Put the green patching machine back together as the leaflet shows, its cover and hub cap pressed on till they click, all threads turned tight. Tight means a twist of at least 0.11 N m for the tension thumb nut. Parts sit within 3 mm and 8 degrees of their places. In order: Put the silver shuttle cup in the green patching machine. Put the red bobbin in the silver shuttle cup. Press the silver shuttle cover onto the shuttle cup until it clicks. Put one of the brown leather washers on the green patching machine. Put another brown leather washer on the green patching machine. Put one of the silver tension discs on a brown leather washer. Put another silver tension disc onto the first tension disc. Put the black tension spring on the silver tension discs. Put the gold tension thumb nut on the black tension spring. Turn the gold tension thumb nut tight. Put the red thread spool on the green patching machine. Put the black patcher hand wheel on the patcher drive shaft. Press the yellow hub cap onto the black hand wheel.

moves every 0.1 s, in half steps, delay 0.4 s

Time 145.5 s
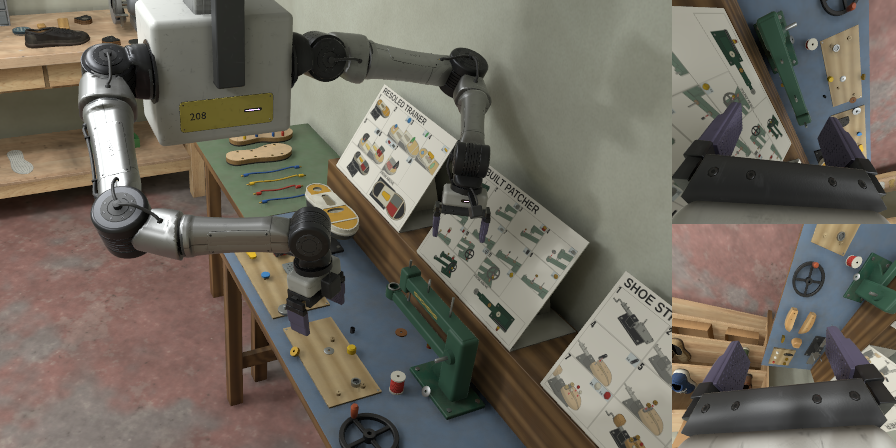C532 R501719513512599502560491580094e414677520 L578723594498599487401499513094e583658679

hold
L497500499
L491500497499500503500
L481498493498502507500
L468496491497504511500e496522499
L456494489497506516500e492536501
L446492490496506520500e489542506
L440486490493506525500e487546504
L436482496492506528500e482550508
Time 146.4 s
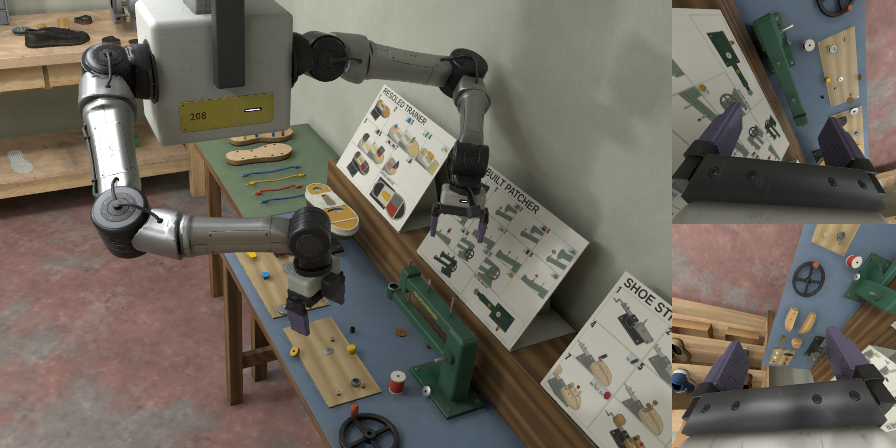C532 R501719513512599502560491580094e414677520 L576722593495599487401497513094e583659679

L435478502493506530500e475556514
L438474509491506530500e469560521
L442470516491504530500e464560526
L449468525491504530500e460558532
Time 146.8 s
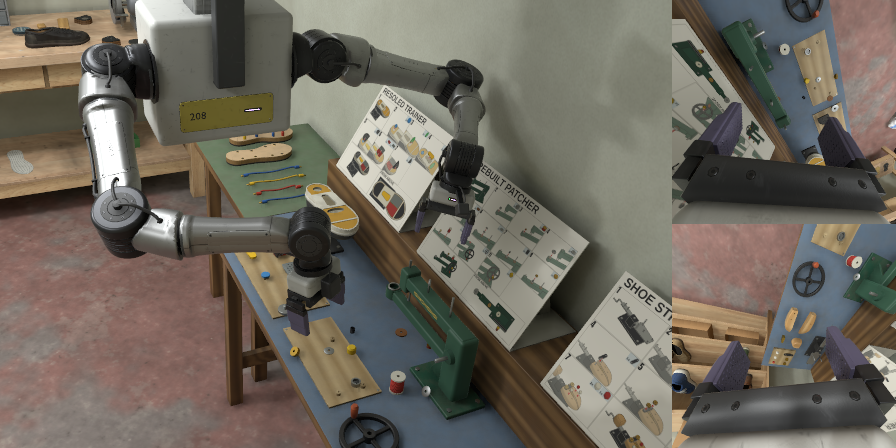C532 R501719513512599502560491580094e414677520 L564720591478596483403482518094e580670680

L458464532489504531500e453554538
L465466541490502528500e450550546
L472466549491500524500e448540548
L479468553490498522500e447532551
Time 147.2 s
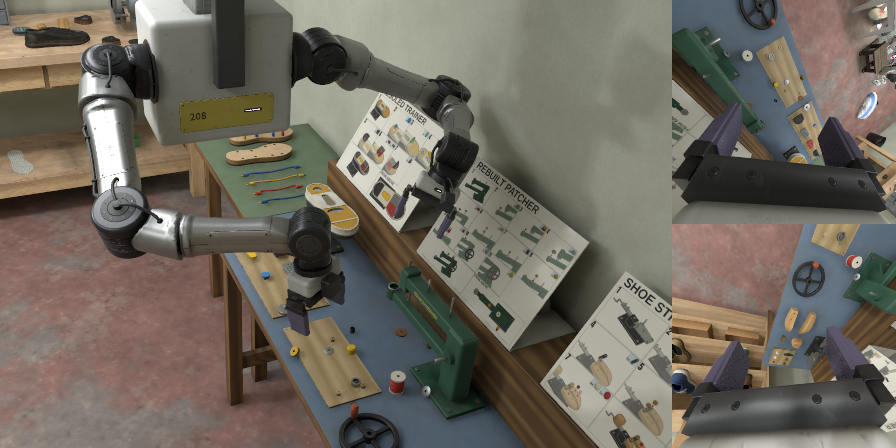C532 R501719513512599502560491580094e414677520 L552715593460589479409465523094e575679684

L484468555492498520500e447526551
L486472555492498515500
L489476552495498512500
L492480547497498509500
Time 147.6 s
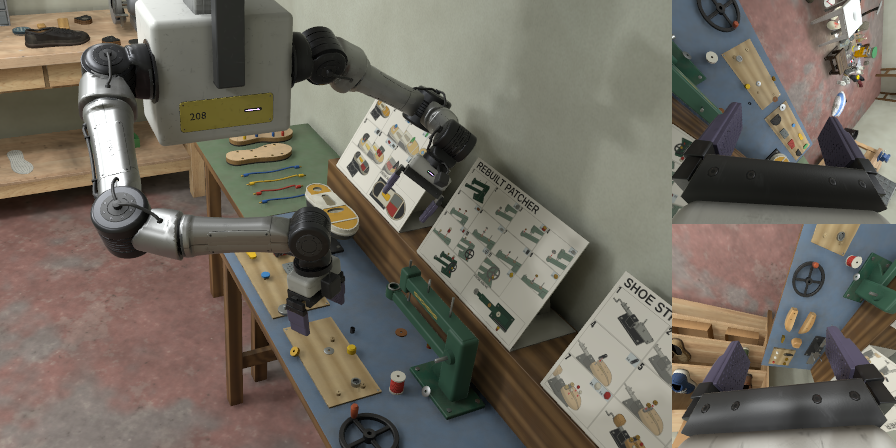C532 R501719513512599502560491580094e414677520 L544706603442576472419448528094e562691696

L496484539496498508500
L497488528
L496492520499500503500e485496518
L499494509
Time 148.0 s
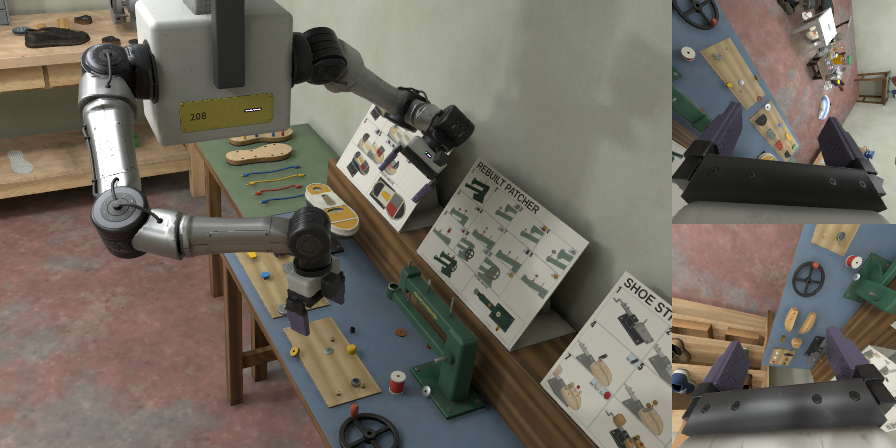C532 R501719513512599502560491580094e414677520 L542701613435569468424442529094e553694704

hold
L500500500
hold
hold
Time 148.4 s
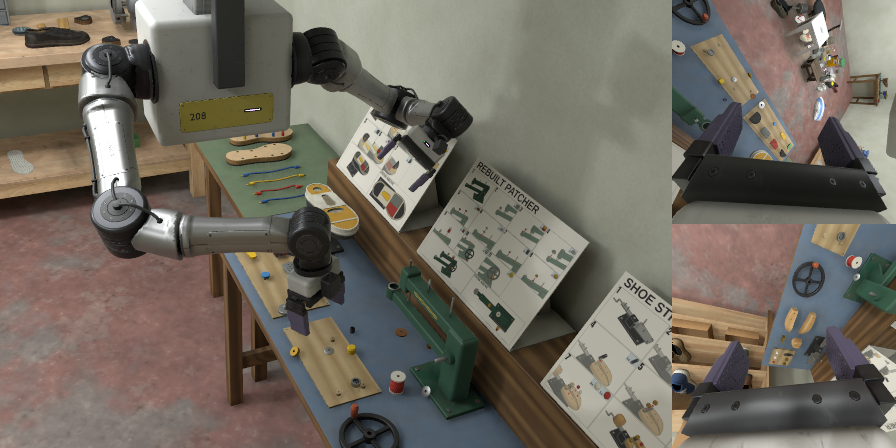C532 R501718513512599502560491580094e414677520 L541698620433566466426440529094e547694709

hold
R501500504501500497500
R505502509506500494500
R507502515511502490500e491502499
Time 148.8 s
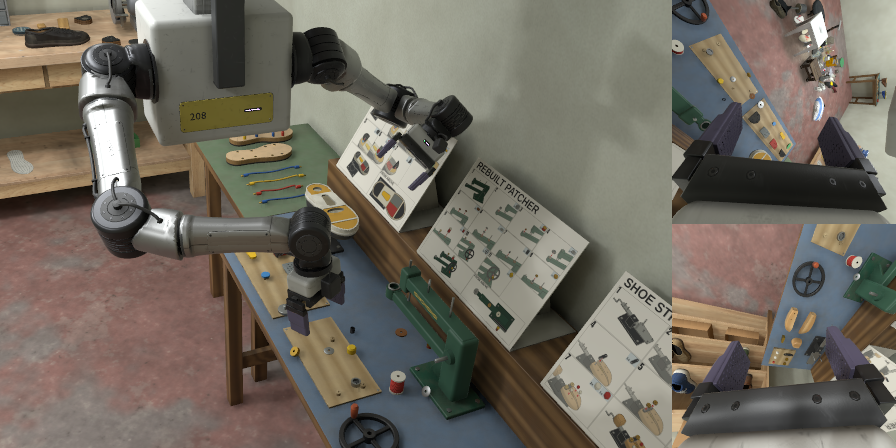C532 R501719513512599502560491580094e414677520 L541698620433566466426440529094e547694709

R509502522515502487500e488498495
R513498527518504484500e484500495
R515498535524506477500e480506496
R517494541529508474500e473506496
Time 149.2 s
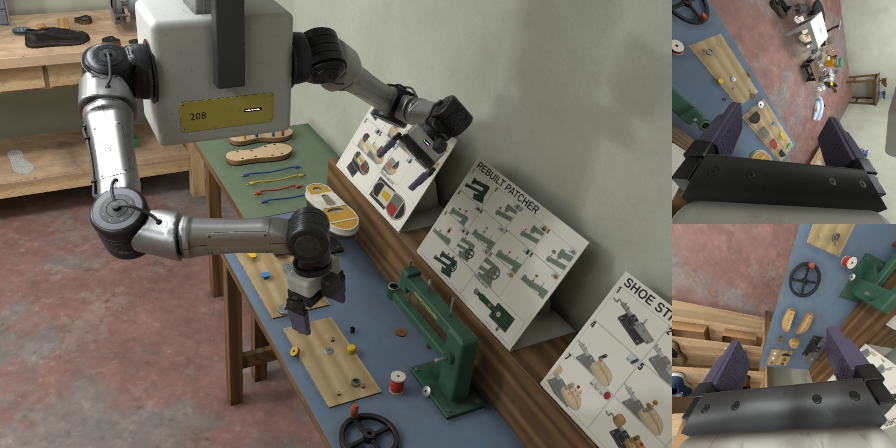C532 R501719515515599505559487579094e413678520 L541698620433566466426440529094e547694709

R517488545535510472500e472508497
R518480549541514470500e465508496
R518472549544518467500e465508496
R517464545548522466500e461510498
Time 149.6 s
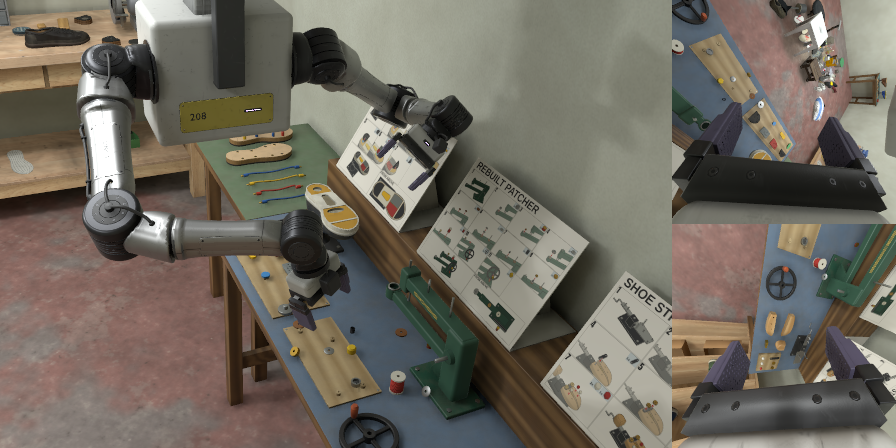C532 R505718522531593521559464572094e409678519 L541698620433566466426440529094e547694709

R515456541552526466500e460510498
R512450532557530469500e458510499
R509442520562536470500e456510500
R504440505565540473500e452510501
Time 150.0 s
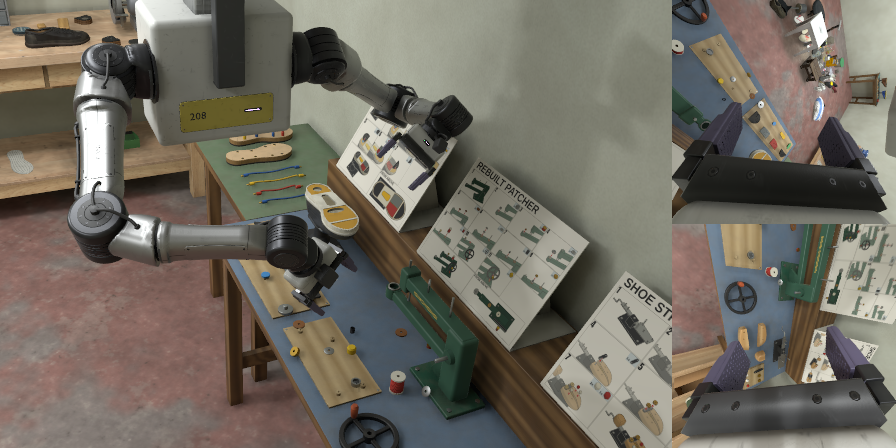C532 R509713532555573541554432549094e402680519 L541698620433566466426440529094e547694709

R499442490568546476500e450510501
R493448473569550480500e451510503
R487458458570554484500e449508504
R477472442572558489500e447506506
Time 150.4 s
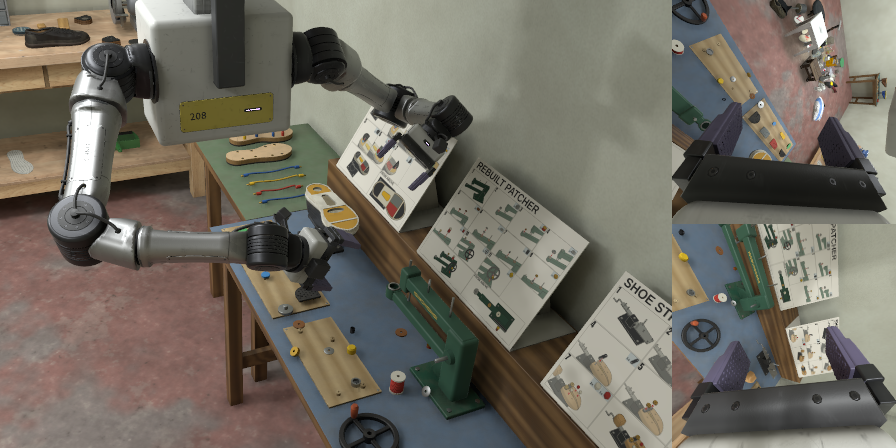C532 R511701537579538548543410500094e392681518 L541698620433566466426440529094e547694709

R468490433572560496500e448508508
R460510427572560502500e448506508
R450530428570562507500e450504508
R438546432568562514500e451502510
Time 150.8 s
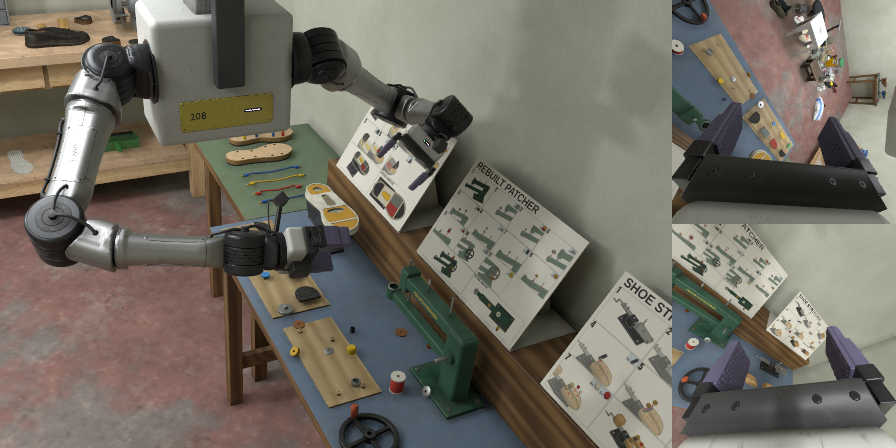C532 R509693530595510529525417449094e384682519 L541698620433566466426440529094e547694709

R429564441565560519500e451502512
R420576452562558524500e453500511
R413584465557556528500e455498510
R405586480554552531500e458496512
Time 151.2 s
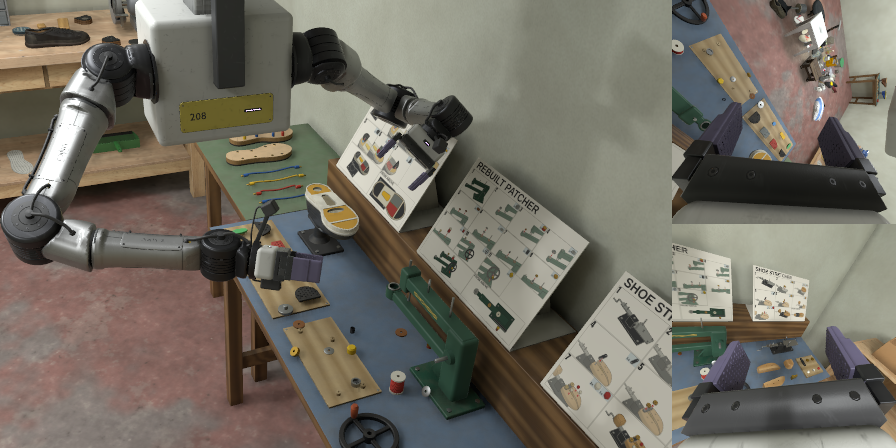C532 R497697514598511484489461409094e371683521 L541698620433566466426440529094e547694709

R402586496551548534500e461494510
R400584509548544537500e463494510
R399576520543540537500
R404564527539536536500
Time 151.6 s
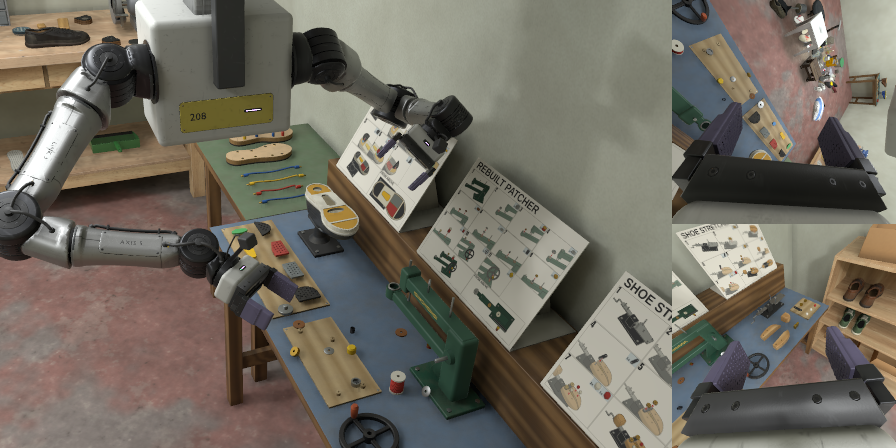C532 R479714506580541457455496411094e361683523 L541698620433566466426440529094e547694709

R410554533534530533500
R419544535529524533500
R425536535526520529500
R437526533523516524500
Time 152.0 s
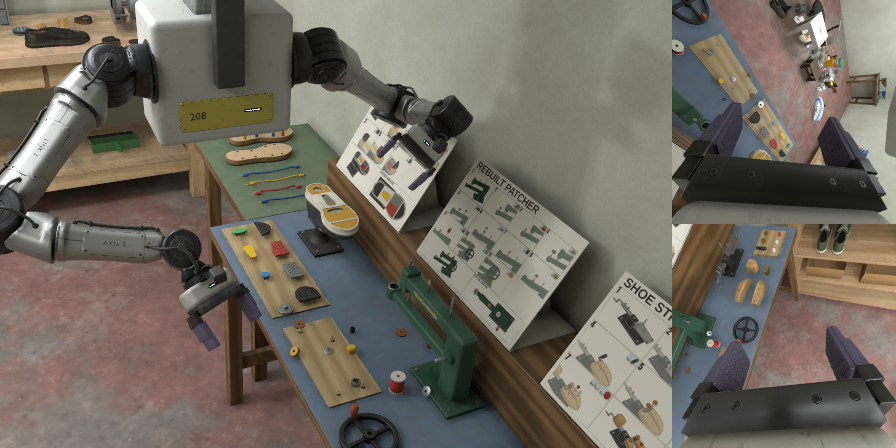C532 R460729509556570455432507427094e355682525 L541698620433566466426440529094e547694709

R448520527517514522500
R463512522512510517500
R475508514508506512500
R487504506
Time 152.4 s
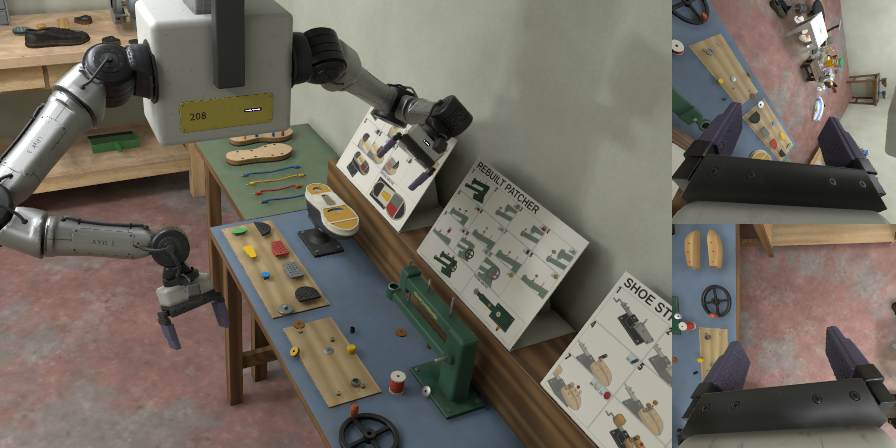C532 R442738517528590466419504442094e348681528 L541698620433566466426440529094e547694709

hold
R500500500500500500500
hold
hold
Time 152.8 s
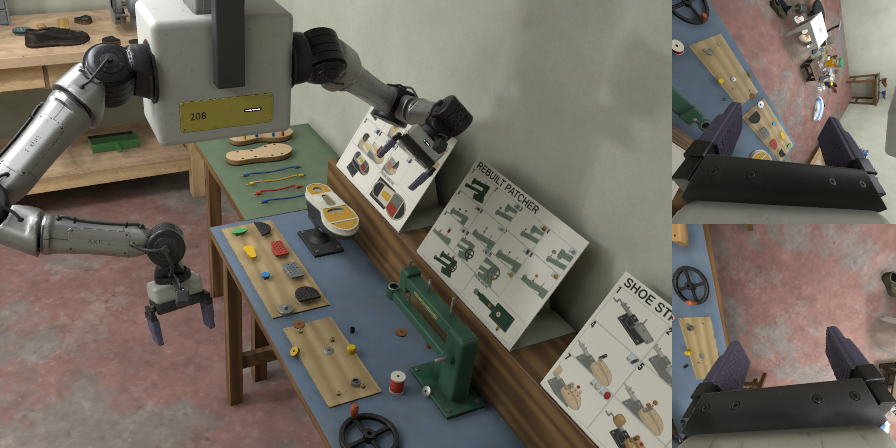C532 R436740521518594471416500446094e347681528 L541698620433566466426440529094e547694709

B500500501
B500500507
B499500517
B498500528
B498500538
B497500547
B497500556
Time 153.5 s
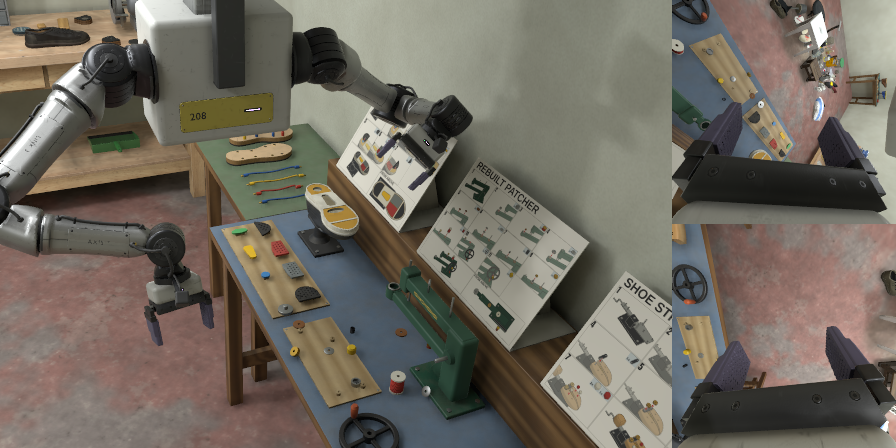C532 R437740521519594471416500445094e349681526 L541698621433566465425440529094e546694712

B496500564
B496501571
B496501576
B496501580
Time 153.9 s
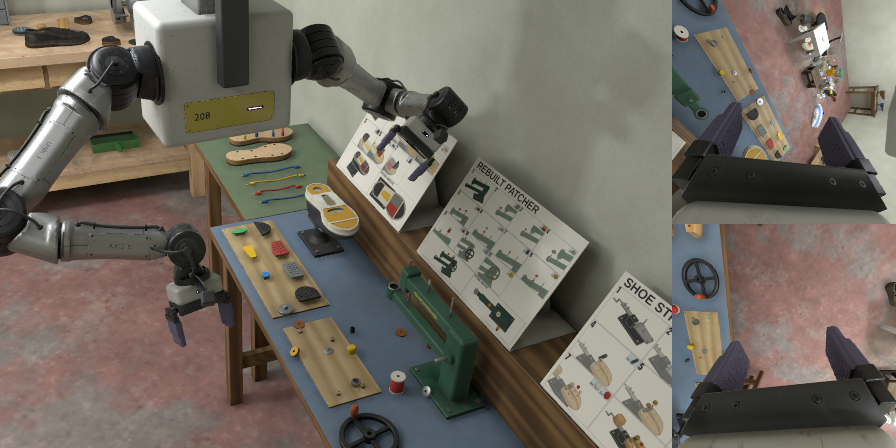C532 R448740522521594473422500437094e359681520 L542698632437566458423440521094e538694722

B495501581
B495502583
B495502582
B496502580
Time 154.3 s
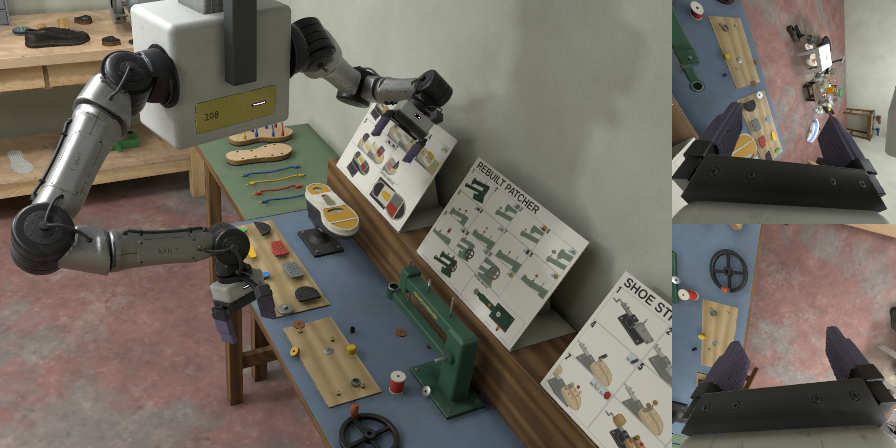C532 R474740530527594479439500421094e392681506 L539698659449566445420440503094e512694747

B496503576
B497503571
B497502565
B497502558
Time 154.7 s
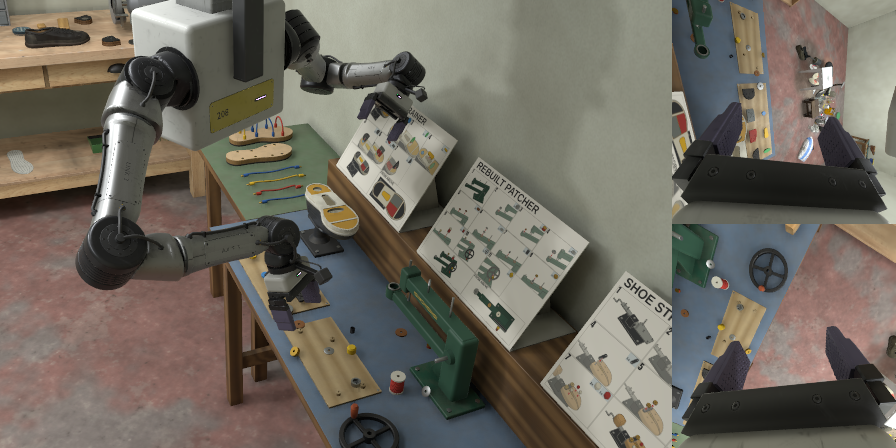C532 R495740542531594485457500410094e416681501 L532698682461566435421440486094e490694760

B498502550
B499502540
B499501530
B499500519
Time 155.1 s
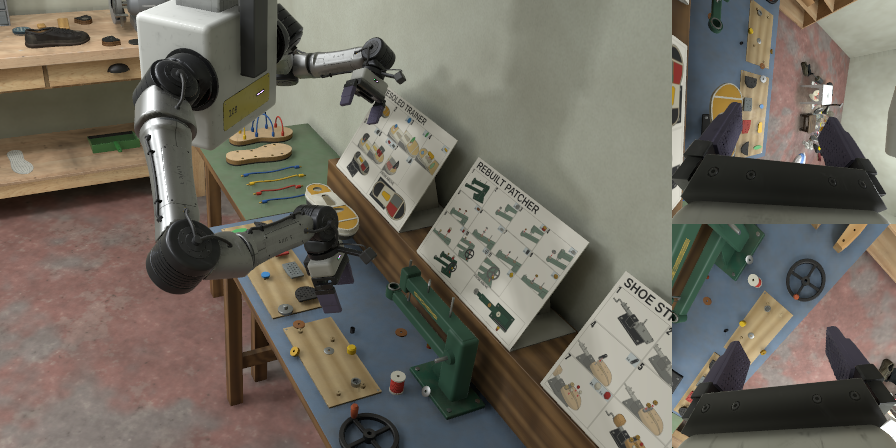C532 R514740558533594492476500403094e445681502 L521698703476566429426440470094e463694771

B500500509
hold
hold
hold
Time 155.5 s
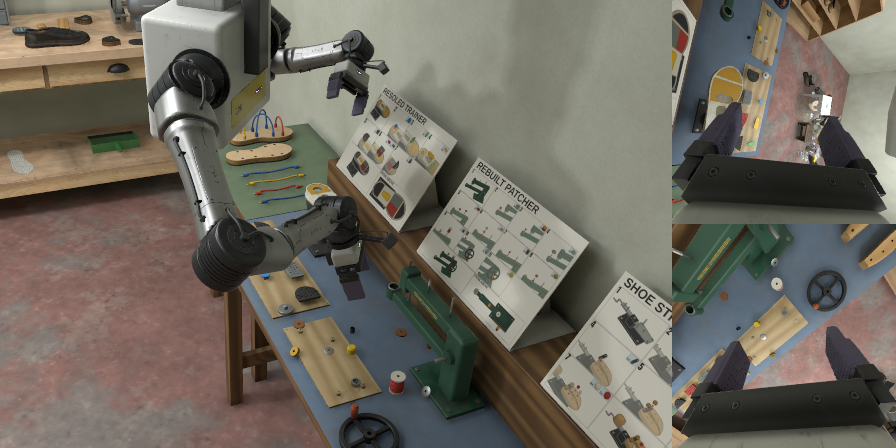C532 R523740569534594496489500401094e462681505 L512698714485566426430440461094e447694774

hold
hold
R500502500 L500502500
R500510500e500510500 L500510500e500510500
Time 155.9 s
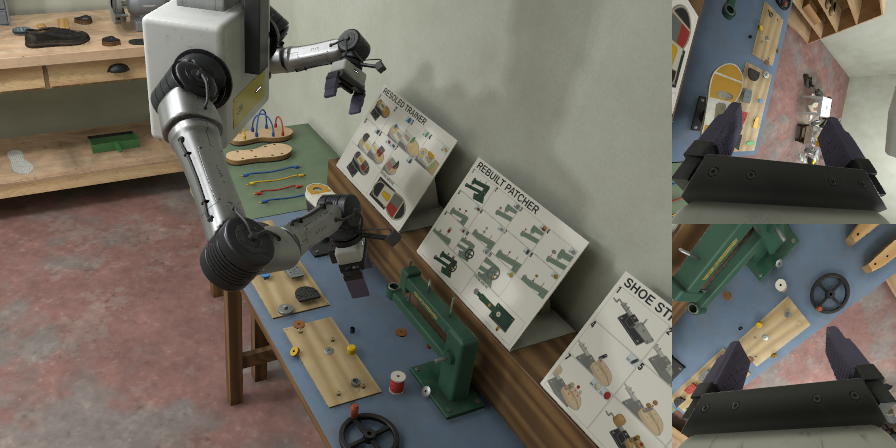C532 R524740571534594497490500400094e464681506 L511698715486566426431440460094e445694775

R500522500e500522500 L500522500e500522500
R500534500e500534500 L500532500e500534500
R500542500e500540500 L500542500e499540498
R500552500e499546503 L500552500e497544497
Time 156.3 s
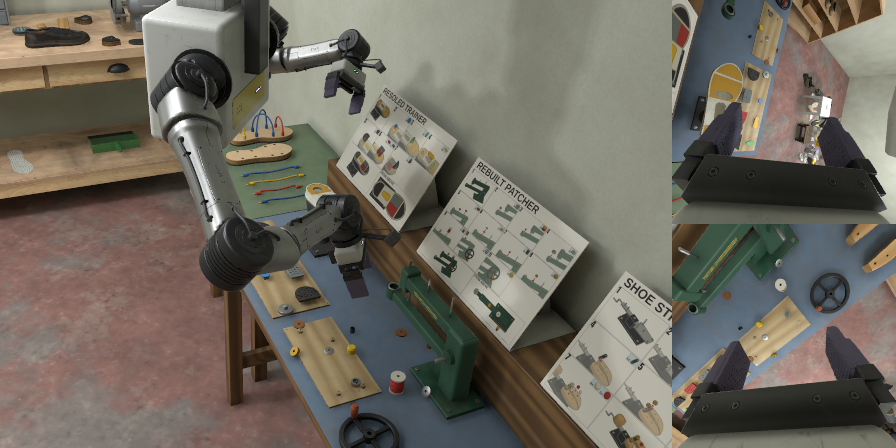C532 R524741571534594497490500400094e464681506 L511699715486566426431440460094e445695775

R500548500e498544501 L500548500e497542499
R498542501e500542500 L500542500e500540500
R500540500e500540500 L500540500e500542500
R500542500e500542500 L500542500e500542500
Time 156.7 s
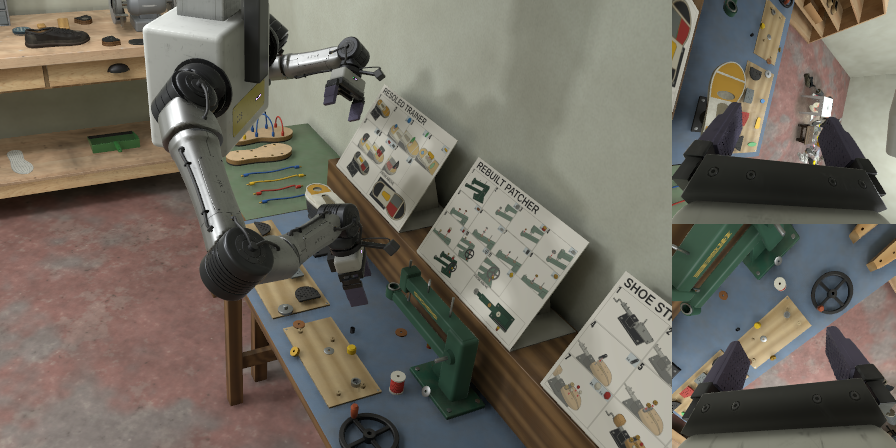C532 R524747571534594497490500400094e464687506 L511705715486566426431440460094e444701774

R500540500e500542500 L500540500e500542500
R500540500e500542500 L500540500e500540500
R500540500e500540500 L500540500e500540500
R500540500e500540500 L500542500e500540500
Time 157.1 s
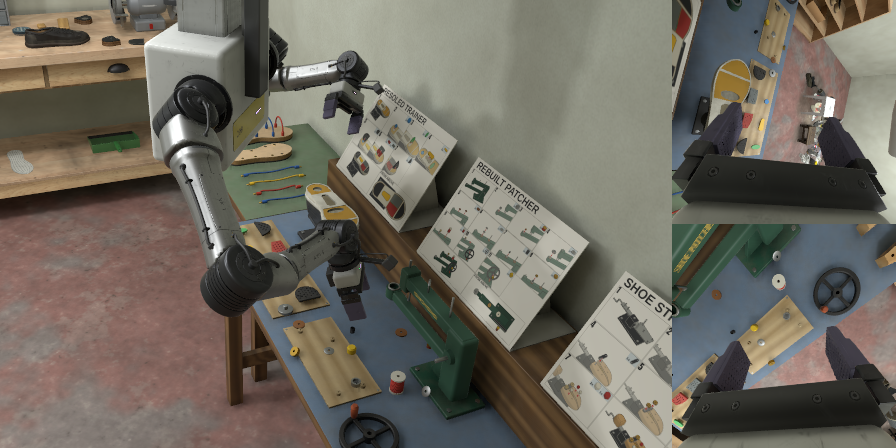C532 R524758571534594497490500400094e464698506 L511716715486566426431440460094e444712774

R500538500e500540500 L500538500e500540500
R500540500e500540500 L500538500e500540500
R498540501e500540500 L500540500e500540500
R500540500e500540500 L500540500e500540500
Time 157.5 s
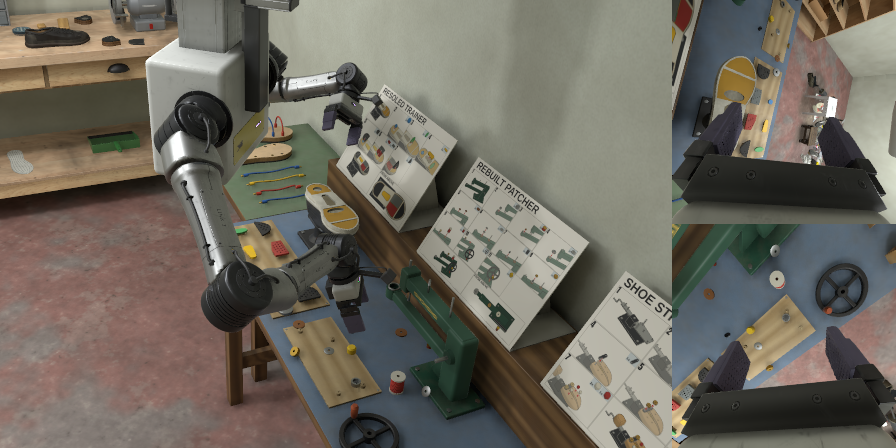C532 R524767571534594497490500400094e464707506 L511725715486566426431440460094e444720774

R500538500e500540500 L500540500e500540500
R500540500e500540500 L500540500e500540500
R500540500e500540500 L500540500e500540500
R500538500e502538499 L500536500e501538502
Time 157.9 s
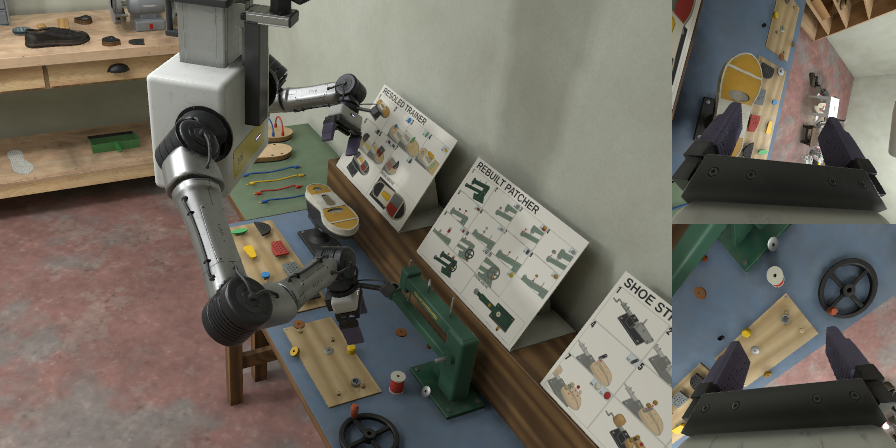C532 R524774571534594497490500400094e464713506 L511732715486566426431440460094e444727774

R500528500e501536497 L500528500e503538503
R500516500e501524497 L500516500e505526503
L500506500
hold
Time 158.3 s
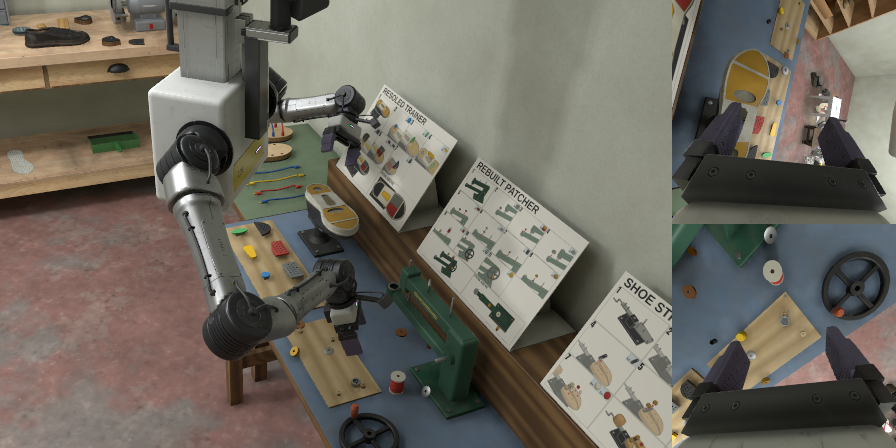C532 R524783571534594497490500400094e464722506 L511740715486566426431440460094e444735774

hold
hold
hold
R503534503500500500460
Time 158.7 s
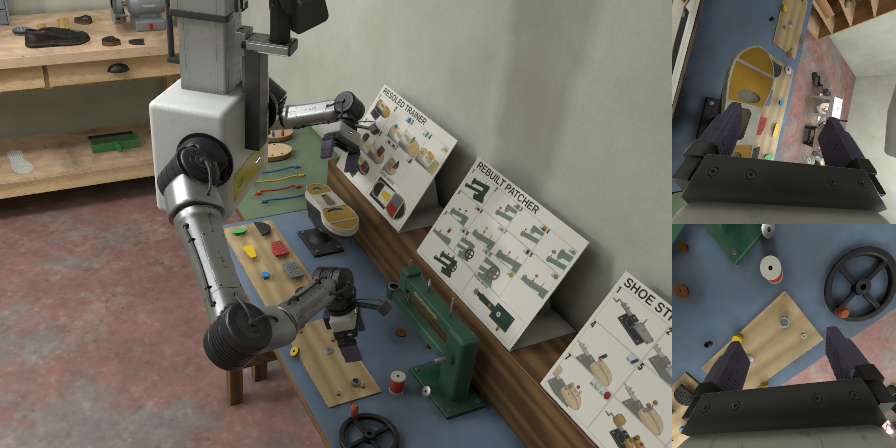C532 R524786571534594497490500400094e464727506 L511744715486566426431440460094e445741775

R506568504499498498460
R504586507499498498460
R504580507
R508562504501500497460
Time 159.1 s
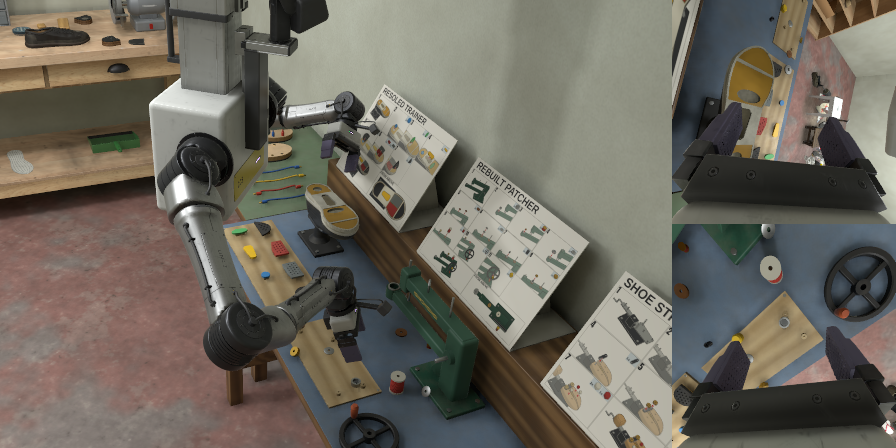C532 R525789571534594496490500400094e464728506 L511744715486566426431440460094e445741775

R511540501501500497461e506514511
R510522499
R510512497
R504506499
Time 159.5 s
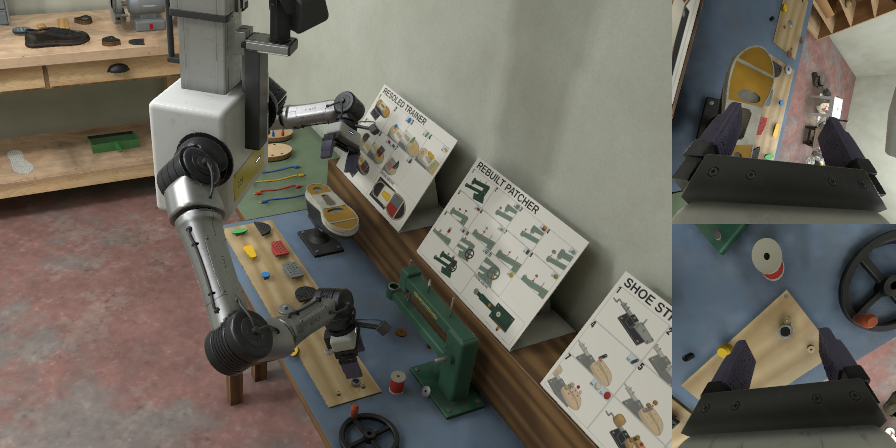C532 R526804572535594497491500400075e464734510 L511744715486566426431440460094e445741775

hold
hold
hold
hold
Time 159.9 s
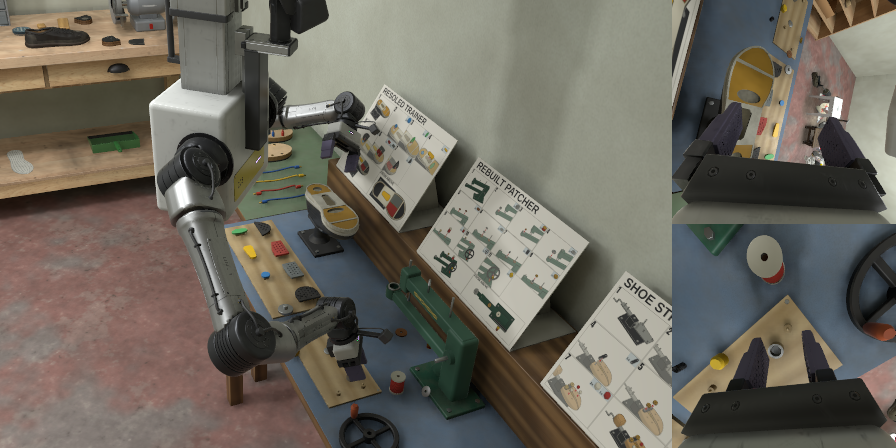C532 R528808572536593497491500400040e465737512 L511744715486566426431440460094e445741775

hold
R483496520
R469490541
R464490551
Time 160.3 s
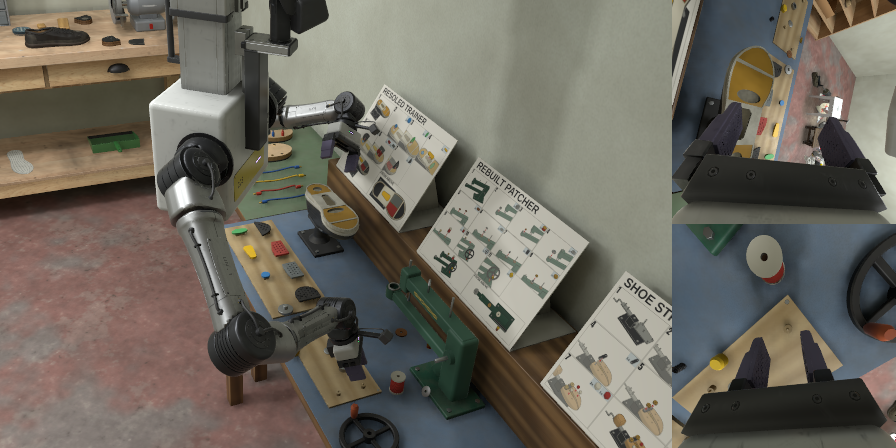C532 R528808572536593497491500400040e465737512 L511744715486566426431440460094e445741775

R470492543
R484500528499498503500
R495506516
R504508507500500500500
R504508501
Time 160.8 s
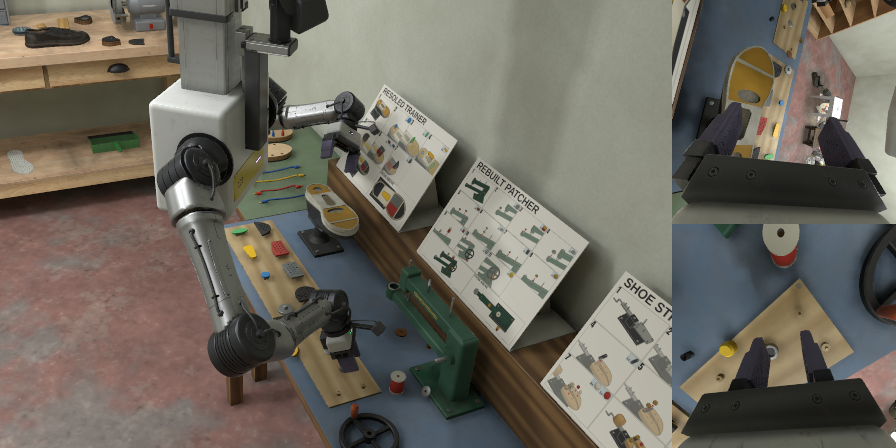C532 R522807580536593497491500400040e465740514 L511744715486566426431440460094e445741775

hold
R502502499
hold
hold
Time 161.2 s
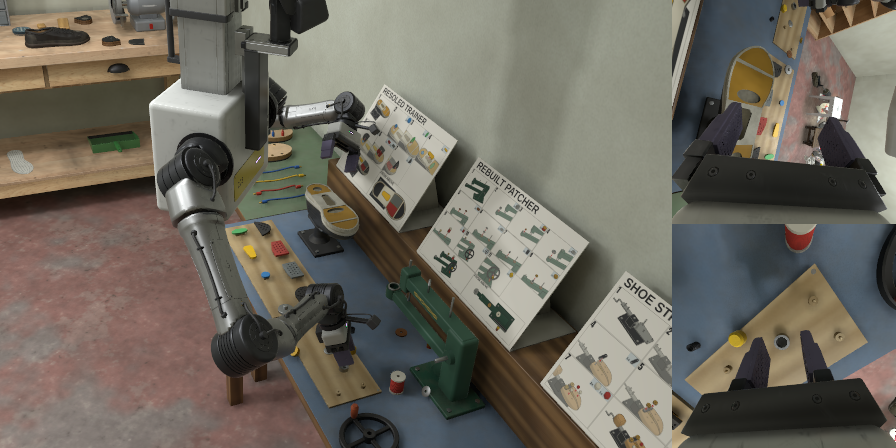C532 R521808583535593497492500400040e466742516 L511744715486566426431440460094e445741775

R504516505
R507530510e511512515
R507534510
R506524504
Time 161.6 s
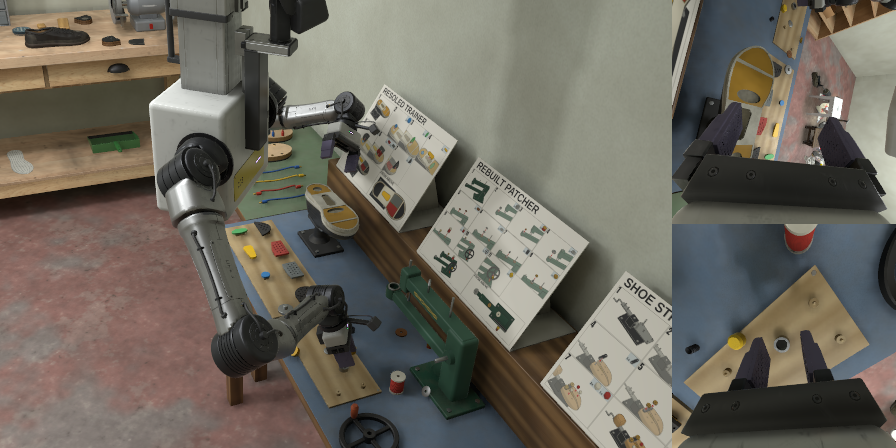C532 R521808583535593497492500400040e466742516 L511744715486566426431440460094e445741775

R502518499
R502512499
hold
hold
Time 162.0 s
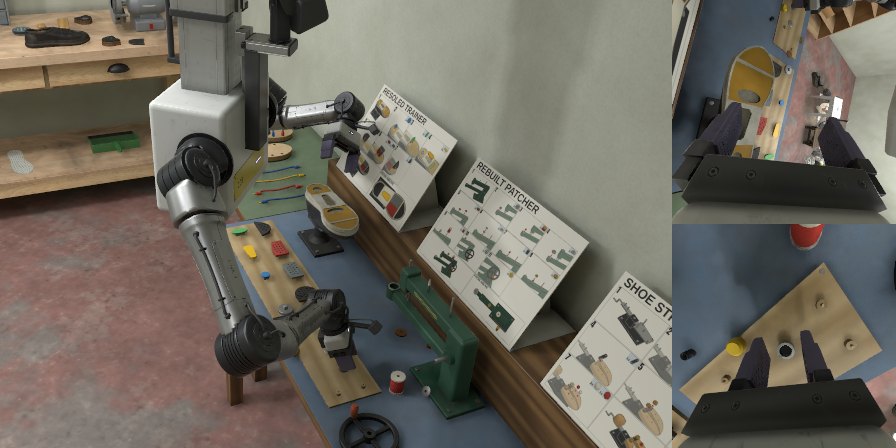C532 R523813584536593497492500400040e467744518 L511744715486566426431440460094e445741775

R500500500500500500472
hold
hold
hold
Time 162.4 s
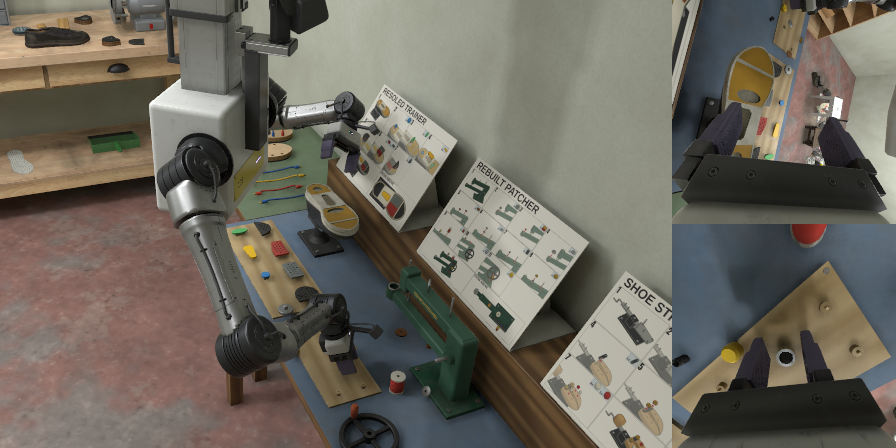C532 R523816584535593497492500400040e467745519 L511744715486566426431440460094e445741775

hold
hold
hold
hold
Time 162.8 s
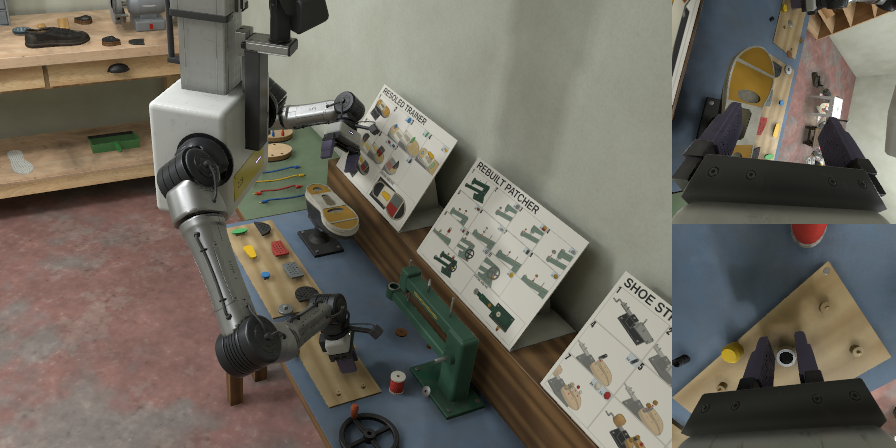C532 R523816584535593497492500400023e467745519 L511744715486566426431440460094e445741775

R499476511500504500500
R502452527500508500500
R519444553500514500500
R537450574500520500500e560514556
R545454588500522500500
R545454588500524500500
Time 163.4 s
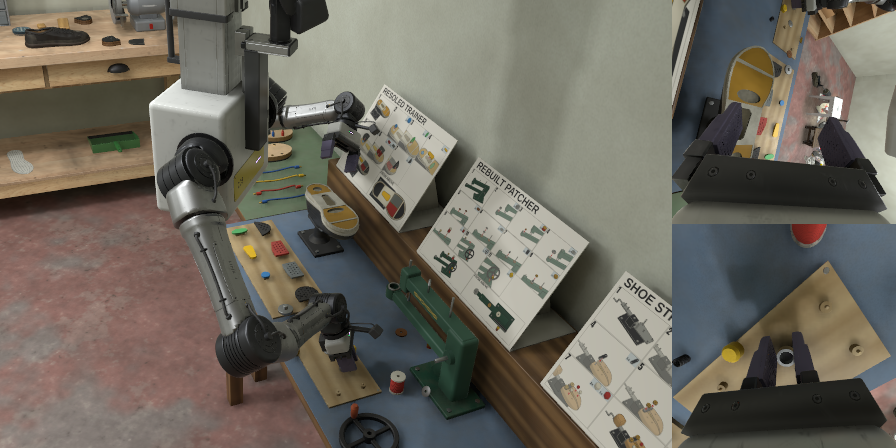C532 R523812586535593496490500401022e469745520 L511744715486566426431440460094e445741775

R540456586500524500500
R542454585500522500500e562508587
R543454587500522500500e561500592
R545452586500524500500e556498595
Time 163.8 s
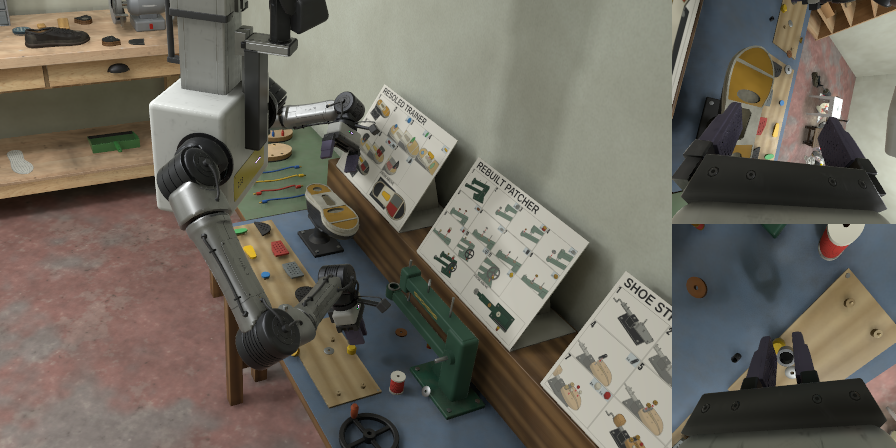C532 R530802601534594491476500403022e481749534 L511744715486566426431440460094e445741775

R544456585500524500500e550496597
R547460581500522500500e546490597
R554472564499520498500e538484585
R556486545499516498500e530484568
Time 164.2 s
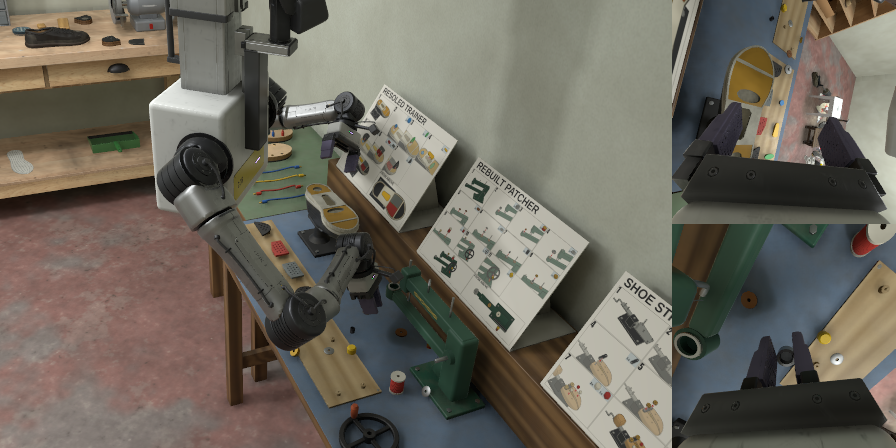C532 R539792619532594486460500408022e494750553 L511744715486566426431440460094e445741775

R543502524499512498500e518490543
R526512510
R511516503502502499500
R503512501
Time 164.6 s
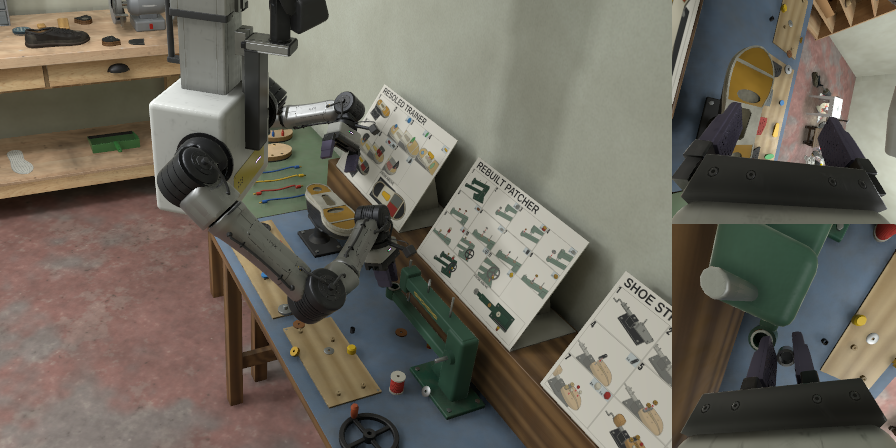C532 R548785633530594481447500415022e501748568 L511744715486566426431440460094e445741775

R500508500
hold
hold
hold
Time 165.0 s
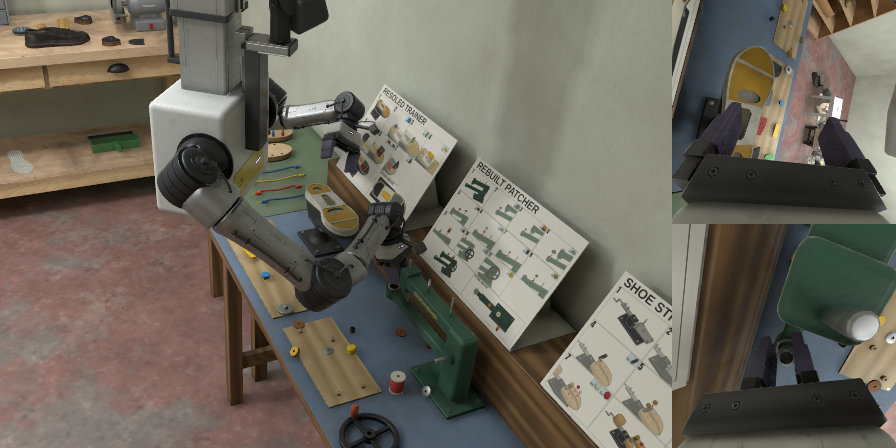C532 R555787637529593479442500419022e503747574 L511744715486566426431440460094e445741775

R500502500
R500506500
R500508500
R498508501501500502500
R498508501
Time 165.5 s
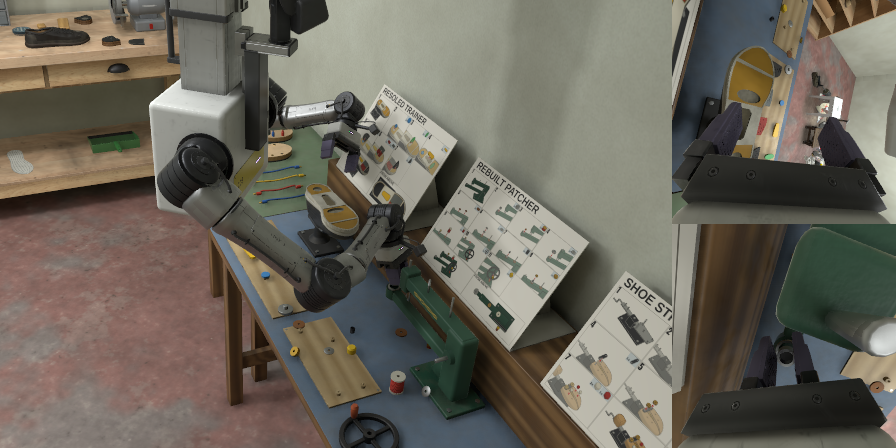C532 R555788637529593480442500419022e503747574 L511744715486566426431440460094e445741775

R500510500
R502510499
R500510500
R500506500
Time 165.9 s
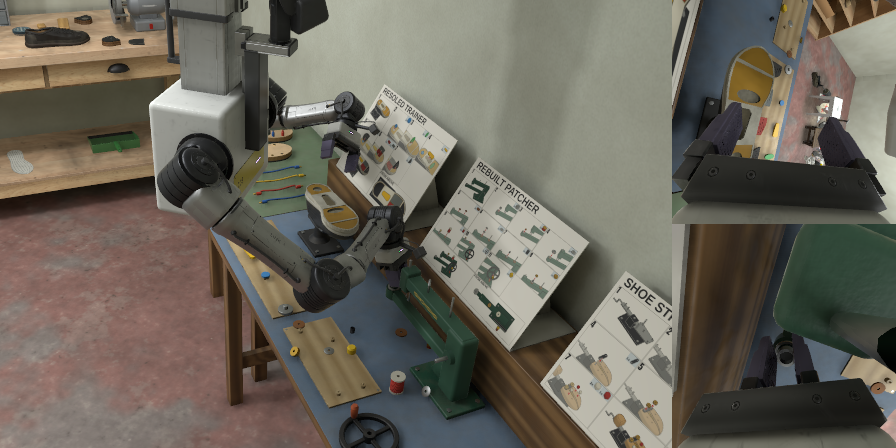C532 R555789637528594480442500419022e502747574 L511744715486566426431440460094e445741775

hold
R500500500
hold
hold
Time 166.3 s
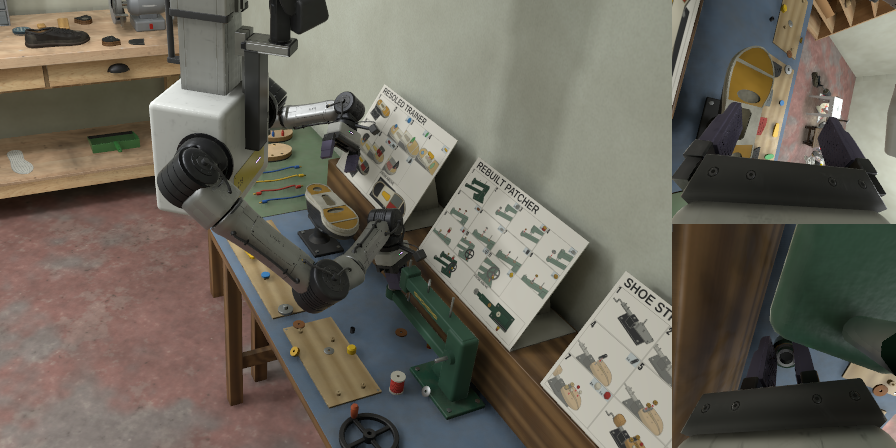C532 R555792637528594480442500419022e502748575 L511744715486566426431440460094e445741775

R500500500500500500510
hold
hold
hold
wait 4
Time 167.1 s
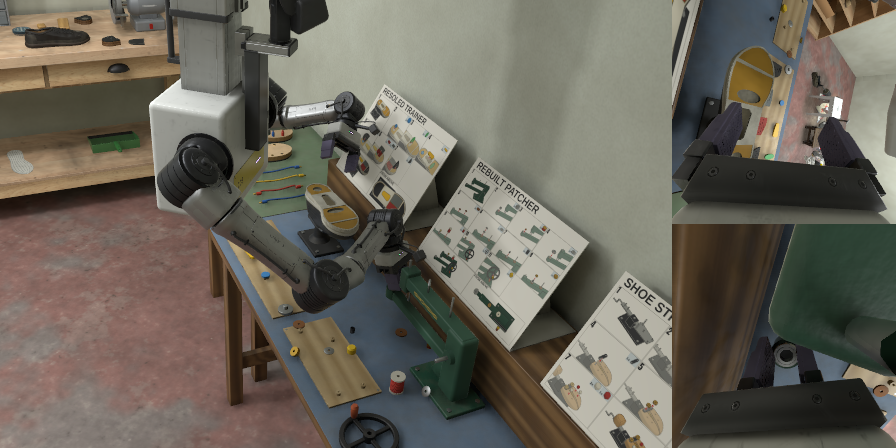C532 R555792637528594480442500419032e502748575 L511744715486566426431440460094e445741775

R486484496508510493494
R470470491517520486500
R453472484527532481500
R445480478534542476500
R443486474538546473500e432546444
R447488471538546473500e428544447
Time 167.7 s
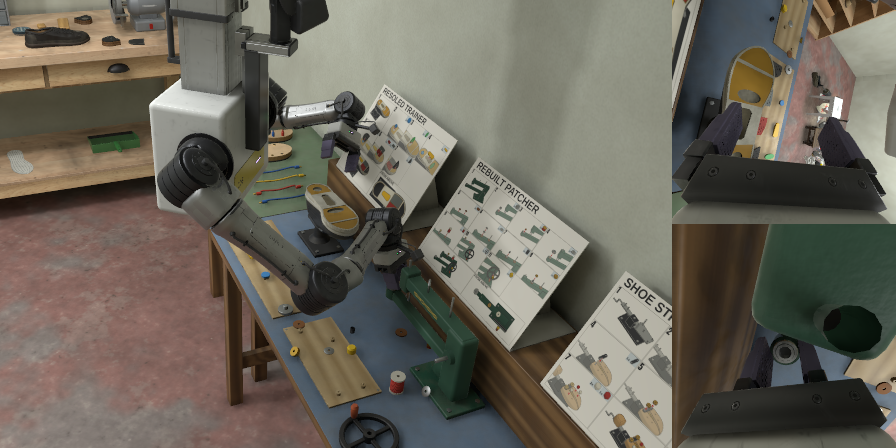C532 R552788636532593483437508423032e499750571 L511744715486566426431440460094e445741775

R462496468540546474500e424544453
R478508465543544476500e419542457
R500520460546542479500e419534459
R518528457548540480500e421530464
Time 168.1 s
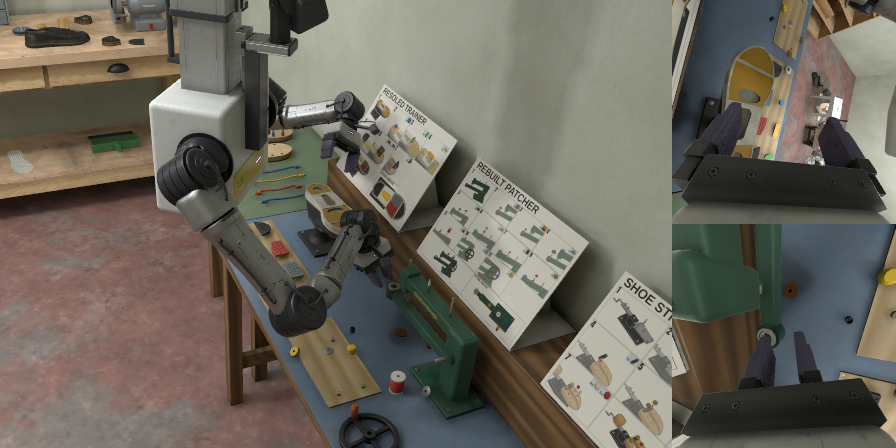C532 R542785632543590494422534447026e490757563 L511744715486566426431440460094e445741775

R529534453551540482500e423526468
R531536452552538485500e416530487
R533538454553534489500e404540514
R531538454556532490500e398546541
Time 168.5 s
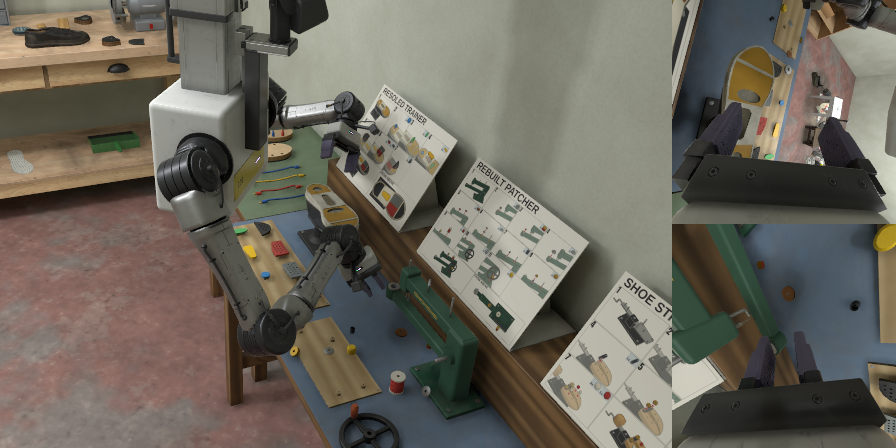C532 R539787624557582506419558488026e474766554 L511744715486566426431440460094e445741775

R531538454558530490500e405542558
R533538452558530490500e424532558
R533538454558530492500e447524557
R536538461558530492500
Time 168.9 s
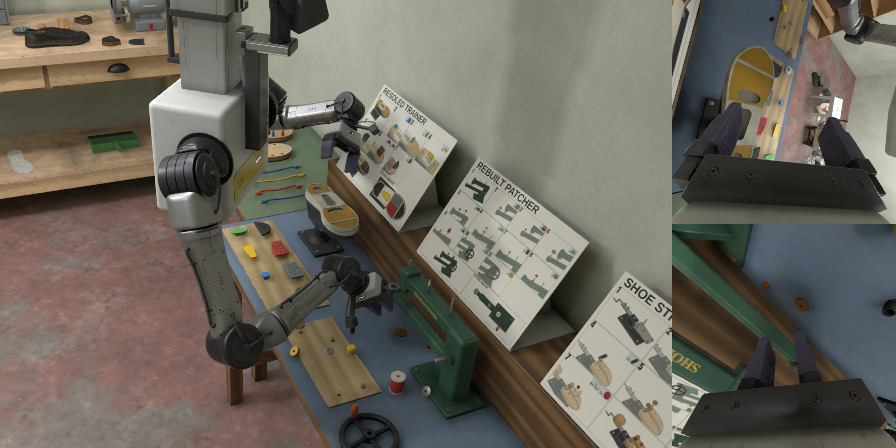C532 R546794614568571519427561532026e456772551 L511744715486566426431440460094e445741775

R541538478561526493500e495508537
R544536494562522497500e515504533
R545532509556518499500e530500522
R541528516546514500500e539494502
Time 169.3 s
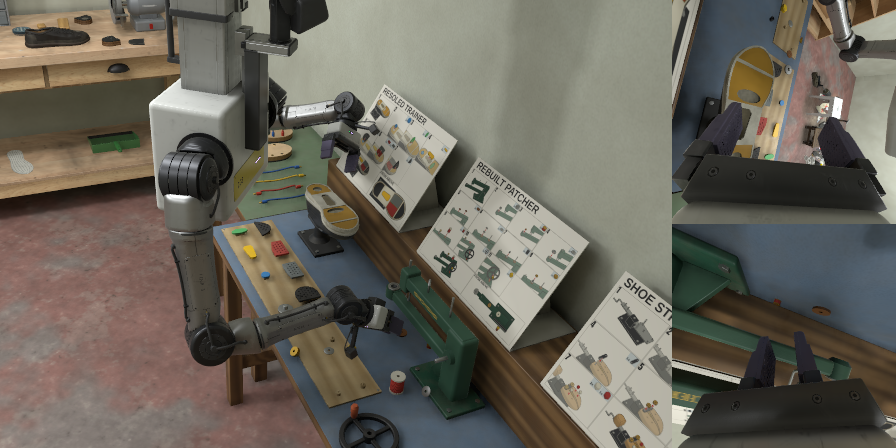C532 R552802605577556530442543569026e441779562 L511745715486566426431440460094e445741775

R532522515531510498500
R524516509516506499500
R515512508506502500500
R510508505
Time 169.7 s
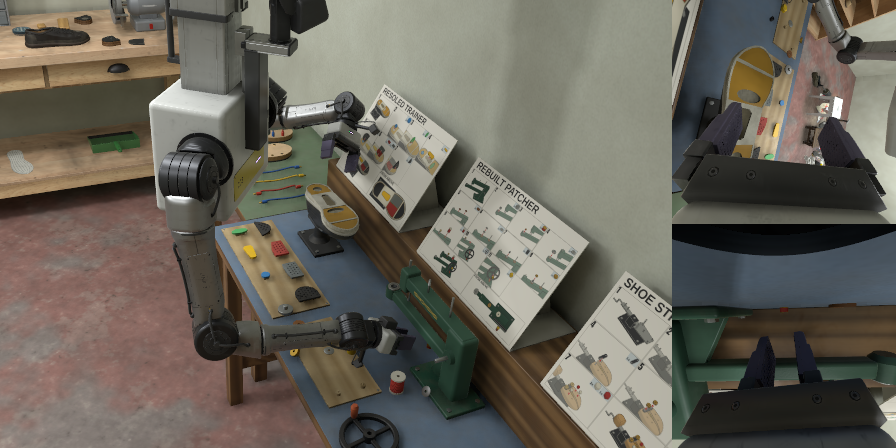C532 R561809604583540538455510588026e443780568 L511744715486566426431440460094e445741775

R506504504
hold
hold
hold
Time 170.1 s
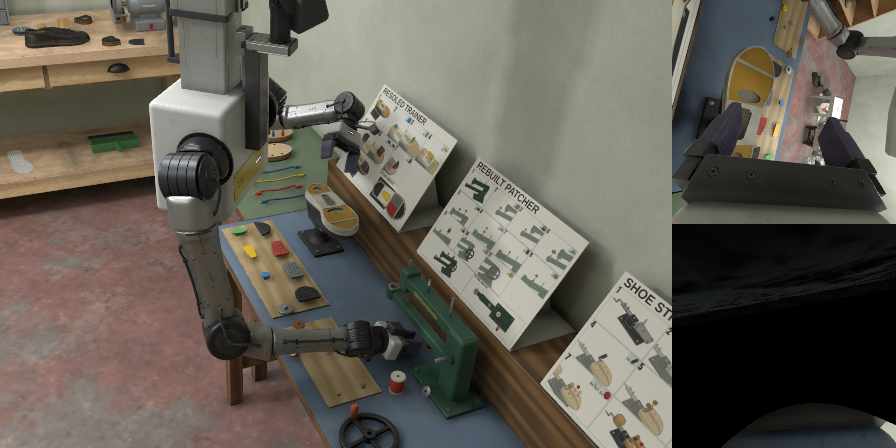C532 R566813606585535539458500591026e449779568 L511744715486566426431440460094e445741775

R510502505
R523506512501500502500
R530504514
R530504514
R525506511
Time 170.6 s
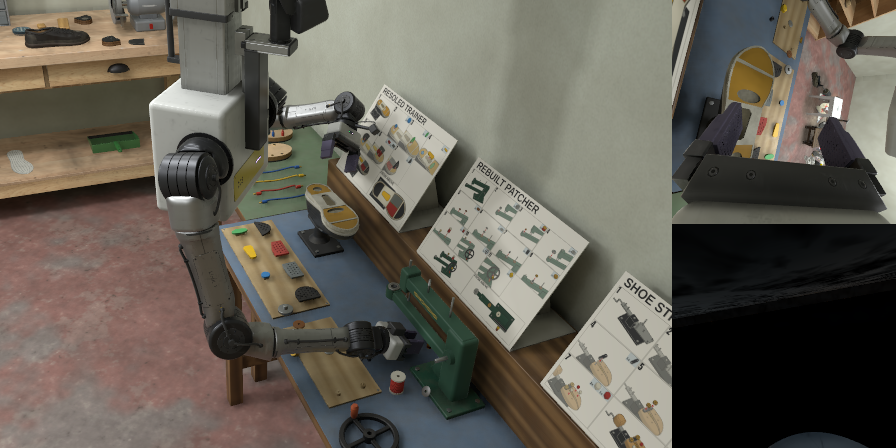C532 R567813607585535539458500591026e450779568 L511744715486566426431440460094e445741775

R523504512
R520504510
R517502507
R512502505
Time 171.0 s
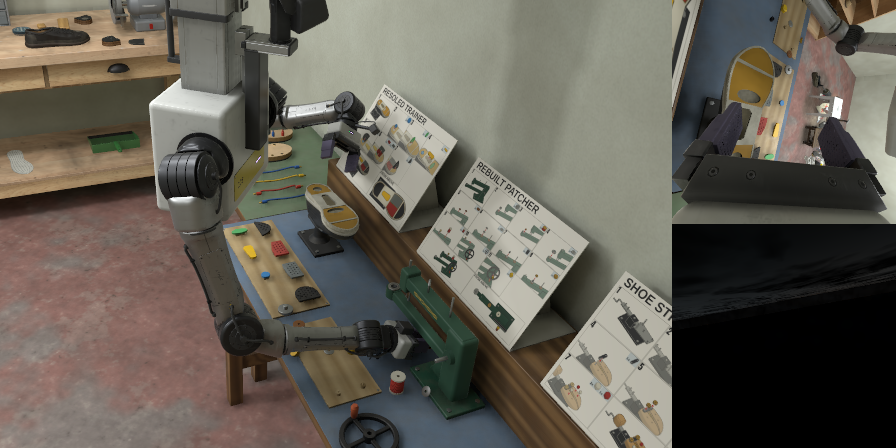C532 R572814609585536539458500591026e456777570 L511744715486566426431440460094e445741775

R509502503
R505502503
hold
hold
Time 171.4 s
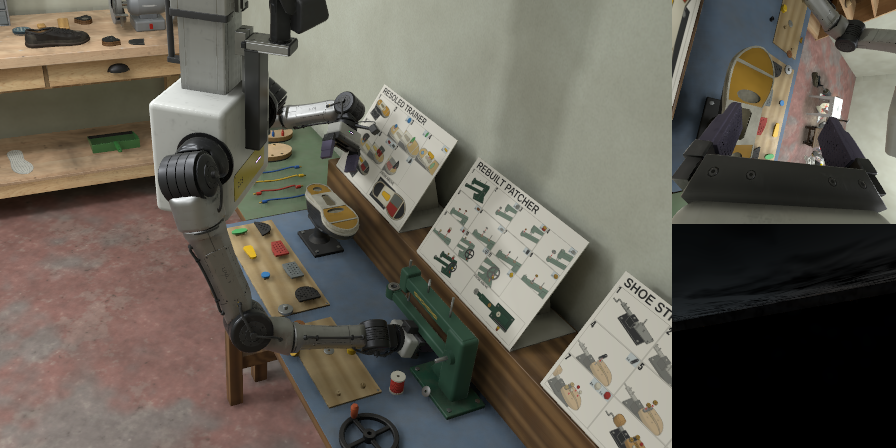C532 R577815611585536539458500591026e462776571 L511744715486566426431440460094e445741775

R500500500500500500480
hold
hold
hold
hold
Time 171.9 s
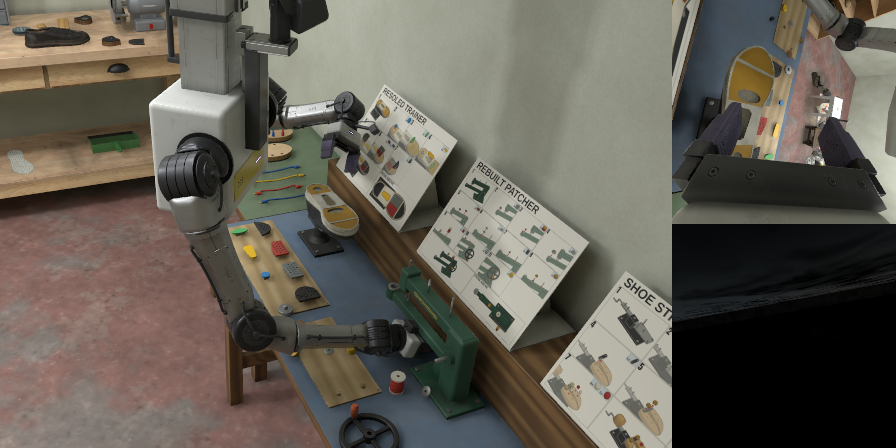C532 R577815612585536539458500591026e463775571 L511744715486566426431440460094e445741775

hold
hold
hold
hold
hold
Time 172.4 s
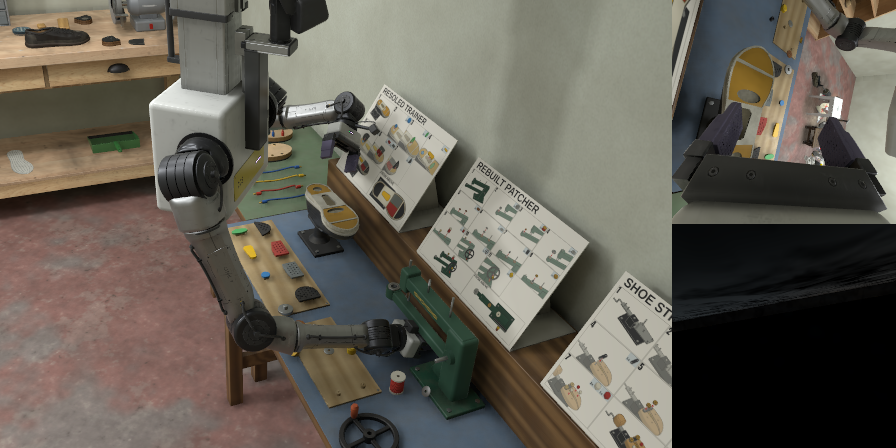C532 R578815612585536539458500591014e463775571 L511744715486566426431440460094e445741775

R491498497
R480496492
R470496486
R468494485
R470492485
R470496485
R470494485
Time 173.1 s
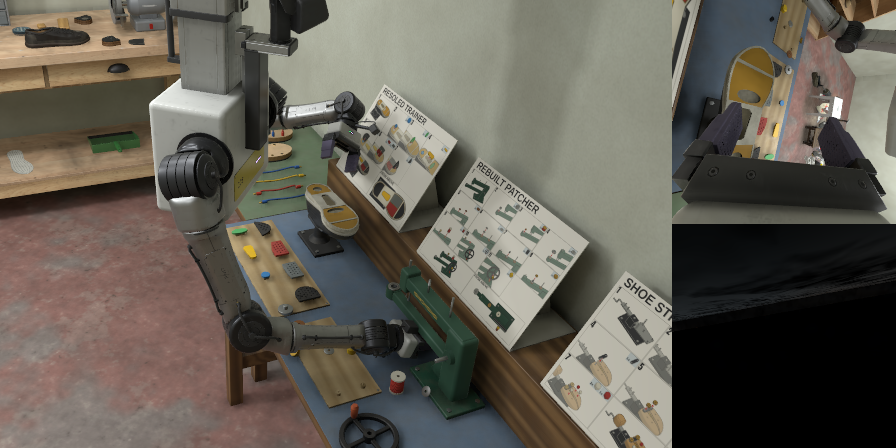C532 R575815611585536539458500591014e461776571 L511744715486566426431440460094e445741775

R468494485
R468494485
R468494485
R460484481502498499500e458502474
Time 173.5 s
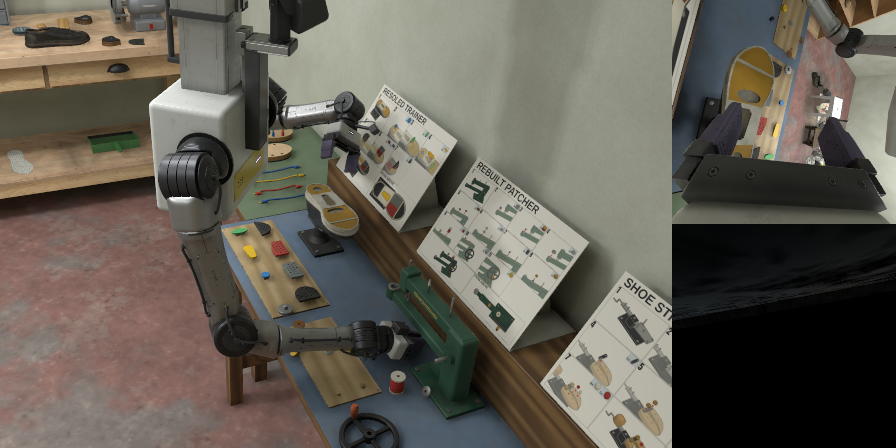C532 R567813607585536539458500591014e451779569 L511744715486566426431440460094e445741775

R449470479e447502471
R438450484500494500500
R437436499500492500500
R455432536500492500500e454508534
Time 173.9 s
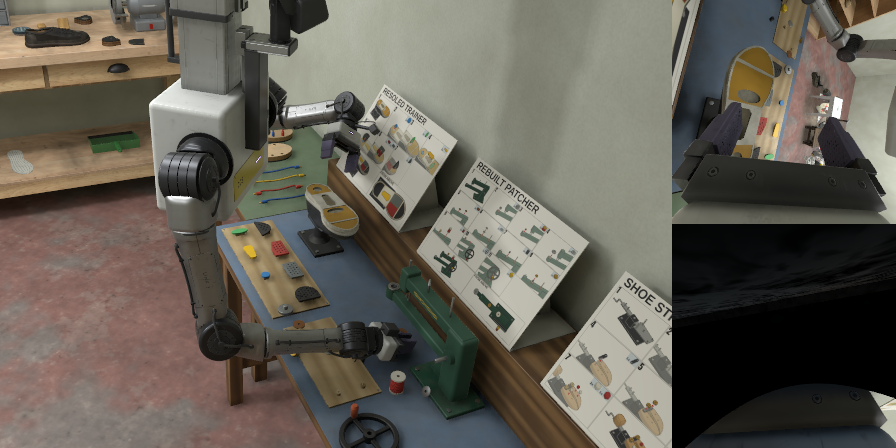C532 R560811604585536540458500591014e443780566 L511744715486566426431440460094e445741775

R476432571500492500500e476514575
R490434592500492500500e495512588
R492436593500492500500e503508581
R491438589500492500500e502502590
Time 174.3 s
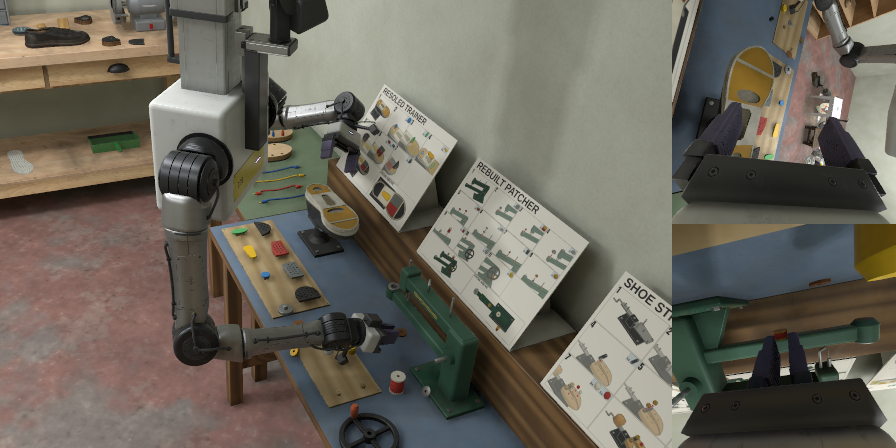C532 R549801602583536543454500589014e432780563 L511745715486566426431440460094e445741775

R492440587502492499500e505498599
R509446587502490499500
R526460582500490500500
R539492555
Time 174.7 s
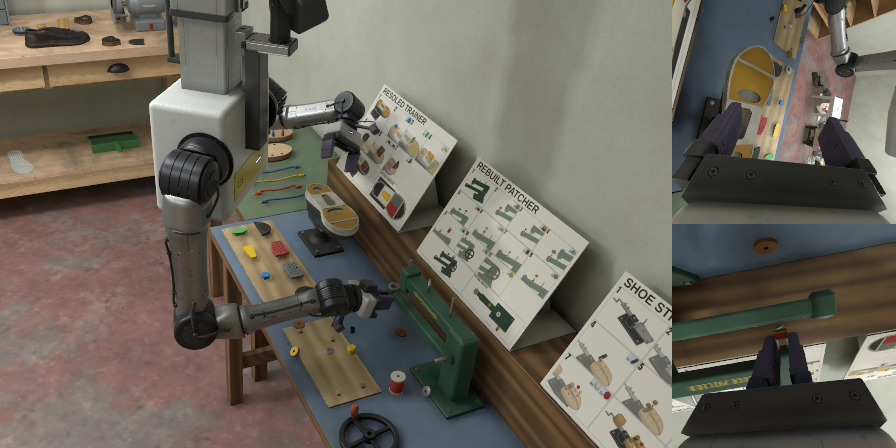C532 R546787620580536547449500586014e429782579 L511744715486566426431440460094e445741775

R539526530500496500500
R523538512
R507534502
R500524500
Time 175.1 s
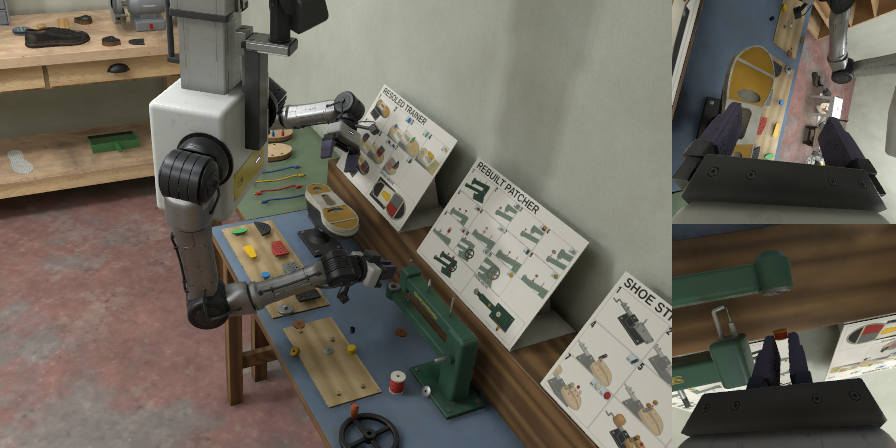C532 R549777638577536553444500583014e434781597 L511744715486566426431440460094e445741775

R498516501
R500506500
hold
hold
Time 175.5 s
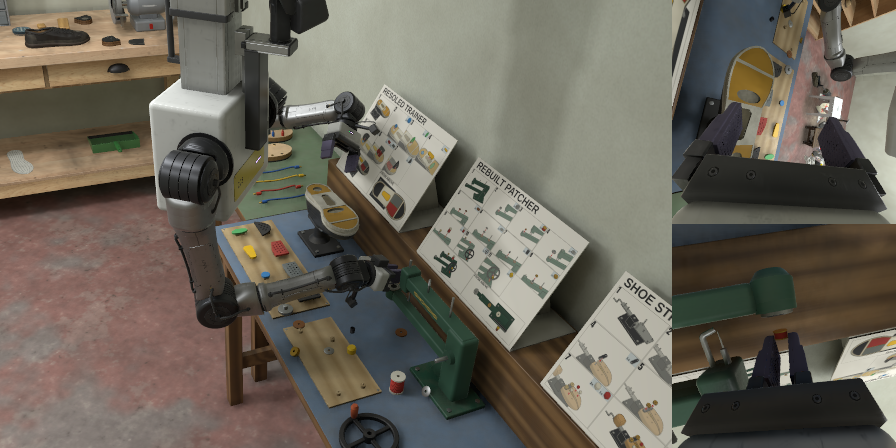C532 R553785640576536554443499582014e439781597 L511744715486566426431440460094e445741775

R500502500
R502506499
R502508499499500498500
R500510500
R500510500
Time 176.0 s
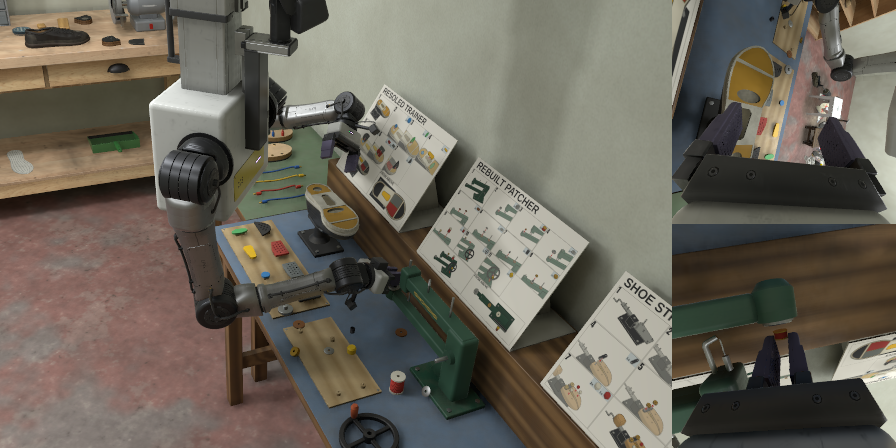C532 R553786640576536554443499582014e439781597 L511744715486566426431440460094e445741775

R500510500
R500508500
hold
hold
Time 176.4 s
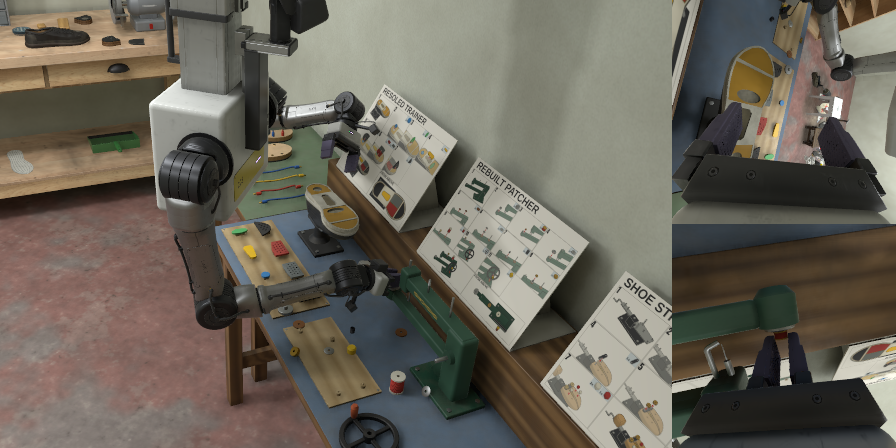C532 R553788640577535554443500582014e439781596 L511744715486566426431440460094e445741775

hold
R500500500500500500510
R500500500500500500509
hold
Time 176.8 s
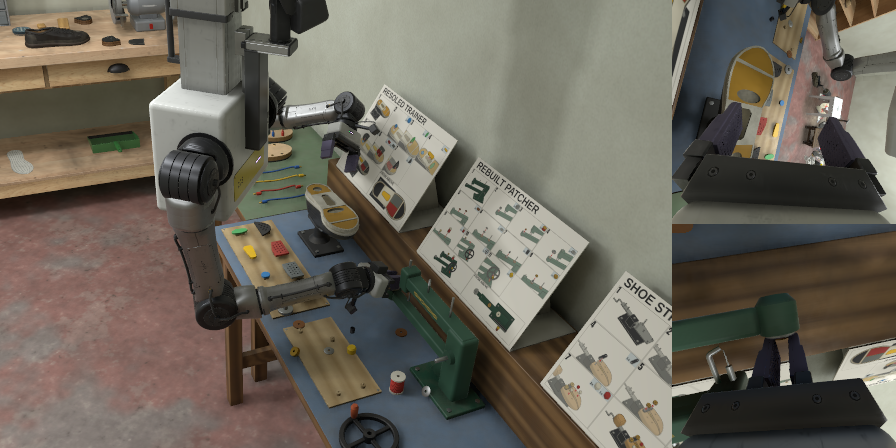C532 R553789640577535554443500582014e439781596 L511744715486566426431440460094e445741775

hold
hold
hold
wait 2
R482494495490494495506
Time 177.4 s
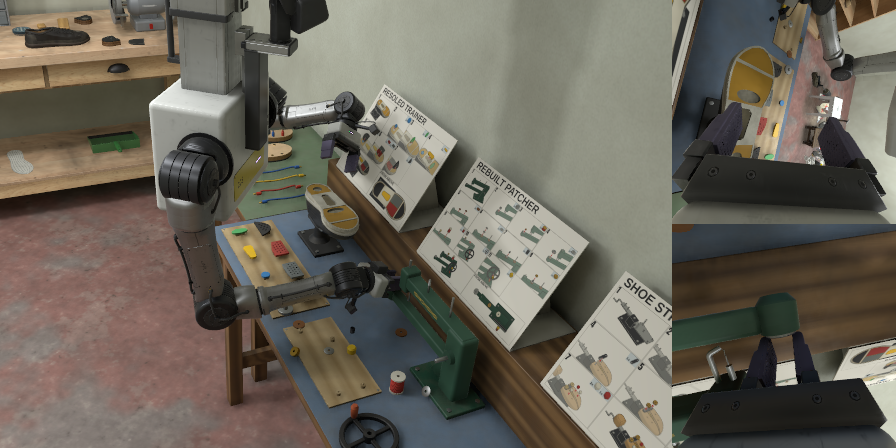C532 R553789640577535554443500582023e439781596 L511744715486566426431440460094e445741775

R462488493478486490500e480506458
R449496493463476484500
R449506498454470481500
R449512499449468479500
R448512502448468477500
R448514502449466479500
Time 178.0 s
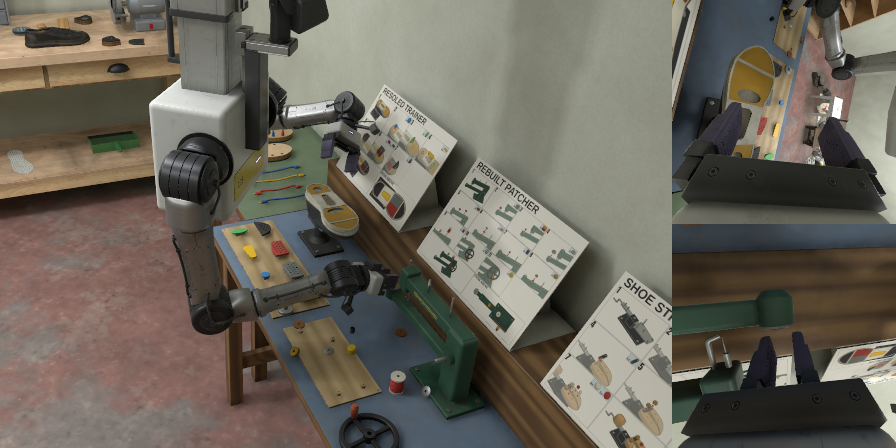C532 R548787639575537555438511577023e436782592 L511744715486566426431440460094e445741775

R448512500449466479500
R449512499449466479500e500492441
R448514500449466479500e499492446
R449514499449468479500e499492452
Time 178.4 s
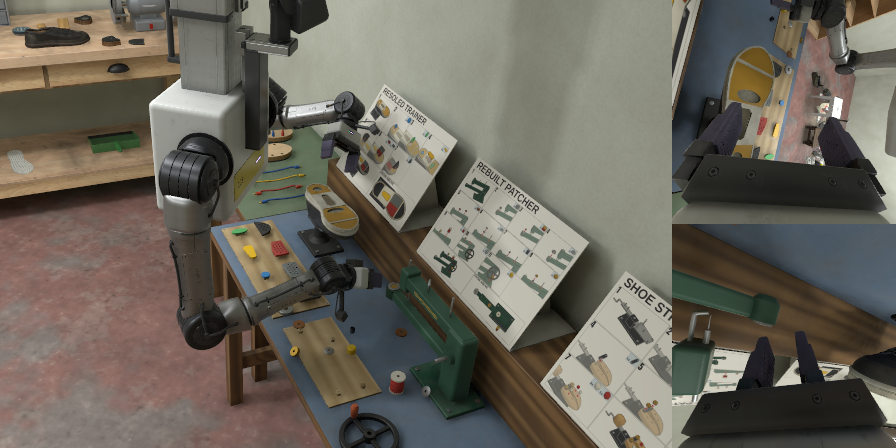C532 R535790639568548556427550546029e433782576 L511744715486566426431440460094e445741775

R449512499449468479500
R448512500451466478500
R447512498451464478500
R447512498453460479500
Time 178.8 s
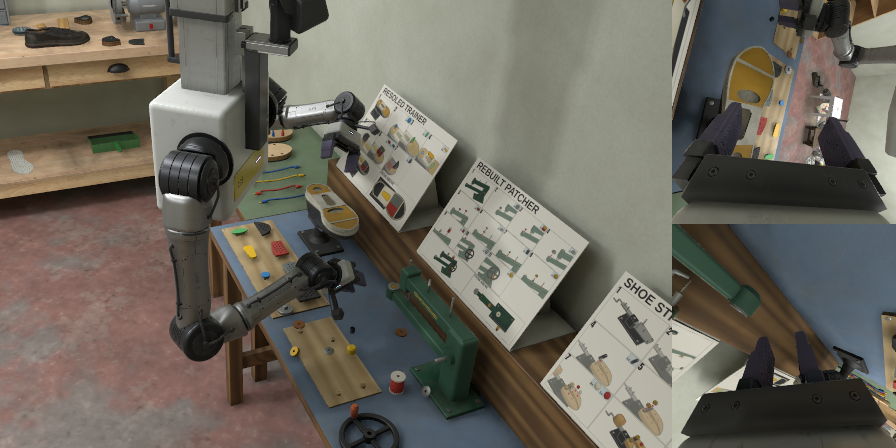C532 R525793639563558551431572505029e432780565 L511745715486566426431440460094e445741775

R448512500457456482500
R450514501457454484500e529482453
R448512502460452486500e534482455
R448512500460450488500e531482460
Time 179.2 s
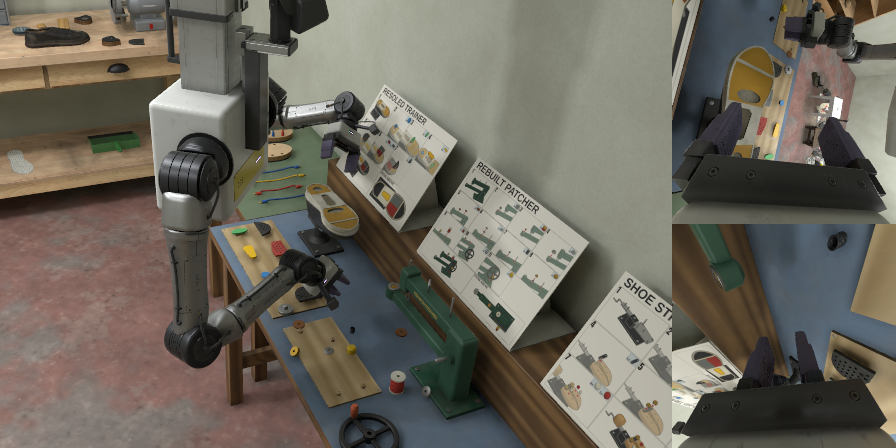C532 R515795639561565546445576466029e432779559 L511744715486566426431440460094e445741775

R446512501460450488500e531484467
R446512501462450487500
R448512500462450487500
R448514500460450488500
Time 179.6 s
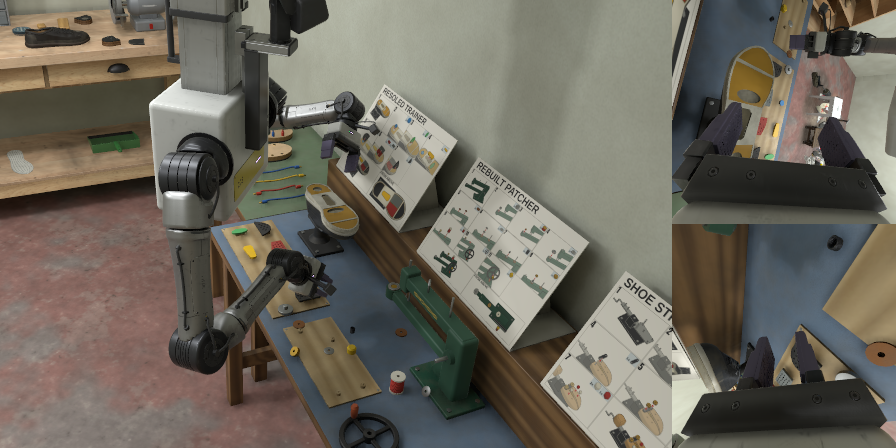C532 R502798639553573544476563426029e438775548 L511744715486566426431440460094e445741775

R448512500460452488500
R448512500460450488500e534492495
R449512499462452487500e535492499
R457510497467456488500
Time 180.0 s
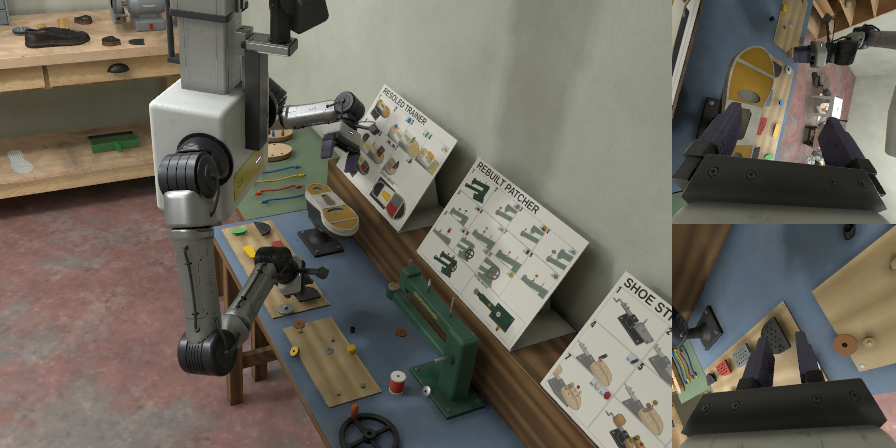C532 R492800639546579541507542410029e443772544 L511744715486566426431440460094e445741775

R464508499472464490500
R477510501479476494500
R491512505486486496500
R502512506
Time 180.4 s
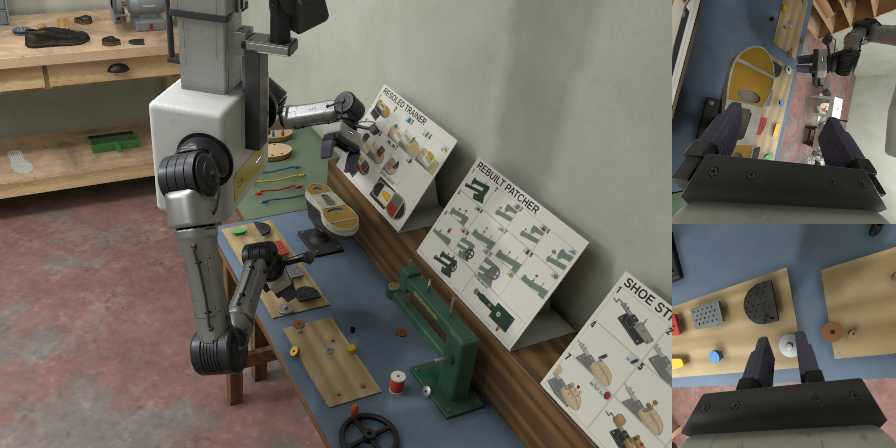C532 R481803638541586532546511412029e450770543 L511744715486566426431440460094e445741775

R506510504498498501500
R505506503
hold
hold
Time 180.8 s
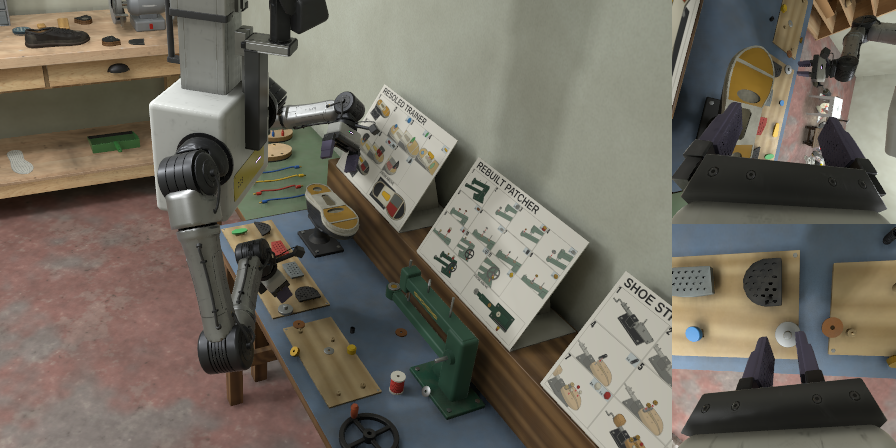C532 R478805639540587527557500418029e453771545 L511744715486566426431440460094e445741775

hold
R509516503502500499500
R521532508
R520536508
R513530506
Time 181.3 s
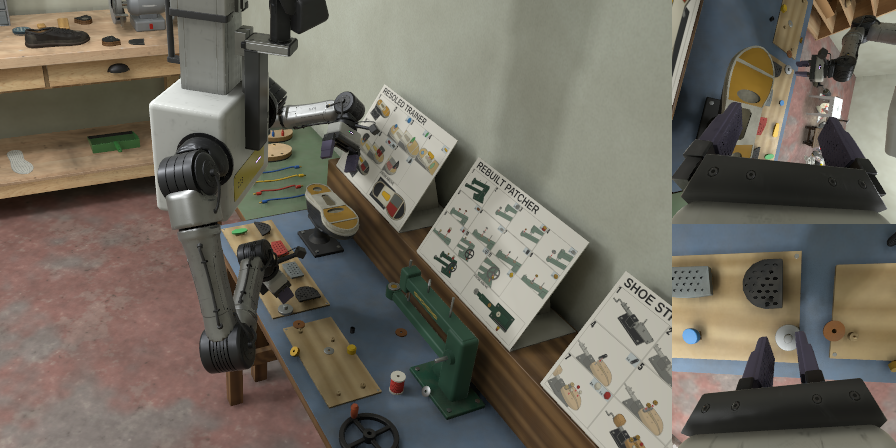C532 R478806640540588527557500418029e453771546 L511744715486566426431440460094e445741775

R505522503
R503514503502498499500
hold
R500502500500500500500
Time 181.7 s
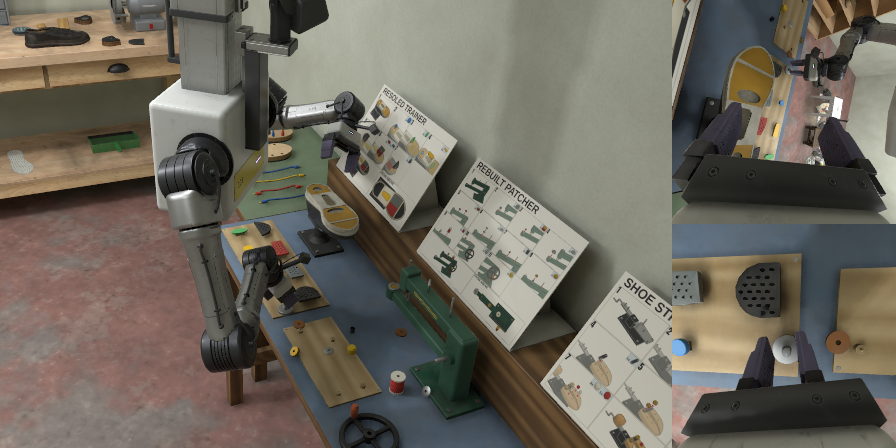C532 R482812641540587528557500418029e454771547 L511744715486566426431440460094e445741775

Re506498500
R500500500500500500471
hold
hold
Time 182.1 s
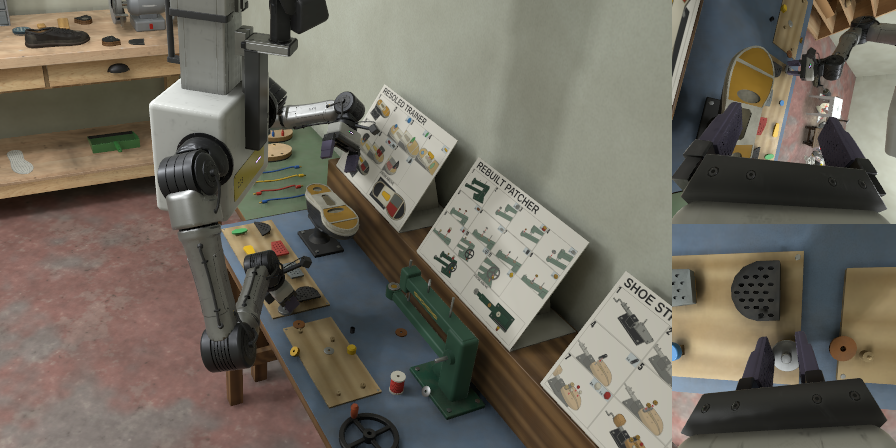C532 R483815641540587529558501418029e454771547 L511744715486566426431440460094e445741775

hold
hold
R500500500
hold
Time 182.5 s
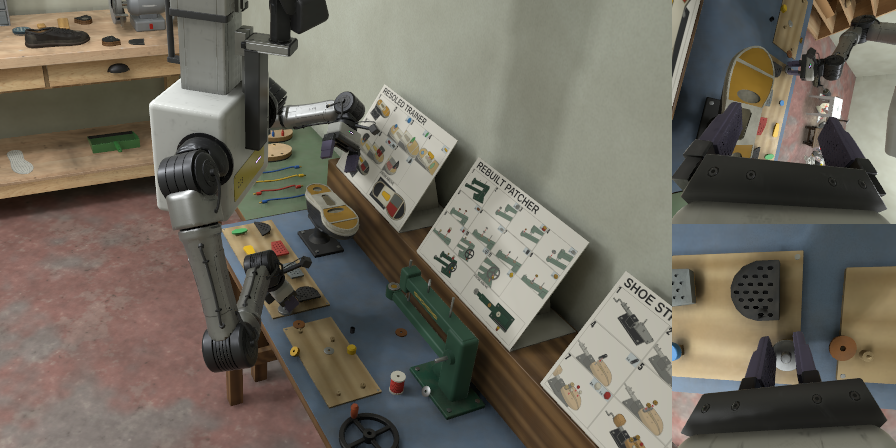C532 R482815641540587529558500418016e454771547 L511744715486566426431440460094e445741775

hold
R507476496500504500500
R521456493500510500500
R553452494500520500500
R583458496500530500500e537498524
R598460498500534500500
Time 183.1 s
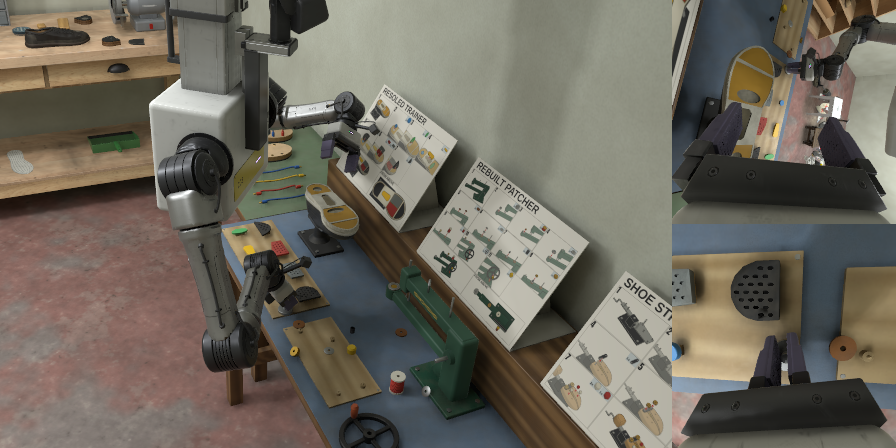C532 R483813641540587528557501418012e455771547 L511744715486566426431440460094e445741775

R602462497498534501500
R600462497498534501500
R598462498499534498500e546492540
R598462498499534498500e551488540
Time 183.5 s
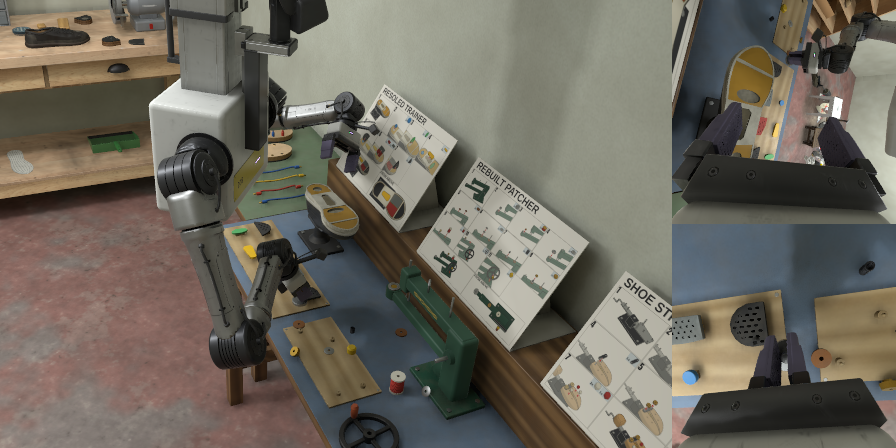C532 R498804640545587520540501409012e461770551 L511744715486566426431440460094e445741775

R600462497500534500500e550488543
R598462498500534500500e549486547
R598462498500534500500e551482547
R598462498500534500500
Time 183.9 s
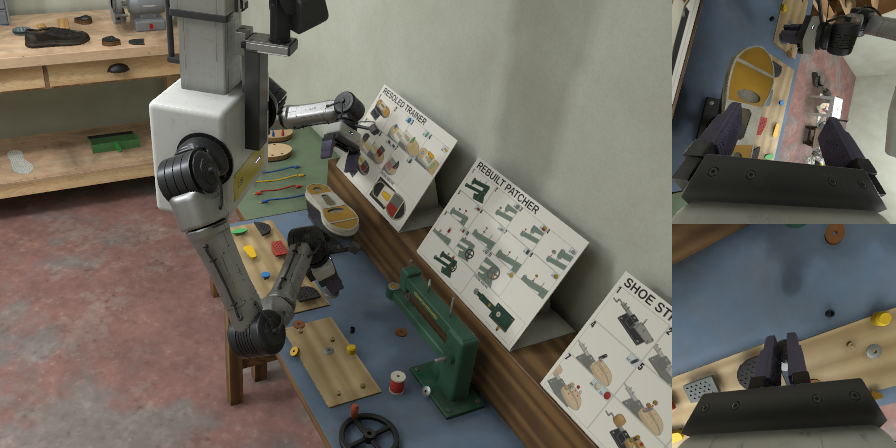C532 R516797640548587510520500402012e468770557 L511744715486566426431440460094e445741775

R596462497499532498500
R583468496499528498500
R566478498500524500500
R542496499500514500500
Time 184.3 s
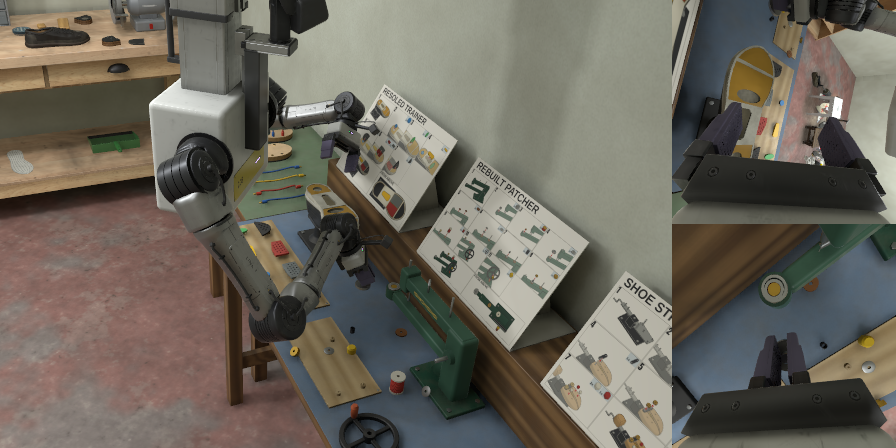C532 R540788639548588496492500400012e481765570 L511745715486566426431440460094e445741775

R521510500499506498500
R506516500499502498500
R500514500
hold
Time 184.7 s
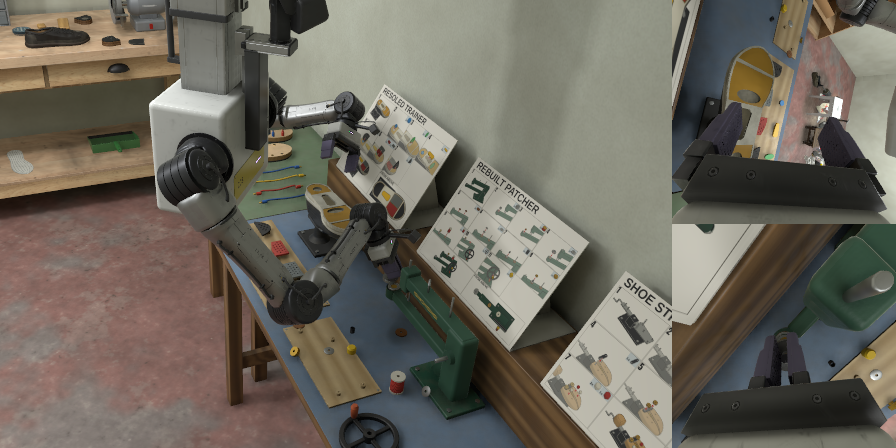C532 R553783638547588488475500403012e488762576 L511744715486566426431440460094e445741775

hold
hold
R500502500
R502506499501500497500
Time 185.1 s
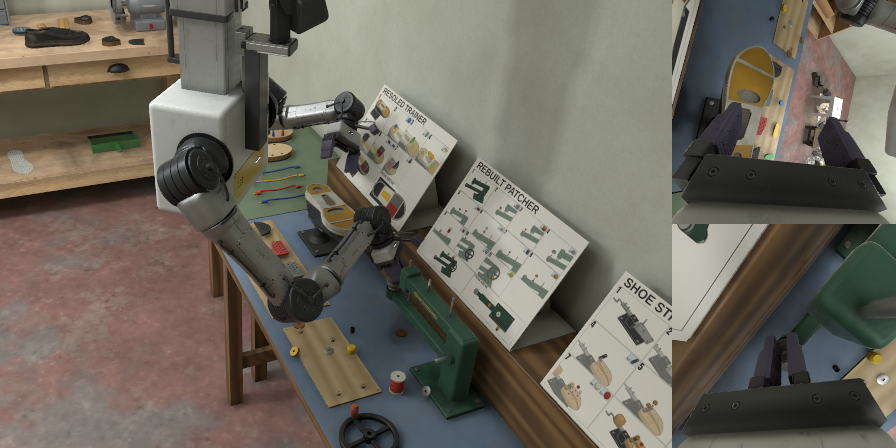C532 R555786638547587487474500403012e488762578 L511744715486566426431440460094e445741775

R502510499
R499510498501500497500
R499510498
R500510500499500498500e501498496
R501510502
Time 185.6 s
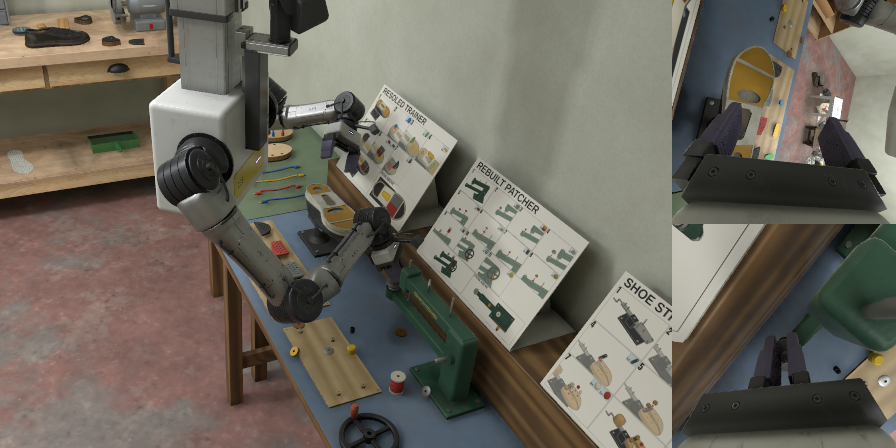C532 R555787638548587488474501403012e488762578 L511744715486566426431440460094e445741775

R500510500
R497512499
R497514499
R497518499
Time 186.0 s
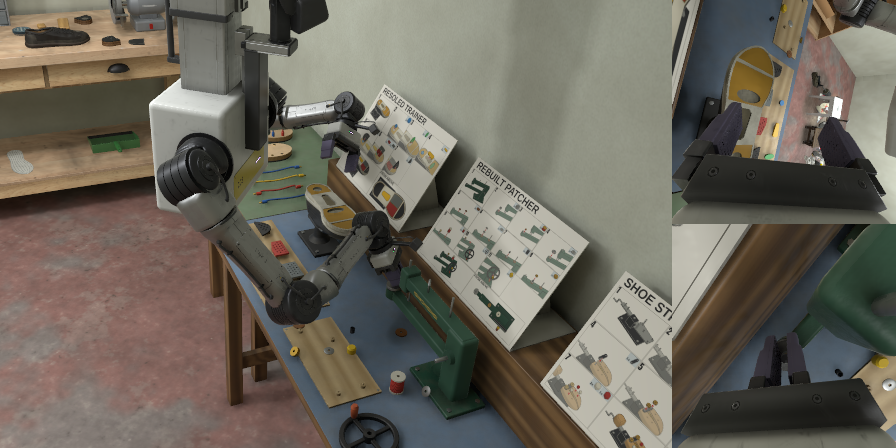C532 R555789638549586488474501403012e487763577 L511744715486566426431440460094e445741775

R497524499
R497524499
hold
hold
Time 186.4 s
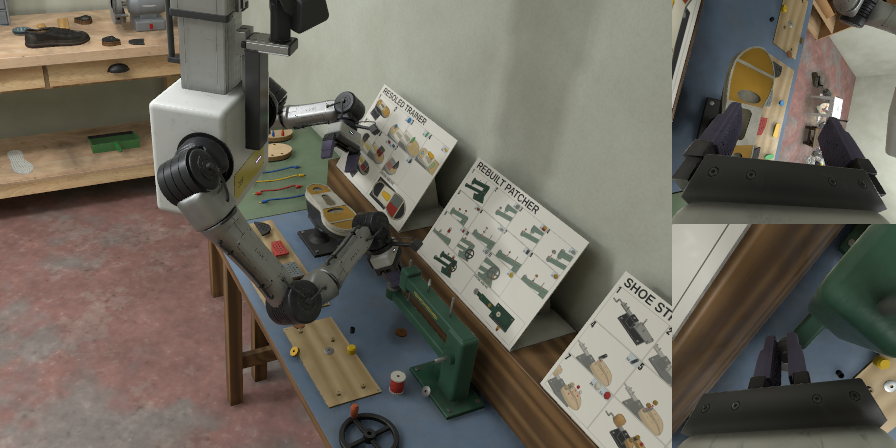C532 R555790638550586488474501403012e487762577 L511744715486566426431440460094e445741775

R497516499
R497510499
R498504501
R498496501
R498494501
R498492501
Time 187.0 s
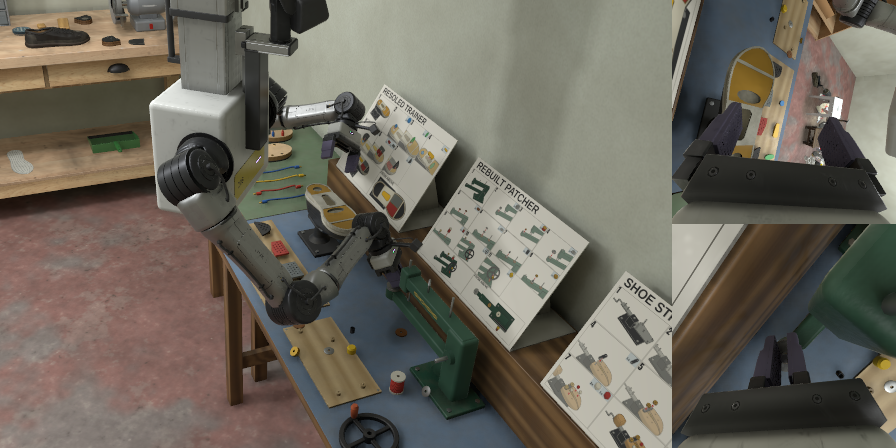C532 R555790638550586488474501403012e487763577 L511745715486566426431440460094e445741775

hold
hold
R500496500
R500500500500500500510
R500500500500500500509
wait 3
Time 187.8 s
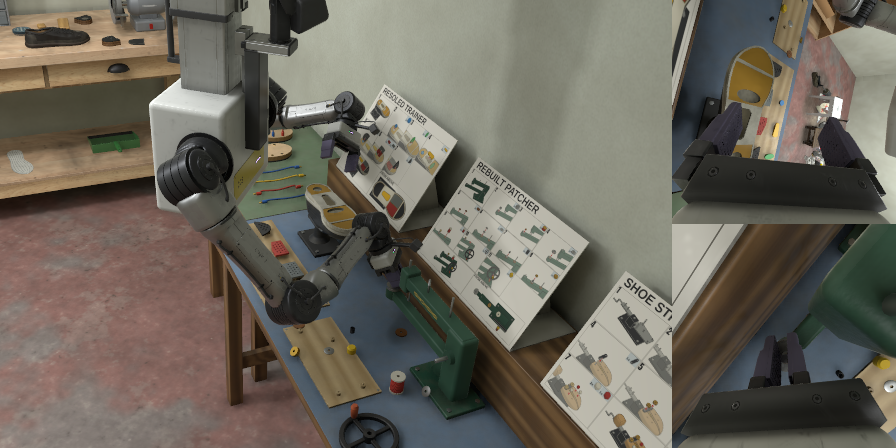C532 R555790638550586487474501403012e487763577 L511744715486566426431440460094e445741775

hold
hold
hold
R480488498500494500526
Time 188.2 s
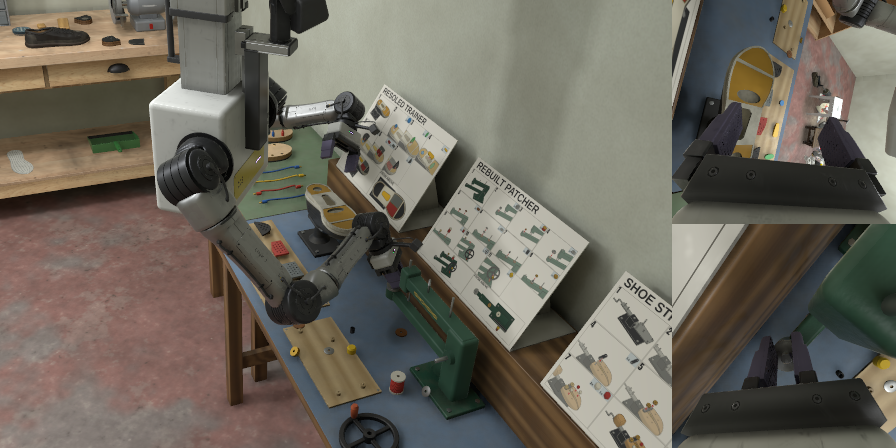C532 R555790638549586487474501403021e487763577 L511744715486566426431440460094e445741775

R456480495499486503500
R429496489497472505500e475512447
R412520482498460507500e463514430
R404534476499454509500e454514422
R400536477497454509500e451510425
R401536479497454509500e454504429
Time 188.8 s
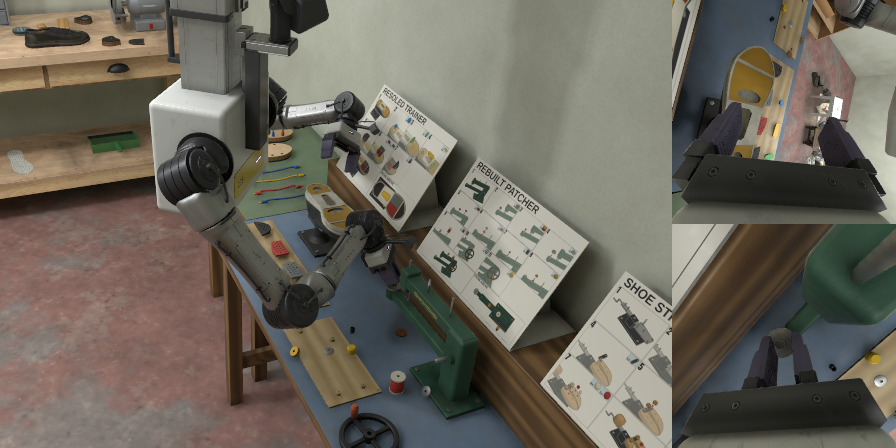C532 R549787638549586491481500402025e485763575 L511744715486566426431440460094e445741775

R402536481499452509500
R400536477499452509500
R398536478496454508500
R400534477496454508500
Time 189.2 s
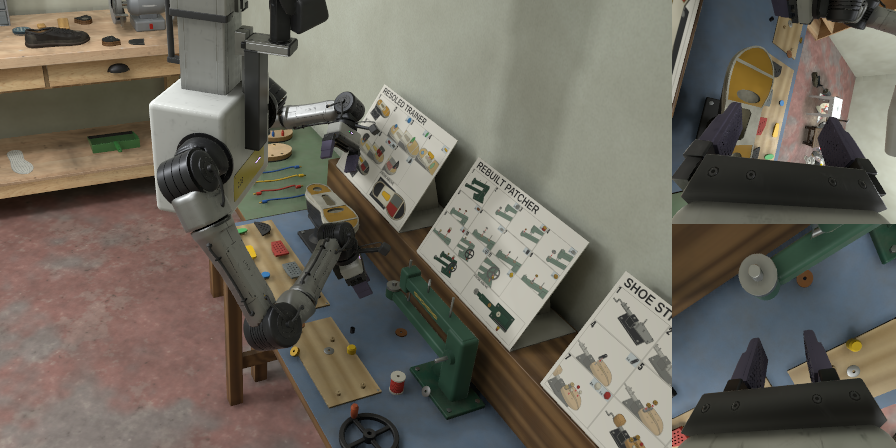C532 R529794633545589504513498401047e476766560 L511744715486566426431440460094e445741775

R403534479499454509500e466484441
R414530479499460509500e473482450
R432524484498468507500
R456522495499478504500
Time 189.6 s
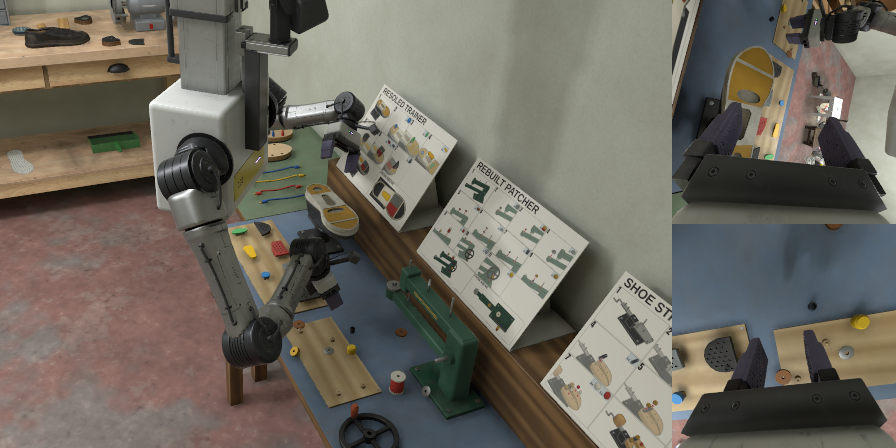C532 R508801629537592516546498411047e466766545 L511744715486566426431440460094e445741775

R479520500499488503500
R497516503
R503510503500498500500
R503506503
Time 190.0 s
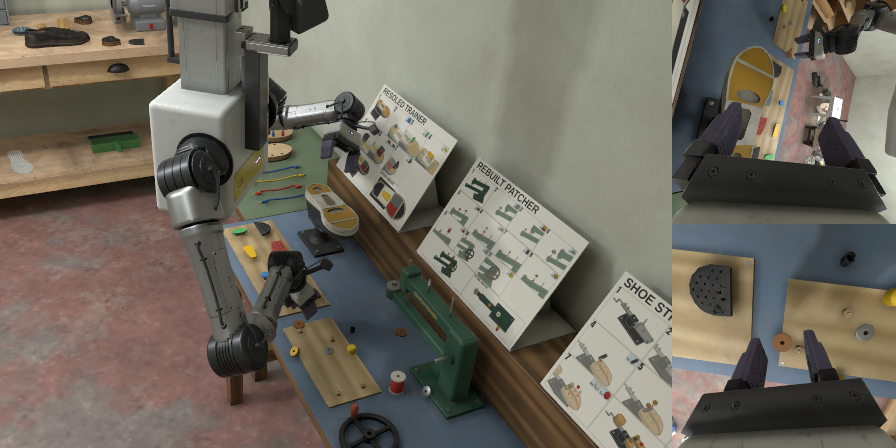C532 R492807625526593524568499427047e460763535 L511744715486566426431440460094e445741775

hold
hold
hold
R506516504
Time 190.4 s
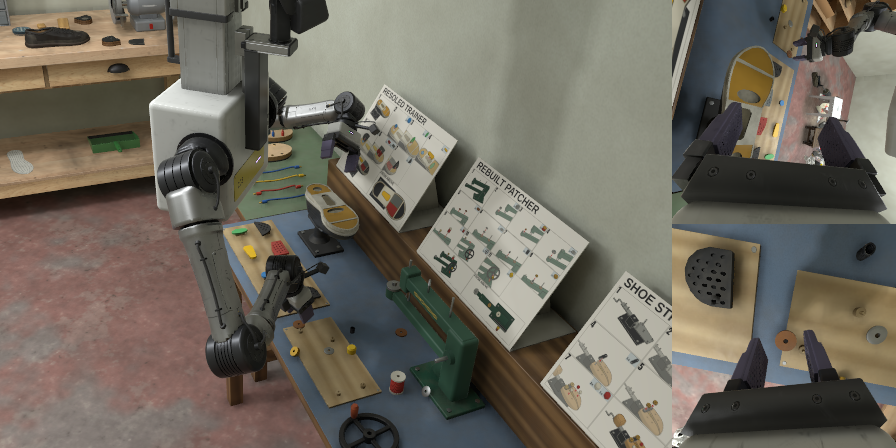C532 R490810626525594525571500429047e459763535 L511744715486566426431440460094e445741775

R509530508501500502500
R507532508
R504524505
R503518503
R501510502
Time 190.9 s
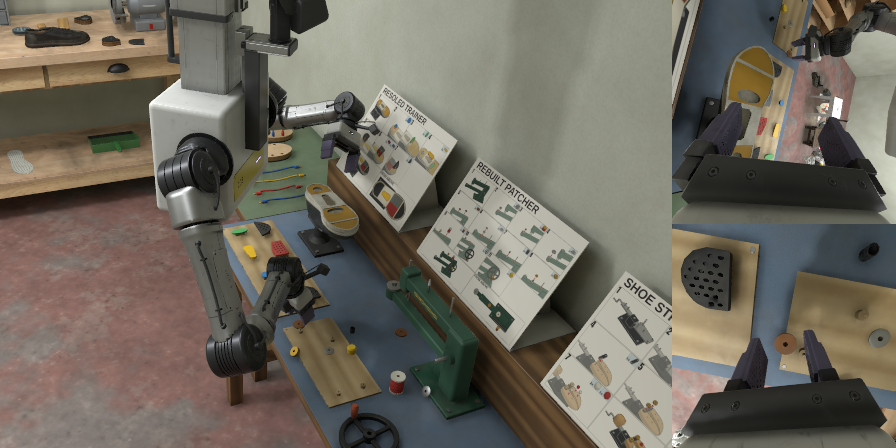C532 R491813627525594525571500429047e459764536 L511744715486566426431440460094e445741775

R501506502
R500502500
hold
R500500500500500500472
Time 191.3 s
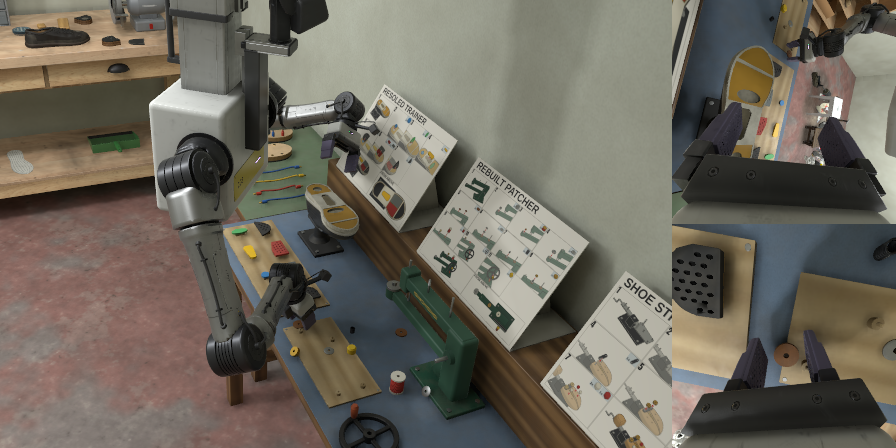C532 R492817627524594525571500429047e459765538 L511744715486566426431440460094e445741775

hold
hold
hold
hold
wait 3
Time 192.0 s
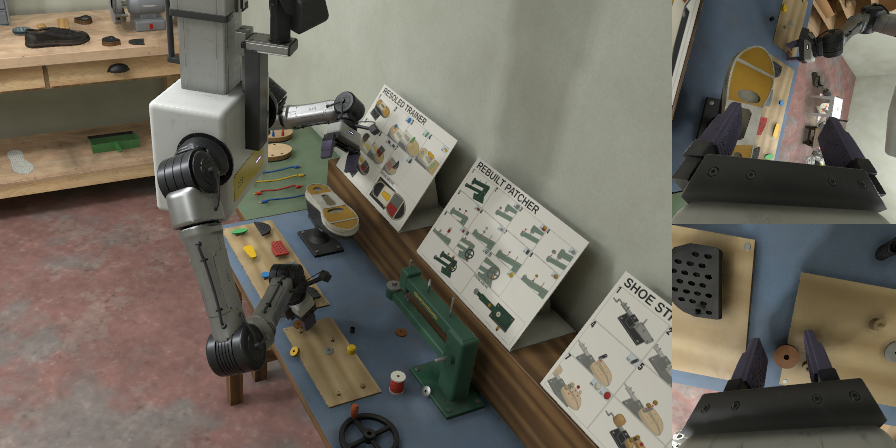C532 R492817627524594525571500429044e459765538 L511744715486566426431440460094e445741775

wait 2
R506474494502502499500
R517446486502506499500
R543434476500510500500e532474481
R569434472498512501500
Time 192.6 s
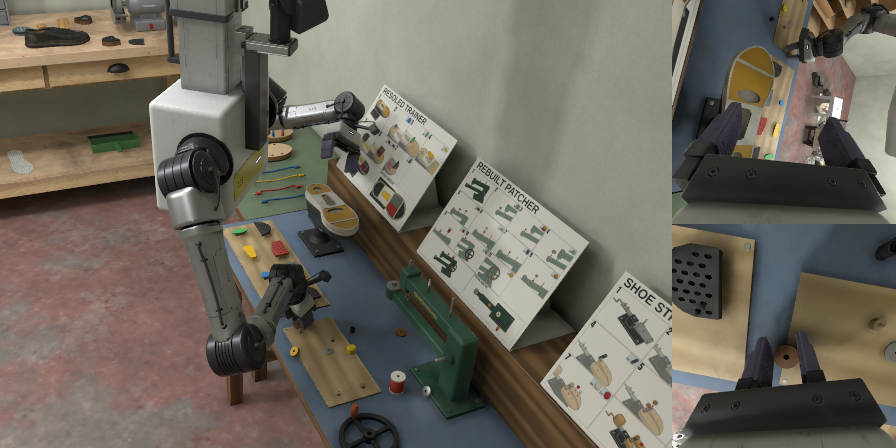C532 R492817627524594525571500429030e459765538 L511744715486566426431440460094e445741775

R583434469498514501500
R581434472500516500500
R579434470500516500500
R579434470500516500500
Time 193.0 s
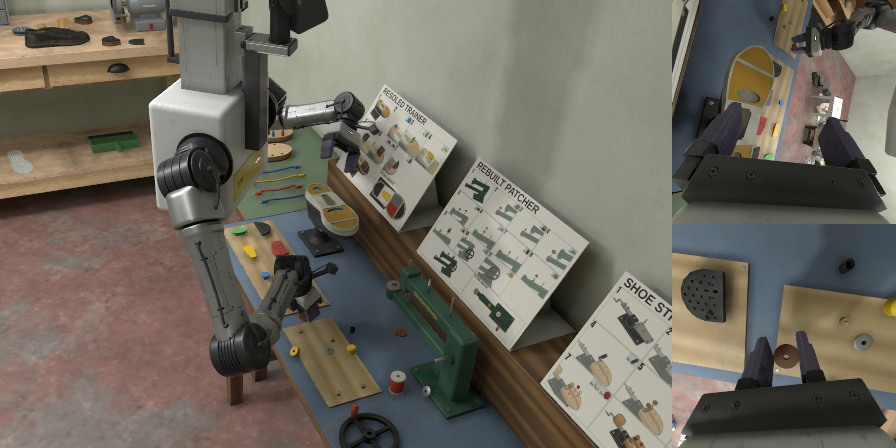C532 R500805623526594523566500425030e465760534 L511745715486566426431440460094e445741775

R583434469500516500500
R583434471500516500500
R581434470499516498500e545460496
R581432470499516498500e546458498
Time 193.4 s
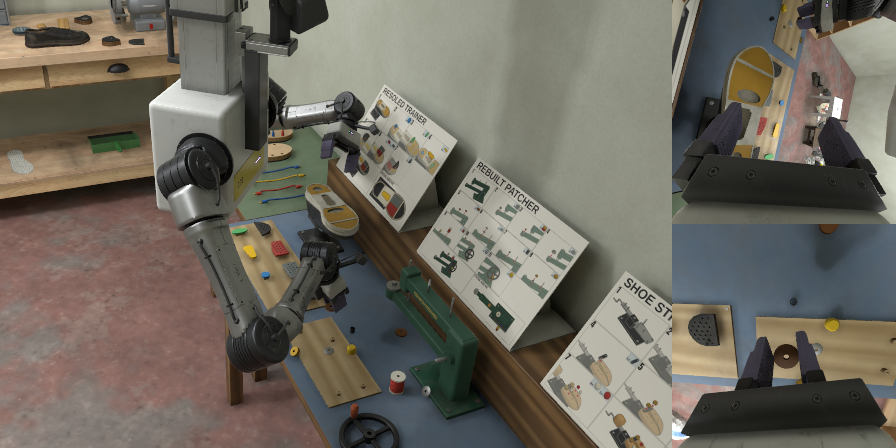C532 R517791617528594520557501418030e473754532 L511744715486566426431440460094e445741775

R581434470500516500500e544460500
R581434472500516500500
R581434472500516500500
R581432470500516500500
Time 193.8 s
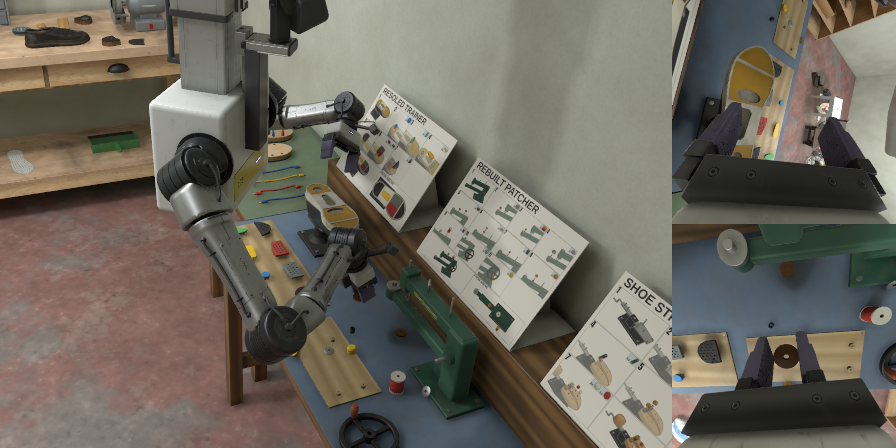C532 R534777610531594517547500412030e482746531 L511744715486566426431440460094e445741775

R581434472499516498500
R581440478499514498500
R578460496500514500500
R569482513500512500500
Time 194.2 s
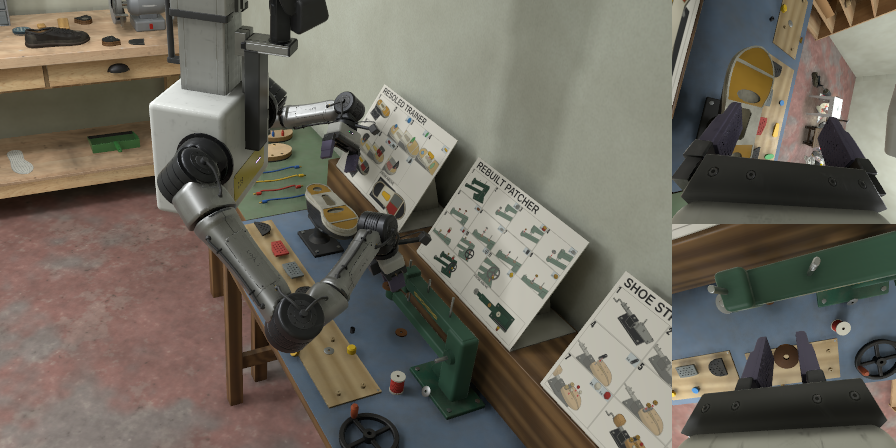C532 R549765605532594514538501407030e489740532 L511744715486566426431440460094e445741775

R548500518499508498500
R527512512499504498500
R509516503
R503514501
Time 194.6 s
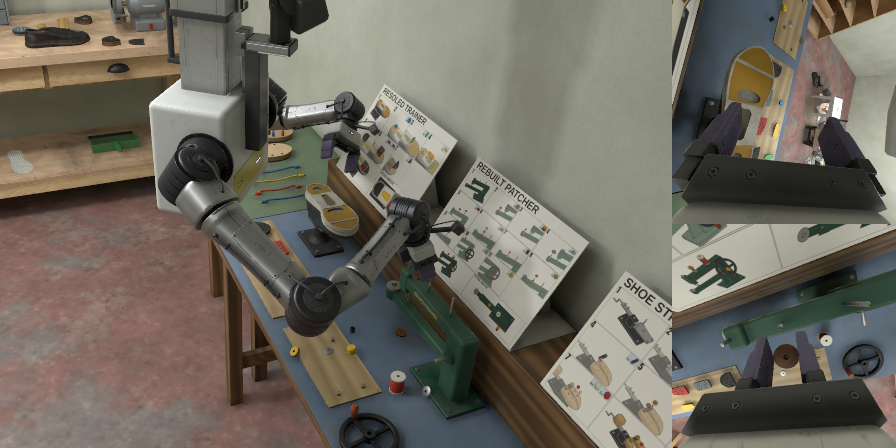C532 R568754603533594510527501404030e500731539 L511744715486566426431440460094e445741775

R500508500
hold
hold
hold
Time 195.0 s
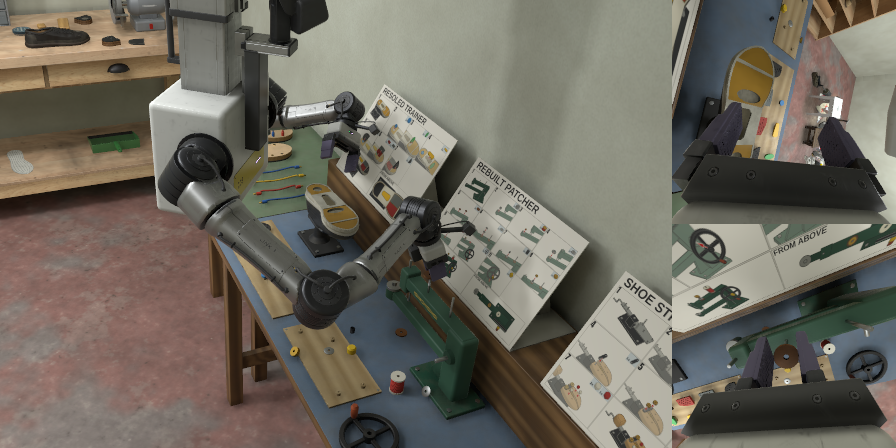C532 R571756604534594509525500403030e502731542 L511744715486566426431440460094e445741775

R500502500
R503506501
R503510503
R501510504
R501510502501500502500
R500510500
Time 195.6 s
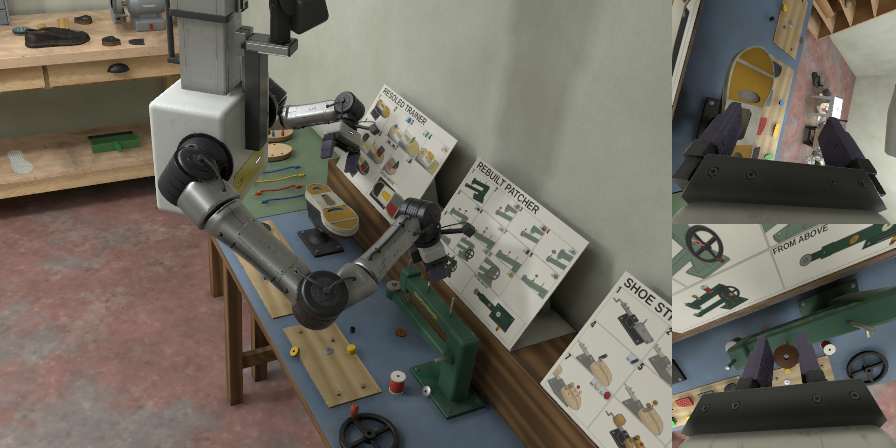C532 R571757604534594509525500403030e501732542 L511744715486566426431440460094e445741775

R500510500
R500510500
R500508500
hold
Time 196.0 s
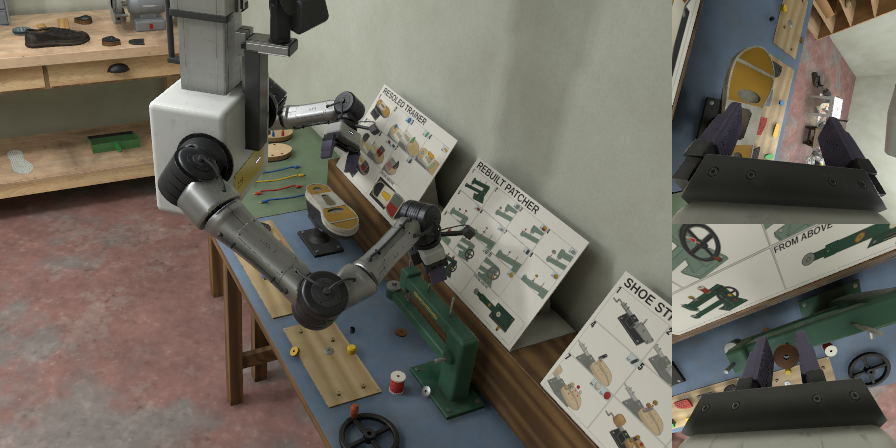C532 R572759605533594509525500403030e501733542 L511744715486566426431440460094e445741775

hold
hold
R498516501
R498532501
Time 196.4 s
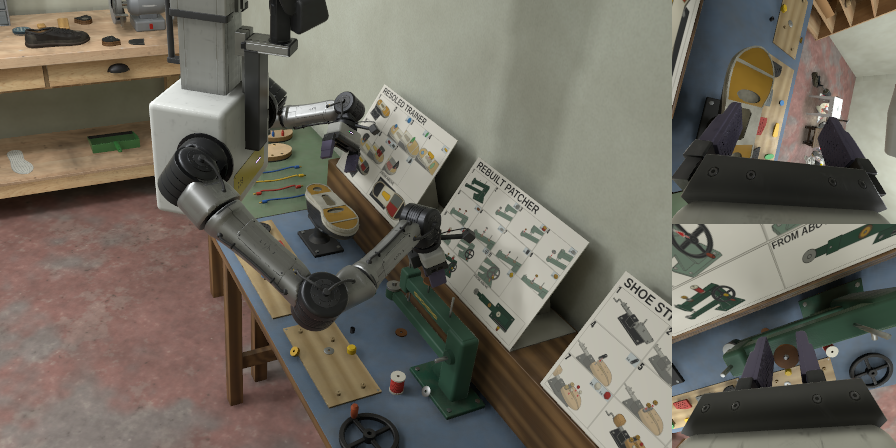C532 R572761605533594509525501403030e501734543 L511744715486566426431440460094e445741775

R498536501
R500528500
R500518500
R500510500500500500510
R500504500499500498509e501496497
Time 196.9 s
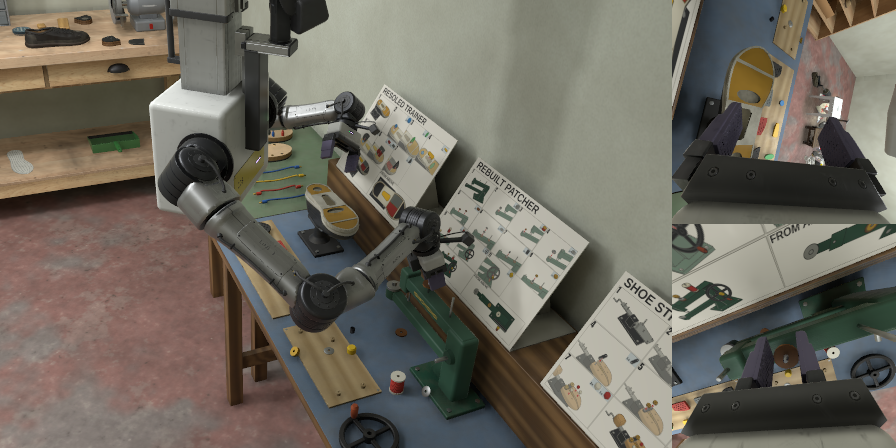C532 R572764605533594509525501403030e500735543 L511744715486566426431440460094e445741775

hold
R500500500500500500500
hold
hold
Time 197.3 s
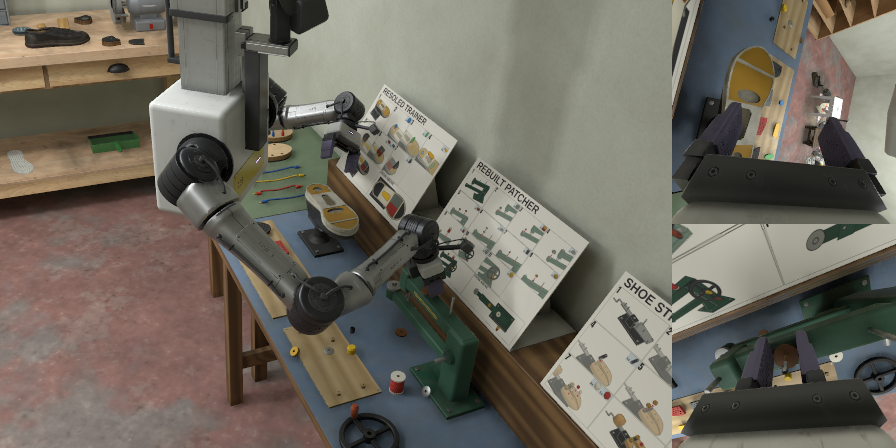C532 R572769605533594509525501403030e499737543 L511744715486566426431440460094e445741775

hold
hold
R485484492494488496508
R468470485486474490500
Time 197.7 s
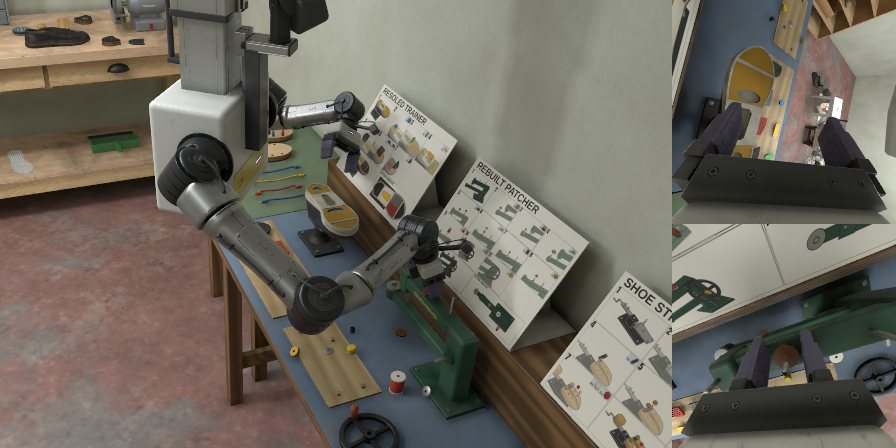C532 R572769605534594509525500403039e499736543 L511744715486566426431440460094e445741775

R455470477481458485500
R450480474476448483500
R445486473472442479500
R446490475472442479500
R452498482472444479500
R460510492470444480500
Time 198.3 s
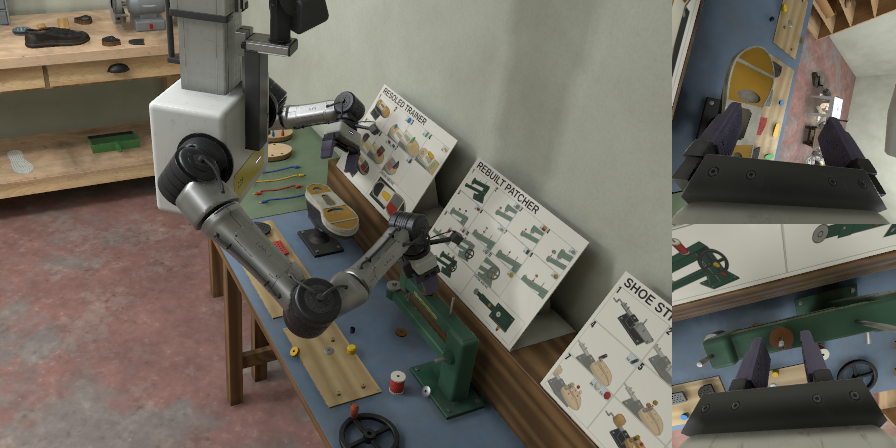C532 R566764602538592508541490409044e497734537 L511744715486566426431440460094e445741775

R468526506466446479500
R478540517464446480500e496496493
R483550526464448480500e504500505
R488554527464448478500
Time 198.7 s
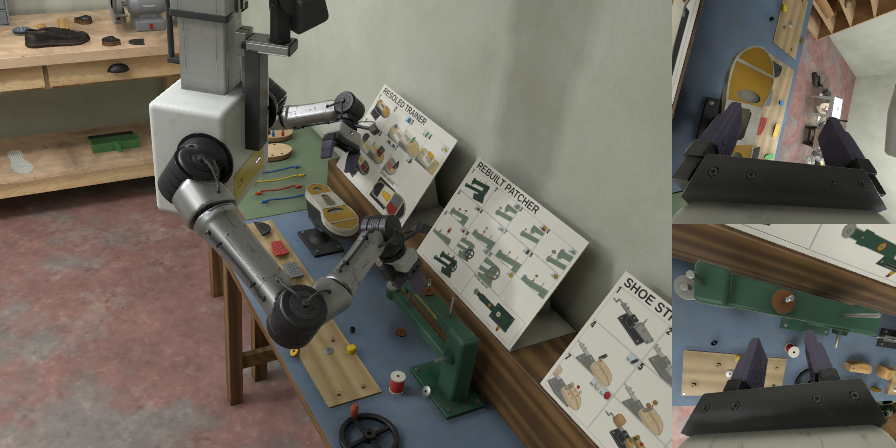C532 R554762597550586508573463442047e488729523 L511744715486566426431440460094e445741775

R486556530460450479500
R486558530458452480500
R488556529458454480500
R488556527456456481500
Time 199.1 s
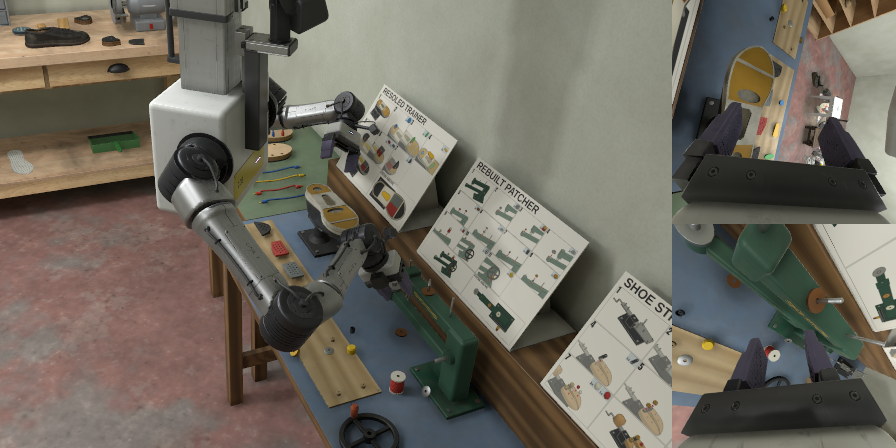C532 R549771601560580507580441486047e488729523 L511744715486566426431440460094e445741775

R488556529452458482500
R486556530452458480500
R486556530452458480500e526510540
R486556530452458480500e527508544
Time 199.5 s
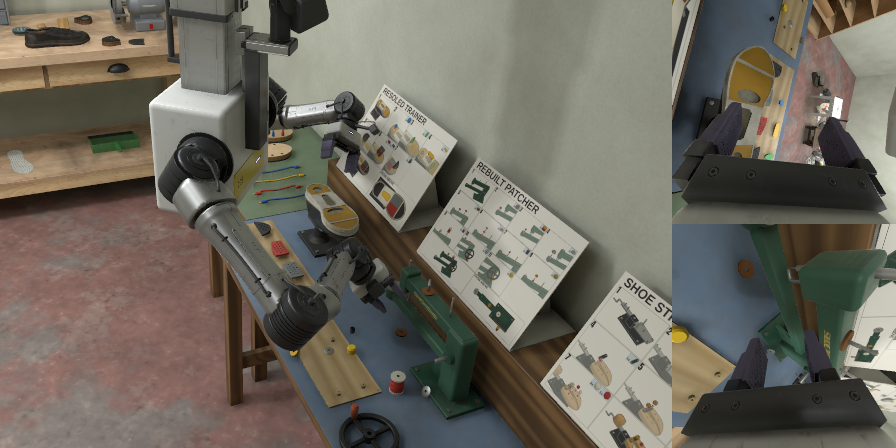C532 R547782606568573507569433527047e490732527 L511744715486566426431440460094e445741775

R493554530452458480500e525510546
R497552528452460480500e525510551
R509548527450462480500
R523542526450464480500
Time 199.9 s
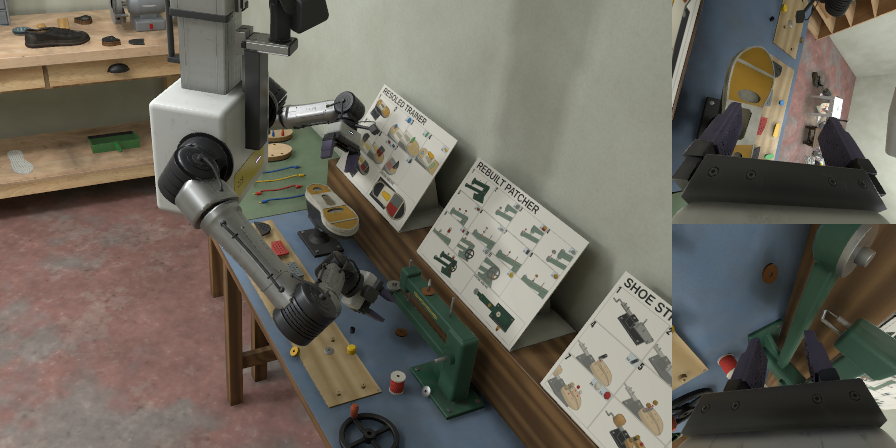C532 R544795613577563505541444572047e496735538 L511745715486566426431440460094e445741775

R535536522453470484500e513516548
R535530518458476486500e504520539
R527526512472484490500e500518527
R521520508486490494500e497514518
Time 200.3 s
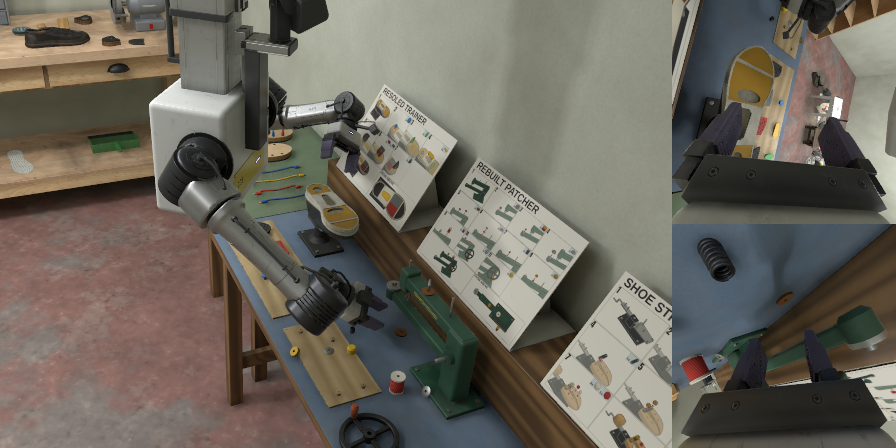C532 R545806619584553507510472596047e502737549 L511744715486566426431440460094e445741775

R516516503493496498500e492516507
R509510501e488516502
R502506499500500500500
hold
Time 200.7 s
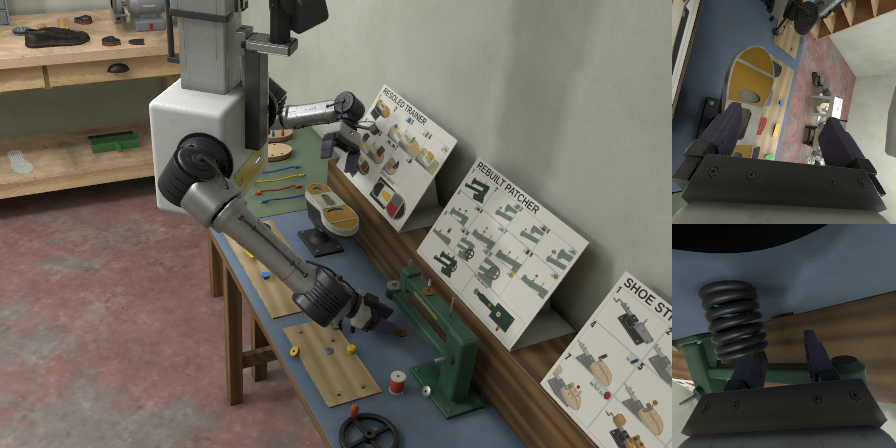C532 R551812622588548507493497600047e503740555 L511744715486566426431440460094e445741775

hold
hold
R519502500
R534504502
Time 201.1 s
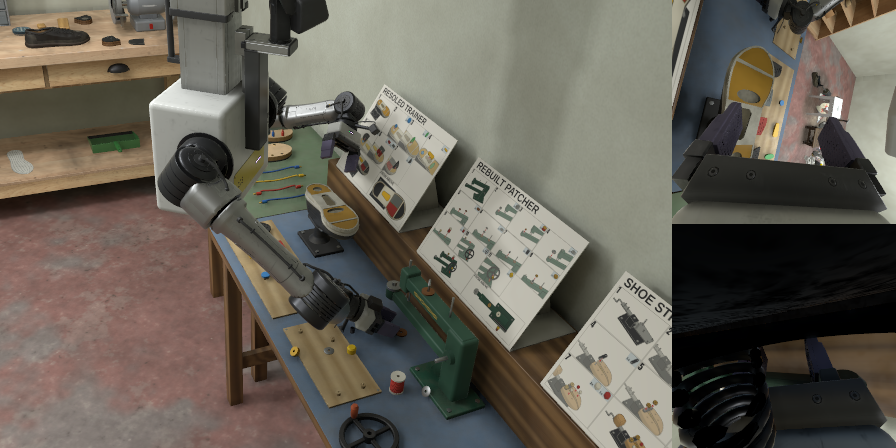C532 R553814623588547508491500600047e501743556 L511744715486566426431440460094e445741775

R537506503
R526508502
R515510501
R509508501
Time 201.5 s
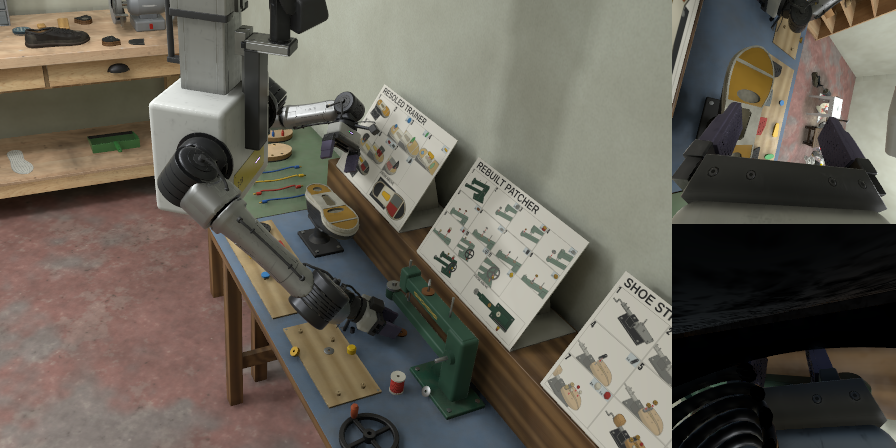C532 R557815623588547508491500600047e502742557 L511745715486566426431440460094e445741775

hold
hold
R502500499500500500472
hold
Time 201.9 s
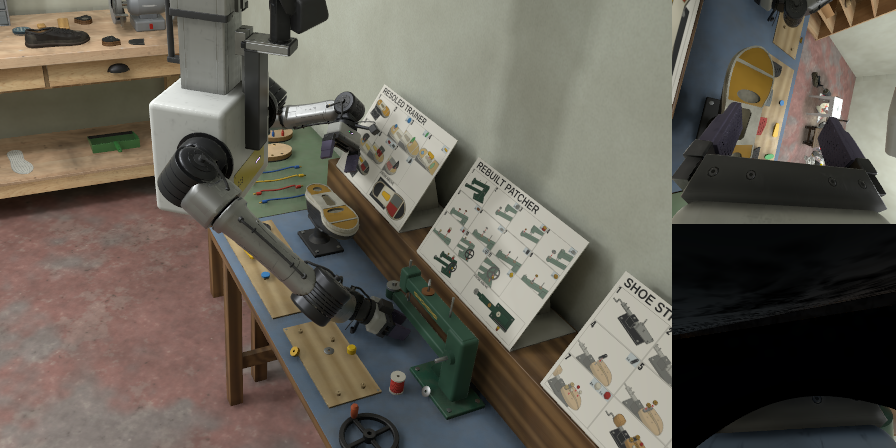C532 R561816623588547508491500600047e502743559 L511744715486566426431440460094e445741775

hold
R500500500
hold
hold
hold
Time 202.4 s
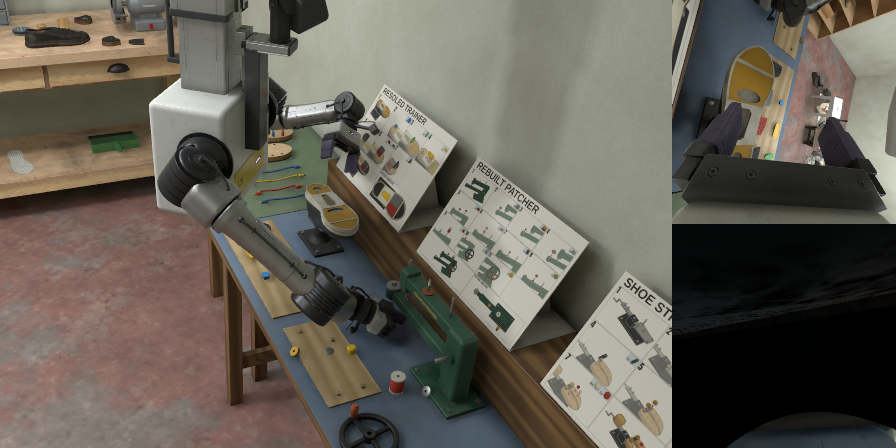C532 R561816623588547507492500600041e502743559 L511744715486566426431440460094e445741775

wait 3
R475484493
R448464487
R429446475
R424436468e494468437
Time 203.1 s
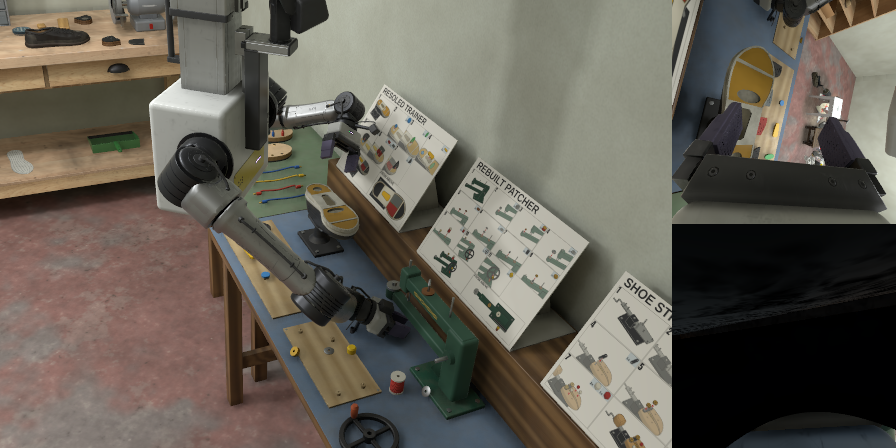C532 R561816623588547508491500600030e502743559 L511744715486566426431440460094e445741775

R425428463
R431424461
R451418453
R478414446
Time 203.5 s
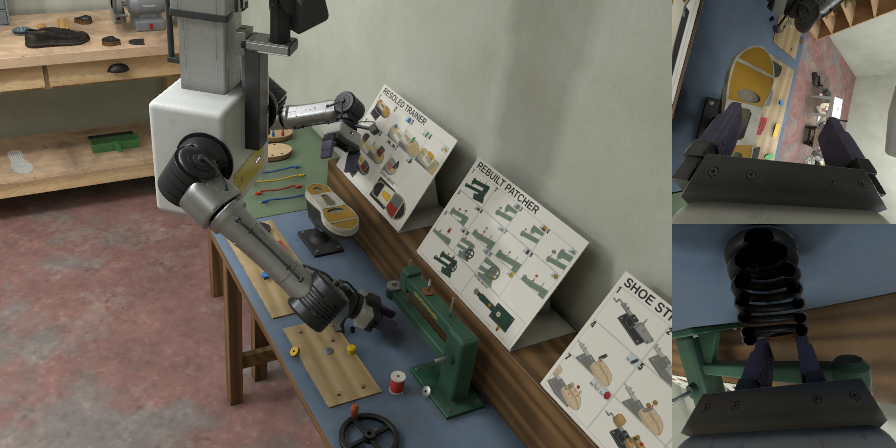C532 R549808620588547508491500600030e501740552 L511744715486566426431440460094e445741775

R517414442
R545420444e499420446
R562422444
R566426445
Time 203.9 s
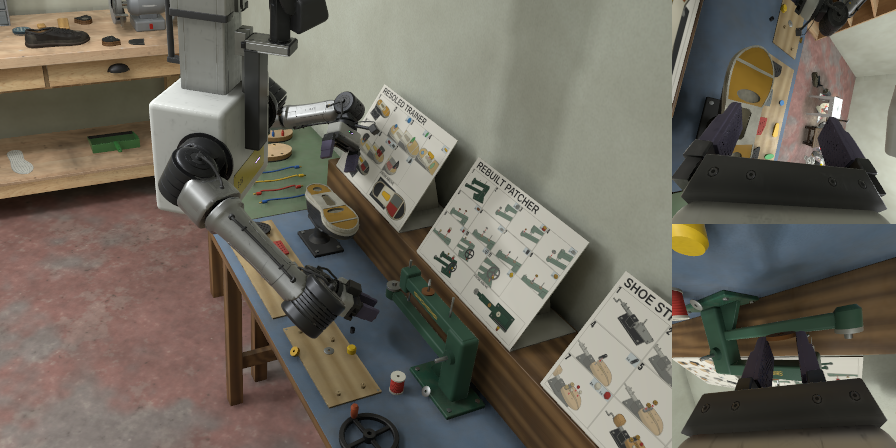C532 R537789609588547508491500600030e498729534 L511744715486566426431440460094e445741775

R566426445
R566426445
R566426445
R566428445e488424475
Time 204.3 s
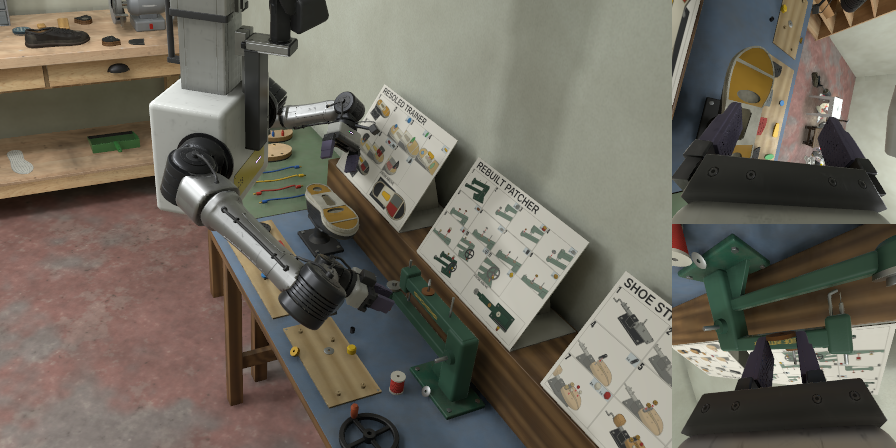C532 R548773598588547508491500600030e497712523 L511744715486566426431440460094e445741775

R566428445e487428479
R568430451
R570450475
R570474501
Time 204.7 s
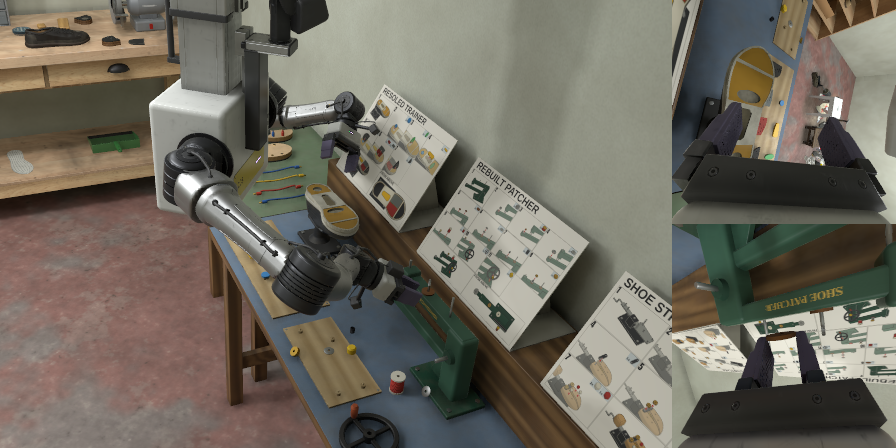C532 R562758586588547508491500600030e494697516 L511744715486566426431440460094e445741775

R553496514
R531508513497500499500
R512514505
R503514501
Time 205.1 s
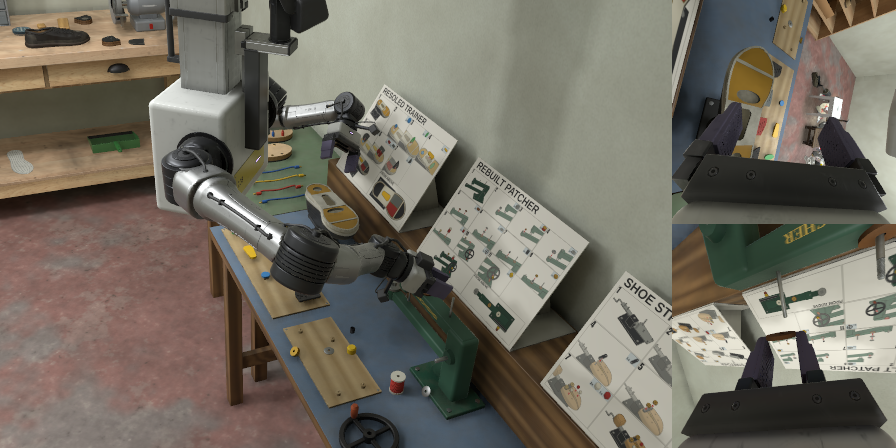C532 R575747580588547508491500600030e493689515 L511745715486566426431440460094e445741775

R500510500
hold
R500500500
hold
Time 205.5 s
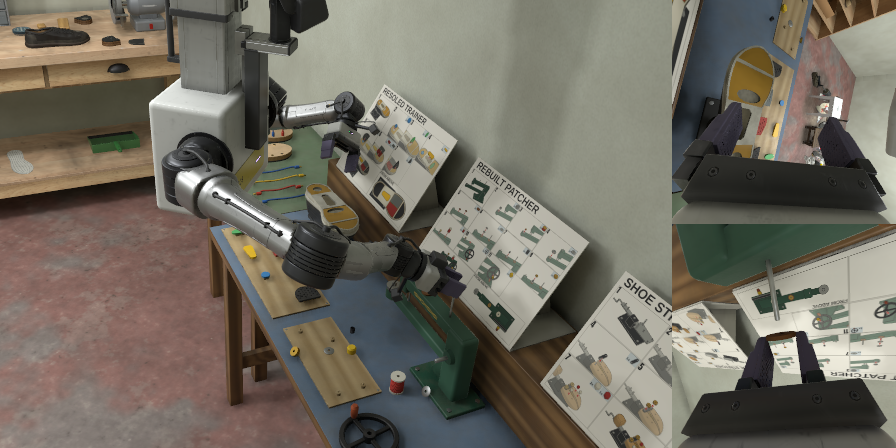C532 R581749582588547507491501600030e498689520 L511744715486566426431440460094e445740775

R500500500501500502500
R500504500496500508500
R501506502491500511500
R503508501491500511500
R503508501491500511500
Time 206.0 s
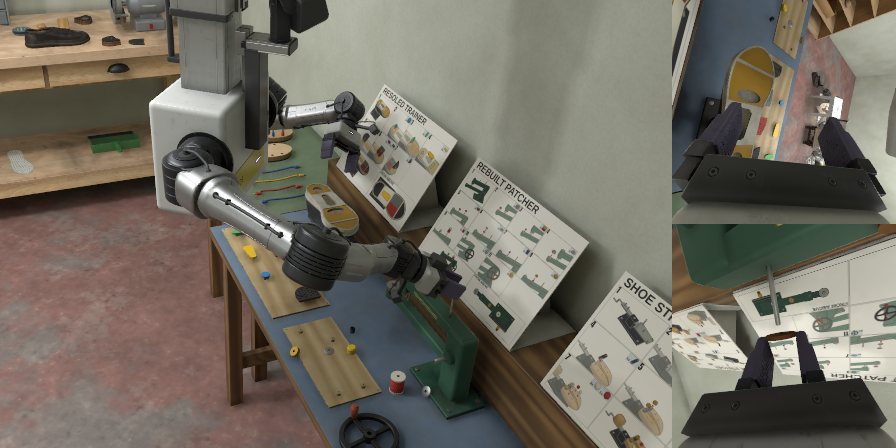C532 R581750582588547507491501600030e498690520 L511744715486566426431440460094e445740775

R500510500494500508500
R500510500
R498512501
R498510501
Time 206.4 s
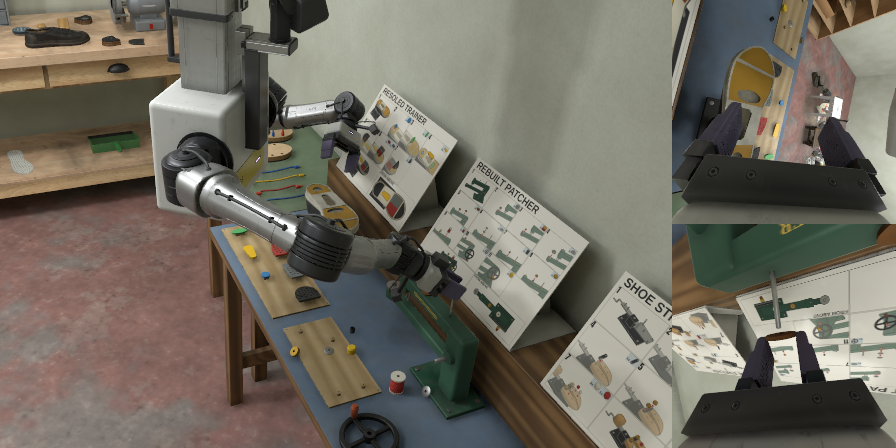C532 R581751582584554505491506599030e501686523 L511744715486566426431440460094e445741775

R500506500
hold
hold
hold
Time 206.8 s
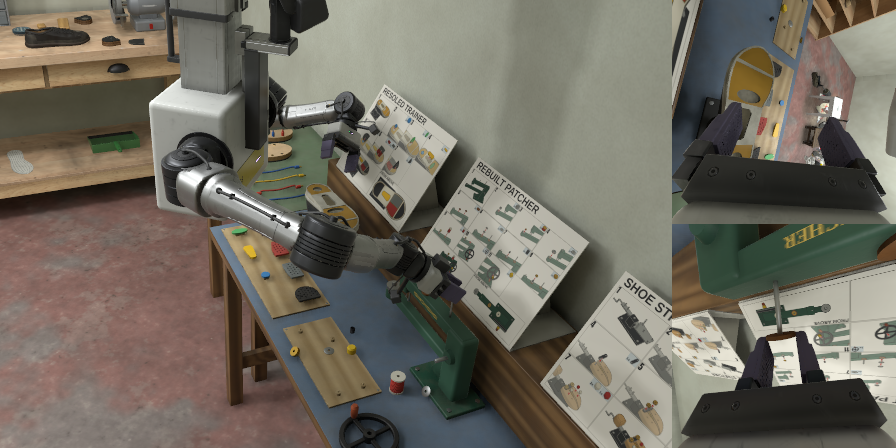C532 R581753582583556504491507599030e501686523 L511744715486566426431440460094e445741775

R500524500
R500546500
R498554501
R498546501
R500532500
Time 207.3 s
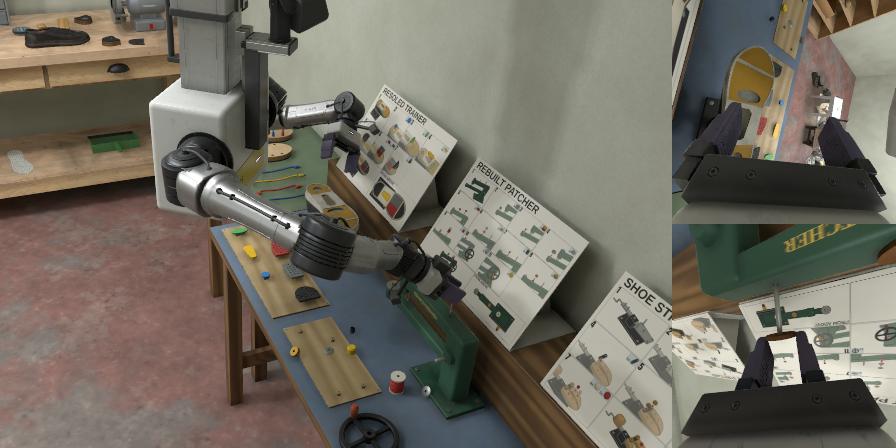C532 R581755582583556504491507599030e501688523 L511744715486566426431440460094e445740775

R500520500500500500510
R500508500500500500509
hold
hold
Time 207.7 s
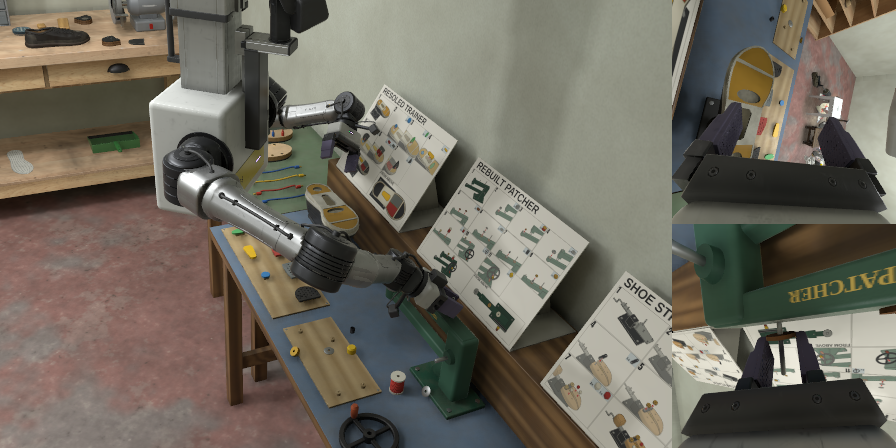C532 R581765582583555504491507599030e502695525 L511744715486566426431440460094e445741775

hold
hold
hold
hold
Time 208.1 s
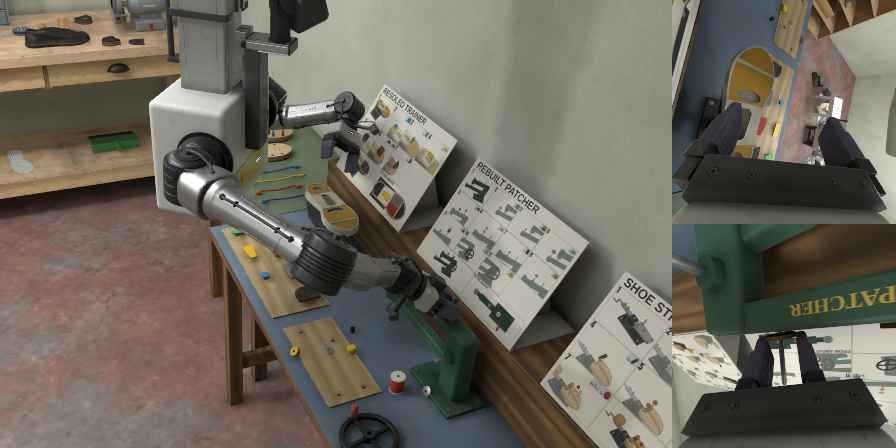C532 R581766582583555504491507599034e502696525 L511744715486566426431440460094e445740775

R474490492499500504503
R446486484499500511500e478470471
R422504485499500517500e476474470
R411532497501502523500e484490482
R409552517502502525500e494508494
R411562531501500523500e501524502
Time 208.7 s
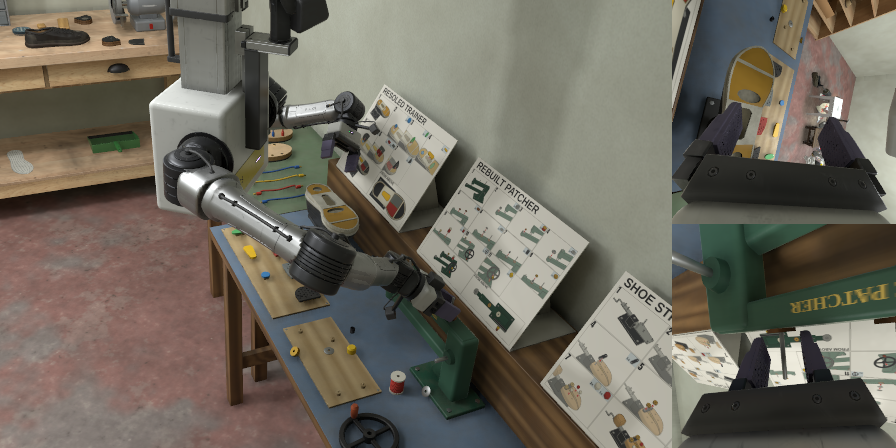C532 R578765581582557504491507599039e501695524 L511744715486566426431440460094e444741775

R414566534499500523500e496550501
R414564534500502525500e497552503
R414564534500502525500
R416564533501500523500
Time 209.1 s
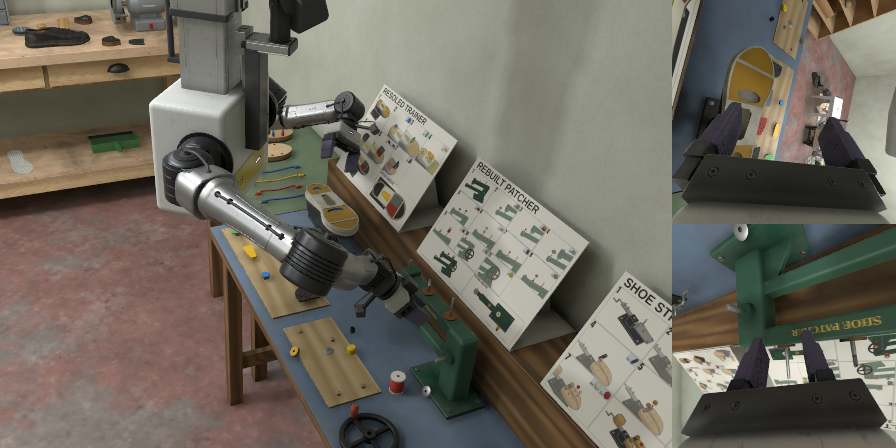C532 R557773583571570504490504599042e498694520 L511745715486566426431440460094e445741775

R416564533501500523500
R414564534499500523500
R414562534499502523500
R416560533501502523500e488568514
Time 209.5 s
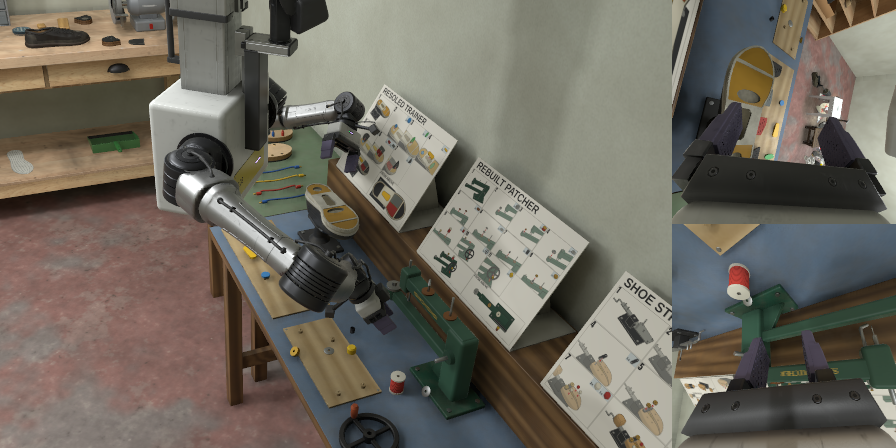C532 R540787590558581503491503600042e498704521 L511744715486566426431440460094e445741775

R425554528500502521500e482566510
R438546522501500516500
R463534516501500510500
R480526509500500506500
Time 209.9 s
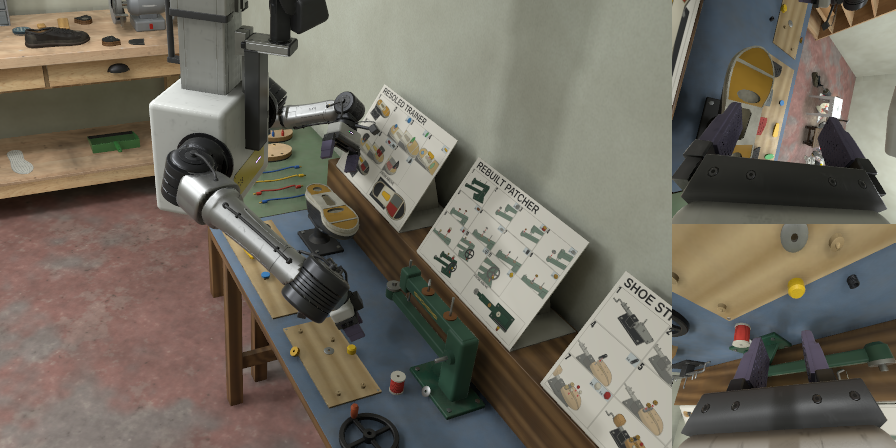C532 R522800597543590503491501600042e498716526 L511744715486566426431440460094e445741775

R490518503
R496514501
R500508500
hold
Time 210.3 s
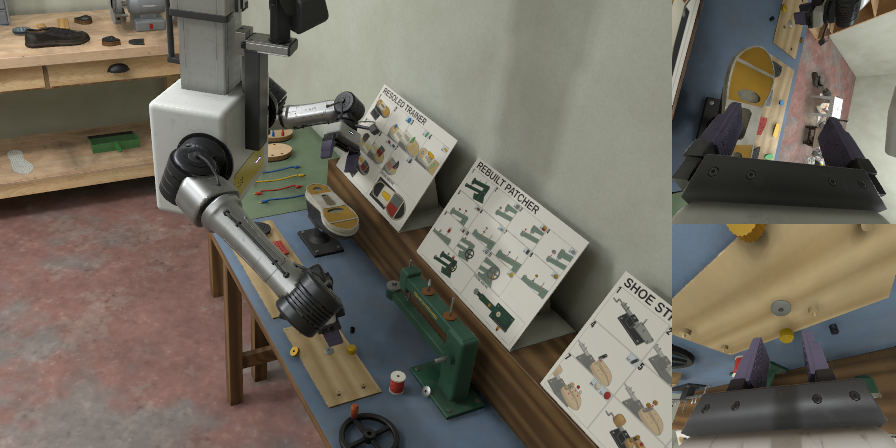C532 R513807600536593503492500600042e496723528 L511744715486566426431440460094e445741775

hold
R504516499
R508532499
R506534500
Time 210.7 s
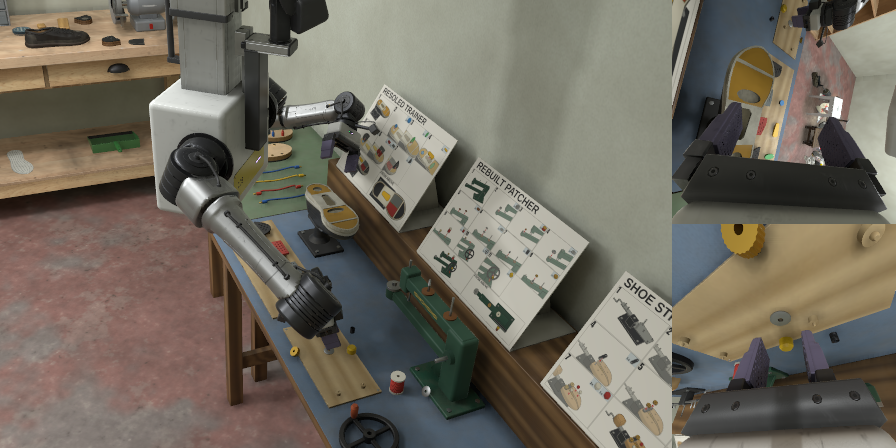C532 R512810601535594503491500600042e496725529 L511744715486566426431440460094e445741775

R504526501
R503516501
R502510499
R500506500
hold
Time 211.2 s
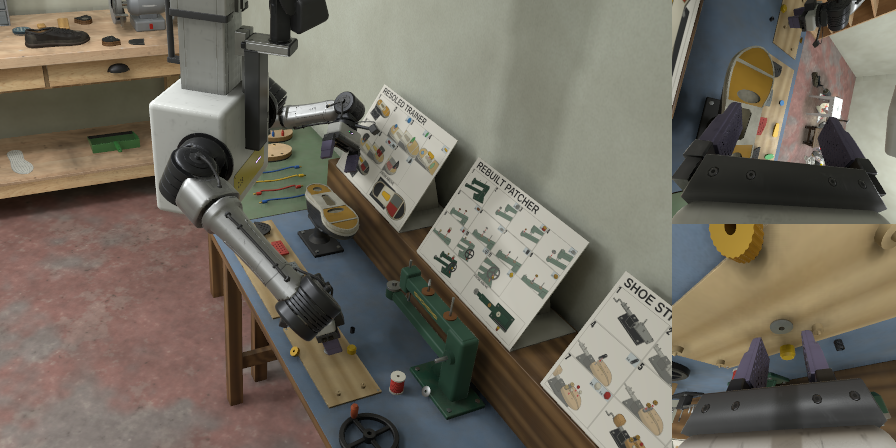C532 R513815601535594503491500600042e495729530 L511744715486566426431440460094e445741775

hold
R500500500500500500472
hold
hold
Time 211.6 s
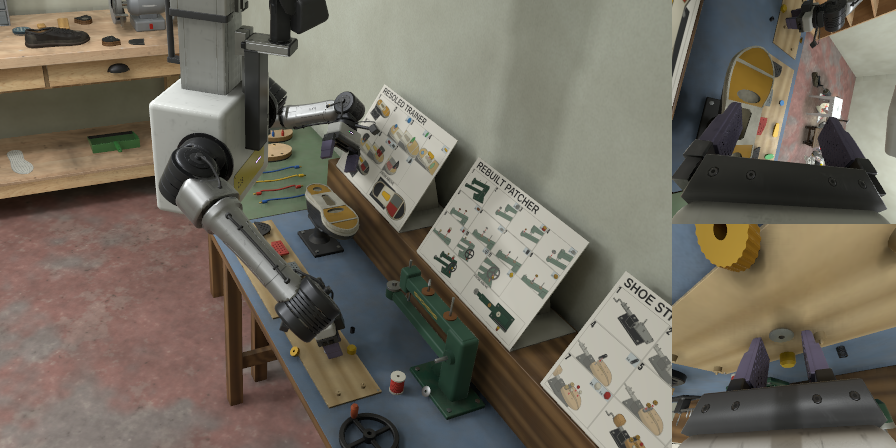C532 R513817601535594503491500600042e495729531 L511744715486566426431440460094e445741775

hold
hold
hold
hold
hold
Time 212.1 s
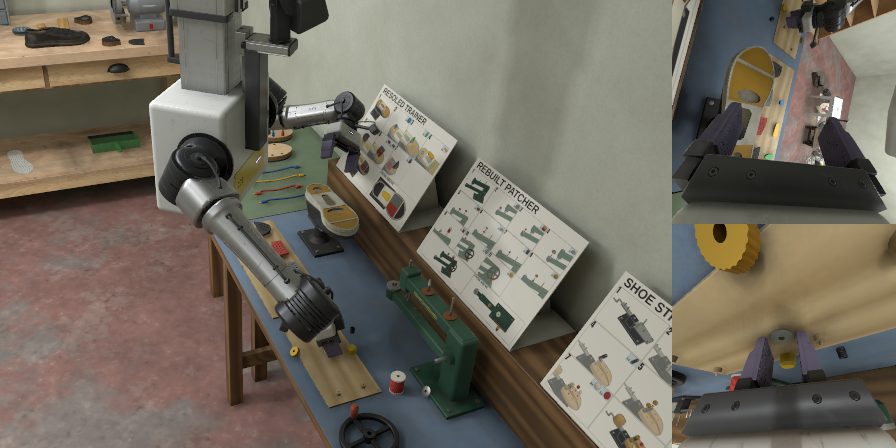C532 R513817601535594503491500600027e495729531 L511744715486566426431440460094e445741775

R506470500
R515440500
R539420498
R561418499
R574414501
R574414501
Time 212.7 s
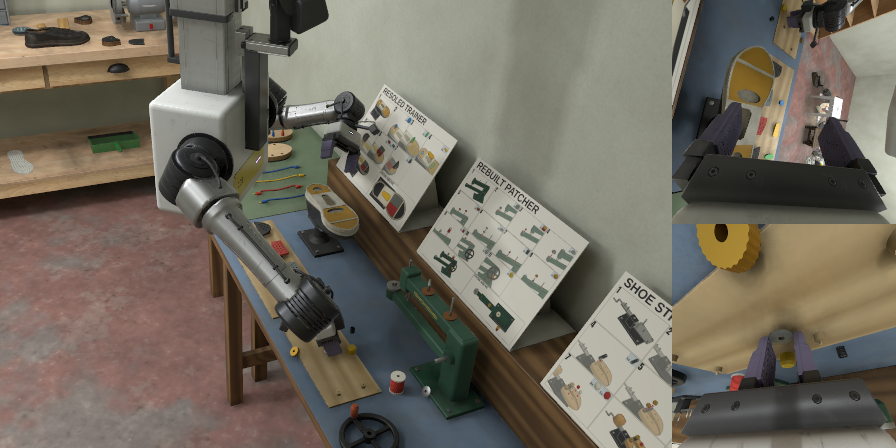C532 R514816601535594503491500600025e496728530 L511744715486566426431440460094e445741775

R573412500
R573414498
R573414500
R574414501
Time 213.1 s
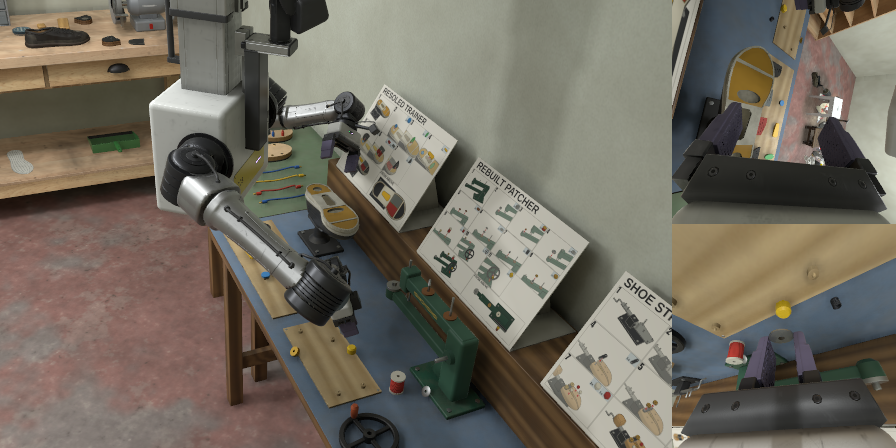C532 R527796600535594503491500600025e502711528 L511744715486566426431440460094e445741775

R571414500
R573414500501500497500
R573416500
R575420503
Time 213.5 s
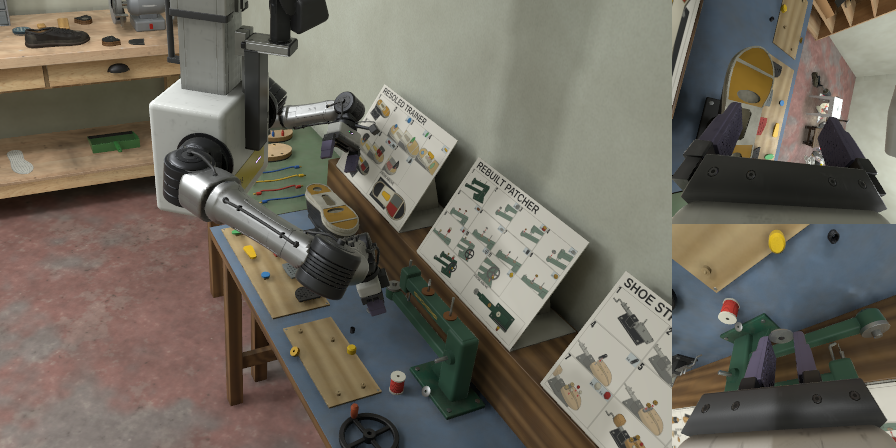C532 R542778600535594503491500600025e505696529 L511744715486566426431440460094e445741775

R574442514e519460532
R572470521e527484544
R553496521
R531510513
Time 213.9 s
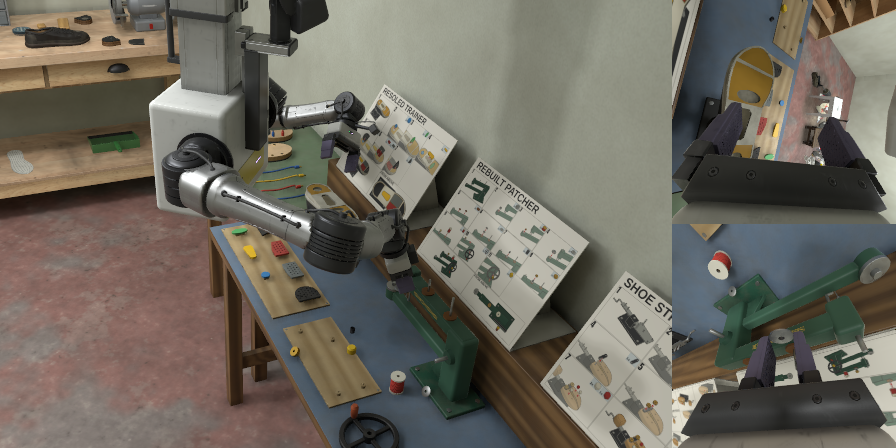C532 R555762600536593503491500600025e507687531 L511744715486566426431440460094e445741775

R512516505
R503512501
R500508500
hold
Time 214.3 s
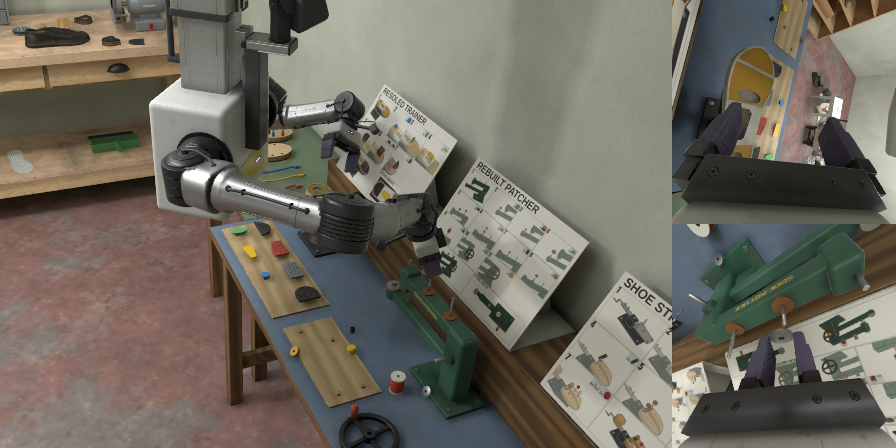C532 R570754604536593504491500600025e511682538 L511744715486566426431440460094e445740775

hold
hold
R500502500501500502500
R500506500
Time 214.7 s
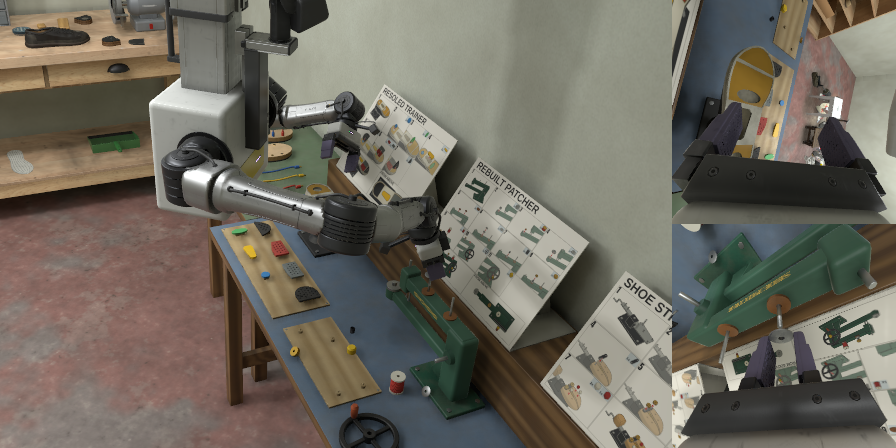C532 R571757604536593504491500600025e512684539 L511744715486566426431440460094e444740774

R502510499503500503500
R501512497505500503500
R501510497
R500510500
R500510500
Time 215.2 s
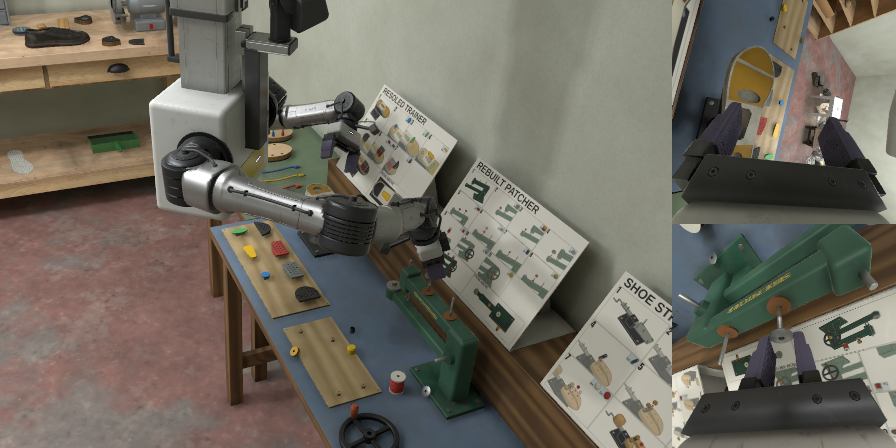C532 R571757604535594504491499600025e512685539 L511744715486566426431440460094e444740774

R500510500
R500508500
hold
hold
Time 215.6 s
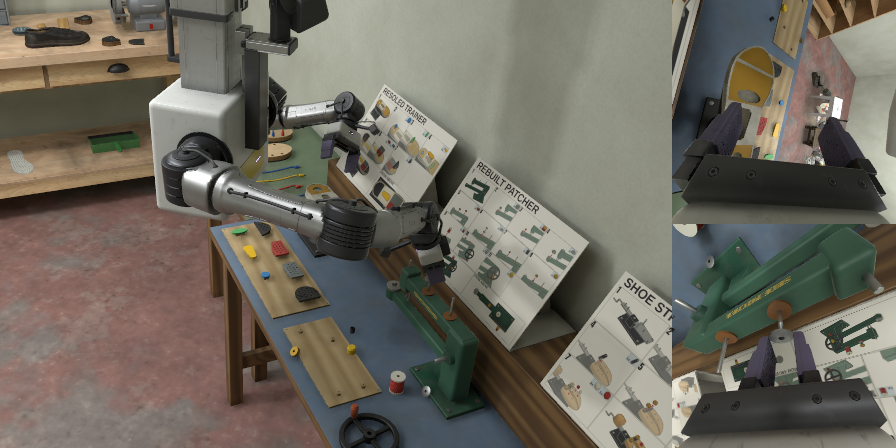C532 R572759604534594506491497600025e512687539 L511744715486566426431440460094e444740774

hold
R500518500
R500536500
R500534500
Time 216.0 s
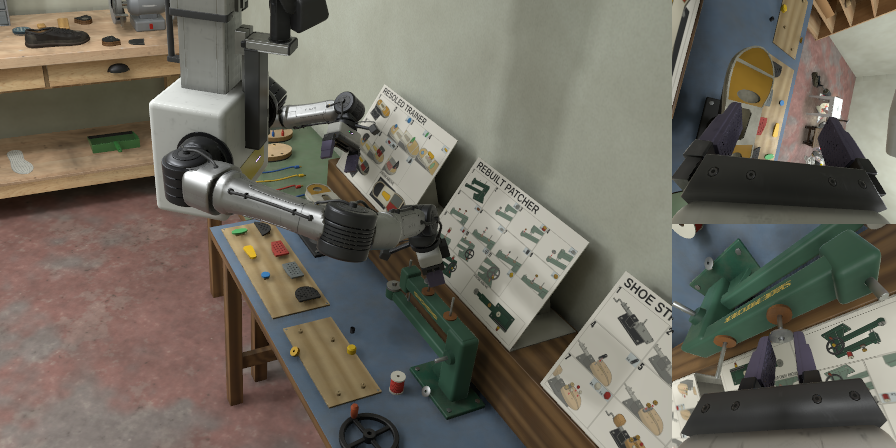C532 R572761604534594506491497600025e512688539 L511744715486566426431440460094e444740774

R500520500500500500510
R500508500500500500509
hold
hold
hold
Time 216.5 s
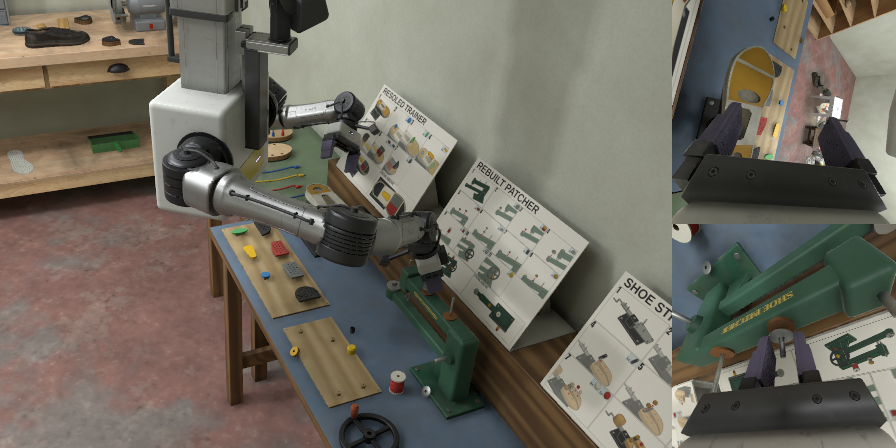C532 R572766604534594506491497600025e512691540 L511744715486566426431440460094e444740774

hold
hold
hold
R488476495506512500504
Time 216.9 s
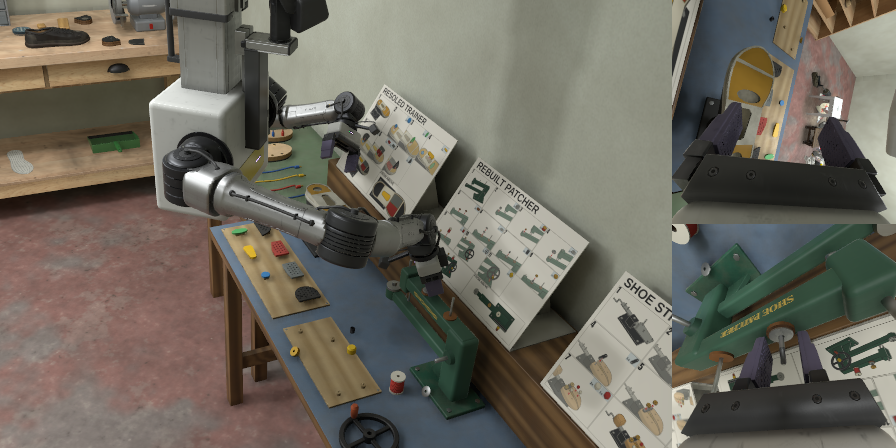C532 R572767604534594506491497600034e513692540 L511744715486566426431440460094e444740774

R474450490513528502500
R462436481521544501500e473466454 Le501500502
R455440479525554500500
R457448476528560502500
R462464474528562503500
R471490467530562503500
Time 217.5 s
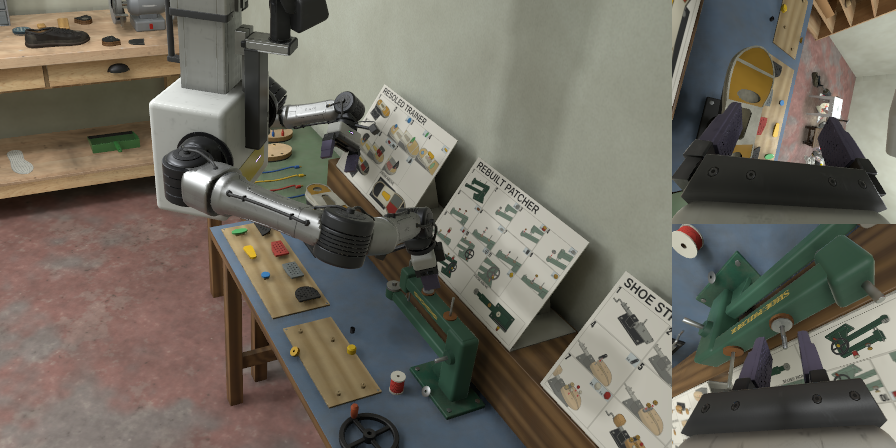C532 R568761603534594507505491599036e511690537 L511744715486566426431440460094e444740775

R480516462530562503500
R487542458531560505500
R494558456531560505500
R497566453533560504500
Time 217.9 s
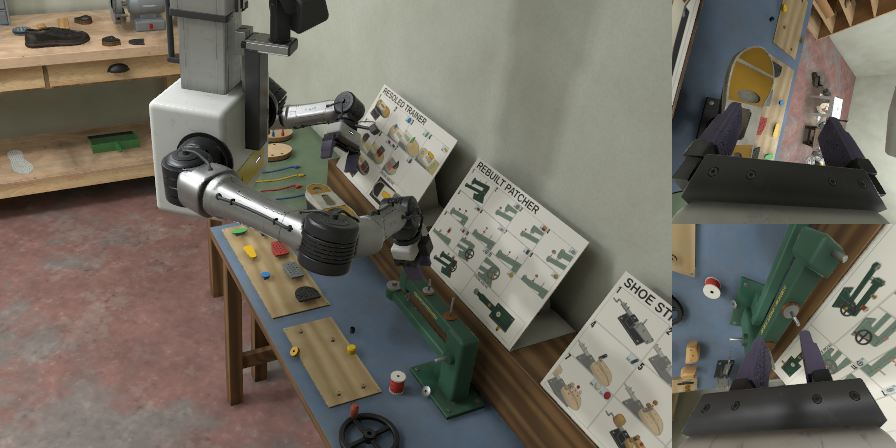C532 R559751597538592511550469581038e501687523 L511744715486566426431440460094e445740775

R497568453533560504500
R495568453533558504500
R497568453533558506500e460552479
R497566453534558508500
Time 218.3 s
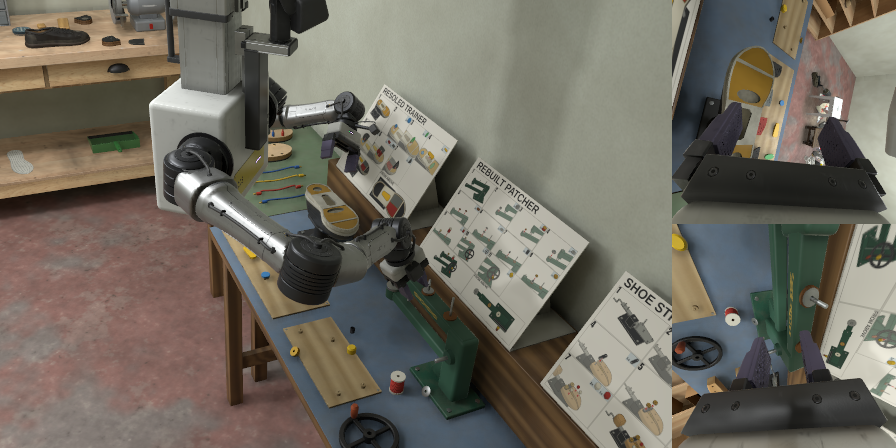C532 R557762587541590514580457543038e493699516 L511744715486566426431440460094e445740775

R497566453534558508500
R497568453534556508500
R496568455536556507500
R498566454536558507500
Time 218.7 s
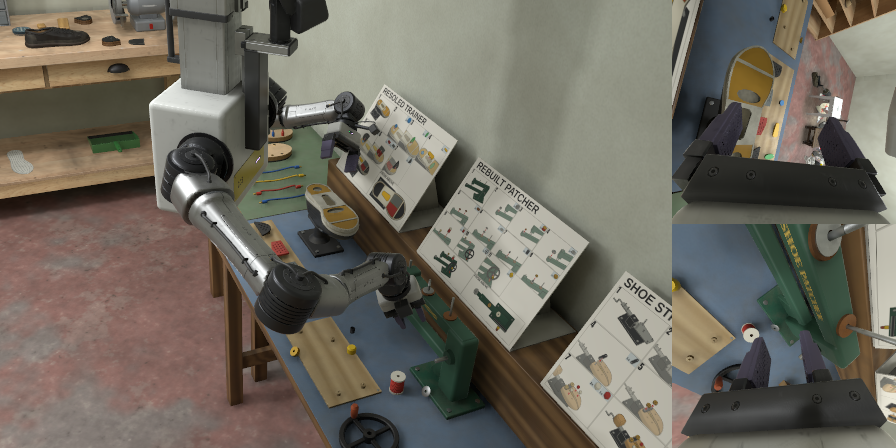C532 R557776578544588518590456495038e484711511 L511744715486566426431440460094e445741775

R500566456534558508500
R511562469534556508500
R525558488536554507500
R538550507534550508500
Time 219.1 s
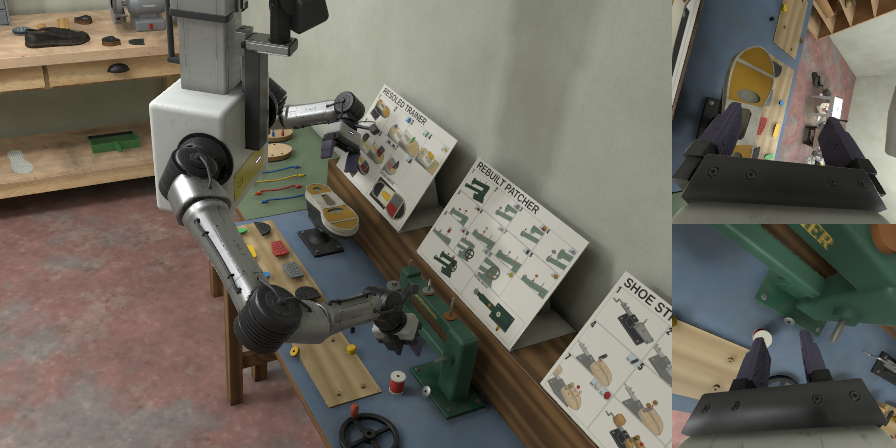C532 R556789569547586521582467454038e478719509 L511744715486566426431440460094e445741775

R543542518530542507500e523538539
R537532517518528505500
R525526511508514504500
R513518506503504501500
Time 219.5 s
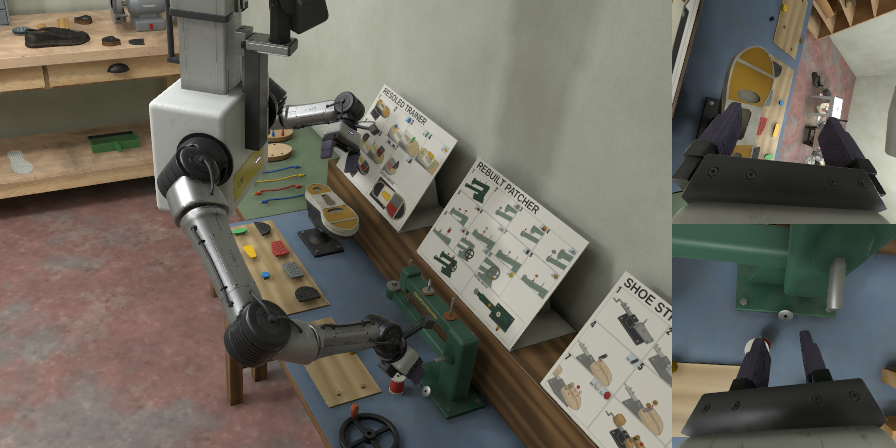C532 R561803564551583524554491416038e473732513 L511744715486566426431440460094e445741775

R507512502
R504506501
hold
hold
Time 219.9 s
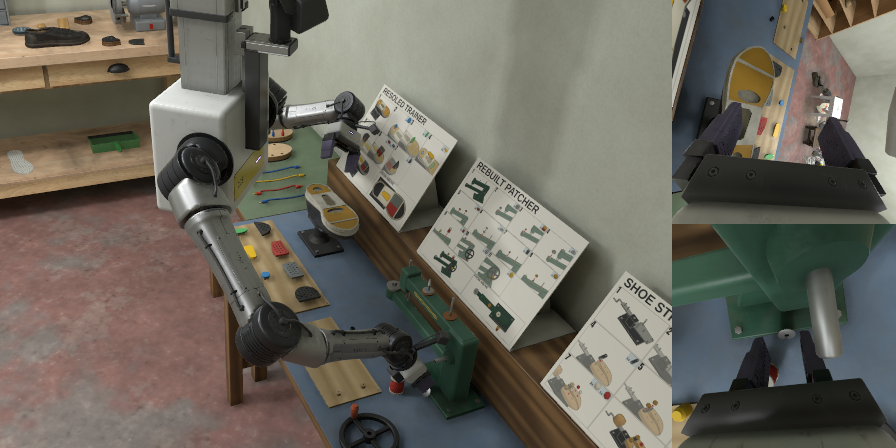C532 R566809567552582524542500409038e478736519 L511744715486566426431440460094e445740775

hold
R509512503
R520524508500502500500
R520528510
R517524507
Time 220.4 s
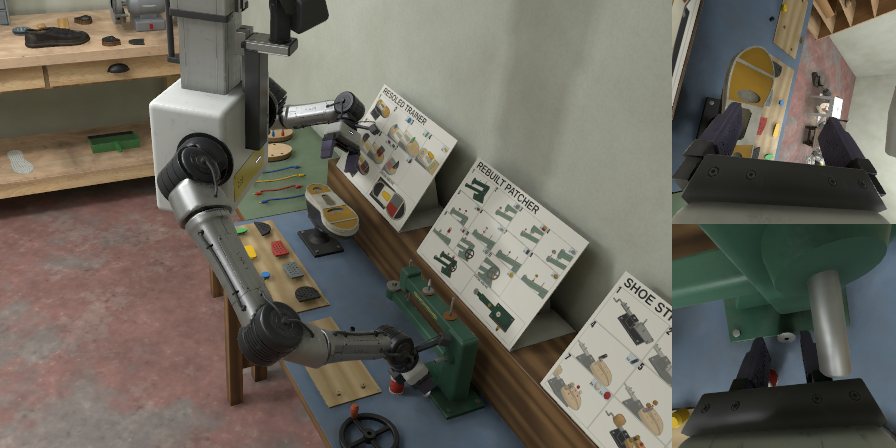C532 R567809567552582524542500409038e478737520 L511744715486566426431440460094e445740775

R511518503
R507512502
hold
R501502502
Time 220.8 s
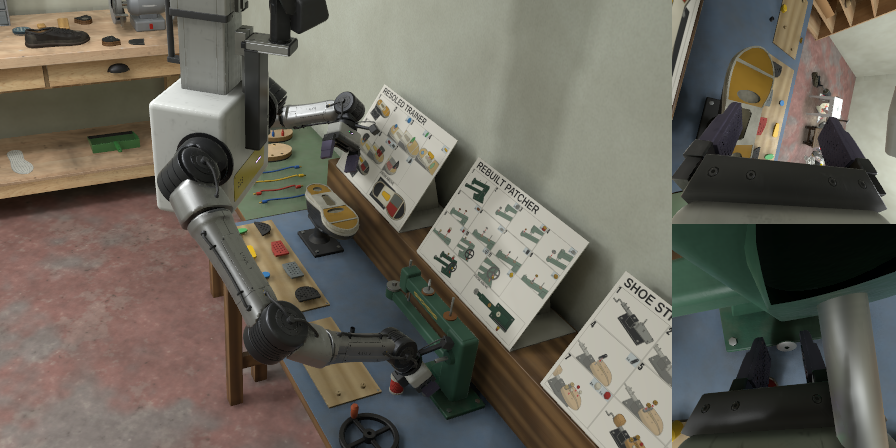C532 R570814568552582524542500409038e481739525 L511744715486566426431440460094e445740775

hold
R500500500500500500476
hold
hold
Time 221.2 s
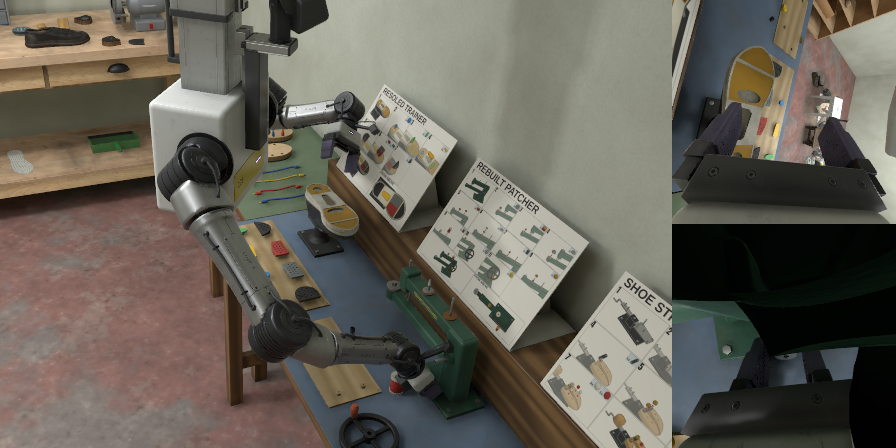C532 R572816569552582524542500409038e482740526 L511744715486566426431440460094e445740775

hold
hold
hold
hold
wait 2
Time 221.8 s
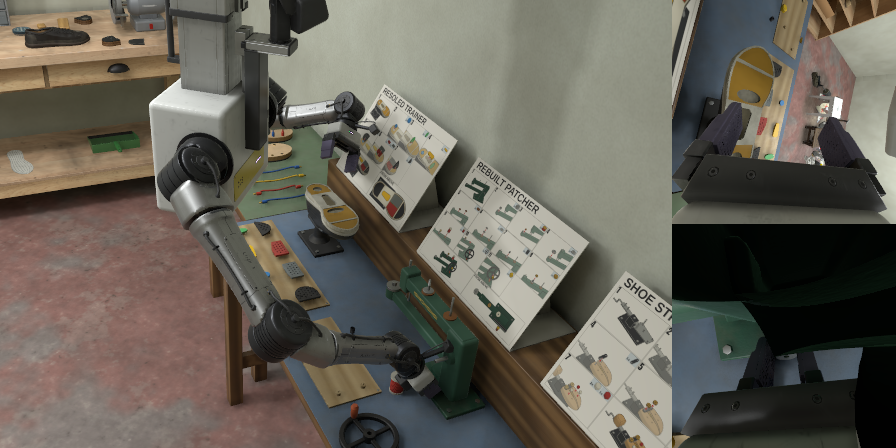C532 R572816569552582524542500409026e482740526 L511744715486566426431440460094e445740775

hold
R486476494
R472454490499498498500
R465440488495490497500
R468440498489478497500
R480448511479466494500
R490460522475458493500
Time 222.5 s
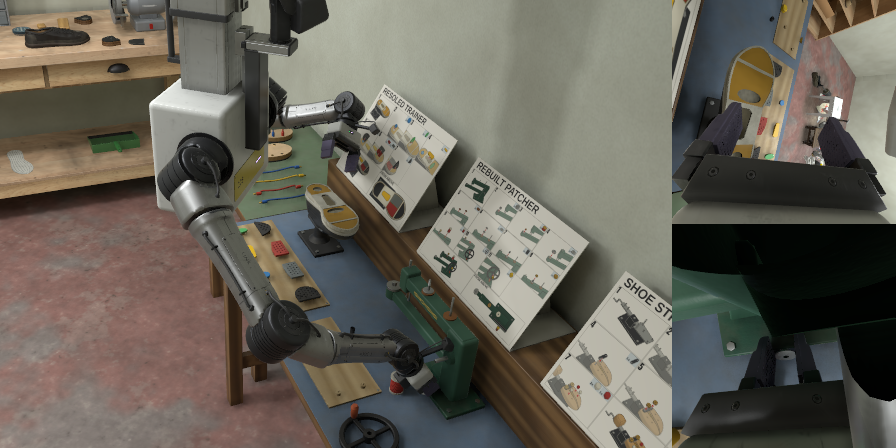C532 R569811568552582524542500409026e479738522 L511744715486566426431440460094e445740775

R493464525474454492500e525460492
R493464525472452492500e525458492
R495464523472452492500
R495466523472454492500
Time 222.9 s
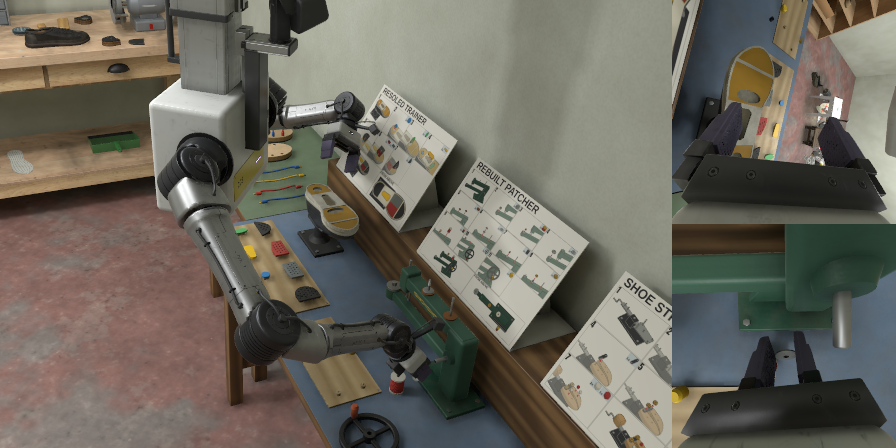C532 R564801569550583524560487421026e478731516 L511744715486566426431440460094e445741775

R495466523472454492500
R493466525472452492500
R495464525473452494500
R495464523472454492500
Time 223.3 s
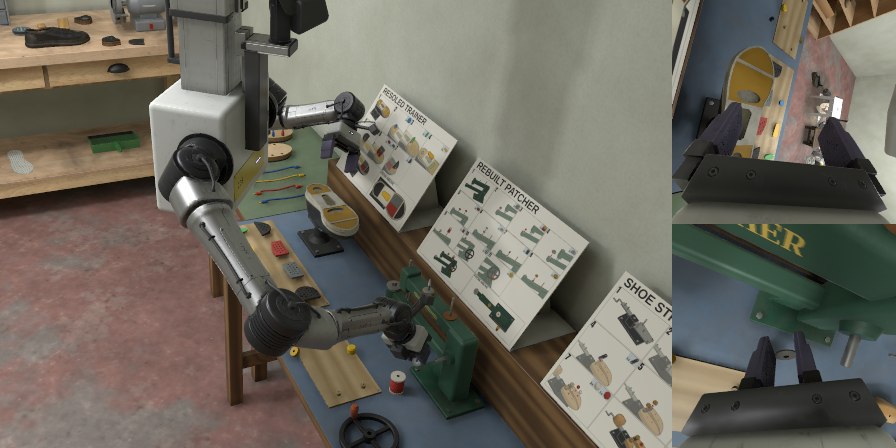C532 R563794574547585524579471447026e482725515 L511744715486566426431440460094e445741775

R495464523474454492500
R493466523474454492500
R495466523475454493500
R495464525473452494500e526454510
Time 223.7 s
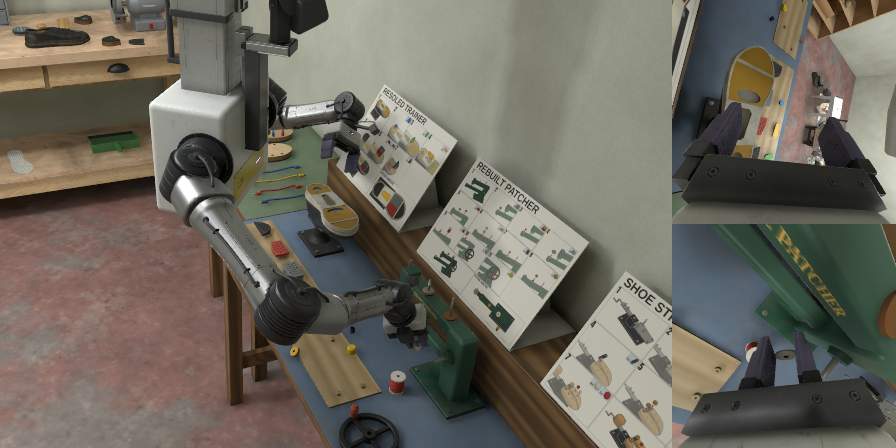C532 R561786579544587522590458489026e487716515 L511744715486566426431440460094e445741775

R495464525475452493500e527452512
R495464523477452493500
R493466523477452493500
R493466523477450495500
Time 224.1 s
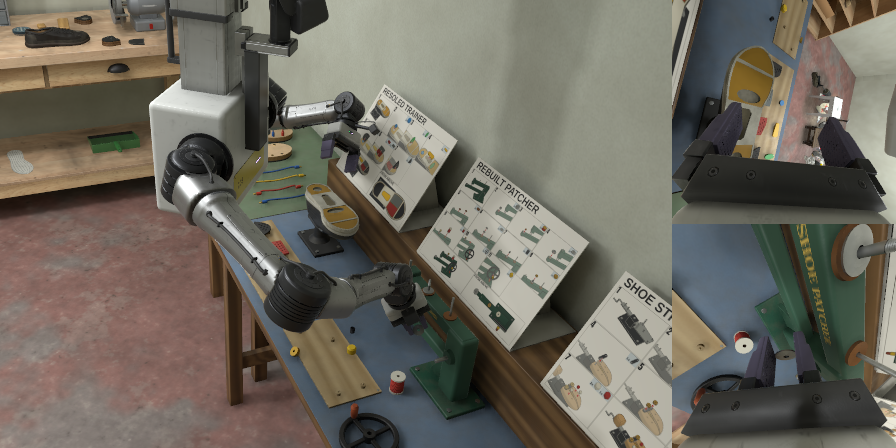C532 R560778584541589520584454528026e492708517 L511744715486566426431440460094e445741775

R495466525477450495500
R495464523477450495500
R493464523477452495500
R495464523477452495500
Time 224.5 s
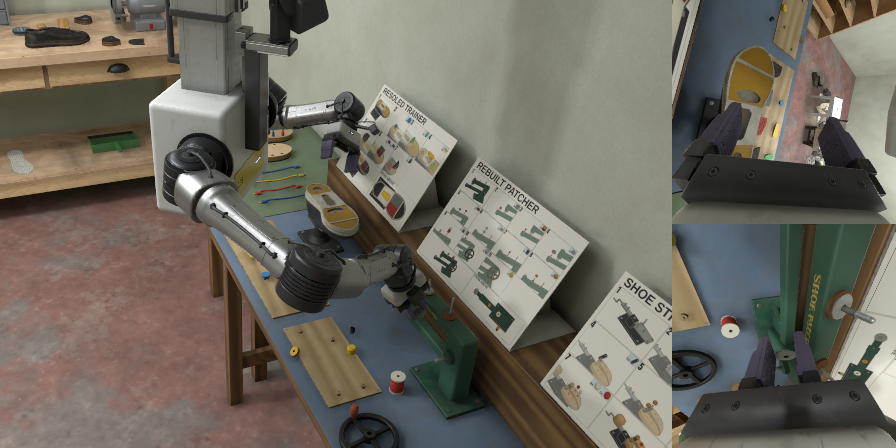C532 R559771589539590519566458563026e496699519 L511744715486566426431440460094e445741775

R495466525477450495500
R497466524478450497500e517452522
R501472523478450497500e519452525
R511476522480450496500
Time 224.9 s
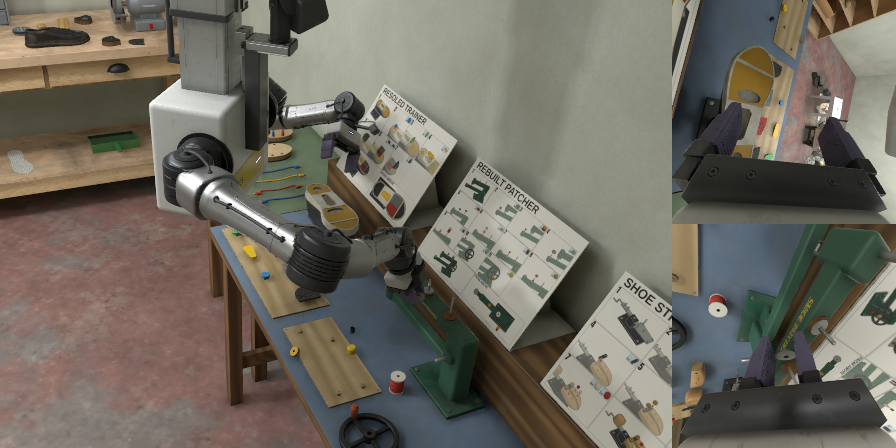C532 R557764594536592517537469588026e500690522 L511744715486566426431440460094e445741775

R519484521480450496500
R527492519480450496500
R530498515482454495500
R527500512486462496500
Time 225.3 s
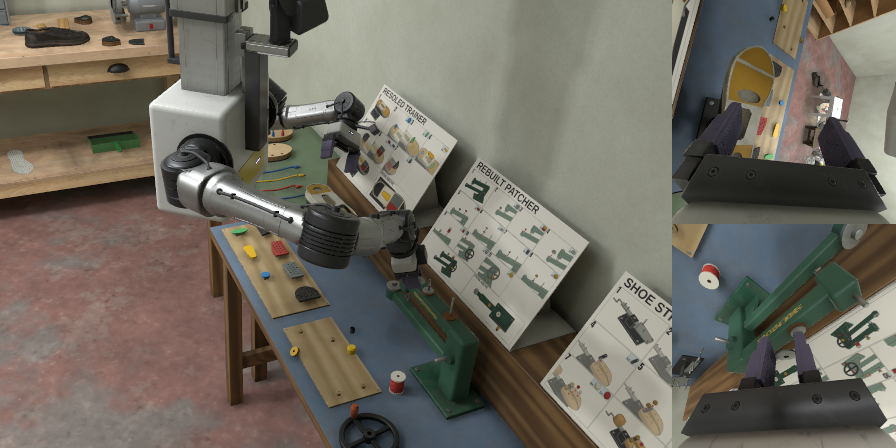C532 R558757599533593515501484599026e504681528 L511744715486566426431440460094e445741775

R520506508491474497500
R512512505493484498500
R505514503
R503512501
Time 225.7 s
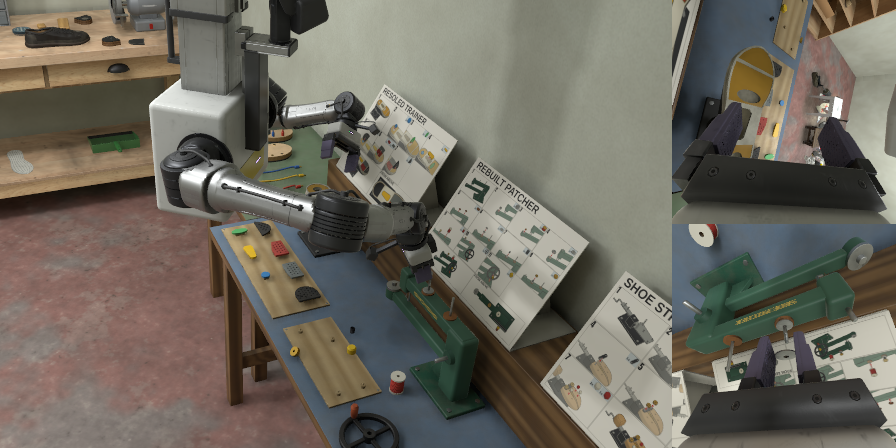C532 R564757602531594514468497595026e509679534 L511744715486566426431440460094e445741775

hold
hold
hold
R497502499501500502500
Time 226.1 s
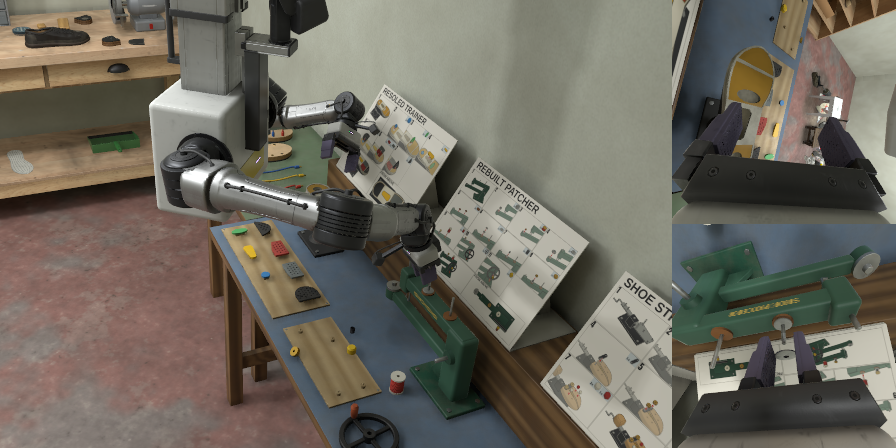C532 R565759603531594513461500592026e510680536 L511744715486566426431440460094e445741775

R497506499
R499510498501500504500
R500510500
R500510500
R500510500
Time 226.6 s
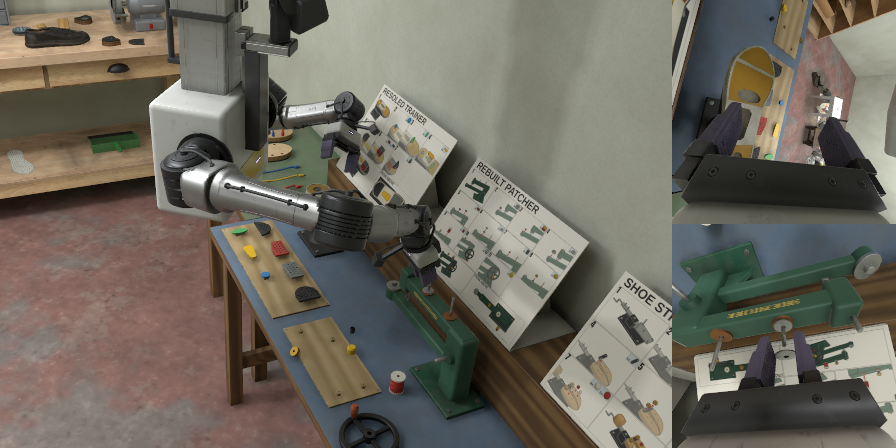C532 R565760603530595513461499592026e510681536 L511744715486566426431440460094e445741775

R500510500
R500508500
R500506500
hold
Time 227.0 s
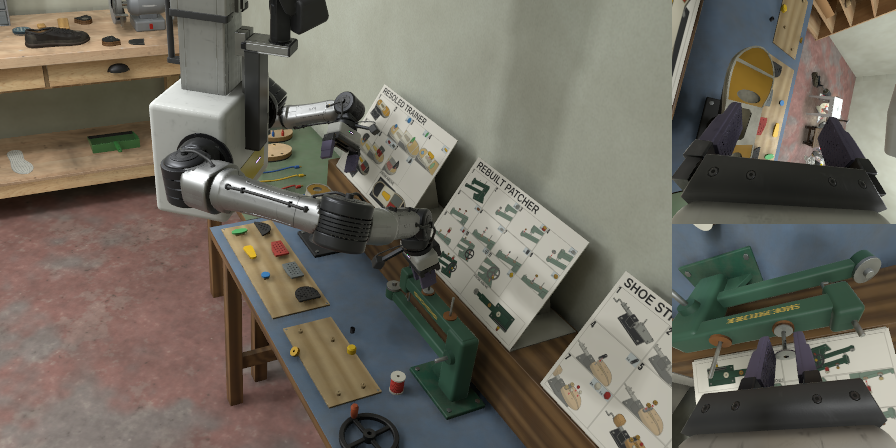C532 R565761603529595514461498592026e510682536 L511744715486566426431440460094e445741775

hold
hold
R502516499499500503500
R502532499
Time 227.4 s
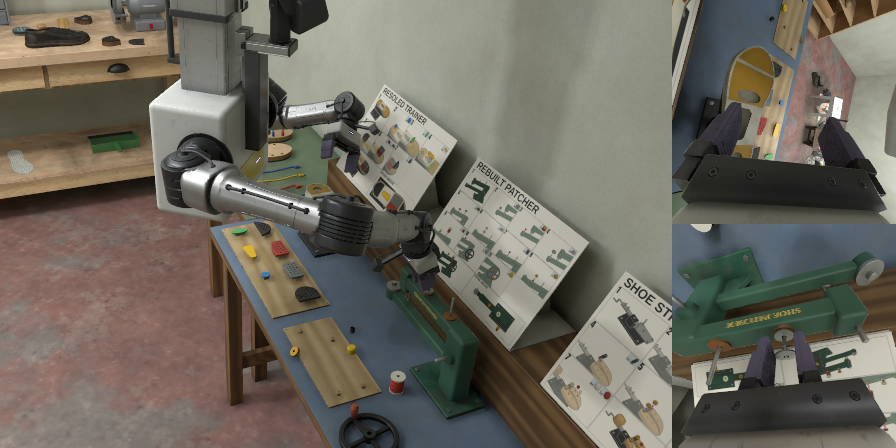C532 R565763603529595513461499592026e510683536 L511744715486566426431440460094e445741775

R500532500
R500518500499500498510e504504507
R500508500500500500508
R502502499
R500500500500500500500
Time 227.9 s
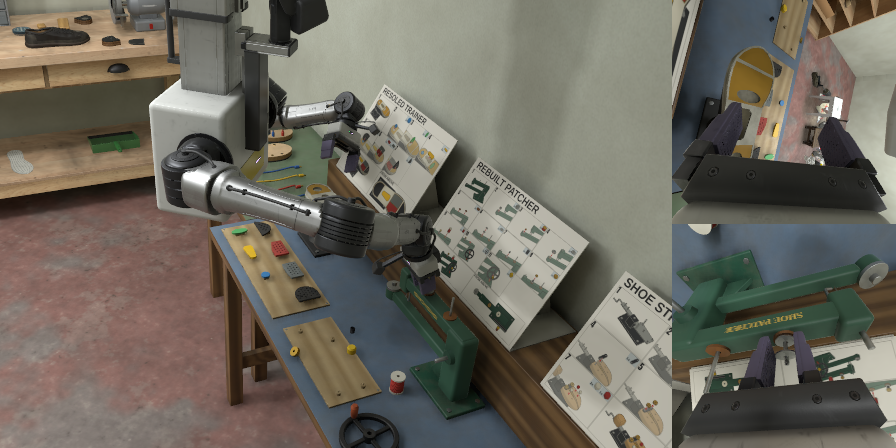C532 R565768603527595513461498592026e511686537 L511744715486566426431440460094e445741775

hold
hold
hold
hold
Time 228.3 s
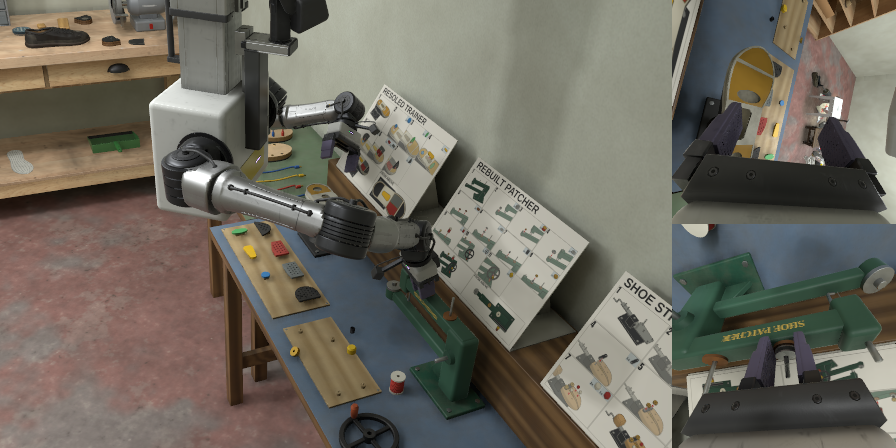C532 R565769603527595513461499592027e511686538 L511744715486566426431440460094e445740775

R477488488500502500495
R452482482499502498500
R432508490499504498500
R425544509501506497500
R426570532501508497500
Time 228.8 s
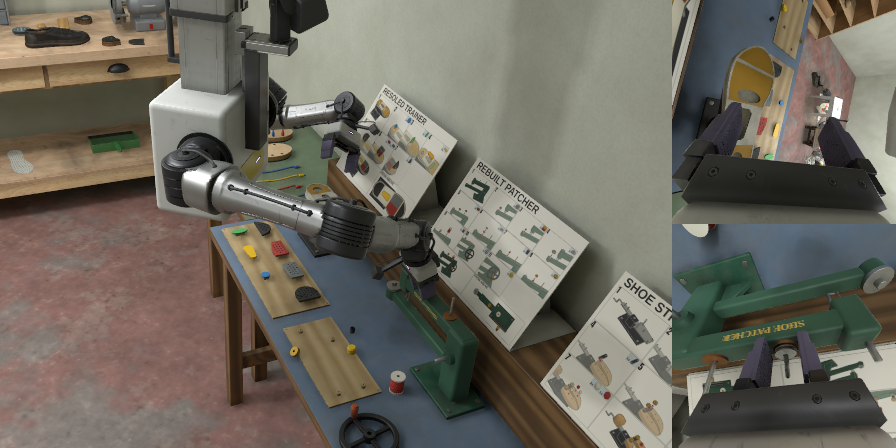C532 R565769603528595513462499592030e511685537 L511744715486566426431440460094e445740775

R432576545501508497500
R438580549501506497500
R439580547501506496500
R439580547499506496500
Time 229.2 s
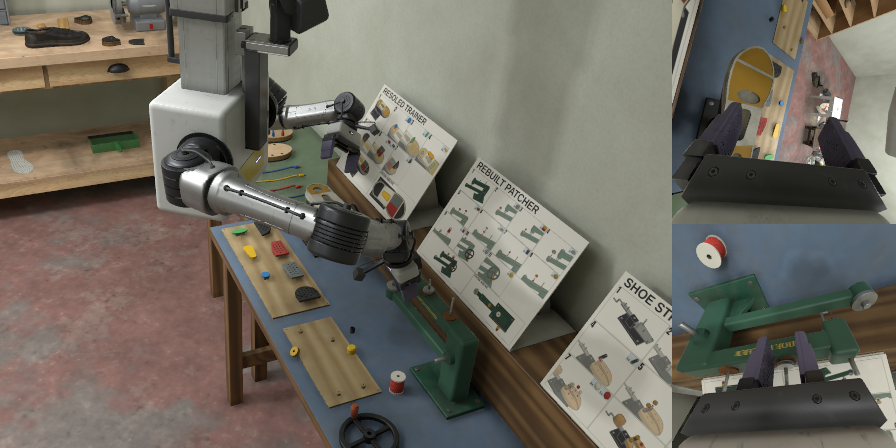C532 R553771601530595512464499593029e508686532 L511745715486566426431440460094e445740775

R439578545499506498500
R445570543501506497500
R453560536501504497500
R469546522499504498500
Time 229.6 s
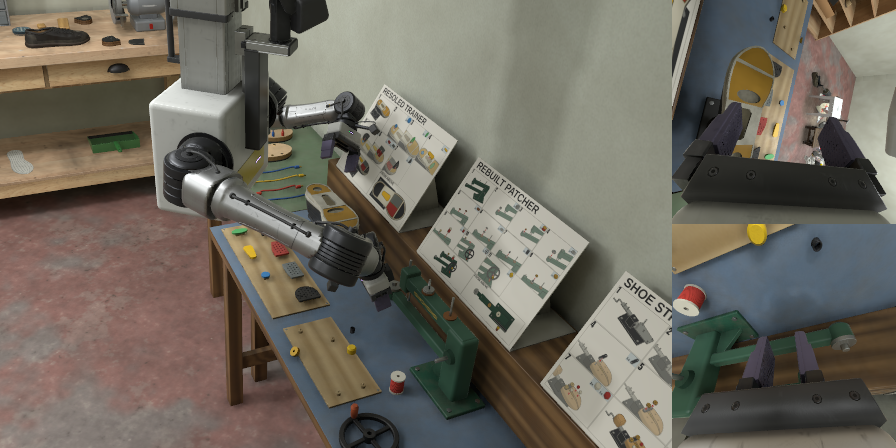C532 R538790612533594511470500595029e510706539 L511744715486566426431440460094e445740775

R483534512
R493522504
R496514501
R500508500
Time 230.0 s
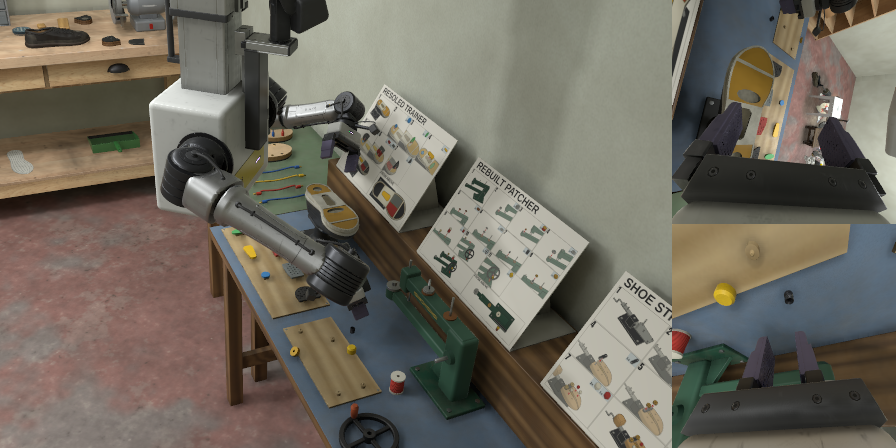C532 R528802620535593510473500596029e509718545 L511744715486566426431440460094e445740775

hold
R500500500
hold
R500502500
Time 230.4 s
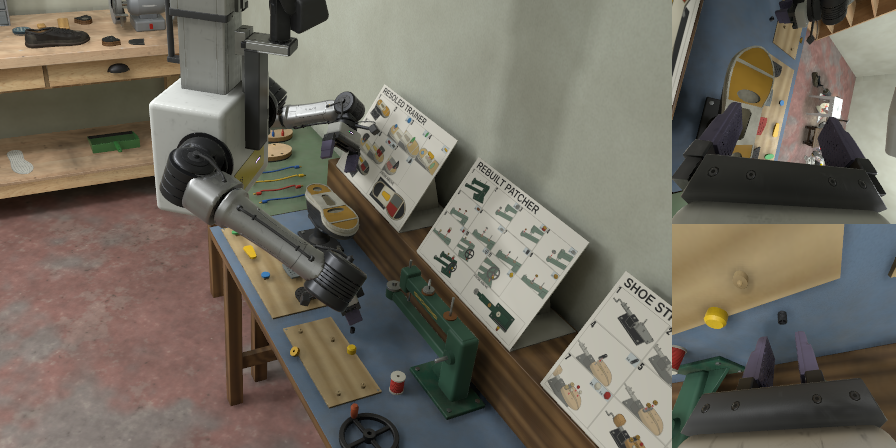C532 R525808621535593509474500597029e509723547 L511744715486566426431440460094e445740775

R507518502502500499500
R512536505
R510540505
R507534502
R504524501
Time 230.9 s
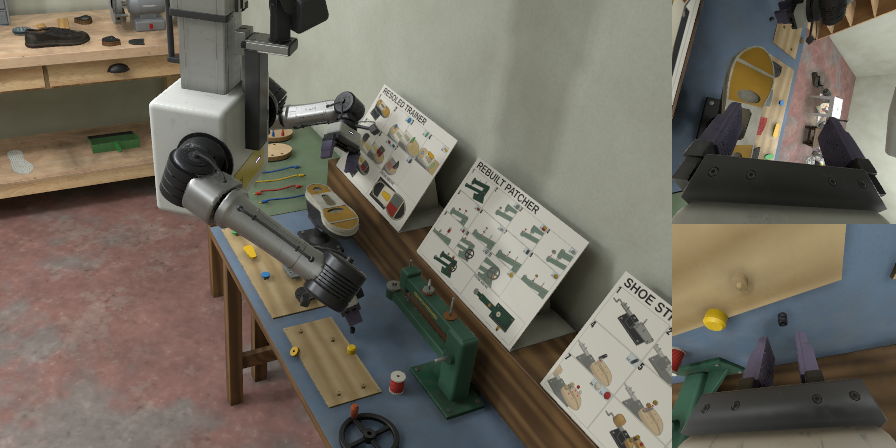C532 R525809622535593509474500597029e508723547 L511744715486566426431440460094e445740775

R504516501
R503508501
hold
hold
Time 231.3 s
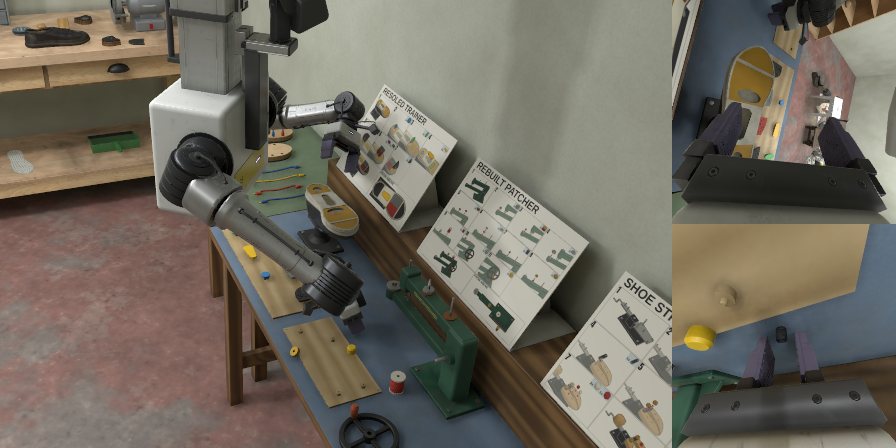C532 R528817622535593510474500597029e507729550 L511744715486566426431440460094e445740775

R500500500500500500478
R500500500
hold
hold
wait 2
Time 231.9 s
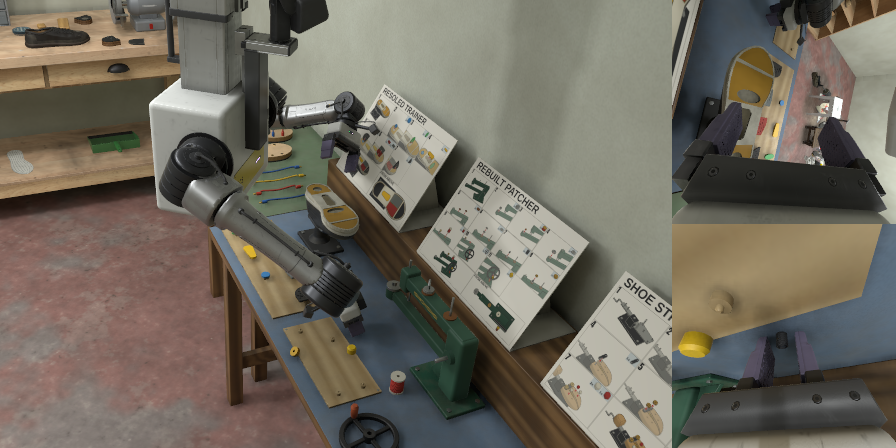C532 R528818622535593510474500597029e507729550 L511744715486566426431440460094e445740775

hold
hold
hold
hold
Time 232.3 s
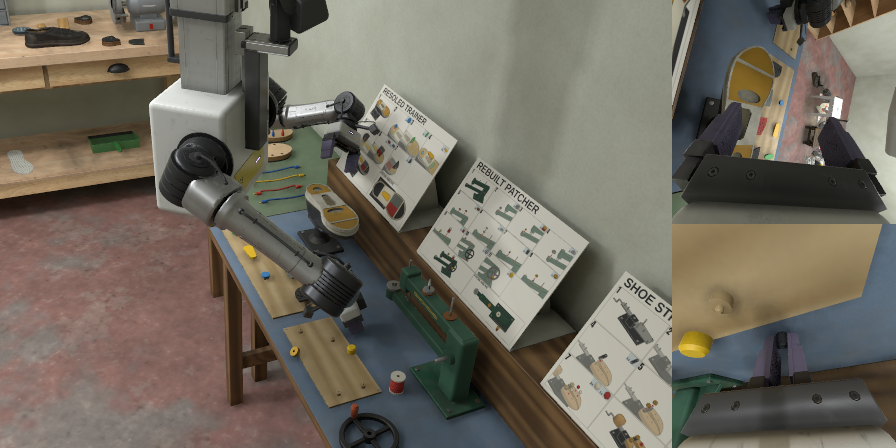C532 R528818622535593510474500597012e507729550 L511744715486566426431440460094e445740775

R496470499
R497438497500502500500
R512416486500504500500
R532412477498506501500
R547408470500506500500
R554412466500508500500
R556414465500508500500
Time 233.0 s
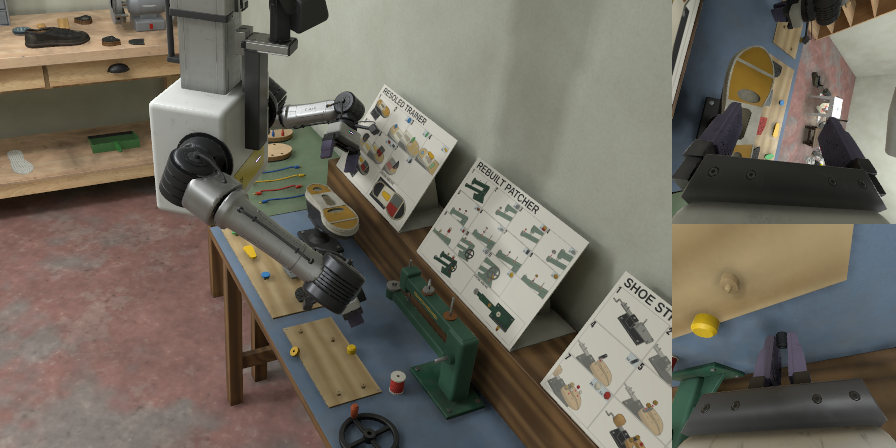C532 R527810622536593510475500597012e508726548 L511744715486566426431440460094e445740775

R556414465498506501500
R556412465500506500500
R557412463500508500500
R555414463500508500500
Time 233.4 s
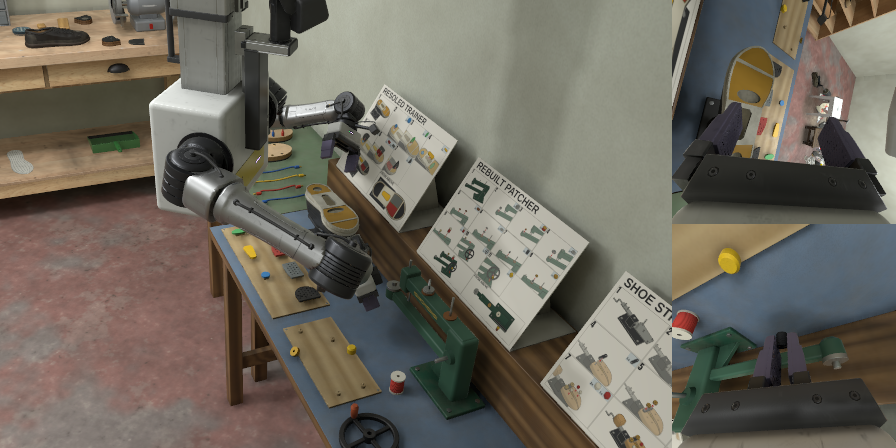C532 R537791615536593508480500598012e510711542 L511744715486566426431440460094e445740775

R556414465500506500500
R559414466500506500500
R560420470500506500500
R564444490500506500500
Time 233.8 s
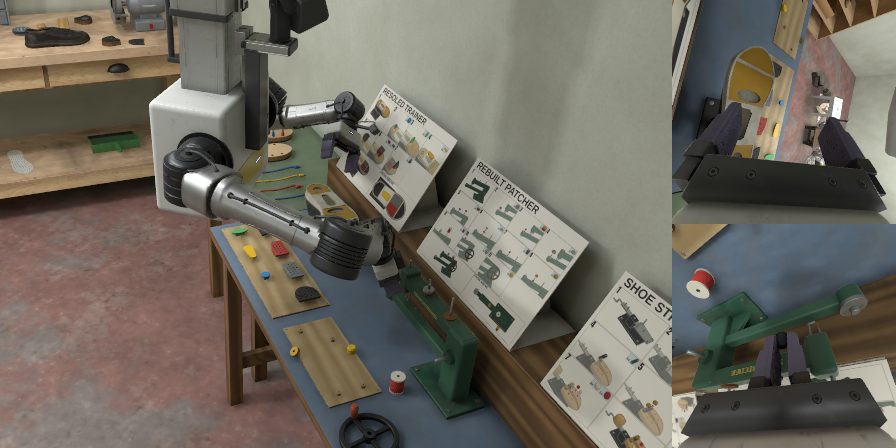C532 R549772608536593506485500599012e510695536 L511744715486566426431440460094e445740775

R566472510498506501500
R550498518
R530512514500502500500e514502525
R509516503e506502511
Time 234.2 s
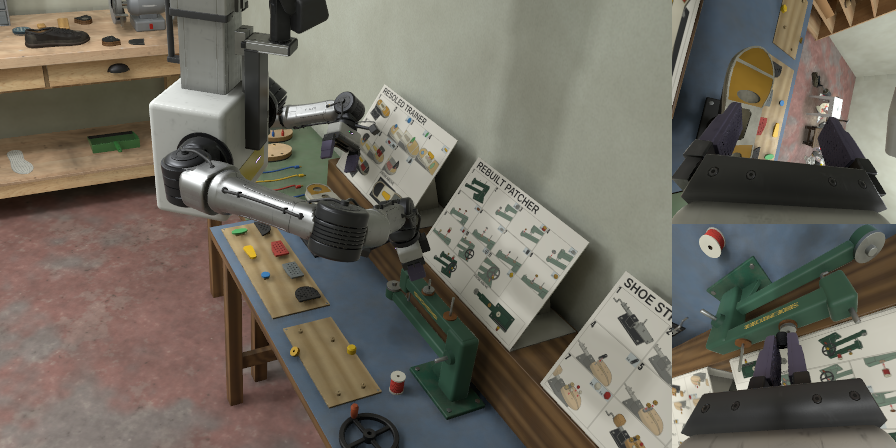C532 R563754601536593504490500599012e508682533 L511745715486566426431440460094e445740775

R503512501e504508505
Re499506498
R500502500
hold
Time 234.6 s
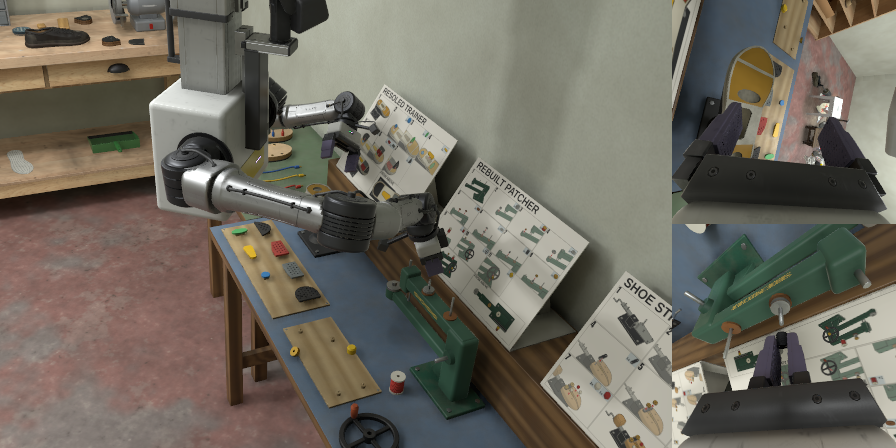C532 R570755604536593503491500600012e512682539 L511745715486566426431440460094e445741775

hold
R500502500
R500504500
R502508499
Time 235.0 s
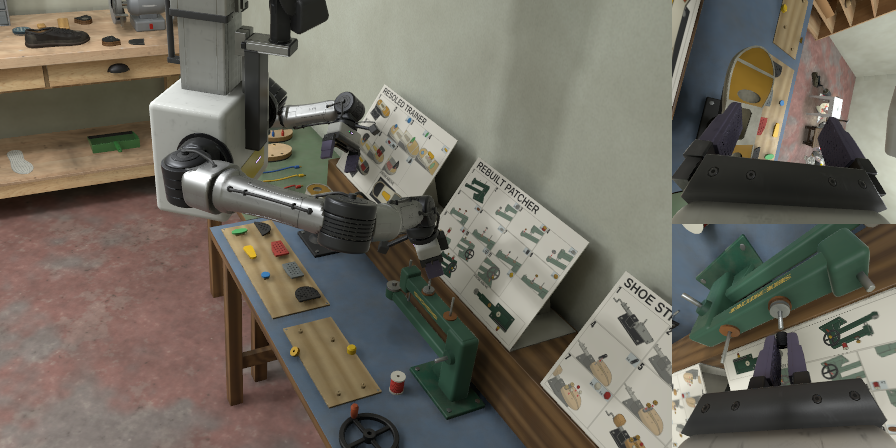C532 R570756604536593503491500600012e512683539 L511745715486566426431440460094e445741775

R503510501
R503510501501500497500
R500508500
R499510498
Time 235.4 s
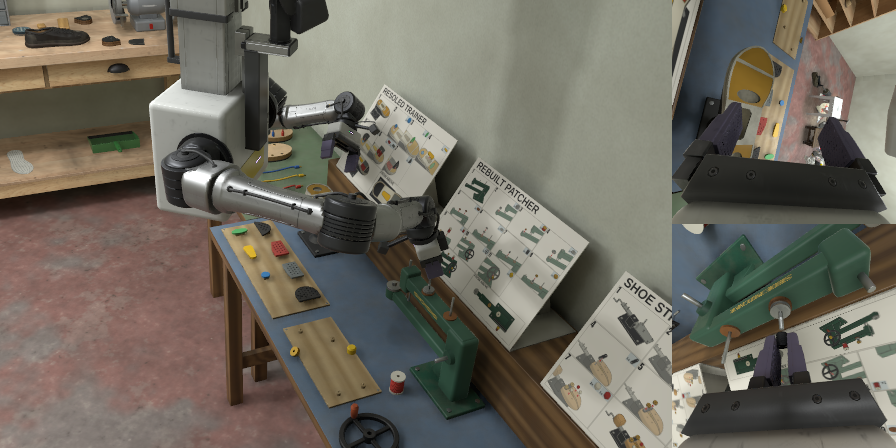C532 R571757604536593503491500600012e512684539 L511744715486566426431440460094e445741775

R500510500
R500510500
hold
hold
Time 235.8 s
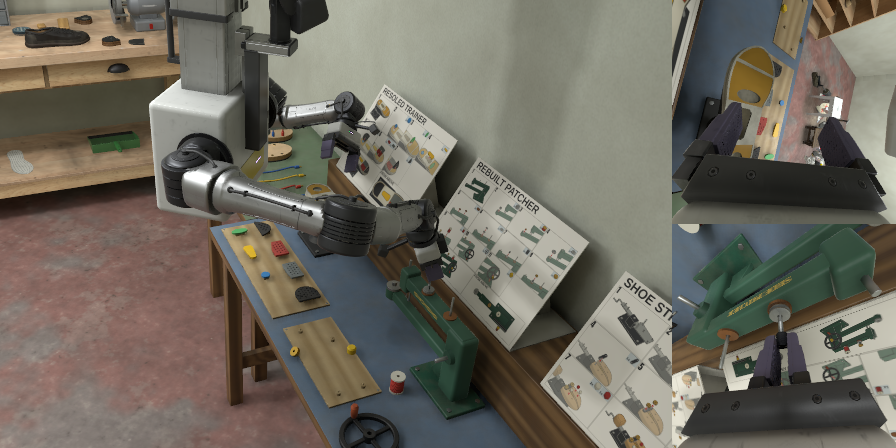C532 R571759604537593504491500600012e512685539 L511744715486566426431440460094e445741775

hold
R500514500498500501500
R500526500
R498526501499500503500
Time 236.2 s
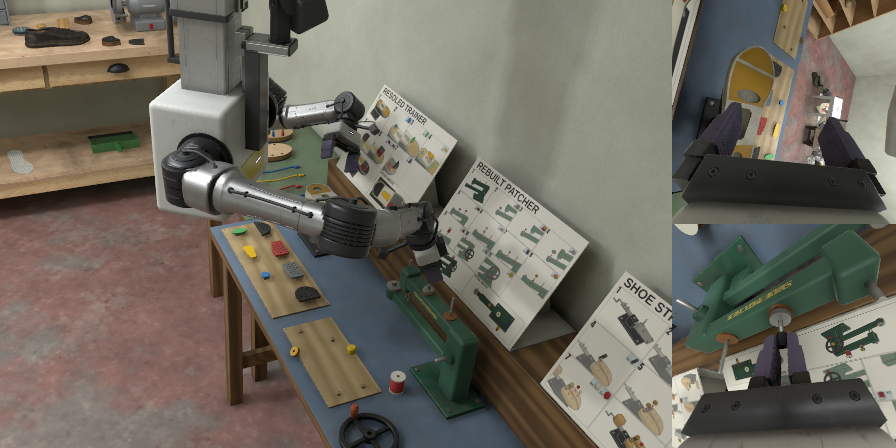C532 R571760604537593504491500600012e512686539 L511744715486566426431440460094e445741775

R500516500501500502510
R500508500500500500509
hold
hold
hold
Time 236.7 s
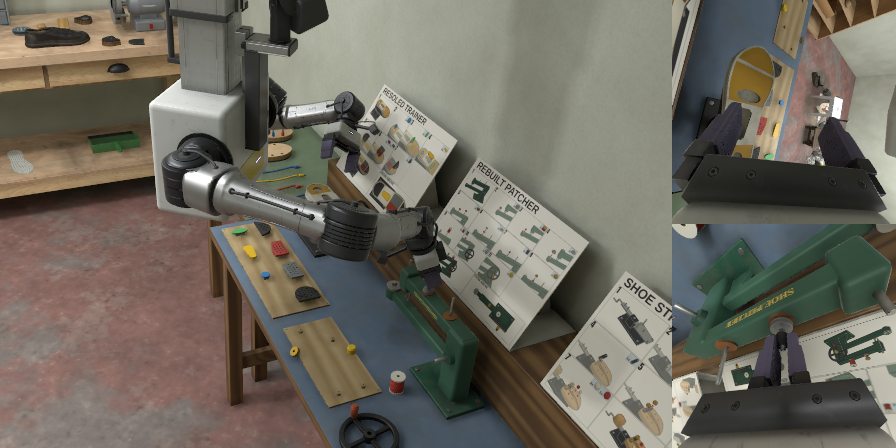C532 R571764604536593503491500600012e513689540 L511744715486566426431440460094e445741775

hold
hold
hold
R487480500500500500520
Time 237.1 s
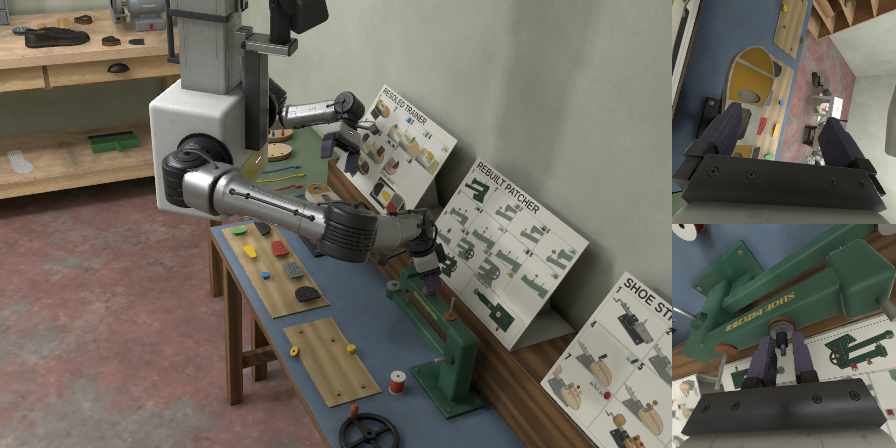C532 R571765604536593503492500600021e513689540 L511744715486566426431440460094e445741775

R470466497500498500500
R443488493499494503500
R421528490499492503500
R408550490499490503500
R406552490499488503500e479524469
R408552490499488503500e481526473
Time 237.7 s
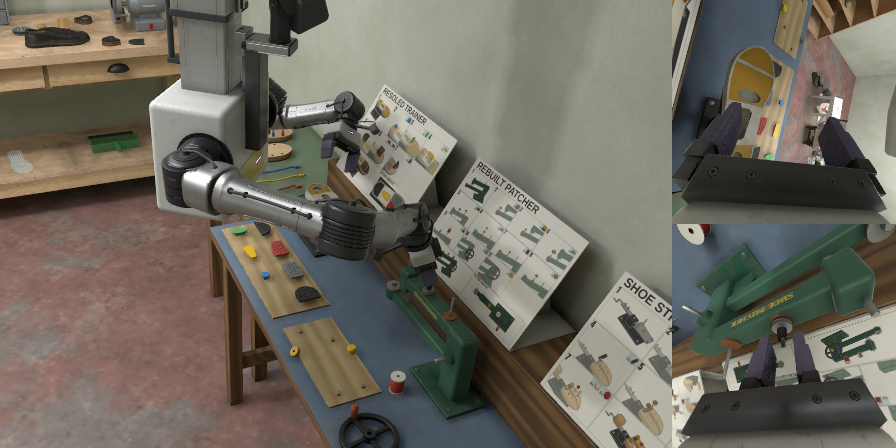C532 R566761604536593503490501600029e512686538 L511744715486566426431440460094e445741775

R408552490499490503500e481528475
R406552490499490503500e480538477
R406552490499490503500
R408552490499490503500
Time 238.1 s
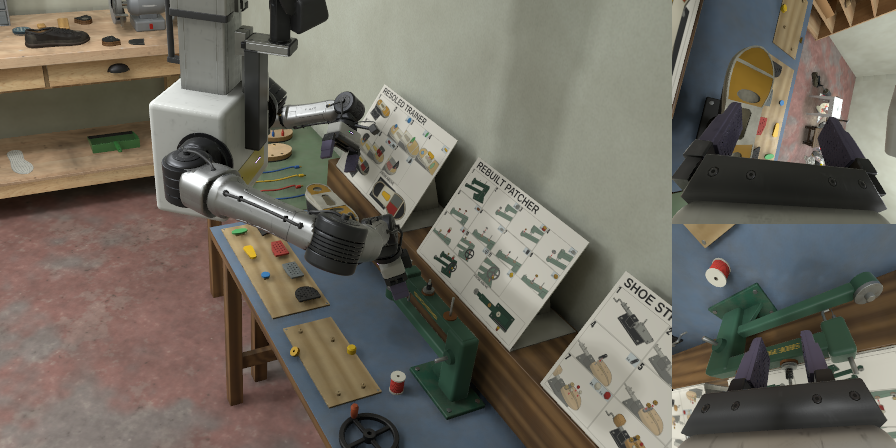C532 R545772601534594505482502598041e506691530 L511744715486566426431440460094e445741775

R410550489499490503500
R408552490499488504500
R406552490499488504500
R406552490499490503500e455572477
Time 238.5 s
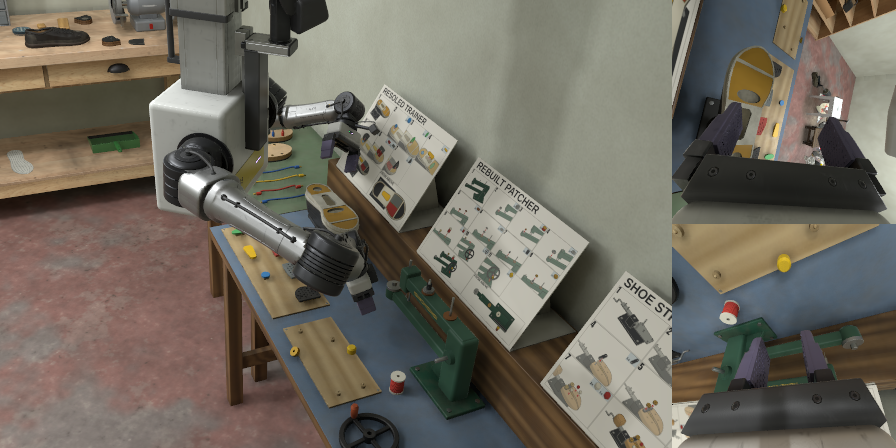C532 R528781600533594506476502597041e503697526 L511744715486566426431440460094e445741775

R408550490499490503500e435586468
R408552490499490503500e430584472
R410550489499490503500e429576476
R422544492498490501500e434562479
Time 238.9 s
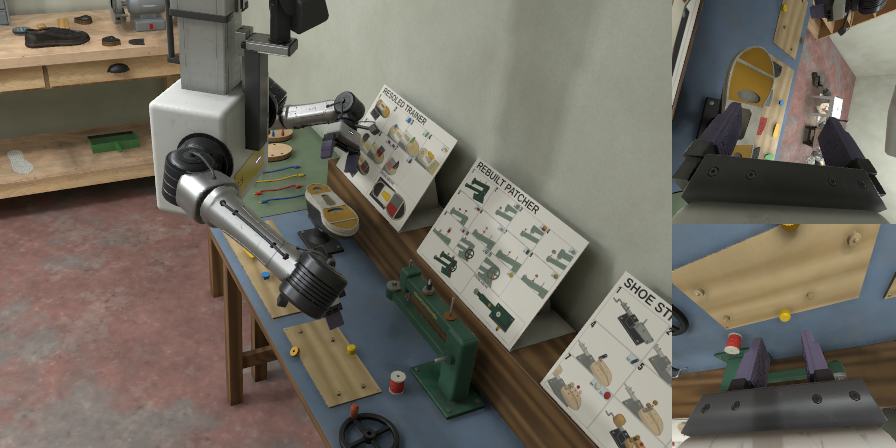C532 R506793597530595508467502594041e495712521 L511744715486566426431440460094e445740775

R437536493498492501500e448546487
R459530496e465532495
R480526498e476524497
R493518498e480518498
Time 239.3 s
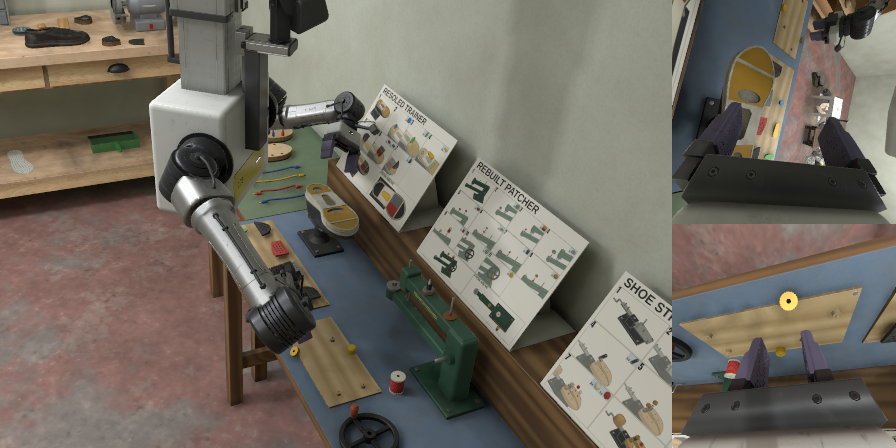C532 R490803595528596509461502592041e484725516 L511745715486566426431440460094e445741775

R497512499500498500500e482514497
Re489508499
hold
hold
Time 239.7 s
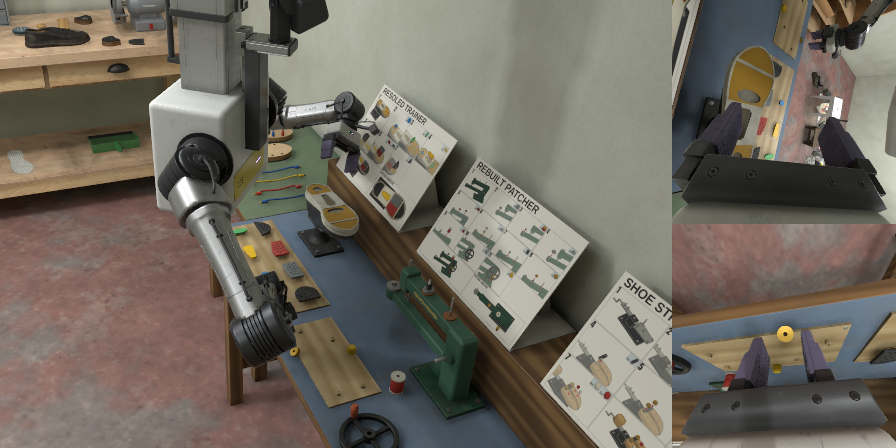C532 R482809594528596510458503591041e474733515 L511744715486566426431440460094e445741775

hold
R507522502502502506500
R512540505503502510500
R514540506
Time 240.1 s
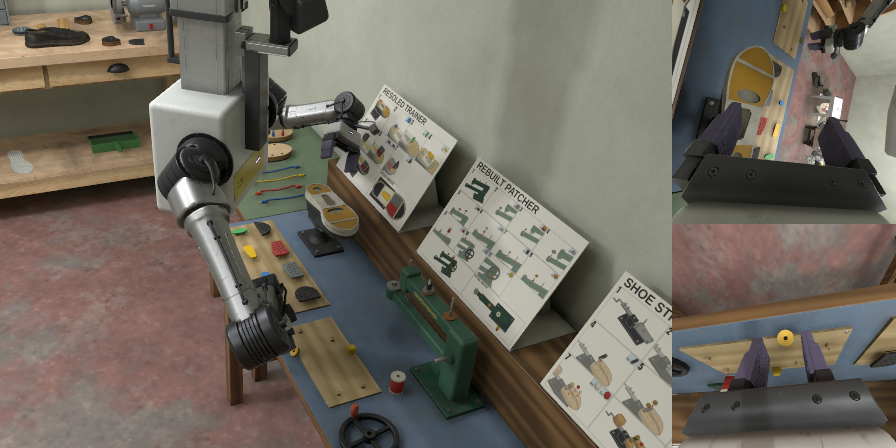C532 R482810594528596510458503590041e473734514 L511744715486566426431440460094e445741775

R512530505501500504500
R508522504
R507514502
hold
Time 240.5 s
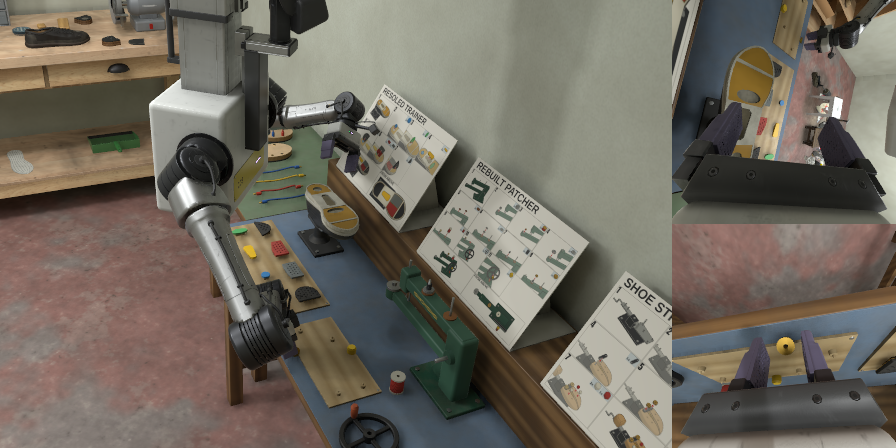C532 R484816595524597511458500591041e474736516 L511744715486566426431440460094e445741775

R500502500
R500502500500500500472
hold
R500500500
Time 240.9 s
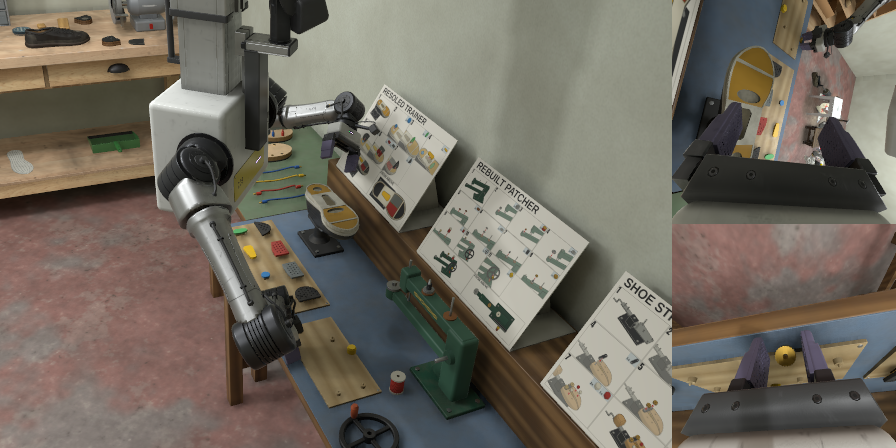C532 R485819596523597511458499591041e475737518 L511744715486566426431440460094e445741775

hold
hold
hold
hold
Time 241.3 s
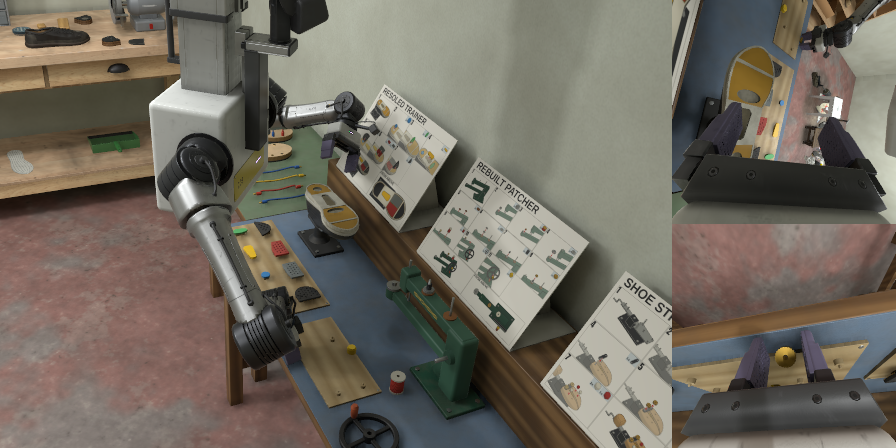C532 R485819596523597511458499591037e475737518 L511744715486566426431440460094e445741775

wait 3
R504474499502508499500
R512450498504518501500
R530444501509532503500
R547450504516546505500
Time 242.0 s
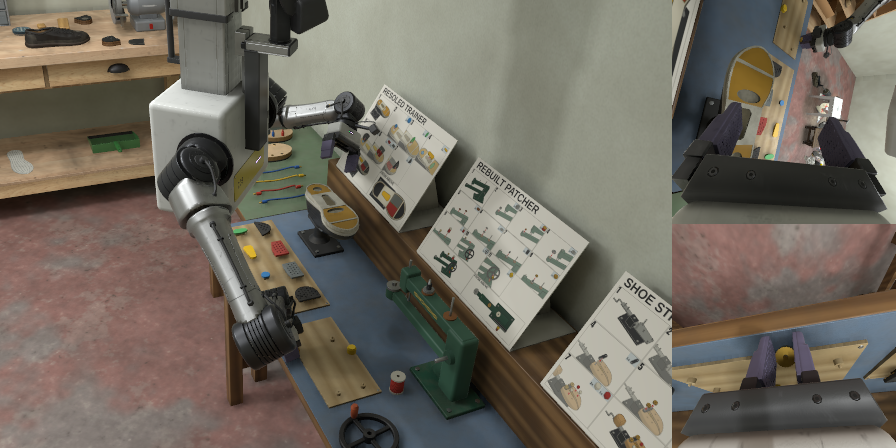C532 R485819596523597511458499591023e475737518 L511744715486566426431440460094e445741775

R556454505519552507500
R556456505519552507500
R556456505518554505500
R556456505518554505500
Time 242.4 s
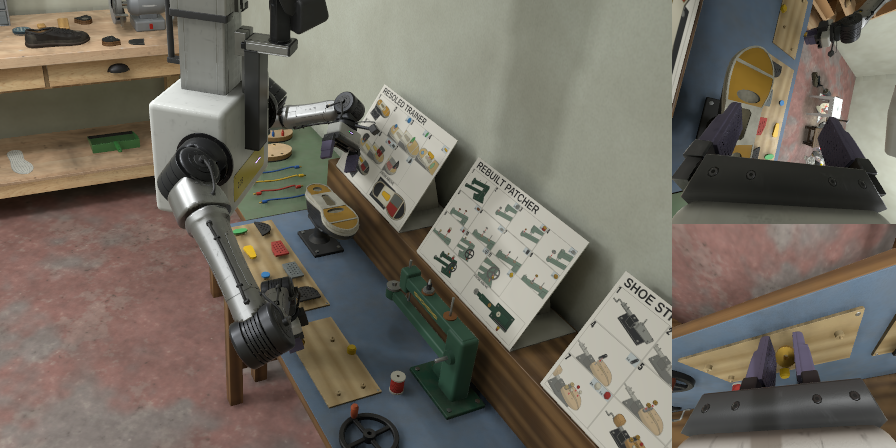C532 R489810596523597512475494597023e475734515 L511744715486566426431440460094e445741775

R555454508518554505500
R557454507518552505500
R556456505518552505500
R556456505516552505500
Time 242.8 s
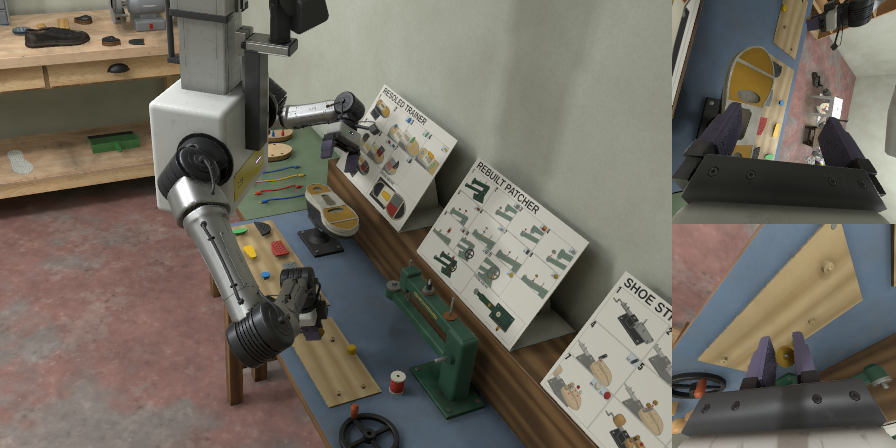C532 R501801597525596516514480597023e474732513 L511744715486566426431440460094e445741775

R556456505516554505500
R556454505519554507500
R556454505519552507500
R556456505519552507500
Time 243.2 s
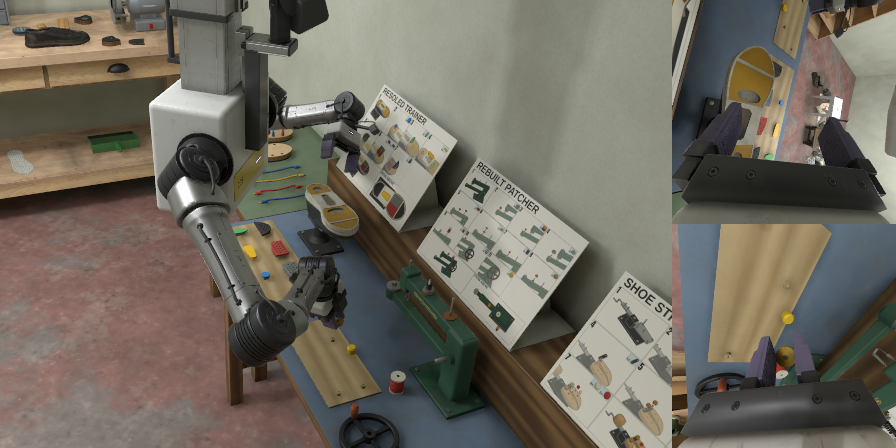C532 R513791598528594519550469581023e475731513 L511744715486566426431440460094e445741775

R556456505521552506500
R556456505521550508500
R556454505522550510500
R556454505522550510500
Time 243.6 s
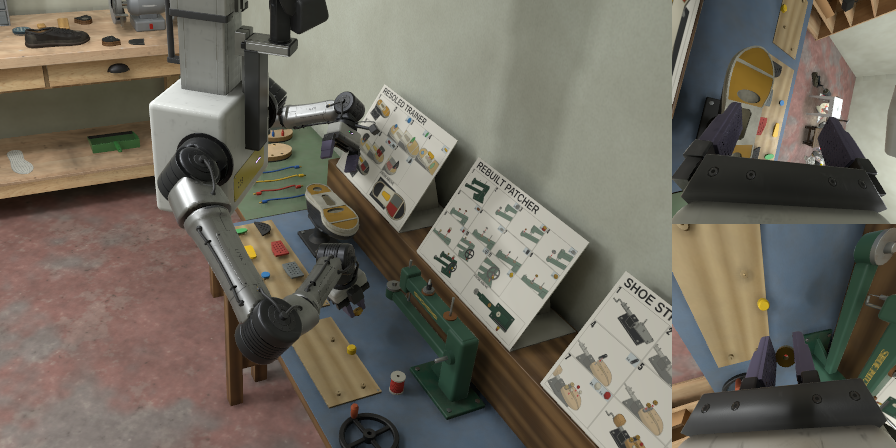C532 R527780599531593520581464546023e478731516 L511744715486566426431440460094e445741775

R556454505521552508500
R556456505521552508500
R556456505522550510500
R556454505524550509500
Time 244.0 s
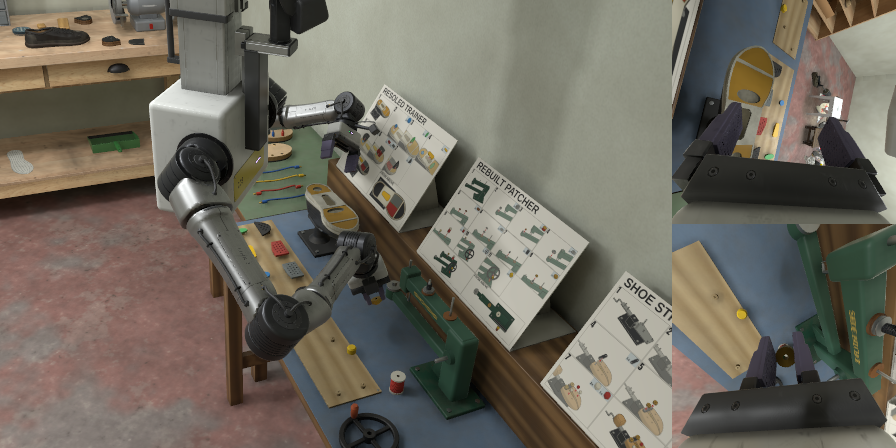C532 R537772600532592522593465513023e481731518 L511744715486566426431440460094e445741775

R556454505521550508500e528492522
R556456505522550510500
R560460510524550509500
R559470513524550509500
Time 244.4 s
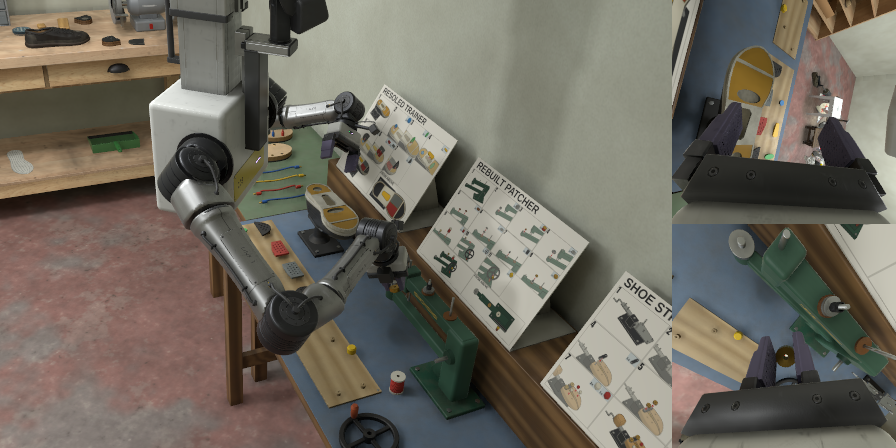C532 R550761601535590525591474467023e487731524 L511744715486566426431440460094e445741775

R554484518520546508500
R548494520518538509500
R535504516514526506500
R520512508509516501500
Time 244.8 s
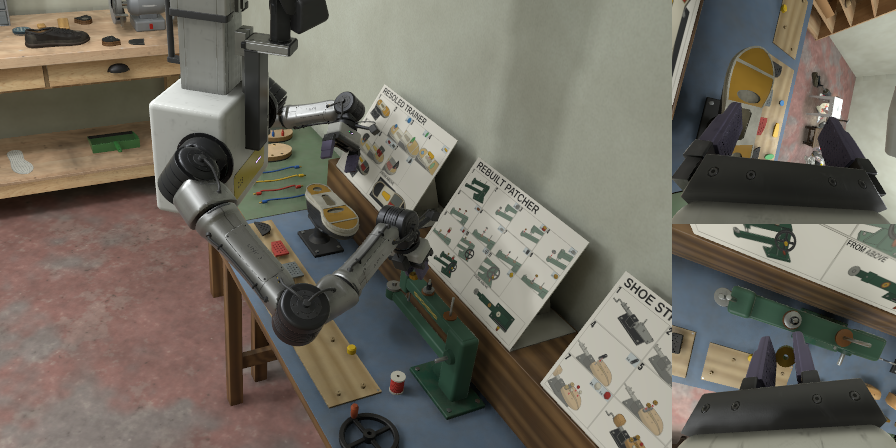C532 R563753603538588527574488433023e493731530 L511744715486566426431440460094e445741775

R508516504
R503512501500502500500
R502506499
R500502500
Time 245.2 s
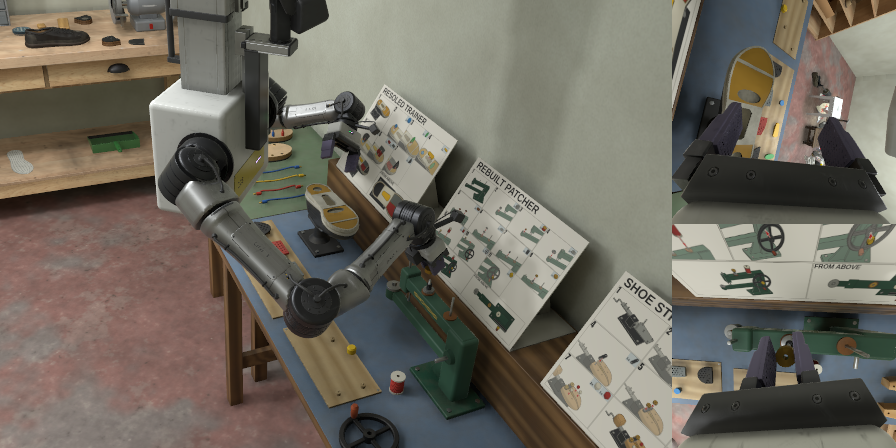C532 R570753606540587527558499419023e497733536 L511744715486566426431440460094e445741775

hold
hold
hold
R501504497
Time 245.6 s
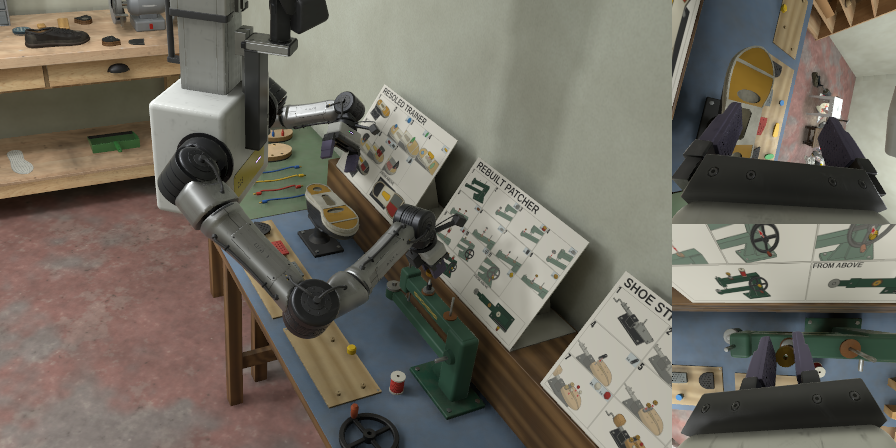C532 R571755606540587527557499418023e497734537 L511744715486566426431440460094e445741775

R501508496503500501500
R501510496
R499510498502500499500
R500512500
R500512500
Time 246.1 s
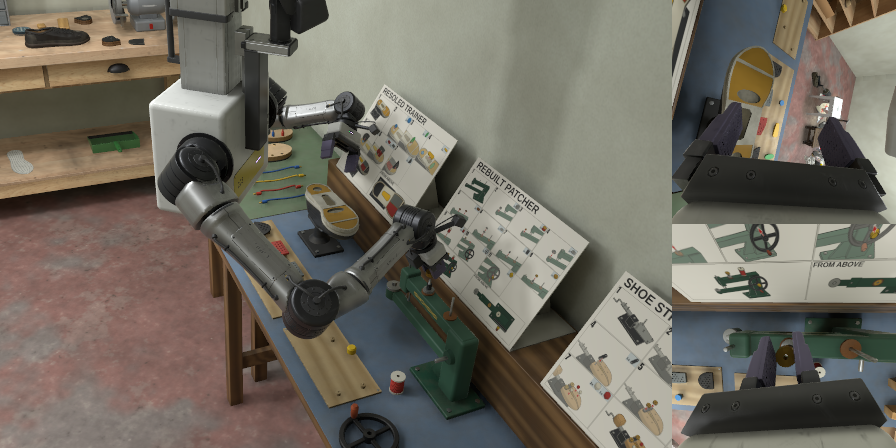C532 R571756606540587528557500418023e496734537 L511744715486566426431440460094e445741775

R500512500
R500510500
R500506500
hold
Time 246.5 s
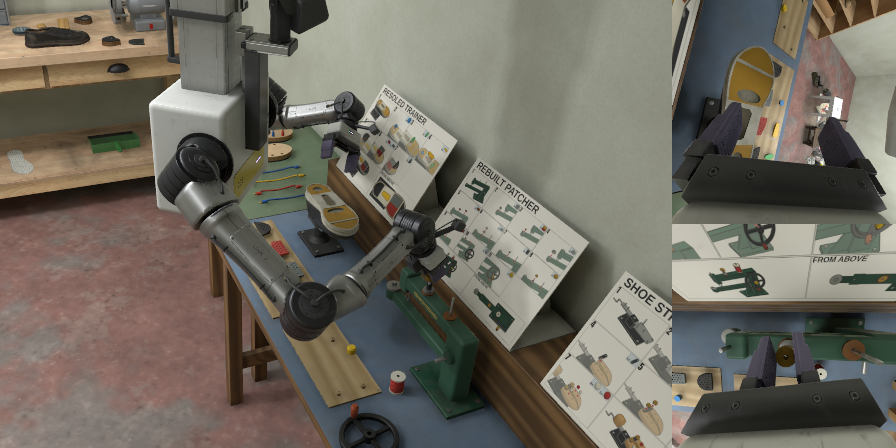C532 R571758606540587528557500418023e496735536 L511744715486566426431440460094e445741775

hold
R500500500
hold
hold
hold
R500500500500500500510
R500500500500500500509
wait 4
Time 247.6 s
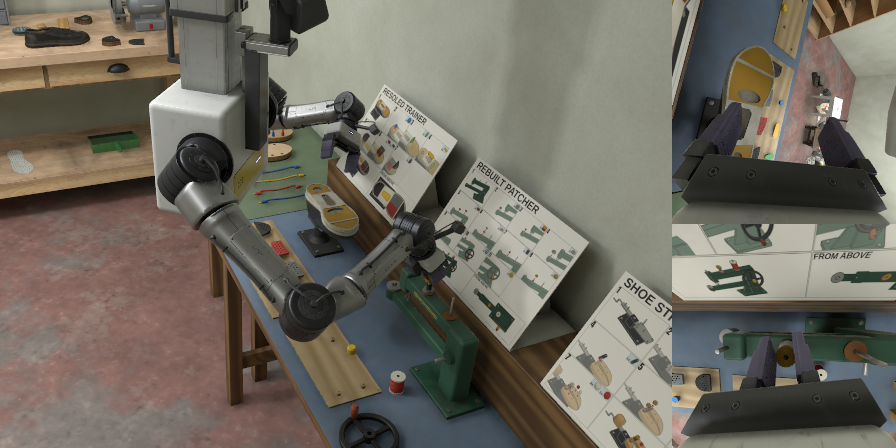C532 R571759606540587528558500418023e495736537 L511744715486566426431440460094e445741775

R500502500499500503500
R497504499493500511500
R495506497488500516500
R495506497484500522500
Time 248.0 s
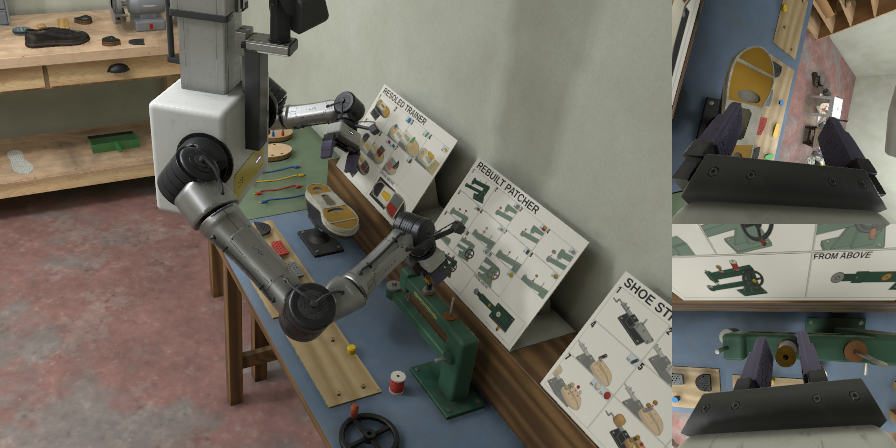C532 R571759606540587528558500418032e495736537 L511744715486566426431440460094e445741775

R494506496481500527500
R495504497481500527500
R494504496481500527500
R492504496479500528500
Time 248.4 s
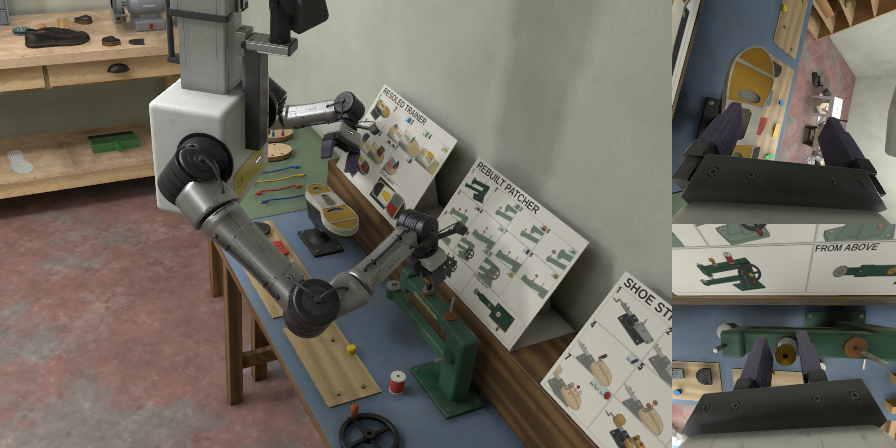C532 R570761605533592523557500418032e497734538 L511744715486566426431440460094e445741775

R494502496481500525500
R497504497486500521500
R497502499490500516500
hold
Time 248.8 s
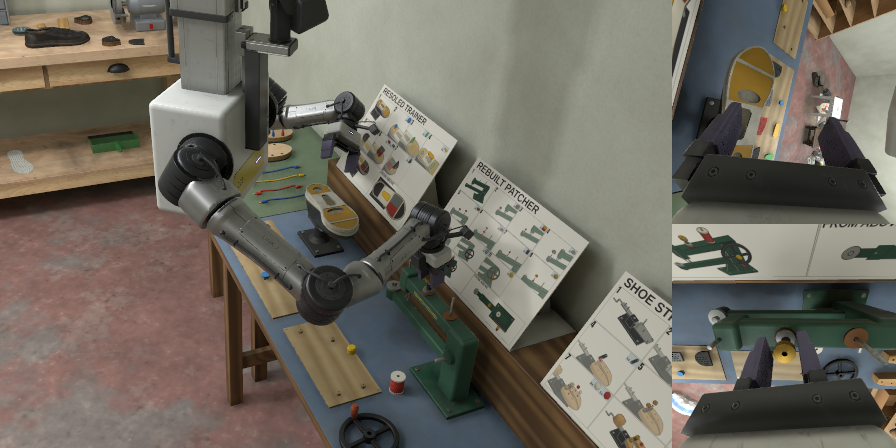C532 R569762604514599510557500418032e503730543 L511744715486566426431440460094e445741775

hold
R499500498
hold
R500500500500484500500
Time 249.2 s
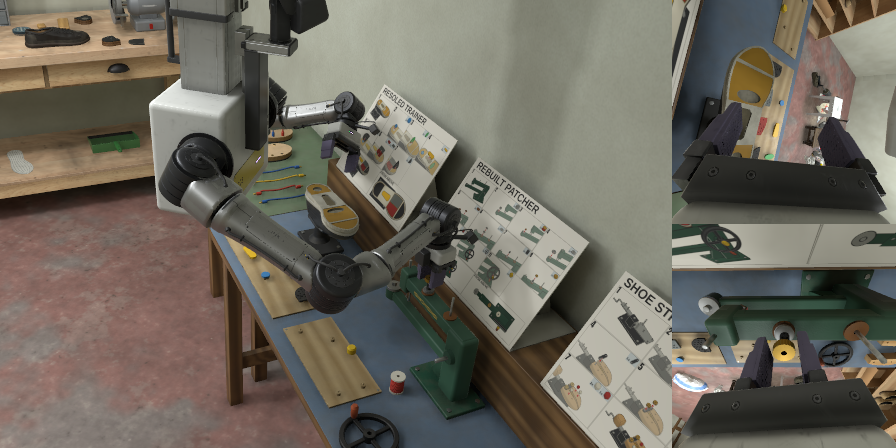C532 R568762604500600500558500418032e508726549 L511744715486566426431440460094e445741775

R500500500500444500500
R500500500499410498500
R500500500499396498500
R500500500498394501500
R500498500500394500500
R500498500500394500500
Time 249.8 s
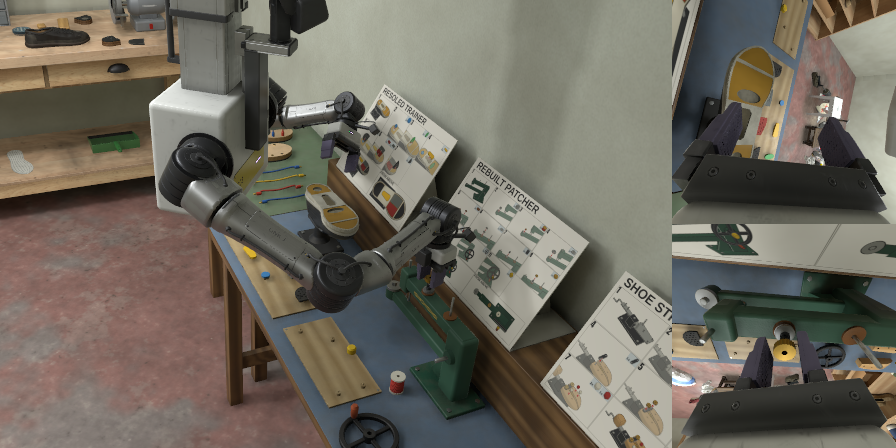C532 R568762604500600500577500436032e509724548 L511744715486566426431440460094e445741775

R500500500500394500500
R500500500500392500500e506474492
R499500498500394500500
R499498498500394500500
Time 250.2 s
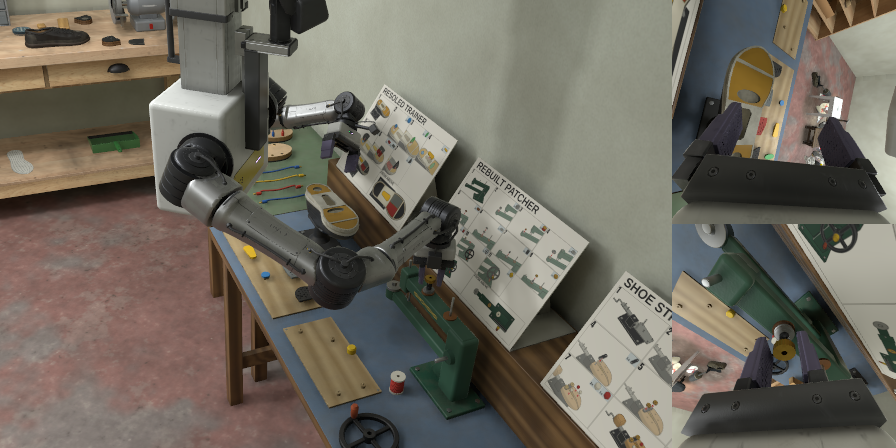C532 R568762604500600500600500507032e510720547 L511744715486566426431440460094e445741775

R500500500500392500500
R501498502500394500500
R500500500500394500500
R500500500500394500500
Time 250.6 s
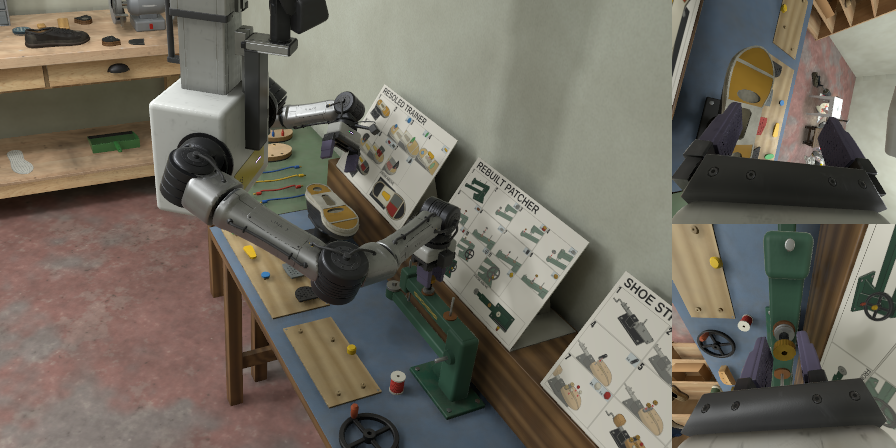C532 R568762604500600500573500568032e510717545 L511744715486566426431440460094e445741775

R500500500500394500500
R500498500500410500500
R500498500500448500500
R500500500
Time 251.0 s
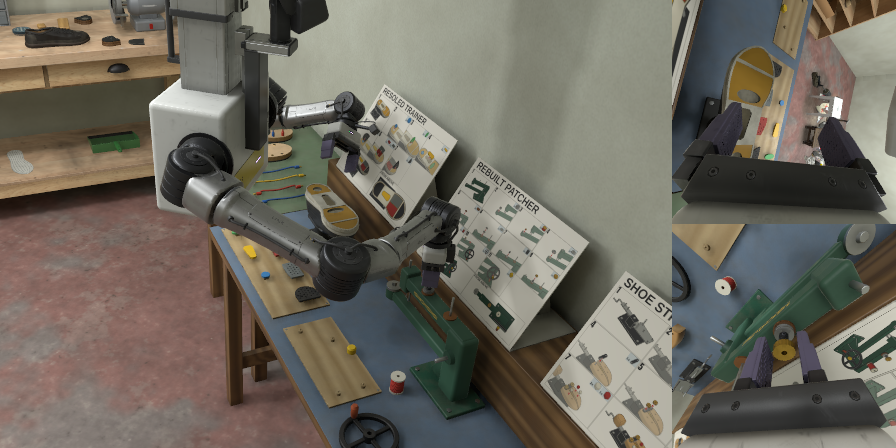C532 R568762604500600500504500600032e511714545 L511744715486566426431440460094e445741775

hold
R500500500500502500483
hold
hold
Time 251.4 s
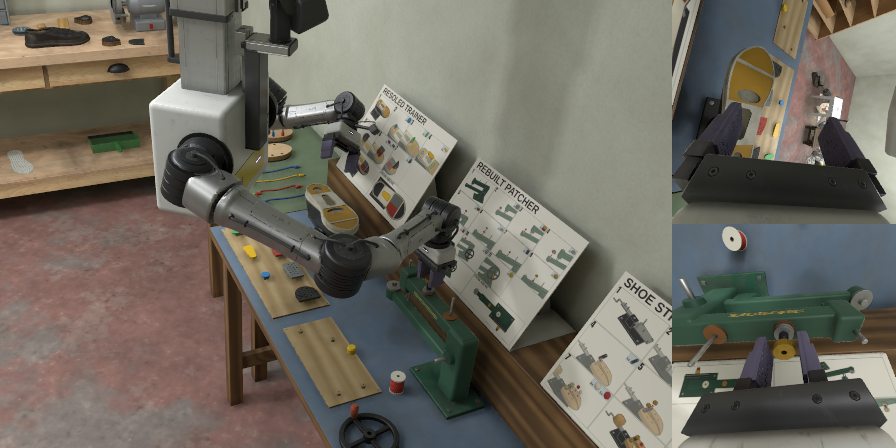C532 R568762604500600500445500584032e512712545 L511744715486566426431440460094e445741775

hold
hold
hold
hold
hold
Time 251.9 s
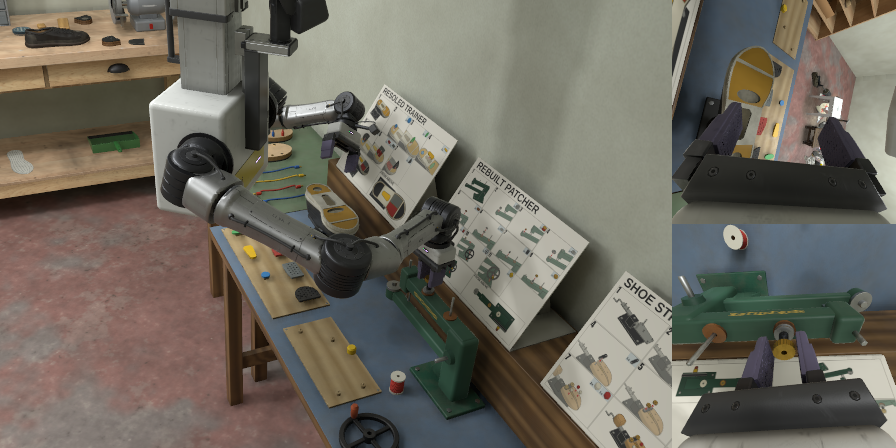C532 R568762604500600500446500584024e512712545 L511744715486566426431440460094e445741775

R500502500500544500500e500500500
R500502500500590500500
R500502500500610500500
R500502500500612500500
R500502500500612500500
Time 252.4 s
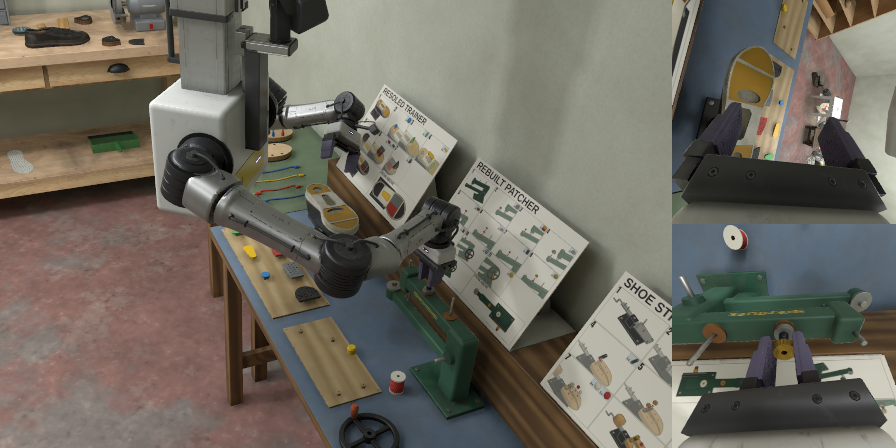C532 R568762604500600500448500586024e512712545 L511744715486566426431440460094e445741775

R500502500500610500500
R499502498500612500500e497514503
R499502498500612500500
R499502498500612500500
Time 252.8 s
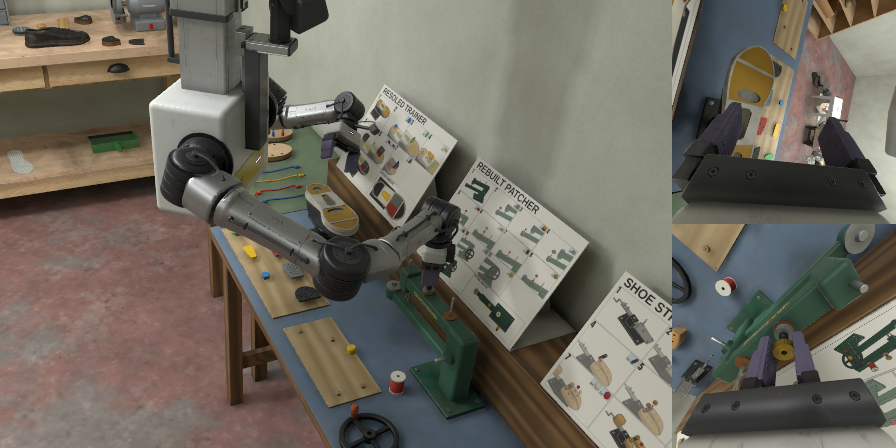C532 R568762604500600500534500594024e511715545 L511744715486566426431440460094e445741775

R499502498500612500500
R499502498500612500500
R499502498500612500500
R499502496500612500500e495518504
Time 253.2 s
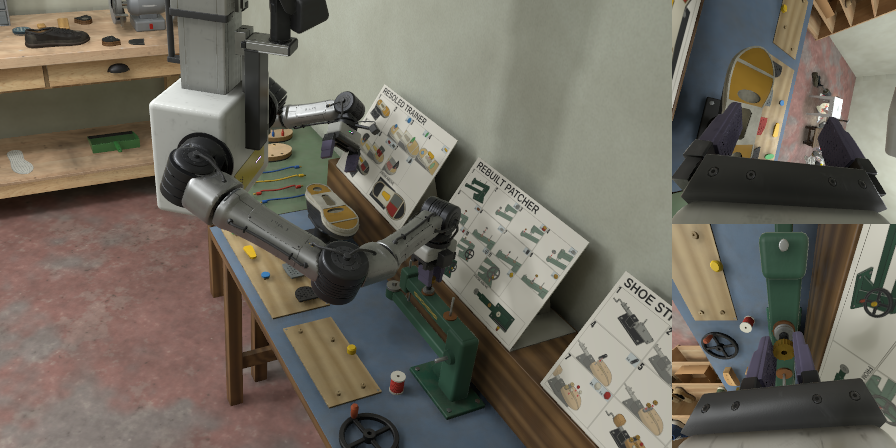C532 R568762604500600500592500540024e510718546 L511744715486566426431440460094e445740775

R497502497500614500500
R497502497500612500500
R497502497500612500500
R497502499500612500500
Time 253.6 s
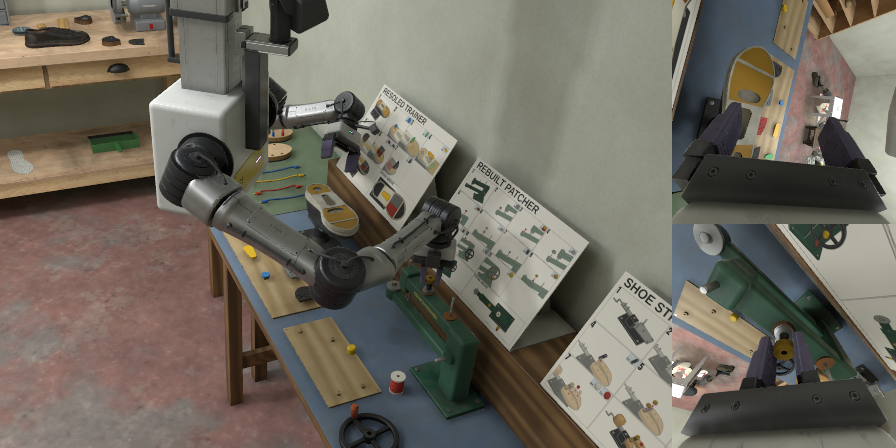C532 R568762604500600500595500470024e509722547 L511744715486566426431440460094e445740775

R497502499501612502500
R497502499501610502500e493522511
R496502499501612502500e498504501
R496502499500612500500
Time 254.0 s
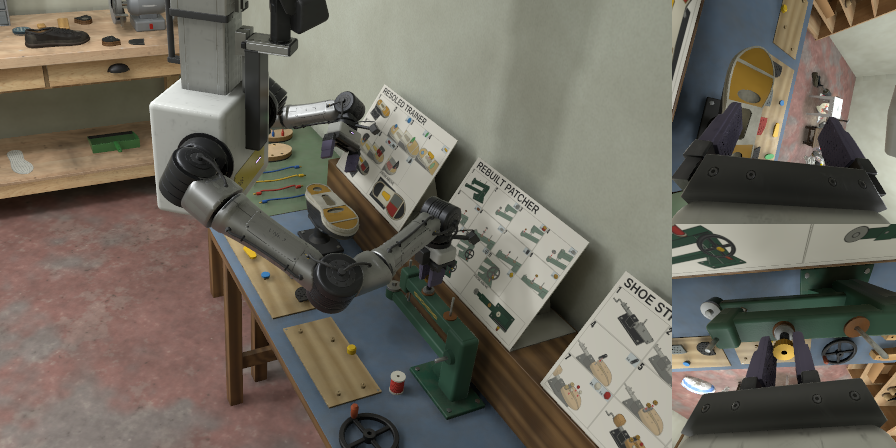C532 R568762604501600500534500406024e508728550 L511744715486566426431440460094e445741775

R496502499500612500500e498502501
R496502499501612502500e498502501
R496502501501612502500e499498498
R498502501500612500500e500502500
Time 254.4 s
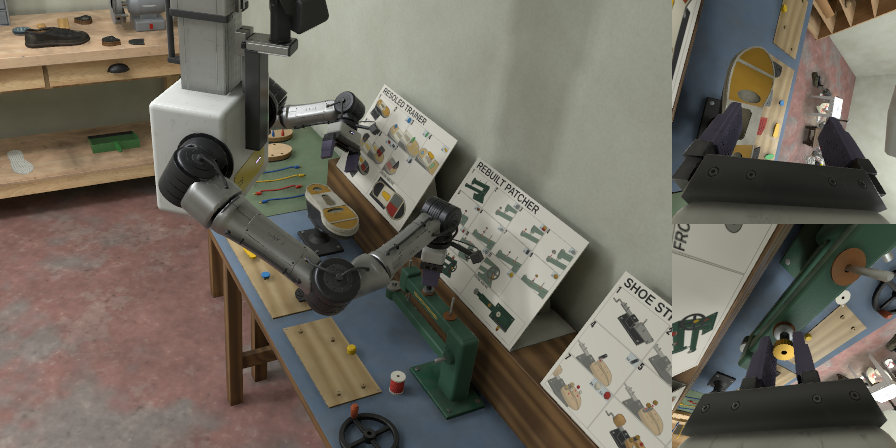C532 R568762604500600500456500410024e507730551 L511744715486566426431440460094e445741775

R498502501500612500500
R498502501500612500500
R498502501500604500510e492524515
R498502501500566500508
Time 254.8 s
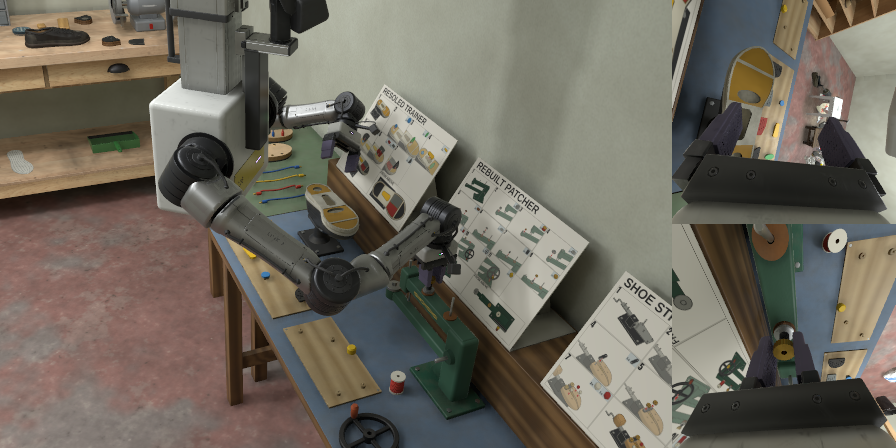C532 R568762604500600500404500471024e507730551 L511745715486566426431440460094e445741775

R498502501500526500500
hold
hold
hold
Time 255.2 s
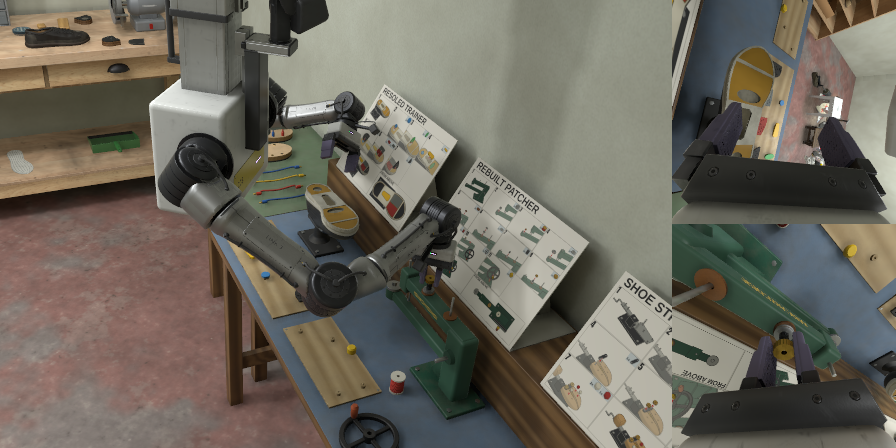C532 R568762604500600500408500538024e506735554 L511744715486566426431440460094e445741775

hold
hold
R500500500500454500500
R500500500500410500500
R502498499502392499500
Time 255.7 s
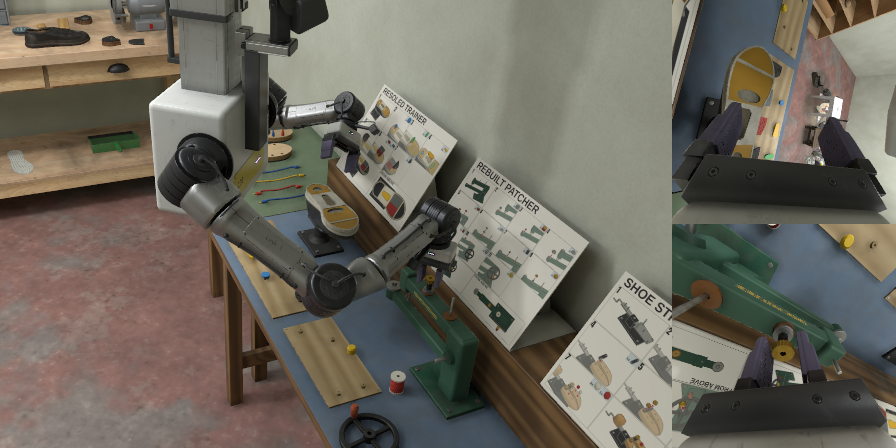C532 R568762604500600500408500540032e506735554 L511744715486566426431440460094e445741775

R502498499502390499500e508470480
R500500500500388500500
R500500500500390500500
R500500500500390500500
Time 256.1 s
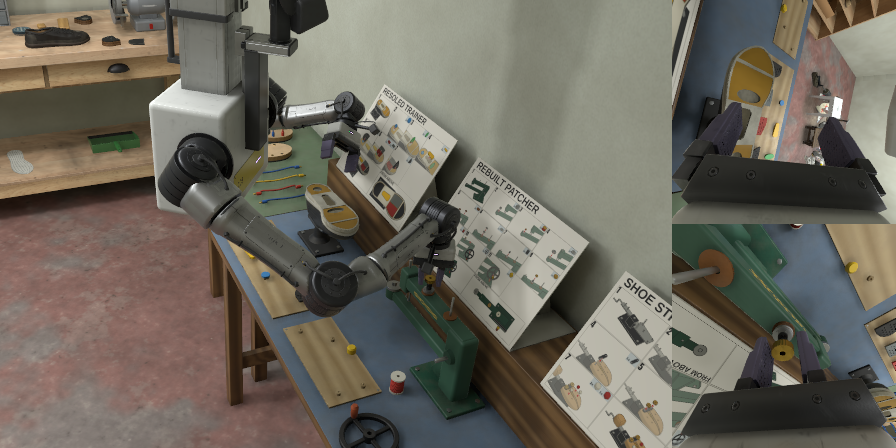C532 R568762604500600500400500490032e507732552 L511744715486566426431440460094e445741775

R500500500500390500500
R500498500500390500500e507472489
R500498500500390500500
R502500499500390500500
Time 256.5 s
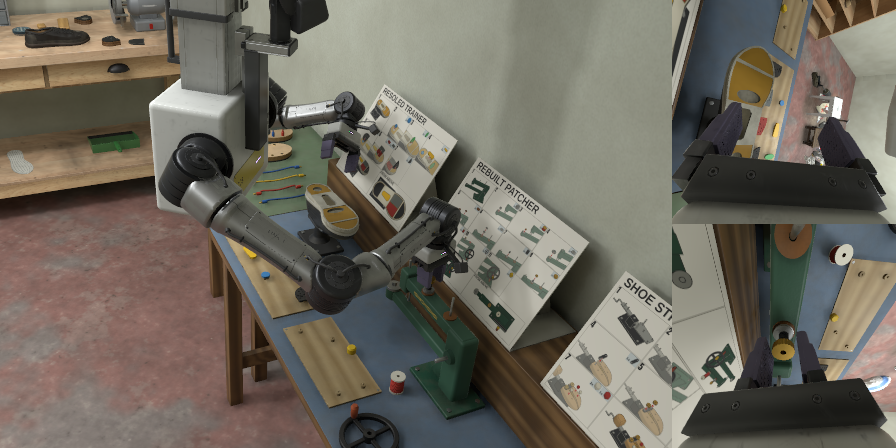C532 R568762604500600500438500421032e508726549 L511744715486566426431440460094e445741775

R500500500500390500500
R500500500500390500500
R500498500500390500500
R500500500500390500500e506476494
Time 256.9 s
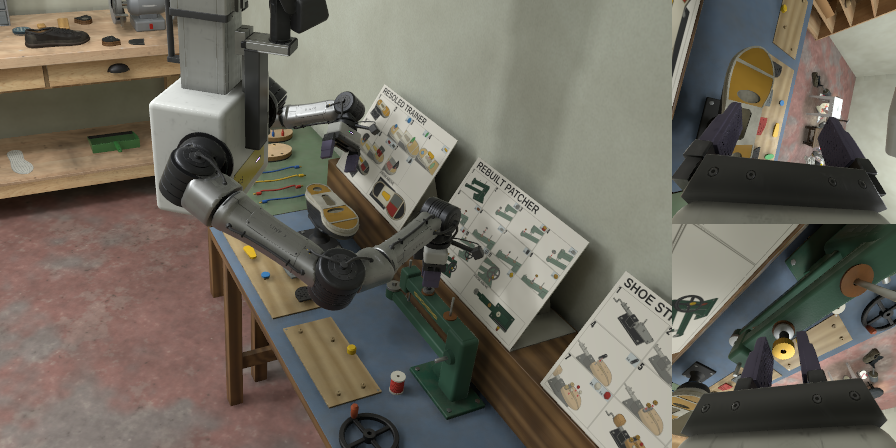C532 R568762604500600500514500401032e509721547 L511744715486566426431440460094e445740775

R500500500500390500500
R500500500500390500500
R500500500500388500500
R500500500500390500500
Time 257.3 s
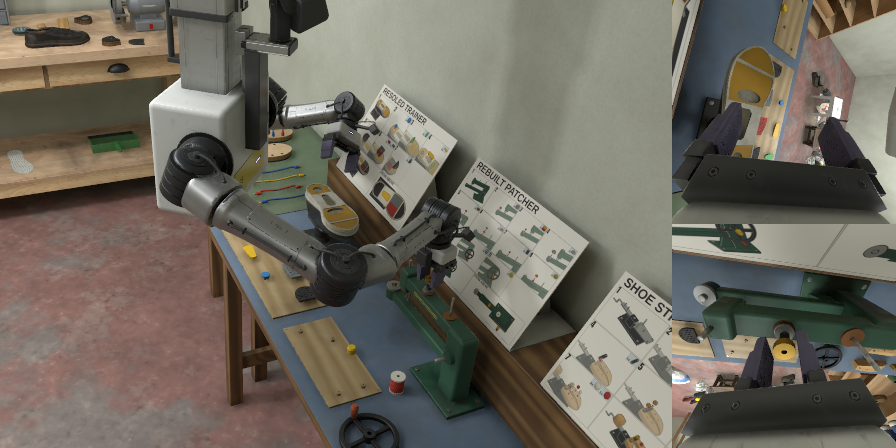C532 R568762604500600500581500441032e510717546 L511744715486566426431440460094e445740775

R500500500500390500500
R502498499502390499500
R500498500502390499500e505480496
R500500500499390498500
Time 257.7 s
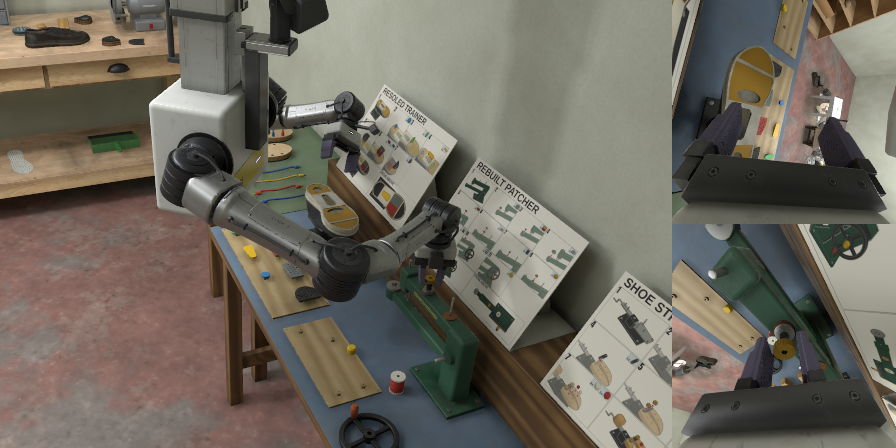C532 R568762604500600500598500518032e511714545 L511744715486566426431440460094e445740775

R501500502499390498500
R500500500500390500500
R500500500500388500500
R500498500500388500500
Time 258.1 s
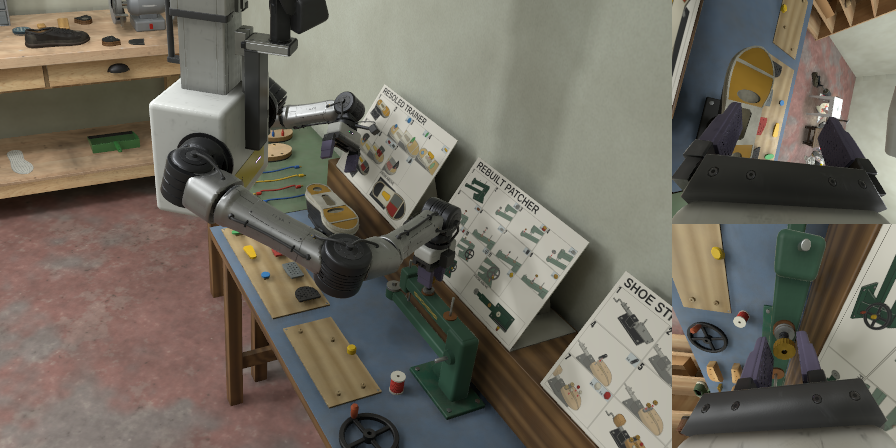C532 R568762604500600500564500577032e512712545 L511745715486566426431440460094e445741775

R500498500500398500500e504484501
R500500500500434500500
hold
hold
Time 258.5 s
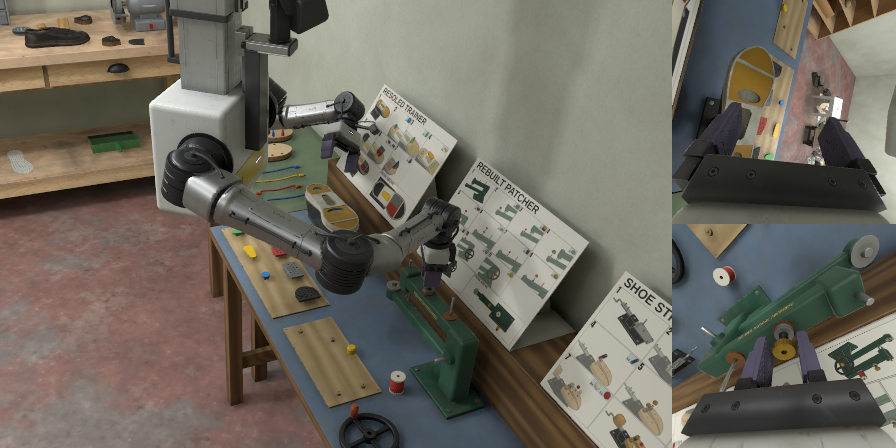C532 R568762604500600500489500599032e512709544 L511744715486566426431440460094e445741775

R500500500500500500484
hold
hold
hold
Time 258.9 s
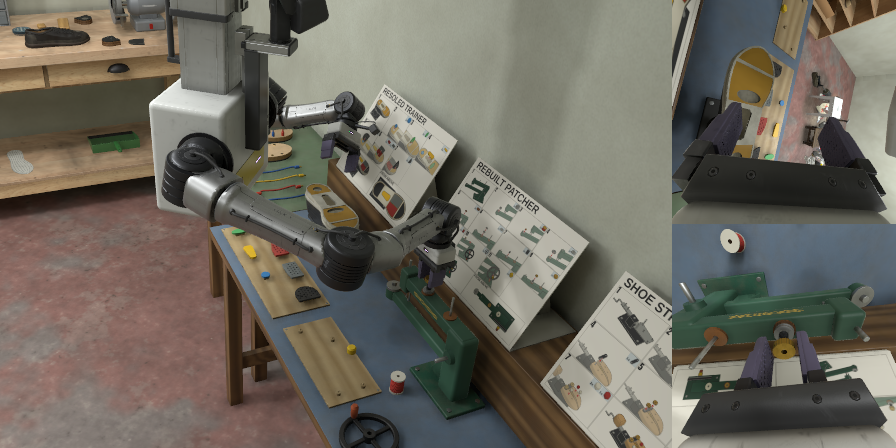C532 R568762604500600500451500587032e513707544 L511744715486566426431440460094e445741775

hold
hold
hold
hold
R500500500500546500490
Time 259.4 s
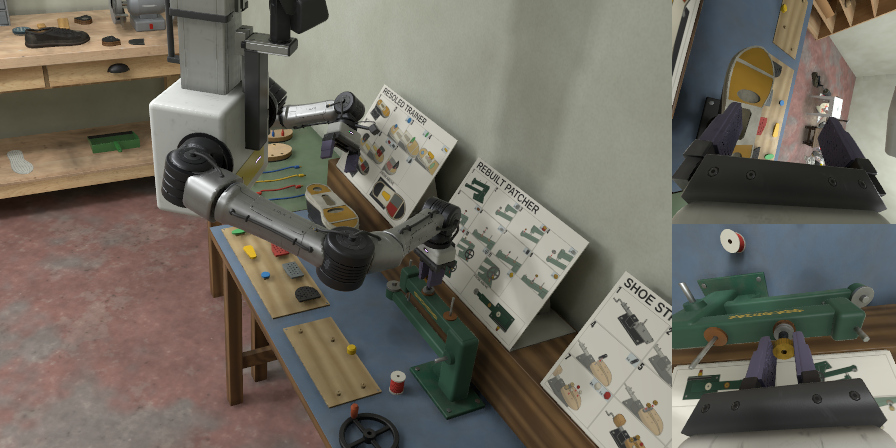C532 R568762604500600500451500587023e513707544 L511744715486566426431440460094e445741775

R500500500500590500500
R500500500500608500500
R500500500500610500500e498508501
R500500500500610500500
R500500500500610500500
R500500500500610500500
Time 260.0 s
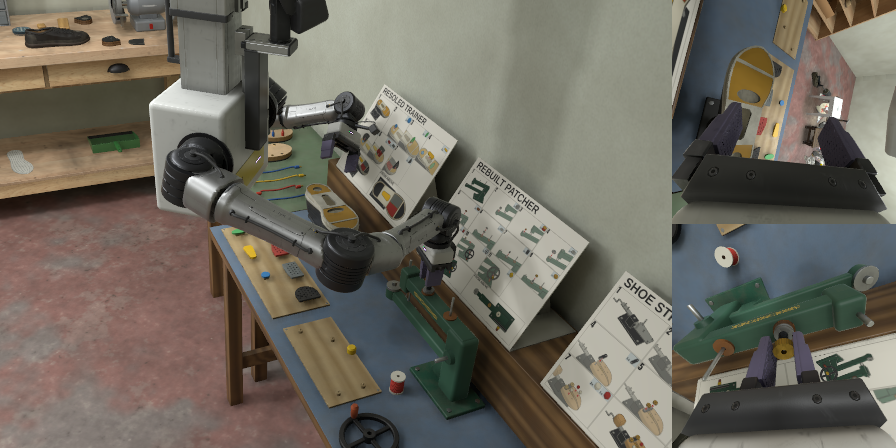C532 R568762604500600500481500598023e512708544 L511744715486566426431440460094e445741775

R500500500500610500500
R500500500500610500500e499510503
R500500500500610500500
R500500500500612500500
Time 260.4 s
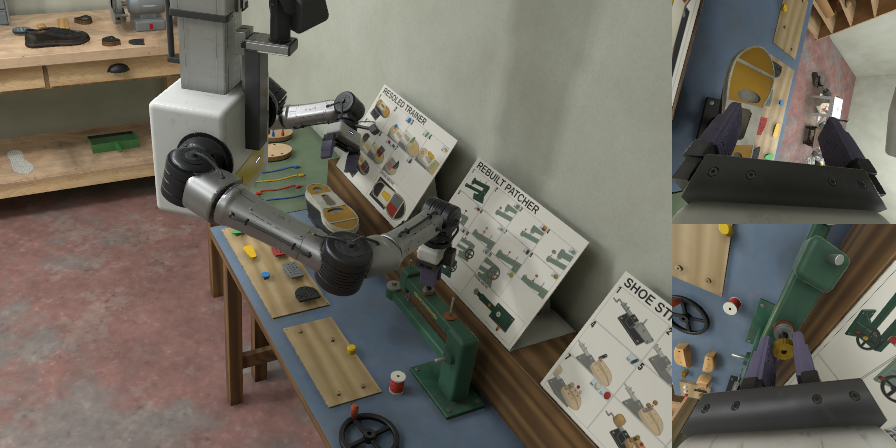C532 R568762604500600500565500576023e512712545 L511744715486566426431440460094e445740775

R500500500500610500500
R500500500500610500500
R500500500500612500500e497514503
R500500500502612499500
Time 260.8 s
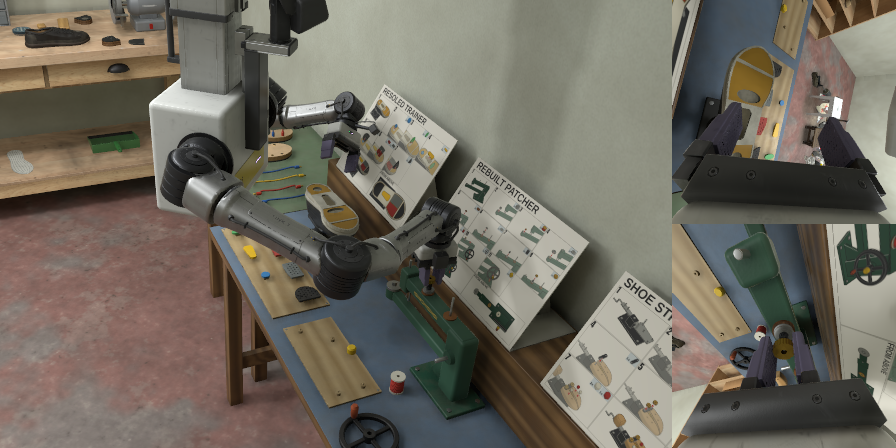C532 R568762604500600500600500506023e511715545 L511744715486566426431440460094e445741775

R500500500502610499500
R500500500500610500500
R500500500500610500500
R500500500500610500500e496516506
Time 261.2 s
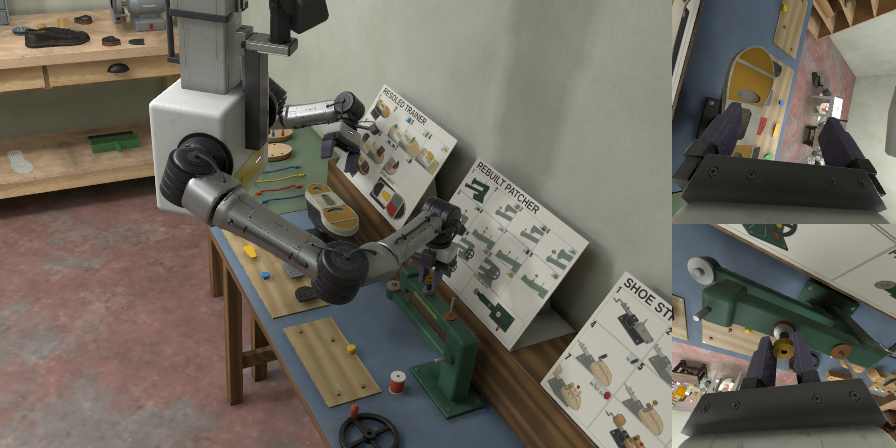C532 R568762604500600500580500440024e511717546 L511744715486566426431440460094e445741775

R500500500500612500500
R500500500500612500500
R500500500500610500500
R500500500500610500500
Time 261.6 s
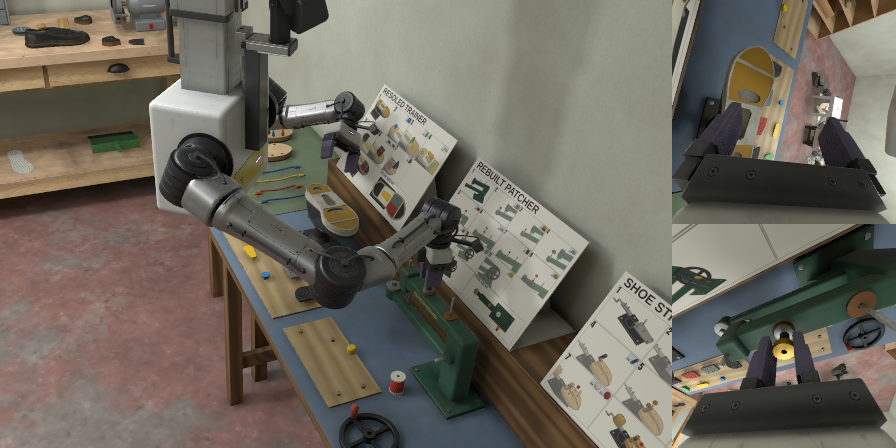C532 R568762604500600500503500400024e509722548 L511744715486566426431440460094e445741775

R500500500502610499500e495520510
R500500500502610499500
R500500500500610500500
R500500500500610500500
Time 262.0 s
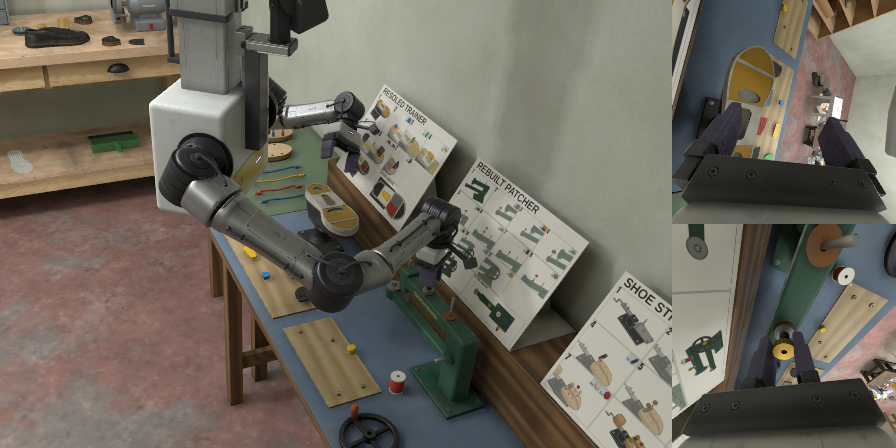C532 R568762604500600500430500429024e508728550 L511744715486566426431440460094e445741775

R500500500500602500510e494522514
R500500500500566500508
R500500500500526500500
hold
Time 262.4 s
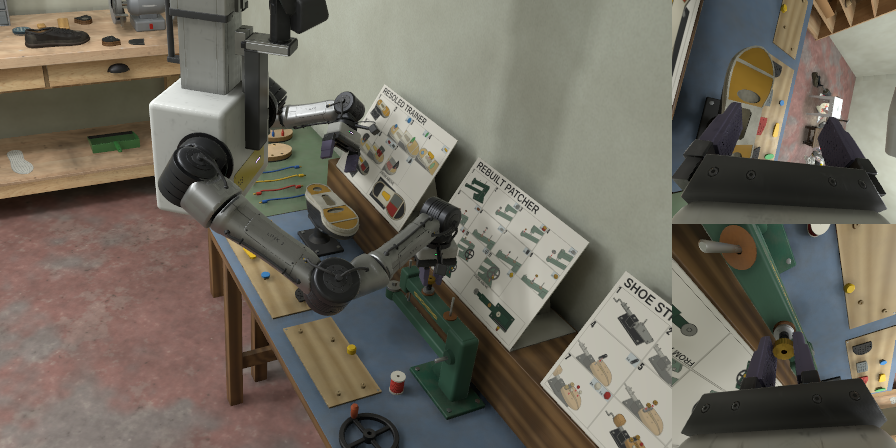C532 R568762604500600500400500501024e506733553 L511744715486566426431440460094e445740775

hold
hold
hold
hold
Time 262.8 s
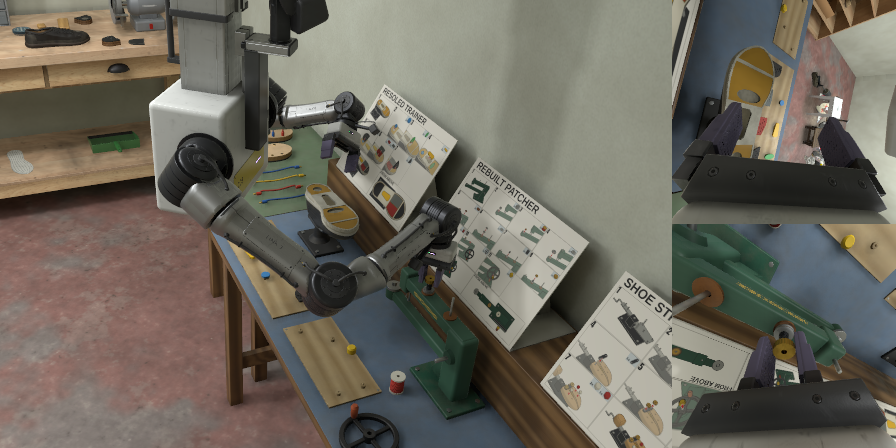C532 R568762604500600500408500540032e506734554 L511744715486566426431440460094e445741775

R500500500500456500500
R500500500500410500500
R502500499500390500500
R500500500500390500500e507470481
R500500500500390500500
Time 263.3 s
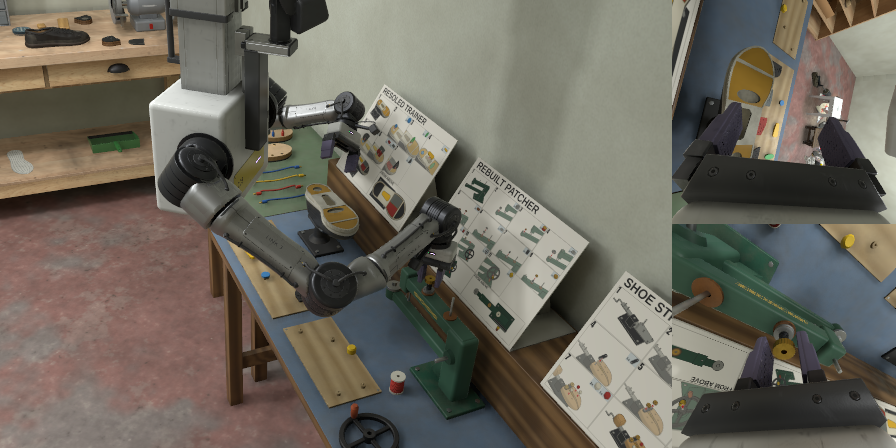C532 R568762604500600500404500529032e506734554 L511744715486566426431440460094e445741775

R500498500500390500500
R500500500500390500500
R500500500500388500500
R499500498500388500500
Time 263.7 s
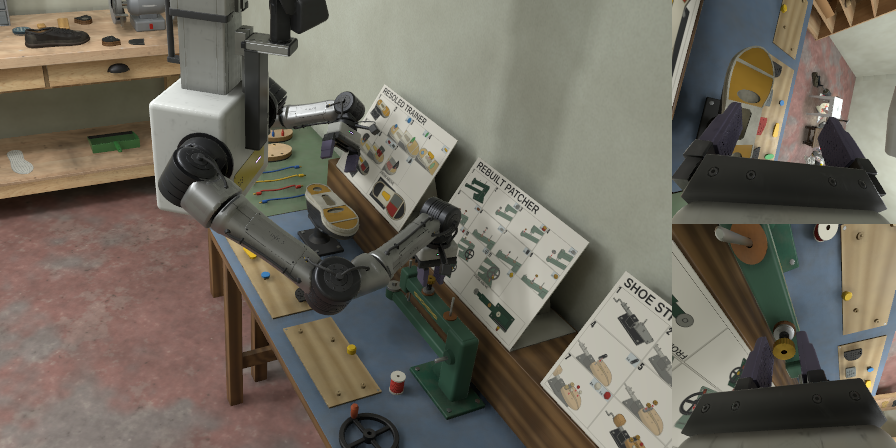C532 R568762604500600500413500452032e508728550 L511744715486566426431440460094e445740775

R499500498500390500500e506474487
R500500500500390500500
R500498500500390500500
R500498500500390500500
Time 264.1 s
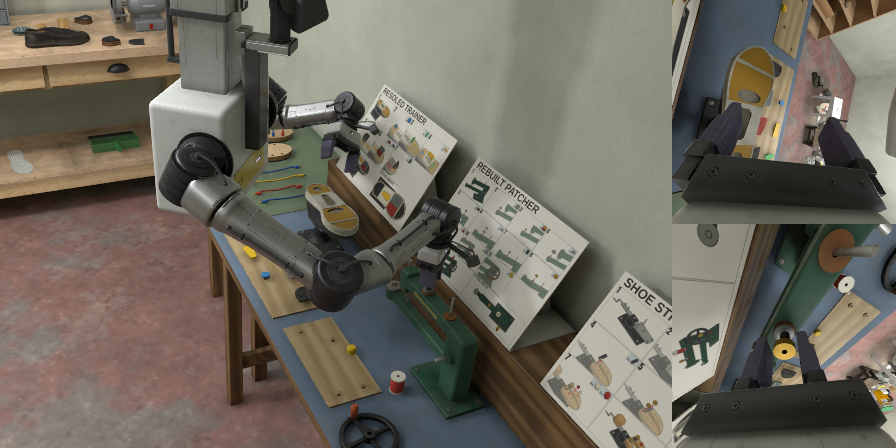C532 R568762604500600500475500403032e509724548 L511744715486566426431440460094e445740775

R500500500500390500500
R500500500500390500500
R500500500500390500500
R500500500500390500500e504478494
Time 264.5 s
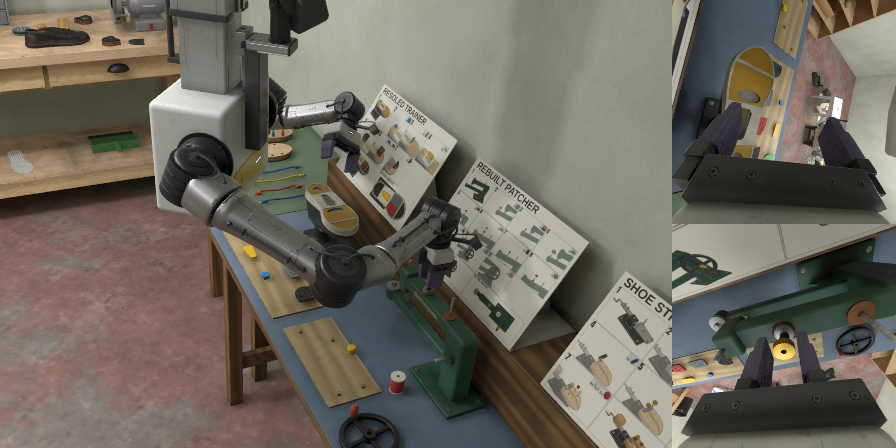C532 R568762604500600500543500410032e510720546 L511744715486566426431440460094e445741775

R500500500500390500500
R500500500500390500500
R501500502500388500500
R500500500499388498500
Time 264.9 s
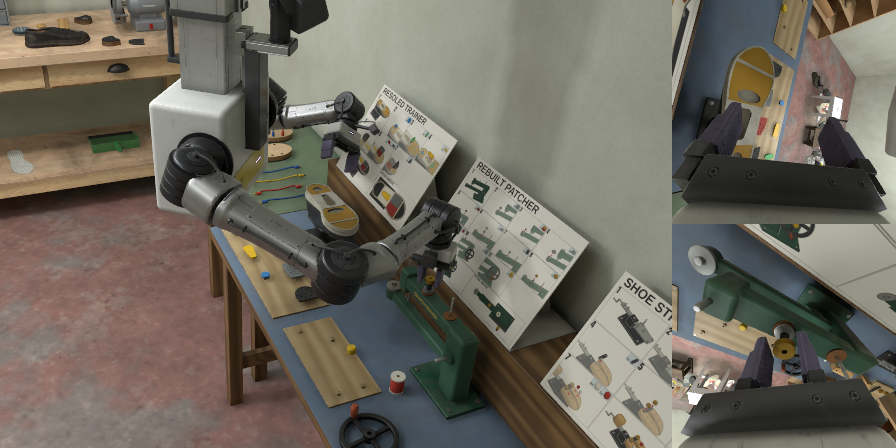C532 R568762604500600500595500468032e510717545 L511744715486566426431440460094e445740775

R500500500499390498500
R500500500500390500500e503482497
R500500500500390500500
R500498500500390500500
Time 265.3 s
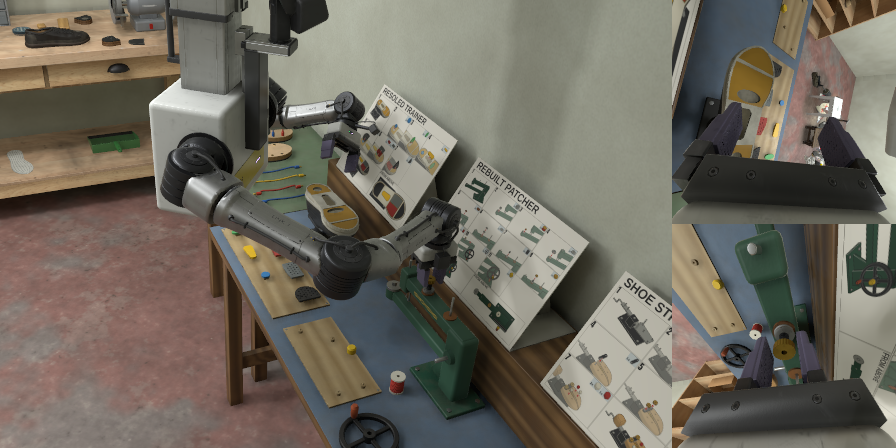C532 R568762604500600500584500555032e511712545 L511744715486566426431440460094e445740775

R500500500500390500500
R501500502500390500500
R500500500500396500500e504484501
R500500500500434500500
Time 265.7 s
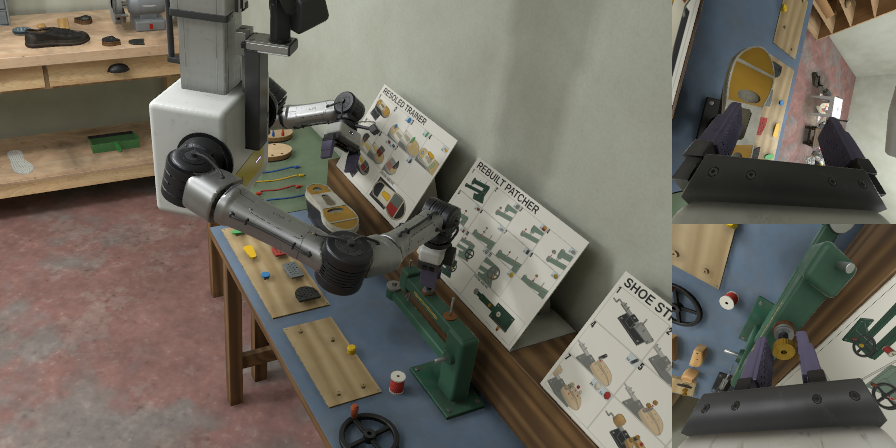C532 R568762604500600500519500598032e512709544 L511744715486566426431440460094e445741775

hold
R500500500500496500500
R500500500500500500484
hold
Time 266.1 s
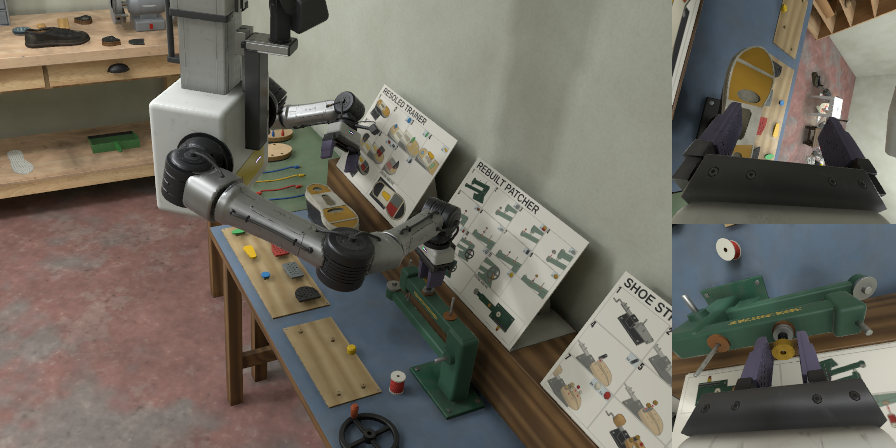C532 R568762604500600500455500589032e513708545 L511744715486566426431440460094e445740775

hold
hold
hold
hold
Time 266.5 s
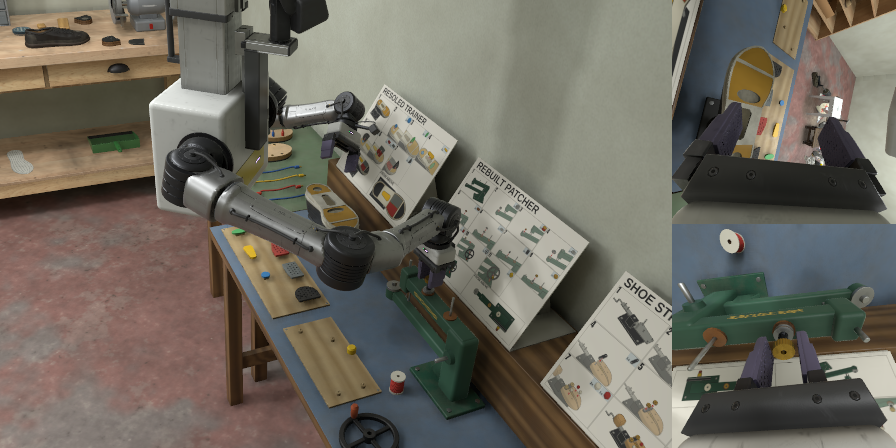C532 R568762604500600500451500587032e513707544 L511744715486566426431440460094e445740775

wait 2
R500500500500544500500
R500500500500588500500
R500500500500608500500
R500500500500610500500
R500500500500612500500e497508499
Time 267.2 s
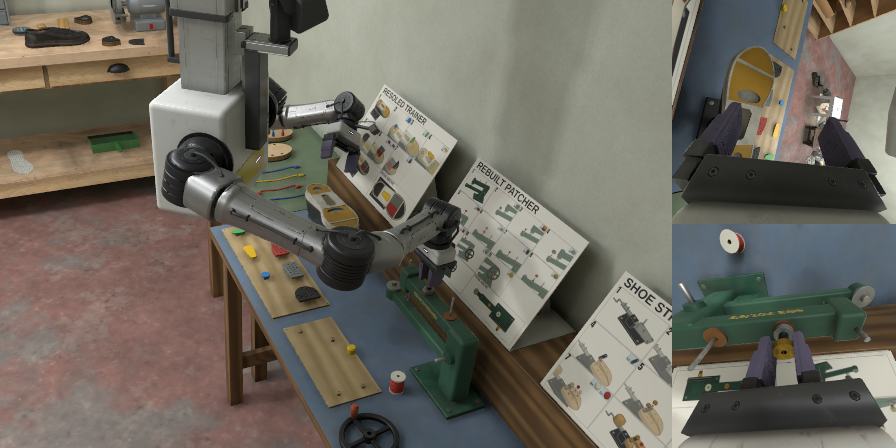C532 R568762604500600500452500587024e513707544 L511744715486566426431440460094e445740775

R500500500500610500500
R500500500500610500500
R500500500500610500500
R500500500500610500500
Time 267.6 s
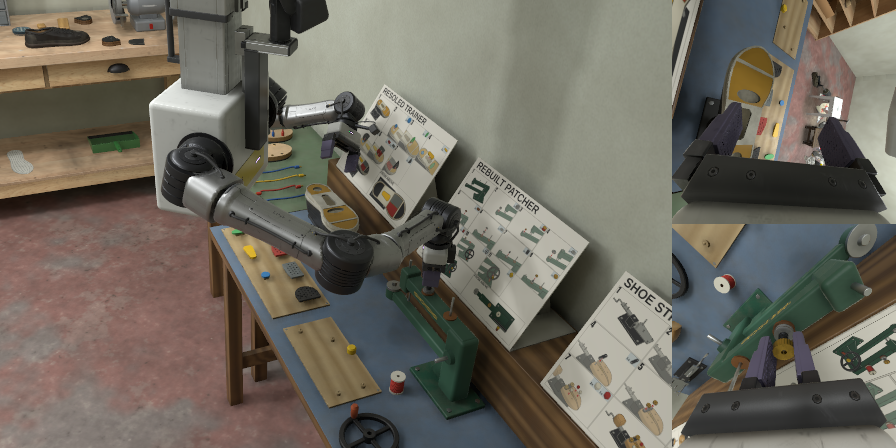C532 R568762604500600500520500598024e512710545 L511744715486566426431440460094e445740775

R500500500500610500500
R500500500500610500500e496510501
R500500500500612500500
R500500500500610500500
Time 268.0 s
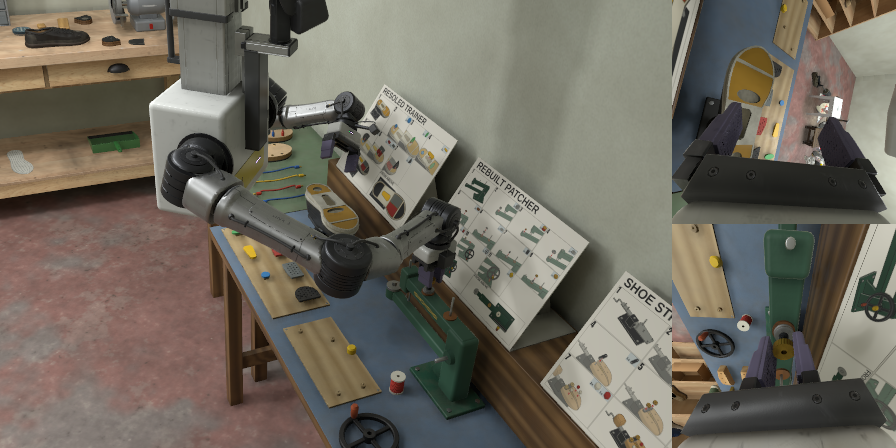C532 R568762604500600500584500554024e512712545 L511744715486566426431440460094e445741775

R500500500502610499500
R500500500502610499500
R500500500500612500500e497514503
R500500500500610500500
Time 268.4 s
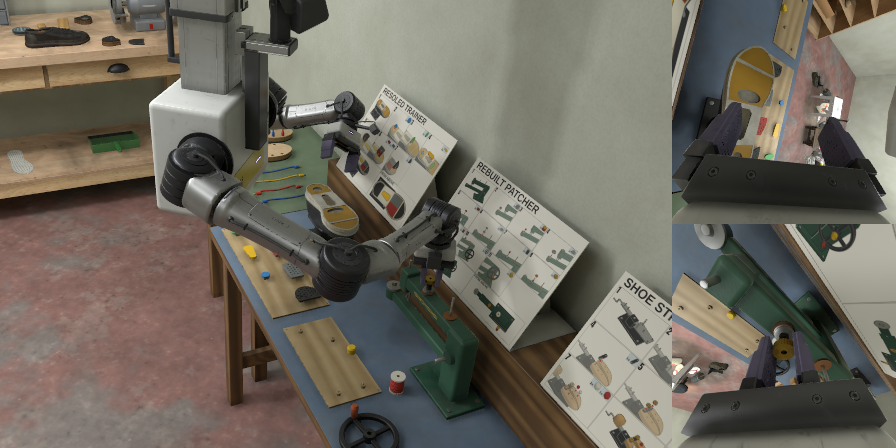C532 R568762604500600500594500466024e511716546 L511744715486566426431440460094e445740775

R500500500500610500500
R500500500500610500500
R500500500502610499500
R500500500502610499500e494520508
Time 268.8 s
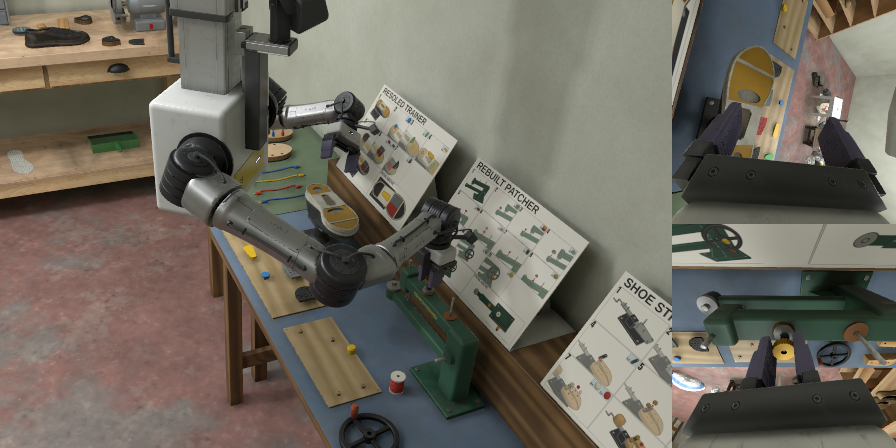C532 R568762604500600500550500414024e510719546 L511744715486566426431440460094e445741775

R500500500503610501500
R500500500503610501500
R500500500500610500500
R500500500500610500500e495520510
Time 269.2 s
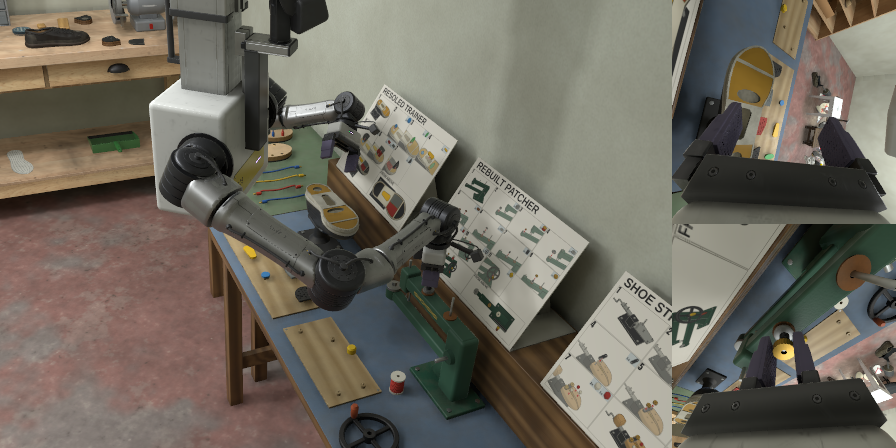C532 R568762604501600500464500407024e509725548 L511744715486566426431440460094e445741775

R500500500500612500500
R500500500500610500500
R500500500500602500510
R500500500500566500508
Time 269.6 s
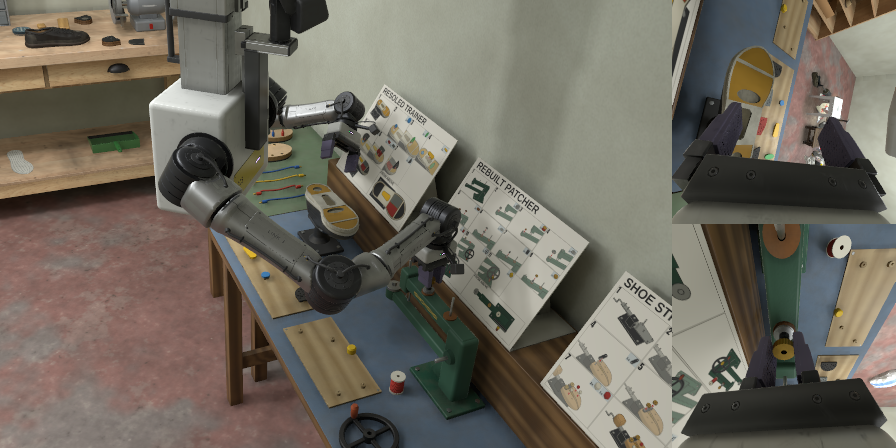C532 R568762604500600500412500452024e507729550 L511744715486566426431440460094e445740775

hold
R500500500500504500500
hold
hold
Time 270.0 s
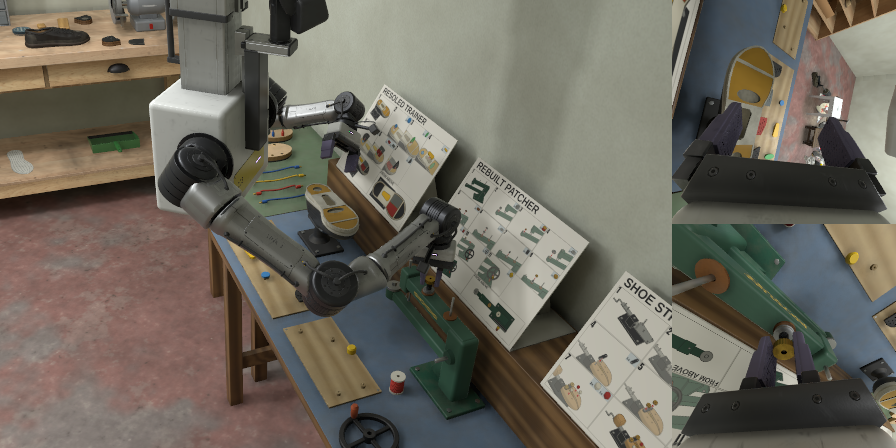C532 R568762604500600500406500535024e506734554 L511744715486566426431440460094e445741775

hold
hold
R500500500502456499500
R500500500502410499500e507474481
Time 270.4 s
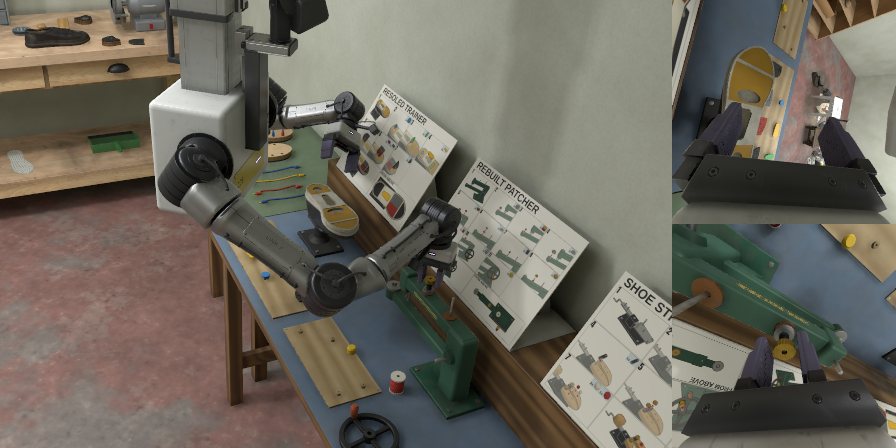C532 R568762604500600500408500540032e506735554 L511744715486566426431440460094e445741775

R499500498500390500500
R499498498500390500500
R500500500500390500500
R501500502500390500500
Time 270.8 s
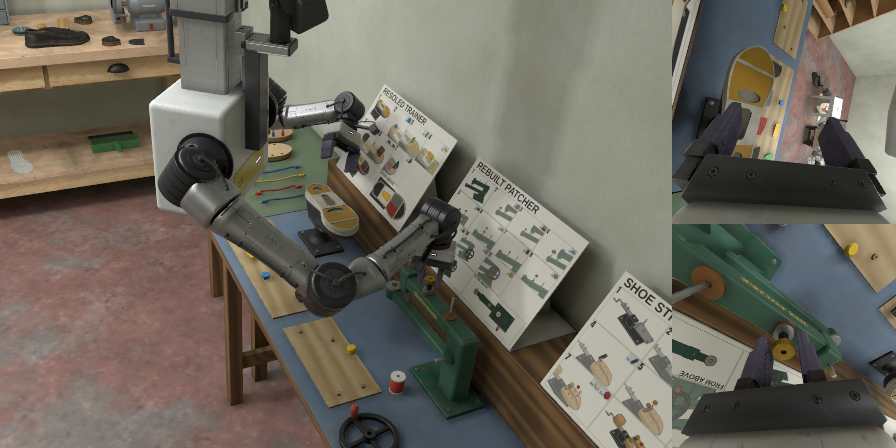C532 R568763604500600501402500519032e506734554 L511744715486566426431440460094e445741775

R500500500500390500500e508472487
R500498500500390500500
R499498498500388500500
R500500500500390500500
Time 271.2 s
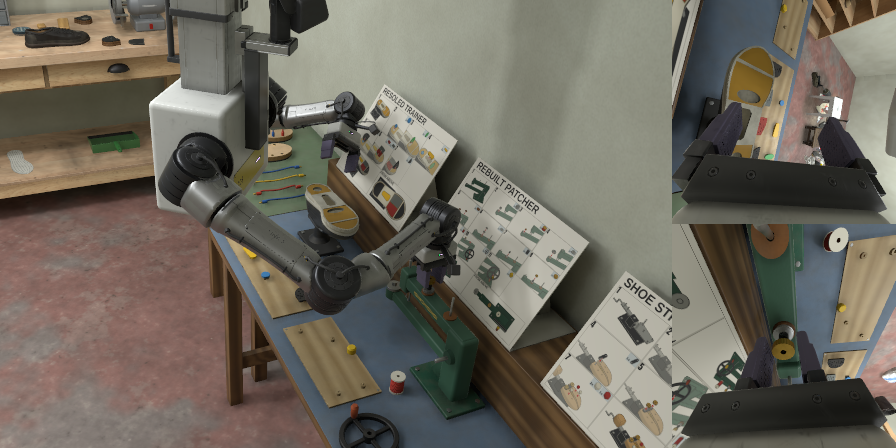C532 R568763604500600500424500435032e508727550 L511744715486566426431440460094e444740775

R500500500499390498500
R500500500500390500500
R500500500500390500500e506476492
R500500500500390500500
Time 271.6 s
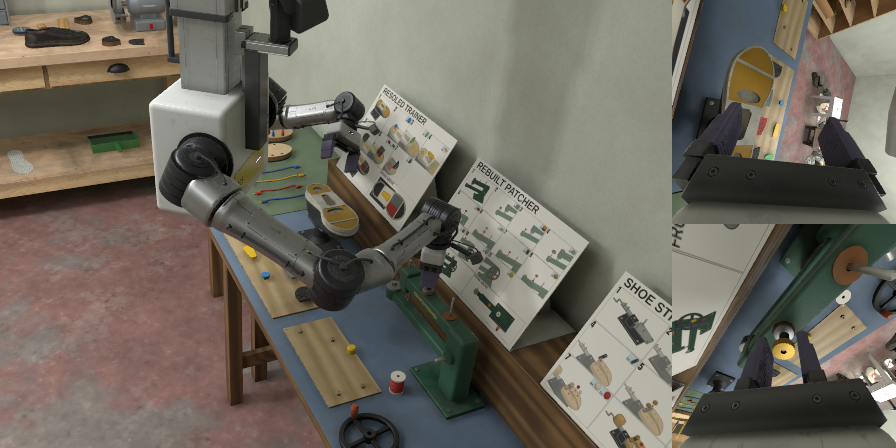C532 R568762604500600500494500400032e509722547 L511744715486566426431440460094e445740775

R500500500500388500500
R500500500500390500500
R500500500500390500500
R500498500502390499500
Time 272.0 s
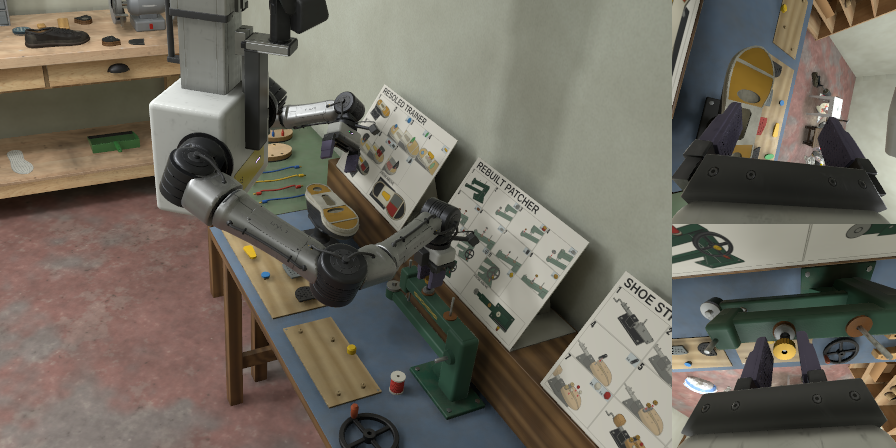C532 R568762604500600500568500426032e510718546 L511744715486566426431440460094e445741775

R500498500500390500500e503482495
R500500500499390498500
R501500502499390498500
R500500500500390500500
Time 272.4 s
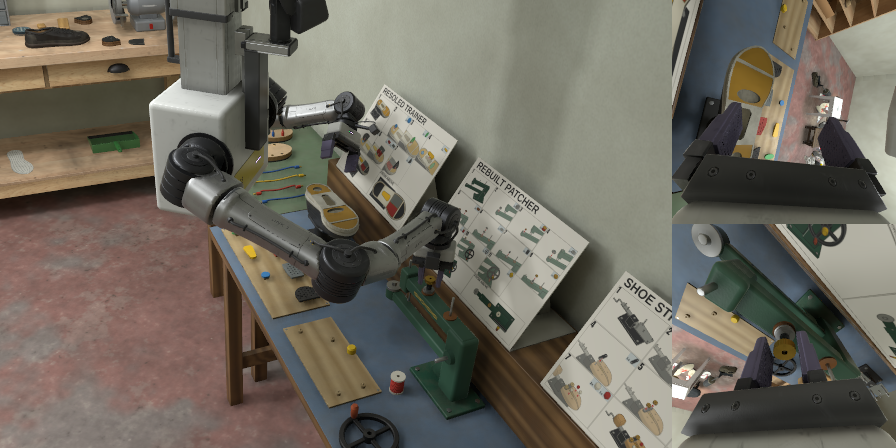C532 R568762604500600501600500498032e511715545 L511744715486566426431440460094e445741775

R500500500500390500500e503482497
R500500500500390500500
R500498500500390500500
R500500500502390499500
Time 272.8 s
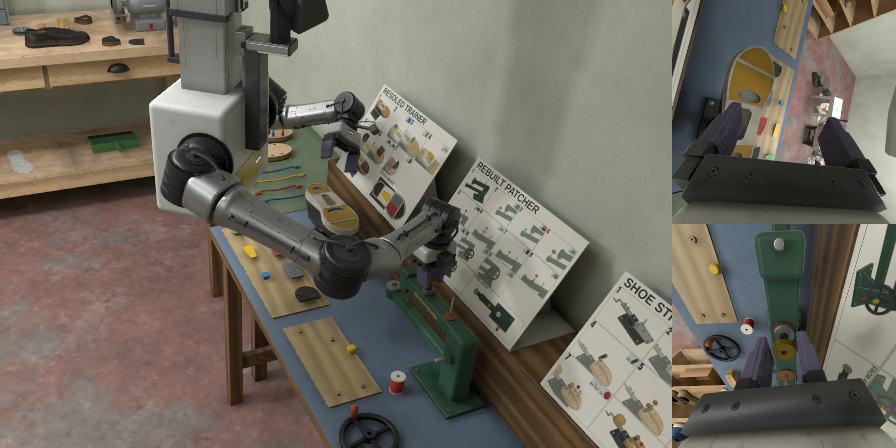C532 R568762604500600500571500570032e512712545 L511744715486566426431440460094e445741775

R500500500501390497500
R500500500499398498500e504482499
R500500500500434500500
R500500500500474500500
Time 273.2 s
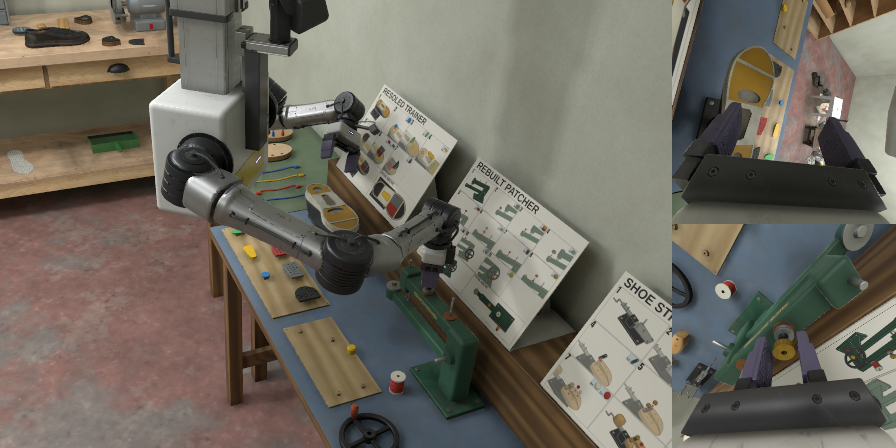C532 R568762604500600501499499600032e512709544 L511744715486566426431440460094e445741775

R500500500
R500498500500500500483
hold
R500500500
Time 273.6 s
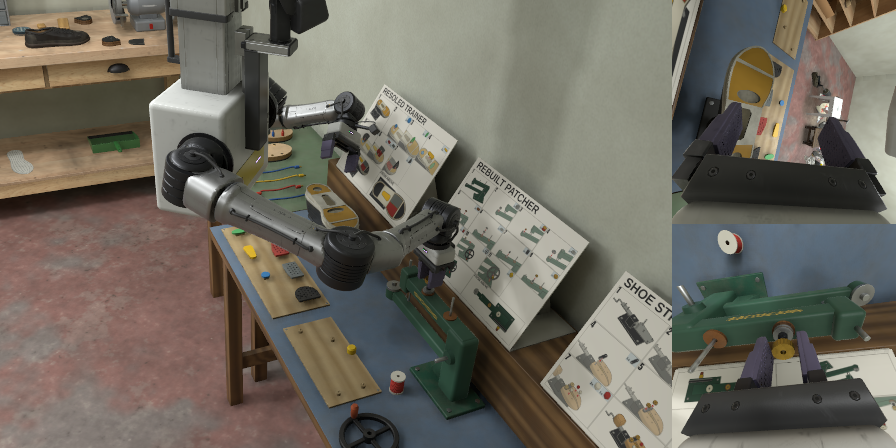C532 R568762604500600501452499588032e513707544 L511744715486566426431440460094e445741775

hold
hold
hold
hold
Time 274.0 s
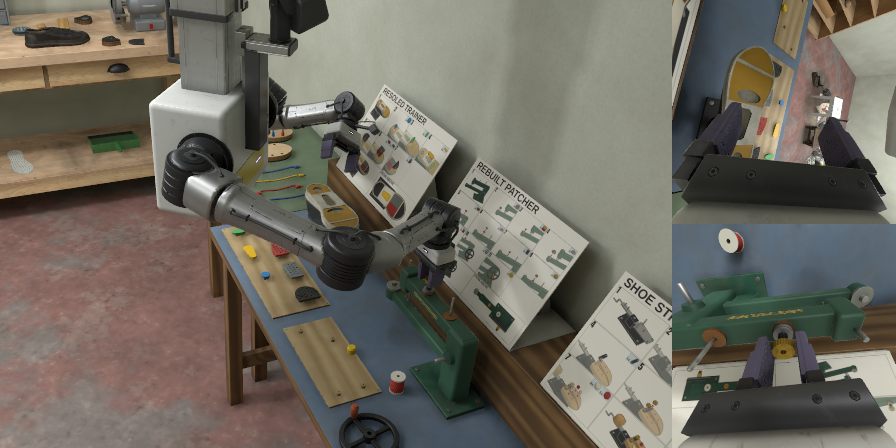C532 R568762604500600501451499587025e513707544 L511744715486566426431440460094e445741775

hold
R498502501498544501500
R498502501498590501500
R498502501498610501500
R498502501500610500500
R498502501500610500500
R498502501500610500500e498508501
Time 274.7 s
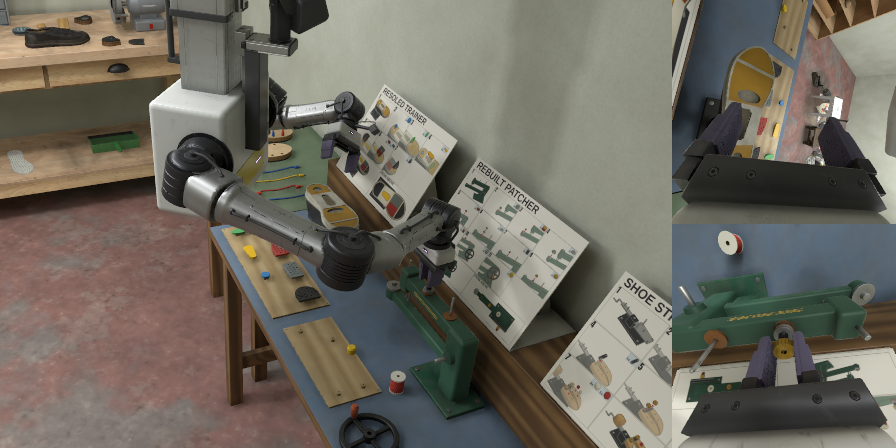C532 R568762604500600500471500596024e512708544 L511744715486566426431440460094e445741775

R498502501500610500500
R498502501500612500500
R498502501500612500500
R498502501500610500500
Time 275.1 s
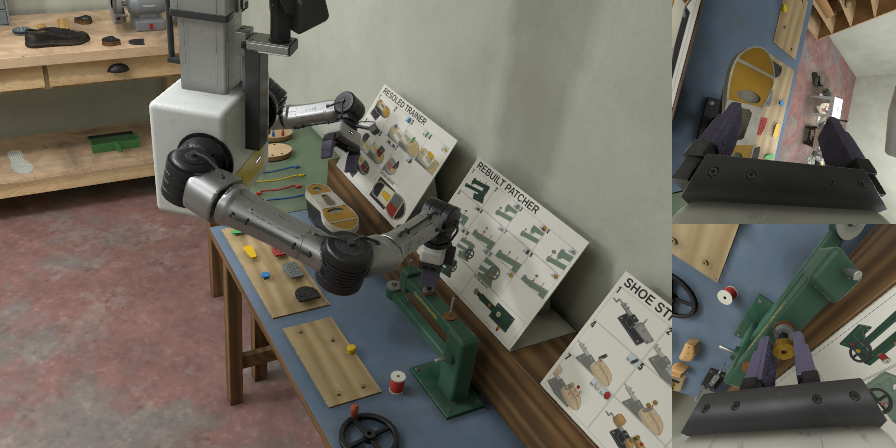C532 R568762604500600500548500588024e512711545 L511744715486566426431440460094e445741775

R498502501500610500500e496512501
R498502501500610500500
R498502501502610499500
R498502501502610499500
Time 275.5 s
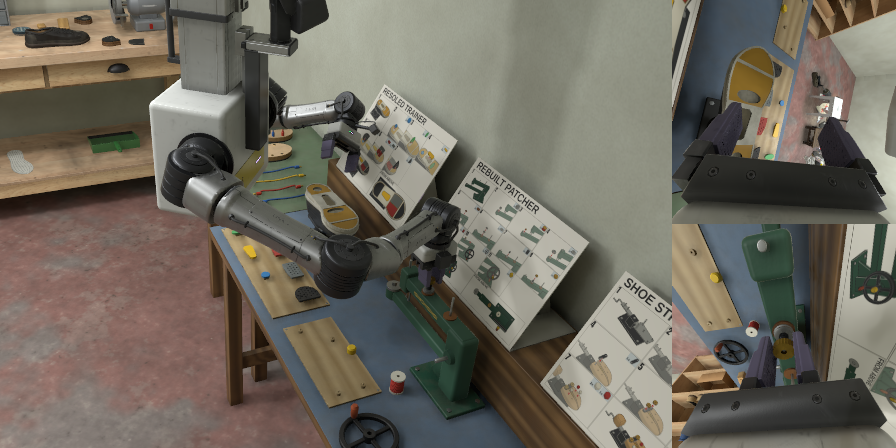C532 R568762604500600499597500526024e511714545 L511744715486566426431440460094e445741775

R498502501500610500500
R498502501500612500500e497514505
R498502501500612500500
R498502501500610500500
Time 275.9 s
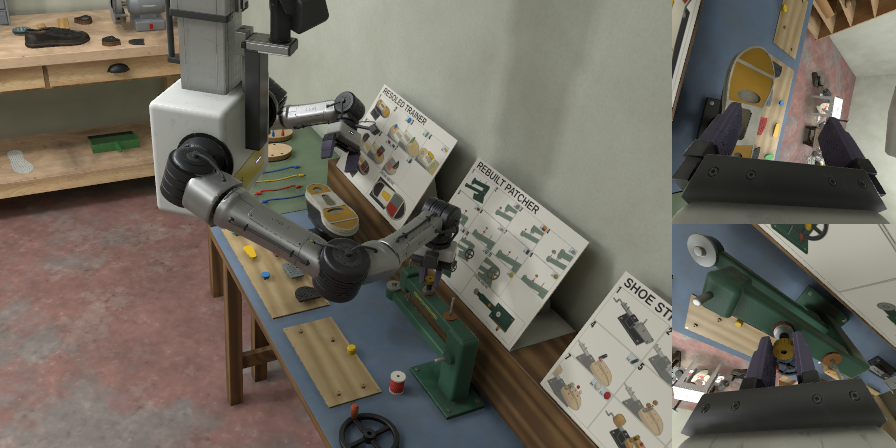C532 R568762604500600500591500458024e511716546 L511744715486566426431440460094e445741775

R498502501500610500500
R498502501500610500500
R498502501500610500500
R498502501500610500500e494518506
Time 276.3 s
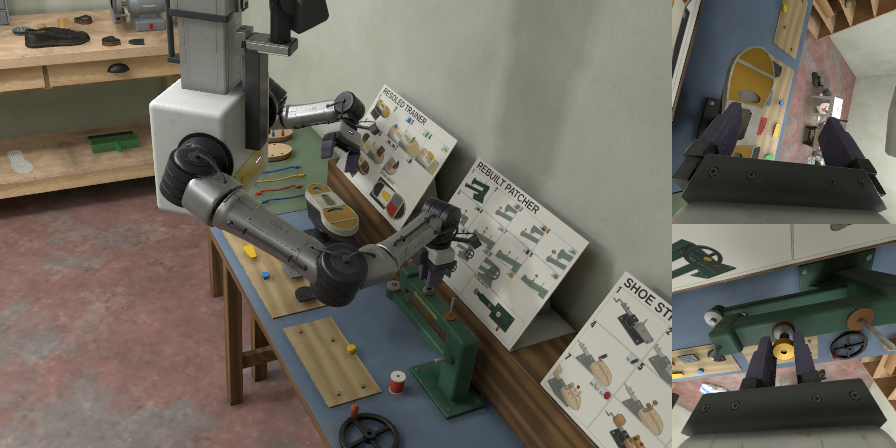C532 R568762604500600500532500405024e510720547 L511744715486566426431440460094e445740775

R498502501500610500500
R498502501500610500500
R498502501500610500500
R498502501500610500500
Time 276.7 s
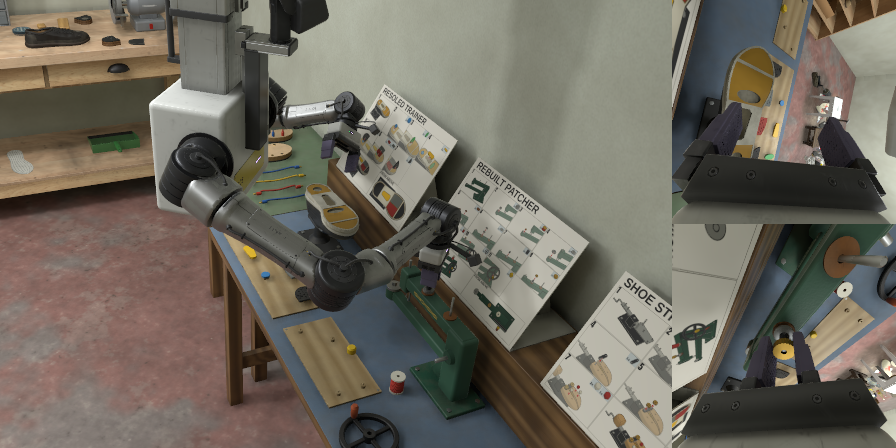C532 R568762604500600500454500411024e509725549 L511744715486566426431440460094e445740775

R498502501500610500500e494524513
R498502501500602500510
R498502501500566500508
hold
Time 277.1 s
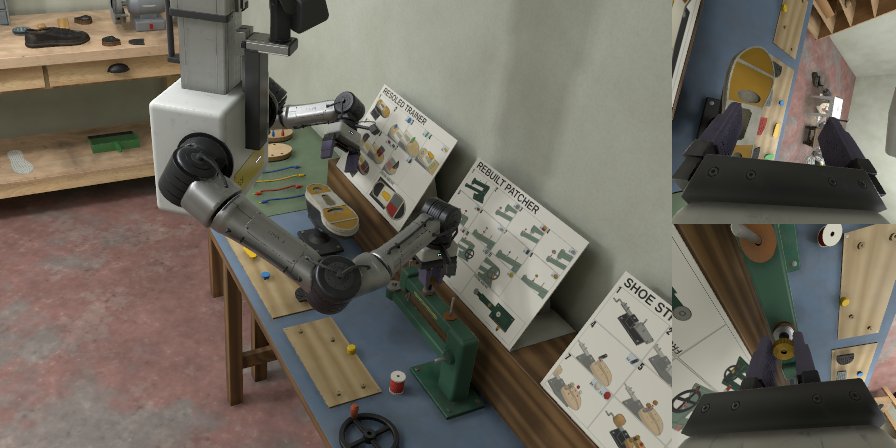C532 R568762604500600499404500471024e507729551 L511744715486566426431440460094e445740775

hold
hold
hold
hold
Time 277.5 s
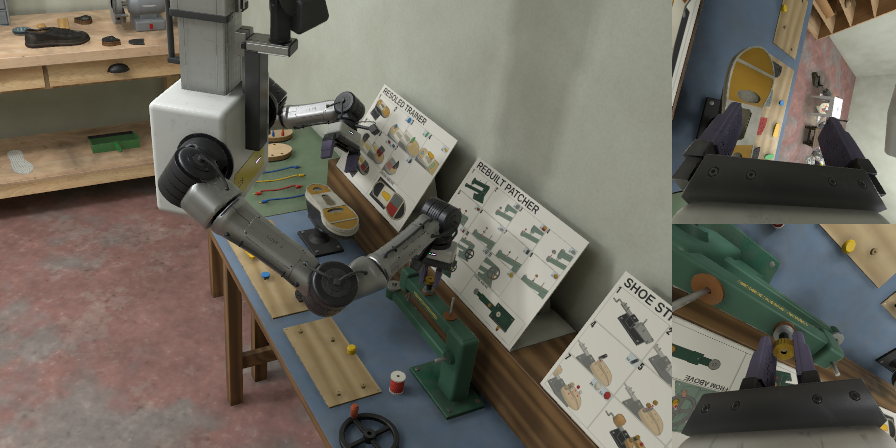C532 R568762604499600500408500539024e506734554 L511744715486566426431440460094e445741775

hold
R500498500499456498500
R500498500501412497500
R502498499502392499500
R502500499500392500500e507470483
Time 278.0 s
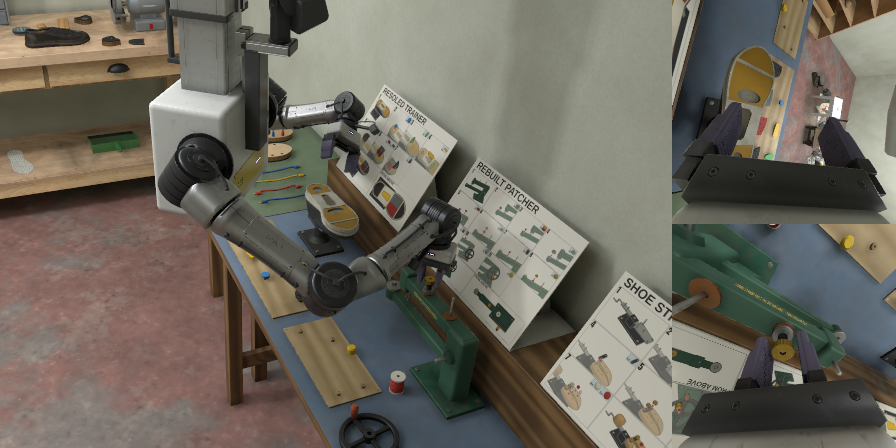C532 R568763604499600500408500539032e506734554 L511744715486566426431440460094e445741775

R500500500500392500500
R500500500500392500500
R500500500500392500500
R500500500500392500500
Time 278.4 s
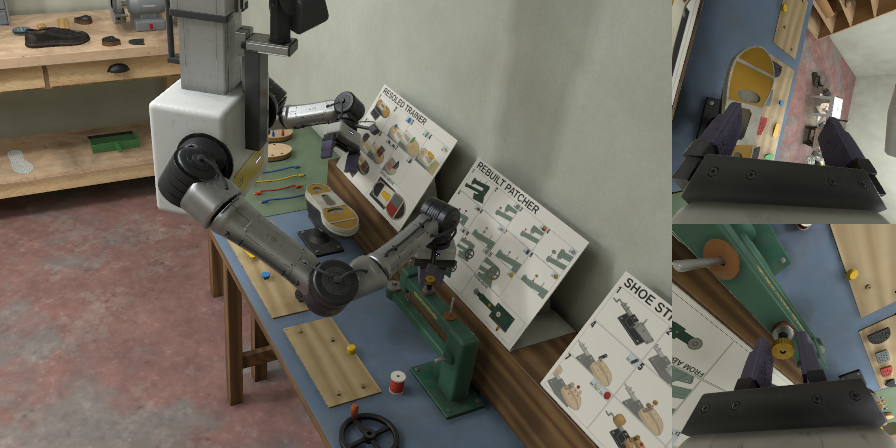C532 R568763604500600500401500490032e507731551 L511744715486566426431440460094e445741775

R500500500500392500500e507474489
R500500500498392501500
R502498499500392500500
R500500500500392500500
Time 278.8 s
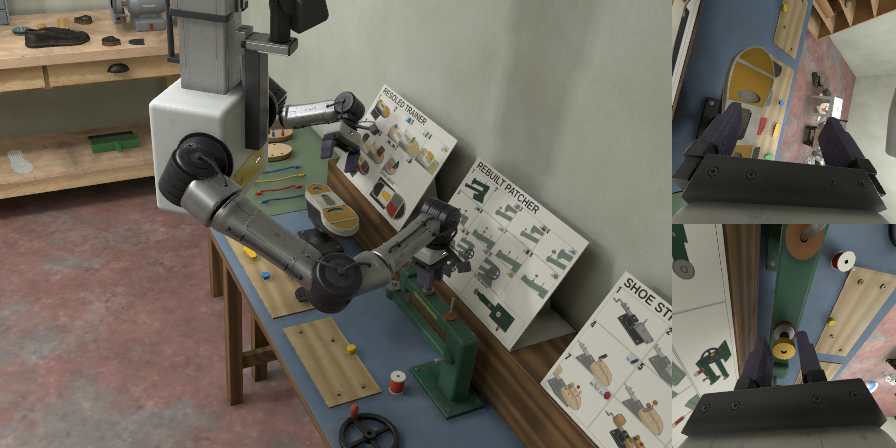C532 R568763604500600500437500422032e508726549 L511744715486566426431440460094e445740775

R499500498500392500500
R500500500500392500500
R502498499500392500500e506476494
R500498500499392498500
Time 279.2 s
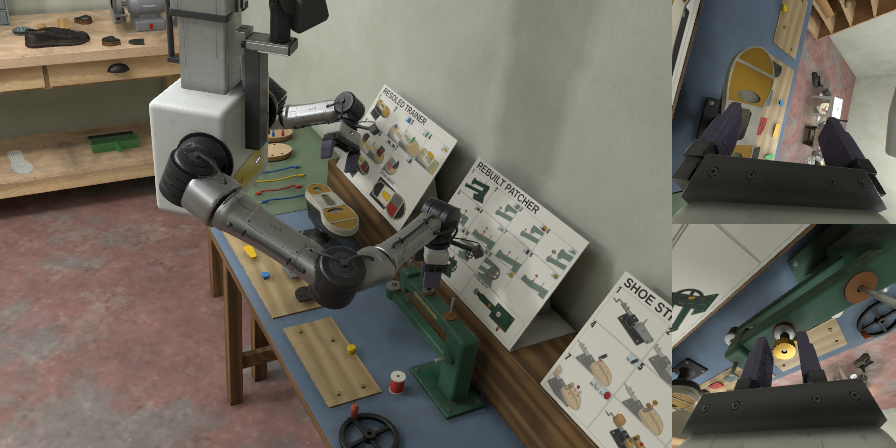C532 R568763604500600500511500401032e509721547 L511744715486566426431440460094e445740775

R500500500499392498500
R500500500498392501500
R500500500498392501500
R500498500500392500500
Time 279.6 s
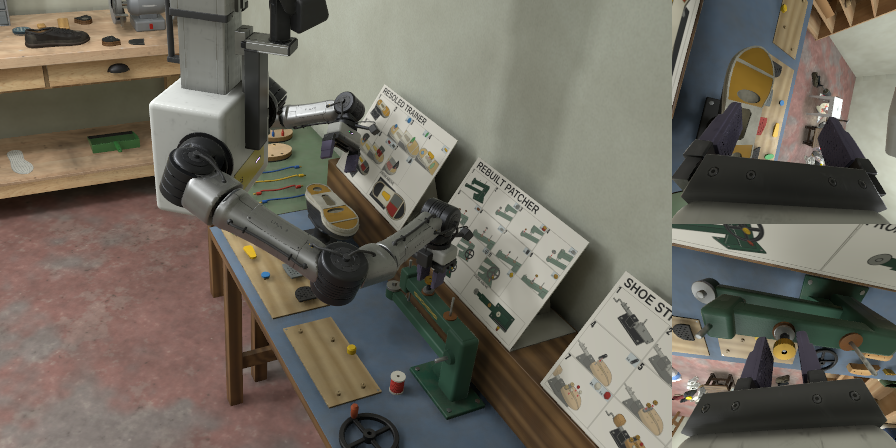C532 R568762604500600500578500438032e510717546 L511744715486566426431440460094e445740775

R500500500500392500500e503480495
R500500500500398500500
R500500500500434500500
R500500500
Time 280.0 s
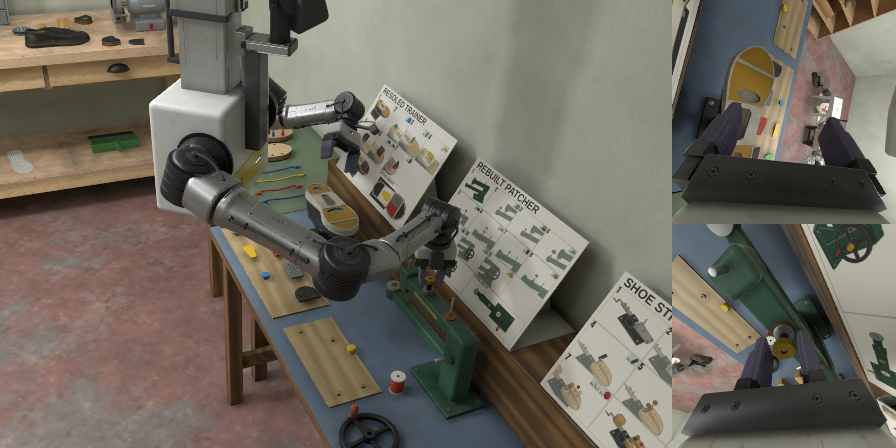C532 R568762604501600500599500511032e511714545 L511744715486566426431440460094e445741775

hold
R500500500500500500483
hold
hold
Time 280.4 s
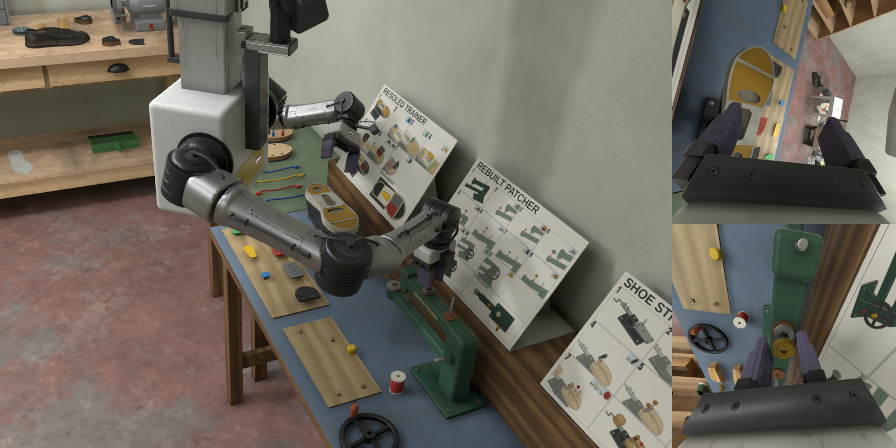C532 R568762604500600500571500571032e512711544 L511744715486566426431440460094e445740775

hold
hold
R500500500
hold
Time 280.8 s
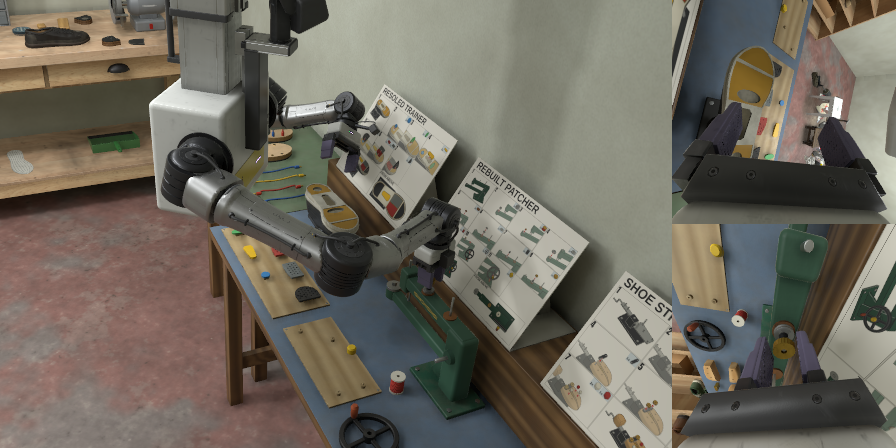C532 R568762604500600500570500572025e512711545 L511744715486566426431440460094e445740775

hold
R500500500500542500500
R500500500500586500500
R500500500500604500500
R500500500501604502500e499510503
R500500500501604502500
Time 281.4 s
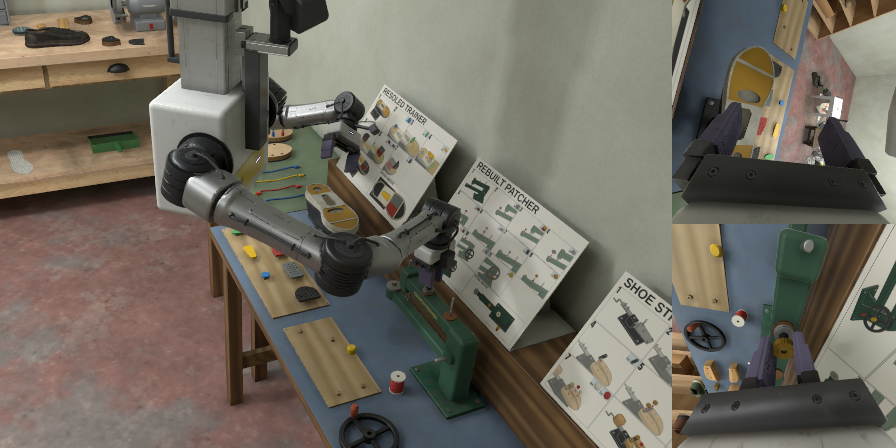C532 R568762604500600500572500570024e512711545 L511744715486566426431440460094e445740775

R500500500500606500500
R500500500500606500500
R500500500500606500500
R500500500500606500500e497512503
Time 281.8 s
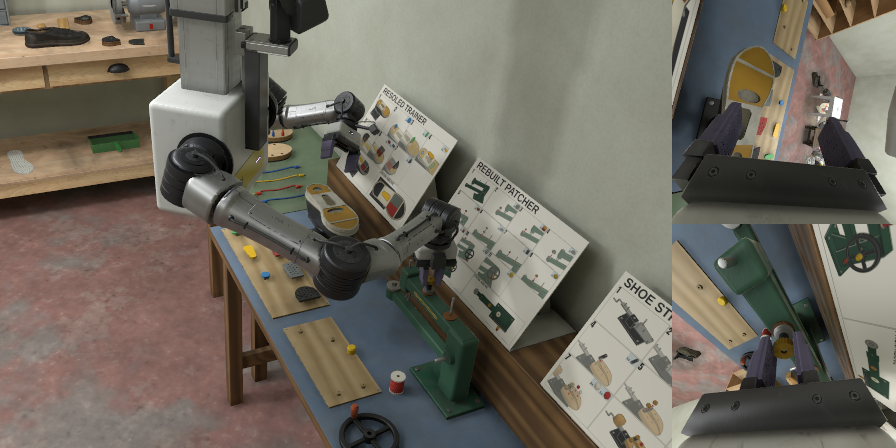C532 R568762604500600500600500503024e511713545 L511745715486566426431440460094e445741775

R500500500500606500500
R500500500500604500500
R500500500500604500500
R500500500500606500500
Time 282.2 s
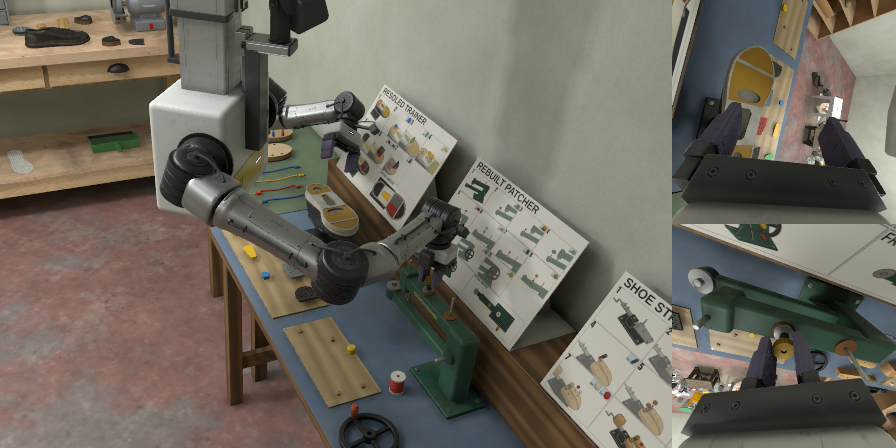C532 R568762604500600500567500425024e510717546 L511744715486566426431440460094e445741775

R500500500500606500500e496516506
R500500500500606500500
R500500500500604500500
R500500500500604500500
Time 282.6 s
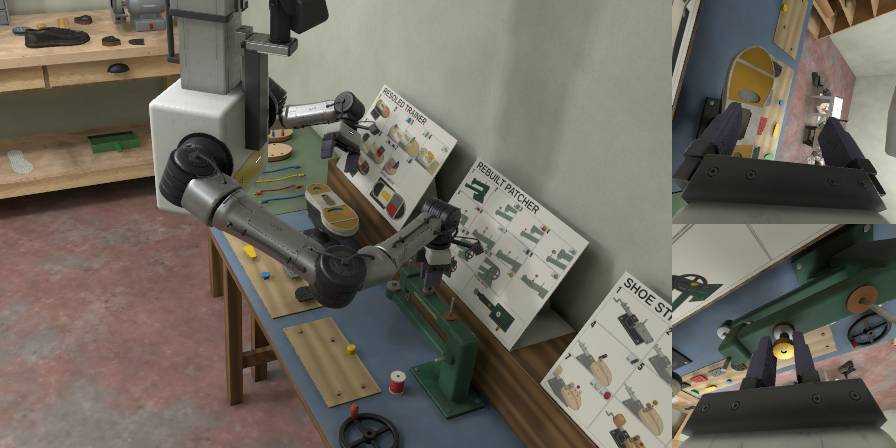C532 R568762604500600500506500400024e510720547 L511744715486566426431440460094e445741775

R500500500500606500500
R500500500500608500500e494520508
R500502500500602500500
R500502500500582500500
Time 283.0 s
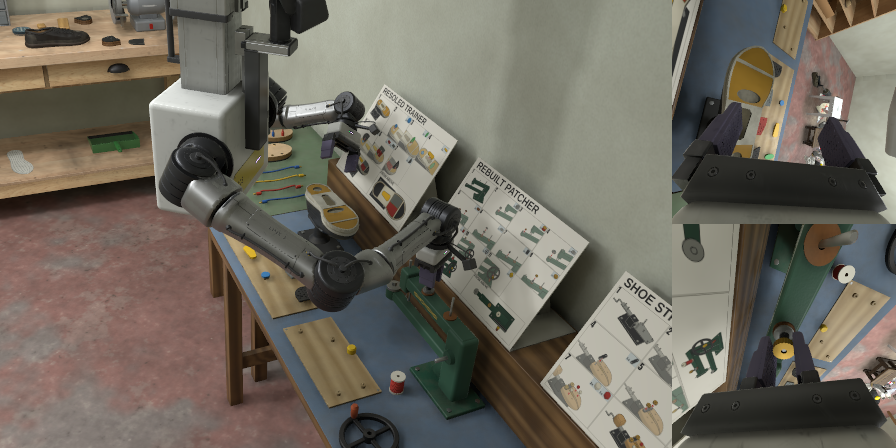C532 R568762604500600500429500430024e508726549 L511744715486566426431440460094e445740775

R500502500500558500500
R500502500500540500500
R500502500500530500500
R500500500500522500500
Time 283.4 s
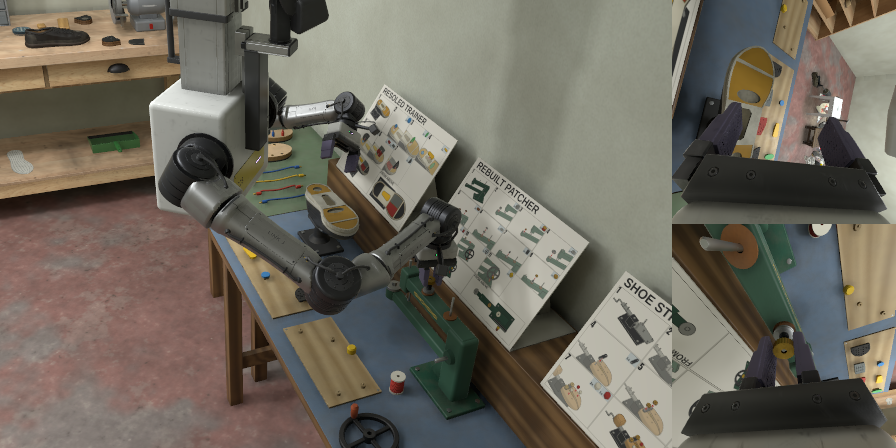C532 R568762604500600500401500487024e508729551 L511744715486566426431440460094e445741775

R500500500500516500500
hold
hold
R500500500500512500500
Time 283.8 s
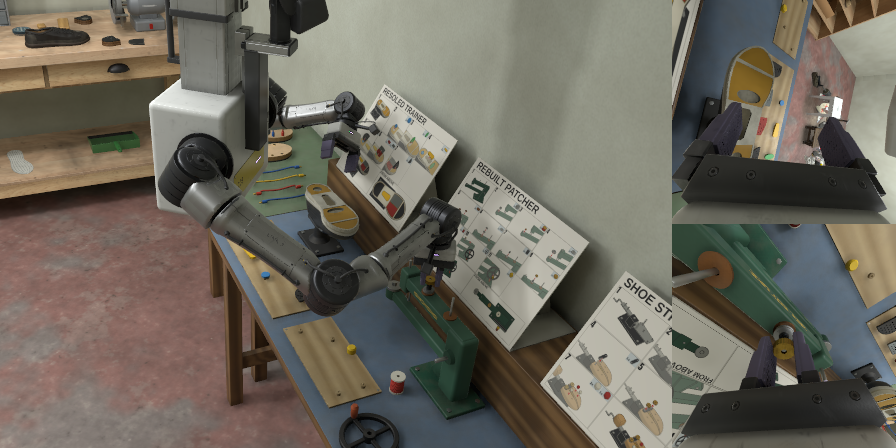C532 R568762604500600500401500514024e507732552 L511744715486566426431440460094e445741775

R500500500500522500500
R500500500500518500500
hold
hold
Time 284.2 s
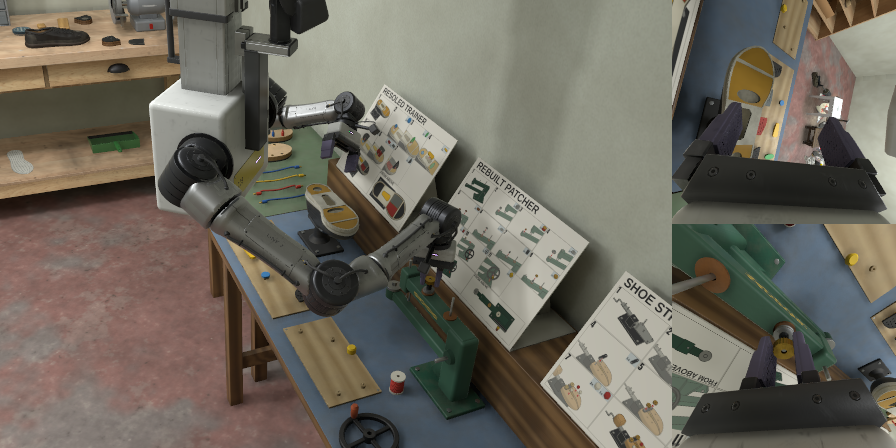C532 R568762604500600500402500520024e507732552 L511744715486566426431440460094e445741775

R500500500500500500510
R500500500500500500508
hold
hold
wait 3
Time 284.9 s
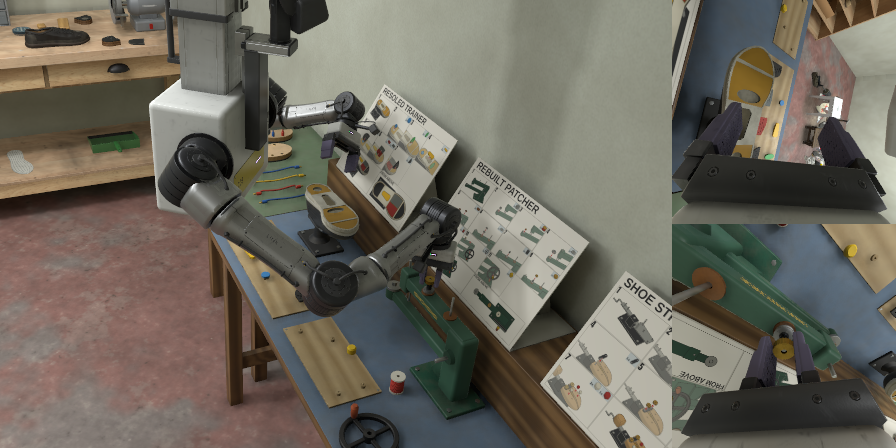C532 R568762604500600500404500529024e506733553 L511744715486566426431440460094e445741775

hold
R500468500499490498519e508480491
R499444496498478494500e512466484
R488458475495460491500
R470496453493444490500e475482430
R454526435490436489500e458484408
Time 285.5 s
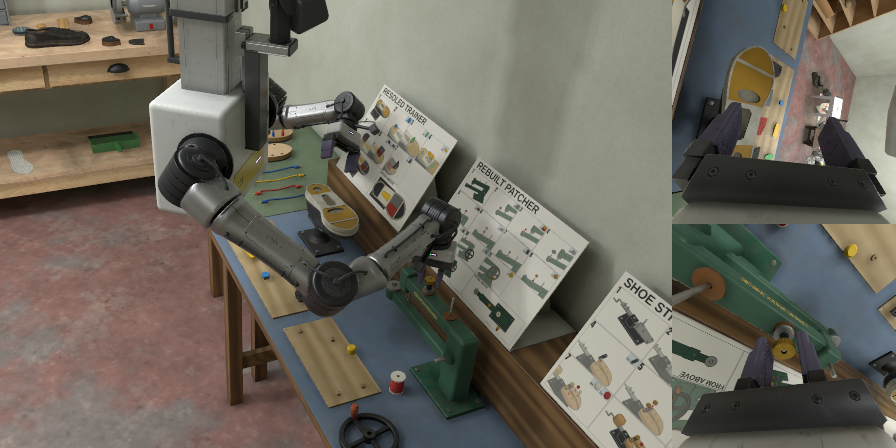C532 R568762604500600500404500529032e506733553 L511744715486566426431440460094e445741775

R451540425490434489500e444492405
R451546425490434489500e435500410
R450548428490434489500
R452550429490434489500e424510428
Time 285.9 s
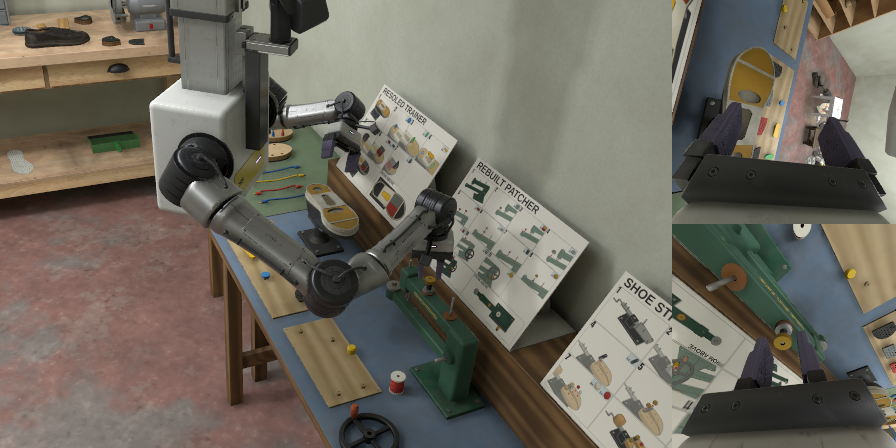C532 R565756599506600498400506502032e505728545 L511744715486566426431440460094e445741775

R456554434488434489500e423512437
R464564448486436488500e434510452
R475574462484436488500e449508466
R486586477482436489500e467512483
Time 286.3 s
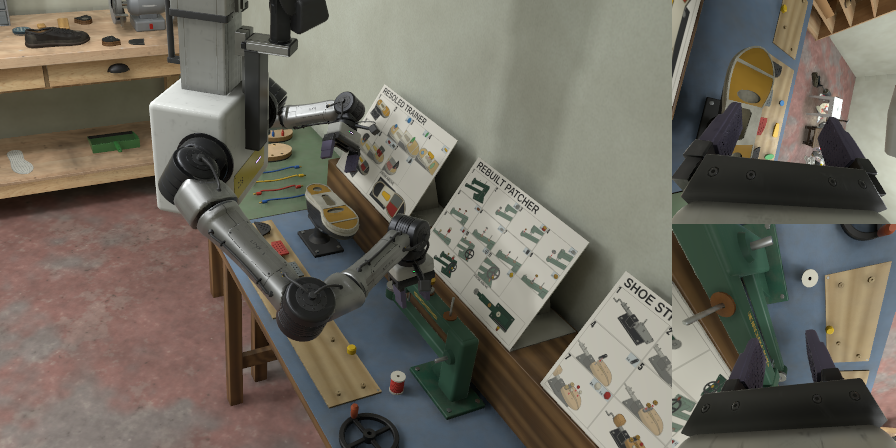C532 R553766582518598496415514449051e488728522 L511744715486566426431440460094e445741775

R496592489479438488500e480518496
R501588497479442488500e489520506
R503576501482450491500
R504558501487466494500
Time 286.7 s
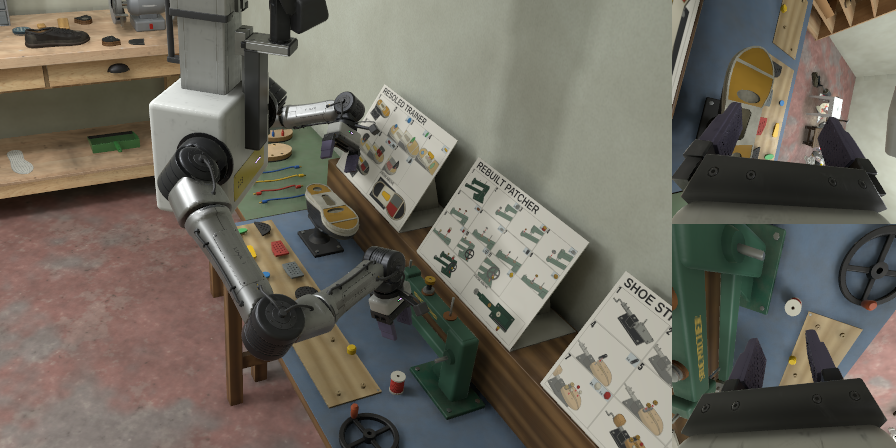C532 R547780572528596496449512415051e477730514 L511744715486566426431440460094e445741775

R508540499494482496500
R510522497
R508512498500498500500
R506504498
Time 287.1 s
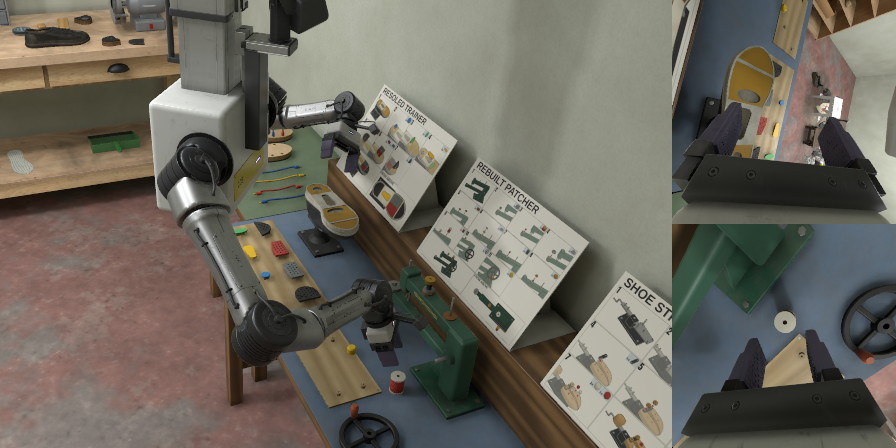C532 R547798571537593496486502401051e476734516 L511744715486566426431440460094e445740775

hold
hold
hold
R508516499
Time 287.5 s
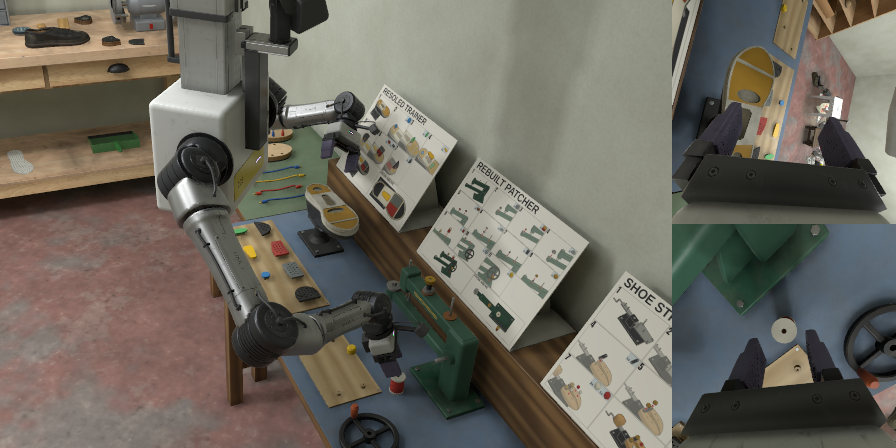C532 R549802571538592497492500400051e476735517 L511744715486566426431440460094e445740775

R516532499498502501500
R515534501
R511528501
R506528498
R505528496
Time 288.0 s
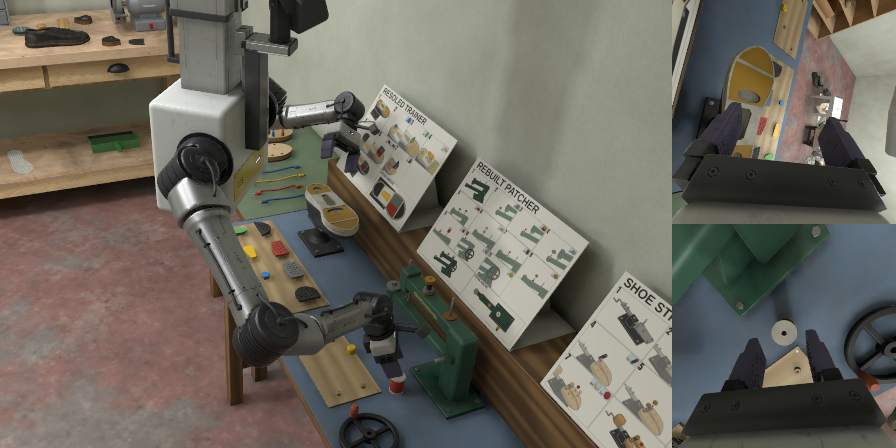C532 R550804570538592497491500400051e477736519 L511745715486566426431440460094e445740775

R504522499
R504514501
hold
hold
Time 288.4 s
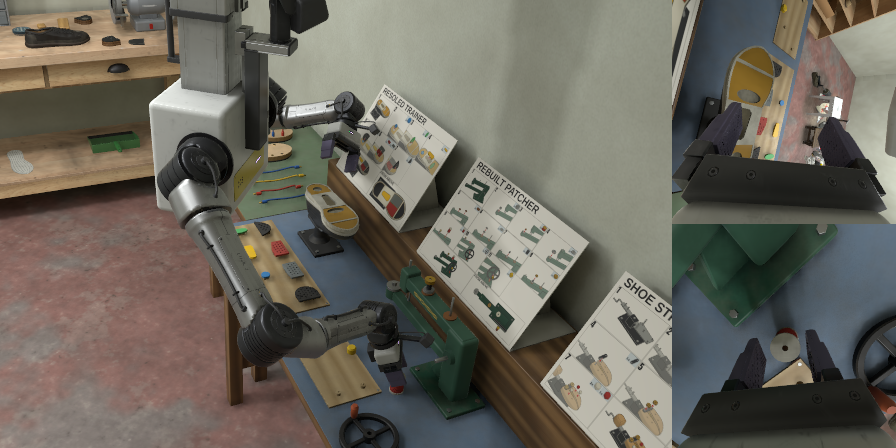C532 R552811570538592496491499400051e478739522 L511744715486566426431440460094e445740775

hold
R500500500499500498472
hold
R500500500500500500500
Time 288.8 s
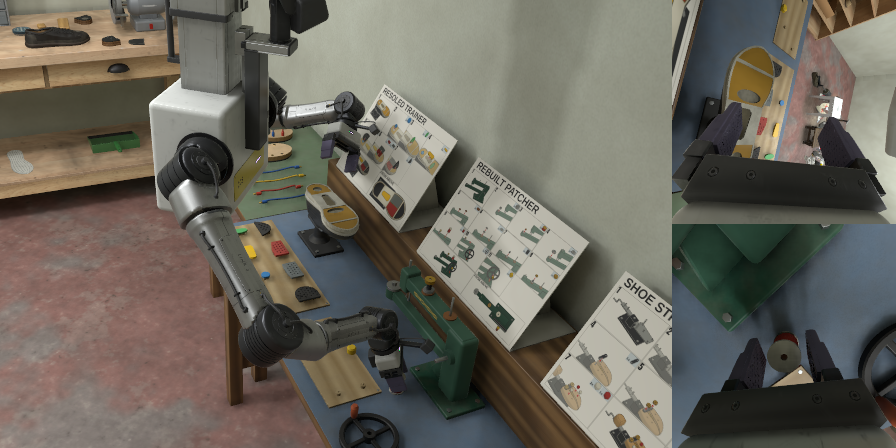C532 R553813570538592496491499400051e478740522 L511744715486566426431440460094e445740775

hold
hold
hold
hold
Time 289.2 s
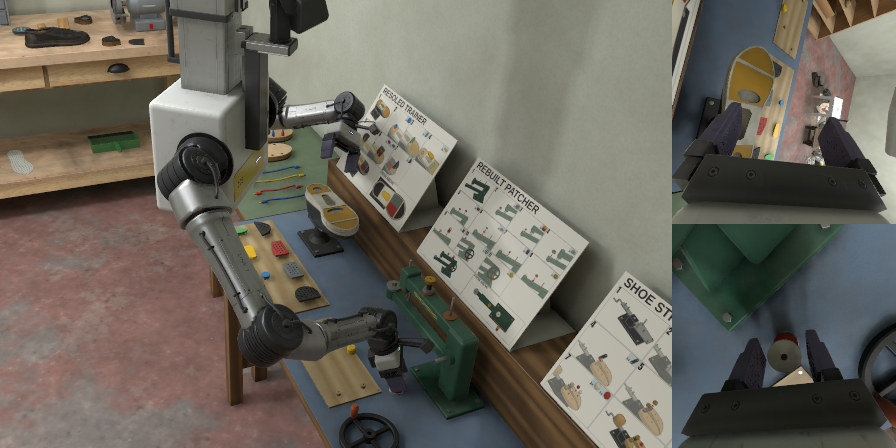C532 R553813570538592496491499400051e478740522 L511744715486566426431440460094e445740775

hold
hold
hold
R496472501e502482487
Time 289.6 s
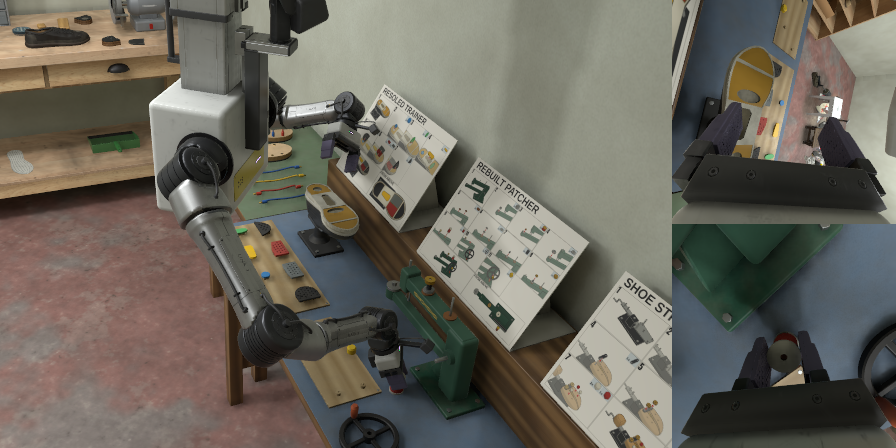C532 R553813570538592496491499400035e478740522 L511744715486566426431440460094e445740775

R497444503e504470480
R509420503e510464480
R523408507e518462486
R531400511e524458490
R531400511e527454493
R528402510
R528402510
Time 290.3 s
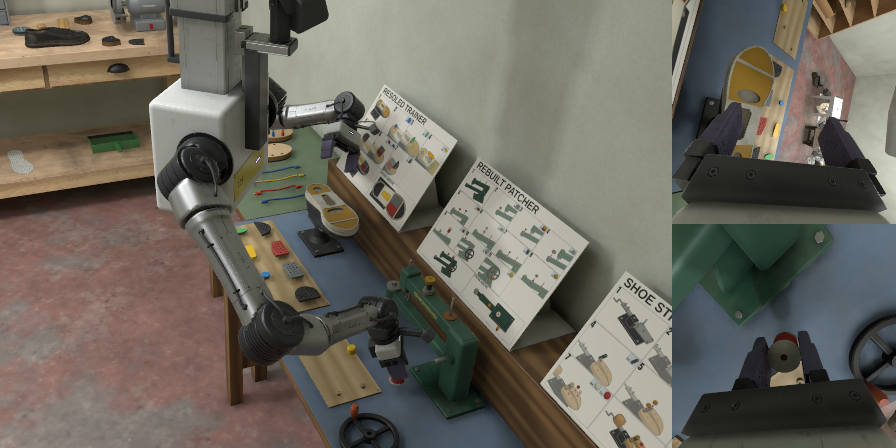C532 R554801571538592496491499400035e480733519 L511745715486566426431440460094e445741775

R531400511
R531400511
R530402509503500501500
R530404509e529450505
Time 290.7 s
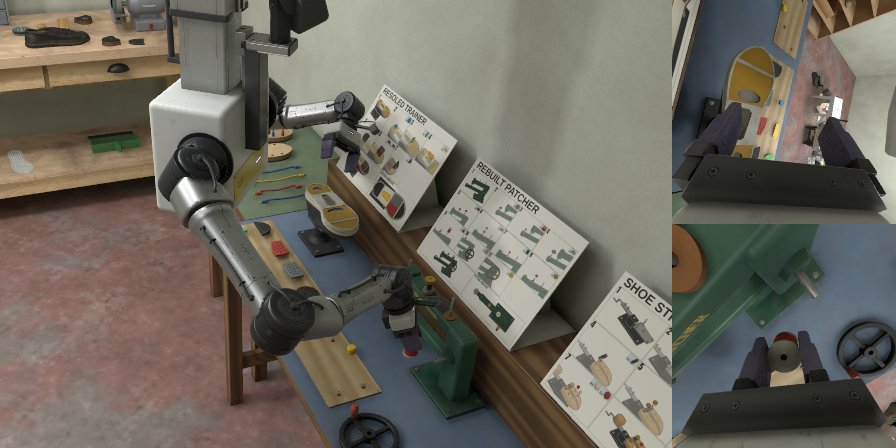C532 R560780573538592496491499400035e486724518 L511744715486566426431440460094e445741775

R533406512
R541412516
R548444520
R552476523
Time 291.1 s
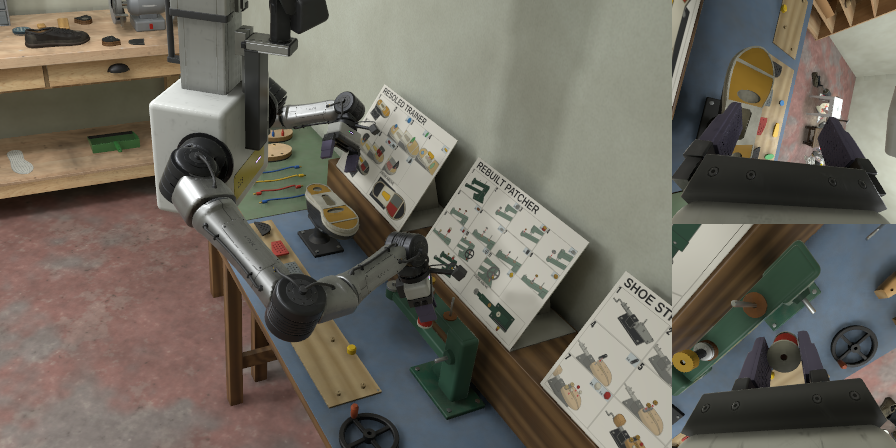C532 R566759575538593497491500400035e492715519 L511744715486566426431440460094e445741775

R540502519
R525510511
R509514503
R503512501
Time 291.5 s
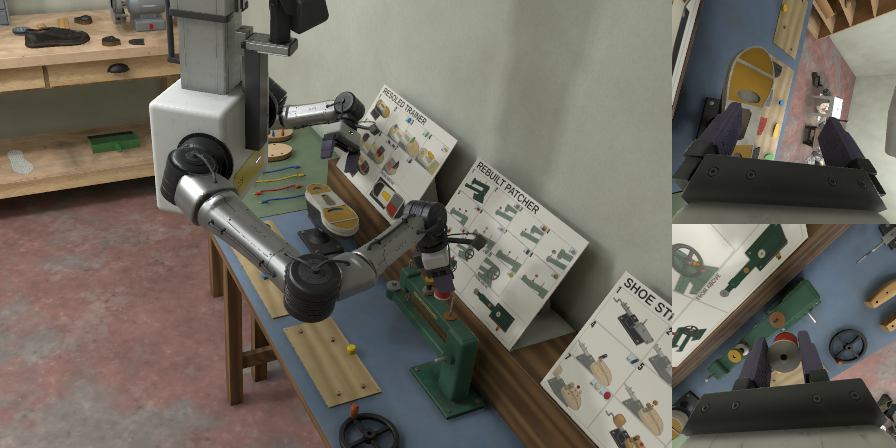C532 R574744578538593497491500400035e498709523 L511744715486566426431440460094e445741775

R500508500
hold
hold
hold
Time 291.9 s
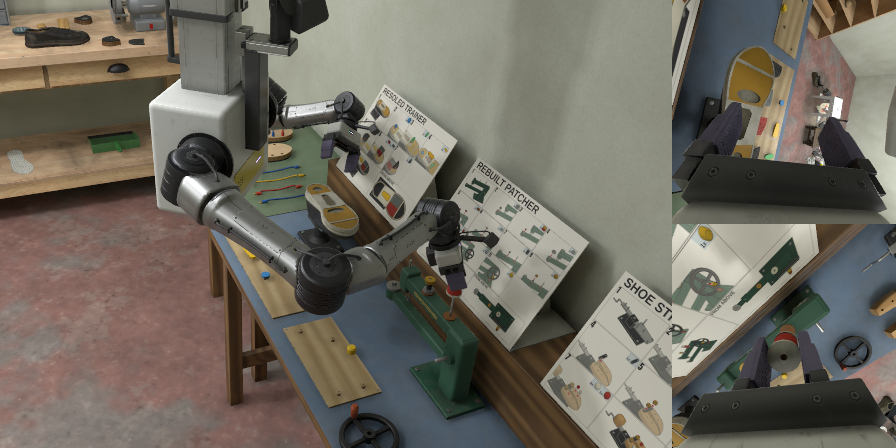C532 R580746581538593497491500400035e502709528 L511744715486566426431440460094e445741775

R500502500
R500506500
R500508500
R500508500497500499500
R503510501
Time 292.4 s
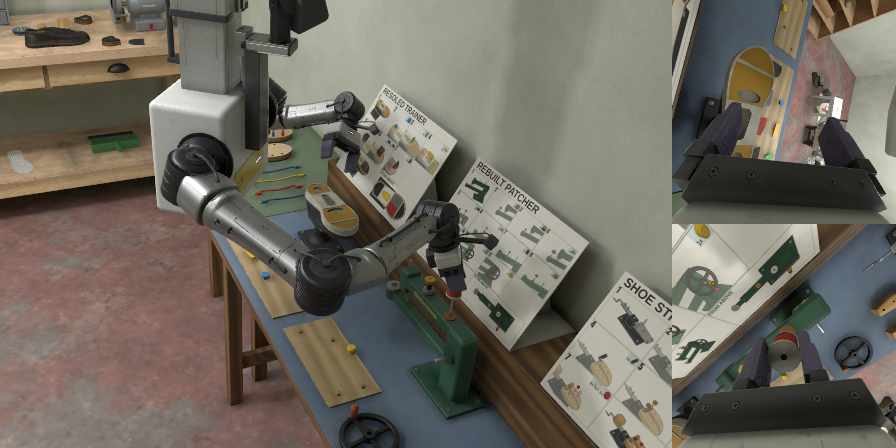C532 R580747581538593497491500400035e502710528 L511744715486566426431440460094e445741775

R501510502
R500510500
R499508498
R500508500
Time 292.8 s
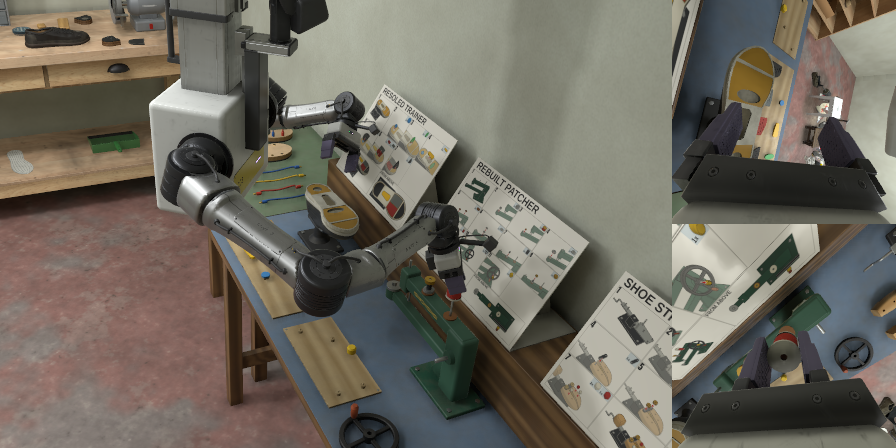C532 R580748581538592496491499400035e502711528 L511744715486566426431440460094e445741775

hold
R500500500
hold
hold
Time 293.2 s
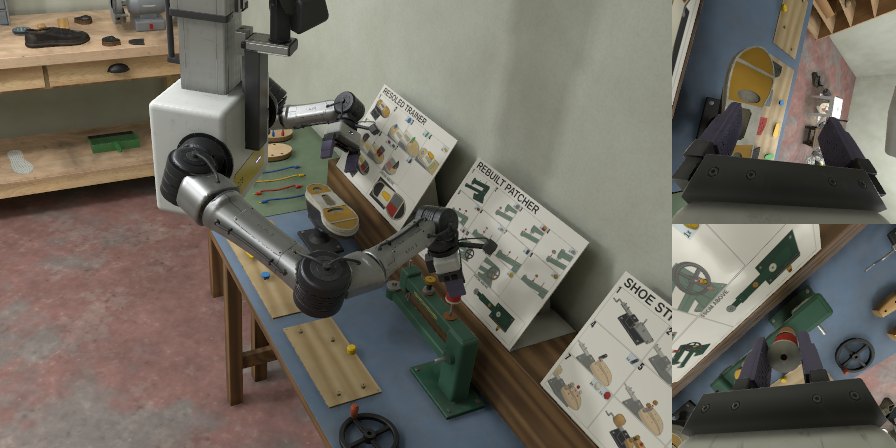C532 R580750581538592496491499400035e502712528 L511744715486566426431440460094e445741775

hold
R500522500
R500544500
R501552502501500502500e495520504
R501542502e497514503
R501528502e499510504
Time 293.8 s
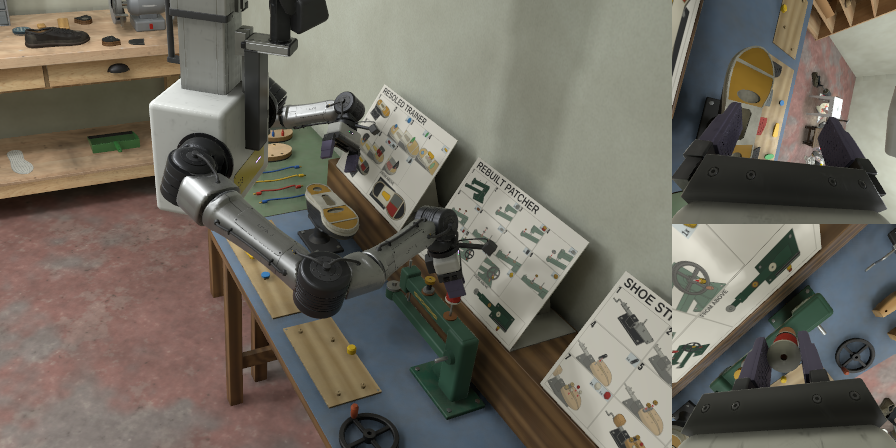C532 R580751581538592496491499400035e502712528 L511744715486566426431440460094e445741775

R500518500502500499510
R500508500502500499508
hold
hold
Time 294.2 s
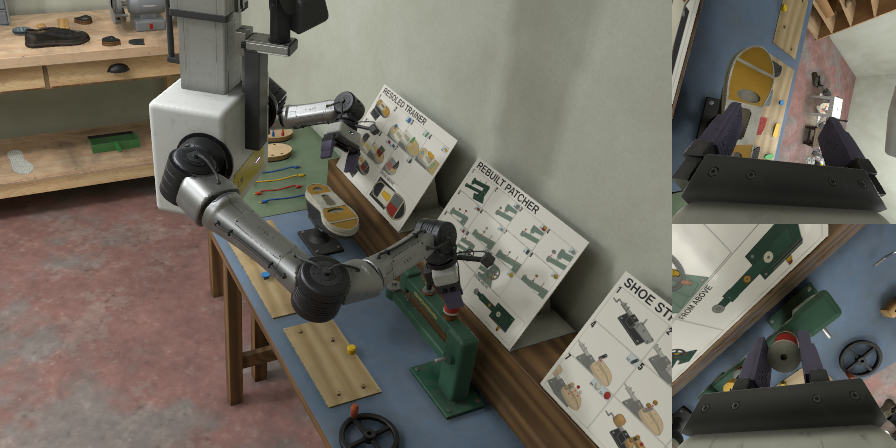C532 R580760581538593496491500400035e501716530 L511744715486566426431440460094e445741775

hold
hold
R494474502
R485448500
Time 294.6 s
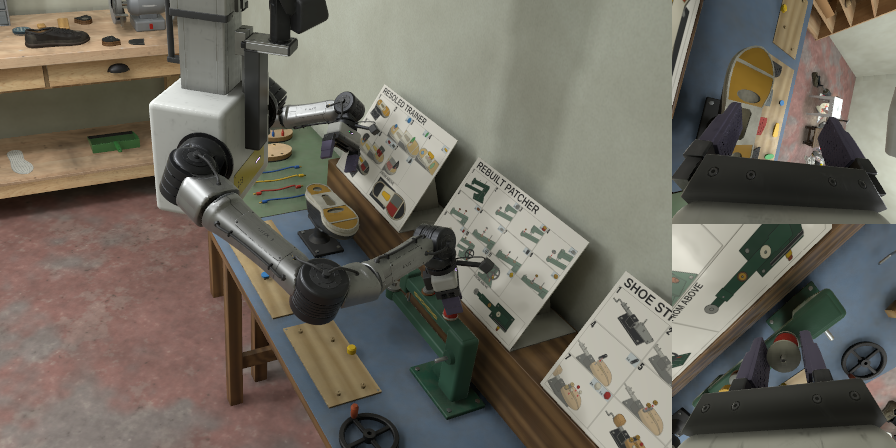C532 R580762581538593497491500400043e501717529 L511744715486566426431440460094e445740775

R479440488
R470458472
R456498455
R443536441499498503500
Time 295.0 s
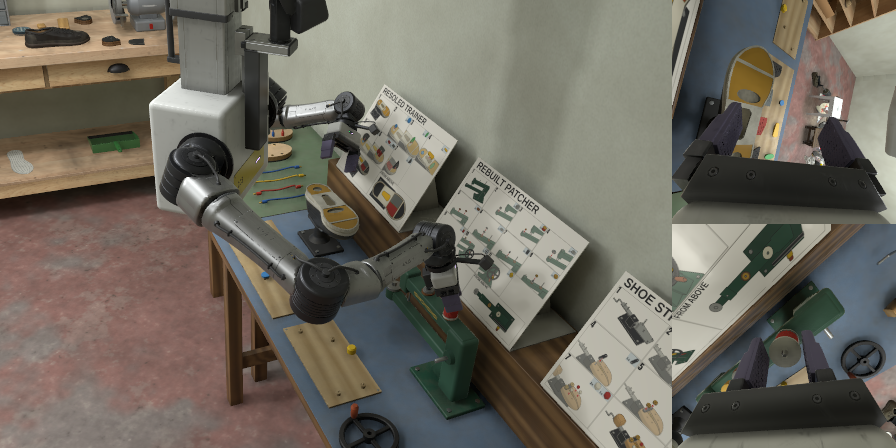C532 R579757582538592497491500400043e500715528 L511744715486566426431440460094e445740775

R436558432e433516442
R436558432e429510443
R438556432
R436558432
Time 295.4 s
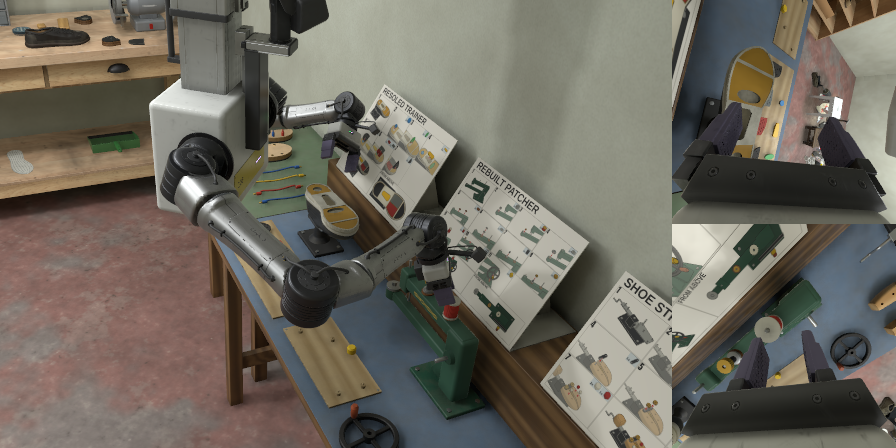C532 R570755573538593497491500400043e492714519 L511744715486566426431440460094e445741775

R436558432
R437556434
R439556434
R438556432501500502500
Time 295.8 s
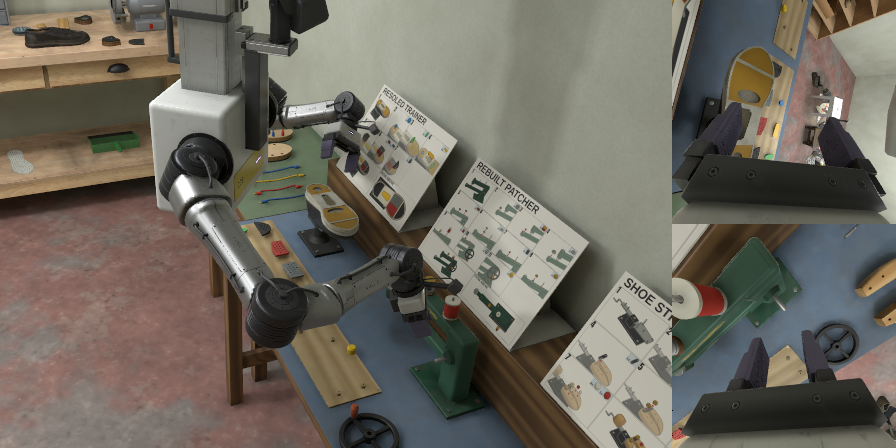C532 R557767559537593497492500400043e477717508 L511744715486566426431440460094e445741775

R438556432
R439558434
R446570444e451500486
R461580456
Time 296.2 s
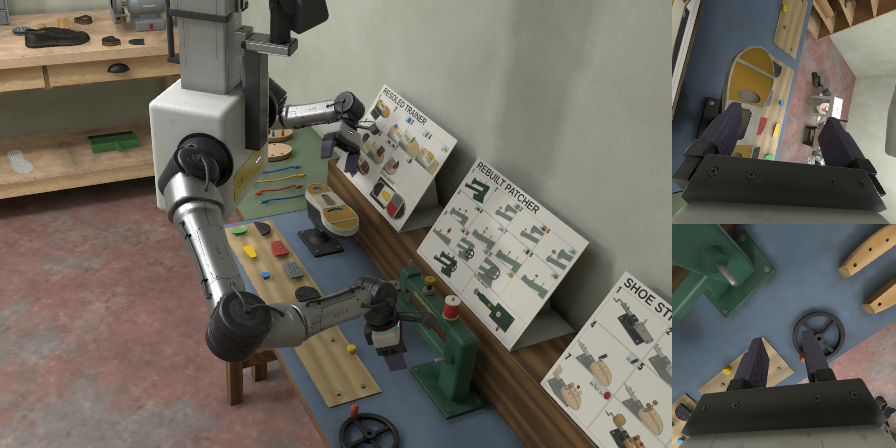C532 R544779545537593497492500400043e461718501 L511744715486566426431440460094e445741775

R479582475
R493574492
R502556499499500503500
R508534499
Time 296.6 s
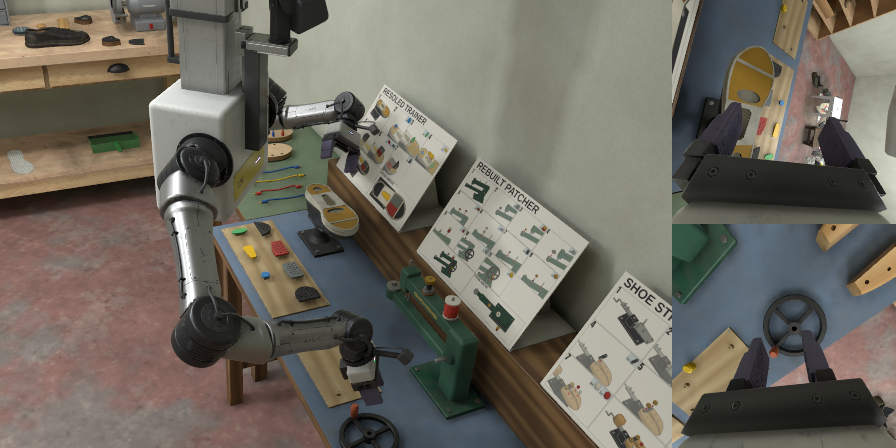C532 R532793533536593497492500400043e450719497 L511745715486566426431440460094e445741775

R510518497500500500500
R508512499
R504506499
hold
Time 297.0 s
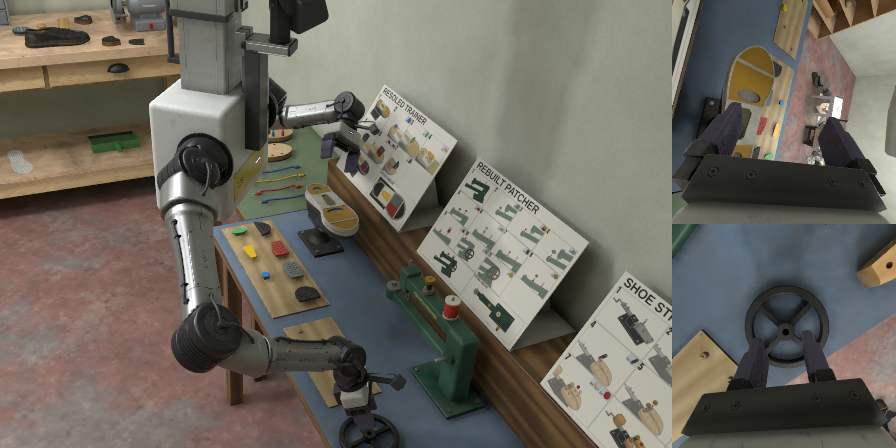C532 R532805531536593497492500400043e451723499 L511744715486566426431440460094e445741775

hold
hold
R506518500
R513536500
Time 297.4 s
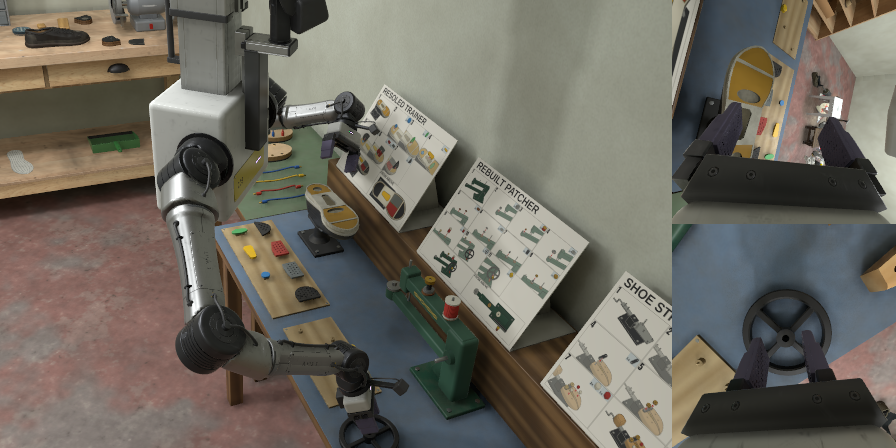C532 R533807531536593497492500400043e452725501 L511744715486566426431440460094e445741775

R513538502
R509528501
R504520499
R502514499
R502508499
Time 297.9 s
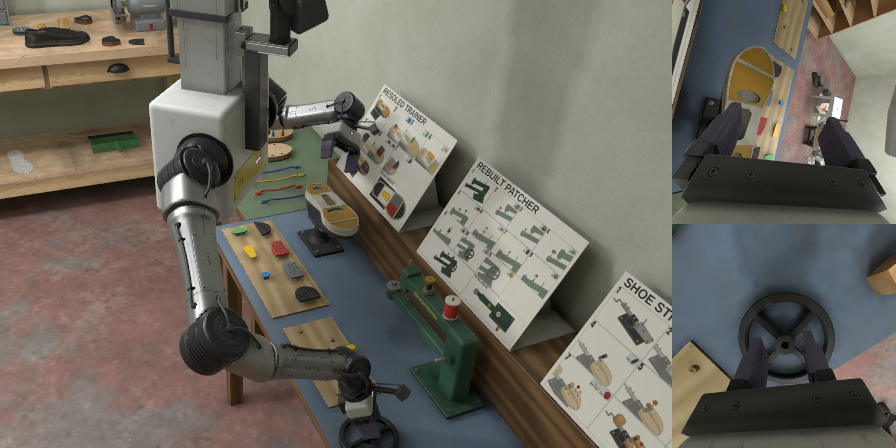C532 R535813531536593497492500400043e455728503 L511744715486566426431440460094e445741775

hold
hold
R500498500500502500471
hold
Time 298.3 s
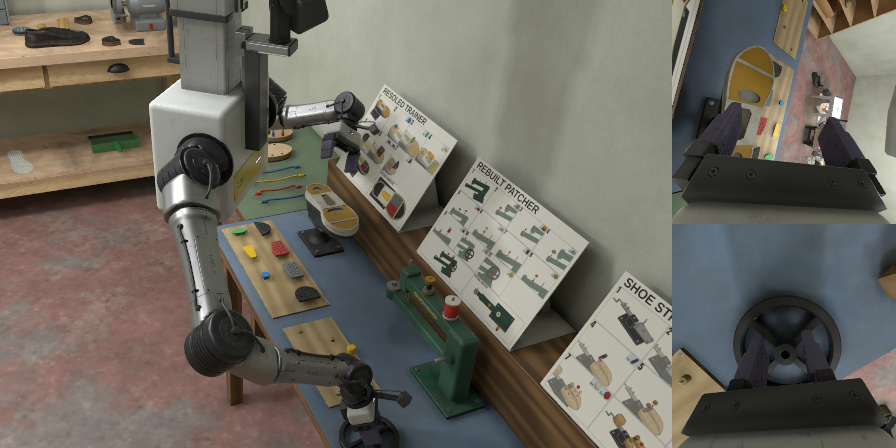C532 R536816531536593497492500400043e456730504 L511744715486566426431440460094e445741775

R500500500500500500500
hold
hold
hold
hold
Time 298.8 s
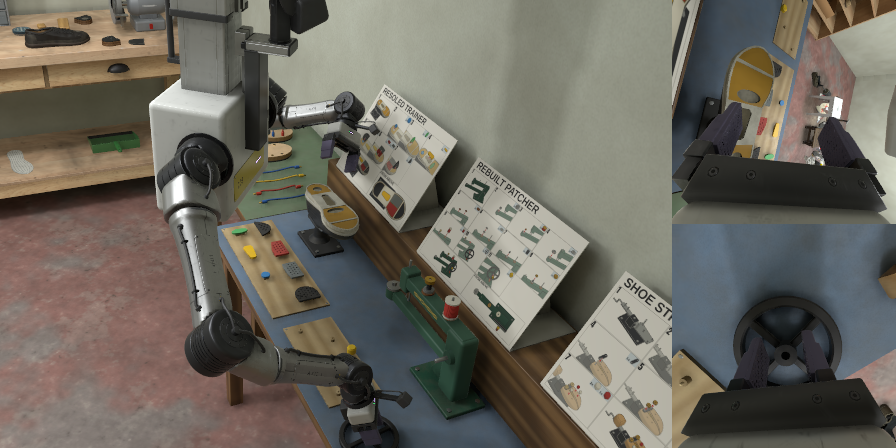C532 R536816531536593497491500400041e456730504 L511744715486566426431440460094e445741775

hold
R499478504501494496500
R499460509501488489500e486474483
R507458510500482481500
R517470513499476477500
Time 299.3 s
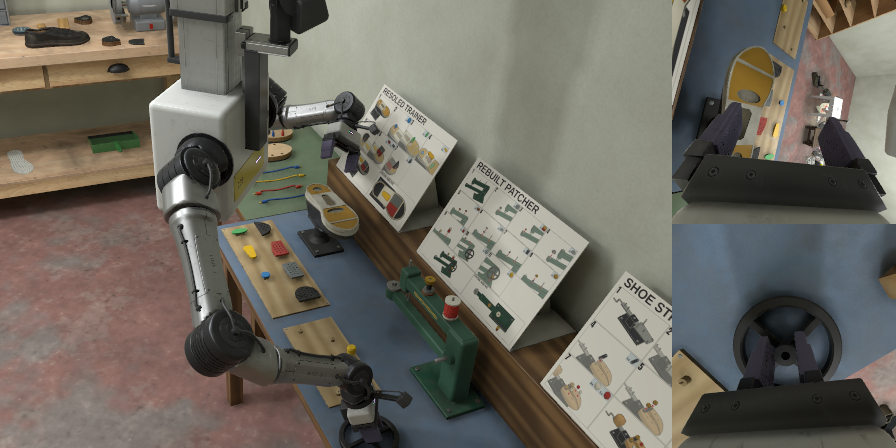C532 R536816531536593497491500400027e456730504 L511744715486566426431440460094e445741775

R520478517500472475500
R519480519500472473500
R518482517500472473500
R518482517500472473500
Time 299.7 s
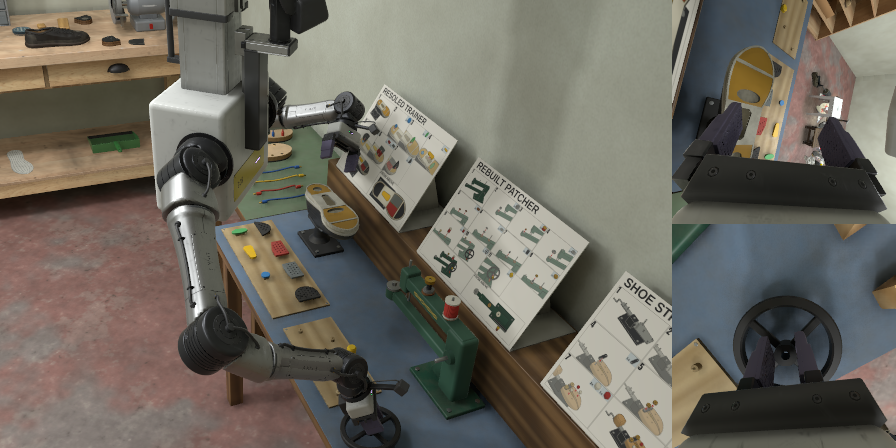C532 R537809533547588502504500400027e453727501 L511744715486566426431440460094e445741775

R518482517500472473500
R516482518500472473500
R516482518500472473500
R518480517500472473500
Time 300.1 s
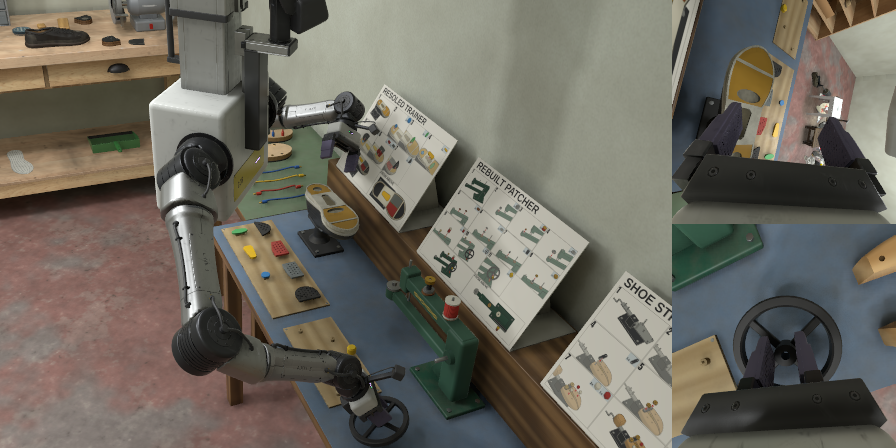C532 R541806537560579512522498402027e451727501 L511744715486566426431440460094e445741775

R519480519500472473500
R517480520499472471500
R516482518498476469500
R516482518497478470500
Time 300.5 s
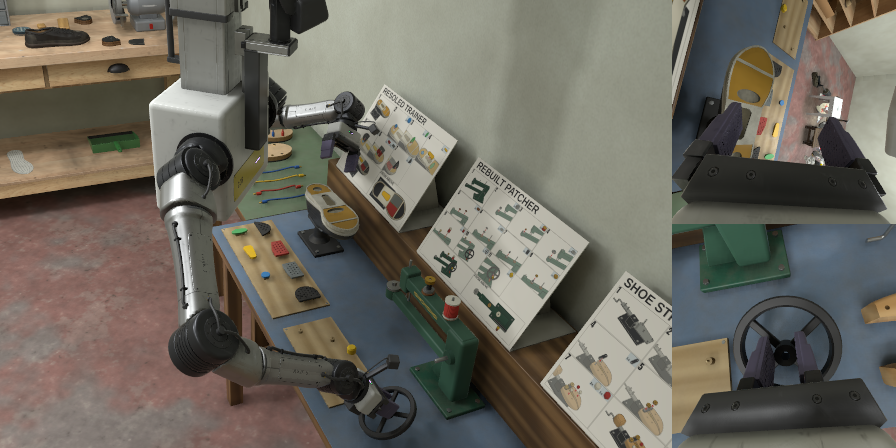C532 R544803541571566525540491409027e449728501 L511744715486566426431440460094e445741775

R517480520496480468500
R518478517495482466500
R516480516495486464500
R516480516495488464500
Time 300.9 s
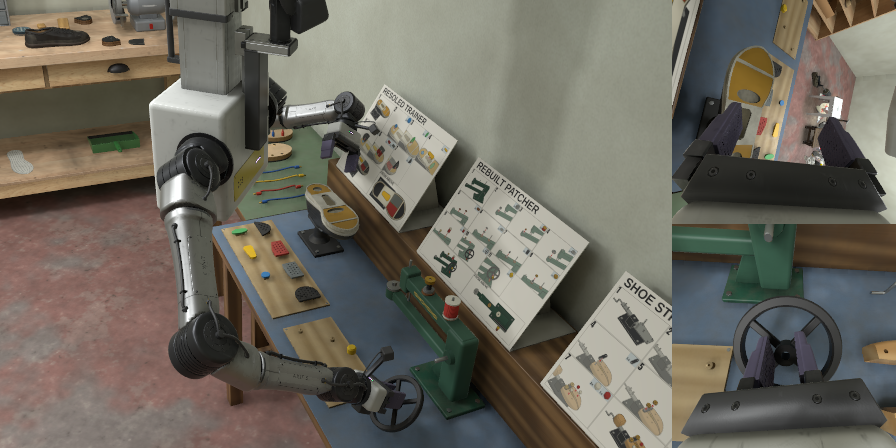C532 R548799545578549540555478420027e448732503 L511744715486566426431440460094e445741775

R516482516497490463500
R518480515496490461500
R516480518494490462500
R516480518494488462500
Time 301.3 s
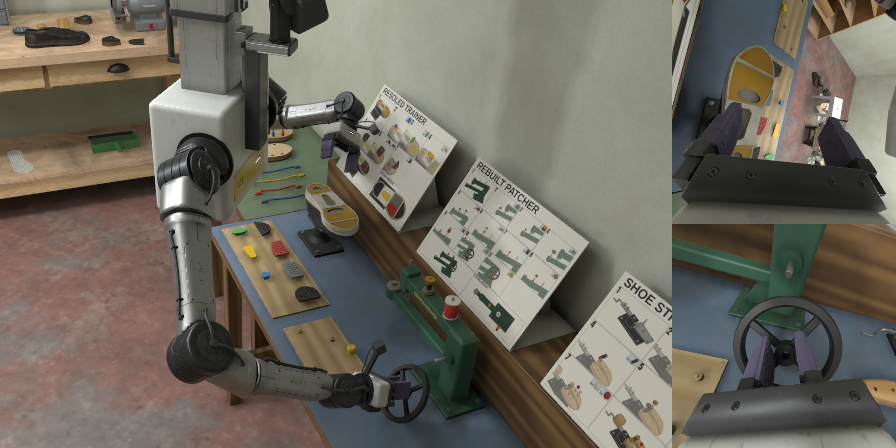C532 R552795549582532547557462427027e446738506 L511744715486566426431440460094e445741775

R514480517494488462500
R516480516494490462500
R514480517495490464500
R514482517497490463500
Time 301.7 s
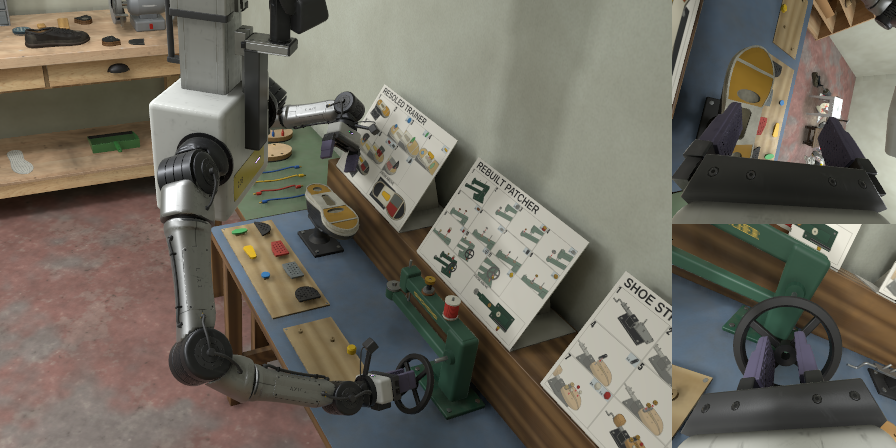C532 R555791553584509554549443434027e445749514 L511744715486566426431440460094e445741775

R513482515495490466500
R513484515497492472500
R514488512498494480500
R516492512498496486500
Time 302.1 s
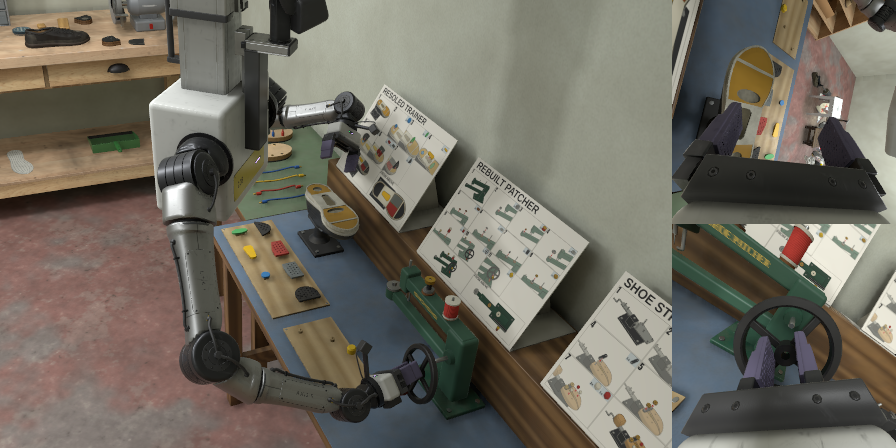C532 R558787556579489560536429440027e449755521 L511744715486566426431440460094e445741775

R516494510
R513498506
R507498502
hold
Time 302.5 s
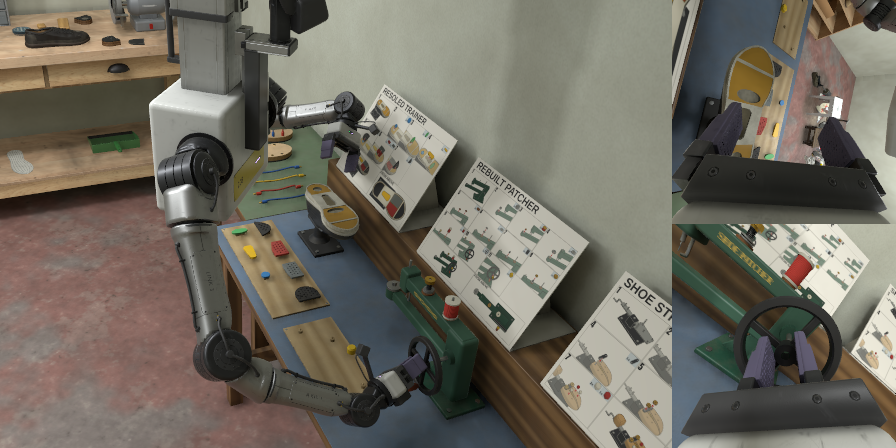C532 R561785559573478565527422443027e455757525 L511744715486566426431440460094e445741775

hold
hold
hold
hold
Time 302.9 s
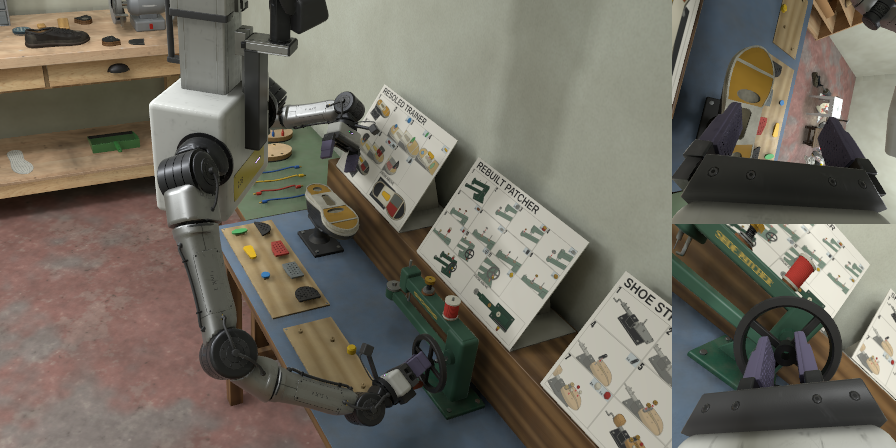C532 R562785560573478565527422443027e456758526 L511744715486566426431440460094e445741775

R504498501501498497500
R507496502501496496500
R510496505501496496500
R510498505501496496500
R509498503501498497500
R509498503
R509498503
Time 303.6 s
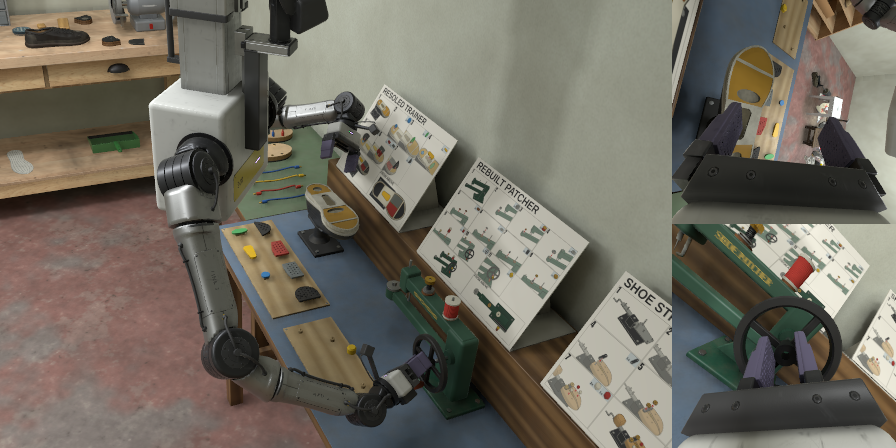C532 R563785560572477566527422443027e458757527 L511744715486566426431440460094e445741775

R509498503
hold
hold
R500498500
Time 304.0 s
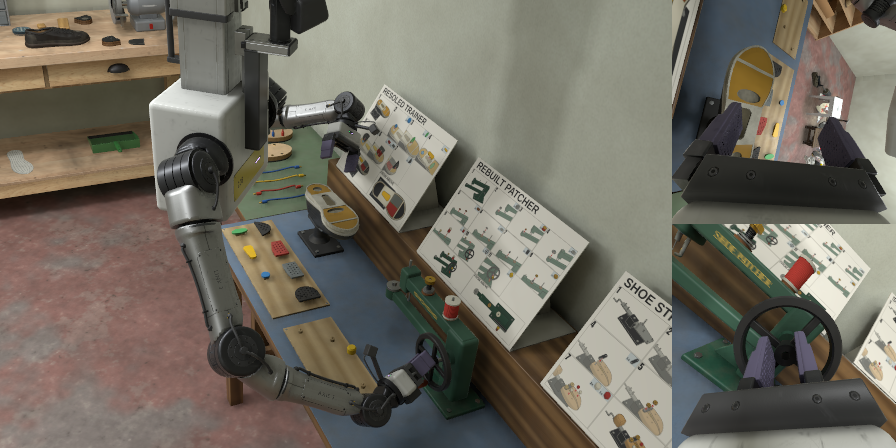C532 R565785561571476567526422444027e461758529 L511744715486566426431440460094e445741775

hold
R503498501
R512498505
R522498510
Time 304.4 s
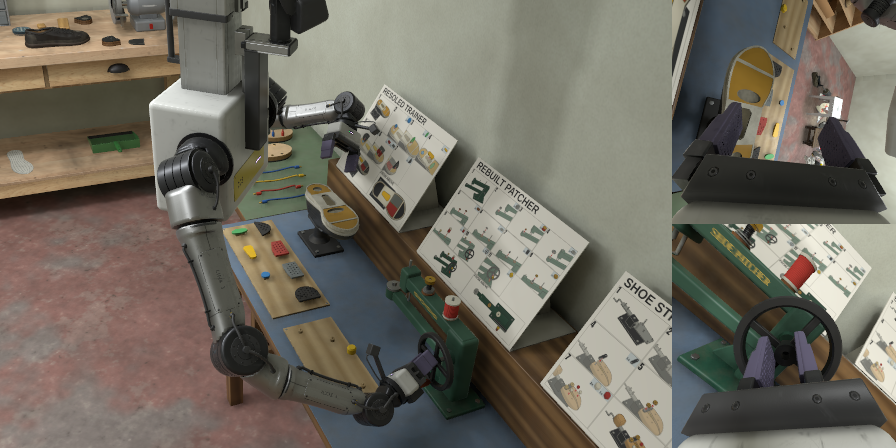C532 R566785561571476567526422444027e461758529 L511744715486566426431440460094e445741775

R527496512
R527496512
R520498508500500500500
R510500505500500500510
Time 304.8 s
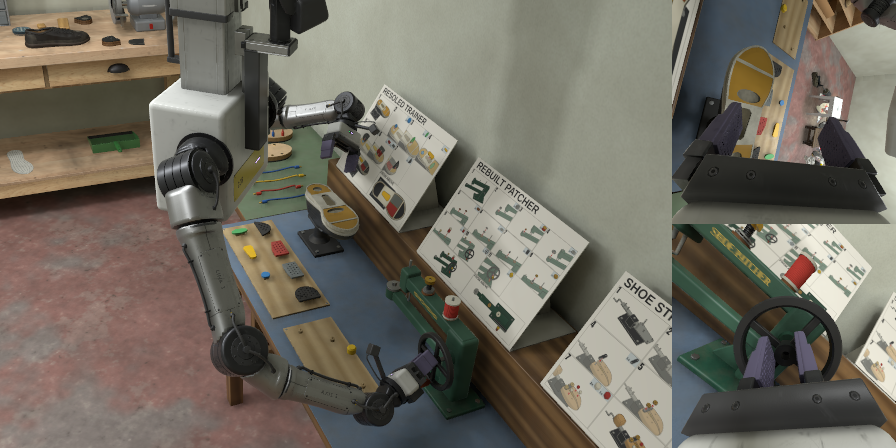C532 R567785562571476567527422444027e463758530 L511745715486566426431440460094e445741775

R504498501
R504498501500500500500
hold
hold
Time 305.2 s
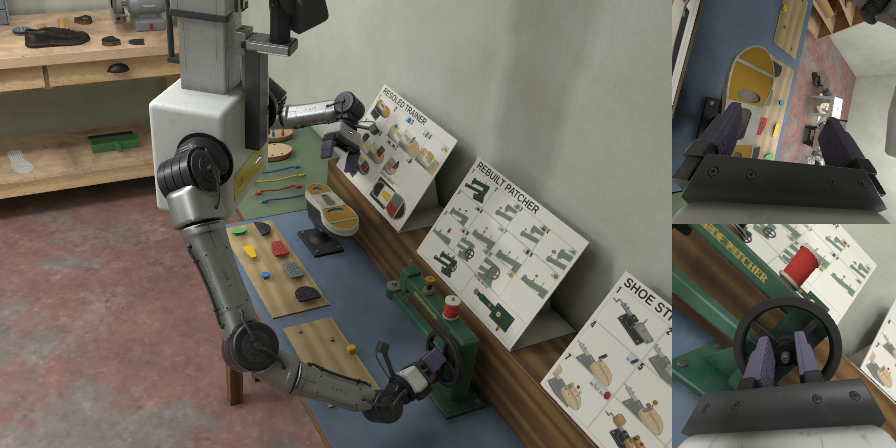C532 R572785564571476567527422444027e467758533 L511744715486566426431440460094e445741775

R499502503
hold
hold
hold
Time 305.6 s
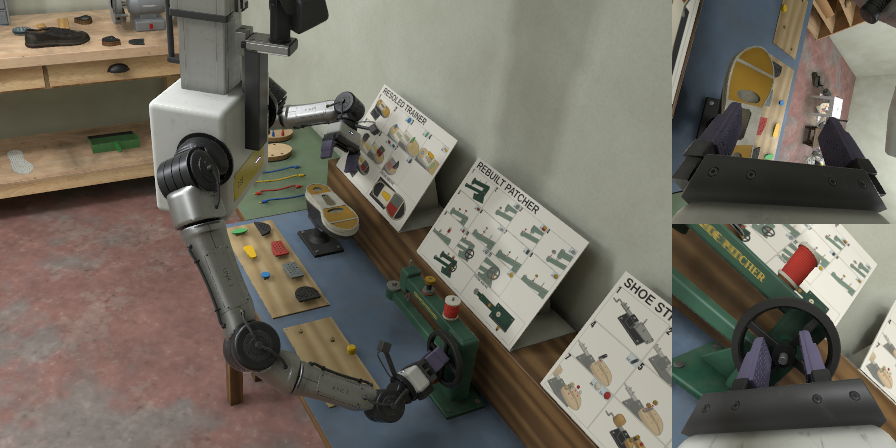C532 R572785564571476567527422444037e467757533 L511744715486566426431440460094e445741775

R476504485499500509503
R453508471500502521500
R437512468501506542500
R436514485503512556500
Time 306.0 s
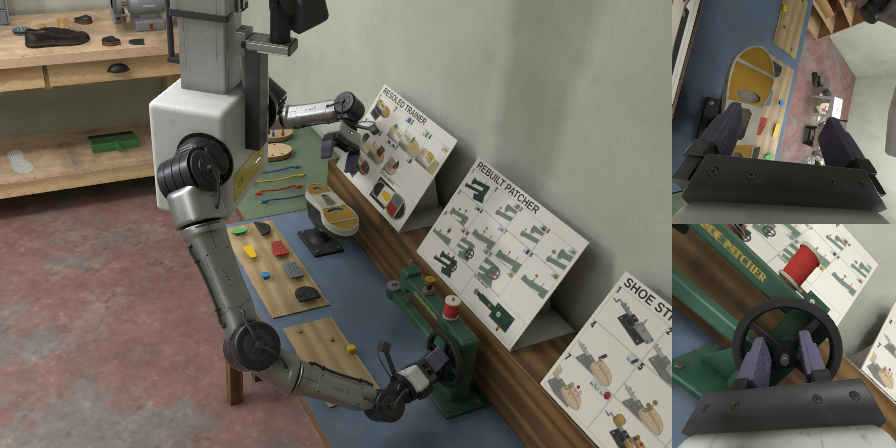C532 R572785564571476567527422444037e467758533 L511744715486566426431440460094e445741775

R443518512504522560500
R450522539506530557500
R453524555507534554500
R453526557506536553500
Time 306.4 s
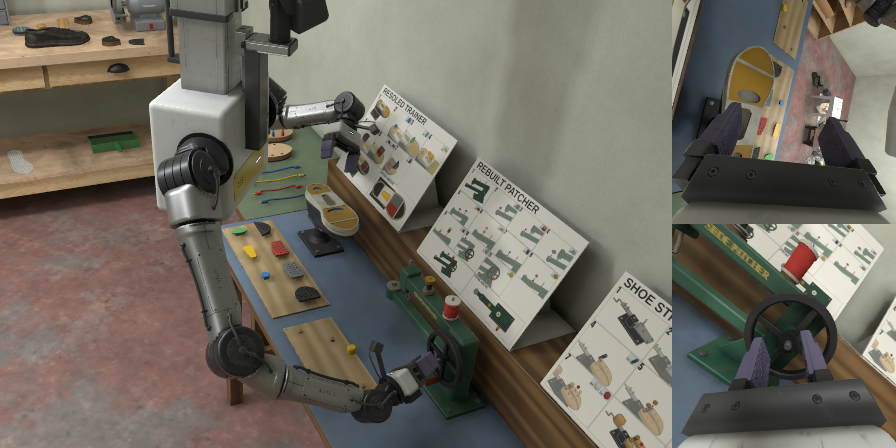C532 R563787560576491564541429442040e453753520 L511745715486566426431440460094e445741775

R451526558505536553500
R449526558505536555500
R451526556505538555500
R451526556503538556500
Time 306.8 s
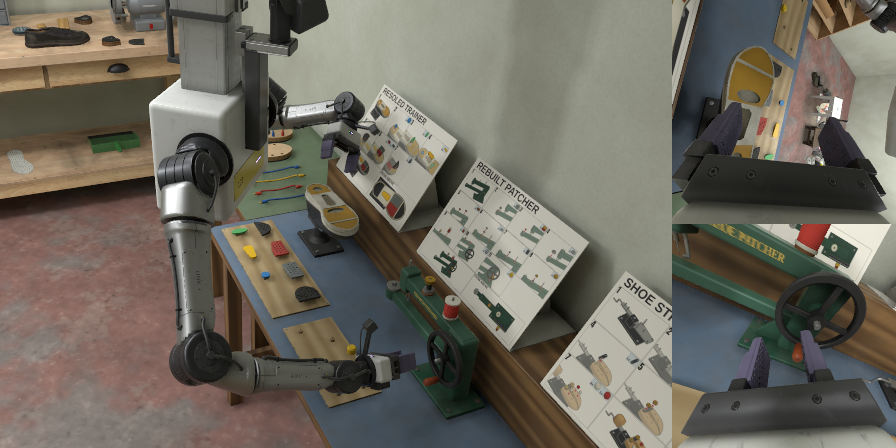C532 R552791568585522547551452429040e440754518 L511744715486566426431440460094e445741775

R449524558503536556500
R448524559505536553500e507550575
R448524559505538553500e513548580
R446524560505538553500
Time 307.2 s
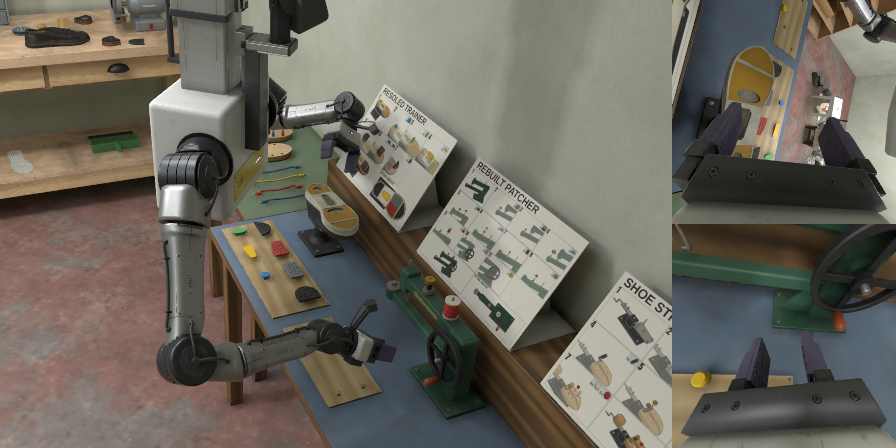C532 R543796578582551528546472416040e435760524 L511744715486566426431440460094e445741775

R452520553503534549500
R462518544503528541500
R476518531501518529500
R492518520502510518500
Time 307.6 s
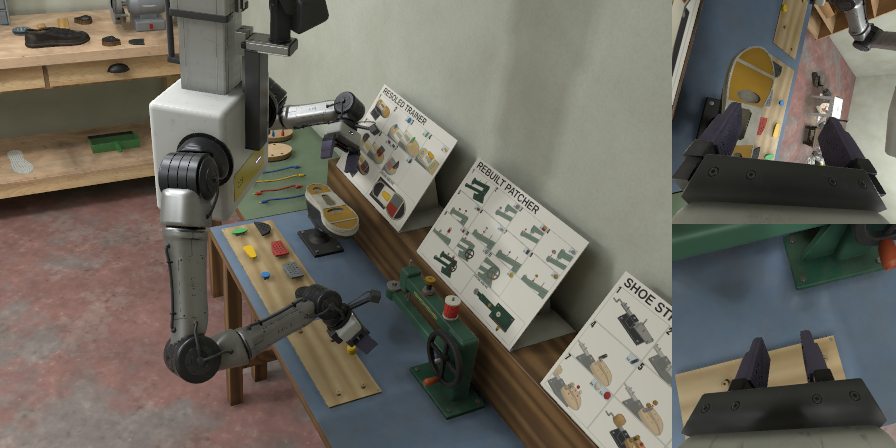C532 R530801592558581509526492404040e437772543 L511744715486566426431440460094e445741775

R502514508501506508500
R506510500
R504506499
hold
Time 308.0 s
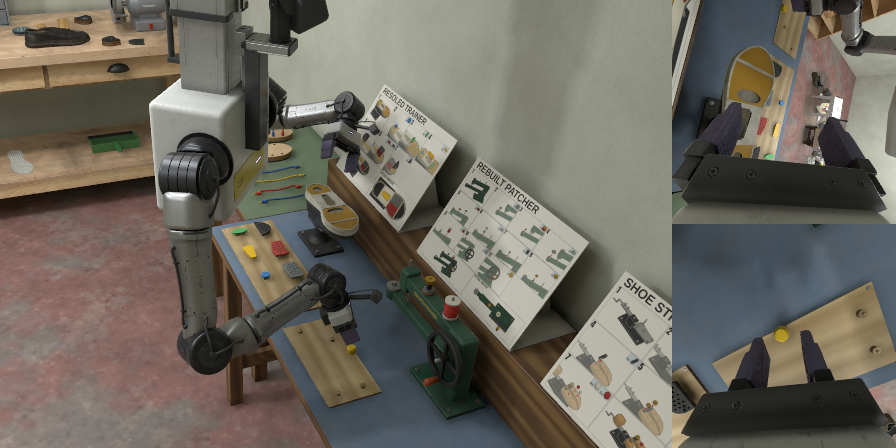C532 R523804600537593503511499401040e440776552 L511744715486566426431440460094e445741775

hold
R509520501
R518540503501498502500
R516544503
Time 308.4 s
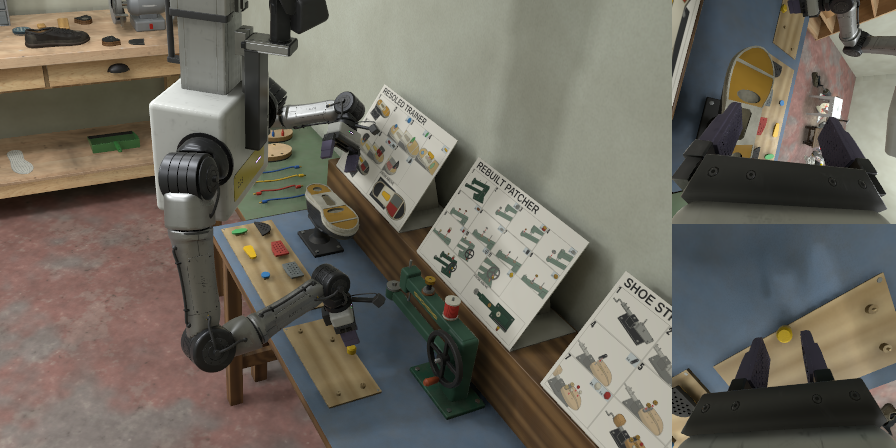C532 R524807601534594503508500400040e441777554 L511744715486566426431440460094e445741775

R511534501
R504526501
R502518499
hold
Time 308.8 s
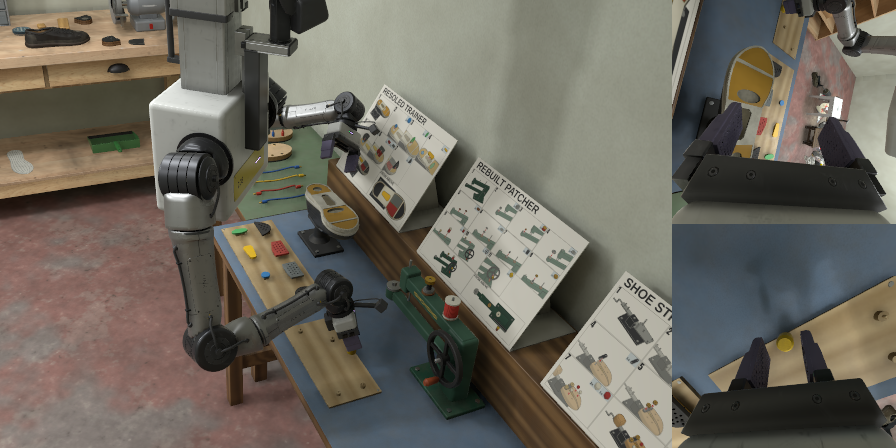C532 R526813601533594503509500400040e443777555 L511744715486566426431440460094e445741775

R500504500
hold
R500500500500500500470
hold
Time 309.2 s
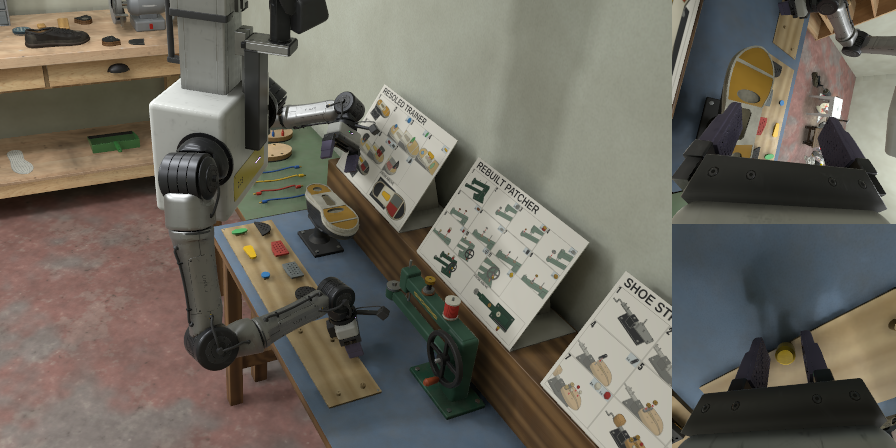C532 R527817601533594503509500400040e443777556 L511744715486566426431440460094e445741775

hold
hold
hold
hold
hold
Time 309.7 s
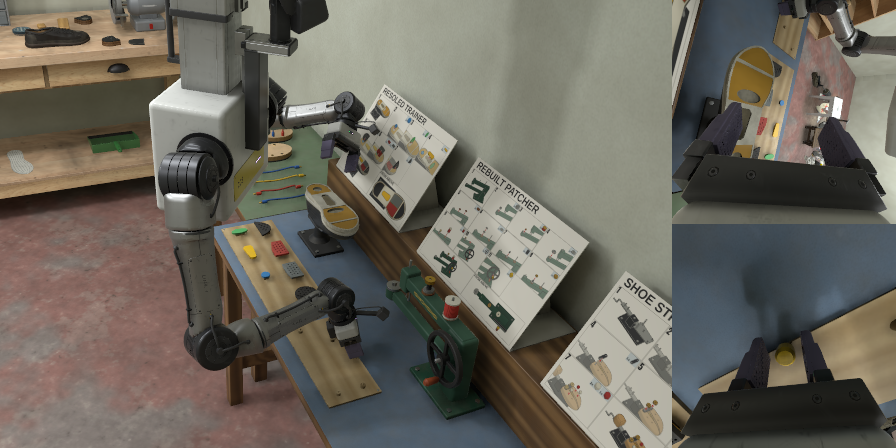C532 R527817601533594503509500400040e443777556 L511744715486566426431440460094e445741775

hold
hold
hold
R502478493504502494500
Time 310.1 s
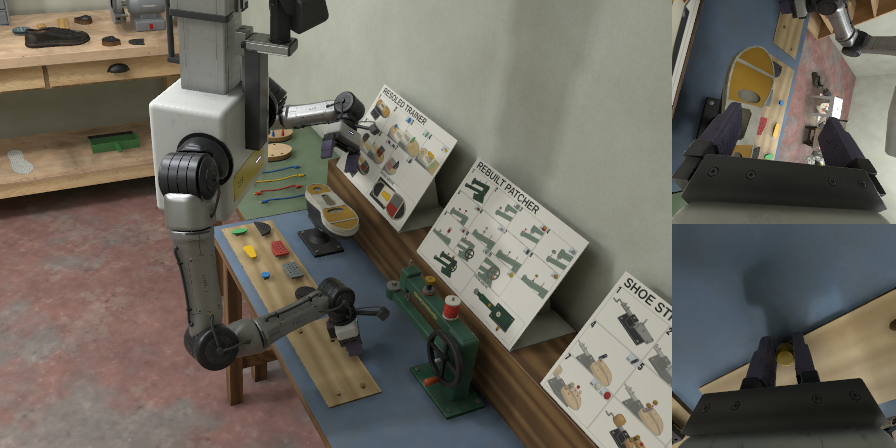C532 R527817601533594503509500400023e443777556 L511744715486566426431440460094e445741775

R507456483512506486500
R521456468521510474500
R538468456529512466500
R545472452533512460500
R547470451535514459500
R547470449535514459500
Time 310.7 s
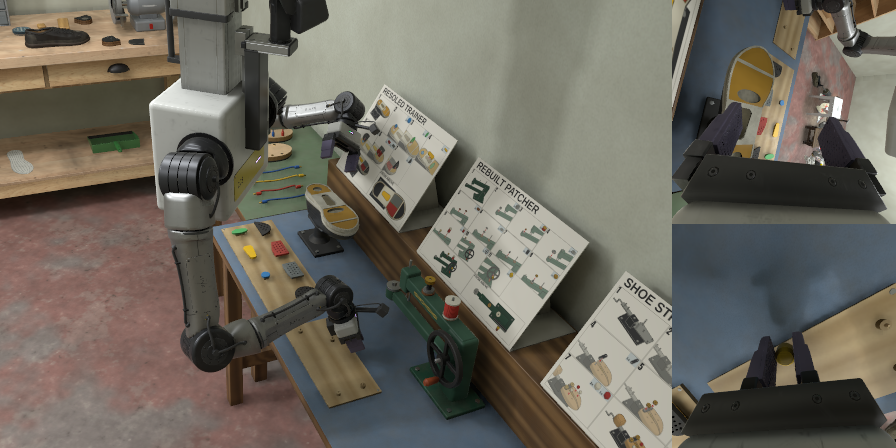C532 R529810598543590509506507400023e439776553 L511744715486566426431440460094e445741775

R547470449533514458500
R546468447533514458500
R544468448533514458500
R544468446535514459500
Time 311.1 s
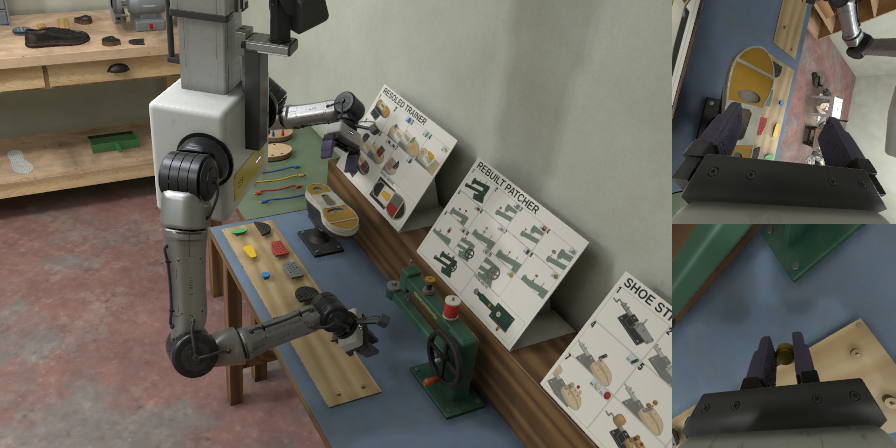C532 R538805589564573522502528404023e433775548 L511744715486566426431440460094e445741775

R542468447535514459500
R542466447533514460500
R542466447533514458500
R543466444533516458500
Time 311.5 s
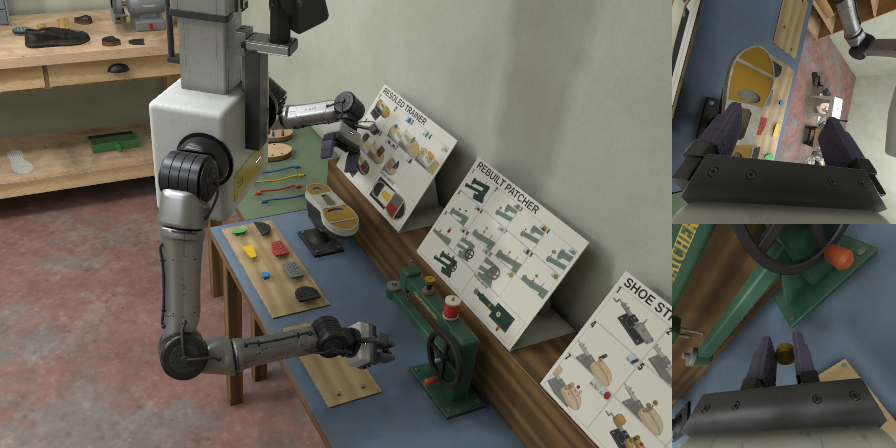C532 R547799578585544529504549413023e429773544 L511744715486566426431440460094e445741775

R540468443533514460500
R535472451531512465500
R527476460524510471500
R524482477517508480500
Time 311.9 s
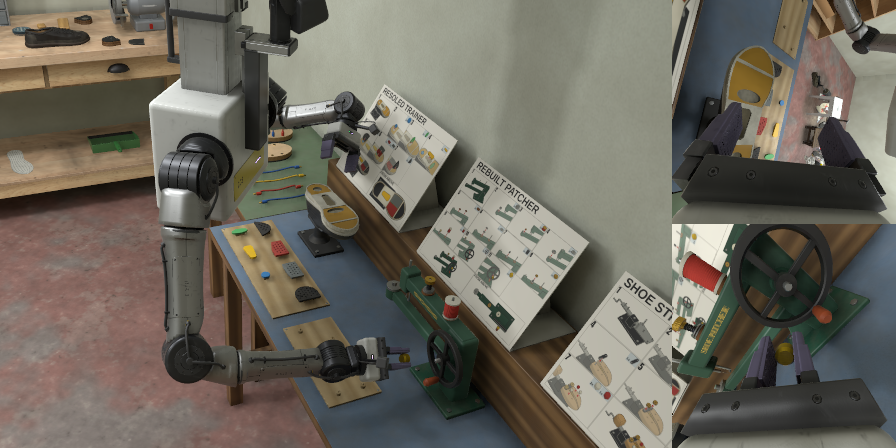C532 R557791565597506525515569429023e435769536 L511744715486566426431440460094e445741775

R522490491510504486500
R518496498504502494500
R513498502
hold
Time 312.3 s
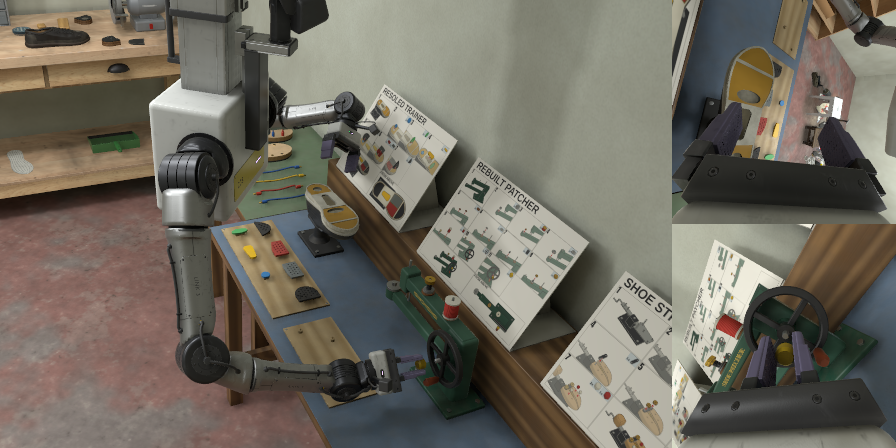C532 R563786557597481517525576440023e443767535 L511744715486566426431440460094e445741775

hold
hold
hold
R502500499
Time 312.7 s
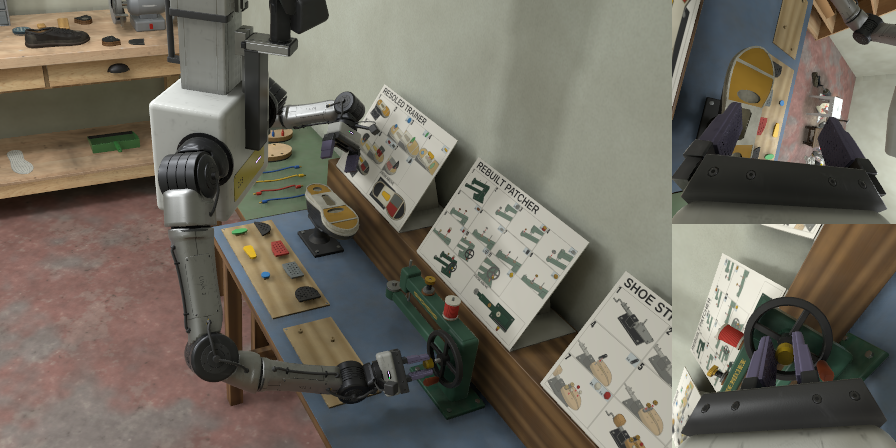C532 R566785557596478516527577442023e446767536 L511744715486566426431440460094e445741775

R505502503
R508502504
R510500505
R510500505
R510500505
R510500505
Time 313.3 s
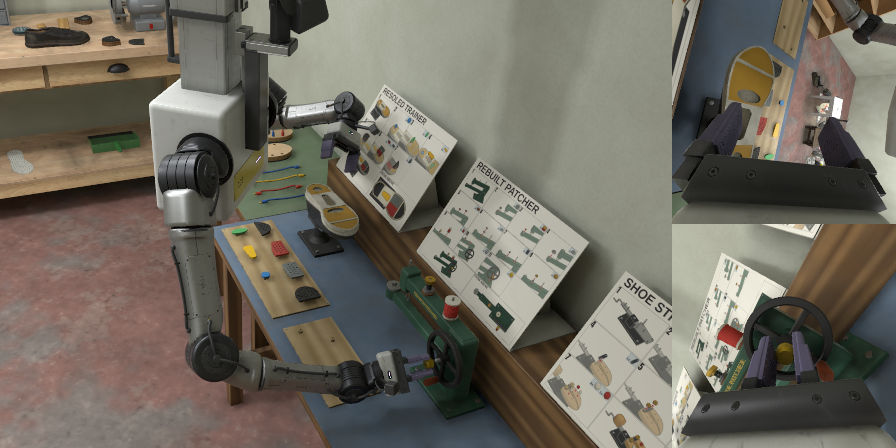C532 R567785557596478516527577442023e447768537 L511744715486566426431440460094e445741775

R510500505
R510500505
R510500505
R512500505
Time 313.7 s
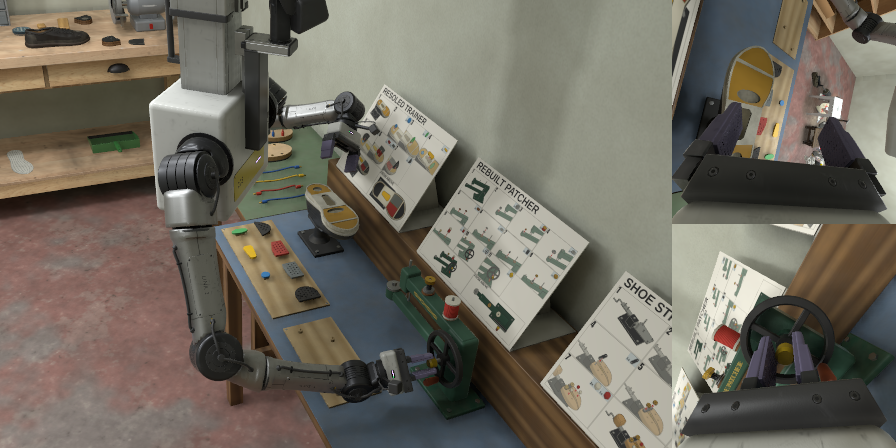C532 R569785558596478516527577442023e449768538 L511744715486566426431440460094e445741775

R512502505
R514502506
R517502507500500500500
R520502508
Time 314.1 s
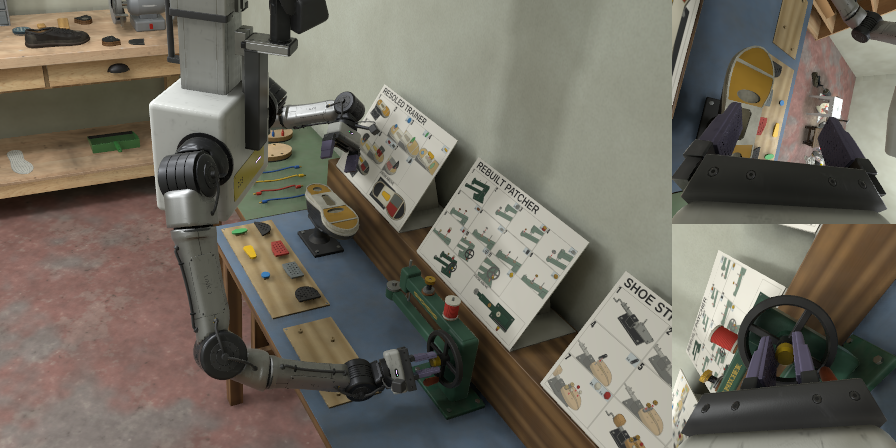C532 R571785559596478516527577442023e451768539 L511744715486566426431440460094e445741775

hold
R520502508
hold
hold
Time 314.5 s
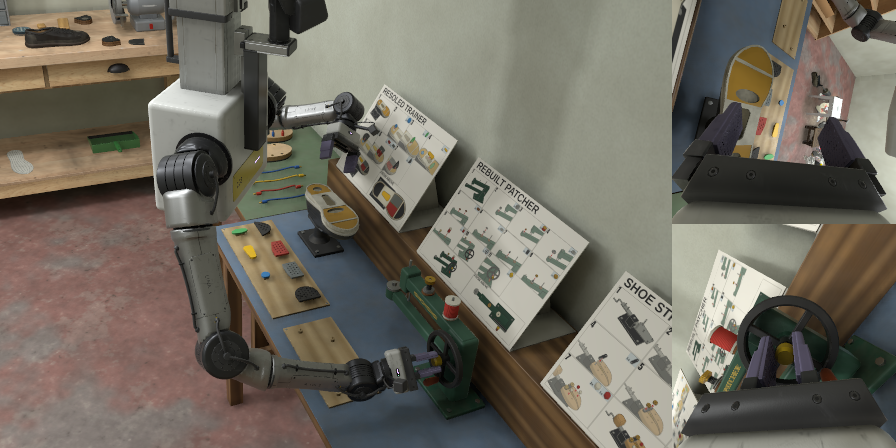C532 R571785559596478516528577442023e452767539 L510745715486566426431440460094e445740775

R515502508
R510502505
R503502501
R497502499
R495502497
hold
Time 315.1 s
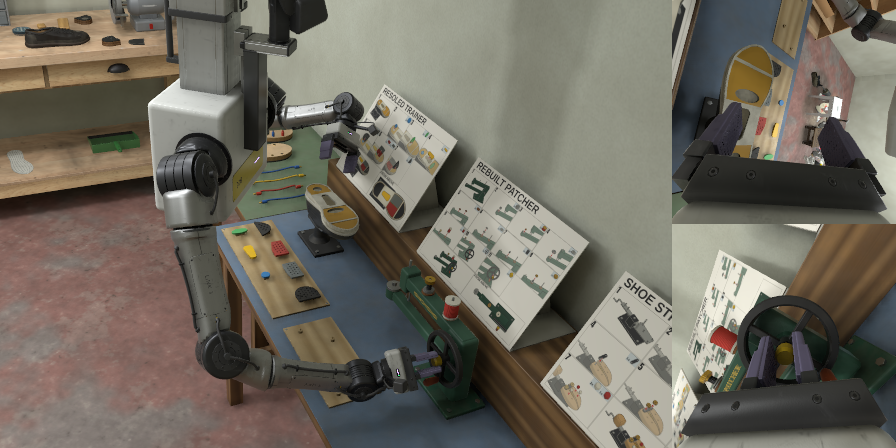C532 R571785559596477516528576442023e452768539 L510745715486566426431440460094e445741775

hold
R497502499
R500500500500500500511
hold
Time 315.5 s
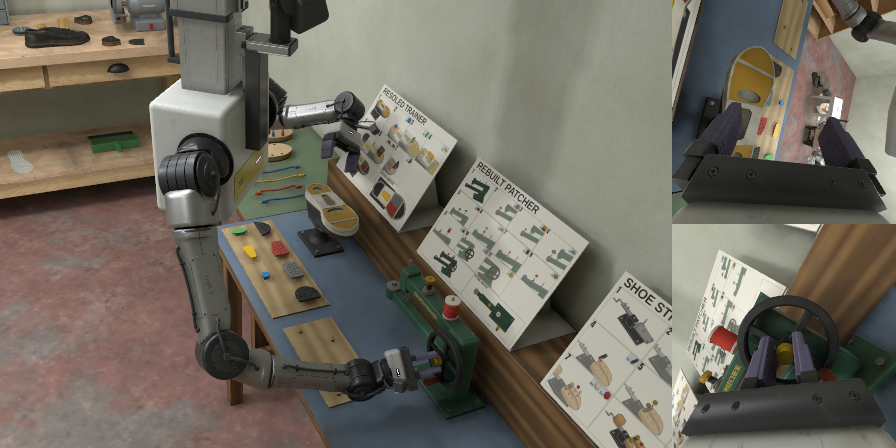C532 R571785559596478516528576442023e451768538 L511744715486566426431440460094e444741775

hold
hold
hold
hold
hold
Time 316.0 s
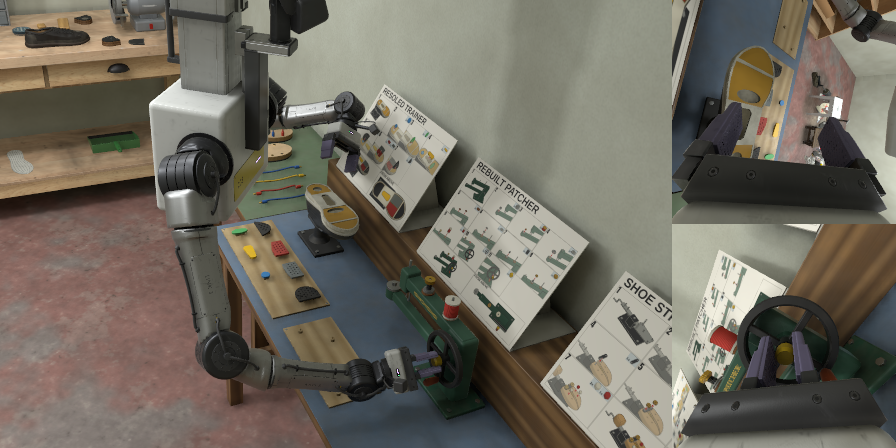C532 R571785559596478516528576442023e451768538 L511744715486566426431440460094e445741775

hold
R477504493
R451506484499500498526
R433502480
R430492478
R430472478
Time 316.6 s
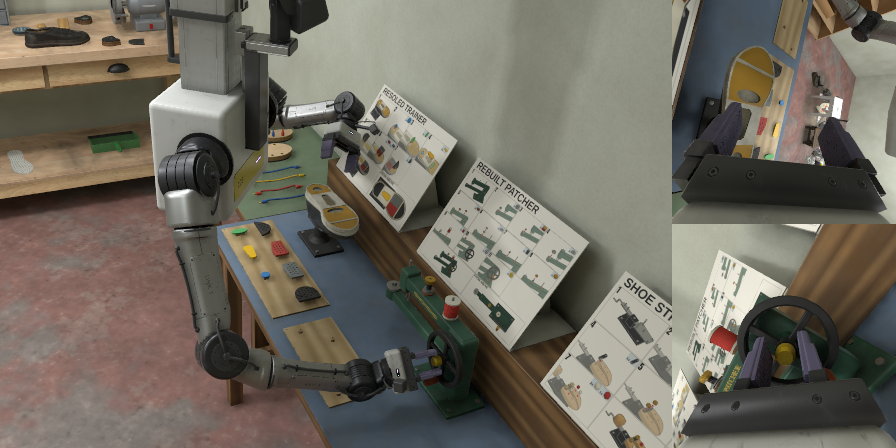C532 R570785559596478516528576442034e449768538 L511744715486566426431440460094e445741775

R430458478
R439456480
R453464486
R470472491
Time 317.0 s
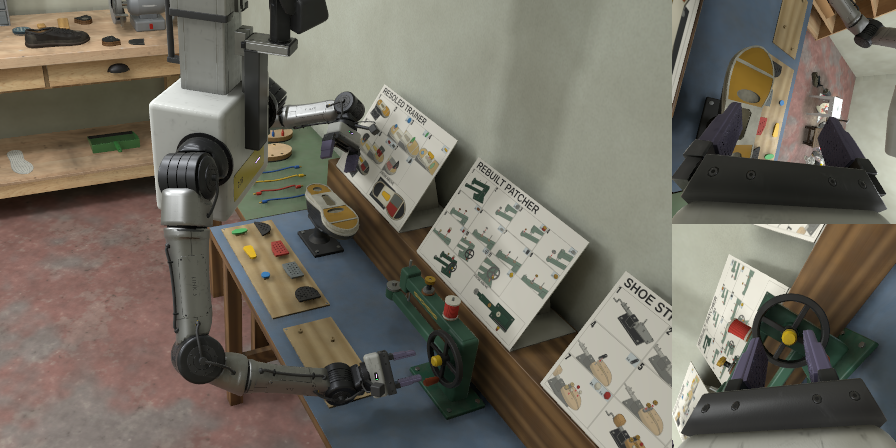C532 R557785555596477516528576442051e439767534 L511744715486566426431440460094e445741775

R481482493
R488488495
R491492497
hold
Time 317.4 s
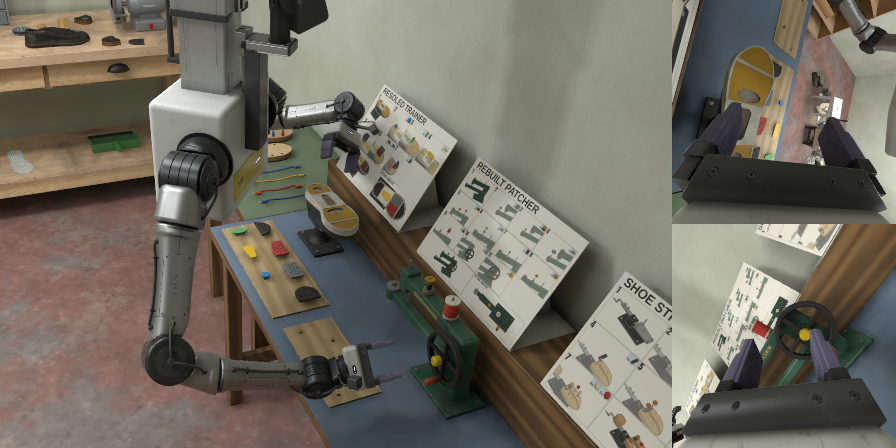C532 R545776551596477516528576442060e425764528 L511744715486566426431440460094e445741775

hold
hold
hold
hold
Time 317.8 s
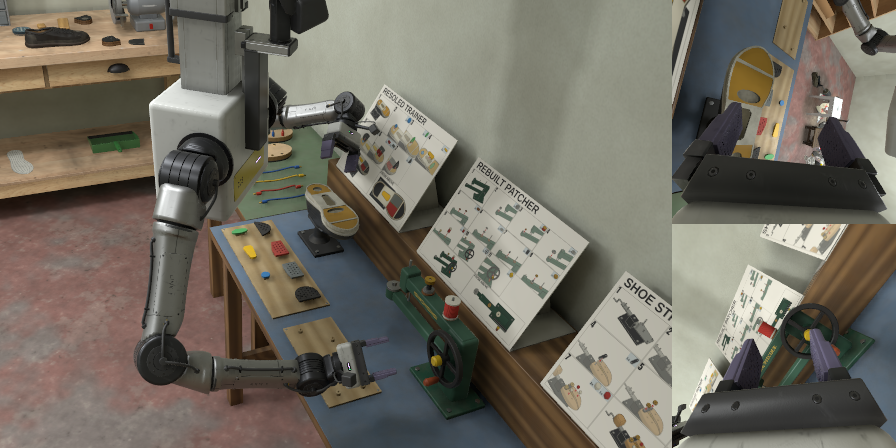C532 R543774550596477516528576441060e421763527 L511744715486566426431440460094e445741775

hold
hold
hold
hold
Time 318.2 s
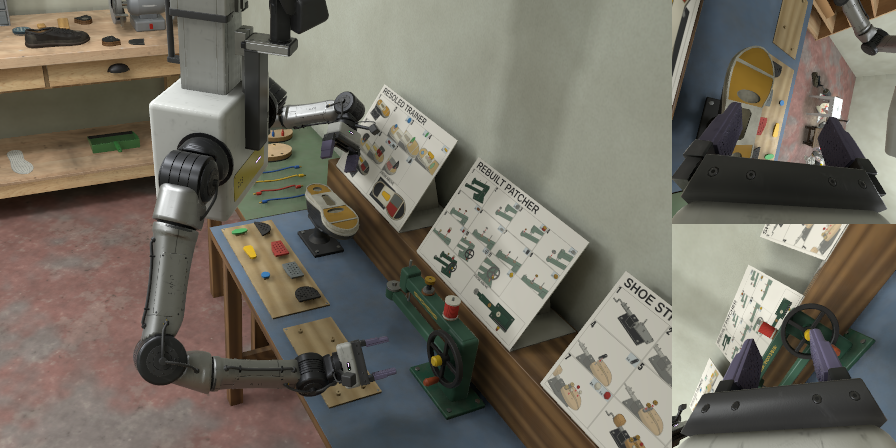C532 R543774550596477516528576442060e421762527 L511744715486566426431440460094e445741775

hold
hold
hold
hold
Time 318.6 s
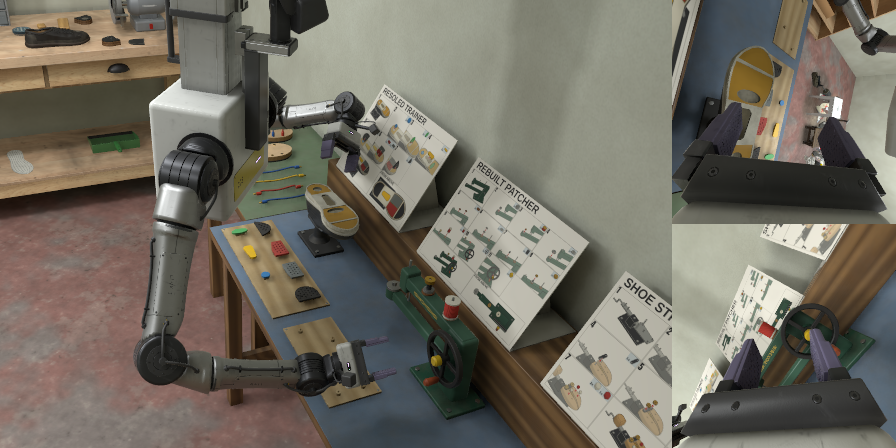C532 R543774550596477516528576442060e421762527 L511744715486566426431440460094e445741775

done
